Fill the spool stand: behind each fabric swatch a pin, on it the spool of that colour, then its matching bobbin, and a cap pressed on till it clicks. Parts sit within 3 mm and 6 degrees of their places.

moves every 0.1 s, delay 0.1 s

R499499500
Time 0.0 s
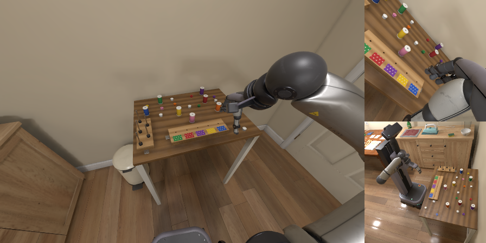C543 R536563321500600500486500599081t513490603i518589604m503590605r489590602e599553267

R499497500
R499490500e500491500
R499481500e500482500
R499472499e500473500
R499467499e500469500
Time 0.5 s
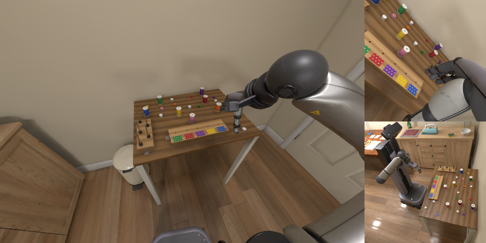C543 R536562321500600500486500599081t513490603i518589604m503590605r489590602e599552267

R499467499e500468500
R499472500e501471499
R499481500
hold
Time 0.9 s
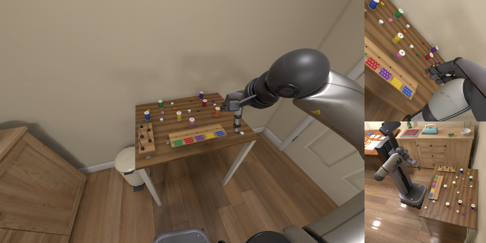C543 R536562321500600500486500599081t513490603i518589604m503590605r489590602e599552267

hold
hold
hold
hold
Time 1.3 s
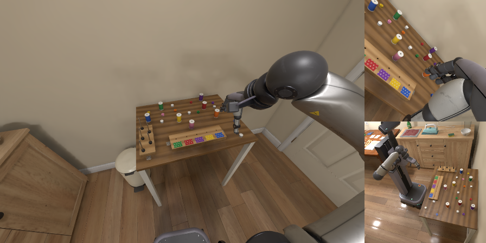C543 R536563321500600500486500599081t513490603i518589604m503590605r489590602e599553267

B506503500
B518509500
B532516500
B542521500
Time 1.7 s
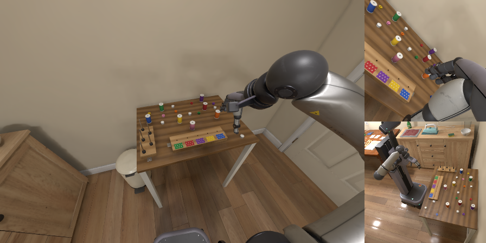C543 R536562322500600500486500599081t513490603i518589604m503590605r489590602e600553266

B544523500
B538520500
B525513500
hold
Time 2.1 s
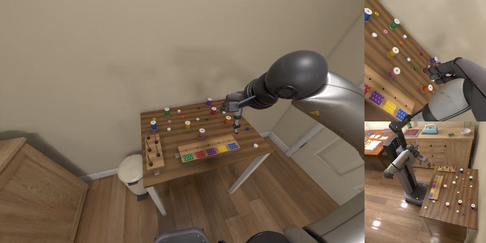C544 R536563321500600499486501599081t513490603i518589604m503590605r489590602e601553266

hold
hold
hold
hold
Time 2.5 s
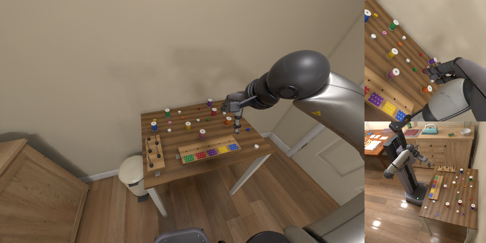C543 R536562321500600500486500599081t513490603i518589604m503590605r489590602e599553267

hold
hold
hold
hold
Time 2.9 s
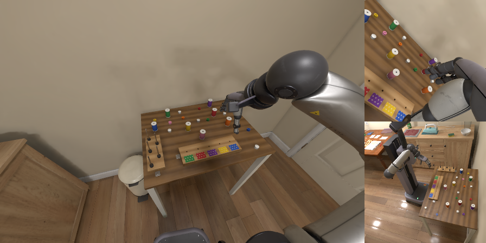C543 R536562321500600500486500599081t513490603i518589604m503590605r489590602e599553267

Ri499500500m500492500r500497501
Ri497500500m500471494r500480500
Ri496500500m501454476r501451484
Ri496500500m502458464r502450462
Rm502477468r502468457
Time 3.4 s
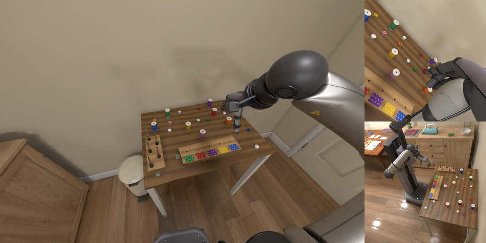C543 R536562321500600500486500599067t513490603i514589604m503550591r490553596e599553267

Rr501491473
Rm500498493r501498490
Rm500500495r500500495
R497499500t500505501i500494501r500500496
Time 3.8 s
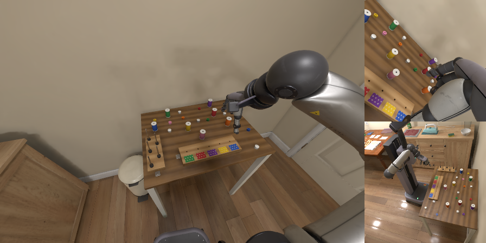C543 R536562321500600500486500599060t513489603i513588604m505536565r492533559e599553267

R492498501500501501500t500512501i500488501
R482501502500502503500t500513501i500488500
R467512504500503505500t500512500
R453525507500504507500t500512500i500492499
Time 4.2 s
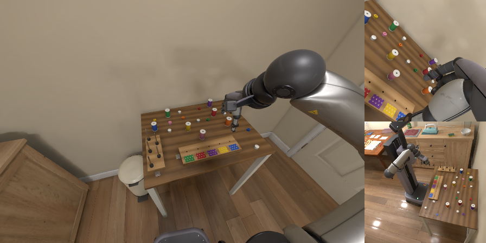C543 R533562322498600500487500599041t513501605i513574606m505537563r491533556e598551269

R444535508499504508500t500512500i500488500
R439541509499504509500t500502500i500497500
R437543508499504509500t501516498i501484498m500500498r500501498
R436544508500504509500t500502500i500496500m500499500r500500499
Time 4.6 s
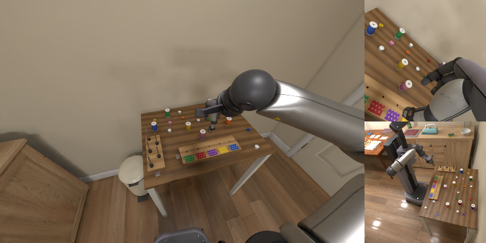C543 R517573324490600500492500600027t513511605i513566605m505537563r491533556e591546277

R436543508500504509500t500503500
R436543508500504509500m500500501r500500501e457492540
R437543508500505509500e452496540
R437544508500505509500t500501500e449501540
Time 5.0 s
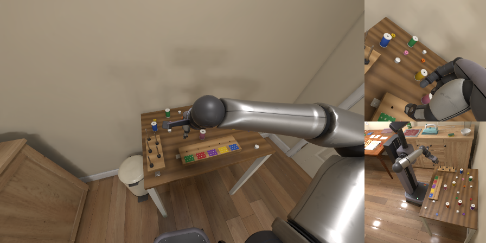C543 R497586327481598500497500600020t513516604i513561605m505536562r491534555e578542289

R438543508500505509500
R442542507500504508500
R454538505500503507500
R469531503500502505500
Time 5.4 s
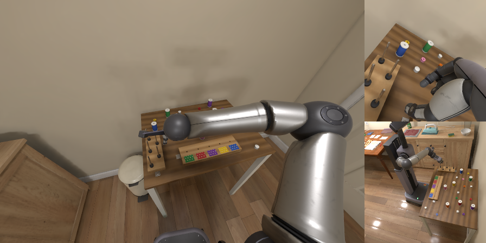C543 R478600330473596501502500600019t513517604i513562605m505536562r491534556e563544300

R483520501500501504500
R493510499500501502500
hold
hold
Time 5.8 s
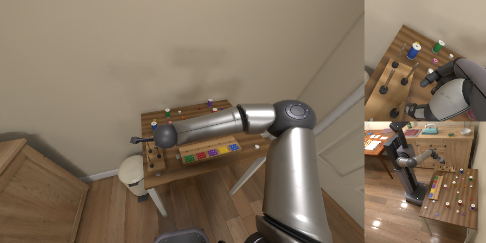C543 R472606331469595501503500600019t513517604i513562605m505536562r491534556e559546302

hold
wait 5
R498506499
R498516499
R498532499
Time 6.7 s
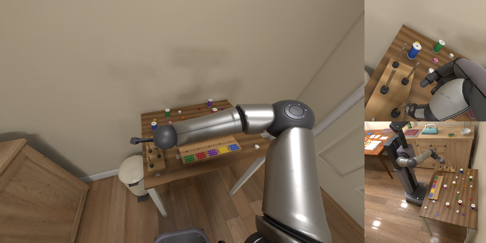C543 R472607330469595501504500600019t513517604i513562605m505536562r491534556e558547303

R498546500e492524512
R499554500
R499554499
R499544499
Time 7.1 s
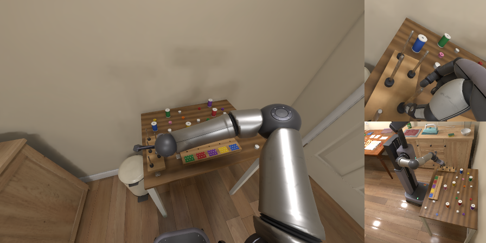C543 R472622331469595501504500600019t513517604i513562605m505536562r491534556e555554306

R499533498
R499519499
R500509499
hold
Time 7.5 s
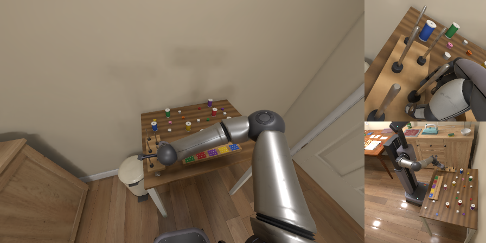C543 R472630330469595501504500600019t513517604i513562605m505536562r491534556e554558308

hold
hold
Rt500504500i500496500
Rt500505500i500495500
hold
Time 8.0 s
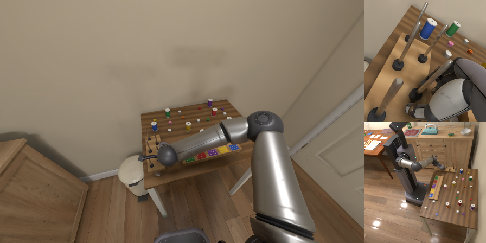C543 R472631330469595501504500600017t513519604i513560605m505536562r491534556e554558308

Rt500504500i500495500
Rt500504500i500495500
Rt500504500i500495500
Rt499504500i500495500
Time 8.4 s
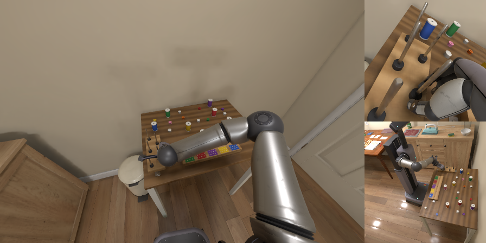C543 R472631330469595501504500600009t513524605i513554605m505536562r491534556e554558308

Rt499504500
Rt500504499i501495499r500500499
Rt501509497i502490496m500500497r500500497
R499498499t501514495i502486494
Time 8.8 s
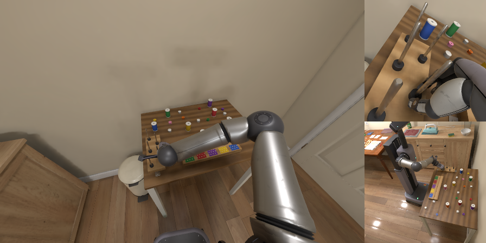C543 R472631330469595501504500600006t513526605i513552606m505537562r491534555e554558308

R499489499i502487495
R502478500t502515495i502487495m500500497r500500498
R516471503i502487496r500500498
R533469506m500500497r500500498e541487483
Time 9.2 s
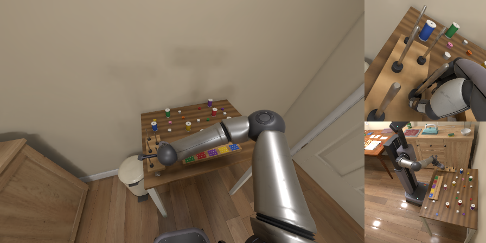C543 R472627330469595501504500600005t513526604i513551605m505537559r491534552e556555307

R552475509
R564481511t500506498i501494498m500500497r500500498
R571487512t500505499i501494498r500501498
R570492512t499495503i499504503m500500506r500500505
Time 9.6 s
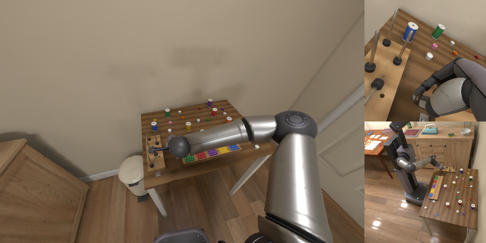C543 R491620334469595501504500600000t513534602i514543603m505537555r491534549e574554298

R557499509t499498502i499502502
R540506506t499501501i500500501m500500506
R522507504t500504501i501496500e518511486
Rt500504500e510507493
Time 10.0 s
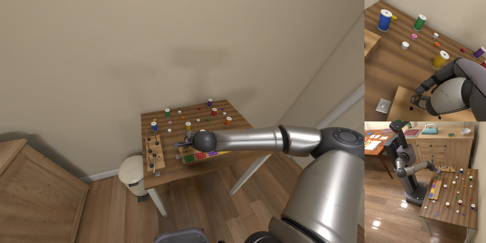C543 R505620337469595501504500600000t513533604i514545605m505536562r491534555e587557288

Rt500502500i500498500
Rt501508497i501491497m500500499r500500499
Rt501506498i501494498m500500497r500500497
hold
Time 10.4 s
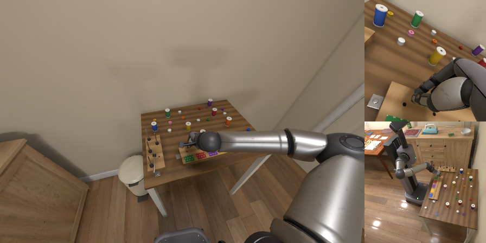C543 R507621337469595501504500600000t512534605i514542605m505537561r491534554e588558288

R496495498500499500500t500502499i500499499m500500499r500500499
R492488496500498500500t500493500i499509501m500500501r500500501
R479482490500497500500t500485500i498520501m500500503r500500503
R463479484500496500500t500485499i498520500
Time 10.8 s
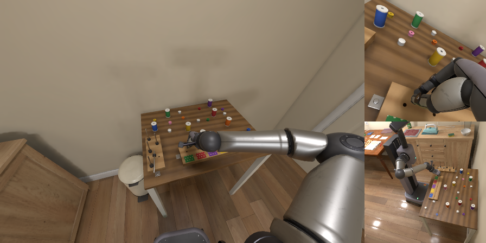C543 R505618336469595501502500600002t512528605i514549607m505536561r492534554e587556288

R449478478500495500500t500489500i499513499
R441479474500494500500
R438479472500493500500e453477524
R437479471500493500500e449479522
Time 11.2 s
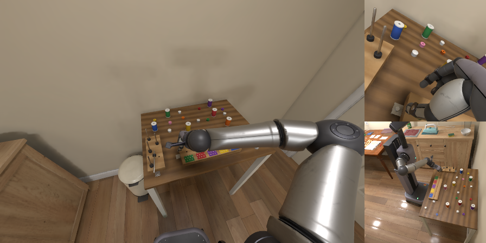C543 R491612330469595499497500600019t512517605i513561606m505537562r491534555e575549295

R438479471500493500500e447480519
R439480472500493500500e446481515
R448487476500494500500e453487512
R462497482500495500500
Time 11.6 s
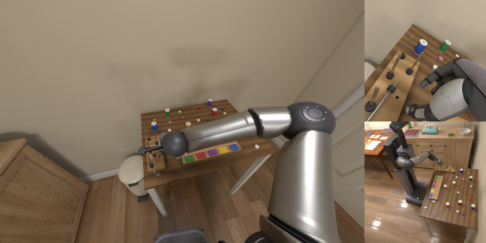C543 R472606322469595497490500599020t512517605i513561606m505537562r491534556e559543300

R477503489
hold
hold
hold
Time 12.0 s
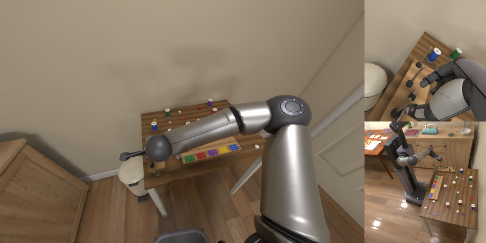C543 R465606318469595496487500599020t512517605i513561606m505537562r491534556e554543302

hold
R499508499
R499517499
R499533499
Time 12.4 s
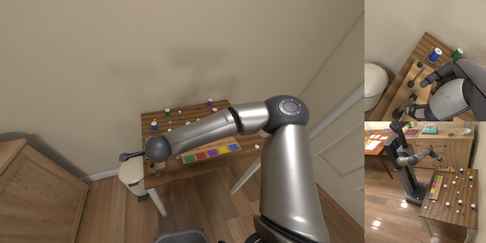C543 R465608318469595496486500599020t512517605i513561606m505537562r491534556e553544303

R499546499
R500554499
R500553499e489532514
R500544499
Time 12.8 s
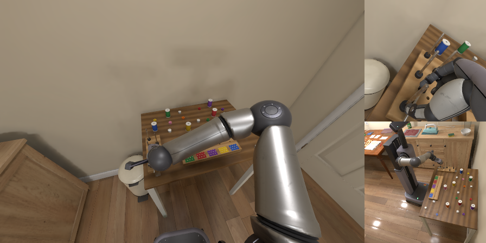C543 R465623318469595496486500599020t512517605i513561606m505537562r491534556e550551306

R500532499
R500519499
hold
hold
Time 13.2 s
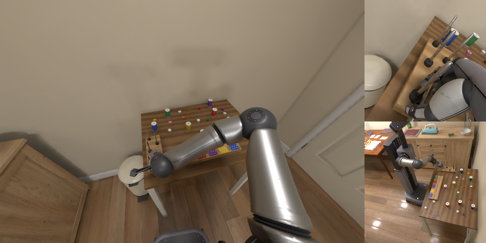C543 R465631318469595496486500599020t512517605i513561606m505537562r491534556e548556308

hold
hold
Rt500506500i500494500
Rt500507500i500493500
Rt500507500i500493500
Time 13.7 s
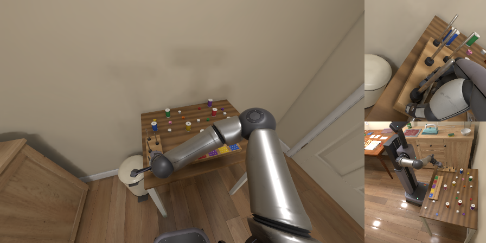C543 R465631318469595496486500599013t512521605i513557606m505537562r491534556e548556309

Rt500506500i500492500
Rt500500499i500492500
Rt500502499i500495499
Rt500506498i501492497m500500499r500500499
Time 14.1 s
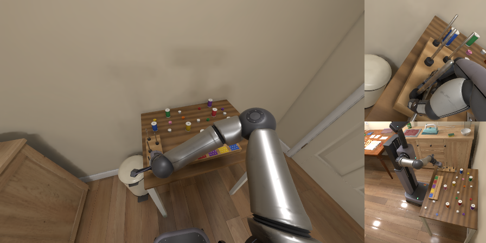C544 R465631318469595496486500599008t512524604i513552607m505537562r491534556e548556308

Rt501511498i502489496m500500497r500500497
R499498499t501511497i502489496
R499489499t501507499i501493498m500500497
R501479500m500500497r500500498
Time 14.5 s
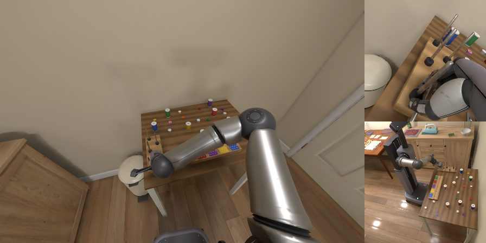C544 R465630318469595496486500599006t512525605i513551606m505537559r491534553e548556308

R513471505r500500498
R528469512t501507498m500500497r500500498
R545474520e555489480
R558482526m500500498r500501498
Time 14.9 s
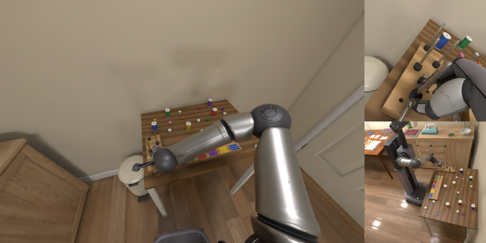C543 R471622321469595496487500599006t513525605i513551606m505537556r492534551e557550305

R565489528
R568493530
R567495529t501509498i502491497m500501499r500501499
R564497528t501511497i502490496m500501498r500501498e555513461
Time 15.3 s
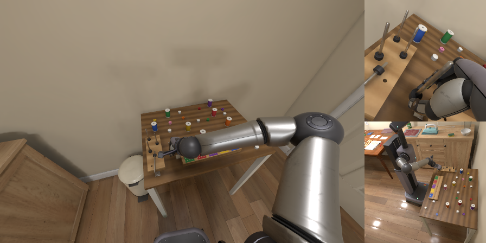C543 R492620331469595496486500599006t513525604i513551606m505537555r491535549e578551294

R552502523t501512497i502488496
R537508516t501514496i501487496
R520508509t502515495i502486495m500500499
Rt501512496i502488496
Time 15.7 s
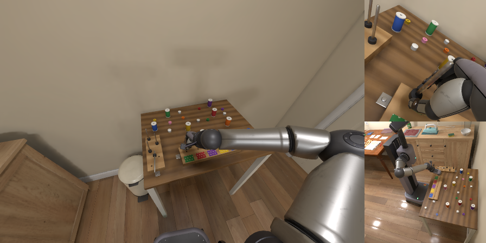C543 R505621337469595496486500599006t513526604i513551606m505538553r491536547e588555287

Rt501508498i501492497
Rt501506499i501493498
Rm500500501r500500501
Ri501493498
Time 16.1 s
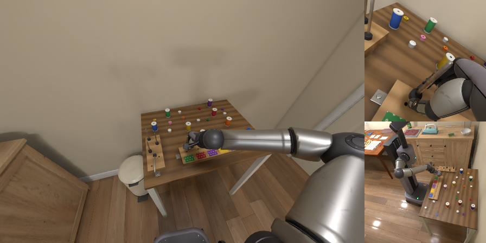C543 R506622337469595496486500599007t513525605i513551606m506538553r491536547e588556286

R499501500t500507498m500499502
R500506501498500500500
R500511502497500500500
R500513502
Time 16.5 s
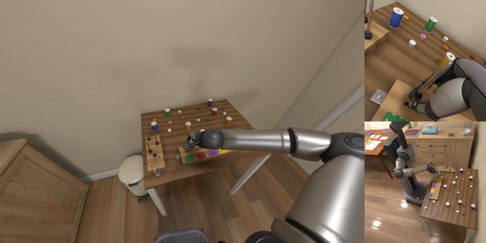C543 R507623338469595494486501599006t513525604i513551606m506537555r491536548e588556287

R499513501498500500500
R499511500
R499510499
hold
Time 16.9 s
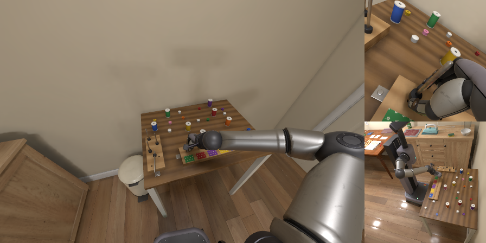C543 R507627338469595493486503599006t513525604i513551606m506537555r491536548e587557288

hold
hold
hold
hold
R499504500
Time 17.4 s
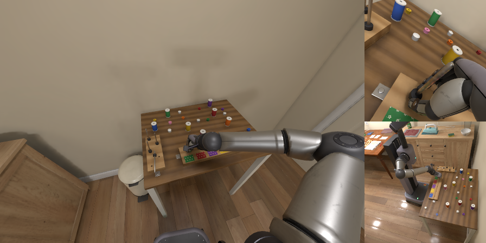C543 R507628338469595493486503599006t512525604i513551606m506537555r491536548e587557288

R499509500
R499511500
R499510499
hold
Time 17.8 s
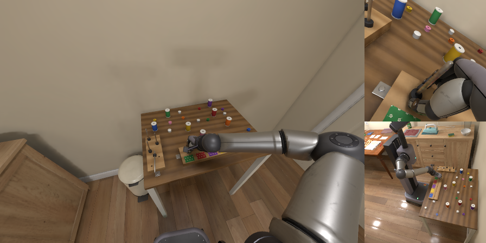C543 R506631338469595493486503599006t512525604i513551606m506537555r491536548e587559289

hold
hold
hold
Rt501505499i501495499
R500499500t500502500i500498500
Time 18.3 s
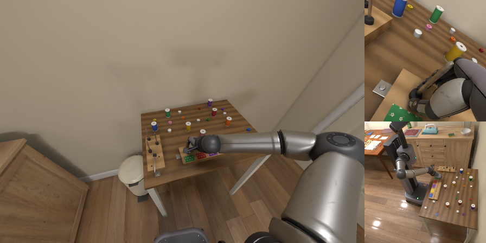C543 R506632338469595493486503599006t513525604i513551606m506537555r491536548e587559290

Rt500499500i500501500
R500498500t500498500i500502500
Rt500497500i500503500
R499495499t500496500i500504500
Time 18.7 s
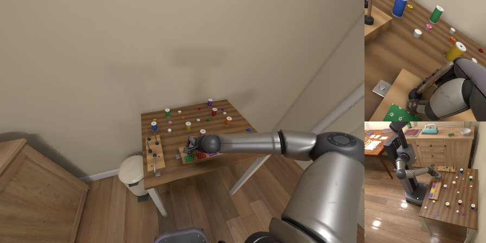C543 R507631338469595493486503599010t512523605i513554606m506537555r491536548e587559289

R499482499t500493500i499509500m500500502r500499503
R499467499t500495500m500500503r500498505
R498453499502498499500i500505499m500500504r500498505e505482487
R497448498503495497500i500501499m500500505r500499504e505481486
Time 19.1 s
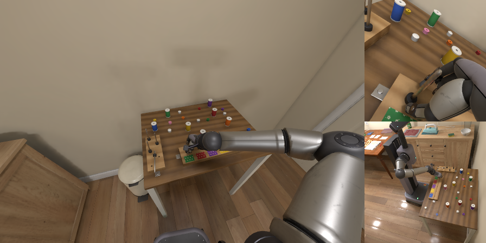C543 R506622338470595493486502599019t512517605i512562606m506537558r492534553e587555287

R493458497507490494500m500500504
R489472496510486492500r500500502
R485485494513483491500
R483493494514481490500m500500501
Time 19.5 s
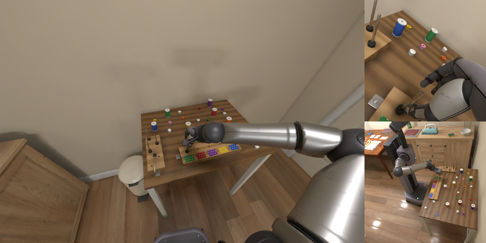C543 R504613337478598500472494596020t512517605i512562605m506537562r492534555e587551285

R481497493515480490500
R479500492515480489500
R478502491515481489500
R477503490515481489500
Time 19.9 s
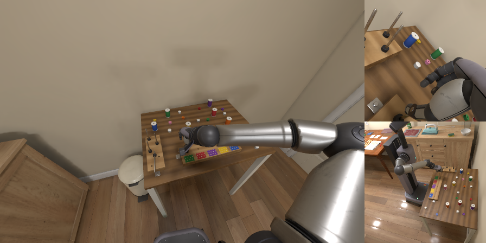C543 R498613335488599512451484586020t512517605i512562605m506537562r492534555e583548288

R476504491514481490500
R476504490514480490500
R476505490514480490500
R476505490515480490500e483500513
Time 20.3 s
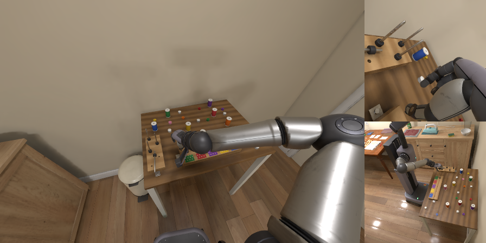C543 R492614333495597523434479573020t512517605i512562605m506537562r492534555e578546292

R476505490515480490500e482499513
R476505490515480490500e481500513
R477505490515481490500e480498512
R477506491515481489500e479498512
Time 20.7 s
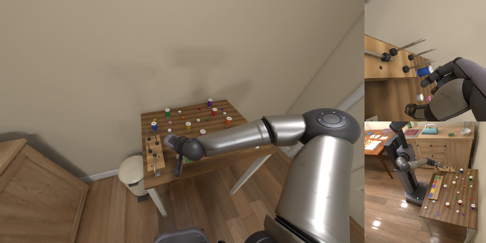C543 R485616331499593538419477553020t512517605i512562605m506537562r492534555e572546296

R477506491515481489500
R477506491515480489500
R477506490514480490500
R478506490514480490500
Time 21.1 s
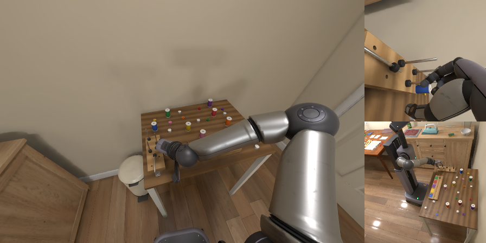C543 R478617329500585552407480531020t512517605i512562605m506537562r492534555e565545299

R478506490514480490500
R478506491515481490500
R478506491515481490500
R479507492515481490500e477500507
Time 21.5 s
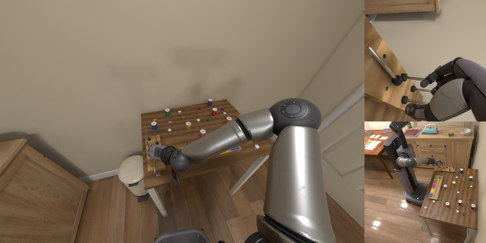C543 R472619326496577564401488509020t512517605i512562605m506537562r492534555e557544301

R484510493514481490500e481501506
R489513495513482490500e486505506
R494511496510487493500
R497507498506492496500
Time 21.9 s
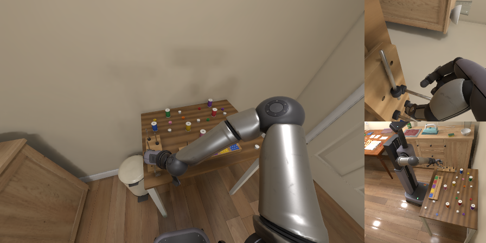C543 R467622325491567573401498489020t512517605i512562605m506537562r492534555e552545303

hold
hold
hold
hold
R498509504
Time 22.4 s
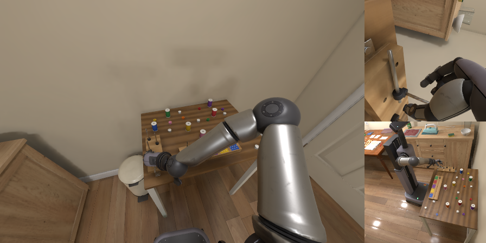C543 R467623325489566575401500486020t512517605i512562605m506537562r492534555e552545304

R498518509500501500500
R497523513
R498521513
R498516510
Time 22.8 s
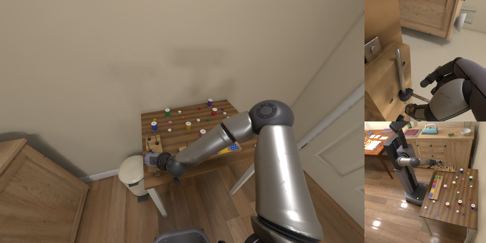C543 R467628327490566575401500486020t512517605i512562605m506537562r492534555e551550306

R499511507
hold
hold
R499501500
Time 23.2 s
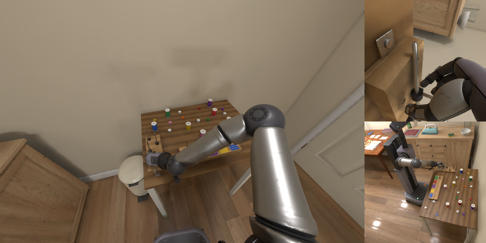C543 R466631330490566575401500486020t512517605i512562605m506537562r492534555e550553307

hold
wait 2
Rt500506500i500495500
hold
Rt500506500
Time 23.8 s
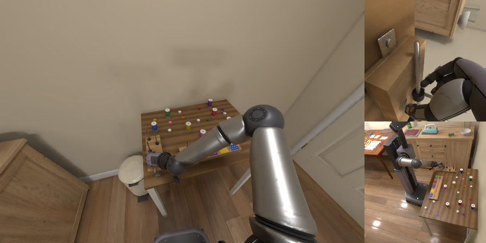C543 R466632330490566575401500486016t512519605i512560605m506537562r492534555e550553307

Rt500505500i500495500
Rt500504500
Rt500505500i500495500
Rt500505500i501495500
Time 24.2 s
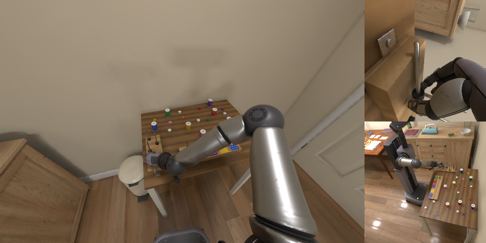C543 R466632330490566575401500486007t512526605i513554605m506537562r492534555e550553307

Rt500502499i500498499
Rt501507498i501493498m500500499r500500499
Rt502513496i502488496m500500497r500500497
R499494499t501514495i502486495
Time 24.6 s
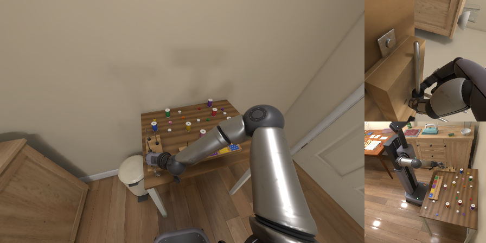C543 R466632330490566575401500486005t513527605i513553605m506537561r491534554e550553307

R499485499t501515495i502486495m500500497
R502477500496502501500m500500497r500500498
R506473502490505503500r500500498e516479488
R513473504484508506500m500500497r500500498e524479485
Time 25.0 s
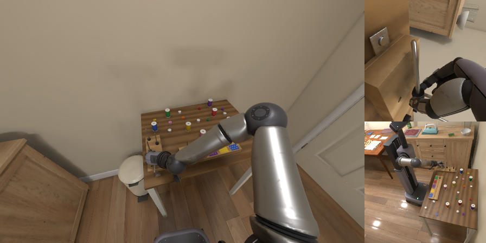C543 R467628330490567573401499487005t512528604i513553605m506537558r492534552e552548305

R520476506481510508500e531483484
R525479506479510509500t502514495m500500498r500500498e533483481
R527481507479510509500m500500498e532485480
R528481507478511509500e529484478
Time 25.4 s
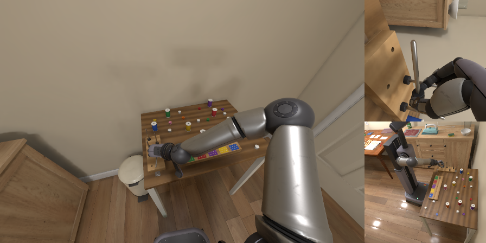C543 R474620332490581558401488500005t512528604i513553605m506537555r492534549e561543300

R529482508478511508500m500501498r500501498
R529482508478511508500
R529482508479511508500
R529483508479511509500
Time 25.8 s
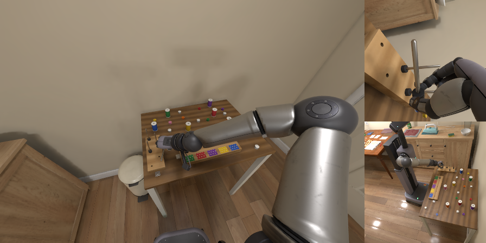C543 R482616333489591541402482513005t513528604i513553605m506538553r492535548e567536292

R530483508479511509500r500501499
R530483508479511509500
R530483509479511508500
R530484508479510508500
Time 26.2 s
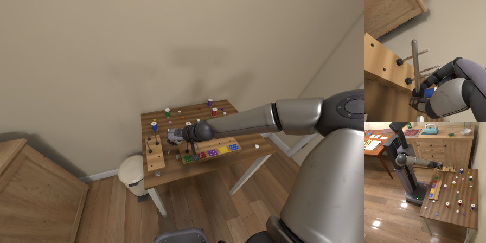C543 R491611335483596521407477529005t513528604i513553605m506538553r491536547e568528285

R530484509478510508500
R530487508478510509500
R530490508478511508500e490490494
R530495508479511508500e493496499
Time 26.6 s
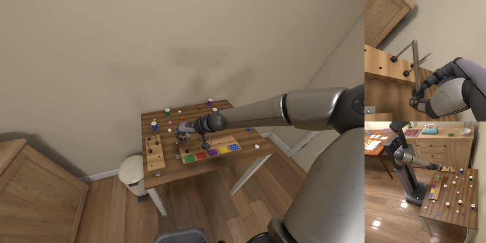C543 R500607337475597501413477544005t513528604i513553605m506538553r491536547e565523281

R529502507479511508500e496501505
R528509507479511508500
R526515507478511509500
R525520507478511509500
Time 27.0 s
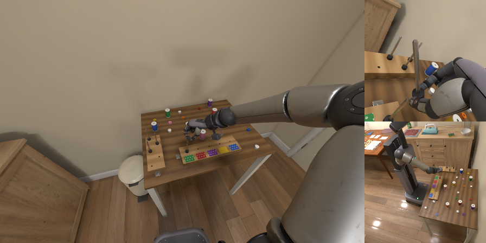C543 R509607339465592482421482558005t513528604i513553605m506538553r491536547e564525284

R524523506479510508500
R524525506479510508500
R523526505479510508500
R521526505479510508500
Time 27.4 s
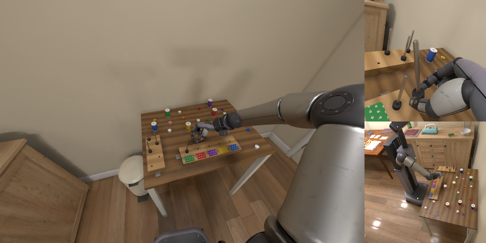C543 R517615341453581465431491571005t513528604i513553605m506538553r491536547e566532290

R516526504480510508500
R511522502485508506500
R505514501490505504500
R502507500
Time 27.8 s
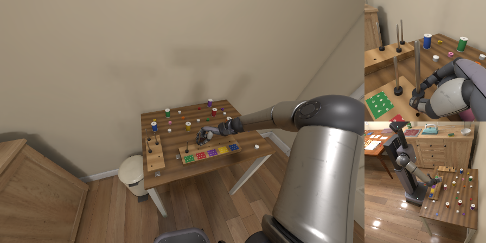C544 R521622342444570456438500578005t513528604i513553605m506538553r491536547e567539294

hold
hold
hold
R499506499
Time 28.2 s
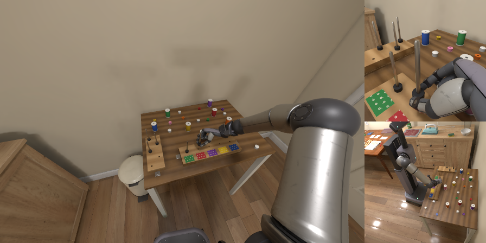C543 R522623342443568455438501579005t513528604i513553605m506538553r491536547e568540295

R499511499
R499514499
R499513499
R499511499
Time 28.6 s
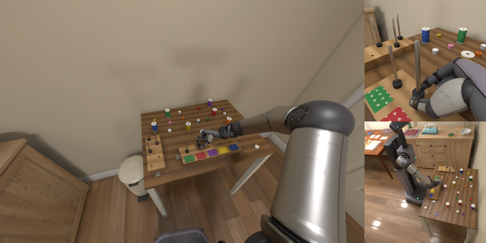C544 R522627342443568455438501579005t513528604i513553605m506538553r491536547e568543296

R499510499e498506504
hold
hold
hold
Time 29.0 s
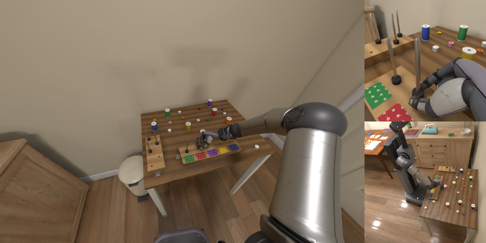C543 R521628342443568455438500579005t514528604i513553605m506538553r491536547e568544297

hold
R499499499
R499496499
hold
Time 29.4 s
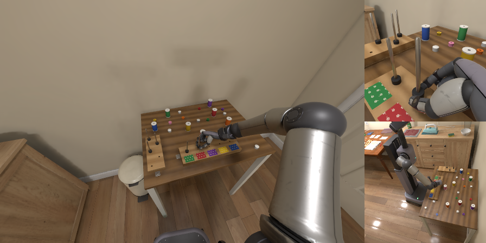C543 R521628342443568455438500579005t514528604i513553605m506538553r491536547e567544297

R498497500
R498501500
R498504500
hold
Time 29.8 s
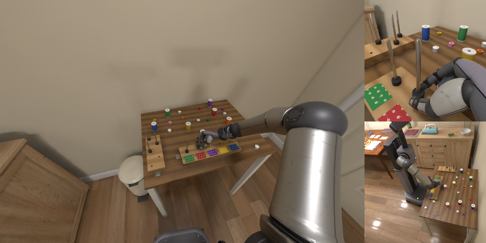C543 R521628342443568455438501579005t513528604i513553605m506538553r491536547e567544297

R500503499
hold
hold
hold
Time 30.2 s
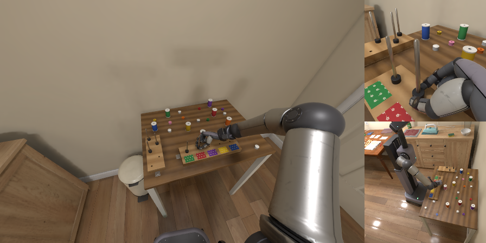C543 R521629342443568455438501579005t513528604i513553605m506538553r491536547e567544297

R499504499
R499508499
R499510499
R499509500
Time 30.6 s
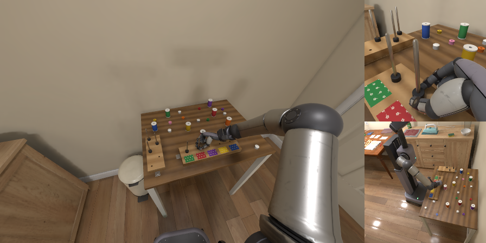C543 R521631342443568455438501579005t513528604i513553605m506538553r491536547e568546298

R499506500
hold
hold
hold
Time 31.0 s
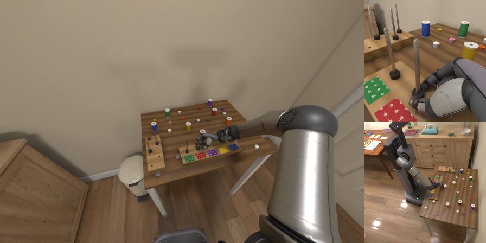C543 R521632342443568455438500579005t513528604i513552605m506538553r491536547e568547299

Rt500510497i502489497
R500501499t500503499i501496499
Rt500499500i500501500
R499500499t500498500i500502500
R499499499t499497500i499504500
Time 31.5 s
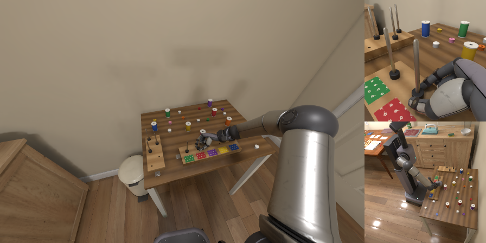C543 R521632342443568455438500579007t514526604i513554605m506538553r491536547e568547299

R499496499t499496500i499505500
R499483499t499491500i499509500m500499504r500499504
R499466499i499509500m500500505r500498505
R498447499501500499500t500495500i500503500m500500505r500498506e494463481
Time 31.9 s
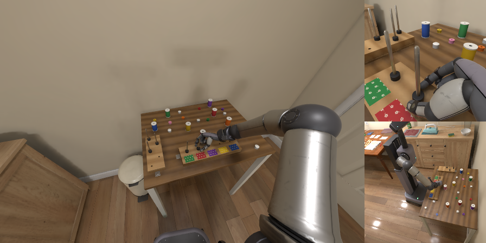C544 R521629342443568455438501579019t513518604i512562605m506537556r492534550e568544297

R493437499502500498500m499500505r500499505e489456476
R475442502505500494500e478456478
R455454505508500490500m500499503r500500502e466460483
R437471507510500487500e457469491
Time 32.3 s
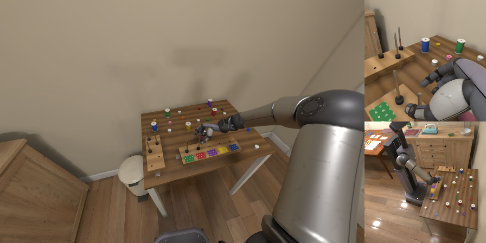C543 R516611343446573458438500579020t513517604i512562605m505537561r492533555e562531291

R427483509511500486500e450477497
R423492509511500486500m500500501e446485500
R422497509511500487500e442490501
R421499509511500487500
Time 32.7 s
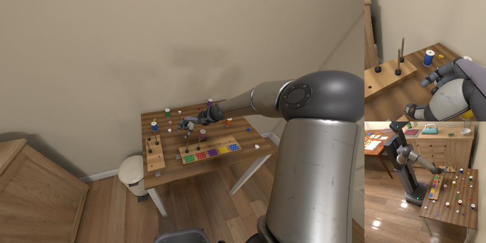C543 R494608346458584467438501579020t513517604i512562605m505536562r492533555e546524290

R422502509511500487500
R428513508511500486500
R438527506511500487500
R458544504508500491500
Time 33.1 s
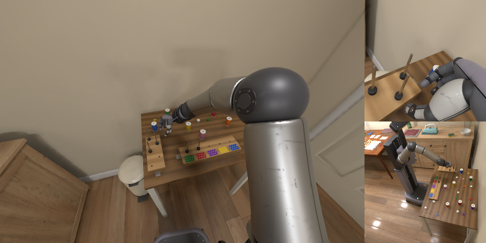C543 R472611350472593477438501579020t513517604i512562605m505536562r492533555e527526290

R477557502505500495500
R491556500
R498547500
R500530499
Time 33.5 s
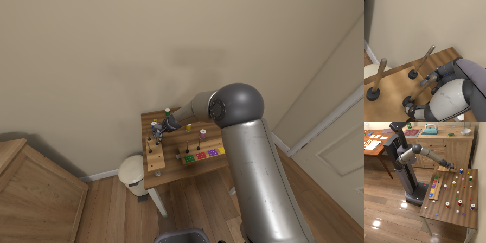C544 R466629350476595480438500579020t513517604i512562605m505536562r492533555e525536298

hold
hold
hold
hold
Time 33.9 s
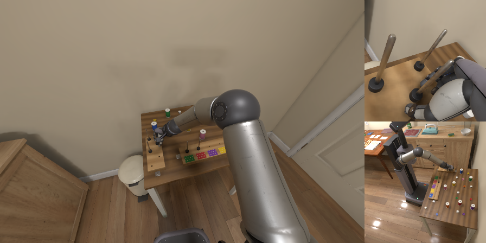C543 R466632350476595481438500579020t513517604i512562605m505536562r492533555e527539301

hold
Rt500505500i500496500
hold
Ri500496500
Rt500504500i500496500
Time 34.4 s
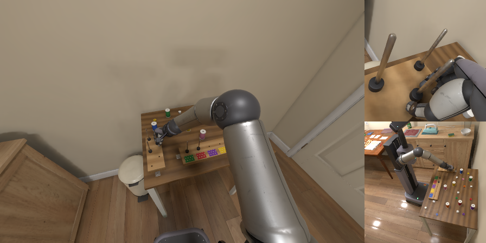C543 R466632350476595481438500579014t513521604i513558605m505536562r492533555e527539301

Ri500496500
Rt500503500i500496500
Rt499503500i500496500
Rt499504500i500496500
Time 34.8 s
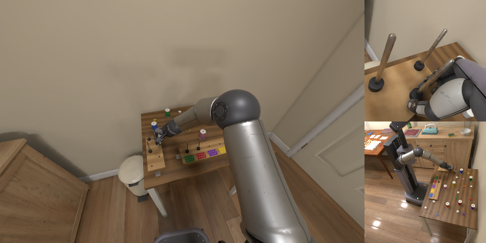C543 R466632350476595481438500579008t513524604i513554605m505536562r492533555e527539301

Ri501496500
Rt500501500i500498500
Rt501506498i501494498m500500499r500501499
Rt501510496i501490496m500500497r500500498
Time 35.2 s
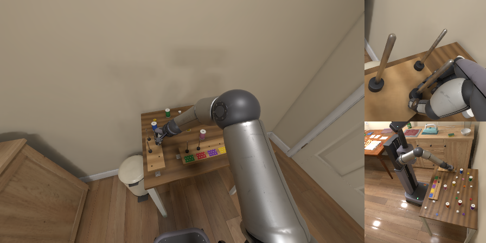C543 R466632350476595481438500579006t512525605i513552605m505536562r492534555e527539301

R499495499t502512496i502488496r500500497
R499486499t502512496i502488496m500500497
R506475499500503500500m500500497r500500498
R519467498500509500500t501513496r500500498e505470479
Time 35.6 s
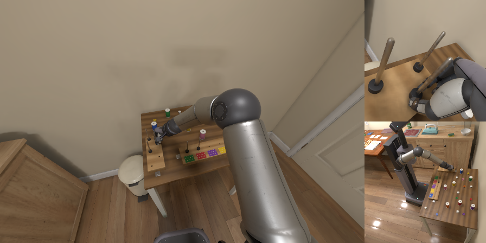C544 R466629350476595481439500579005t513526604i513551605m506537558r492534552e526536299

R535465496500515500500i502488496m500500497r500500498
R551468495500519500500r500500498
R561473494500521500500i502487496m500500497r500501498
R567477493500521500500r500501498
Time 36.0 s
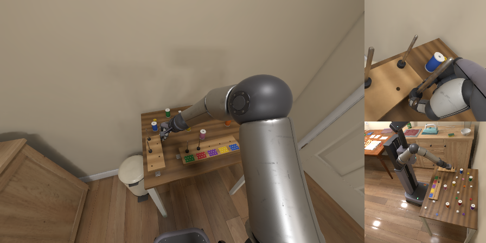C543 R480619350472595486454500589005t513527604i513551605m506537555r492534549e535526292

R569480493500521500500
R569480492500521499500m500501498r500501499
R568481492500522499500
R568481492500522499500
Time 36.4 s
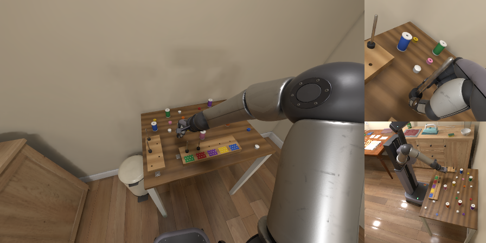C543 R501612348470595493475500597005t513526604i513551605m506537553r492535548e550520284

R568487493500522500500
R569495493500523500500e543498473
R565509493500523500500e558514482
R560524493499522500500e567530491
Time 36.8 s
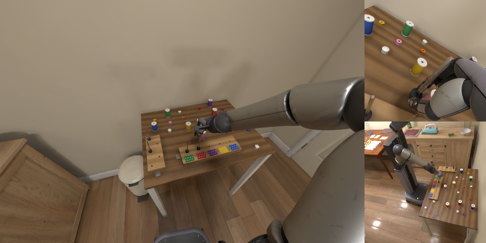C543 R522610347469595501499499600005t513526604i513551605m506538553r492535548e564518275

R549533494499520499500
R534534496500516499500
R520526498500512499500
R508515499
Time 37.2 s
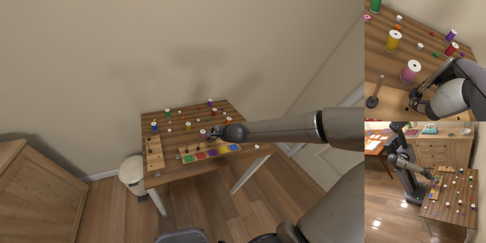C543 R535620345470595506518500598005t513526604i513551605m506538553r492535548e580530275

hold
hold
hold
hold
R500507500
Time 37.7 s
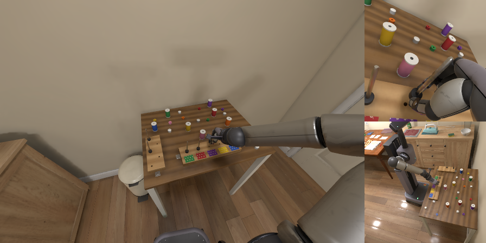C543 R536622345470595507521500598005t513526604i513551605m506538553r492535548e582532275

R500512501
R500515501
R500513501
R499511500
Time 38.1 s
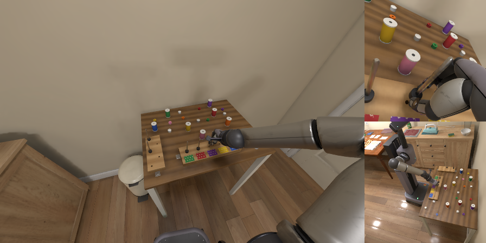C543 R536626345470595506521500598005t513526604i513551605m506538553r492535548e584536277

R499509500
R499506500
hold
hold
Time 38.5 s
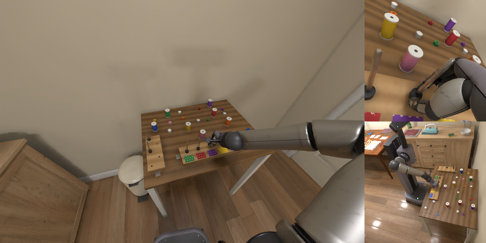C543 R536628346470595506521500598005t513526604i513551605m506538553r492535548e585538279

R499500499
hold
hold
R499504500
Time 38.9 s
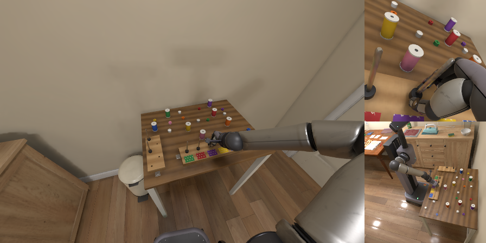C543 R536628346470595507521500598005t513526604i513551605m506538553r492535548e585538279

R499508500
R500510500
R500510499
hold
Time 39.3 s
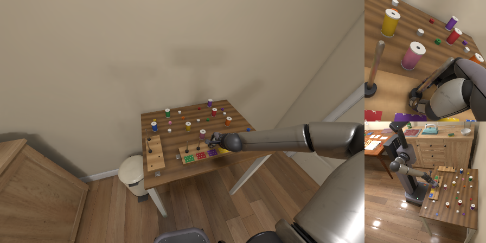C543 R537631346470595507521500598005t513526604i513551605m506538553r492535548e586541280

R499503499
hold
hold
hold
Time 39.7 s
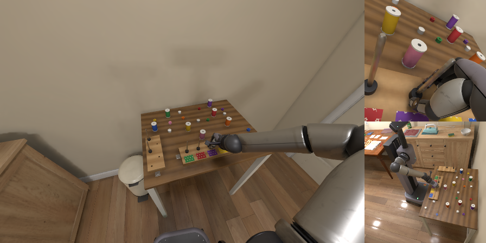C543 R537632346470595507521500598005t513526604i513551605m506538553r492535548e586541280

hold
Rt501506499i501493498
R499498500t499500500i500499500
Rt500499500i500502500
Rt500498500i500503500
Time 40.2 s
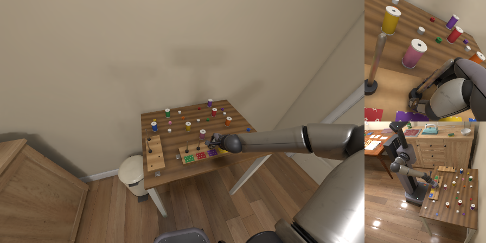C543 R536632346470595507521500598008t512525604i513552606m506538553r492535548e586541280

R499498499t501497500i500504500
R499495499t501493500i500508500m500500502r500499502
R499483499t500494500m500499506r500499504
R499468499m500498506r500498505e490473485
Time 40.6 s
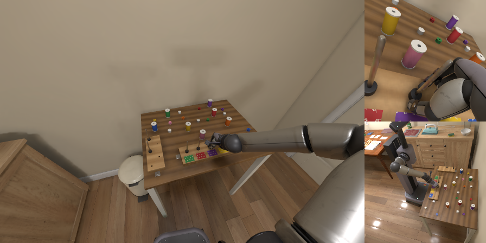C543 R536630346470595506521500598017t513519604i513560605m506537555r492535549e585540280

R497451499500501500500m500499506r500499505e478457477
R491441499500502500500t500499500m500500504r500500504e465446473
R474445497500504500500
R455456495500507500500m499501502
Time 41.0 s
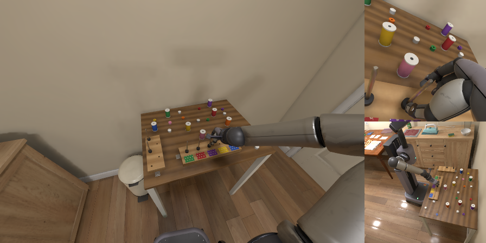C543 R535617346470595507522500598019t513518604i513561605m506536561r492534555e577525273

R438472493500508500500
R430484492500509500500m500500501
R426493491500509500500
R425497491500509500500
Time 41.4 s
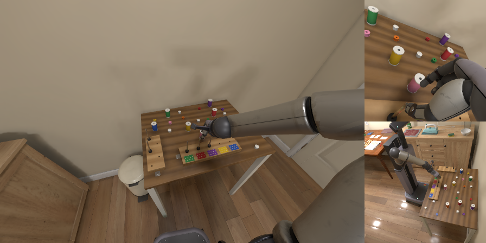C543 R518607344471595509530500595019t513517604i513562605m505537562r492534555e561518276

R424500490500509500500
R424502490500508500500
R423503490500508500500
R424504490500508500500
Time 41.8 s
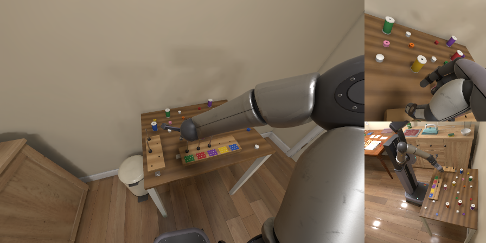C543 R492607341472595513540500592019t513517604i513562605m505536562r492534555e541517281

R424504490500509501500
R425506490500509501500
R432516490500508501500
R442528492500508500500
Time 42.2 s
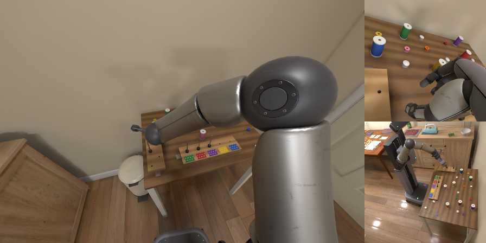C543 R472609339473595515548500588019t513517604i513562605m505536562r492534555e522522285

R461544494e459536519
R479555496e473541526
R492554498e488540529
R498545499e496535526
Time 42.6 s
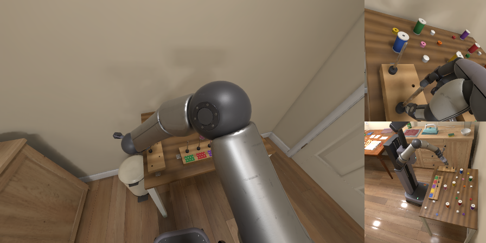C543 R460622337475595516553500585019t513517604i513562605m505536562r492534555e512533292

R499529499e500524518
R500515499e501513510
hold
hold
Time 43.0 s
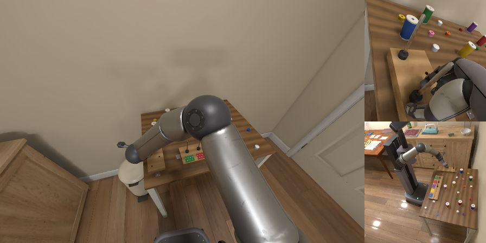C543 R459632337474595516553500585019t513517604i513562605m505536562r492534555e512540296

hold
hold
Rt500505500i500495500
hold
Ri500495500
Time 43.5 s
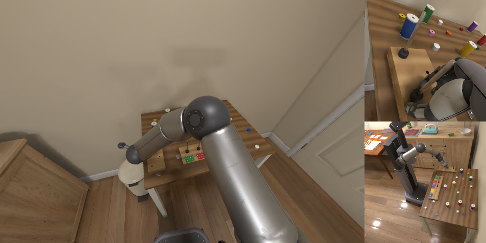C543 R459632337474595516553500585014t513520604i513558606m505536562r492534555e512540296

Rt500504500i500495500
Ri500495500
Rt499504500i500494500
Ri500494500
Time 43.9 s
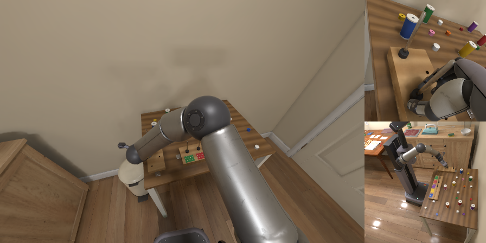C543 R459632337474595516553500585008t513524604i513553606m505536562r492534555e512540296

Rt499500500i500497500
Rt501505499i501494498m500500499
Rt502511497i502489496m500500497r500500498
Rt502515495i502486494
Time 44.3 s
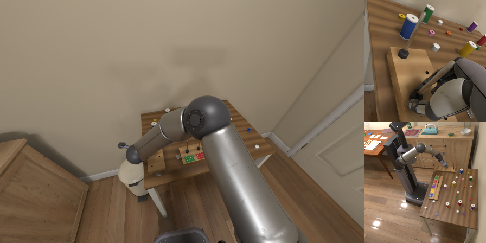C543 R459632337474595516553500585007t513524604i513550605m506537561r492534555e512540296

Rm500500497r500500498
R500494500t501515495i502486495m500500497r500500498
R500484500r500500498
R507474501m500500497r500500498
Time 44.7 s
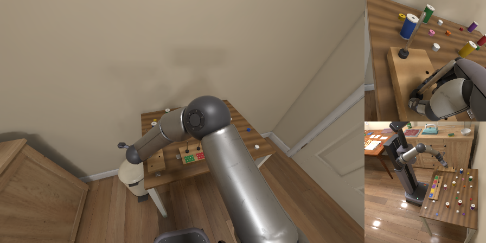C543 R459630337474595516553500585005t512526604i513551605m506537557r492534552e512539296

R521466502500502500500
R537464504t502514496m500500497r500500498
R553468505500503500500
R563473507500503500500
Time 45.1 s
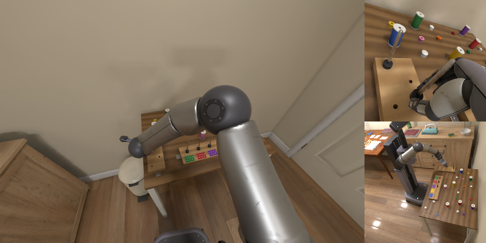C543 R468620339474595517555500584006t512525604i513550605m506537555r492534550e522531294

R568476508500504500500m500501498r500501498
R570478508500504500500
R570478507
R570478507500503500500
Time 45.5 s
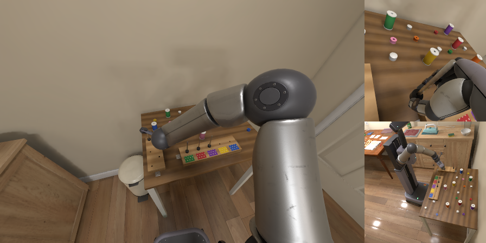C543 R490613342475595518558500582006t512525604i513550605m506538553r492535548e540524290

R570479507500503500500r500501499
R570479508500504500500
R570480508500504500500
R571482508500504499500
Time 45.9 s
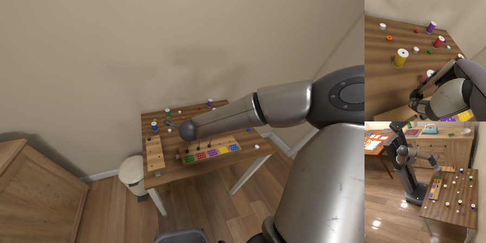C543 R512607344475595519561500580006t512525604i513550605m506538553r492536547e559521282

R571486508499504499500
R570496508499504499500
R567510508500504500500
R561527507
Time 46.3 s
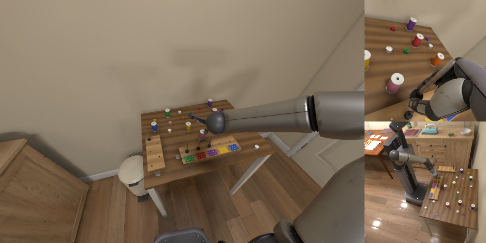C543 R534604347476595520564500577006t512525604i513550605m506538553r492536547e574524274

R554540506500503500500
R542545505500503499500
R529542503500503499500
R517532501
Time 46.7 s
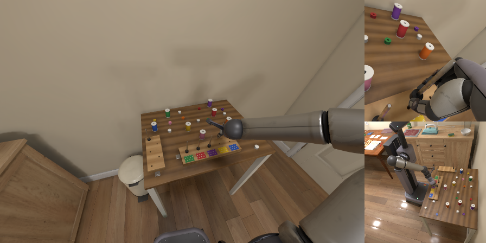C543 R549617349477595520566500575006t512525604i513550605m506538553r492536547e582531275

R508519500
hold
hold
hold
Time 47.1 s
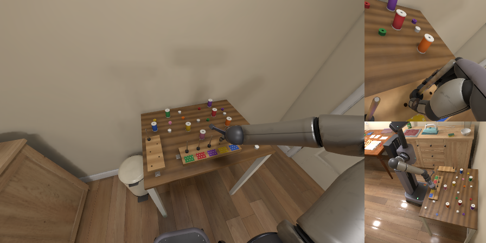C543 R551622349477595521567500575006t512525604i513550605m506538553r492536547e583534277

hold
R499505500
R500511501
R500514501t503514496
R500513501
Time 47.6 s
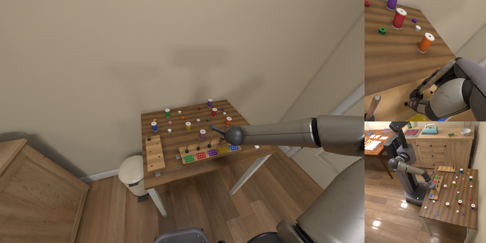C543 R551625349477595521567500574006t513525604i513550605m506538553r492536547e583536278

R499511500
R499509500
hold
hold
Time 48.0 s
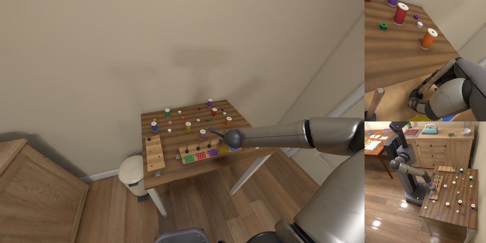C543 R551628350477595521567500574006t514525604i513550605m506538553r492536547e583538280

R499501499
hold
hold
hold
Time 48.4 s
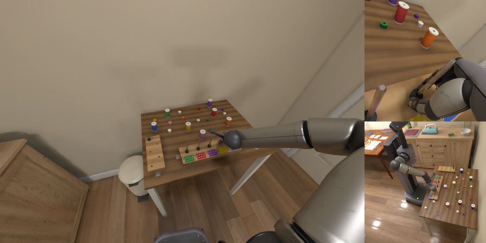C543 R551628350477595521567500574006t514525604i513550605m506538553r492536547e583538280

R500504500
R500508500
R499510500
R499509500
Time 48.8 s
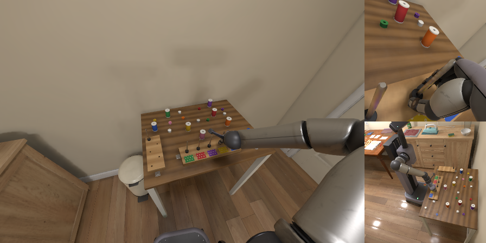C543 R551630350477595521567500574006t514525604i513550605m506538553r492536547e583539281

R499506499
hold
hold
hold
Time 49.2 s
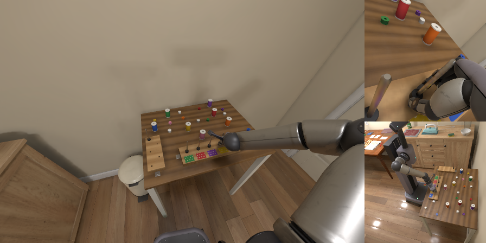C543 R551632350477595521567500574006t514525604i513550605m506538553r492536547e583540282

hold
Rt500507498i501493498
R499498500t499500500i500499500
Rt500498500i500501500
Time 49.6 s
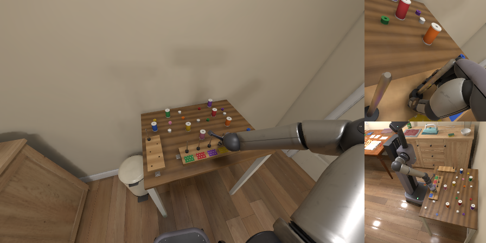C543 R551632350477595521567500574007t513525604i513551606m506538553r492536547e583540282

Rt501497500i500503500
R499498499t501497500i500504500
R499495499t500493500i500509500m500500502r500499502
R499483499t499495500m500497504r500499504e502492490
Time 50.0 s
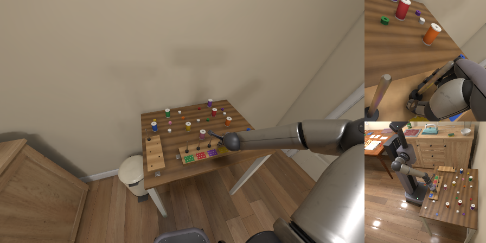C543 R551631349477595521567500574014t514520604i513556606m506538553r492536547e583540282

R499468500m500498506r500499504
R498451500m500499506r500499505
R494441500m500501505r500499504
R478444501500499500500r500499503
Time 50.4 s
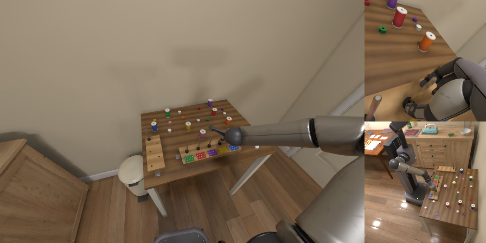C543 R551619350477595521567500574019t513517604i513561606m506536560r492534553e582533276

R459455502500498500500m499501502r500500502
R442471503500497500500
R432485504500496500500m500500501
R428494505500496500500
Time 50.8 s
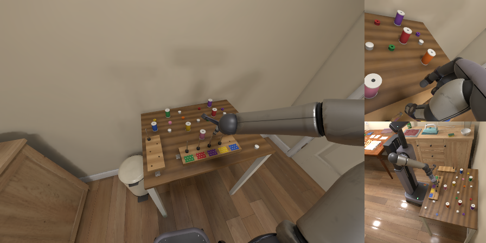C543 R534608351477595520565499576019t513517604i513562606m505537562r492534555e573525276

R426499505500496500500
R425501505500496500500
R425502504500496500500
R425503504500496501500
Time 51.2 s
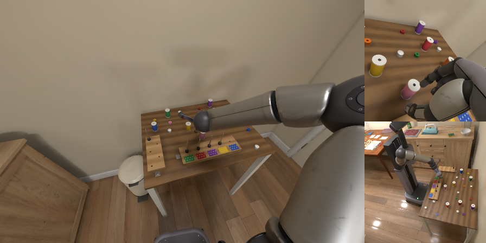C543 R514608353477595519562499579019t513517604i513562606m505536562r492534555e557523285

R425503504500496501500
R425502504
R426502504500496500500
R426502504500496500500
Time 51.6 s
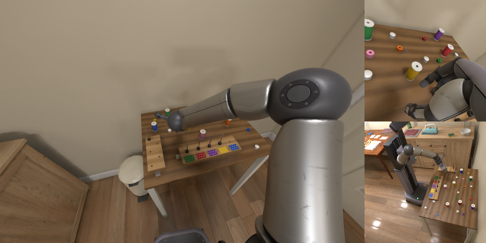C543 R491609354476595518559499581019t513517604i513562606m505536562r492534555e540526292

R426502504500496501500
R426502504500496501500
R427504504500496501500
R434514503
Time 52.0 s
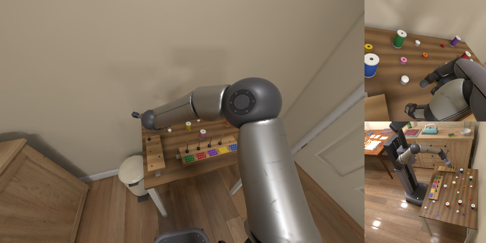C543 R469609356475595517556500583019t513517604i513562606m505536562r492534555e525532296

R444526502500497500500
R463542501
R480553500
R492552500
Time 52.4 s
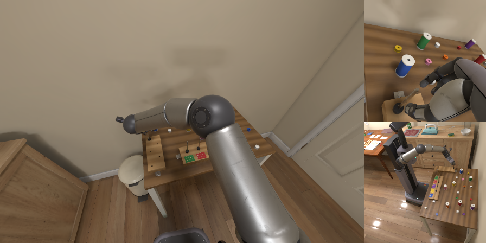C543 R455620357475595516554500584019t513517604i513562606m505536562r492534555e512543298

R498544500
R499528499
hold
hold
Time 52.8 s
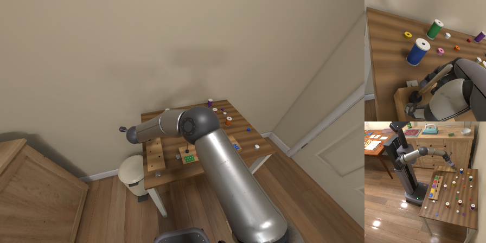C543 R454632357474595516553500585019t513517604i513562606m505536562r492534555e509549300

hold
hold
Rt500504500i500494499
Rt500505500
Ri500494500
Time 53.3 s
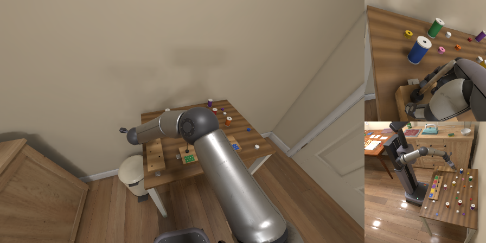C543 R454632357474595516553500585015t513519604i513557605m506536562r492534555e509549300

Rt500504500i500496500
Rt499504500i500496500
Rt499504500i500495500
Rt499504500i500496500
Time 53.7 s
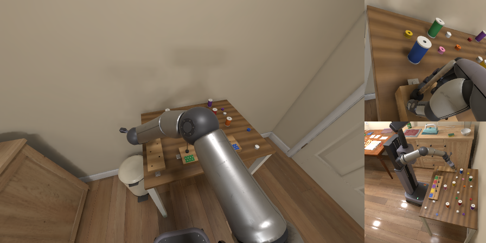C543 R454632357474595516553500585009t513523605i513553605m506536562r492534555e509549300

Rt499505500i500495500
Rt500504499i501496499
Rt500509497i501491497m500500498r500500498
Rt501514495i502487494m500500497
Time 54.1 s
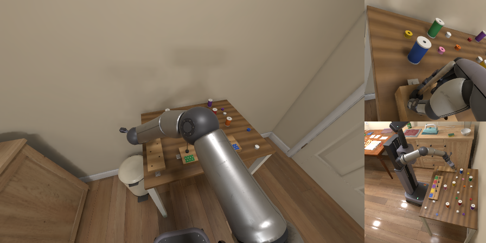C543 R454632357474595516553500585007t513524605i513551606m506537562r492534555e509549300

Rt501514495i502487495r500500498
R500498500t501511497i502491497m500500497r500500498
R500489500t501507499i501494499r500500498
R503478500m500500497r500500498
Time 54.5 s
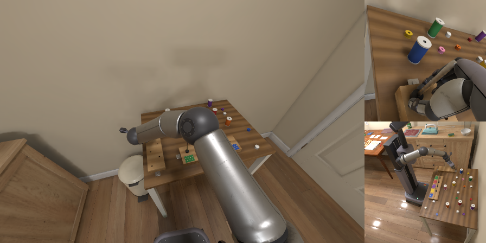C543 R454631357474595516553500585006t513525604i513551605m506537558r492534552e509549300

R516469499500501500500r500500498
R533466497500503500500m500500497r500500498
R551470497500505500500
R564476497500506500500
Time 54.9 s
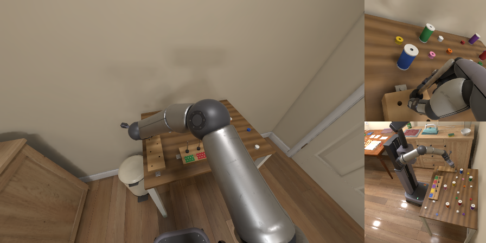C543 R464621357475595517556500583006t513525605i513551606m506537555r492534550e517541299

R571482497500506500500r500501499e548467491
R574484496500506500500t500508498i501491497
R575486496500506500500t501510497i502490496m500501499r500501499
R576486496500507500500t501511497i502489496r500501498
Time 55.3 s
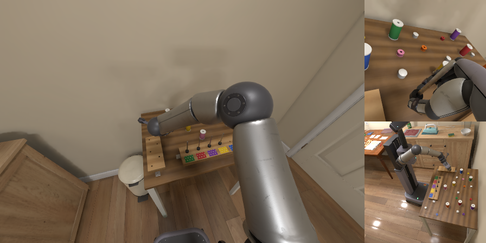C543 R484617356475595519561500580006t513525605i513551605m506537555r492535549e532531296

R575486496500506500500t501513496i502488496m500501498
R575486496500506500500t502514495i502487495
R575486496499506500500t502515495i502486495
R575486496499506500500
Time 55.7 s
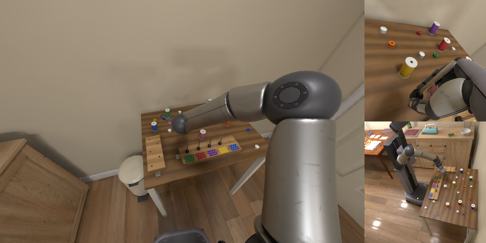C543 R511612355476595521566500575006t513526604i514551605m506538553r492536547e549525290

R575486496500507499500t502514496
R574486496500507499500
R574487496500507499500
R574488497500506500500
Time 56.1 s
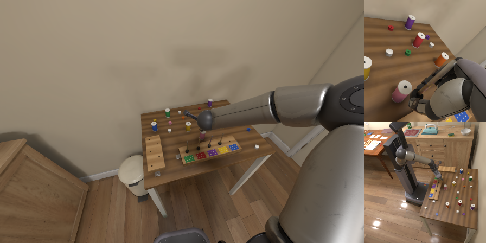C543 R531608354478595522571500571006t513526604i514551605m506538553r492536547e565524281

R574496497500506500500
R572506497500506500500
R565522497500507499500
R557535497500507499500
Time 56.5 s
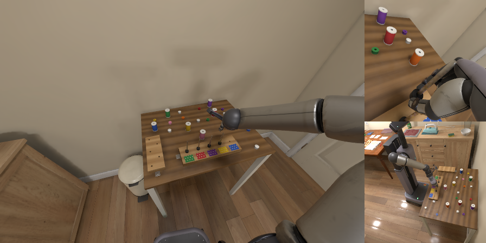C543 R554609354479595524575500566006t513526604i514551605m506538553r492536547e578527273

R542540498
R528537498500504500500t502512497i501488496
R514525498t502507498i500492497
Rt502506499i500493498m500500501
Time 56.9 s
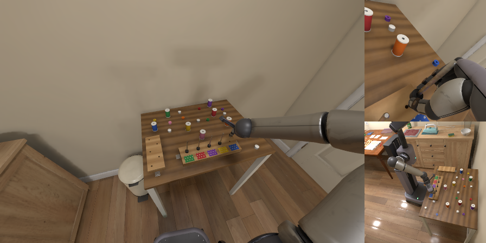C543 R565620353480595524578500562006t513525605i513551605m506538553r492536547e583533275

R501504499500501499500r500500501
Rt501507498
Ri501493498m500499501
hold
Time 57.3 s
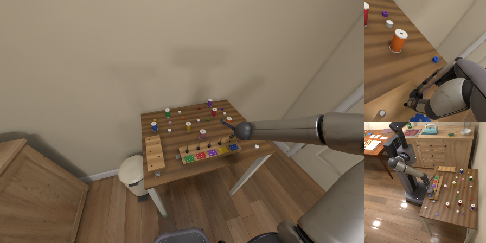C543 R566622353481595524579500561007t514525605i513551605m506538554r492536548e583533276

hold
hold
R499499500
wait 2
R500505500
R501511500
R501514500
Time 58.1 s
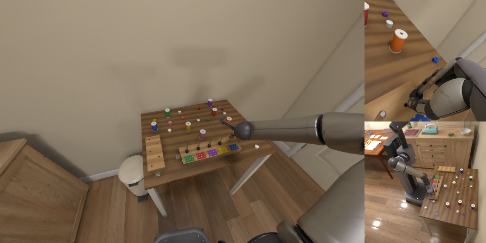C543 R566622353481595524579500561006t514525604i513551605m506537554r492536548e583534277

R500513500t499506499
R499511500
R499510500
hold
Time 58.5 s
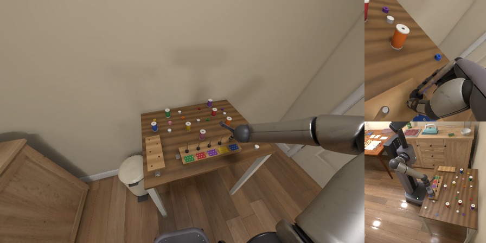C543 R566627354481595524579500561007t513525605i513551605m506537554r492536548e583536279

hold
R499501499
Rt501507498
hold
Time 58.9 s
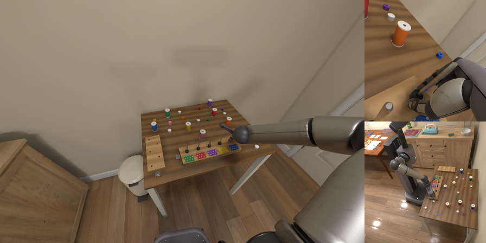C543 R566628354481595524579500561007t513525605i513551605m506537554r492536548e583537279

hold
R499504500
R499508500
R499510500
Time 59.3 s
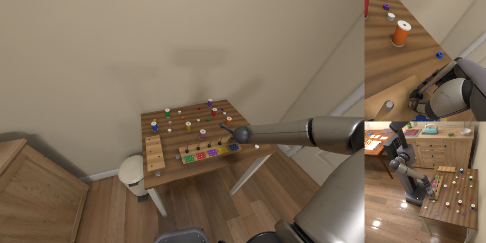C543 R566629354481595524579500561006t513525605i513551605m506537554r492536548e583537280

R500509499
R500506499
hold
hold
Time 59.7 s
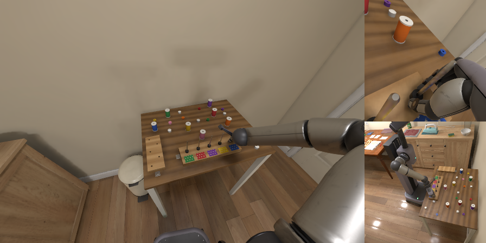C543 R566632354481595524579500561007t513525605i513551605m506537554r492536548e584539281

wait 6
Rt500503499i500497499
Rt499500500i500499500
R500499500t500498500i500502500
Rt500497500i500503500
R499498499t500496500i500504500
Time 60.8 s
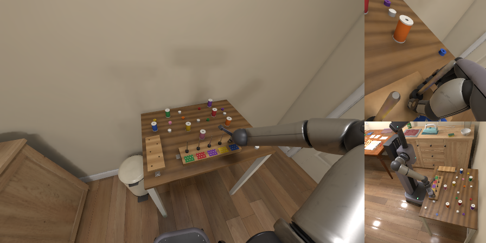C543 R566632354481595524579500561009t513523605i513552606m506537554r492536548e584539281

R499495499t500492500i500509500m500500502r500499502
R499481499r500499504e501491490
R499466500t500497500m500500505r500498505
R499454500m499500505r500499504
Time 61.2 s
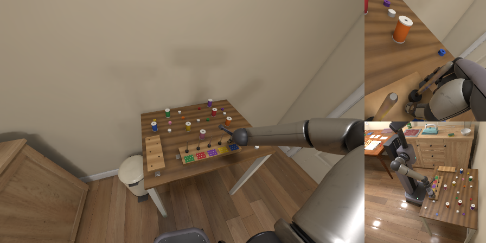C544 R566629353481595524579500561020t513516605i513561606m506537556r492535551e584537278

R499448499m499500505r500499503
R499447499r500500502
R499449499m500500502
R499462500r500500501
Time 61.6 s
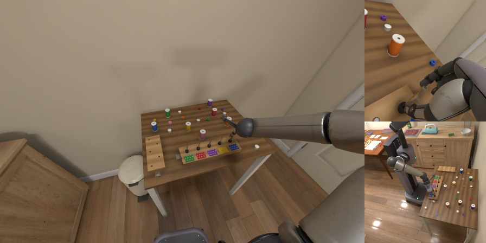C543 R566614354481595525579500562020t513516605i513562606m505537561r492534555e581528271

hold
R499490500
hold
hold
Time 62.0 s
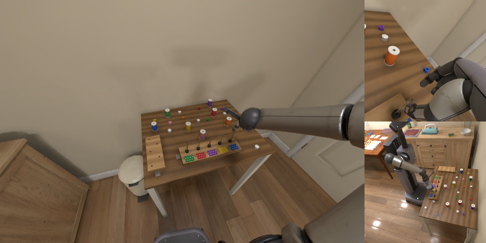C543 R566606354481595524579500561020t513517605i513562606m505537562r492534555e581526268

hold
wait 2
Ri500501500m500500501
Rt499494501i501508501m500501510
Rt499484501i502516501m499508527
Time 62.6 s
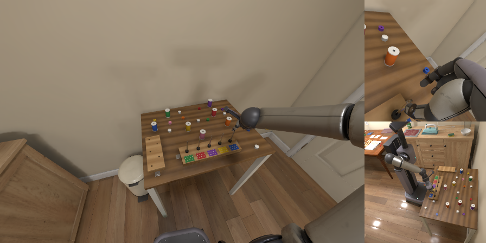C543 R566606354481595524579500561022t513515605i513564606m505536565r492534555e581526268

Rt500477499i505520499m499532539
Rt500479497i505519497m500550531
Ri505512498m501540515
Rt500494499m501525502
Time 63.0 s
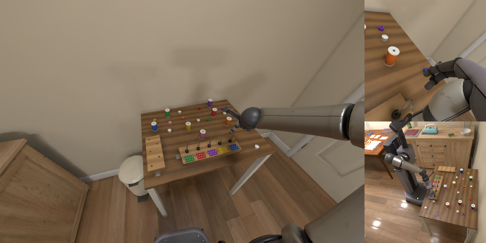C543 R566606354481595524579500561079t512492603i519588604m504580606r492534555e581526268

Rm501510500
hold
hold
R493495502499499499500t500512501i500492501m500491500
R485492507498498498500t500516501i500488501m500488500
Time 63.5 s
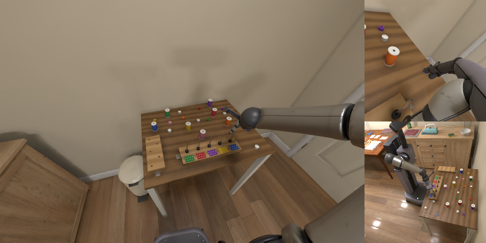C543 R566606354481595524579500561081t512490603i520589604m505589606r492534555e580526268

R469495515496497496500i500487500m500489499
R454501523494496495500t500504500i500490500m500490500
R441508529493495494500t500503500i500496500m500495500
R434512532493495494500t500503500m500499500
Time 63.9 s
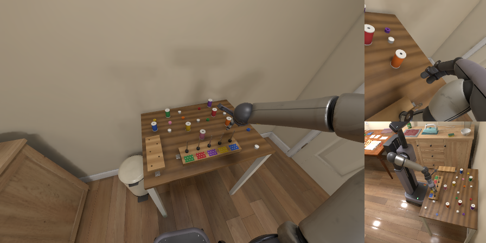C543 R557605358485597520577499564057t513504604i520573605m505575605r492534555e571525277

R430514533493494494500t500508500i500499500m500500499r500500499
R429515533493494494500t500501500m500498500r500500501
R429515533493494494500t500504500i500497500m500496500r500500499
R430515533493494494500t500498500i500499500m500498501r500500501
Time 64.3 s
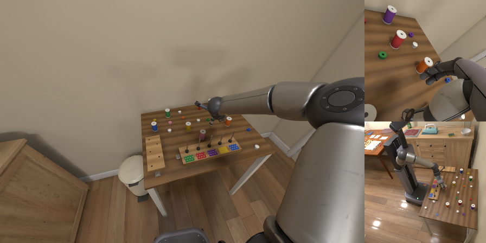C543 R537610368491599511573499568051t513509605i520572605m505573605r492534555e555529292

R430515532494495494500t500498500
R434515530494495494500i500501500
R446517523495495495500
R461518516496496496500
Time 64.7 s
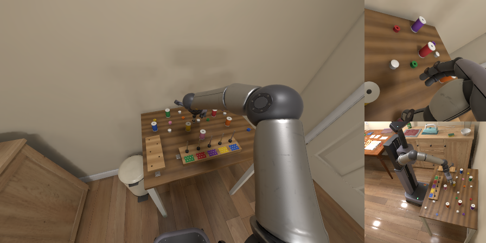C544 R517614378497600503569500572051t512508605i520571605m505572606r492534556e538540303

R478513508
R490507503499499499500
hold
hold
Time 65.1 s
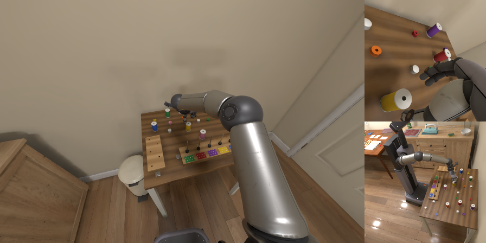C544 R509619381500600500567500574052t512507605i520572605m505572606r492534556e533545305

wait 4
R500498499
hold
hold
R500511499t500508500i500492500m500491500
R500523499t500512500i500488500m500488500
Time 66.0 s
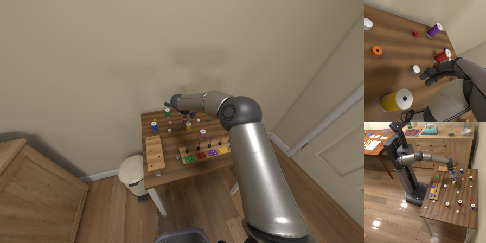C543 R509619381500600500567500574049t513509605i520570606m505570606r492534556e533546305

R500531499t500512500i500488500m500488499
R499530499t500504500i500494500
R499522499t500503500i500496500
R499513499r500500499
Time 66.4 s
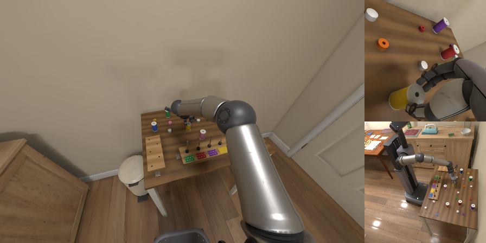C544 R509628381500600500567500574028t513518605i520559606m505558605r492534556e532550307

Rt501508498i499495499m500496499r500500498
R499502499t501514496i499492498m500493498r500500497
Rt502516496i499491498m500493498
Rt501516496i499490498m500492498r500500498
Rr500500498
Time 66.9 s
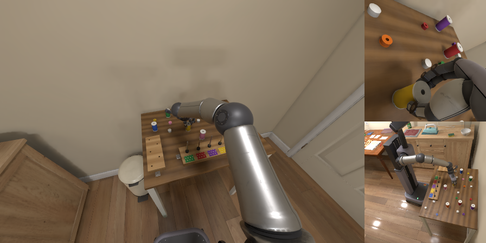C543 R509630381500600500567500574023t512521604i520557605m505556605r492534553e531551307

Rt501514497i499491498m500494498r500500498
Rt501509498i499495498m500497499r500500498
R500499499t501506499i499496499m500498499r500500498
R500497499t501505499i499497499r500500498
R503486497t501504500m500499500r500501499
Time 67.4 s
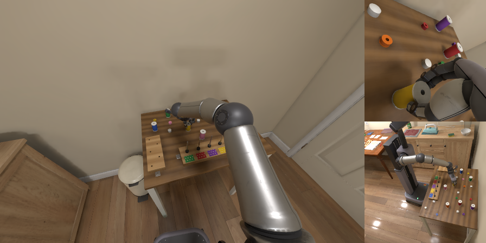C543 R509630381500600500567500574024t512520604i520557605m505556605r492534550e531551307

R507474494t501504500
R519464484t501505499
R531460475t501504499i500497500r500500501
R541459467i500498500e538452472
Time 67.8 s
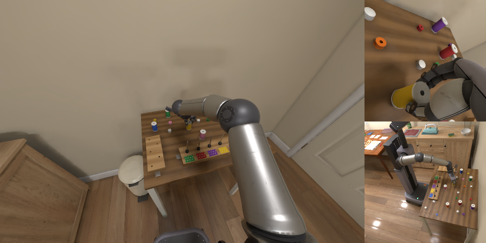C544 R514621378500600500567500574025t513519605i520557605m505556605r492535549e537543304

R546460463t500503500m500499500r500500502
R548462460t500502500
R549464459r500500502
R550465459m500500499
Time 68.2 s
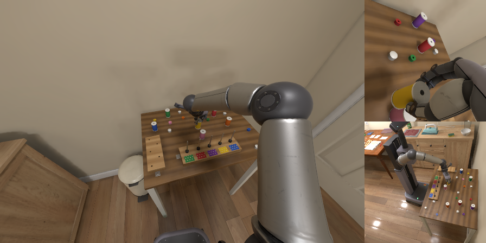C544 R527610368500600501567500574026t513519605i520557606m505556605r492535551e550529293

R550465459t500502499i500498499r500500502
R549466460
R546469462
R537480470t501506499i499497500m500498500
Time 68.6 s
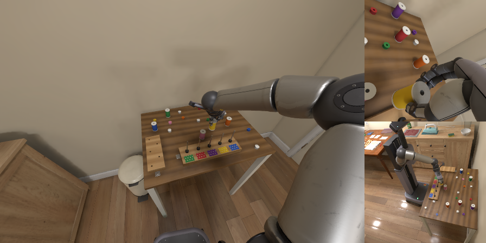C543 R542600356499600501567500574026t513518604i520557605m505557605r492535553e565522279

R526492478t501512498i499495499m500496499r500500499
R514499487499500499500t502517496i499491498m499493498r500500498
hold
Rt501514497r500500498
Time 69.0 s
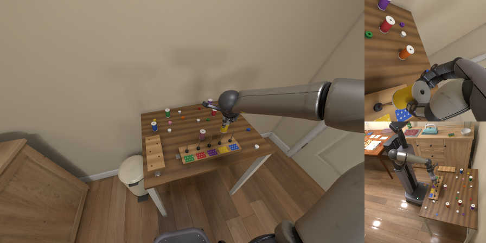C543 R551597349500600500567500574023t513521604i520557606m505556605r492535552e571521272

R500500499t501510498i499493499m500496499r500500498
Rt501508499i499494499m501497500r500500498
Rt501506499i499496499m501498500r500500498
Rt501504499m500499499r500501498
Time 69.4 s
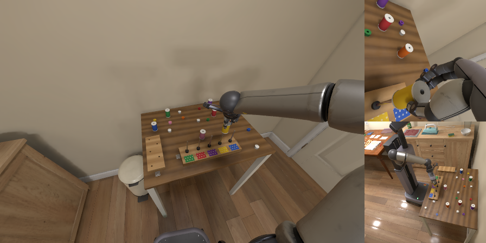C543 R551597349500600500567500574024t513520605i521557606m505556605r492535550e571521272

Rt500504499i499497499m500499499r500501500
R498499500t500503499r500500502
R498500500
Rr500499502
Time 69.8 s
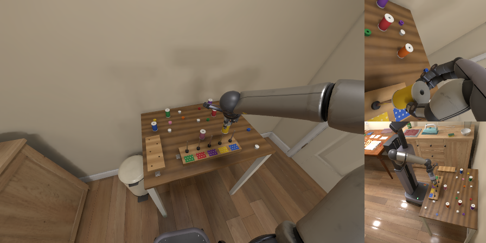C543 R551597349500600500567500574025t512519604i520557606m505556605r492535550e571521272

Rt501508499i499496499m500498500
Rt501511498i499494499m500496499r500500499
Rt501512498r500500498
Rt501509499
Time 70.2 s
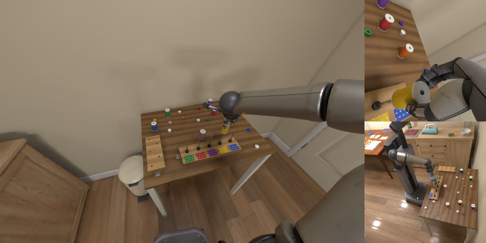C543 R551597349500600500567500574024t513520604i520557606m505555605r492535550e571521273

Rt501506499i499495499m500498499r500501498
R499501500t501504499i499496499m500499499r500501499
R500505501t501503499i500497499m500499500r500500501
R500508501
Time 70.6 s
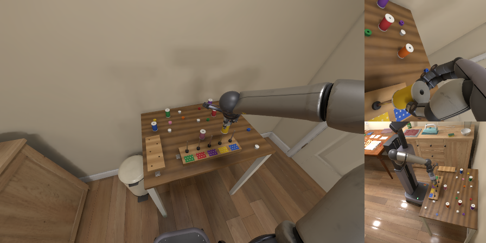C543 R551597349500600500567500574025t513519605i520557606m505556605r492535548e571521273

R500511501t500503499i500498499m500500501r500499503
R500513500t500503500
R500516500t500505499i499497499m500499499
R499525499t501508499i499495499m500497498
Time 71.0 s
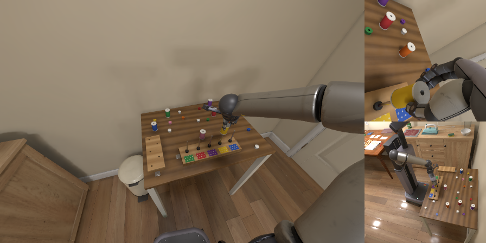C543 R551601350500600500567500574025t513519604i520557605m505556605r492534552e571522275

R499537499r500501498
R499543499t501510498i499494499m500497499
R499543500
R499535499t501508498i499495499r500500498
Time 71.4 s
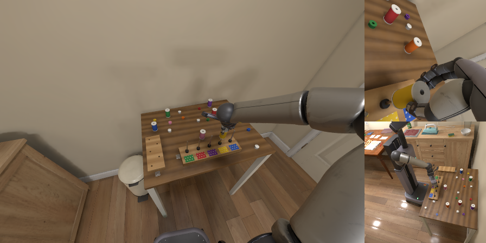C543 R551612350500600500567500574024t513520604i520557605m505555605r492535550e569525280

R499525499t500507499r500501498
R499515499t500505499i499496499m500498499r500500499
Rt500504499r500500501
Ri500497500m500499500
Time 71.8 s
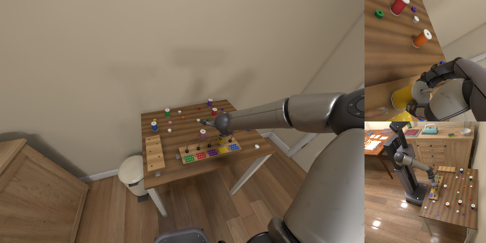C543 R551620350500600500567500574024t512519604i520557605m505555605r492536548e568528284

Ri500497499r500499502
Rt501509499i500495499m500497500
Rt501510499m500496499r500500499
hold
Rt501505499i499497499m500498499r500500499
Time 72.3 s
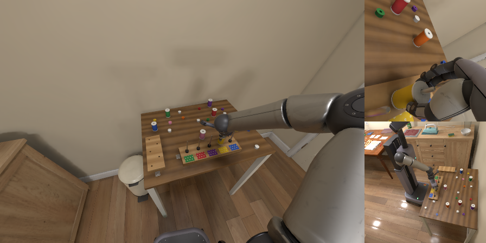C543 R551620350500600500567500574024t513519605i520557605m505555605r492535549e568528284

R499499500t500499500i499500500m500501500r500500501
Rt500498500i500502500m500502500
R499498500t500497500i500503500m500503500r500500501
R499489500500499500500t500496500i500504500m500504500
R499474500t500492500i500508500m500510500r500499502
R488464503500495500500t500490500i500512500m500513500r500499503
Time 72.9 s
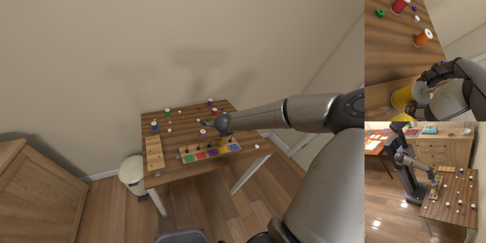C544 R551619350500600500567500574032t512516605i520561606m505559605r492535550e569527282

R468463509500488500500t500493500r500499504
R448472516500482500500r500500503
R434485522500479500500r500500502
R428495525500477500500
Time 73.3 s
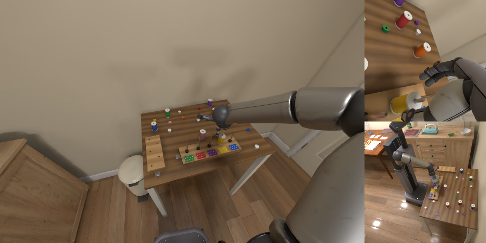C543 R542609353500600500557500582051t512508605i520572605m505571605r492534554e565524283

R425502525500477500500r500500501
R424505525500477500500
R424507524500478501500
R424507524501478501500
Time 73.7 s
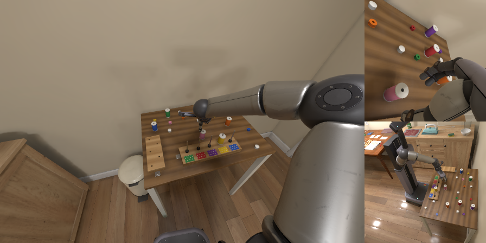C543 R519609361501600499536500593052t512507605i520572605m505571605r492534555e553528291

R424508524501477501500
R424507524501477500500
R424507524500477500500
R425507525500478500500
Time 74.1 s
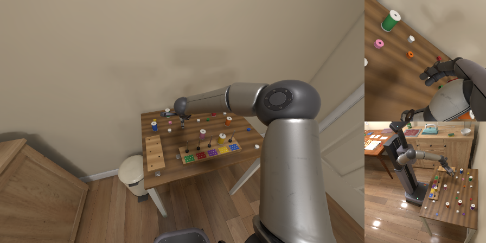C543 R496611369501600500512500599052t512507605i520572605m505571605r492534555e541535299

R425507525500478501500
R425508524501478501500
R426508524501478501500
R435510521501480501500
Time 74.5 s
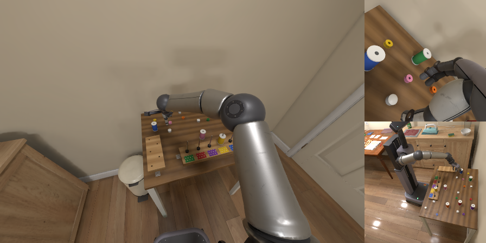C544 R473614377501600499489501599052t512507605i520572605m505571605r492534555e527549306

R451513516501483501500
R470514510501487500500
hold
R494504501
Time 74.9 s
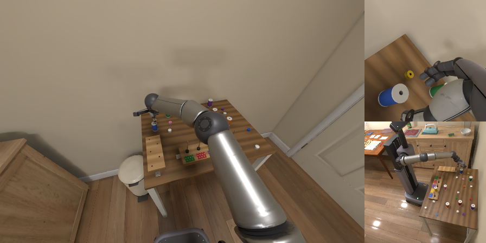C544 R458618382501600500470500595052t512507605i520572605m505571605r492534555e517561307

hold
hold
hold
R499512499t500503500i500496500m500496500
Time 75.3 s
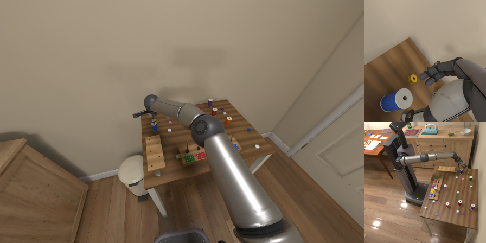C544 R457619382500600500469500595052t512507605i520572605m505571605r492534555e517561307

R499524499t500511500i500488500m500488500
R499531499m500488500
R500529499t500511500m500493500
R500522499t500504500i500495500m500496500
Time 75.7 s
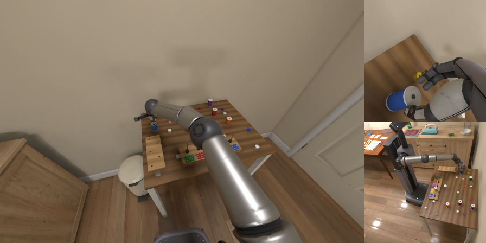C544 R457627382500600500469500595029t512519605i520560606m505560605r492534555e516566307

R500513499t500504500
R500507499t501504498i499496499m500497499
Rt501511497i499494498m500495498r500500498
R500501499t501515496i499493498m500492498
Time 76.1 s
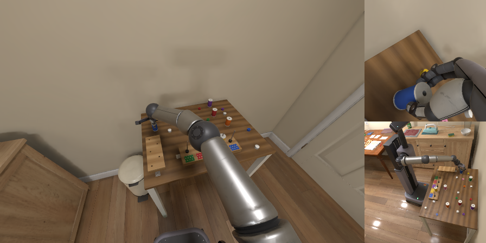C543 R457630382500600500469500595024t513520604i520557605m505558605r492534554e515568308

Rt501515496r500500497
Rt501516496i499493499
Rm499492498r500500498
Ri499492498m499492497r500500498
R500499499t501514496i499493498r500500498
R501497499t501512497i499494498m500494498r500500498
R506486498500502500500t500510498i499496499r500500498
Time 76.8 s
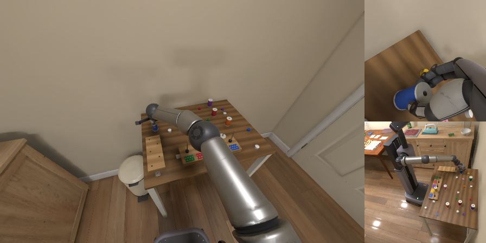C543 R457630382500600500469500595023t513521604i520556605m505557605r492534550e516567308

R514476496500504500500m500495499r500501498e515473500
R531470491500507500500t500511497e529456499
R550472486500510500500r500501499
R564475482500512500500t500510498i500496499r500501499
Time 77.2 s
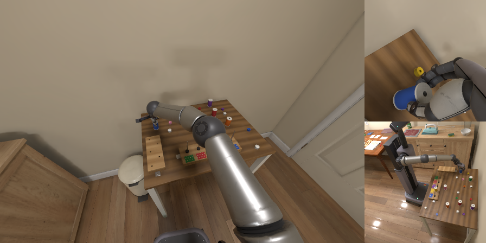C544 R462624381500600501473500596024t512521604i520557605m505558605r492535548e523557307

R571477480499513500500t500509498
R573478479499513500500r500501499
R573479478499513500500
R574479478500513500500
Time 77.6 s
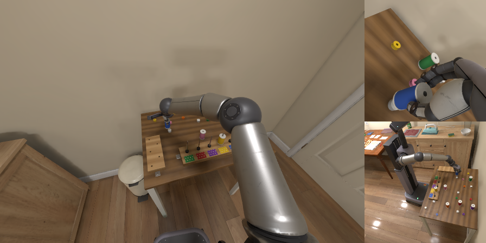C544 R484617375500600500487500599024t512520604i520557605m505558605r492536547e540542303

R573479479500513500500
R573479479500513500500e550473471
R573479479499513500500e549477469
R573479479499513500500
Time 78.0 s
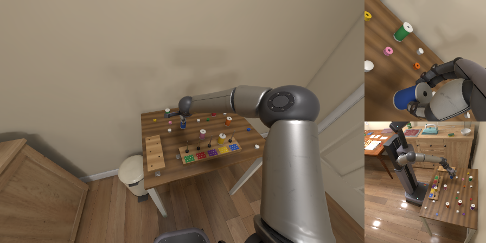C544 R506610369500600501501499600024t512520604i520557605m505558605r492536547e555533295

R572479479499513500500
R572479480500513500500
R572480480500513499500
R572480480500513499500
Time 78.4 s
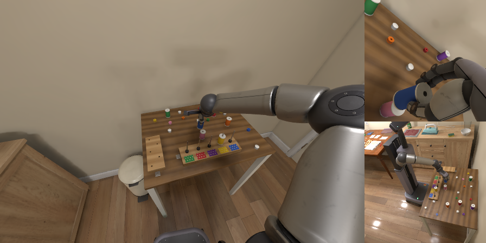C543 R529604363499600501515500599024t512520604i520557605m505558605r492536547e571529284

R572480480499513499500
R571480480499513500500
R568482480499513500500
R555490484500511500500
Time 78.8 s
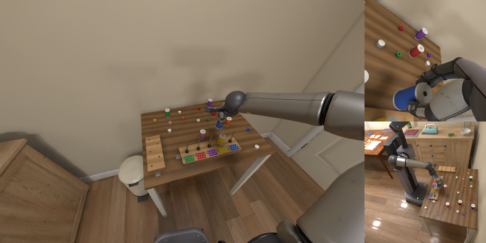C543 R552598357500600500528500596024t512520604i520557605m505558605r492536547e584531271

R539499488500509499500
R522503493
hold
hold
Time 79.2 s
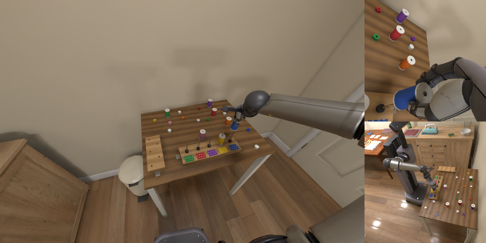C543 R564597354500600500537500593024t512520604i520557605m505558605r492536547e588533266

hold
hold
hold
R499503501500500498500
R499507501500500497500
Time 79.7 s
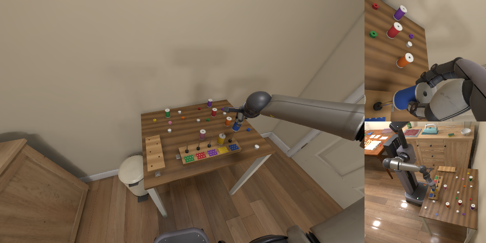C543 R565598354501600500537500593024t512520604i520557605m505558605r492536547e588533266

R499511501500500497500
R499513500
R499515500
R499519499
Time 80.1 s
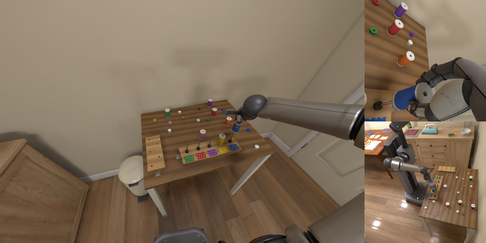C543 R565601354503600500537499593024t512520604i520557605m505558605r492536547e588533268

R499531499
R499541499
R499545499
R499540500
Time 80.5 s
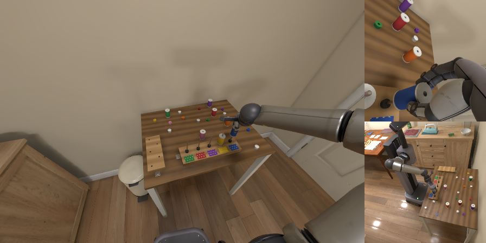C543 R565612354503600500538499593024t512520604i520557605m505558605r492536547e587535272

R499530500t501508498m500494497
R499520499
hold
Rt501513497i499495499m500493497
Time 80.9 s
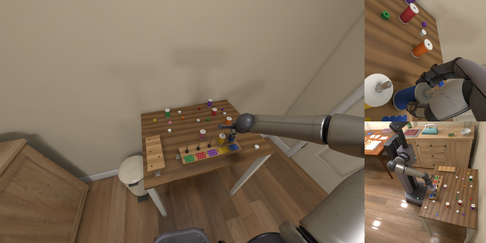C543 R565620354503600500537499593024t512520604i520556605m505557604r492536547e587538275

Rt501516496i499494498m500492497
hold
Rt501516496
R499500500i499494499
Rt500512497i499495499m500494498
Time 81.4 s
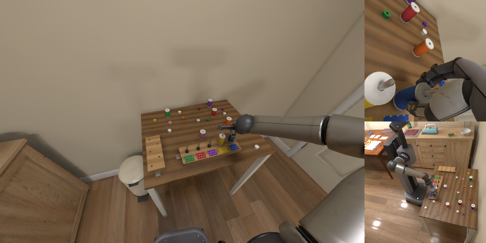C543 R565621354503600500537499593023t512520604i520556605m505557604r492536547e587538275

Rt500504499i500498499m500498499
R499499500t500499500i500501500m500501500
R499498500t500498500i500502500m500502500
R499495500t500497500i500503500m500503500
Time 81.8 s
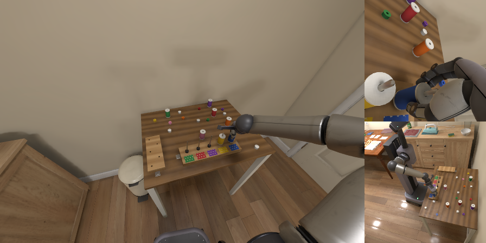C543 R565621354503600500537499593027t512519604i520557605m505559604r492536547e587538275

R499484500t500496500i500504500m500504500
R501472501500501500500t500493500i500508500m500507500r500499504
R510466507501507500500i500508500
R522469514501514500500m500505500r500499504
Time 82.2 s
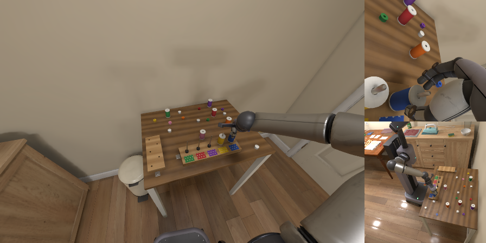C543 R566615355503600500539499592040t512513604i520565605m505565604r492535550e587536273

R534483523500520501500m500502501r500499504
R543498529500523501500i500501501m500501501r500499504
R548512533500524501500
R550520534501524501500r500500502
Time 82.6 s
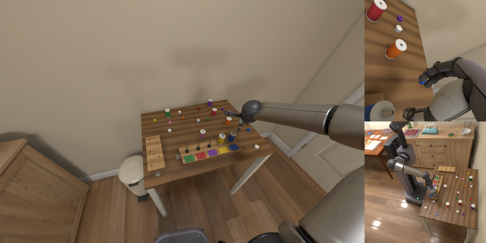C543 R578612363502600500559499581044t512511604i520568606m505567605r492534554e584536278

R551524535501524500500r500500501
R551526534501524500500
R550527534501523500500
R546527531501522501500
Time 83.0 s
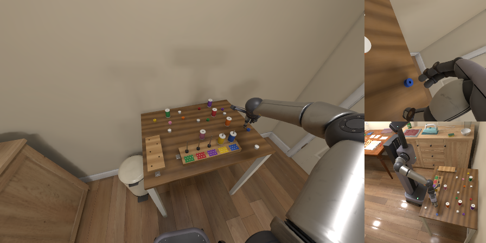C543 R594620373501600499577500563044t512511604i520568606m505567605r492534555e580545289

R536526524501519501500
R524523516501515500500
R513516508501510500500
hold
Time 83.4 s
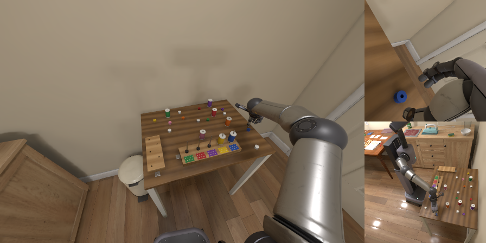C544 R603627380500600500587500549044t512511604i520568606m505567605r492534555e576556297

hold
hold
hold
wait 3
R500498499
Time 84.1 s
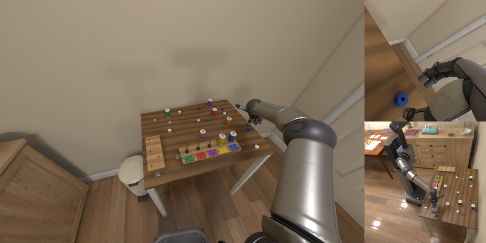C544 R604628380500600500588500547044t512511604i520568606m505567605r492534555e575557298

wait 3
R499510499t501504501i500495500m500495500
R499521498t501512501i500487500m500488500
R499528498t500512500i500487500m500488500
R499527499t500512500i500493500
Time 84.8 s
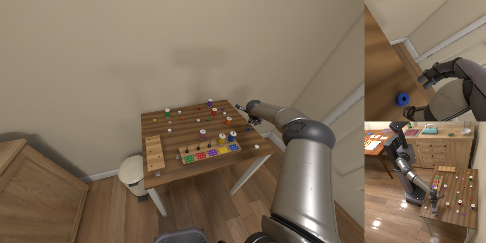C543 R604632380500600500588500547029t513518605i520560606m505560606r492534555e575559299

R499519499t500505500i500495500m500495500
R499511499t500504500m500497500
R499505499t500503499i499496499m500497499
Rt501508497i499493498m500495498r500500498
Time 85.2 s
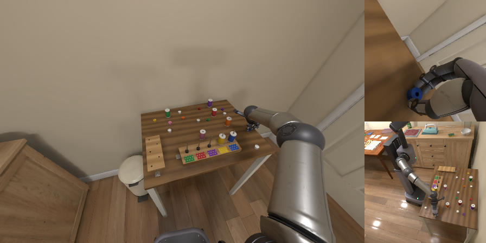C544 R604638380500600500588500547016t513525605i520553606m505553606r492534555e574562300

Rt501508497
Rt501507498i499495499r500500498
R499500499t501510497i499494498m500495498r500500498
Rt501512497r500500498
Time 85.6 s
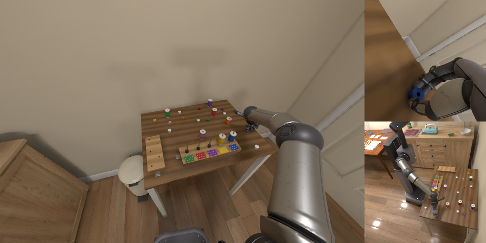C543 R604638380500600500588500547013t513526604i520551606m505552605r492534553e574562300

Rt501509498i499495499m500496499
Rt500503500i500499500m500499500r500500501
Rt500499500i500501500m500501500
Rt500497500i500502500m500502500
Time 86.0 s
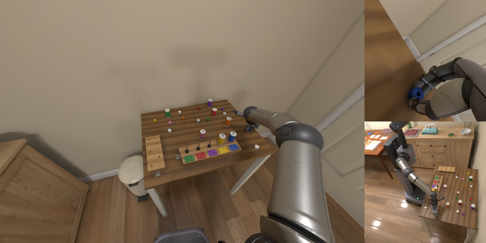C543 R604638380500600500588500547014t513525605i521552606m506552605r492534552e574562300

Rt500497500i500504500m500504500
Rt500496500i500504500m500505500
Ri500505500r500500501
hold
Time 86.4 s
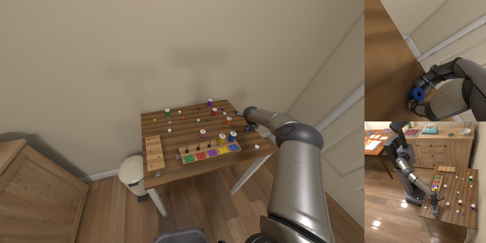C544 R604639380500600500588500547023t512521604i521557606m506557605r492534553e574562300

Ri499502500m500501500r500500502
Rm500501500
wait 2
Rt500505500i500494500m500495500
hold
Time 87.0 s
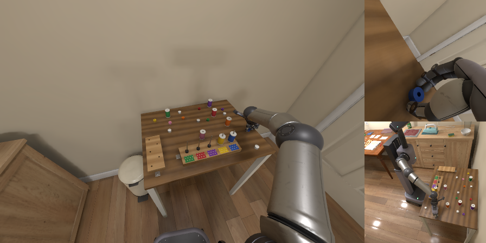C544 R604639380500600500588500547024t512521604i520557606m506558605r492534555e574562300

Rt500505500m500495500
Rt500503499i500497499m500499499
Rt501507498i500495498m500498499r500500499
Rr500500497
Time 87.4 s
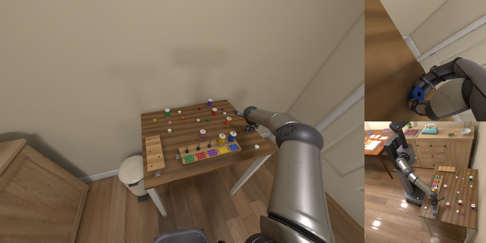C544 R604639380500600500588500547015t512525604i520552605m506554604r492534555e574562300

Ri499497499m500497499
Rt501507498i499496499
Rr500500498
Rr500500498
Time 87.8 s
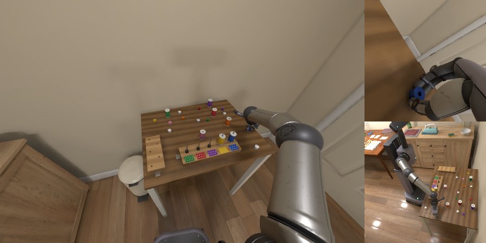C544 R604639380500600500588500547014t513526604i520552605m506553604r492534552e574562300

Rr500500498
Ri499495499r500500498
hold
Rm499497499r500501498
hold
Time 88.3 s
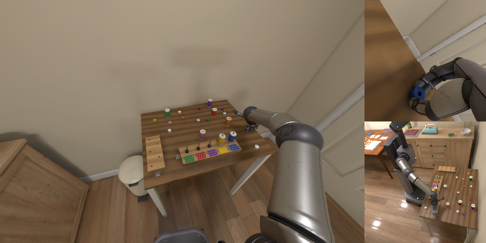C544 R604639380500600500588500547014t513526604i520552605m506553604r492534549e574562300

hold
R499498499t500508498m500497499r500501499
R498491498
R496480497i499495498
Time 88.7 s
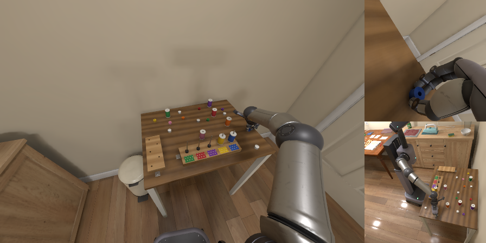C544 R604638380500600500588500547013t512526604i520552605m505553604r492536548e574562300

R488470491t501508498i499494498
R476463483
R464461475
R457461470
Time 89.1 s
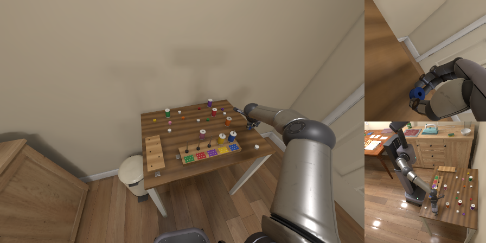C544 R598629376500600500588500547013t512526604i520552605m505553604r492536547e576552296

R454461467
R453462466t502510497m500496499
R452462466t502511497i499493498m500495499
R452462466e492464477
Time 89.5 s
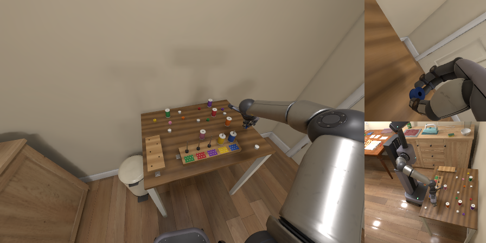C543 R584617366500600501588500547013t512526604i520552605m505552605r492536547e577539288

R452462467e490467478
R453463468
R460472471
R470485478
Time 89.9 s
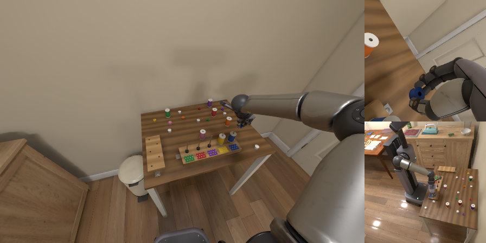C543 R571607358500600501588500547013t512526604i520552605m505552605r492536547e574529281

R481495486
R489500493t501507499i499495499m500498499
hold
Rt501508498
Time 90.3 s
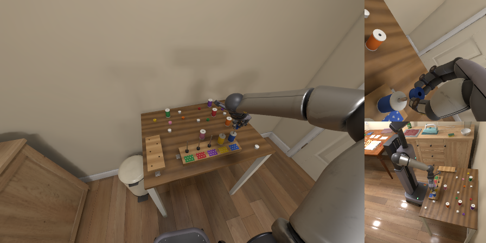C543 R565605354500600500588500547013t512526604i520552606m505552605r492536547e573527280

Rt501506498i499496498
Rt501504499i499497499m500499500
Rt501503499r500499501
Rt501505499r500499502
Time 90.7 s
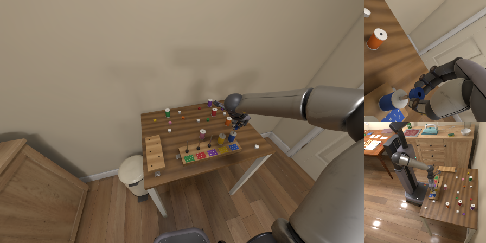C543 R565605353500600500588500547014t512526604i520552605m505553605r492536547e573527280

Rt501506499i499496499m500498499
R499500500
hold
Rt500505499i500496499
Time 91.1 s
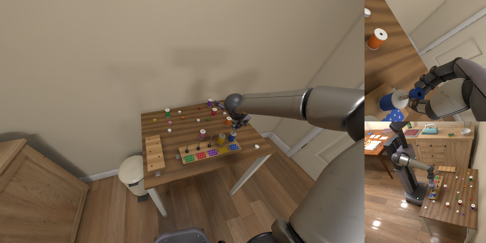C543 R565605353500600500588500547014t512526605i519552606m505552605r492535549e573527280

Rt500504499i500497499m501499500
hold
Rr500500501
Rt501503499m500500499
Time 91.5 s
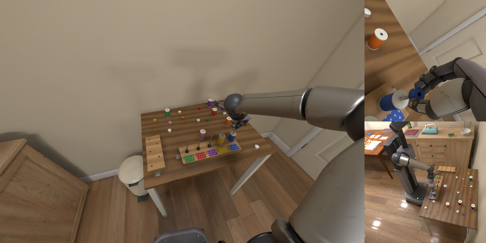C543 R565605354500600500588500547014t512525605i520552605m506553605r492535549e573527280

R500500499t501502499i500498499r500500502
R500504499
R501509499t501506498i499497499m500498499
R501512500t501509498i499496499m500497499r500500499
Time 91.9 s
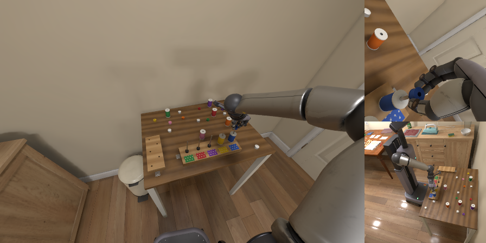C543 R565606354500600500588500547015t512525604i520552605m506553604r492535551e573528280

R501513500t501509498i499495499m500496499r500500498
R500515500t501509498
R499516499t501507498r500500498
R499517499r500501498
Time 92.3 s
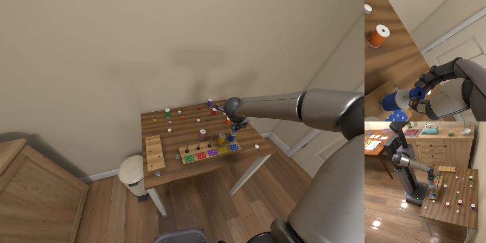C543 R566611354500600500588500547013t513526604i520552605m506553605r492535549e573529282

R499514500
R499510500
hold
hold
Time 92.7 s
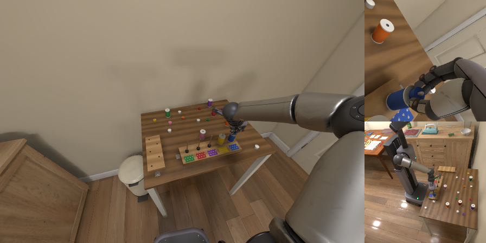C543 R566615354500600500588500547013t513526604i520552605m506552605r492536548e572531284

hold
R499499499t501506499i499496499m500498500r500500499
R499498499t500502500i500499500m500499500r500500499
R499497499t500499500i500501500m500501500r500500501
R500495499t500498500i500502500m500502500r500500501
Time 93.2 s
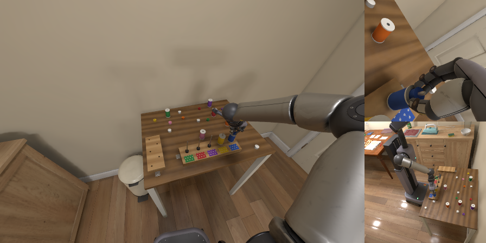C543 R565615354500600500588500547015t512525605i520552606m506553605r492536547e572531284

R505487499500501500500t500497500i500503500m500504500
R513480497500503500500t500496500i500505500m500505500
R531486495500505500500t500489500i500513500m500512500r500499503
R548501492500507500500t500489500i500512500m500511500r500499504
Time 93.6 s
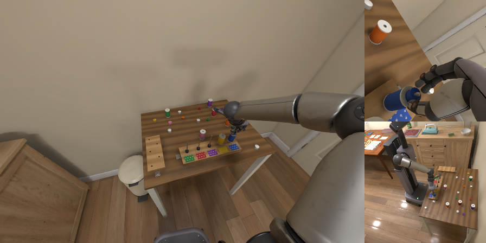C543 R568611353500600500589500546023t512521605i520557606m506558605r492536548e574529281

R561517490500507500500r500499505
R565528489500508500500r500499504
R565532489500508499500r500499503
R561534489500508499500r500499502
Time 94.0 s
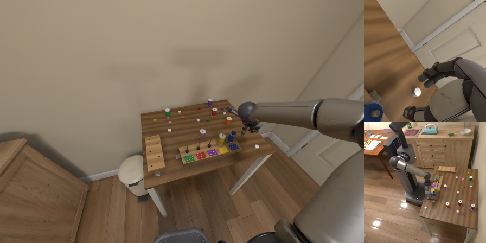C543 R586616351499600500592501538043t512512605i520567606m506567605r492534554e582534278

R549532491500507499500
R534529493500505500500
R519520496
hold
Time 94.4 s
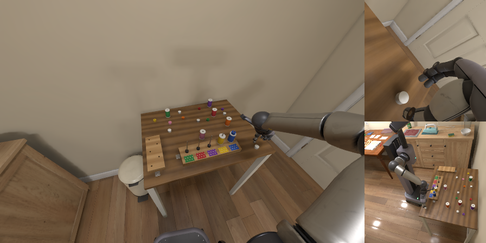C543 R600626348500600500595500532043t512511605i520567606m506567605r492533555e587540278

R502503499500501499500
R500500499
hold
hold
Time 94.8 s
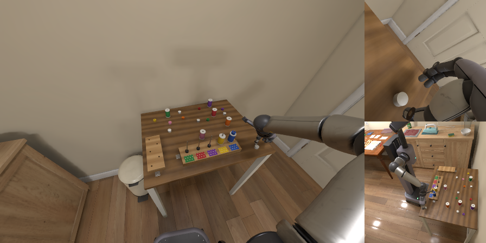C543 R602628348500600500595500531044t512511605i520567606m506567605r492533555e587540278

R499511500t500504500i500495500m500496500
R499522500t500512500i500487500m500488500
R499529500t500512500
R499527500t500510500i500493500
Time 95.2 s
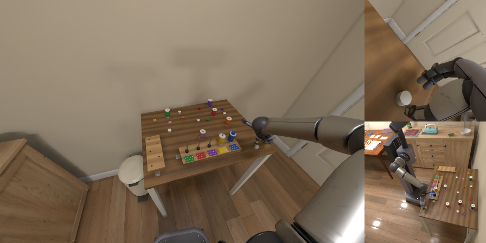C543 R602633348500600500595500531025t512520605i520557606m506558605r492533555e586543281

R499519500t500504500i500496500m500495500
R500512499t501500500m500499500
Rt501505498i499495498m499497499r500500499
Rt501510497i499493498m499496498r500500498
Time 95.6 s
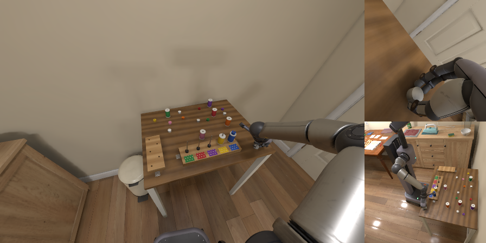C543 R602638348500600500595500531018t513523604i520553606m506554605r492533555e586545283

Rt501513496i499493498m499495498r500500497
hold
Rm500495499r500500498
Rr500500498
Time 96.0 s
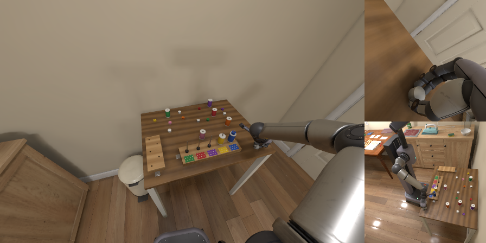C543 R602638348500600500595500531015t512525604i520553605m505553605r492534551e586545283

Rr500500498
R499499500
R498496500r500500498
R496485500500499500500
R491473501500498500500
R478462502500496500500m500495498r500501499
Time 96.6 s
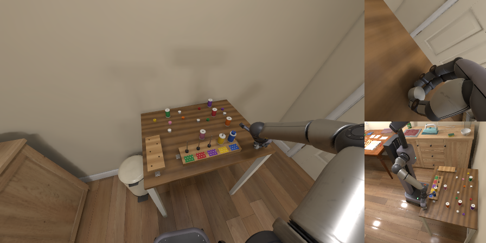C544 R602636348500600500595500531015t512525604i521553605m505553605r492534549e586543281

R464456504500495500500
R453454506500494500500
R448453507500494500500t500510497r500501499
R445453508500494500500
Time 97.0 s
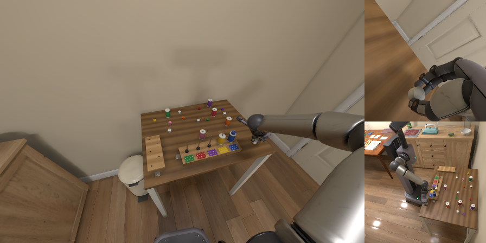C543 R591623350500600500593500536015t512525604i521553605m505553605r492535548e582536279

R445453507500494500500
R445454507500493500500
R448457507500493500500
R457470505500494500500
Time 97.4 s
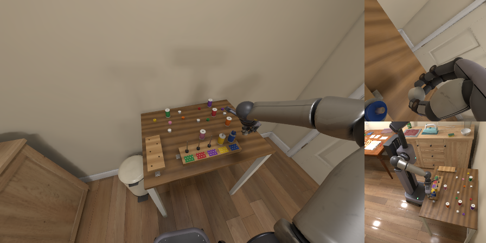C543 R575609352500600501591500542015t512525604i520552605m505553605r492535547e576529279

R469484504499495500500
R482495502
hold
hold
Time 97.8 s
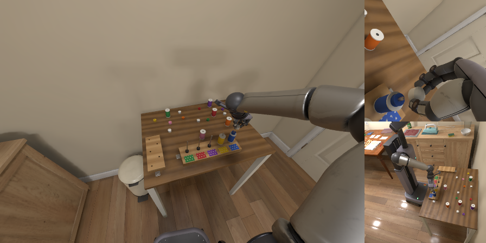C543 R566604353500600500588500547015t512525604i520552605m505553605r492535547e573527280

hold
hold
R499506500500500499500
R499512500499500498500
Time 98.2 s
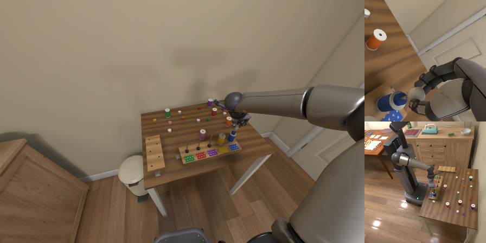C543 R565604354500600500588500547015t512525604i520552605m505553605r492535547e572527280

R499516500
R499515500
R499513499499500499500
R500510499
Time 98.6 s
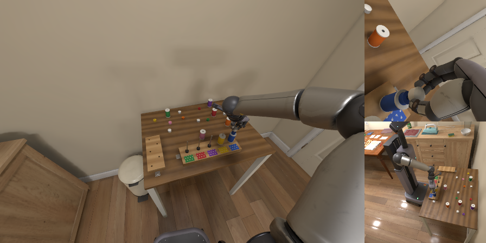C543 R565609354502600498588499547015t512525604i520552605m505553605r492535547e571529282

R499506499
R499503500
hold
hold
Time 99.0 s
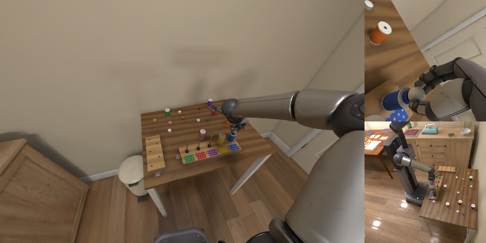C543 R565611354502600498588499547015t512525604i520552605m505553605r492535547e571529283

hold
R499500499t501508498i499495498m500496498r500501500
Rt500503499i500498499m500499499
R500501499t500499500i500501500m500501500r500499500
R500499499t500498500i500502500m500502500r500499500
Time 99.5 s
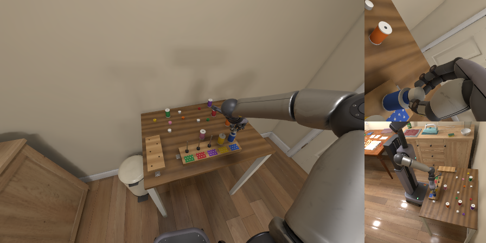C543 R565611354502600498588499547016t512524604i521553605m505554605r492536547e571529284

R501492499501500501500t500497500i500503500m500503500
R502485499502500502500t500498500
R502485499i500503500m500502500r500500501
Rt501500500i500503500r500499504
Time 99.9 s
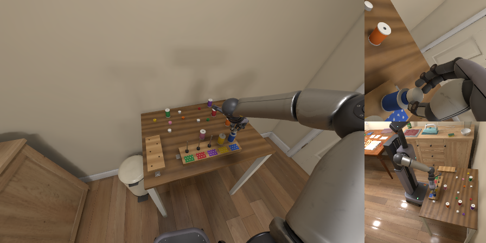C543 R566609354501600499588500547022t511521604i521556605m505557605r492535547e572528281

R500495499501500501500i499502500r500499505
R499498500t501499500m500501500r500499505
Rr500500504
Rr500500503
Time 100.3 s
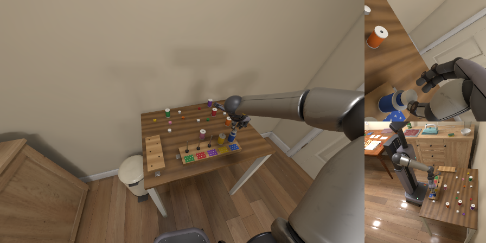C543 R566607354500600500588500547024t512521604i520558605m505558605r492534553e573528281

Rt500503500i500496500m500497500
Rm500496500
Ri500496500
Rt500503500i500495500m500496500
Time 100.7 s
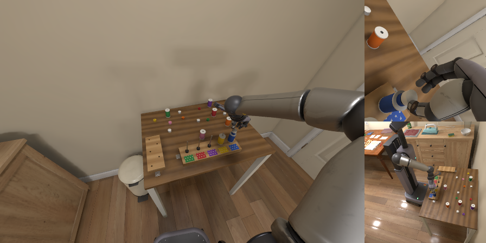C543 R566607354500600500588500547019t513523604i520555605m505555605r492534555e573528281

Rm500496500
Rt500502500i500497500
Rt500503500m500498500
hold
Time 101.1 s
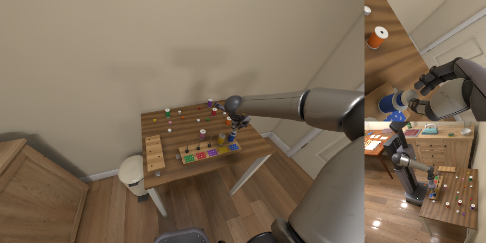C543 R566607354500600500588500547012t513526604i520550605m505551605r492534555e573528281

Rt500499500m500501500
Rt501509497i499494498m500495498r500500499
Rt500501500i500499500m500499500r500500501
Rt501508498i499496499m500496499r499500500
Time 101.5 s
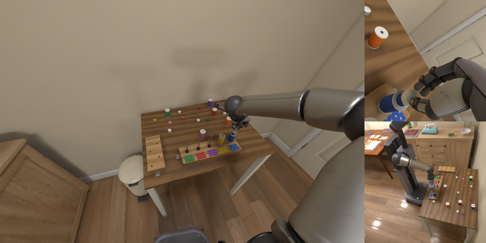C543 R566607354500600500588500547004t513531603i519547604m505548604r492534555e573528281

Rt502519492i498491496m500491496r500500498
Rt499498502i501502501m500502501r500500501
Rr500500501
hold
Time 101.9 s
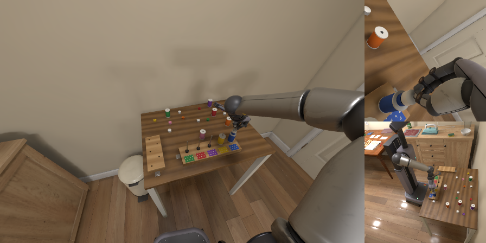C543 R566607354500600500588500547002t513533604i520548605m505548604r492534555e573528281

R499500499m500502501
R499501499i500501500
R499502500
R499503500
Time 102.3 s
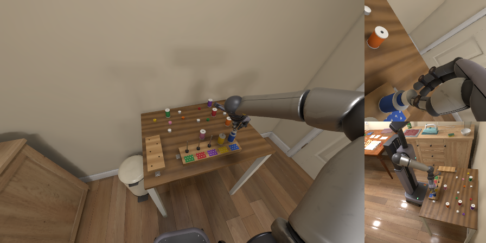C543 R566608354500600500588500547008t512529605i520550605m505550605r491534556e573528281

R499505500
R499507499
R499510499
R499514499
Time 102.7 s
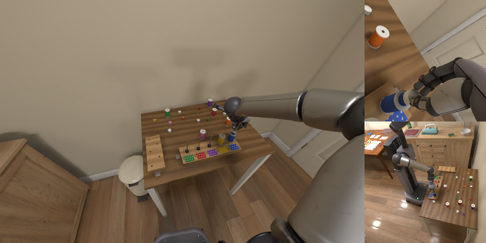C543 R566609354500600501588500547008t512529605i520550605m505550605r491534556e573529282

R500519499t501499499
hold
R500518500
Rt501501500i500499500m500502502
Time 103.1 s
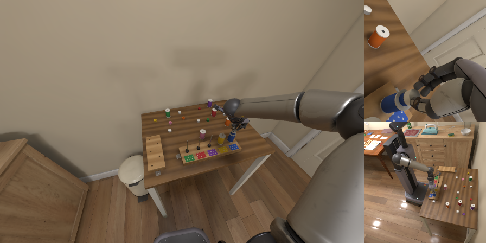C543 R566610355500600502588499547009t512528604i520550605m505550603r491534556e573529284

Rt502508499i499496499m500499501r500500499
Rt501507499r500500498
Rm500499501
R500515500r500500498
R500506500t501503499i500500499m500501501r500500499
R500496500t501496500i500505500m500504502r500500501
R500494500t501492501i500508500m500507502r500500502
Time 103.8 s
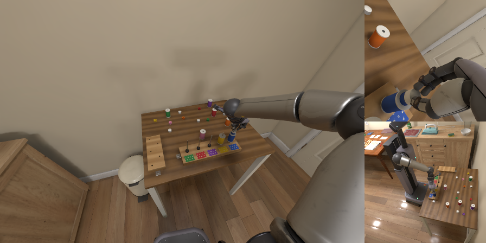C543 R566609354500600501588500547009t512529603i520551605m505551603r491534553e573529283

Rt501491501i500508500m500508502r500500502
R499496499t501491501i500505500m500504501
R499499499
R499505499t500499500
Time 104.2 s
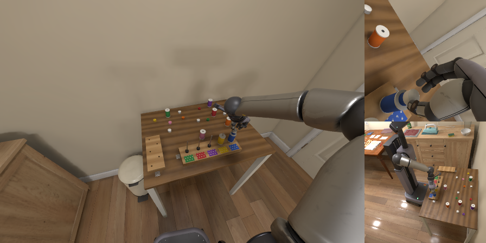C543 R566608354500600500588500547025t513520604i520558605m505558605r491534555e573529281

R499509499
R499509499
hold
hold
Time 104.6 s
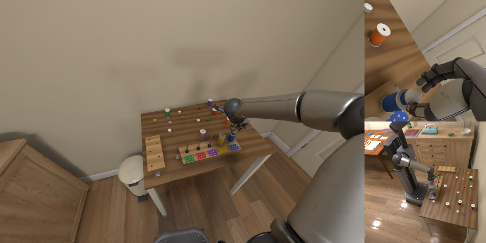C543 R566611354500600500588500547026t513520604i520558605m505558606r491534555e573529282

hold
hold
R499500500t500504500i500496500m500495499
R499501500t500505500
Ri500495500m500495500
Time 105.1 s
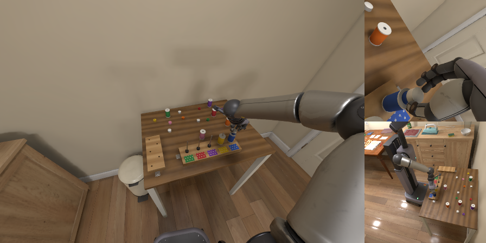C543 R566611354500600500588500547020t513523604i520555605m505555605r491534555e573530282

Rt500504500i500495500m500496500
R499497499t500499500i500497500m500498500
R499495499t500505499i500499499m500499499
R499495499t501511497i499497498m500497498r500500498
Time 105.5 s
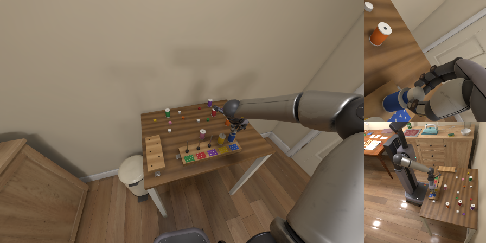C543 R566611354500600500588500547018t513522605i520553605m505552605r491534555e573529282

Rt501516495i499495498m500495497
Rt501513496m500495498r500500497
Ri499493498m500494498
Rr500500498
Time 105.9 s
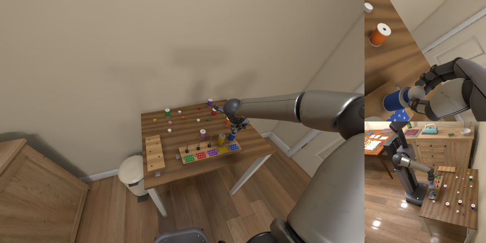C543 R566610354500600500588500547015t513526604i520554605m505553605r491534553e573529282

Rr500500498
Rt501509498i499495499m500496499
R500501500t500503499i500498499m500499499r500500501
R500503500t500499500i500501500m500501500
Rt500498500i500502500m500502500
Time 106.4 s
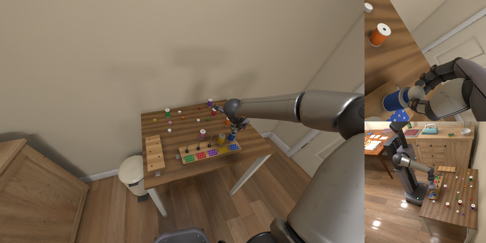C543 R566611354500600500588500547017t513524604i520554605m505553605r491534552e573529282

R499501499t500497500i500504500m500503500
R499499499t500496500i500504500m500504500
R499496499t500489500i500511500m500512500r500500502
R499484499m500511500
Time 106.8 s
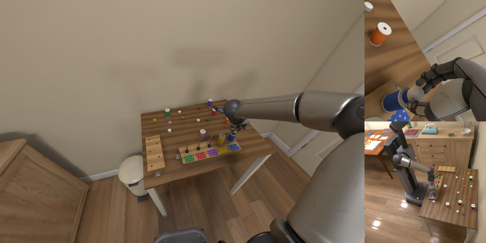C543 R566611354500600500588500547024t513521604i520558605m505557605r491534552e573529282

R499474499t500492500m500509500r500500502
R499474499i500503500r500500502
hold
hold
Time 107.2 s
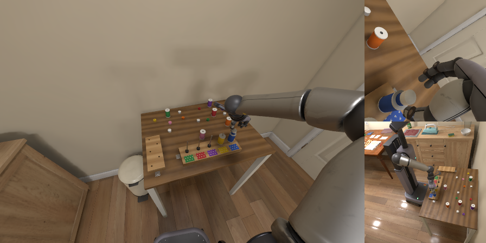C543 R566604354500600500588500547043t513512604i520567605m505568605r491534555e573527280

hold
hold
hold
B501494506
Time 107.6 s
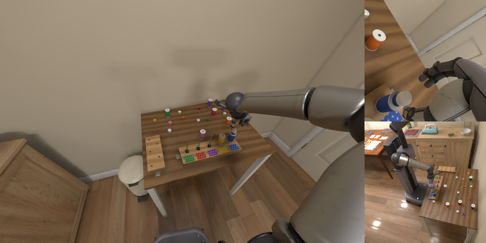C543 R566604354500600500588500547044t513511604i520567605m505568605r491534555e573527279

B503484516
B505472527
B507461537
B510452547
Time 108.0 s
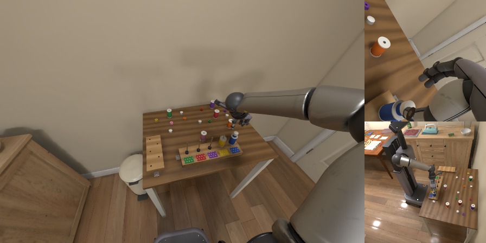C543 R566604354500600500588500547044t513511604i520567605m505568605r491534555e572527278

B512445555
B513439560
B514435564
B515433566
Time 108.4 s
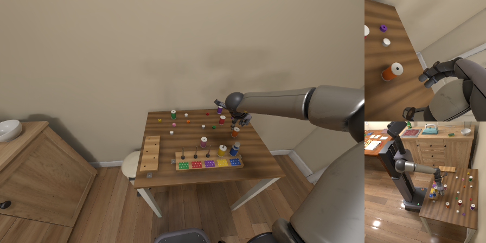C543 R566604354500600500588500547044t513511604i520567605m505568605r491534555e571527277

B515434565
B514436563
B513441559
B511448552
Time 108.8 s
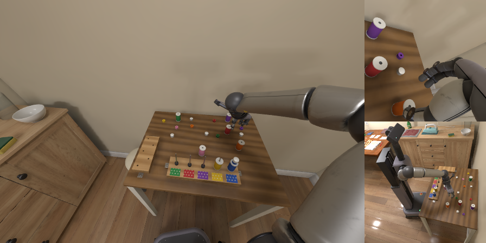C543 R566604354500600500588500547044t513511604i520567605m505568605r491534555e573527279

B509456544
B507465534
B504476524
B502488512
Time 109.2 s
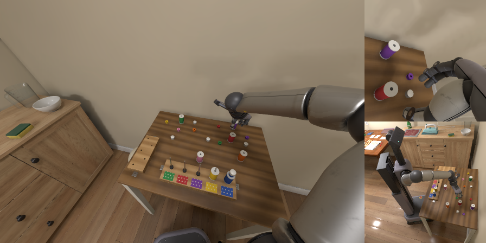C544 R565604354500600500588500547044t513511604i520567605m505568605r491534555e572527279

hold
hold
hold
hold
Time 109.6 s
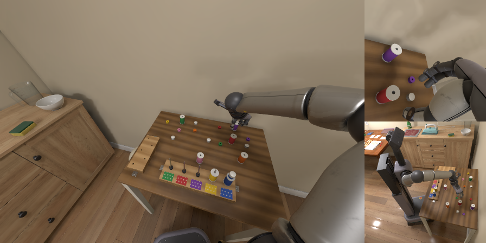C543 R566604354500600500588500547044t513511604i520567605m505568605r491534555e573527280

hold
hold
hold
R495494502500496500500t500496500i500504500m500504500
R489491506500492500500
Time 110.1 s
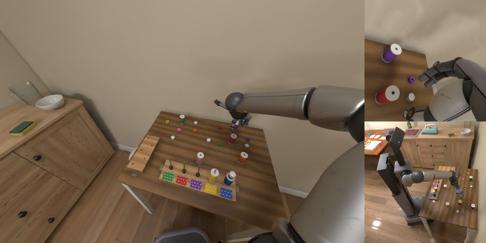C543 R566604354500600500588500547044t513511604i520567605m505568605r491534555e573527279

R475494515500487500500
R462500524500482500500
R450507532500479500500
R444510536500477500500
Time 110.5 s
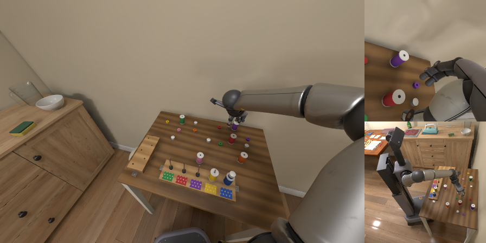C543 R558603359500600500581500559051t513508604i520571605m505571605r491534555e569528284

R441512537501476500500
R441512537501475500500
R441512537501475500500
R441512538500475500500
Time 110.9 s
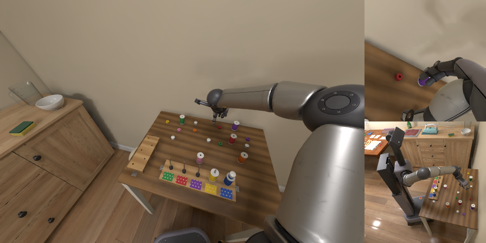C543 R541606370500600500563500578051t513508604i520571605m505572605r491534555e560532293

R440512538500476500500
R440512538500476500500
R440512537501476501500
R441512537501476501500
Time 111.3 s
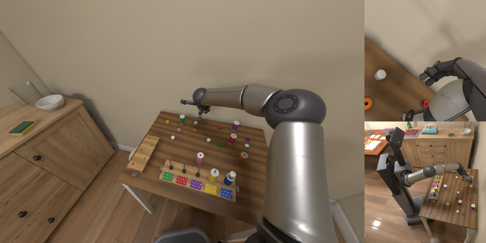C544 R523610382501600499541500591051t513508604i520571605m505572605r491534555e550541302

R443512536501476501500
R446513534501477500500
R458515527501480500500
R470516518501484500500
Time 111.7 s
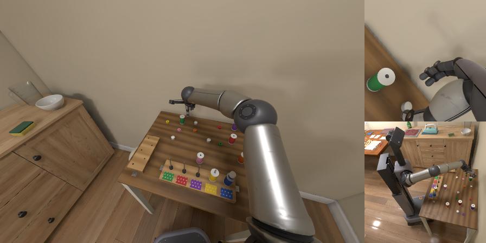C544 R504615395500600499514500599051t513508604i520571605m505572605r491534555e539554308

R484512509
hold
R497502501
hold
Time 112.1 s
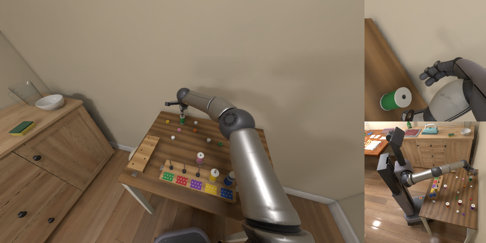C544 R500618397500600500506500600051t513508604i520571605m505572605r491534555e536558310

hold
hold
R500512499500499500500t500506500i500495500m500496500
R500524499t500513500i500487500m500488500
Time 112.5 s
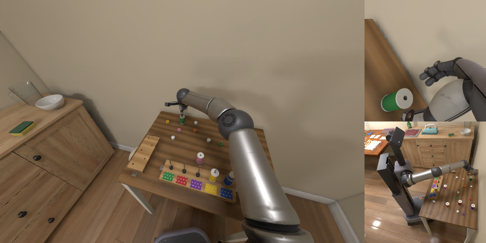C544 R500619397500600500506500600049t513508604i520570605m505571605r491534555e536559310

R500531499t500513500
R499530499t500501500i499499500m500498500
R499521499t500505500i499498500m500499500r500500499
R499513499t500501500i500497500m500497500r501500500
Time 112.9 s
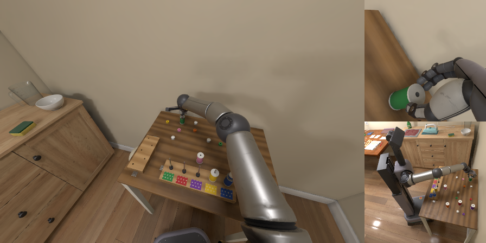C544 R500628397500600500505500600032t513517604i520562605m505563605r491534555e535564311

R500506499t500504500r500500501
Rt500501500i500499500m501500500r500500501
Rt501507498i499498499m500499499r500500499
R499500499t501514497i499495499m500496499r500500497
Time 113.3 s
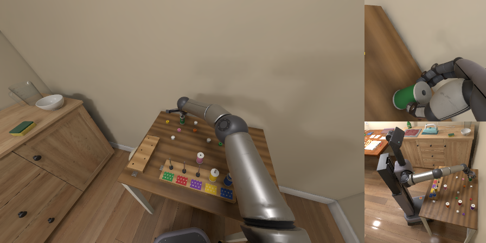C543 R500630398500600500505500600027t512520604i520559605m506560605r492534556e535565311

Rt502516495i499492498m499493498
Rt501514496m500494498r500500498
Rt502515496i499490498m500493498r500500498
R499498499r500500498
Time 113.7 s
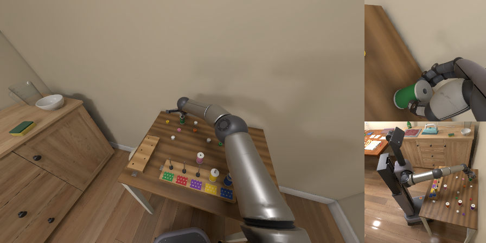C544 R500630398500600500505500600024t513523604i520559605m505559604r492534552e535565311

R499495498r500500498
R499485494500497500500r500500498
R498475487500493500500
R496469470500487500500r500500498
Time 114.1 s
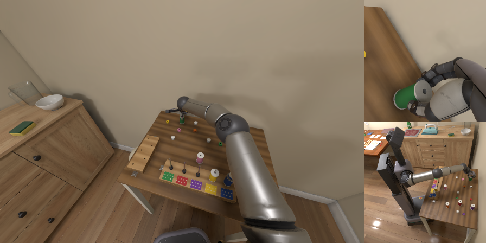C544 R500626395500600500501500600024t512522604i520559605m505559605r492534550e537562310

R493468452500482500500e536448483
R490470437500478500500
R489472430500476500500r500501499
R489473427500475500500
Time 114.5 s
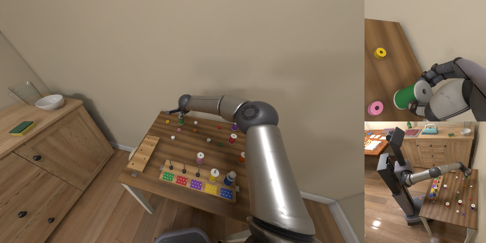C543 R497617378500600501479499598024t512522604i520559605m505559605r492535548e548546305

R489474426499475500500
R488474426499475500500r500501499
R488474426499475500500
R488473427500475500500
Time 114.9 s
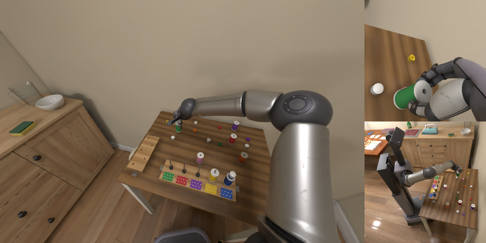C543 R494610359500600501457499590024t512522604i520559605m505559605r492536547e560536296

R488473427500475500500
R488473427500475500500
R488474428499476500500
R488474429499476500500
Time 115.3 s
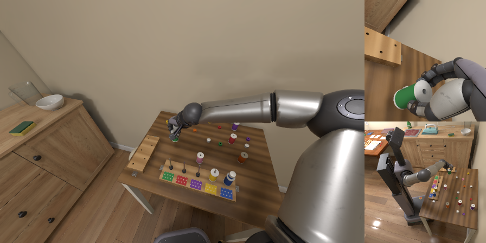C543 R490602336500600501435499576024t512522604i520559605m505559605r492536547e569532288

R489477432499476499500
R491486445500479499500
R493496460500483499500
R496501477499489500500
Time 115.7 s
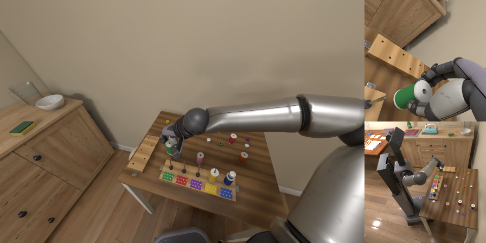C543 R488597318500600501419499559024t512522604i520559605m505559605r492536547e575532283

R497502489499494500500
hold
hold
hold
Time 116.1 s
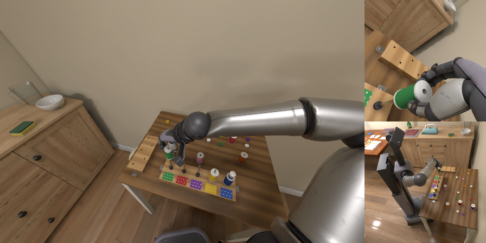C543 R487597316500600500416500555024t512522604i520559605m505559605r492536547e576533283

hold
R499504499
R499508499
R499511499
R498513500
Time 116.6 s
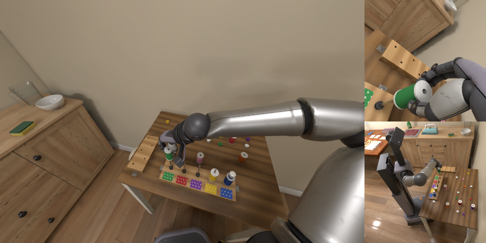C543 R487599315500600500416500555024t512522604i520559605m505559605r492536547e576533283

R499515500
R499520500e493499505
R499531500
R499542499
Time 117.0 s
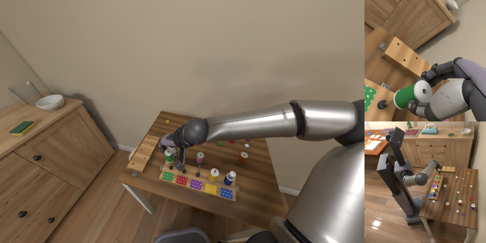C543 R487605316500600500416500555024t512522604i520559605m505559605r492536547e574533285

R499544499
R499540499
R499530499
R499520498
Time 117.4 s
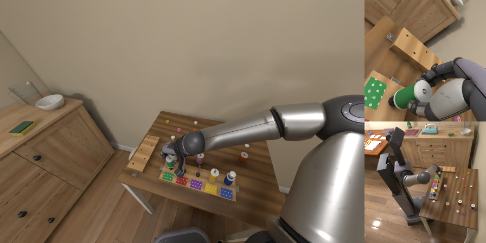C543 R487619316500600500416500555024t512522604i520559605m505559605r492536547e570536290

R499511499
R499505499
hold
hold
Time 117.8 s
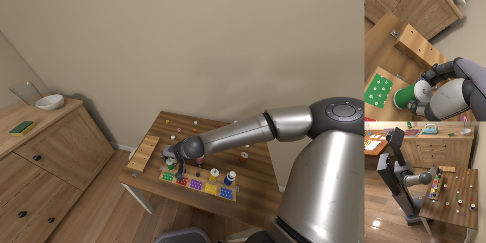C543 R487620316500600500416500555024t512522604i520559605m505559605r492536547e570538292

hold
Rt501511497i499492498m500495499
R500499500t500504499i500497499m500498499
R500498500t500499500i500501500m500501500
R499495500t500498500i500503500m500502500
R499482499t500497500i500504500m500504500
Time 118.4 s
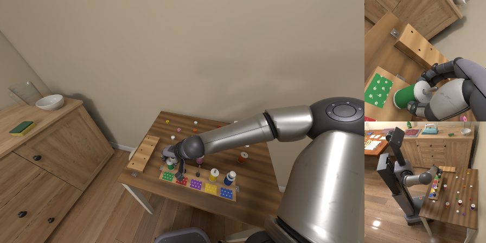C543 R487620316500600500416500555027t512520604i520560605m505560605r492536547e570537292

R502469500500502500500t500496500i500504500m500504500e506484483
R515464507500509500500t500488500i500510500m500511500r500499504
R532467515500517500500m500509500r500498505
R548479524500522500500r500498505
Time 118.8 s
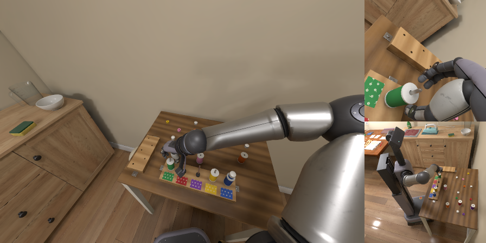C543 R491611318500600500420500561046t512511604i520569605m505569605r492534550e574533285

R558490529500525500500r500499504
R563499531500526500500r500500503
R564504532500527500500
R565506533500527500500
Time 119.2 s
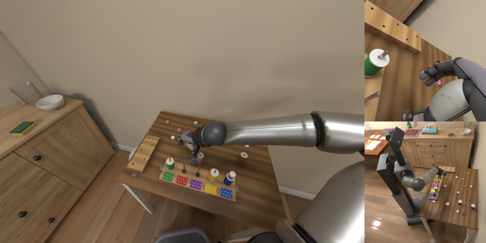C543 R509609327499600500440499580051t512508604i520571605m505571605r492534555e586538277

R566507533500527499500r500500501
R566507533500526499500
R566507533500526499500e522525483
R566507533500526499500
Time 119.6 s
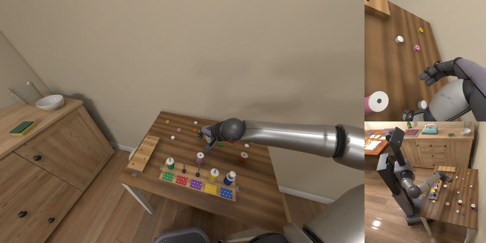C543 R530611337499600500464500593051t512507604i520571605m505571605r492534555e595545270

R566507533500527499500
R566507533500527499500
R566507533500527499500
R565507532500526500500
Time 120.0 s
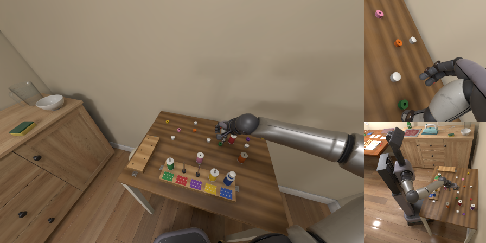C543 R551613348499600500492500600051t512507604i520571605m505571605r492534555e598550267

R562508531500525500500
R550511525501522500500
R535513517501518499500
R519511509
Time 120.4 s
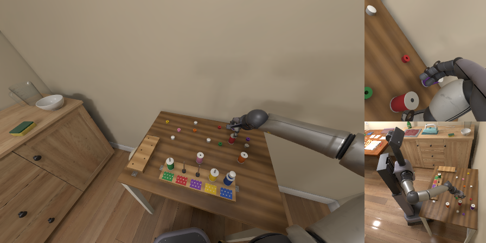C543 R567617356499600500517500599051t512507604i520571605m505571605r492534555e598551269

R509506504500506499500
hold
hold
R499500500
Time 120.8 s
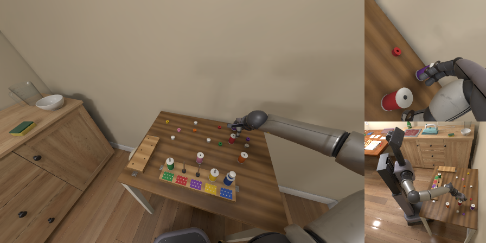C543 R570619357500600500522500597051t512507604i520571605m505571605r492534555e597551270

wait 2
R499512500t501505500i500496500m500496500
R499524500t501513500i500488500m500488500
R499531500i500488500
R499530500t500501500i500498500m500498500
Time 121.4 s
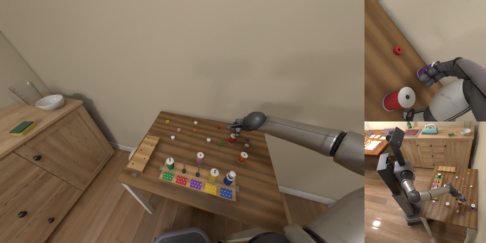C543 R570623357500600500522500597036t513515604i520564605m505564605r492534555e597552272

R499522499t500505500i499498500m500499500r500500499
R499513499t500501500i500497500m500497500r499500500
R499506499t500503500r500500501
Rt499500500i500499500m500501500r500500501
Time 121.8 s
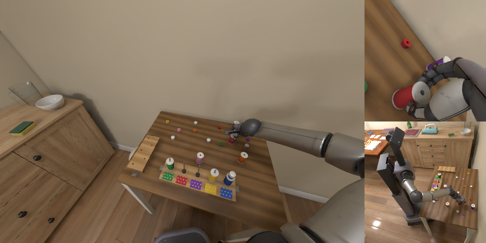C543 R570630357500600500522500597028t513519604i520560605m505560605r491534555e596553274

Rt500507499i499497500m500499500r500500499
Rt501513497i499494499m500496499r500500497
Rt502516496i499492498m500493498
Rr500500497
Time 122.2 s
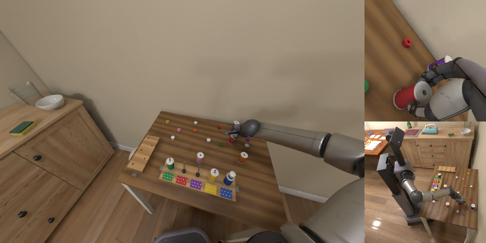C543 R570630357500600500522500598025t512521604i520559606m505559605r491534554e596553274

Rt502516496i499490497m500492498
R499499500t501510498i499493498m500495499r500500498
R498496499r500500498e502503498
R495486497500502500500t502511498r500500498
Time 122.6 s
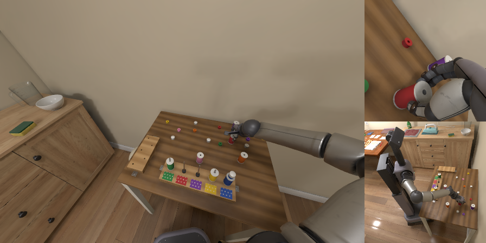C543 R570630357500600500522500597025t512521604i520558605m505558605r491534551e596553274

R489475493500504500500r500501498
R475469483500507500500
R459468473500509500500
R448470465500511500500m500496499r500501498
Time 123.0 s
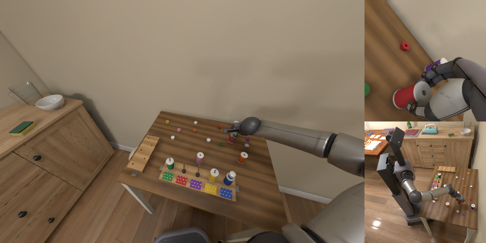C543 R566623355500600500527500596025t513521604i520558605m505558605r491535549e596551271

R443472461500512500500
R442473460500512500500t501513497
R441474460500512500500t502514496i499493498m499495498r500501499e474468512
R441474459500512500500e468466514
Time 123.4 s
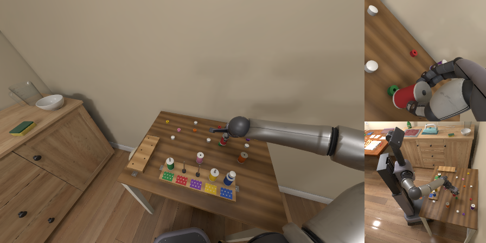C543 R549614343500600501538500592025t513521604i520558605m505558605r491535547e591542273

R440475459499512500500e462465516
R440474459499512500500t501515496i499491498m500494498e456464515
R440474459499512500500i499490498e451464514
R441474459500512500500t501516496e448466511
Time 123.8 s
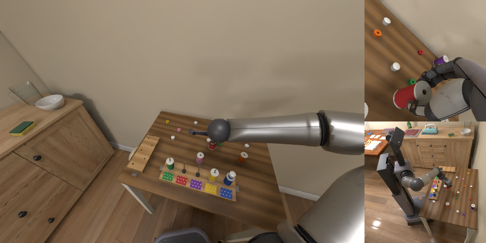C543 R530607331500600500550500586024t513522604i520559605m505558605r491536547e578531278

R441475459500512500500
R441475460500512500500t502515496
R443477461499512500500
R453486468499510500500t502512497i499492498m500495499
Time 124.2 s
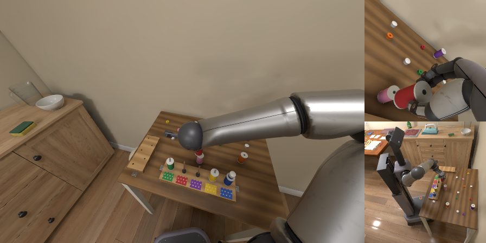C543 R512599319500600501561499579024t512522604i520558605m505558605r491536547e561521280

R466496477499508500500t502511497i499493498m500496499
R481502487t502510497
R491502494500503500500t501506498i499495499m501498499
Rt501508498
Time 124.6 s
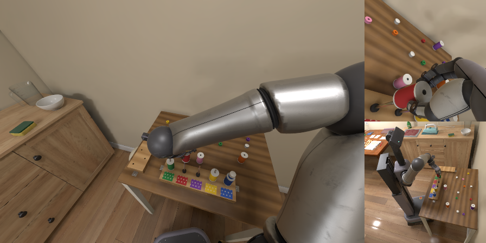C543 R502597312500600500568500574025t513521604i520558605m505558605r491536547e552518281

Rt501511498i499494499m500497499
Ri499493499m500496499
hold
R499501500
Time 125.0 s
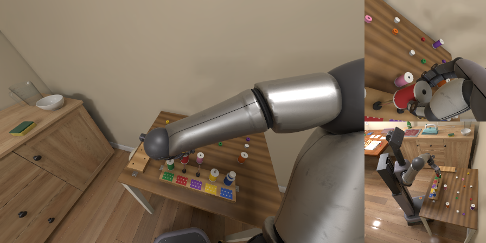C543 R502597311500600500568500573025t513521604i520559606m505559605r491536547e551518281

R500504500
R500508500t502509498i499494498m500497499
R500511499t502508498
R500512499t501507499i499495499m500498500
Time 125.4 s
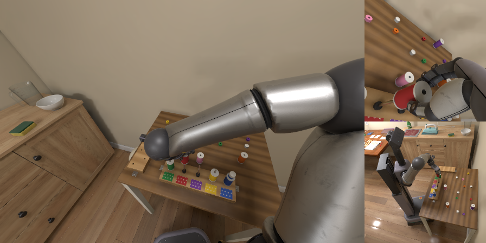C543 R502599311500600500568500573025t513521604i520558605m505558605r491536547e550519282

R500515499t501508498
R499520500t501511497i499494499m500496499
R499531500
R499541500t501509498m500496499
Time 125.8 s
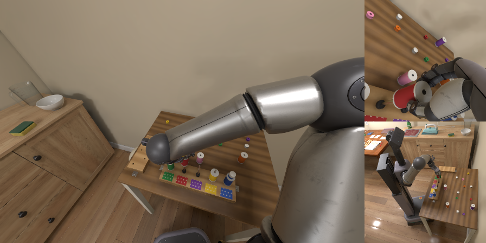C543 R502604311500600500568500573025t513521604i520559606m505559605r491536547e548520285

R499544500
R499540499
R500530499
R500520499
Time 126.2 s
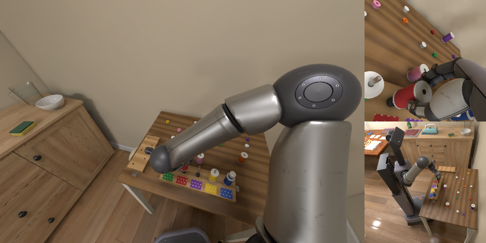C543 R502617311500600500568500573025t513521604i520559606m505559605r491536547e541524290

R500511499
hold
hold
hold
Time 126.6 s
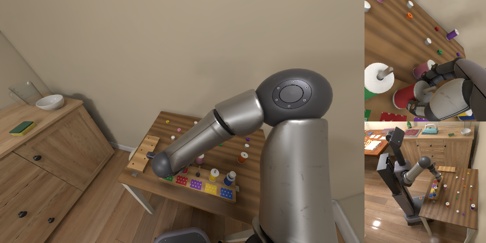C543 R502621311500600500568500573025t513521604i520559606m505559605r491536547e540525292

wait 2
Rt500504499i500497499m500498499
R499499500t500499500i500499500m500499500
R499498500t500499500i500502500m500502500
R499495500t500498500i500503500m500503500
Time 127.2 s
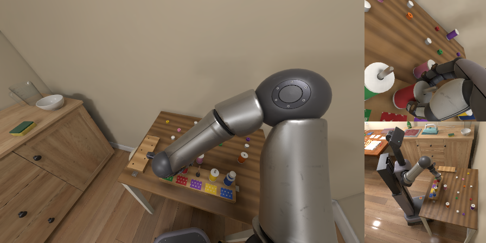C543 R502620311500600500568500573027t513519604i520559606m505559605r491536547e540525292

R500482500t500497500i500504500m500505500
R502469502t500492500i500508500m500508500r500499502
R514463512500502500500i500506500m500506500r500499504
R528465524500505500500r500499504
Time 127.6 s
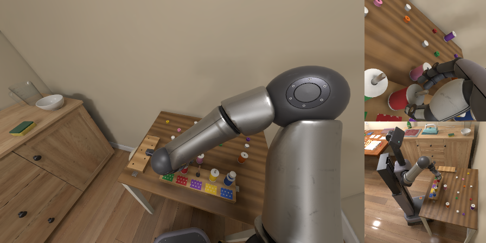C543 R504612313500600500569500573042t513513604i520567606m505567605r491535549e545523288

R542477537500506500500r500499505
R551489544500507500500r500499504
R555499548500507500500r500499504
R556504550500507500500
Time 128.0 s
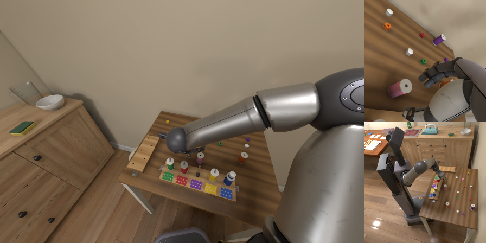C543 R517608325500600500573500568043t513511604i520568606m505567605r491534554e559524285

R557506550500507500500
R557507550500507499500
R557507550501507499500
R557506550501506499500
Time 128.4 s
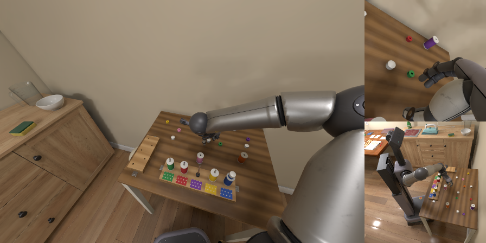C543 R534610340499600499578501562044t513511604i520568606m505567605r491534555e569529285

R557506551501506499500
R558506550501506499500
R558506550500507500500
R557506550501507500500
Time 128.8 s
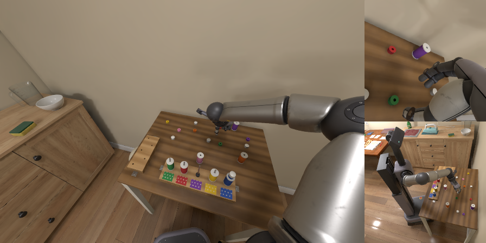C543 R552612356500600500582501557044t513511604i520568606m505567605r491534555e573535287

R557505551501507500500
R557505550501507499500
R556506550501507499500
R553507547501506499500
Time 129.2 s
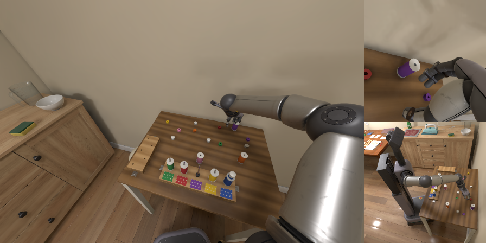C543 R570614372500600500586501550044t513511604i520568606m505567605r491534555e573543293

R542510538501505500500
R529512527501504500500
R515510515
R506506507
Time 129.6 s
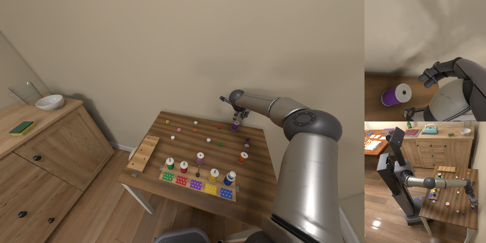C544 R582618382499600500589501546044t513511604i520568606m505568605r491534555e571551299

hold
hold
hold
hold
R499511499t500505500i500491500m500492500
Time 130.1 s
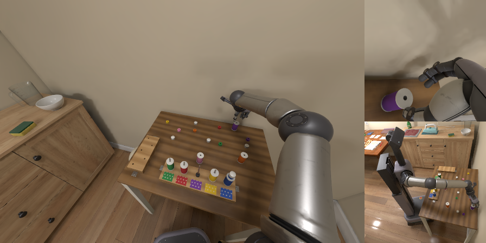C544 R582619383500600500589500546044t513511604i520568606m505567605r491534555e570552299

R499523499i500490500m500490500
R499531499t500505500i500494500m500495500
R499530499t500504500i500496500m500496500
R499522499t500504500
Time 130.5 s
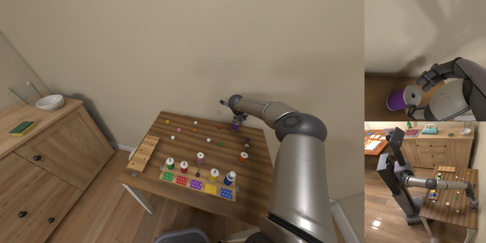C544 R582628383500600500589500546029t513517604i520558606m505559605r491534555e570555301

R499513499t500504500
Rt500502500i500498500
Rt500506499i499495499m500497499r500500499
Rt501511498i499493498m500494498r500500497
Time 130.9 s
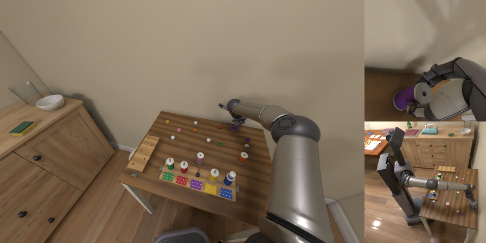C543 R582630383500600500589500546025t513519604i520556606m505558605r491534555e569557302

hold
Rt501511498i499494499m500494499
Rr500500498
Rt500509498i499495499m500495499r500500498
R499499499t500507499i500496499m500496499r500500498
R499496498t500506499i500497499m500497499r500500498
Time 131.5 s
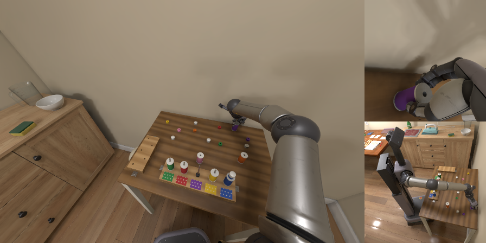C543 R582630383500600500589500546024t513519605i520555606m505557605r491534551e569557302

R496486495t500505499i500498499m500498499r500501498
R490475489t500504499r500501499
R478469475t500503499i499499500r500501501
R465470460m500498499r500500502
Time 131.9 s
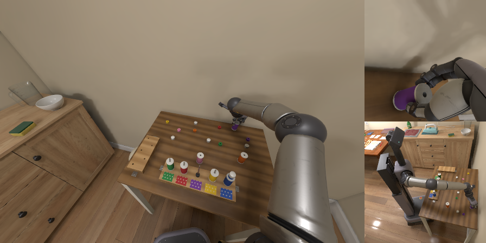C544 R580625380500600500589500546025t512518604i520556605m505557605r491535549e571552299

R456473449t501506499i500498500
R452475444t501509499i500496499m500496499
R450475442t501510498r500501498
R450476441
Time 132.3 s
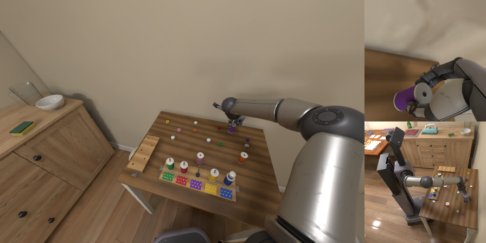C543 R566617365500600501589500546024t513519604i520555605m506557605r491535550e574541291

R450476441t501506499
R450477441t500504499i499497499m500497499
R450477441t500503499i499498499r500499501
R449477441t500503500m500498500
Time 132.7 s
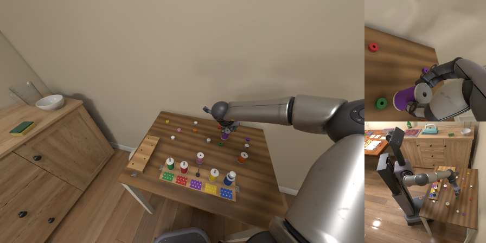C543 R551610347500600501589500546025t513519604i520555605m506557605r491535549e574532284

R449476441t501506499m499497499r500499502
R449476441t501510498i500496499m499495498r500500501
R450476442t501512497i500495499r500501499
R450477442r500501498
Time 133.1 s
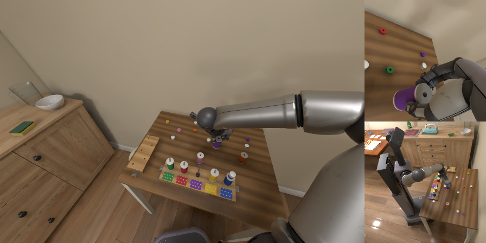C543 R535603329500600501589500546024t513519604i520555605m505557605r491535550e569525279

R450478442i499495499m500495498
R452480444t500510498m500494498r500501498
R460488454
R471497467
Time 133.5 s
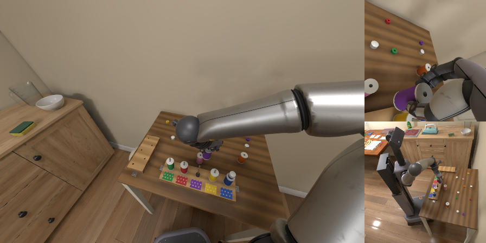C543 R521597313500600501589499546024t513520604i520555605m505557605r491536548e561518276

R482503480t500509498i499496499m500495498
Rt500508499m500495499
Rm500496499
Rt500507499
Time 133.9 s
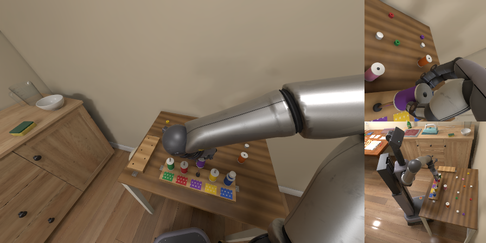C543 R517597308500600501589500546024t513519604i520555605m505557605r491536547e558517276

Rt500506499i500498500m500497499
Rt500505499r500499501
Rt500503499i500499500m501498499r500499502
R500503501498500499500r500499503
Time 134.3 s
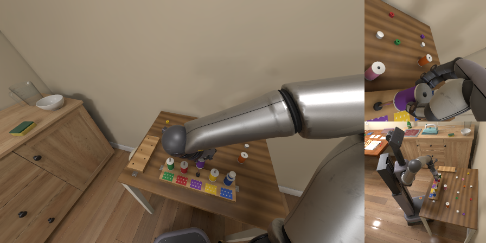C543 R517597308500600500589500546025t513519604i520555606m505557605r491536548e558517276

R500507501497500498500t500502500m500499500r500499503
R500511501t500504500m500498500r500499503
R499513501t500507499i500498499m500497499r500499501
R499515500t500505499
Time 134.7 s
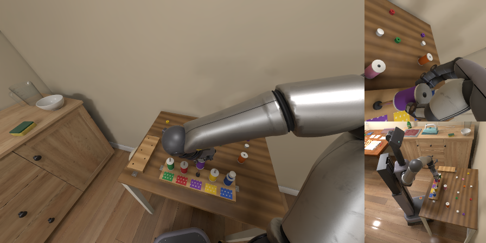C543 R517600308501600498589500546025t513519605i520555605m505557606r492534552e556517278

R499519500t500504499r500500499
R499531500t500503499i499499500m500498499
R500541500t500505499r500500501
R499545500t501509499i499497500m500496499r500501500
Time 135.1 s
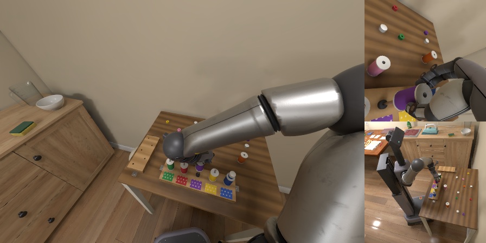C543 R517609308502600498589500546025t513519604i520556605m506557605r492534551e552519283

R499540499t501511498i499495499m500494498r500501498
R499530499
R500520499t500507499i500496499m499496499
R500511499t500505499i500497499r500500498
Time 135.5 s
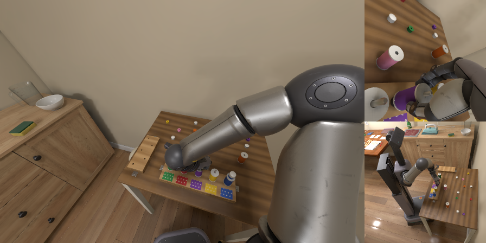C543 R517620308502600498589500546024t513519605i520555606m505557605r491535549e547523288

Rt500504499i500498499m500497499r500500499
Rt500503499i500499500m500498499r500500501
Rr500499502
Rt500506499m500497499r500499503
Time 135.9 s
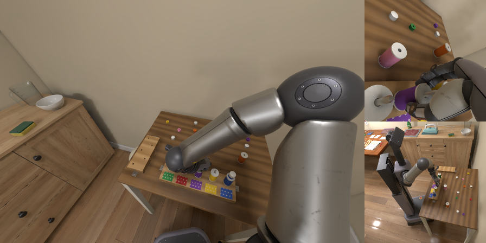C543 R517621308501600498589500546025t513519604i520555606m505557605r492535549e547524289

Rt501509499i499497499m500496499r500500501
Rt500507499m500497499r500501499
R499499500t500502500i500499500m500499500r500500499
Rt500498500i500501500m500501500
R499498500t500497500i500502500m500502500
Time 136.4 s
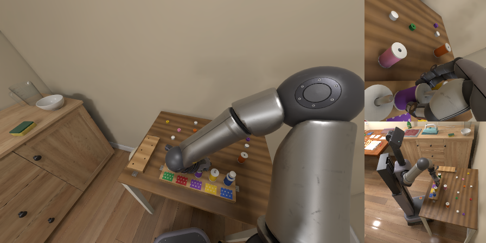C543 R517621308501600498589500546026t513518604i520556606m505558605r492535550e547524289

R499495499t500496500i500504500m500503500
R499482499t500495500i500505500m500505500
R502470502t500494500i500511500m500508500r500500503
R512466514500498500500t500496500i500509500m500507500r500499504
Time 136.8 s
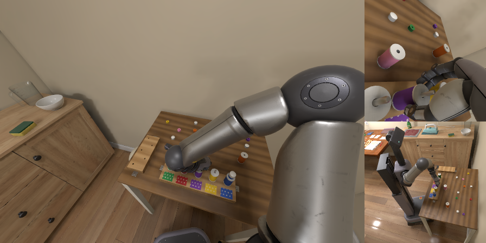C543 R517617308501600498589500546037t513513604i520562606m505563605r492534550e549522287

R524472529500496500500r500499504
R535488543501495500500i500501500r500500503
R541504551501495500500r500500502
R544515555501495500500
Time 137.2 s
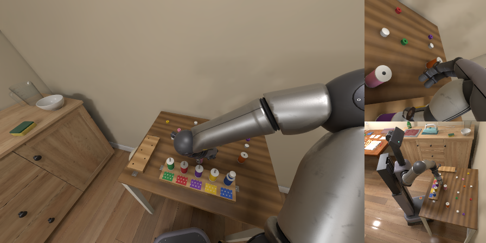C543 R526611319501600498587500550044t512511604i520568606m505568605r492534555e560523283

R546521556501494500500
R546524556501494500500
R547525556502494500500
R546525555502494500500
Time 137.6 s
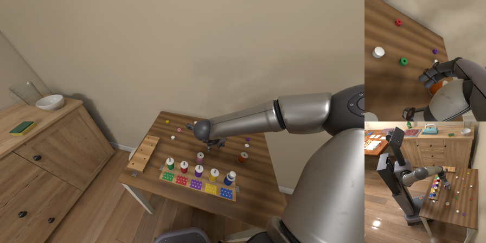C543 R541619339500600499583501555044t513511604i520567606m505568605r492534555e568529286

R544525553502494500500
R535525542501495500500
R524524529501496500500
R513518516
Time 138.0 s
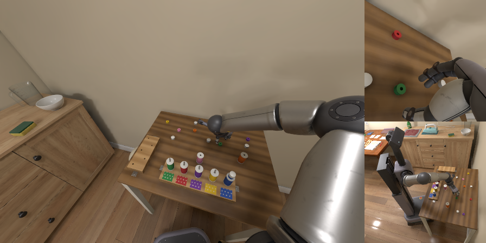C544 R551625350500600499581501559044t513511604i520567606m505568605r492534555e571536290

hold
hold
hold
R500499500
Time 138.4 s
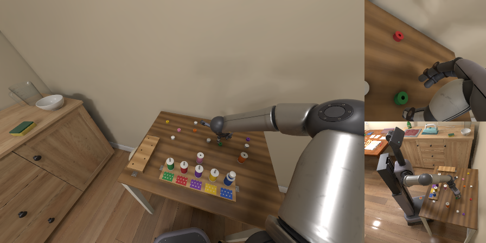C543 R553628353500600500580500560044t513511604i520567606m505568605r492534555e572538291

hold
R500501500t500504500i500495500m500496500
R499511500t500512500i500488500m500488500
R499521500t500512500i500488500m500488500
R499527500t500511500i500493500m500489500
R499526499t500504500i500494500m500495500
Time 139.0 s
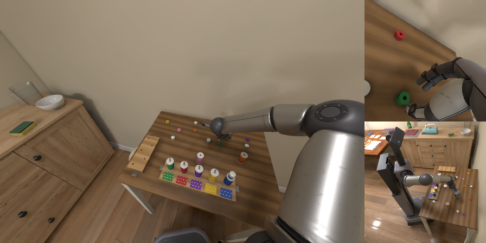C543 R553632353500600500580500560023t513521605i520556606m505557605r492534555e571540293

R500520499t500504500m500497500
R499513499t500501499i499497499
Rt501507498i499496498m500496498r500500499
Rt500502500i500500499m500499500r500500501
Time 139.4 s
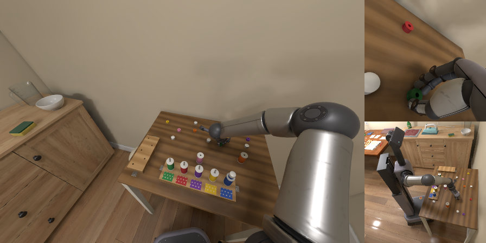C543 R553638353500600500580500560015t513524604i520552605m505553605r492534555e570543295

Rt500503499i500498500m500498499r500501500
Rt500508498i500496500m500496499r500500498
Rt501513496i499493498m500494497
Ri499494498
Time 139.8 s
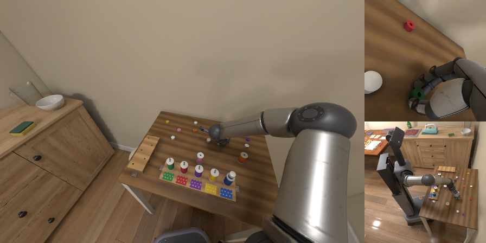C543 R553638353500600500580500560013t513526604i520551605m505552605r492534554e570543296

Rm500494498r500500498
R500498499r500500498
R499496499r500500498
R496486498
R491476495r500500498
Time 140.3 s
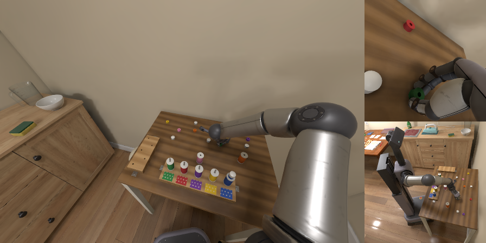C543 R553638353500600500580500560013t513526604i520550605m505552605r492534551e570542295

R476469487
R461469478
R450470471t500511497r500501498
R444472468t500510497i499496499
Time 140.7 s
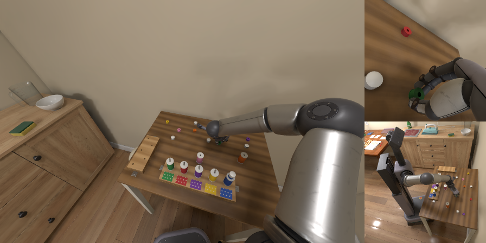C543 R546630349500600500580500560013t513526604i520550605m505552605r492534550e567536293

R442472467m500495498
R442472467r500501499
R442473466t501509498
R442473466i499496499r500501499
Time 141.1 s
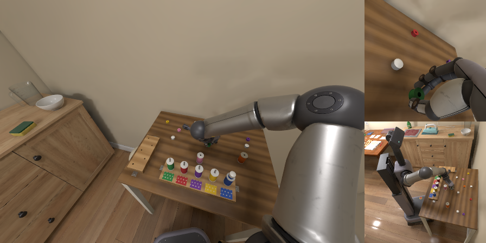C543 R528621339500600500580500560013t513526604i520551605m506552605r492535548e558530292

R441473466t501508498m499496498
R441473467t500508498i499497499m499496499
R441473467t500506498m500497499
R441474466i500498499r500500501
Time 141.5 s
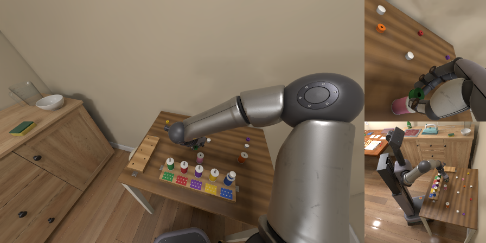C543 R510613329500600500580500560013t513526604i520551605m505552605r492536547e547525290

R442474467t500505499m500497499r500500502
R445477468t501506498
R456486475t501510497i499495499m500495498
R469496482t501511497m500494498r500500499
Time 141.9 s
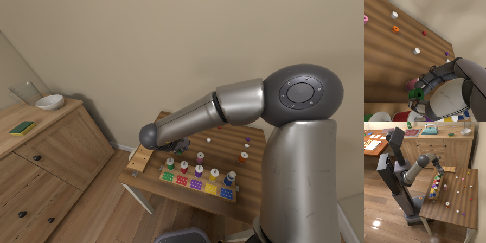C543 R493605319500600500580500560013t513525604i520551605m505552605r492536549e535522288

R482502490t501512497i499494498m500494497
hold
Rt501510498i499495499m500495498r500500499
Rt500508498i499496499m500496499
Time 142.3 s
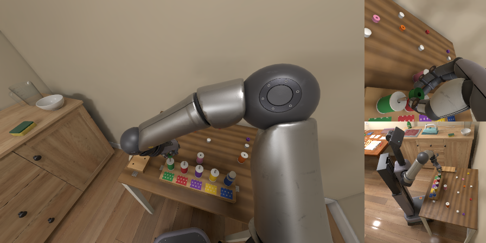C543 R487605316500600500580500560012t513526604i521550605m505552605r492536548e531523288

Rt500507498i499497499
Rt500505499i499498499m500497499
R500500499t500503499i499499499m500498499r500500501
R500504499t500502499r500499503
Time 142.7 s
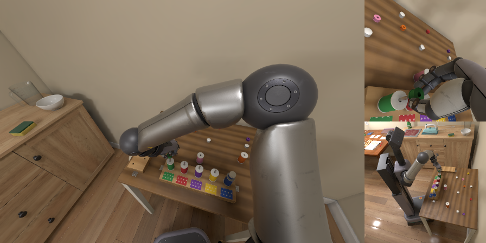C543 R487605316500600500580500560014t512525604i520551605m505552605r492536547e531523288

R501509499
R500513500t501504499r500499503
R500514500t501509498i499497499m500496498
R500516500t502513497i499495499m500494498r500500499
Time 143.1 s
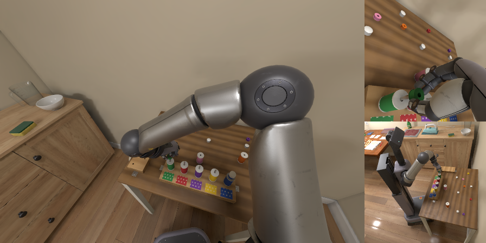C543 R487608316500600500580500560014t513525604i520551605m505552605r492535551e530524289

R500517499i499494499
R500517499r500500498
R499515500t500510497i499494498r500501498
R499510500t500507498i499496498m500496498
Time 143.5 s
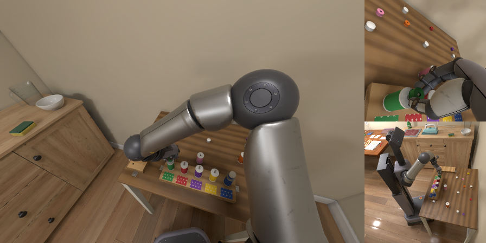C543 R487613316500600500580500560013t513526604i520551606m505552605r492535549e528526291

Rt500505499i500497499m500497499
Rt500504499i500498500
Rt500503499i500499500m500498499r500500501
Rt500503499r500499502
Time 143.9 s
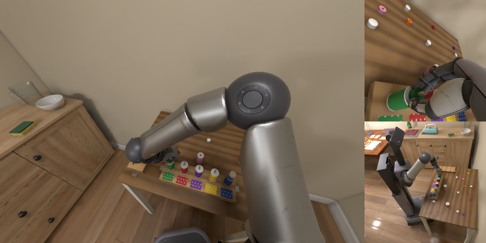C543 R487615316500600500580500560014t513525604i520551606m505552605r492536548e527527292

Rt500502499r500499503
R500500499t500502500i500499500m500499500
Rt500501500i500499500r500500499
R500499499t500499500i500501500m500501500r500501498
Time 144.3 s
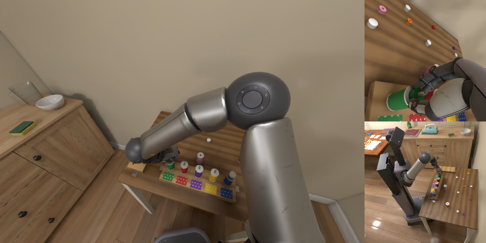C543 R487615316500600500580500560015t513524605i521551606m505552605r492535550e527527292

R500498500t500498500i500502500m500502500
R500496501t500497500i500504500m500504500
R504486504500499500500t500496500i500505500m500505500
R510476509t500489500i500513500m500511500r500499503
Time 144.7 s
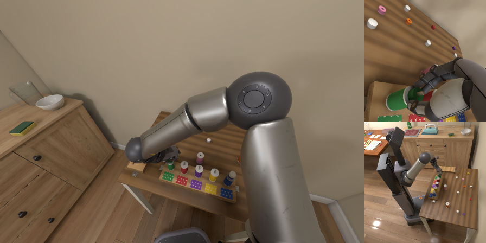C543 R487614316500600500580500560022t513521605i521555606m505556605r492536549e528526291

R524478522500498500500t500490500i500513500m500511500r500499504
R538486535500497500500r500499505
R548499546500497500500m500504500r500499504
R553507550500496500500i499501500
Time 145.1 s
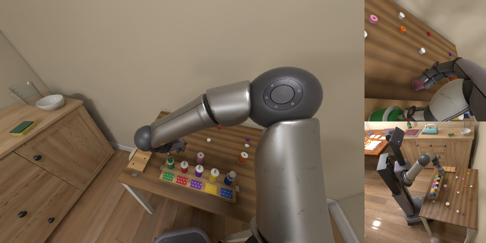C543 R499609327500600500578500563043t512512605i521568606m506567605r492534554e539525291

R554512552
R555514551501496500500r500500501
R555514552501496500500
R555514551501496499500
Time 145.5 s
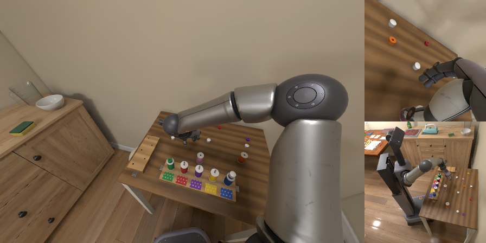C543 R513613341499600500576501565044t512511605i520568606m506567605r492534555e551529293

R555514552501496499500
R555515552
R555514552501497500500
R555514551500497500500
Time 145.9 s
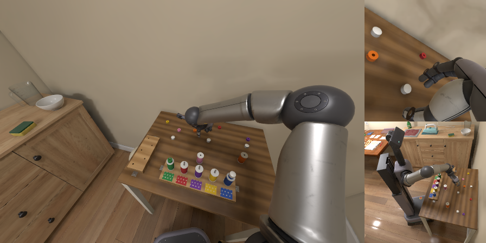C543 R532618360499600500573500568044t512511605i520568606m506567605r492534555e560535295

R555514551501496500500
R555514551501496499500
R554514551501496499500
R551514549501496499500
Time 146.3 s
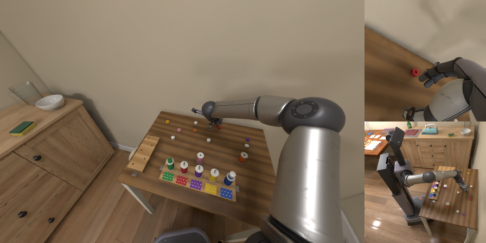C543 R547622374500600500570500571044t512511605i520568606m506567605r492534555e565543298

R541516539
R529517527501498500500
R516513515
hold
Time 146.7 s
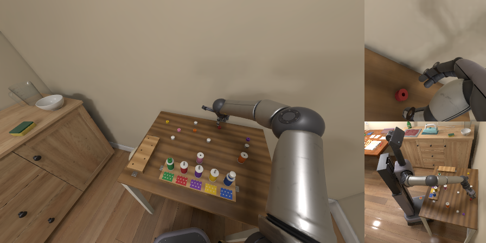C544 R559627384500600500569500573044t512511605i520568606m506567605r492534555e566551301

hold
hold
hold
R499511499t500504500i500495500m500496500
R498522499t500512500i500488500m500488500
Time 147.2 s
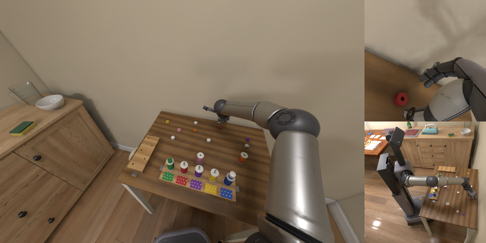C543 R559628385500600500568500573042t513512605i520567606m506567605r492534555e565552302

R499528499t500512500i500488500m500488500
R499527499t500511500i500493500m500489500
R499519499t500504500i500494500
R499512499t500504500
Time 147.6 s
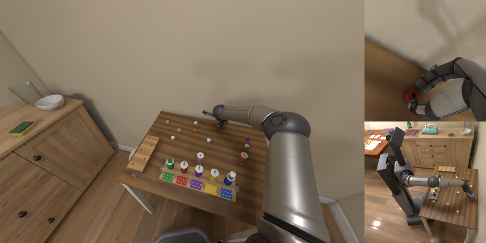C544 R559637385500600500568500573017t513524605i520555606m506553606r492534555e564556304

Rt500503499i500495499m500497499
Rt501509497i499494498m500496498r500500498
Rt501510497m499495498
Rt501508498m499497499r500500497
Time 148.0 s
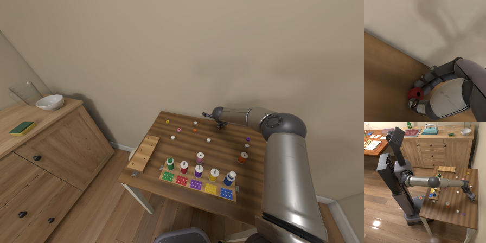C543 R559638385500600500568500573013t512526604i520552605m505551605r492534554e564557304

Rt501510497i499494498m500496499
Rt502511497r500500498
Rr500500498
R500499499r500500498
R499496499t501506498i500496499m500498499r500500498
R497486496t501506499r500500498
R492475490r500501498
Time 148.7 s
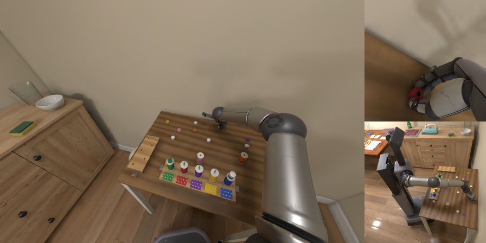C544 R559638385500600500568500573013t512525604i520552605m506551605r492534550e564557304

R481470476
R470470461t501505498r500501500
R462473450t501504499i499497499m500499500
R458474445r500500501
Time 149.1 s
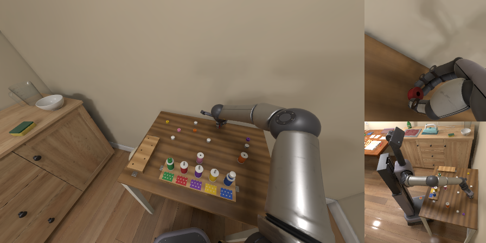C544 R553630377500600501568500573014t512525604i520552605m506551605r492535549e566547299

R457475443t501506498i499496499r500500501
R456475443t501509498i499495499m499497499
R456476442r500501499
R455476442t501510498i499494498m500496498r500501498
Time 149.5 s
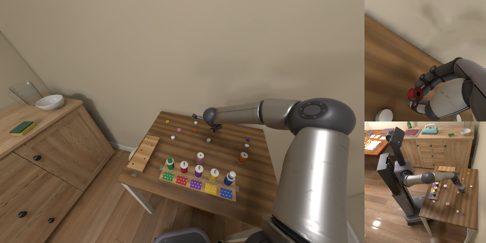C543 R540622361500600501568500573013t513526604i520553606m505551605r492535550e566537293

R455476442t501508498
R456476442t501506499i499495499m500498499
R456476443t501504499i500497499m500499500
R456476443t501503499r500499502
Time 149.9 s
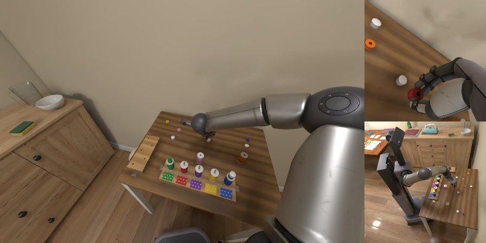C543 R525614341500600501568499573014t512525605i520552606m505551605r492536548e562529289

R455476443t501503499m500499500
R455477442t501502500i499498500r500499503
R456478443t501503500
R458480446t501505499i499497499
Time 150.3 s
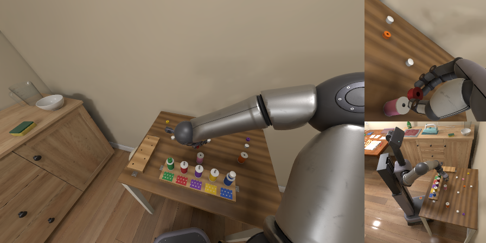C543 R513608326500600501568499573015t513524605i520552606m505551605r492535550e555522285

R466488456t501504499r500500501
R475497468t500503499i500498499
R486502482m500500499r500500501
R493503491t500502500
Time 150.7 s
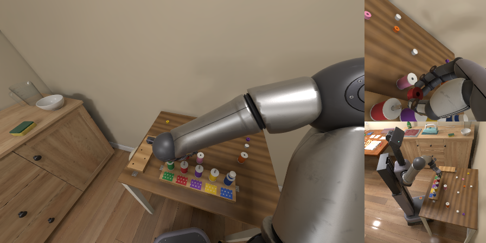C543 R503604313500600501568499573015t513524605i520552605m505551605r492535551e548519283

Rr500499501
Rt501505499i500497500m500499500
Rt501506498r500500499
Rm500498500
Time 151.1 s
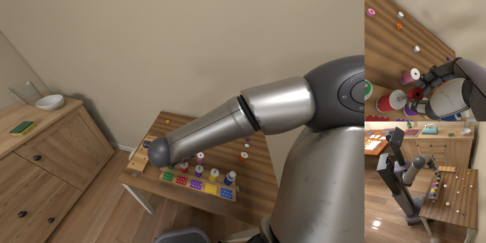C543 R502605311500600501568500573014t513525605i520552606m505551605r492534552e547519283

R499500500t501504499i499496499
R500505500
R500509501t500503500m500499500r500500501
R500513501t500503500i499497499
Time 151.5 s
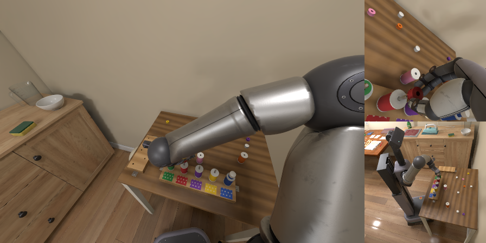C543 R502606311500600500568500573014t513525604i520552606m505551605r492534551e547519284

R500514501t501503500
R500515500t501503499r500500501
R499517499i500498499
R499517499r500500501
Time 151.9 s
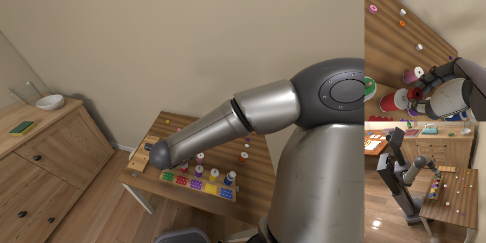C543 R502610312500600500568500573015t513524605i520552606m505551605r492534552e544520286

R499515500
R500510500t501502500r500500501
hold
hold
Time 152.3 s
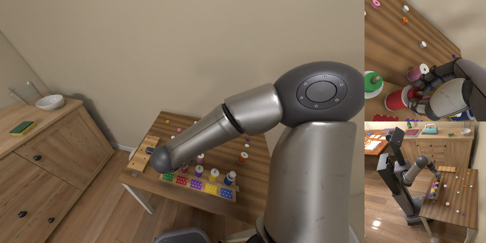C543 R502615312500600500568500573015t513524605i520552605m505551605r492534553e542522288

hold
R499500499
R499499500t500501500i500499500
R499498500t500499500i500501500m500501500
R500496500t500498500i500502500m500503500
R503486502500501500500t500496500i500504500m500504500
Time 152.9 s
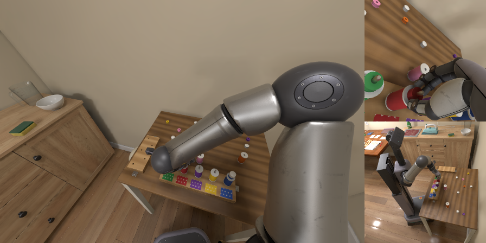C543 R502615312500600500568500573017t513523605i520553606m505552605r492534554e543522287

R510477505500503500500t500495500i500505500m500505500
R526478514500505500500t500489500i500512500m500513500r500500501
R543487522500507500500i500512500m500513500
R556498529500509500500
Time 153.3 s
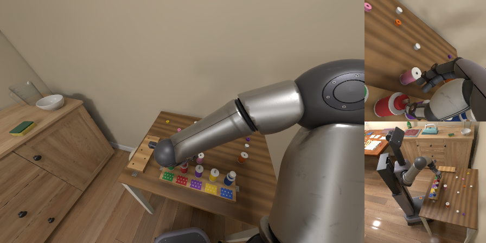C543 R509609315500600500571500570037t513514605i520564606m506563606r492534554e551520285

R561506532500510500500r500499501
R563510533500510500500
R563512533500510499500
R564512533500509499500
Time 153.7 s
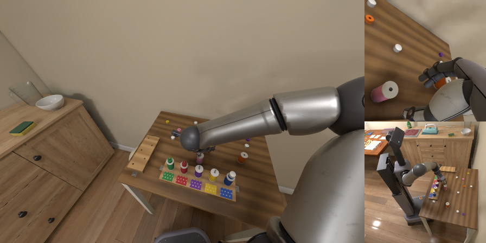C543 R528611325499600500578501562044t513511605i520568606m506567605r492534555e565524282

R564513533500509499500
R564513533500510499500
R563513533500510499500
R563513533500510499500
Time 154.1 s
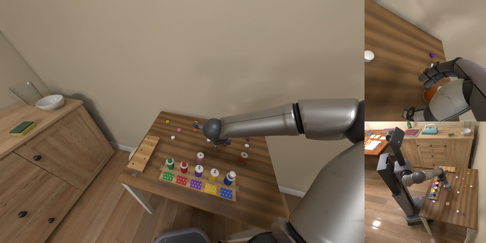C543 R547615336499600500584501554044t513511605i520568606m506567605r492533555e575530281

R563513533501510499500
R564513533501510499500
R564512533501510500500
R564512533501510500500
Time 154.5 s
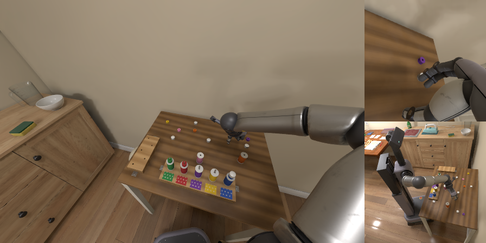C543 R567619346500600500590500544044t513511605i520568606m506567605r492533555e581536281

R564512533500510500500
R563512532500509499500
R559513531500509499500
R547515524501508499500
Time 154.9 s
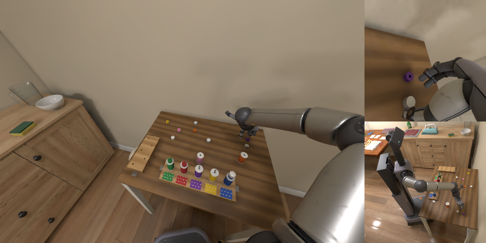C543 R587623357499600499594501535044t513511605i520568606m506567605r492533555e583542284

R532516516501506499500
R518512509501504499500
hold
R502502501
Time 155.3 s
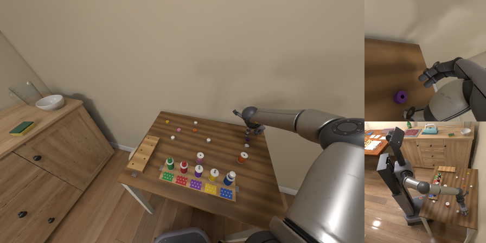C544 R595628361500600500596500530044t513511605i520568606m506567605r492533555e582547288

hold
hold
R499511499t500505500i500495500m500495500
R499522500t500513500i500488500m500488500
R499528500i500488500m500488500
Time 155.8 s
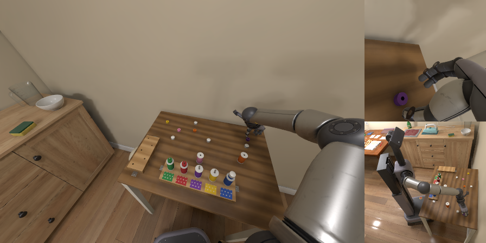C543 R595631361500600500596500529034t513515605i520563606m506562606r492533555e582548289

R499527500t500505500i500496500m500496500
R499519500t500507498i499496499m500497499r500500499
R499512499t500503500i500495500m500496500r500501500
Rt500503499i500497499m500498499
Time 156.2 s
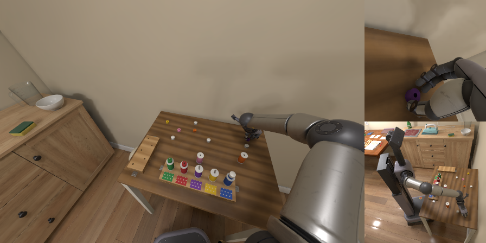C544 R595638361500600500596500529019t513524604i520556605m506556605r492534555e581551291

Rt500506498i499496499m500496499r500500499
Rt501511496i499495498m500495498r500500497
hold
Rm499495498r500500498
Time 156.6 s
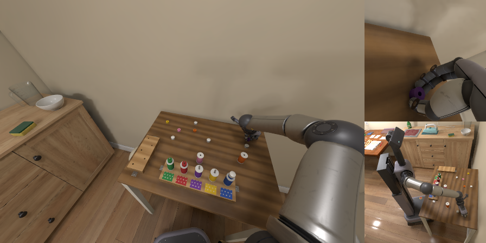C543 R595639361500600500596500529013t513527603i520553605m506553605r492534553e581552292

Ri499495499r500500498
Rt501509498r500500498
R500498500r500500498
R499496499
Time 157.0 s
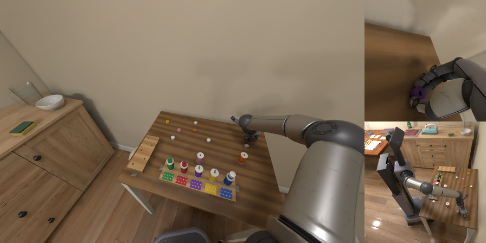C543 R595639361500600500596500529013t513527604i520553605m505553604r492534551e581552292

R495486497t501510497i499494498m500495498r500500498
R489475492
R474470482
R459470471r500501498
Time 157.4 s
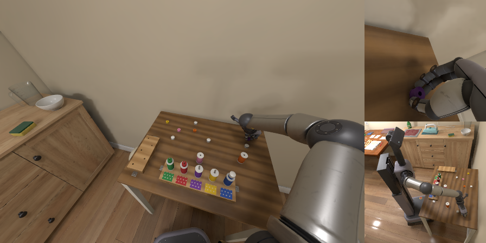C544 R594634360500600500596500529013t513527604i520553605m505553604r492534549e582548289

R447473463e502474481
R442474460
R440475458
R439476458
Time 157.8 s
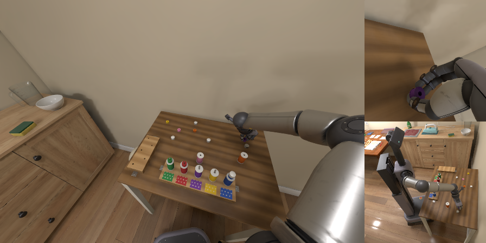C543 R578626350500600501596500529013t513527604i520553605m505553604r492535547e582540284

R439476458
R439476458
R439476457
R439476457
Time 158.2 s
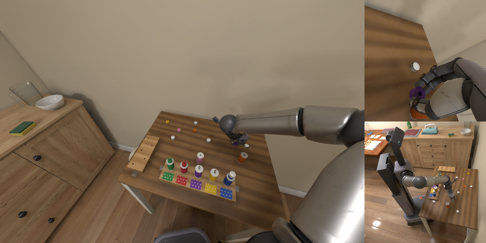C543 R560619337500600501596500529013t513527604i520553605m505553604r492535547e577532281

R438477457t500510497r500501500
R438477458
R438477458
R439477458
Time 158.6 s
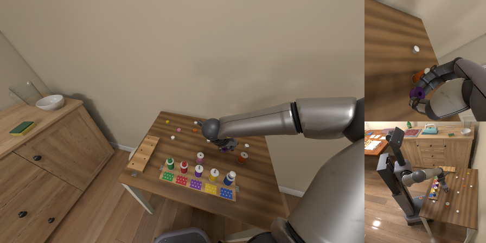C543 R539611323500600501596499529013t512527604i520552605m505553604r492536547e568525281

R439477458
R442479459
R452488467
R465498476
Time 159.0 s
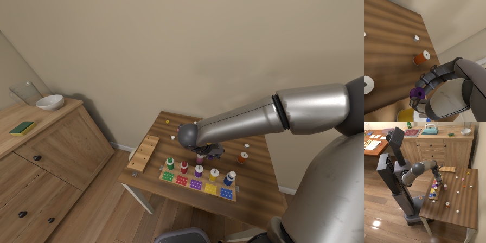C543 R522605311501600501596499529013t512527604i520552605m505553604r492536547e557520281

R479503486
R489503493
hold
hold
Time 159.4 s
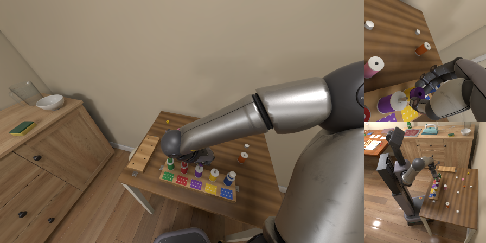C543 R517605307500600500596499529013t512527604i520552605m505553604r492536547e552519282

hold
hold
R499505500
R500509500
R500513500
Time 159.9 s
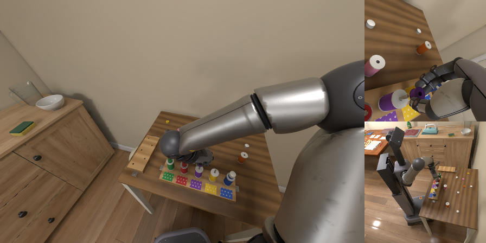C543 R516606307500600500596500529013t512527604i520552605m505553604r492536547e552519283

R500513501
R499515500
R499517500
R499517500
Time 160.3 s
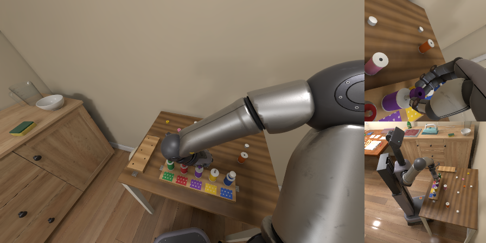C543 R516611307500600500596500529013t512527604i520552605m505553604r492536547e550521285

R500515500
R500510499
hold
R499502499
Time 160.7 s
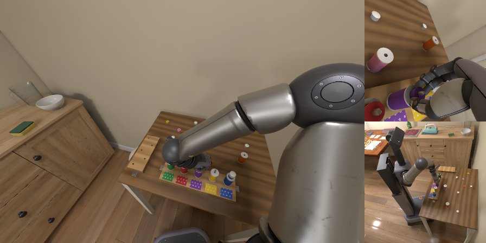C543 R517615307500600500596500529013t512527604i520552605m505553604r492536547e548522287

hold
hold
R499499500t500507498i499496499m500496499
Rt500503500i500499500m500499500
R499498500t500499500i500501500m500501500
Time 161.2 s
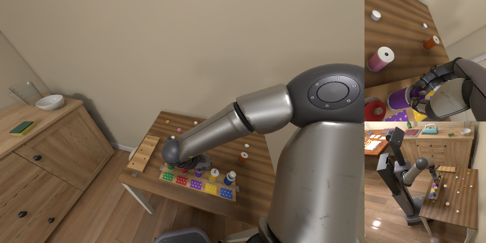C543 R517615307500600500596500529014t512526604i520553605m505553605r492536547e548522287

R499496501t500498500i500502500m500502500
R497487505500496500500t500497500i500503500m500503500
R493479513501492500500t500496500i500504500m500504500
R485481529502486499500t500488500i500512500m500512500r500499504
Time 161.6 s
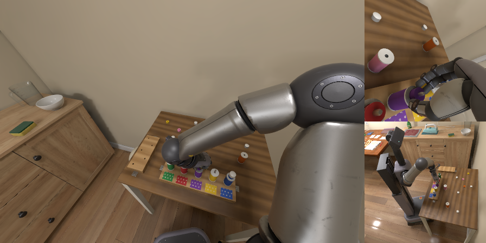C543 R516612309500600500595500532020t512523604i520556605m505556605r492536547e549521286

R478490546502480498500t501488500r500498505
R472500559502477498500i500508500r500498506
R469507566502475498500m501503500r500499504
R468511568503475498500r500500503
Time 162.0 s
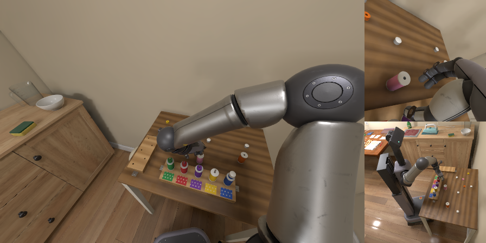C543 R509611325501600502585498552042t513512604i520567605m505567605r492534553e545524290

R468513568503474498500r500500502
R468513568504474498500
R467513568504474498500
R468513568504474498500
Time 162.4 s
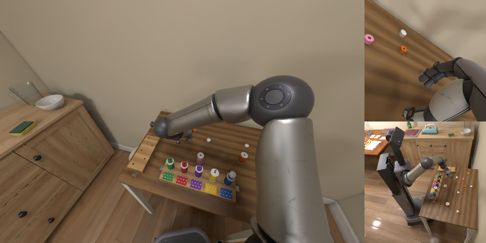C543 R499614346502600505568494573043t513511604i520567605m506567605r492534555e538531297

R468514568503474498500
R468514568503474498500
R468514568503474499500
R468513568504474499500
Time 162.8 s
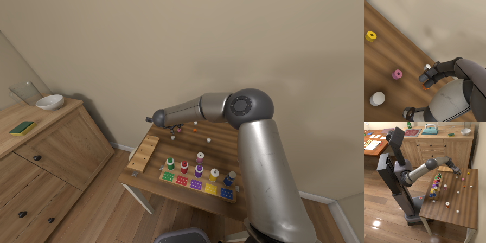C543 R489619367503600508546492588043t513511604i520567605m506567605r492534555e532542303

R468513568504475499500
R468513567504475498500
R469514564504475498500
R476516551503478499500
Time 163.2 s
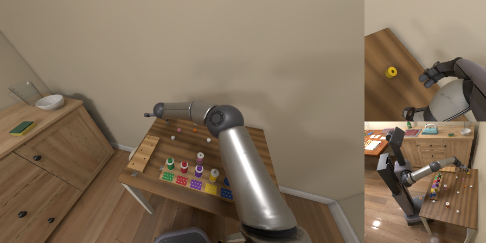C544 R478624390502599512518488598043t513511604i520567605m506567605r492534555e524558308

R484517536503483499500
R492513520502489500500
R496508509502494500500
hold
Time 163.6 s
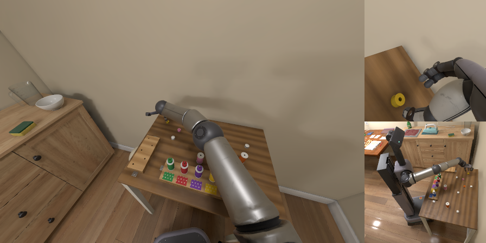C544 R475628397501599514505486599043t513511604i520567605m506567605r492534555e518570308

hold
hold
hold
R500511499t500504500i500496500m500496500
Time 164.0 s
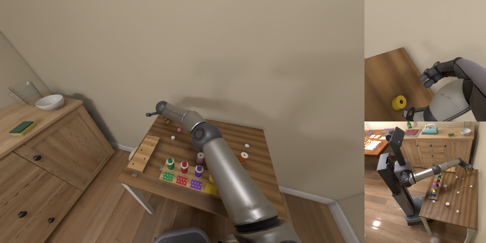C544 R475628397501599514505486599043t513511604i520567605m506567605r492534555e518571308

R500522499t500512500i500488500m500489500
R500528499t500512500m500489500
R500526500t500511500i500490500m500489500
R500519499t500502500i500499500m500499500
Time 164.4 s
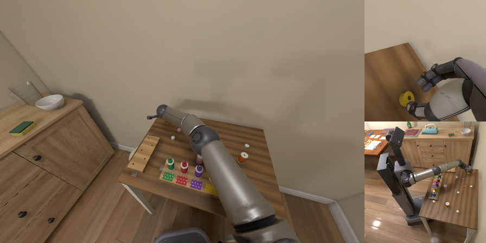C544 R475635398501599514505486599020t513523604i520555605m506555605r492534555e516576308

R500513499t500506498i500497499m500497499r500500499
Rt500501500i500499500m499500500r500500501
Rt500502500i500497500m500497500r500500499
Rt500506499i499496499m500495499r500500498
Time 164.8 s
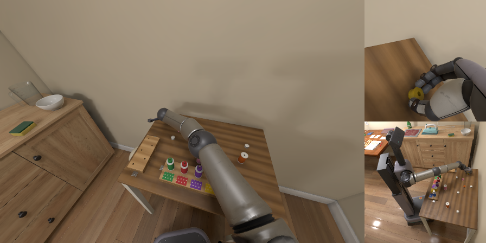C543 R475638398501599514505486599016t513525604i520553605m505554605r492534555e515578308

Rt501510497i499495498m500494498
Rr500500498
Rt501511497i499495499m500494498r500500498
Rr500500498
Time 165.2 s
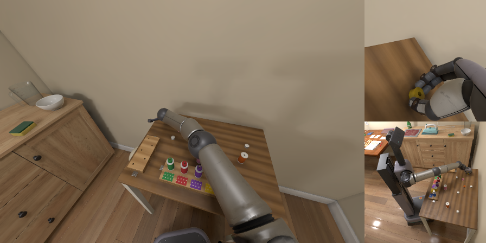C543 R475639398501599514505486599013t513527604i520552604m505553605r492534552e515578308

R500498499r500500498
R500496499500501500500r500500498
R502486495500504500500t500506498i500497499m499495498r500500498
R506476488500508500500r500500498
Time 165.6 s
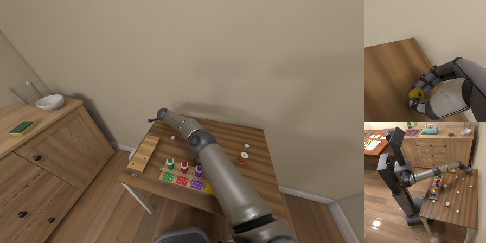C544 R476637397501599514507486599014t513526604i520552605m505553605r492534550e516577308

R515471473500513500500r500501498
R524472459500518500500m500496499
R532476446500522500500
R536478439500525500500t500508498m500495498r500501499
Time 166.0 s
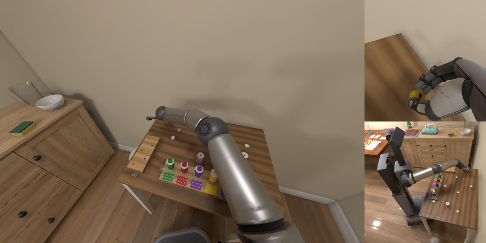C544 R481630388503599514522486597013t513527604i520551604m505553605r492535548e524560308

R538478435500526500500t500509497i500497499m500493497e523442484
R539478434500526499500t500510497e521449482
R539478434499527499500r500501499e520454480
R539478434499527499500
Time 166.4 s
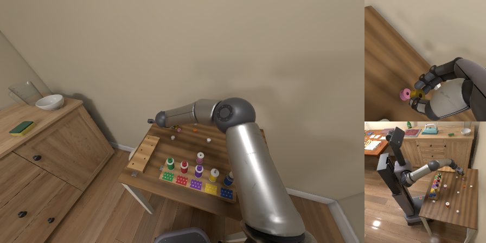C543 R493623368506599513547486587012t513527603i520550604m505553605r492536547e531543304

R538478434499527499500
R538478434499527499500
R538479434499526499500
R538479434499526500500
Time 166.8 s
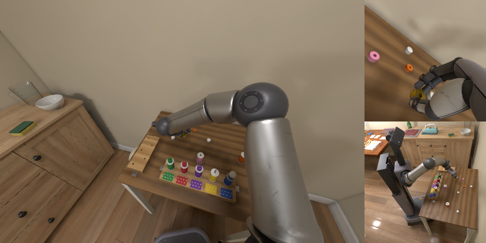C543 R505616348509599510570486570012t513527603i520550604m505553605r492536546e538532297

R538479434499526500500
R538478435500527500500
R537478435499527499500
R537479435499527499500
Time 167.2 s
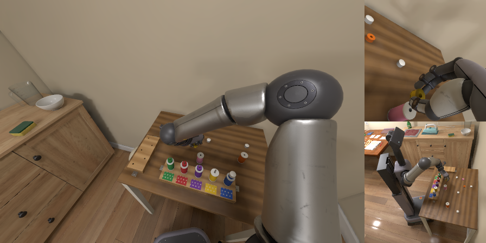C543 R517610328511599508586486548012t513527603i520550604m505553605r492536546e546524289

R537479435499526499500
R536481437499526499500
R530488447499523500500
R522497461499520500500
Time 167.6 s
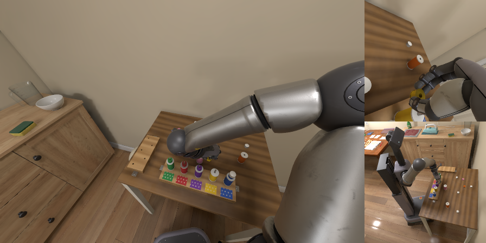C543 R528604309513599505596486524012t513527603i520550604m505553605r492536546e554519281

R513502476499513500500
R506503488499508499500
hold
hold
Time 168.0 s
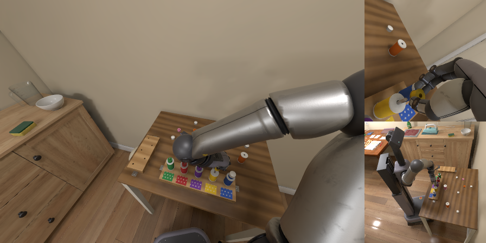C543 R531605303514599502598486512012t513527603i520550604m505553605r492536546e556518279

Rt499510497i499498500m500492496
hold
hold
R499503502496500500500
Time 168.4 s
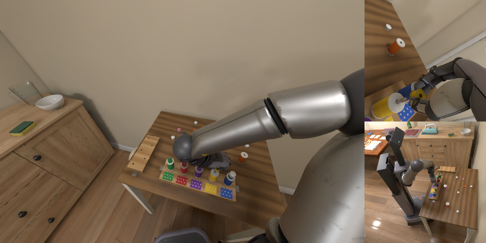C543 R531605303514599502598486512012t513527604i520550605m506553605r492536546e556518279

R499507504492500499500
R500510505492500499500
R500510503494500499500
R499510501
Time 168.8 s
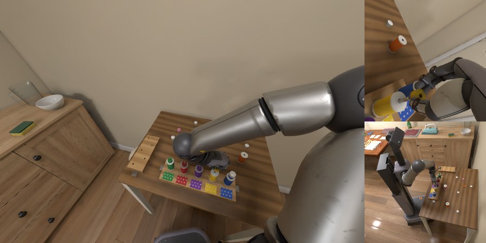C543 R532608304515599495598486513012t512527604i520550605m506553604r492536546e555520282

R499509500
R499507500
hold
hold
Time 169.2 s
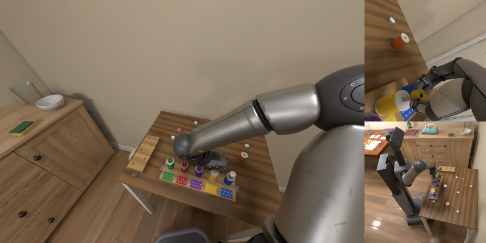C543 R532610304515599494598486513012t512527604i520551605m506553604r492536546e554521284

hold
R499500499
Rt502510497m499492497
R499500499
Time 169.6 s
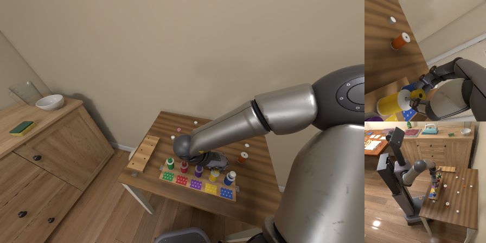C543 R532610304515599494598486513012t512527604i520551605m506553604r492536546e554521284

R499504500
R499509500
R499512500
R499513500t500509498i500498500m500494498
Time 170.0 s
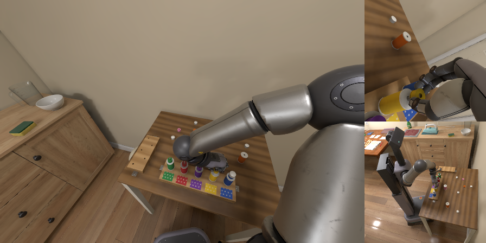C543 R531612304515599494598486513012t513527604i520551605m505553604r492536546e553522286

R500510499t500507498i500499500
Rm500494498
hold
hold
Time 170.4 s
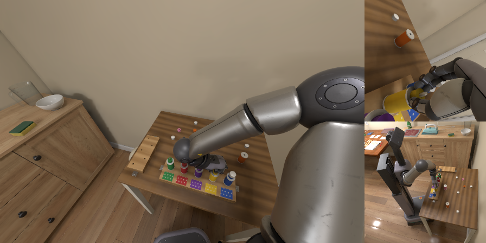C543 R532615304515599494598486513013t513527604i520551605m506553605r492536546e552523287

Rt500508498i499498499m499493497
R499501500t500510497i499497499m499492497
Rt500509497m500493497
R499500500t500504499i500499500m500497499
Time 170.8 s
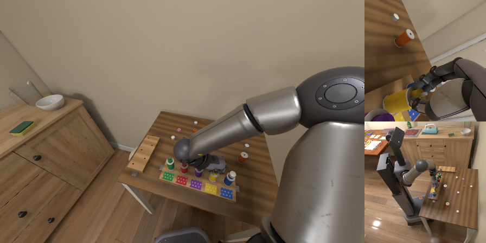C543 R532615304515599494598486513012t513527604i519551605m505553605r492536546e552523287

Rt500499500i500501500m500501500
R500499500t500498500i500502500m500502500
R500497500t500497500i500503500m500503500
R498488502500497500500t500496500i500505500m500504500
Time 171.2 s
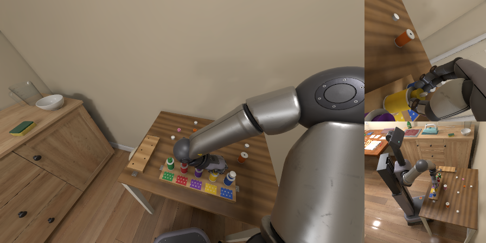C543 R532615304515599494598486513017t513525604i520553605m505555605r492536546e552523287

R494478506500493501500t500489501i500512500m500510500r500499503
R485477518500488502500t500488501i500513500m500511500r500498505
R475483531500483503500r500498506
R466494542500479503500r500499505
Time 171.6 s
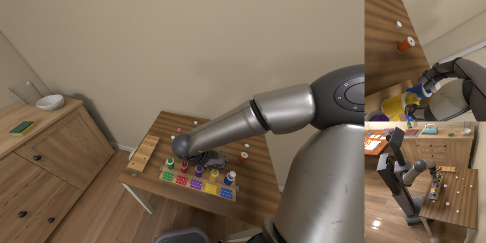C543 R527609310513599495596488526042t512513605i520567605m505567605r492534552e553521285

R462504549500476503500r500499504
R460511551500475504500t500499500
R460515552500475504500
R459517551500475504500r500500501
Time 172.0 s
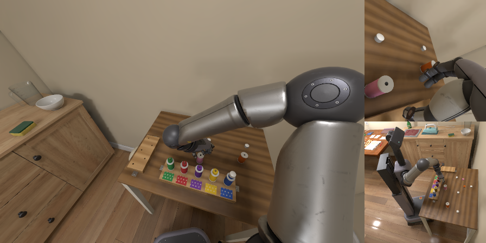C543 R517611324511599497588492547043t512511605i520567605m505568605r492533555e547525290

R459517552500475504500
R459517552500475504500
R460517552500476505500
R460518552500476505500
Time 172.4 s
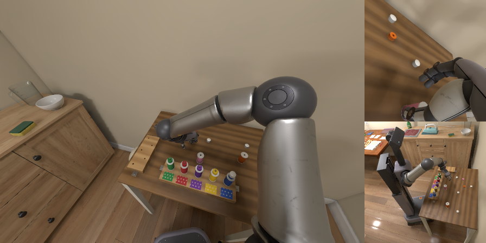C543 R504616340507600499573495568043t512511605i520567605m505568605r492534555e541532297

R460518552500475505500
R460518551501475504500
R462517549501476504500
R469518540501479504500
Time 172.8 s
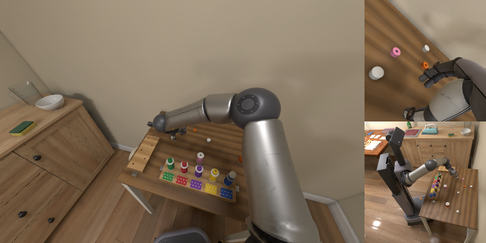C543 R492622356503600500554499584043t512511605i520567605m505568605r492534555e535540303

R477519529500482503500
R487516517500488502500
hold
R497504502501497501500
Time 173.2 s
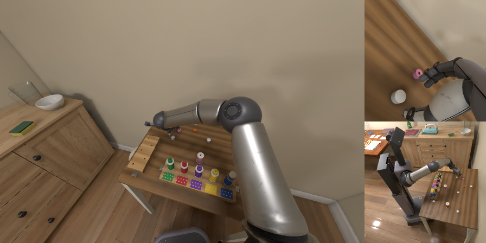C544 R486627364501600500540500592043t512511605i520567605m505568605r492534555e533546305

R499501500
hold
hold
R500511499t500503500i500498500m500498500
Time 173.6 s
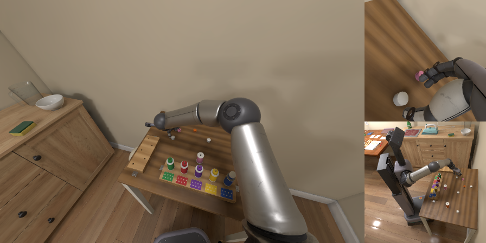C543 R486628364500600500539500592043t512511605i520567605m505568605r492534555e533547306

R500522499t500511500i500489500m500489500
R500528499t500512500i500488500m500488500
R499527500t500511500i500489500m500489500
R500520500t500504499i500498499m500498499
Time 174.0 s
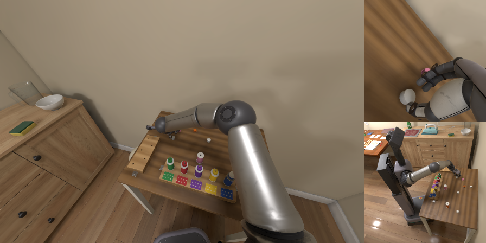C544 R486636364500600500539500592019t513524605i520555605m505555605r492534555e531550307

R500512500t500502500i500497500m500497500
R500506499t500501500i500498500
Rt501507498i500495499m500496499r500500498
R499501499t501509498m500496499
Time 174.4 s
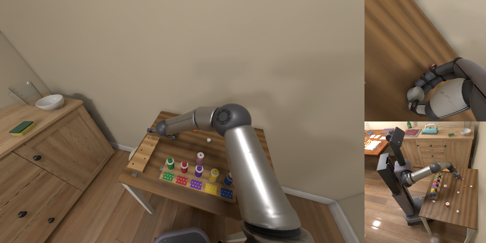C543 R486638364500600500539500592016t513525604i520554605m505554605r492534554e531552308

Rt501511497i499494499m500495498r500500497
Rt501511497i499494499m500495498
Rt501512496i499493498m500494498r500500498
Rr500500498
R500499499r500500498
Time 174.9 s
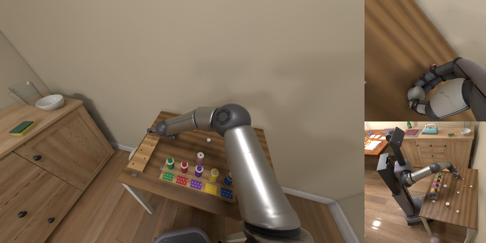C543 R486638364500600500539500592015t512525604i520553605m505553605r492534552e531552308

R500496499
R500486496t502512497r500500498
R500475491500499500500
R500466477500497500500
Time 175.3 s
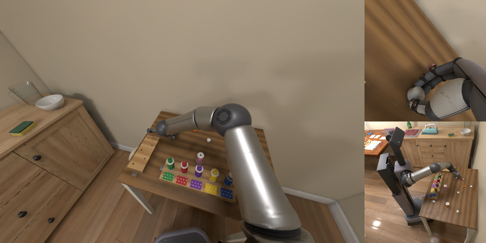C544 R486636364500600500539500592015t512525604i520553605m505553605r492534550e532550307

R500461462500496500500r500501498
R501460450500495500500
R501460443500495500500
R501461441500495500500t501511497m500496499r500501499
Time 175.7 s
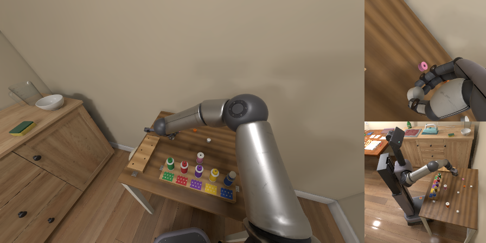C544 R486625353500600500535500594015t513525604i520553605m505553605r492535547e537539302

R501461440500494500500
R500461440499494499500t501510497r500501500
R501462440499494499500i499495498
R501463441499495499500t502509498i499495499
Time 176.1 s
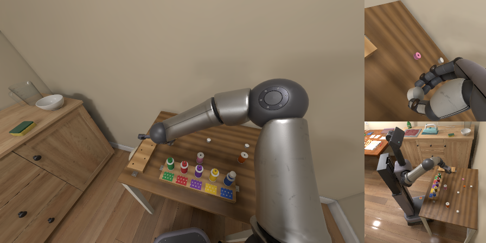C543 R487613335499600501529500596015t512525604i520553605m506553605r492536547e543528293

R501466444500495500500
R500477455500496500500t502511497i499494499
R500490468500496500500t501510497
R500498482t501508498i499495499m499497499
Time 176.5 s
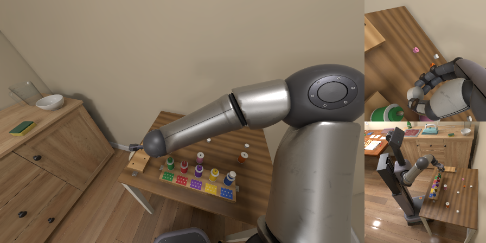C543 R487603319499600501524499597016t513525604i520553606m506553605r492536547e547521287

Rt501506499i499496499m500498499
Rt500504499i499497499r500500501
Rt500503499m500499499r500500502
Rt500503499i500498499r500499503
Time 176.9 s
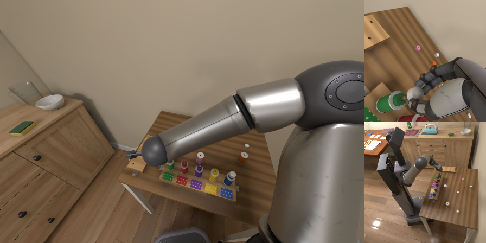C543 R487603315499600501522500597017t513524605i520553606m506553605r492536548e547521286

Rt501504499m500499500r500499503
R499501499t501509498i499496499m500498500
R499507500t501513496i499494498m500495498r500500499
R499513500t501513496i499493498
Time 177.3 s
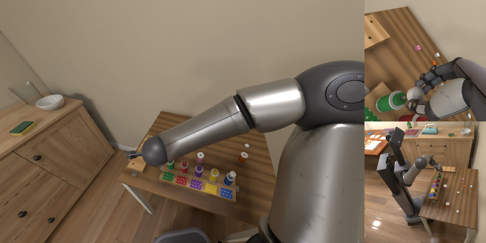C543 R487604315499600500522500597016t513525604i520554605m505553605r492535551e547521286

R500516501i499492498m500494498r500500498
R500515501r500501498
R500513500
R500510500t501511497
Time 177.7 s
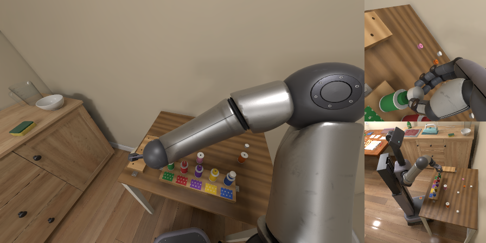C543 R487609316499600500522500597015t513525604i520553605m506553605r492536548e545522288

R499507499t501510497i499494498m499496498r500501499
Rt501509498
Rt501508499i499495499m500497499
Rt501508498
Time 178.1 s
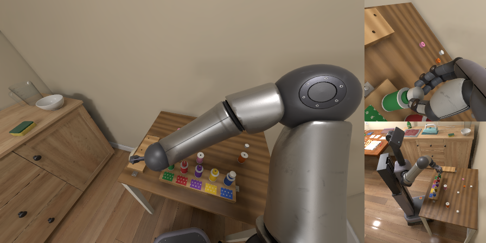C543 R487610316500600500522500597015t513525604i520553605m505552605r492537547e544523289

hold
Rt501506498i499496498m500498499r500499500
Rt501504499i499497499m500499499r500499501
R500500500t500501500i500499500m500499500r500500501
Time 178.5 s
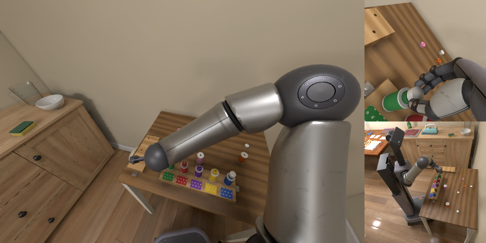C543 R487611316499600500522500597016t513524604i520553605m505553605r492536547e544523289

R500501500t500499500i500501500m500501500r500501500
Rt500498500i500502500m500502500
R499499500t500497500i500504500m500504500
R500493500t500497500i500504500m500504500
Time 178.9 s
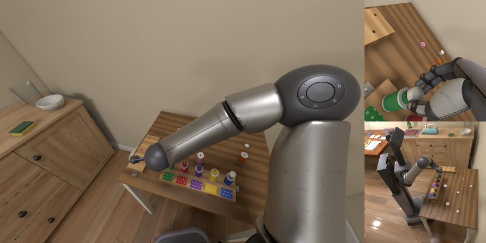C543 R487611316499600500522500597020t513522605i520555606m505555605r492537547e544523289

R500486501t500498500i500504500r500499502
R500486501i500502500r500499504
Rr500499504
Ri500499500r500499504
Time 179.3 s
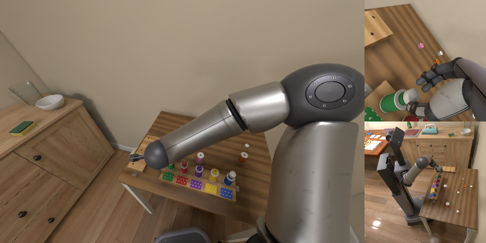C543 R487608316499600500522500597026t513520605i520559606m505558605r492536550e545522288

Rr500499504
Rr500499503
Rr500499502
Rt500505500i500495500m500496500
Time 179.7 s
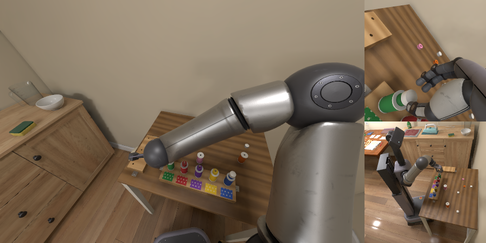C543 R487607316499600500522500597025t513520605i520558606m505558605r492534555e546522287

Ri500494500m500495500
Rt500505500i500494500m500495500
Rt500505500i500495500m500495500
Rt500504499i499497499m500498499
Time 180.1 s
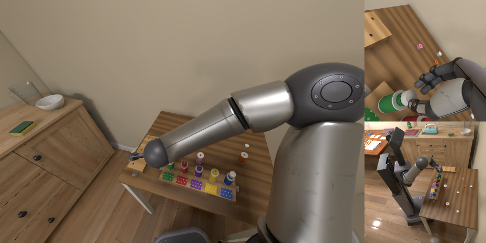C543 R487607316499600500522500597014t513526605i520551606m505552605r492534555e546522287

Rt502519493i498489496m499491496r500500499
Rt500505499i499497499m500497499r500500501
Rt501513495i499493498m500493498r500500499
R499501499t502519491i498490496m500491496r500500497
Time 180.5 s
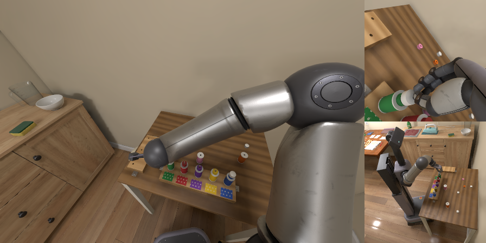C543 R487607316499600500522500597000t513536602i519545604m505546603r492534555e546522287

R499502499t499493503i501505502m500504502r500500501
R499503500r500500502
R500504500
R500505500m500502501
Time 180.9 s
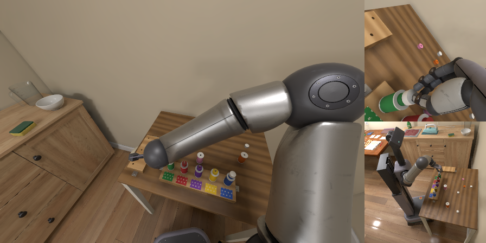C543 R487608316500600500522500597006t512531604i520550606m505550605r492534556e545522288

R500507499
R499509499t500498500
R499513499
R500516500t501498500
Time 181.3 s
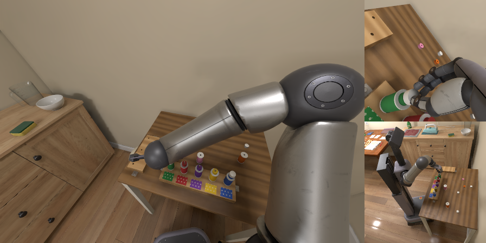C543 R487609317499600501522499597009t512529604i520550606m505551606r492534556e544523289

R500515500499500499500i500499499
Ri500499499
hold
Rt501503500i499495499m500497499r500500499
Rt501505499m500496499r500500498
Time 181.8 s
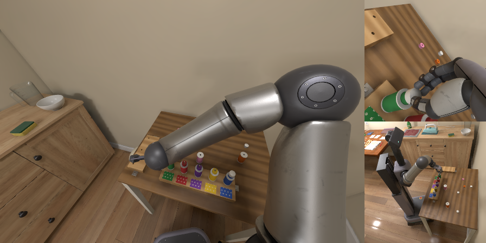C543 R487610317499600501522499597009t512529603i520551606m505551605r492534554e544523290

hold
R500511500t501503499i499496499m500497499
R500503500t500501500i500499500m500499500r500500501
R500495500t500499500i500501500m500501500
R500493500t500498501i500502500m500503500
R500494500t500496501i500504500m500504500
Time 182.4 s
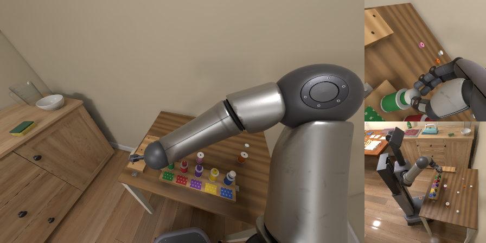C543 R487609316500600500522500597010t512528603i520552606m505552605r492534555e544523288

R500497500t500495500i500505500m500505500
R500500500t501495500i500506500m500505500
R499505500t501496501i500504500
R499509500t501497501
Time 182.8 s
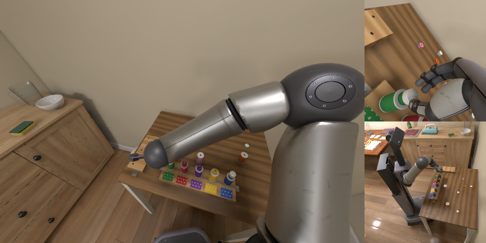C543 R487609316500600500522500597022t512523604i520558606m505557605r492534555e545522288

R499509499
Rt500499500
Rt500499500
hold
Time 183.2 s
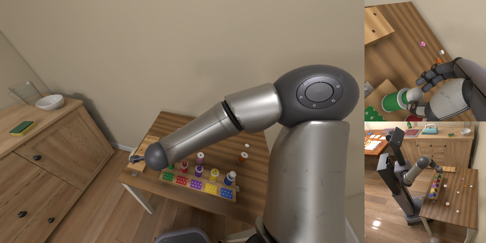C543 R487611316500600500522500597024t512521604i520558606m505558605r492534555e543523289

hold
R500501500t500504500i499494500m500496500
Rt500505500m500495500
Rt500505500i500493499m500495500
Rt500499500i500497499m500495500
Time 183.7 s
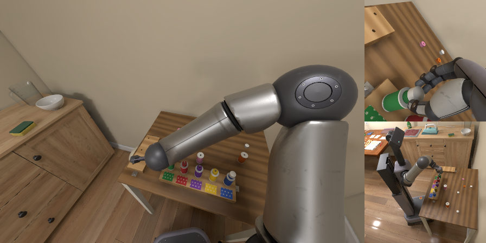C543 R487611316500600500522500597017t512523605i520553606m505553605r492534555e543523289

R499498500t500499500i500499500m500497500
R499496500t501507498i499497499m500499499
R499495500t502514496i499495498m500498498r500500498
Ri499494498
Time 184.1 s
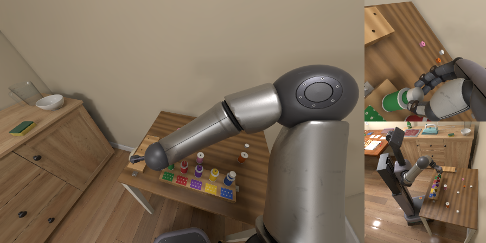C543 R487611316500600500522500597016t513524604i520553605m505553605r492534555e544523289

Rt501511497m500496498r500500498
Rr500500498
Ri499493498r500500498
Rr500500498
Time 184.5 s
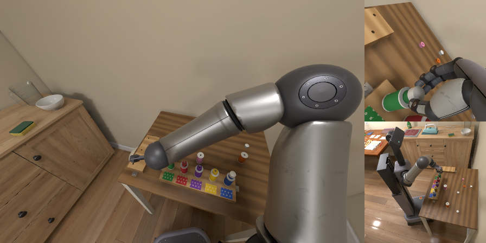C543 R487610316500600500522500597016t512525604i520553605m506553605r492534552e544523289

R500500499t501508498i499494499m499497499
R500502499t500503500i500498500m500499500r500500501
R500504499t500499500i500501500m500501500
Rt500498500i500502500m501502500
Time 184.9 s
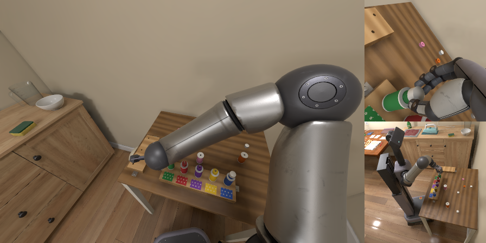C543 R487611316500600500522500597017t512523605i520554606m505553605r492534552e544523289

Rt500497500i500504500m500504500
R499500500t500496500i500505500m500504500
R500497500t500489500i500512500m500512500r500500502
R503489503
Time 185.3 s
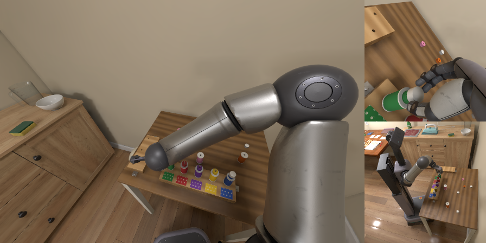C543 R487611316500600500522500597029t512518604i520560606m506560605r492534553e544523289

R509482507r500500502
R522485518r500500502
R535495529
R545506538
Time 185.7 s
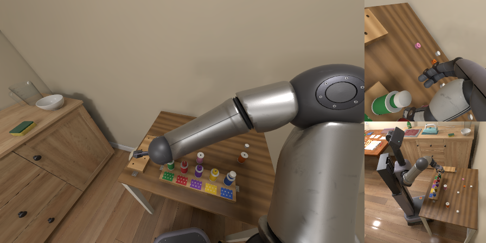C543 R493607321500600500522500597043t512511604i520567606m506567605r492534555e551523287

R549514542
R550519543
R551521543
R551521543
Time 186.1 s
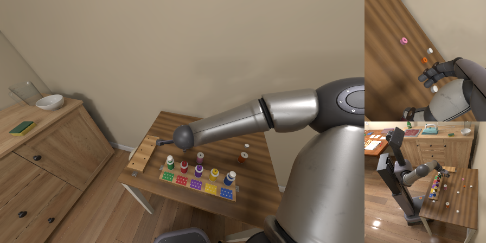C543 R508612334500600500522500597043t512511604i520567606m506567605r492534555e563528288

R551521542
R551521542
R551521542
R550521541
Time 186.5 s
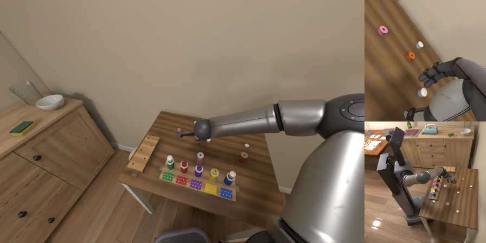C543 R524619347500600500522500597043t512511604i520567606m506567605r492534556e572535288

R547521539
R536521531
R525520521
R513515511
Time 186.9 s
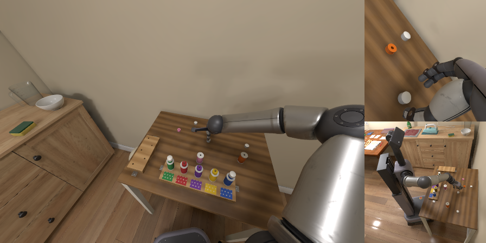C543 R536625358500600500522500597043t512511604i520567606m506567605r492534556e576541289

hold
hold
hold
hold
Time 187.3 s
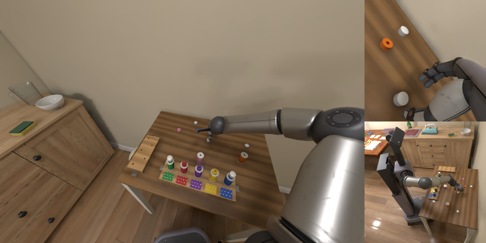C543 R538628359500600500522500597043t512511604i520567606m506567605r492534556e576542290

R499511499t501505500i500495499m499496500
R499522499t501513500i500487499m499488500
R499529500
R500527500t500503500i500498500m500497500
R500520500t500505499i499498500m500498499r500500499
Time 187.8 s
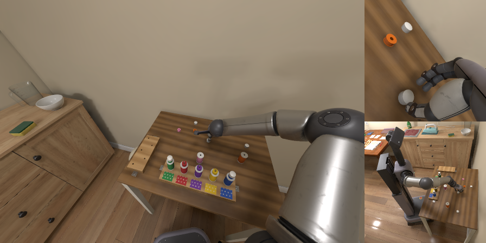C544 R538635359500600500522500597022t513522604i520556605m505557605r492534556e575545293

R499512499t500502500i500498500m500497500r500499500
R499506499t500503500i500496500r500499500
Rt500501500i500499500m500501500r500500501
Rt500506498i499498499m500499499r500501499
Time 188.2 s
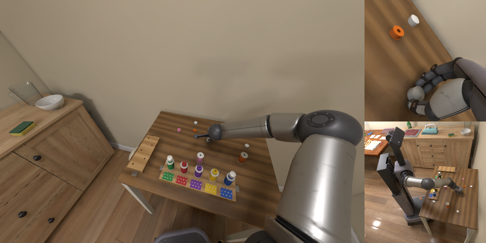C543 R538638359500600500522500597018t513524604i520555605m505555605r492533555e575547294

Rt501511497i499496499m500497499r500500497
Rt500507498i499497499m500497499
Ri500496499m500497499r500500498
Ri500495499r500500498
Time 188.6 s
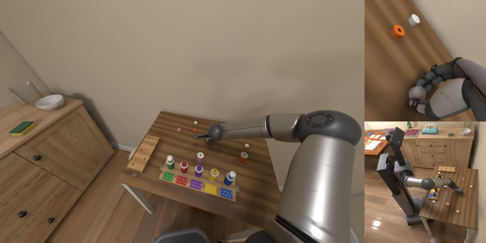C543 R538638359500600500522500597016t513526604i520555605m505555605r492534553e575547294

R499498499m500497499r500500498
R499495499t501506499r500500498
R497486497500502500500e504495495
R494476493500504500500r500500498
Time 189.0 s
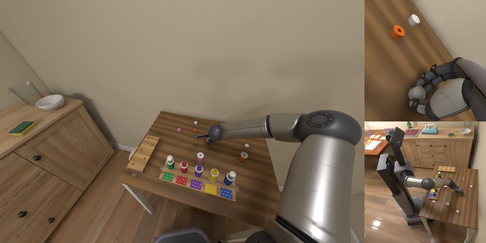C544 R538637359500600500523500597016t513525604i520554605m505554604r492534550e575547294

R485468481500507500500
R476466468500510500500
R468466457500512500500t501508498m500497499r500501498
R464467452500514500500
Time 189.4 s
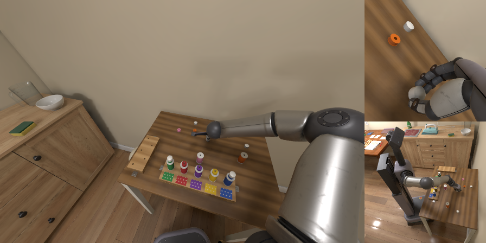C543 R533629353500600500530500595016t513526604i520554605m505554604r492534549e574541291

R463467451500514500500t501509498i499495499m500496499
R463467450500514500500t501510497i499494499m500495499r500501499
R463468450500514499500t501511497
R463468449499514499500i499493498m500494498r499501500
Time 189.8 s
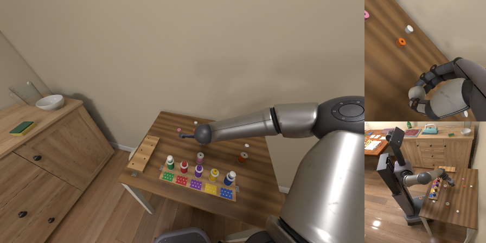C543 R522619339499600501544500590015t513526604i520554605m505554605r492535547e568532289

R463468450499514499500t501512497
R462468450499514500500r500501500
R463469451500514500500
R465472453500514500500t502511497i499495499
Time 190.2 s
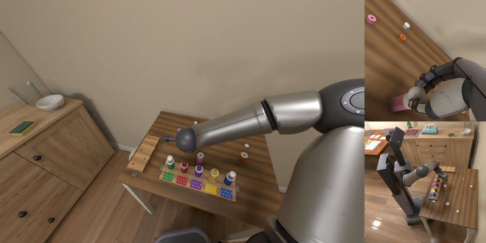C543 R511609323500600501557500582015t513526604i520553605m505554605r491536547e558524286

R472482462500512500500t501509497m500496499
R479493473499510500500t501508498i499496499m500497499
R488500485t501506498i499497499
R494502493t501505499m500498499r500499501
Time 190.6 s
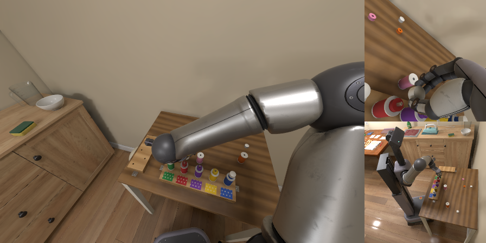C543 R502604312500600501567499574016t513526604i520554605m505554605r492536547e549520285

Rt500504499r500499502
Rt500507498i499496499m500497499
Rt500509498
Rt501510497i500495499m500496499r500501499
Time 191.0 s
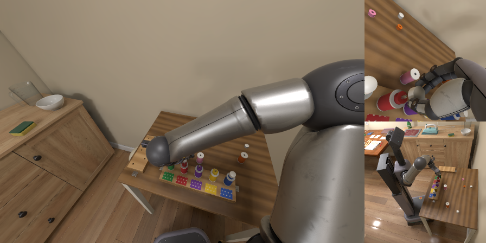C543 R501604311500600500568500573016t513525604i520554605m505554605r492535549e549520285

R500501500t501509498m500497499
R500507501t501508498
R500513501t500507498i499496499
R500516501t500506498i499497499
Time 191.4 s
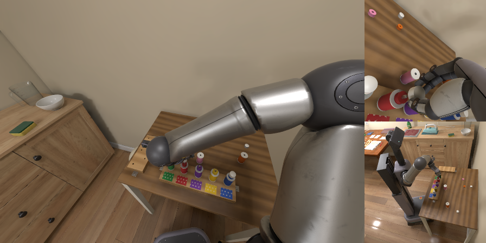C543 R502605311500600500568500573016t513526604i521553606m506554605r492536548e548521286

R500515500t500505499m500498499r500499501
R500513500t501505499
R500510499t501507498m500497499
Rt501508498
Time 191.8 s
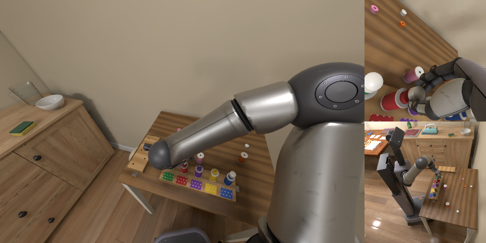C543 R502610311500600500568500573016t513525605i520553605m506554605r492535548e546522288

R499503499i499496499
R499501500t501508498r500501499
Rm499496499
hold
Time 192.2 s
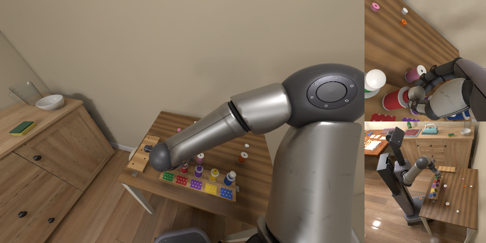C543 R502611311500600500568500573016t513525604i520554605m506554605r492536548e546522288

Rr500500499
Rt500506498i500497499m500498499
Rt500502500i500499500m500499500
R500501499t500499500i500501500m500501500r500500501
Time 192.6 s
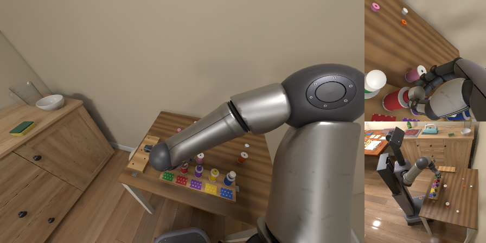C543 R502611311500600500568500573016t513525604i520554605m505554605r492536547e546522288

Rt500498500i500502500m500502500
R500500500t500497500i500504500m500504500
R500492501
R500485502t500498500r500499501
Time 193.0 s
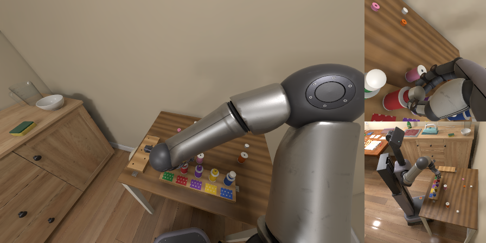C543 R502611311500600500568500573023t513522605i520557606m505557605r492536548e546522288

R500484501r500499504
Rr500498505
R500495500r500499505
Rr500499504
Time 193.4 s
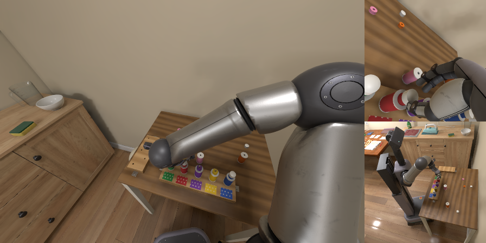C543 R502607312500600500568500573024t513521604i520558606m505558605r492534552e548521286

hold
hold
Rt500504500i500495500m501496500
Rt500505500i500494500m501495500
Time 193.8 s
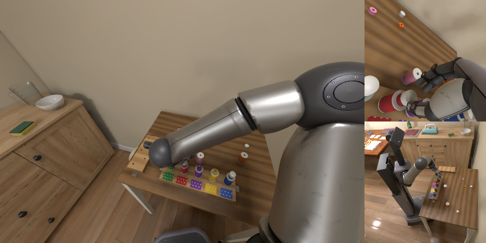C543 R502607312500600500568500573023t513522604i520557606m505557605r492534555e548521286

Ri500494500m500495500
Rt499504500i500495500m500495500
Rt500505499i499496499m500498499
Rt502519493i498489496m499491496r500500498
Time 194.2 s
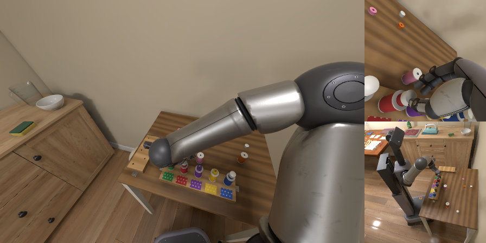C543 R502607312500600500568500573010t513527604i520550605m505551605r492534555e548521286

Rt500505499i500497499m500497499r499500500
R499501499t501513495i499493498m500493498r500500499
R499502499t499491503i501504502m501504503r500500501
Rt499492503m500504502
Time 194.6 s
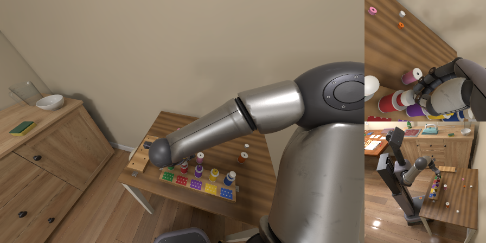C543 R502608312500600500568500573000t513534603i519547605m505547604r491534555e548521286

R500502500i501504501
R500504500i500502500
R500505500
R499507499
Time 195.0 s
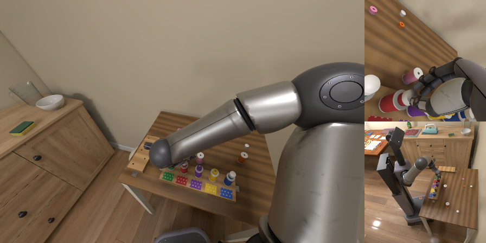C543 R502609312500600500568500573008t512529605i520549605m505550605r491534555e547522287

R499509499
R499512499
R500515500m500499500
R500515500t501499500
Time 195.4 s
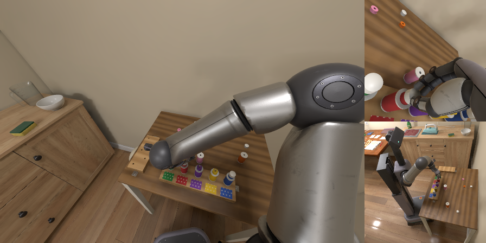C543 R502610312500600501568500573009t512529604i520550605m505551605r491534555e546522288

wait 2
Rt501504499i500498499m500497499
Rt501506499i499497499r500500499
Rr500500498
R501511501t501504499
R501503501t500501500i500499500m500499500r500500501
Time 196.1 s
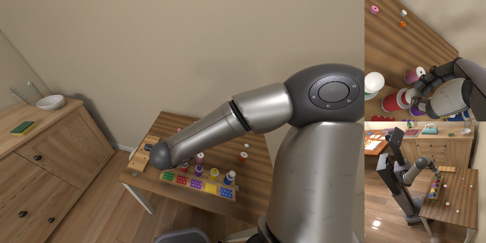C543 R502610313499600501568500573009t512530603i520550605m505551605r491534554e546522289

R501495501t500499500i500501500m500501500
R501494501t500497500i500502500m500502500
R500494500t500496500i500504500m500504500
R500497499t500495500i501505500m500505500
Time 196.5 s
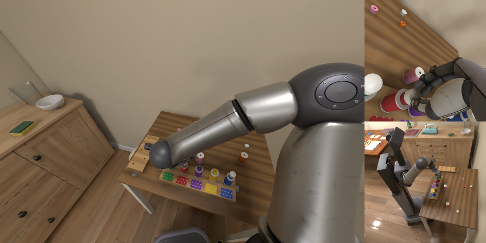C543 R502609312500600500568500573013t512527603i520552605m505553605r491534555e547522287

R499500499i500505500m500505500
R499505500t501496501
R499509500t501497501
R500509500
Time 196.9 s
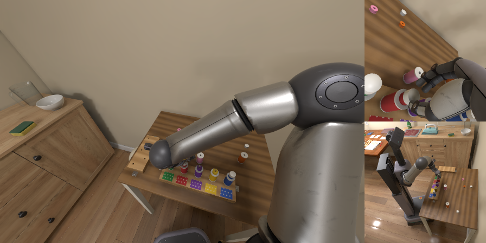C543 R502610312500600500568500573023t512522604i520557605m505558605r491534555e547522287

hold
Rt500499500
hold
R499500499
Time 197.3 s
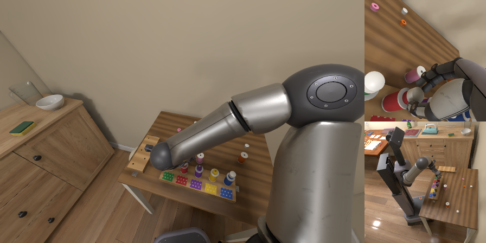C543 R502611312500600500568500573024t512521604i520557605m505558605r491534555e546523288

hold
hold
Ri500501500
Rt500504500i500497500m500495500
R499501500
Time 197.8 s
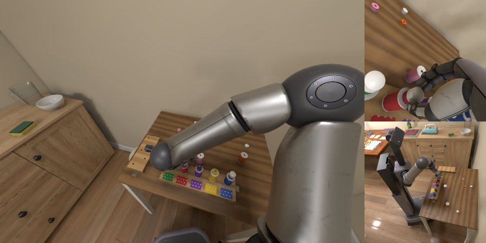C543 R502611312500600500568500573023t512521604i520557605m505557605r491534555e546523288

Rt500504500m500495500
Rt500504500i500497500m500495500
R500499500t500499500i500497500m500499500
R500496500t501501500i500501501
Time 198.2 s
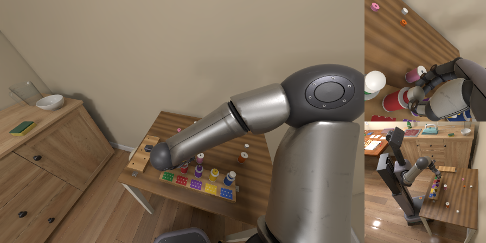C543 R502612312500600500568500573017t512523605i520554605m505552606r491534555e546523288

R500495500t501507498i500499499m500497498r500500499
Rt501513497i499497499m500495498r500500497
Rt501515496i499494498m500493497
Rt501513496
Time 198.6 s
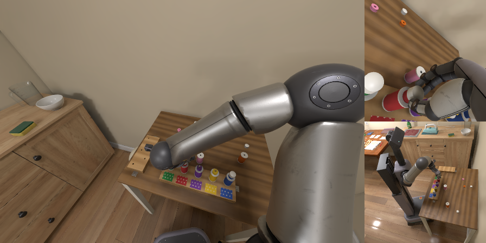C543 R502610312500600500568500573015t513526604i520555605m505552605r491534553e547522288

Ri499492498m500492497r500500498
Rr500500498
Rr500500498
hold
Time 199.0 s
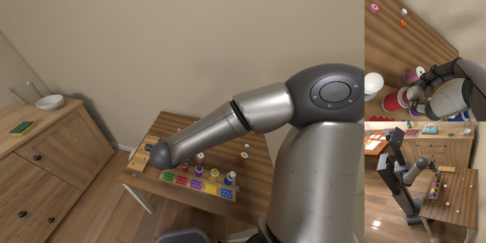C543 R502610312500600500568500573015t513525604i520554605m506552605r492534551e547522288

R499500499t500508498i499496499m499496499
R499503499t500502500i500499500m500499500r500500501
R499504499t500499500i500501500m500501500
Rt500498500i500503500m500503500
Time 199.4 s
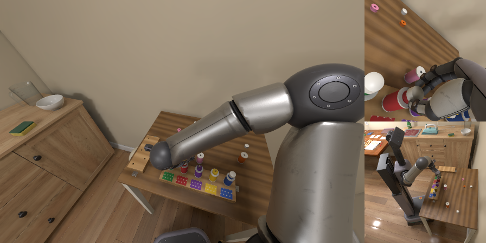C543 R502611312500600500568500573017t513524605i520554605m506552605r492534551e546523288

Rt500497500i500504500m500504500
R500499500t500494500i500506500m500508500
R502495500500501500500t500489500i500511500m500513500r500500502
R506485502500502500500i500509500r500500503
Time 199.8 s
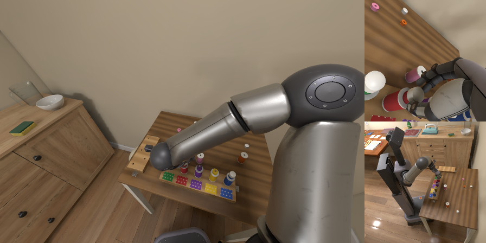C543 R502611312500600500568500573031t512518605i520562605m506561605r492534552e546523288

R516481507500504500500r500500503
R534485515500507500500r500500502
R550495521500509500500
R560504526500510500500r500500501
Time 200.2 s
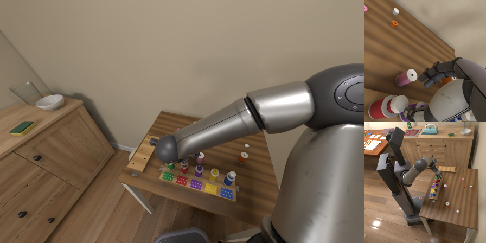C543 R513607317500600500573500568043t512512604i520567605m506567605r491534555e555522285

R564511527500511500500
R565514528500511500500
R566516527500511499500
R566516528500511499500
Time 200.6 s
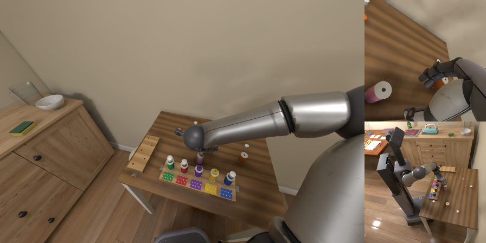C543 R530610324499600500580501560043t512511604i520567605m506568605r491534555e570527282

R566516528501511499500e538523490
R566516528501511499500
R566516528501511499500
R566516528500511499500
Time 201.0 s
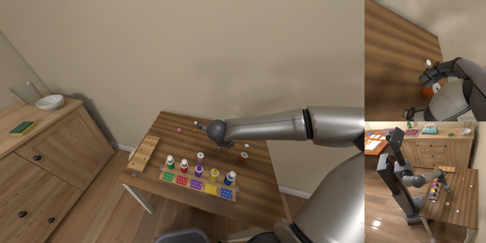C543 R551615333499600500586501550043t512511604i520567605m506568605r491534555e581534279

R566516528500511499500
R566516528500511499500
R566516527500510499500
R565516527501510499500
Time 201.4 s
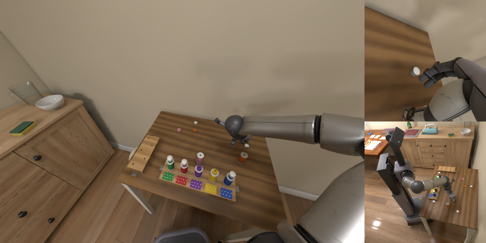C543 R574621343500600499592501539043t512511604i520567605m506568605r491534555e587540277

R558516524501510500500
R544518519501509500500
R529517512
R515512506500504499500
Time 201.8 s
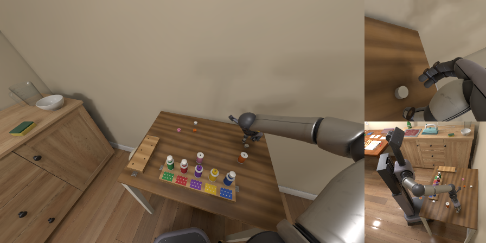C543 R587626349499600500595501531043t512511604i520567605m506568605r491534555e589545279

hold
hold
hold
hold
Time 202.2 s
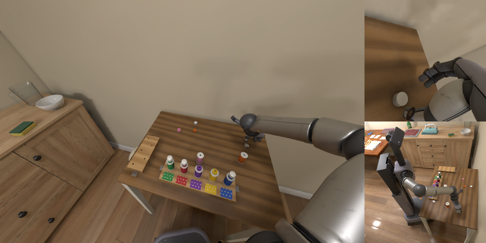C543 R589628349500600500596500529043t512511604i520567605m506568605r491534555e589546280

R499510500t500507500i500493500m500493500
R498521500t500512500i500488500m500488500
R498528500t500512500i500488500m500488500
R499527500t500502500i500499500m500499500
R499520499t501506499i499497499m500497499r500500499
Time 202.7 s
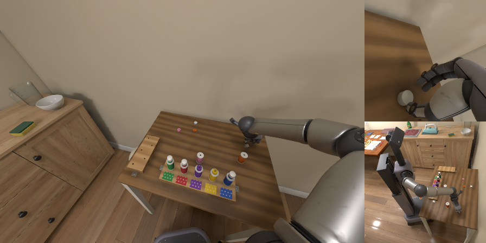C543 R589634350500600500596500529021t512522605i520556605m506556606r491534555e587548283

R499512499t500501500i500499500m500499500r500500501
R499506499t500504499i500496499m500496499r500500499
Rt501507498i500495499m500495498r500500498
Rt501511497i499494499m499494498
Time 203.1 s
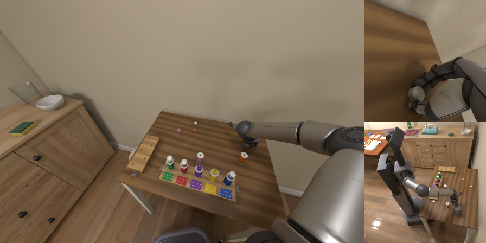C543 R589638350500600500596500529017t513525604i520554605m506555605r491534554e587550285

Ri499495499r500500498
Ri499494499m500495499r500500498
Rt501510497r500500498
Rm500495498r500500498
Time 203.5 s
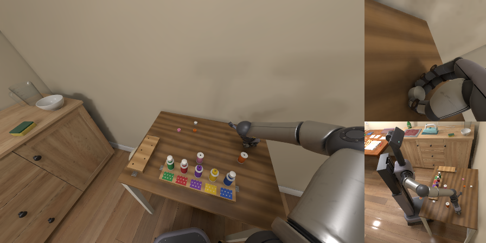C543 R589638350500600500596500529015t513525604i520554605m505553605r492534551e587550285

R499499499i499494498r500500498
R498496499
R495486497r500501498e505497492
R488474493e506491487
R473468484e504485485
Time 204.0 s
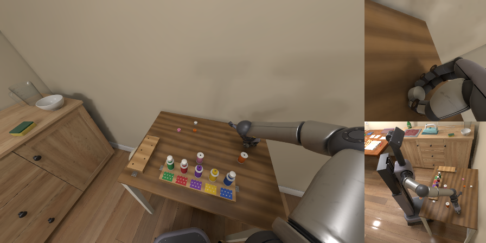C544 R588635349500600500596500529015t513525604i520553605m505553604r491535549e588549283

R457467475t500511497m500495499r500501498
R445469468
R440471465
R438472463500500500500
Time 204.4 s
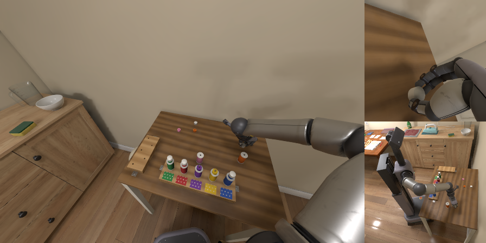C543 R573626341500600500596500529015t512525604i520553605m505553605r491536547e587542280

R438472462
R437472462
R437472462
R436473462
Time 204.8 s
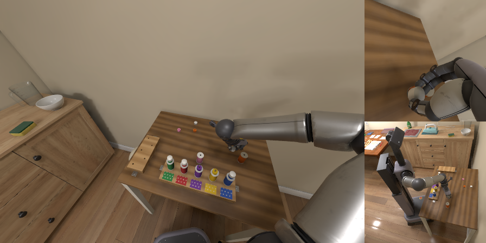C543 R554617329500600501596500529015t512525604i520553605m505553605r491536547e580534280

R437473462
R436473462
R436473462
R437473463
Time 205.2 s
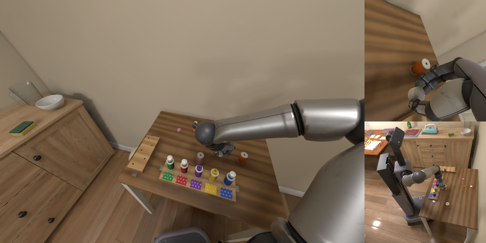C543 R533608317500600501596499529015t512525604i520553605m505553605r491536547e570527282

R439476464
R450485471
R463495478
R478501487
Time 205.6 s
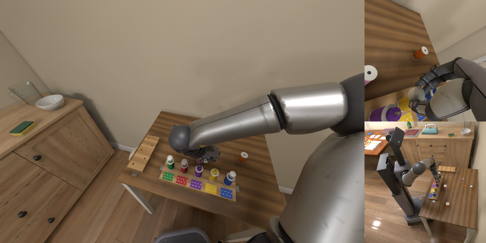C543 R518603308501600501596499529015t512525604i520553605m505553605r491536547e557521283

hold
R495501498
hold
hold
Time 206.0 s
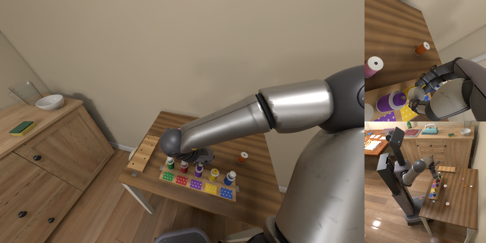C543 R517604307500600500596500529015t512525604i520553605m505553605r491536547e555521283

hold
R499507500498500499500t502511497r500501500
R499513500497500498500
R499517501497500497500
R499516501498500498500
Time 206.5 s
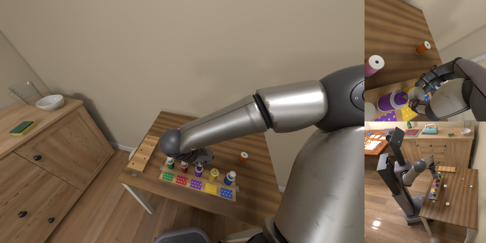C543 R516606307501600498596499529015t513525604i520553605m505553605r491536547e553522286

R500513500
R500510499
hold
hold
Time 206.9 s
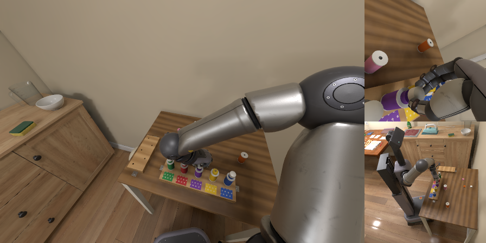C543 R517610307502600497596499529015t513525604i520553605m505553605r491537547e551523287

R499501500
hold
hold
hold
R499500499t500505499i500497499m500497499
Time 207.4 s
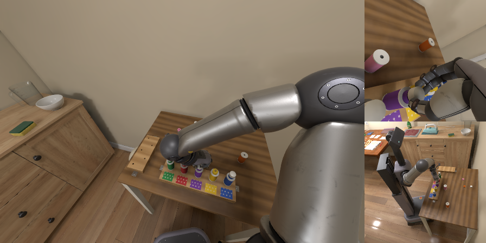C543 R517611307502600497596499529015t513525604i520553605m505553605r491537547e551523288

R499501499t500501500i500499500m500499500
Rt500499500i500502500m500502500
R500499500t500498500i500503500m500503500
R501492500502500501500t500498500
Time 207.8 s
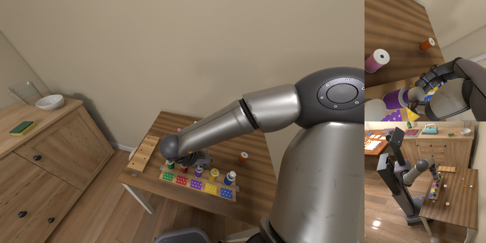C543 R516611307502600497596499529019t513523604i520555605m505555605r491537547e551523288

R502485500503500503500
R501485500i500501500m500502500r500499503
R501490499502500502500t500499500i500501500m500502500r500499504
Ri500501500r500499504
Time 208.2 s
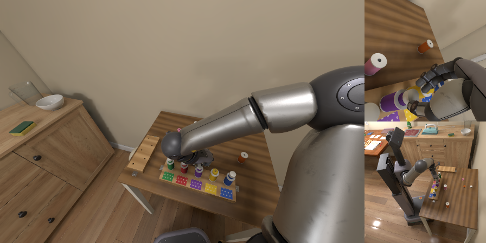C543 R517607308500600500596500529023t512522604i520557605m505558605r491536550e554522285

Rt500499500i500501500r500499504
Rr500499504
Rr500499504
Rt500504500i500497500m500495500
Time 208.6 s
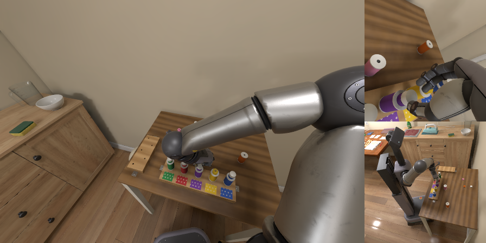C543 R517607307500600500596500529024t512521604i520558605m505558605r492534554e555522285

Ri500496500
Rt500504500i500496500m500495500
Rt500503500i500496500m500495499
Rt500503500i500496500m500497500
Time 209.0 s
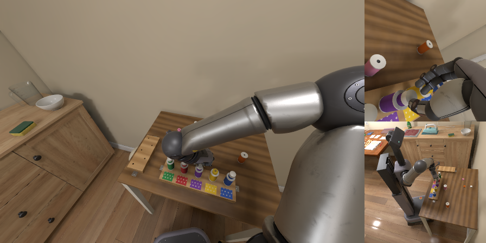C543 R517607307500600500596500529014t513525604i520553605m505552605r492534555e555522285

Rt500501500i500498500m500499500
Rt501511497i499495499m500495498r500500499
Rt500502500i500499500m500499500r500499500
Rt501510497i499495499m500494498r500500499
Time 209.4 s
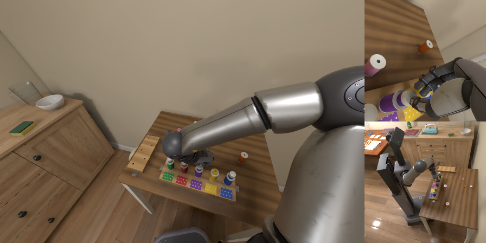C543 R517607307500600500596500529004t513532603i520549605m505548604r492534555e554522285

Rt500497502i500501501m500502501r500500501
R499500500
R499501500t499495502
hold
R499502500
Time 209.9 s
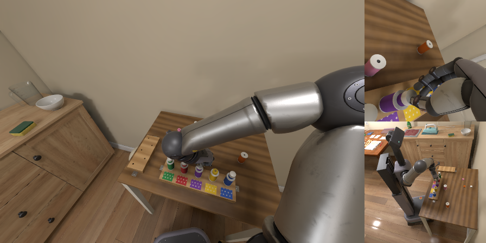C543 R517607308500600500596500529007t513530605i520549606m505550605r492534556e554522285

R499502499
R499504499
R499505499
R500507500
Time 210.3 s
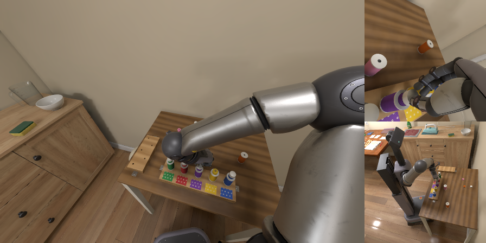C543 R517608307500600500596500529008t513529605i520550606m505550605r492534556e554522286

R500509500
R500512500
R499515500
R500514500
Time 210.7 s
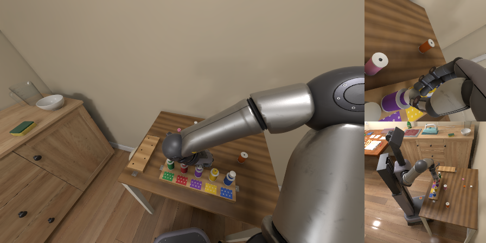C543 R517610308500600501596500529009t512528605i520550606m505551605r492534556e553523287

Rt501500500
Ri500499499m500498500
Rt502500500i500498499
hold
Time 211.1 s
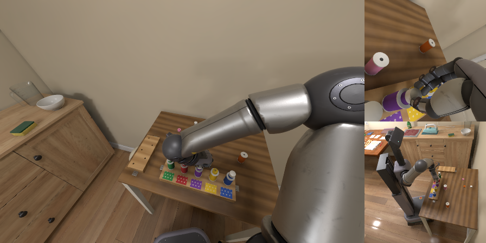C543 R517610308499600501596500529011t512528604i521552605m505551606r492534556e553523287

Rt502506499i499495499m500496499r500500499
R500510500t501505499i499496499m500497499
R500503501t500501500i500499500m500499500
R500495501t500499500i500501500m500501500r500500501
R500493501t500497500i500503500m500503500r500500501
R500494500t500496500i500504500m500504500
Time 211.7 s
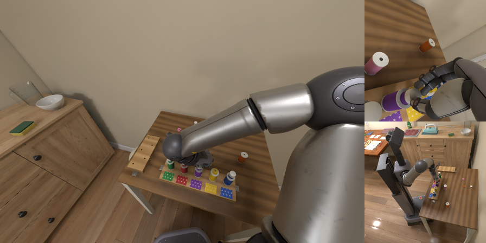C543 R517609308499600500596501529012t512528603i521553605m505552605r492534556e554523286

Rt500495500i500505500m500505500
R499500499t500496501i500504500m500505500
R499505499t501497501m500503500
R499510500t501498501i499501500
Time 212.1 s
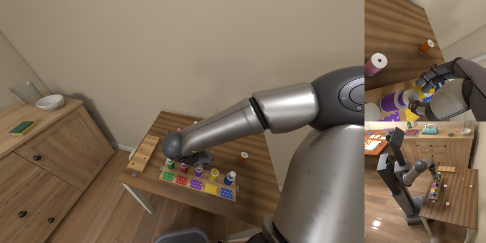C543 R517609307500600500596500529023t512522604i521558605m505558605r492534556e554522286

R500509500t501498500
hold
hold
hold
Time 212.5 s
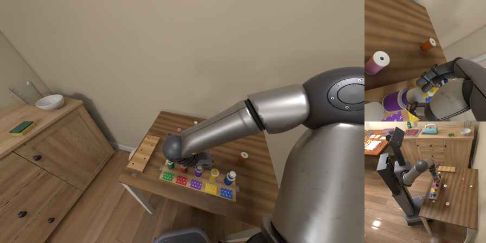C543 R517611308500600500596500529025t513520604i520558605m505558605r492534556e553523287

R499500499
hold
Rt500504500i500495500m500495500
R499501500
Rt500504500i500494500m500495500
Rt500501500i500494500m500494500
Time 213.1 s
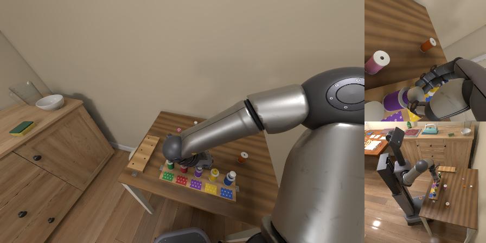C543 R517611308500600500596500529018t513523604i520554606m505554605r492534556e553523287

Rt500499500i500499500
R499498499t500502499i500498499m500499499r500500499
R499496499t501510498i499496498m500499498r500500498
R499495499t501513497i499495498m500497498r500500497
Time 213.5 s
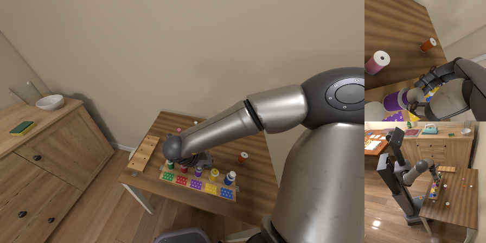C543 R517611307500600500596500529017t513522604i520552605m505552605r492534555e553523287

hold
Ri499494498r500500498
Rm500495498r500500498
Rr500500498
Rr500500498
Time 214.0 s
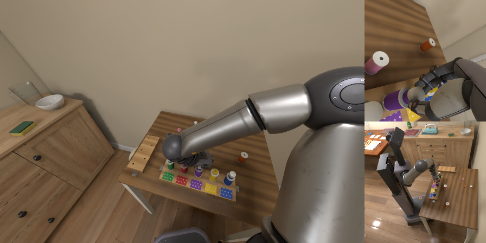C543 R517610307500600500596500529015t512524604i520552605m506552605r492534551e553523286

R500500500t501508498i499495499m499496499
R500502500t500503500i500498500m500499500r500500501
R500504500t500499500i500501500m500501500
Rt500498500i500502500m500502500
Rt500497500i500503500m500503500
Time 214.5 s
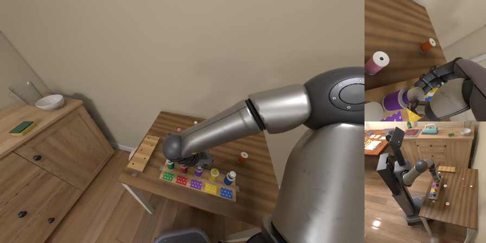C543 R517611308499600500596500529018t512522605i520553606m506553606r492534552e553523287

R499500499t500496500i500504500m500504500
R499497500t500489500i500513500m500513500r500500502
R499490506500497500500t500491500m500512500
R500485516500494500500r500500503
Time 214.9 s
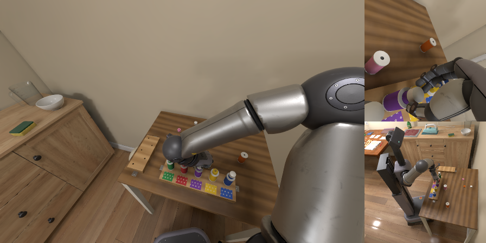C543 R517611308500600500596500529034t512515605i520562606m506562606r492534553e553523287

R501490535500490500500
R503499552500487500500
R503508566500485499500
R504513572501484499500
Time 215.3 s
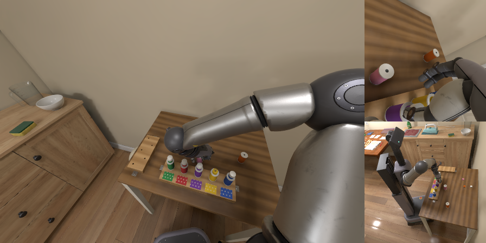C543 R517609318499600500592501539043t512511604i520567606m506567606r492534555e555525289

R504515574501484499500
R504515575501484500500
R504515575501484500500
R504516575501483500500
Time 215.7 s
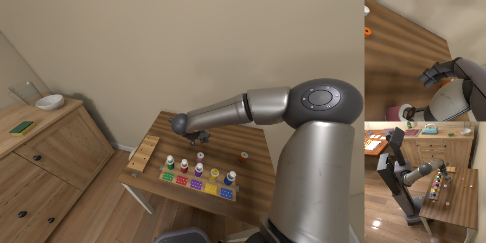C543 R519613341500600499584501554043t512511604i520567606m506567606r492534555e554532295

R504516575501483500500
R504516575501483500500
R504515575501483500500
R504515575501483500500
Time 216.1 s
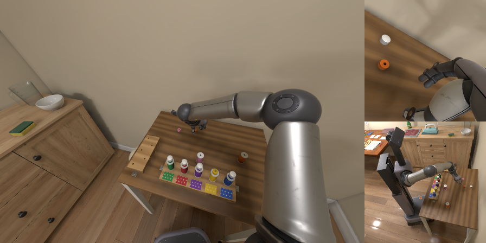C543 R520618364500600499574501568043t512511604i520567606m506567606r492534555e551542302

R504515574502484500500
R503516570502484500500
R502518556502486500500
R501519539501489500500
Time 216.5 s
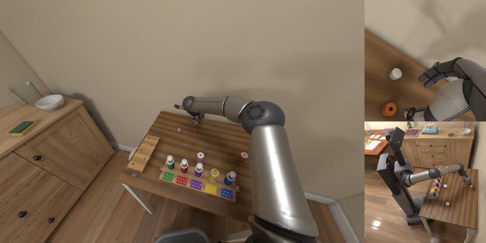C544 R522624389500600499560501580043t512511604i520567606m506567606r492534555e545555308

R500514522501493500500
hold
hold
hold
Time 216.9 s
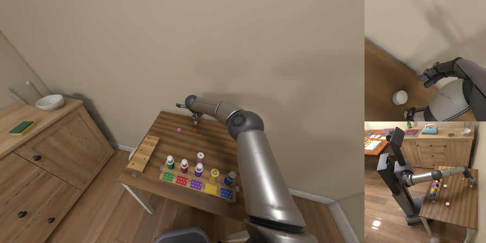C544 R522627395500600500555500584043t512511604i520567606m506567606r492534555e543561310

hold
hold
R499511499t500509500i500491500m500491500
R500522499t500513500i500488500m500487500
R500529499t500513500i500488500m500488500
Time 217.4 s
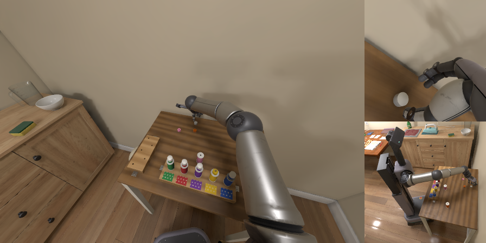C543 R522629395500600500555500584035t512515605i520563606m506563606r492534555e542562310

R500527499t501504499i500497499m500498499
R499520499t500501500i500496500m500497500
R499512499t500501499i500497499m500497499
Rt501506499i499494499m500494499r500500499
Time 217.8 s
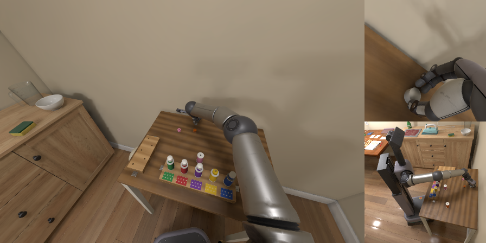C544 R522637395500600500555500584019t512523604i520555606m506555605r492534555e541566311

R499502499t500501500i500499500m500499500r500500501
Rt501505499i500497499m500498499r500500499
Rt501510497i499495498m499496498r500500497
Rt501513497i499494498m499495498r500500497
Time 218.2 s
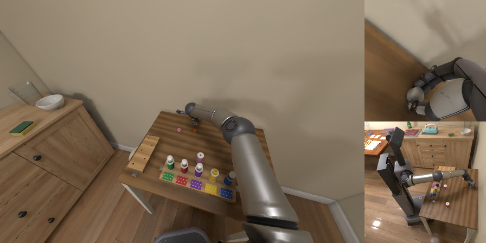C543 R522638395500600500555500584016t513524604i520553605m505553605r492534554e541567311

Rt501512497r500500498
Ri499494499r500500498
R500499499r500500498
R500497498r500500498
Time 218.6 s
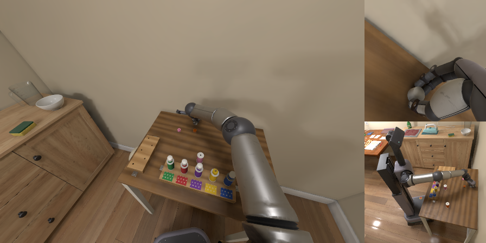C543 R522638395500600500555500584015t512525604i520553605m505552605r492534551e541567311

R500487494500503500500
R501476487500507500500i499493498r500501498
R502469471500514500500
R505469453500519500500
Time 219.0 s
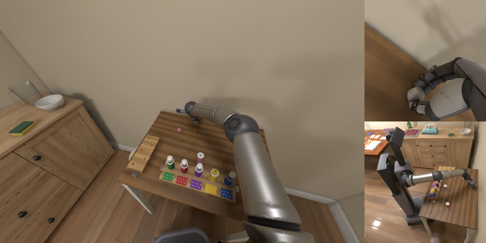C544 R522633392500600500559500580015t512525604i520553606m505553605r492535549e543561310

R506471439500523500500r500501498
R507473431500525500500
R507474428500526499500
R507474428499526499500
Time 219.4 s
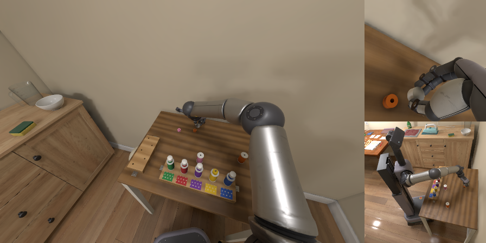C544 R524625373499600501577500563015t512525604i520553606m505553605r492536547e550547305

R508474428499526499500
R508475428499526500500
R508475427499526500500
R507475427499526500500
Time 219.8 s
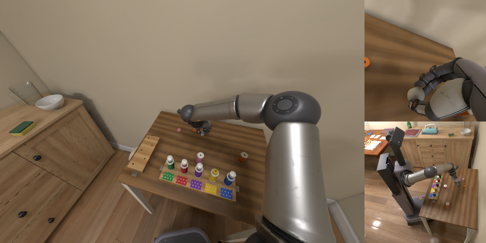C543 R527617351499600501592500540015t512525604i520553606m505553605r492536547e556537298

R507475428499526500500
R507475428499526499500
R507475428499526499500
R506475428499526499500
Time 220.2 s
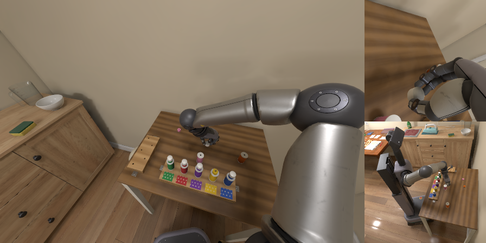C543 R529610329499600501599500514015t512525604i520553606m505553605r492536547e561530290

R506475429499525500500
R506478433499524500500
R505487445499522500500
R503496461499518500500
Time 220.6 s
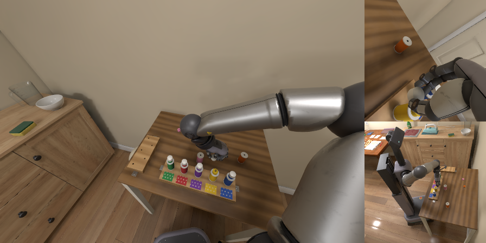C543 R531603309500600501599501488015t512525604i520553606m505553605r492536547e566525282

R501502477499512500500
Rt500511497m501496499
hold
hold
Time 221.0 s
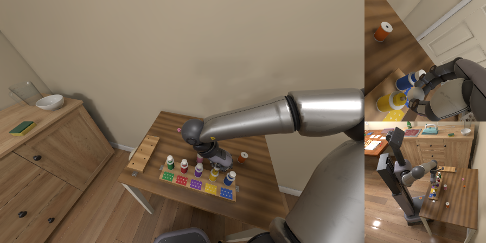C543 R532604303500600500598500478015t512525604i520553606m506553605r492536547e567524281

Rt501510497
Rt501508498i499494498
R499500500500500499500t501507498i499495498m499496498
R499506500499500498500
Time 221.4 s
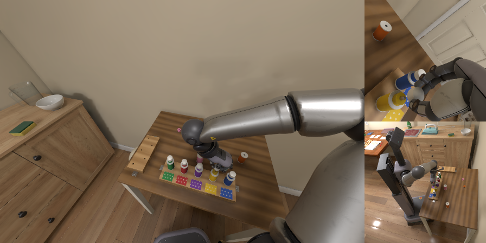C543 R532604303500600500597500478016t511524604i520552605m506553605r492536547e567524281

R499512501497500497500t502508498m500497499
R499515501t502511497i499494498m500496499
R499515501t502512497
R499513500i499493498m500495498
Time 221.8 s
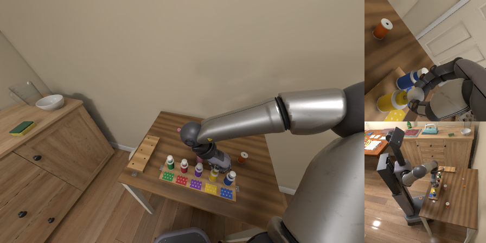C543 R532608303502600497597497478015t511524604i520552605m505553605r492536547e564525284

R499510499t502512497
R499506499
hold
R499501500
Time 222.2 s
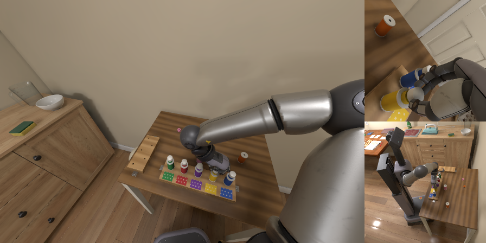C543 R532610303502600497597497478015t512525604i521552605m506553605r492536547e563526285

hold
Rt503511497i498494498
hold
Rt502508498i499495499m500497499
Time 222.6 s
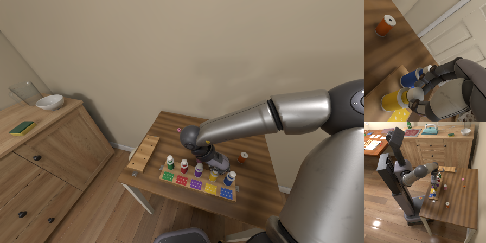C543 R532611303502600497597497478015t513524604i520552605m506552605r492536547e563526285

R499500499t500503500i500498500m500499500
R499501499t499499500i501500500m500501500
Rt499498500i500502500m500502500
R499499499t499497500i500503500m500504500
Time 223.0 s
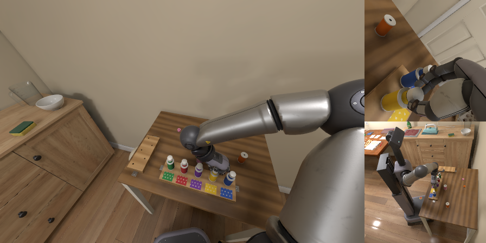C543 R532611303502600497597497478019t512523604i521554606m506554605r492536547e563526286

R500493499502500501500
R501486499503500502500t500499500i500503500m500503500r500499501
R501487499r500499504
R500491499t501500500r500498505
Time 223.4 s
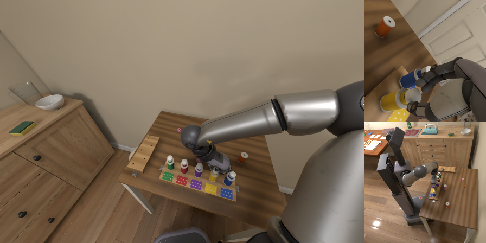C543 R532608303501600500597499478024t512521604i520557606m506558605r492535548e565525283

R499496499501500501500r500499505
Rr500499504
Rr500500503
Rr500500502
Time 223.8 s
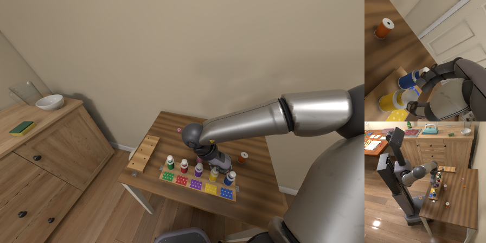C543 R532607303500600500597500478024t513521604i520558606m506558605r492534554e566525282

Rt500505500i499495500m500496500
Ri499494500m500495500r500500501
Rt500505500i500494500m500495500
Rt500505500i500496500m500495500
Rt500506499i500496499m499497499
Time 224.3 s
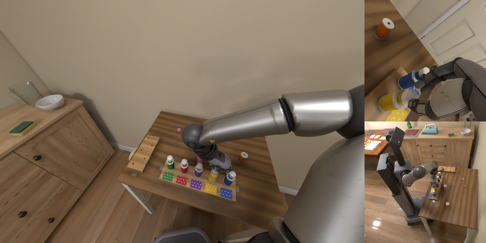C543 R532607303500600500597500478014t513526605i520552606m506553605r492534555e566525282

Rt502519493i498489496m499491496r500500498
Rt500501500i500499500m500499500r500501500
R499500500i501503501r500500501
R499501500t499492503r500500501
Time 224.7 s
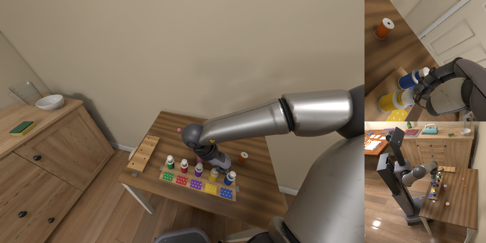C543 R532607303500600500597500478000t513535603i519547605m505548604r492534555e566525282

R499502500
hold
R499503499
R500505499
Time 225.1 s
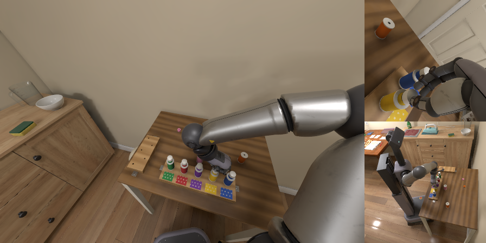C543 R532608303500600500597500478008t512529605i520550605m506550605r492534556e566525283

R500507499
R499509500
R499512500
R499515500
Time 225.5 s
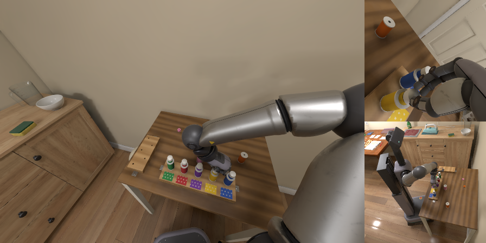C543 R532609303500600501597500478009t512529605i520550605m506551605r492534556e565525284

R500515500i499500500
hold
Rt501502500i499498500
Ri499497499
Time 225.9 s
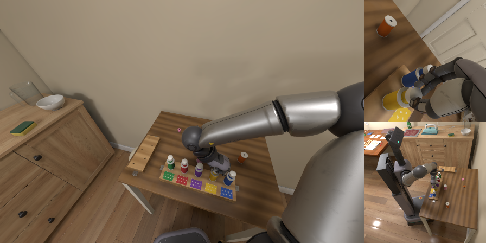C543 R532610304499600502597501478012t512527604i520552606m506551605r492534556e565526285

Rt501506499i499495499m499497499
Rt501508498i499494498m499496498r500500498
R501509500t501506499i500496499m500497499
R501501500t501501500i500499500m501499500r500500499
R501493500t500499500i500501500m501501500r500500501
R501492500t500497500i499502500m500502500
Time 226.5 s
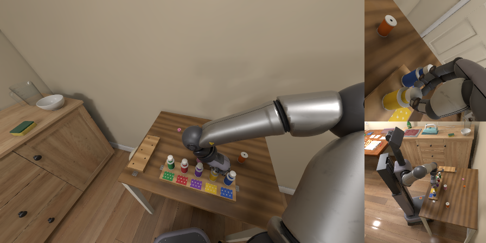C543 R532610303499600501597501478013t512527604i520553606m506552605r492534554e566526284

Rt500496500i499504500m500504500
R499496500t500495500i500505500m500505500r500500501
R499500500i500505499m500505500
R499505500t501497500i500502499
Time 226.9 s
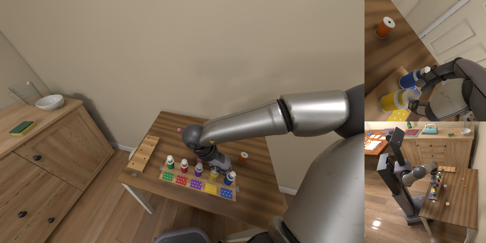C543 R532608303500600500597501478022t512522604i520558606m506557605r492534556e566525283

R499510500
R499509499
hold
hold
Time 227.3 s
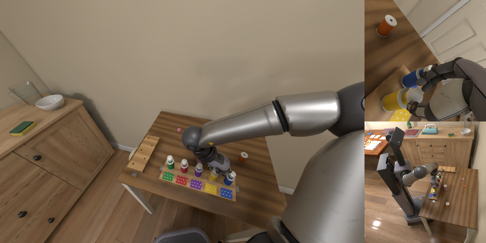C543 R532611303500600500597500478025t513521604i520558605m506558605r492534556e565526284

hold
hold
R499501500t500504500i500496500m500495500
hold
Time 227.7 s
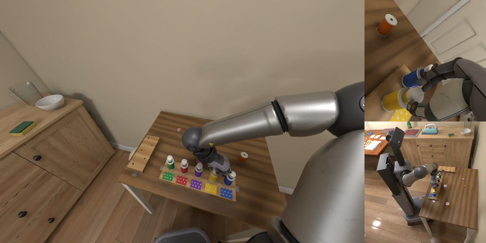C543 R532611303500600500597500478023t513521604i520557605m506557605r492534556e565526284

Ri500496500m500495500
Rt500503500i500496500m500495500
R499497500t500498500i500495500m500495500
R499495499t500502500i500499500m500499500
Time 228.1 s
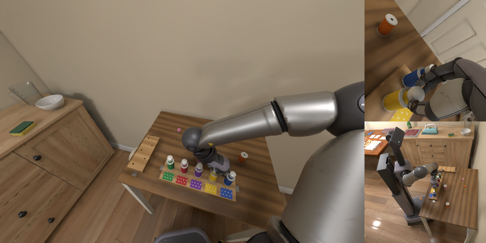C543 R532611303500600500597500478017t513522604i520553606m506552606r492534556e565526285

Rt501509498i500498499m500498498r500500498
Rt502516496i499497499m499497498
Ri499495498m499495497r500500497
R499499500t501513496i499492497m499493497
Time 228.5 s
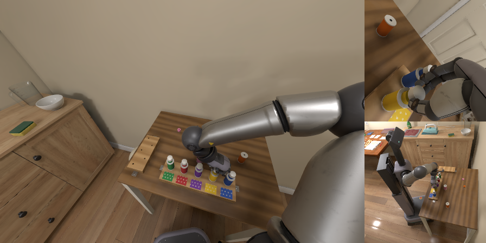C543 R532610303500600500597500478014t513526604i520554605m505552605r492534553e565526284

Rr500500498
Ri499492498r500500498
Rm500494498r500500498
R499501500
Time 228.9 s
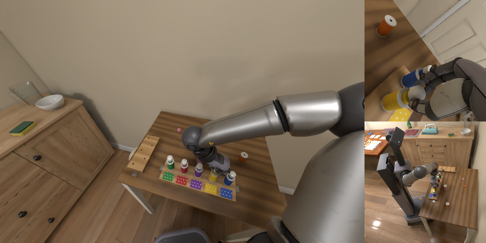C543 R532610303500600500597500478014t513526604i520553605m505551605r492534551e565526284

R499502500r500500498
hold
hold
Rr500501498
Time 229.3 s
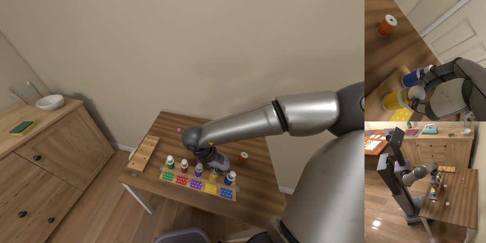C543 R532611303500600500597500478014t513526604i520553605m505551605r492535548e565526284

R499500499
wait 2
Rr500501499
Rt500510497i499493498m500496498
R500500500t500504499i499498499m500498499
R500501500t500499500i500501500m500501500r500499501
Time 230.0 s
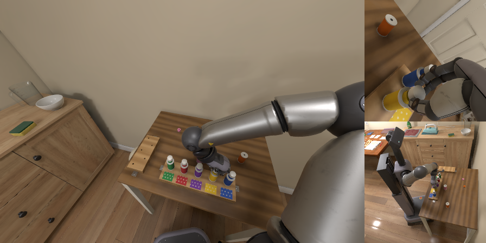C543 R532611303500600500597500478014t512525604i520553605m505551605r492536547e565526284

Rt500498500i500502500m500502500
R499500499t500497500i500503500m500503500
R499493499i500503500m500503500
R499485499i500503500m500503500
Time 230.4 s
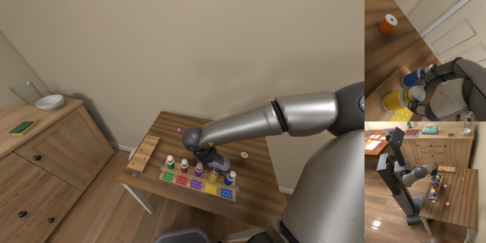C543 R532611303500600500597500478021t512522604i520556605m505554605r492535548e565526284

R499484499m500503500r500499503
Rt500499500m500503500r500499505
hold
Rr500500504
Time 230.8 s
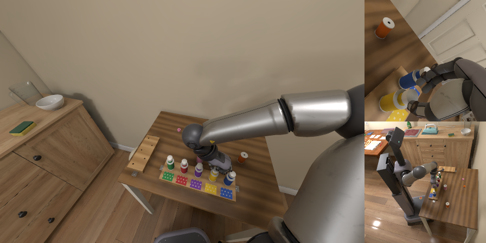C543 R532607303500600501597501478024t512522604i520558605m505557605r492534551e566525282

Rr500500503
hold
Rt500502500i500497500m500497500
Rt500504500i500495500m500495500r500500501
Ri500495500
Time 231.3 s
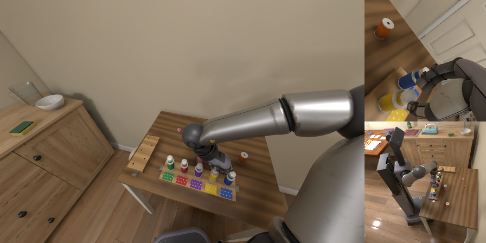C543 R532607303500600500597500478022t512522604i520557605m505557605r492534555e566525282

Rt500503500i500495500m500495500
Rt500503500i500496500m500496500
Rt500503500
Rt500501500i500499500m501500500
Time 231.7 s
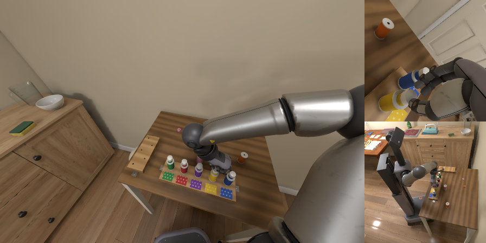C543 R532607303500600500597500478012t512526604i520551605m505551605r492534556e566525282

Rt501508498i499495498m500496498r500500499
Rt500501500i500499500m500499500r500501500
R499500500t501507498i499496499m500496499r500500499
R499501500t502516494i498492497m500492497r500500498
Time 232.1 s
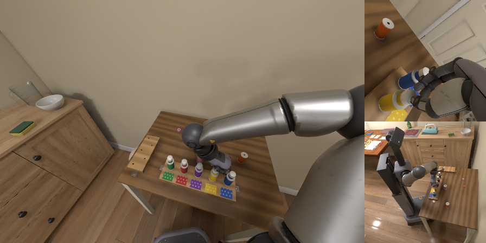C543 R532607303500600500597500478005t513531603i520548605m505548605r492534555e566525282

R499502500t500498501i500502501m500502501r500500501
Rr500500501
R500503500m500505502
R500505499
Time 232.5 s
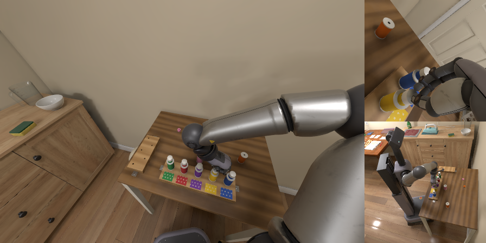C543 R532608303500600500597500478007t513530604i520549606m505550605r492534555e566525283

R499508499
R499510499
R499514500
R500517500
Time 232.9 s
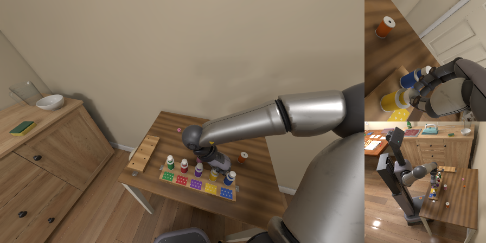C543 R532609303500600501597500478008t513529604i520550606m505550605r492534555e565525284

R500518500i500500499
Rt500499501i500499499
Rt500498501i500497499
Rt500504499i499493498m500496498r500500499
Rr500500498
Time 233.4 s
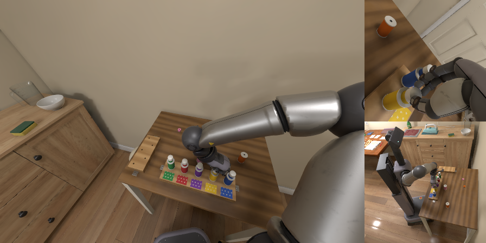C543 R532610304499600502597501478009t513529603i521552606m505551605r492534555e566526285

Rm500496499
R501513500i499495499m500497499
R501504500t500501500i500498500m500499500r500500501
R501494500t500499500i500501500m500501500
R501492501t500498501i500502500m500502500
Rt500496501i500503500m500504500
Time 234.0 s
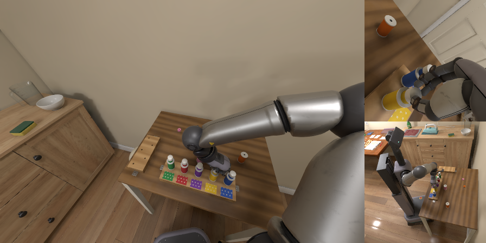C543 R532609303499600501597501478011t513528602i521553606m505552605r492534555e566525283

R499496500i500503500
R499499499t500497500i500504499m500505500
R499505499t500497501i499503500
R499509500t500497501i499502500r500500501
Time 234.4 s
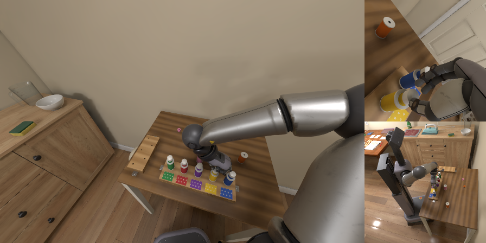C543 R532609303500600500597500478020t513524603i521557605m505557605r492534555e566525283

R499509500t500497501
hold
hold
hold
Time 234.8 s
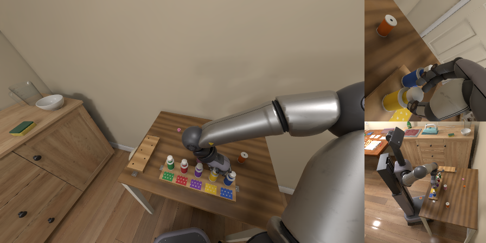C543 R532611303500600500597500478023t513522604i520558606m505558605r492534556e565526284

Rt500499500
hold
Rt500503501i500496500m500498501
R499501499t500504501i500494500m500496501
Rt500505500i500494500m500496500
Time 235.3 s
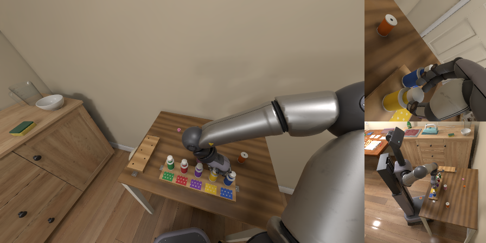C543 R532611303500600500597500478022t513522605i520556606m505557605r492534556e565526284

Rt500507500i500494500m500494500
Rt500502500i500499500m500494500
R499498500t500503499i500498499m500499500
R499496500t501509497i499495498m500499498r500500499
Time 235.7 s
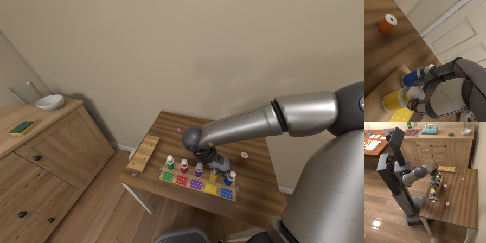C543 R532611303500600500597500478017t512523606i520553606m505552606r492534556e565526284

R499495500t501515496i499493498m500497498r500500497
Rt502516495i498492498m500494497
Ri498491498
Ri498491497r500500498
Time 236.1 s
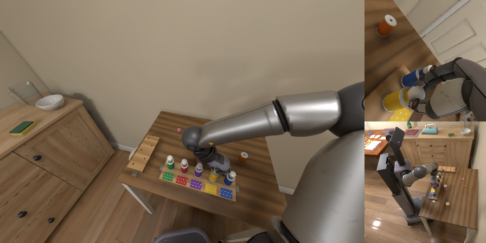C543 R532610303500600500597500478014t512526605i520553606m506553605r492534553e565526284

Rr500500498
hold
Rt502511497i499493498m499495498r500500498
R499502500t501504499i500497499m500498499r500501500
R500505500t500499500i500501500m500501500r500500501
Rt500498500i500502500m500502500
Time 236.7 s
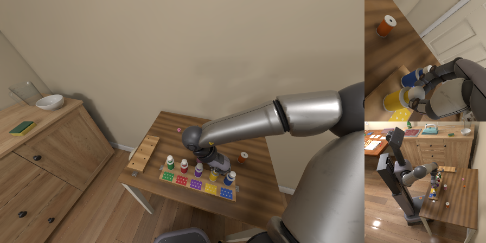C543 R532610303500600500597500478015t512525605i520553606m506553605r492534551e565526284

Rt500498500i499503500m500503500
R499500499t500497500i500504500m500504500
R499497499t500490500i500511500m500511500r500500502
R499488498t501483500i500517500m500518500r500500503
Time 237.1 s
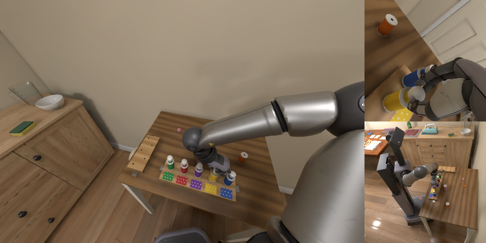C543 R532612303500600500597500478023t512522605i520557606m506557605r492534552e565526284

R498476497t501483500i500517500m500517500r500500503
R497461493
R495450488r500500501
R495444483
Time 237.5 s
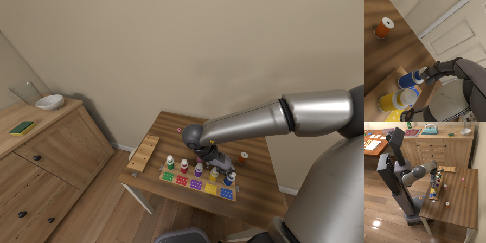C543 R532604302500600501597501478058t513504605i520575606m506575605r492534555e567523279

R494445481
R495458484
R496476488
hold
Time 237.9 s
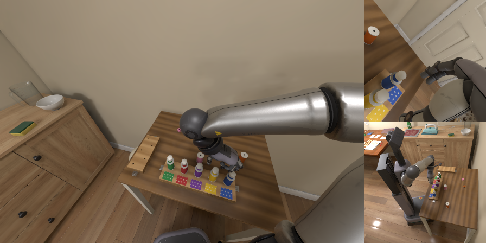C543 R530588297499600501597501478060t513503605i520576606m506576605r492534555e569519271

R498497497
hold
hold
hold
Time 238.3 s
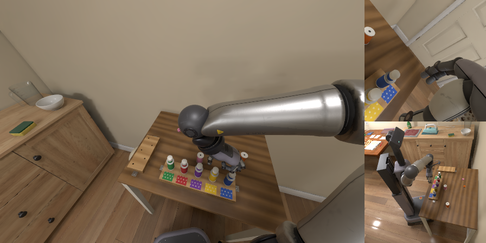C543 R530587296500600500597500478060t513503605i520576606m506576605r492534555e569519270

hold
hold
hold
hold
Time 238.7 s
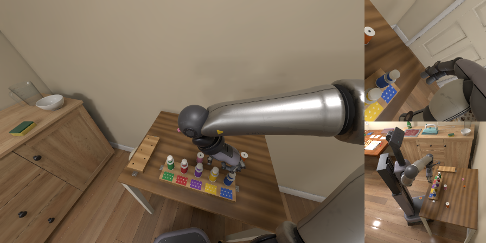C543 R530587296500600500597500478060t513503605i520576606m506576605r492534555e569519270

hold
hold
hold
hold
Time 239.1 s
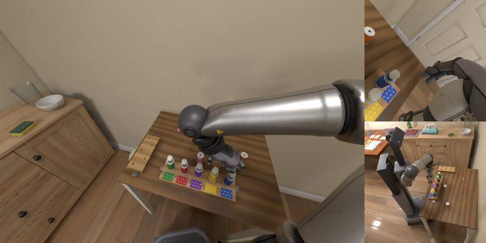C543 R530587296500600500597500478060t513503605i520576606m506576605r492534555e569519270

done
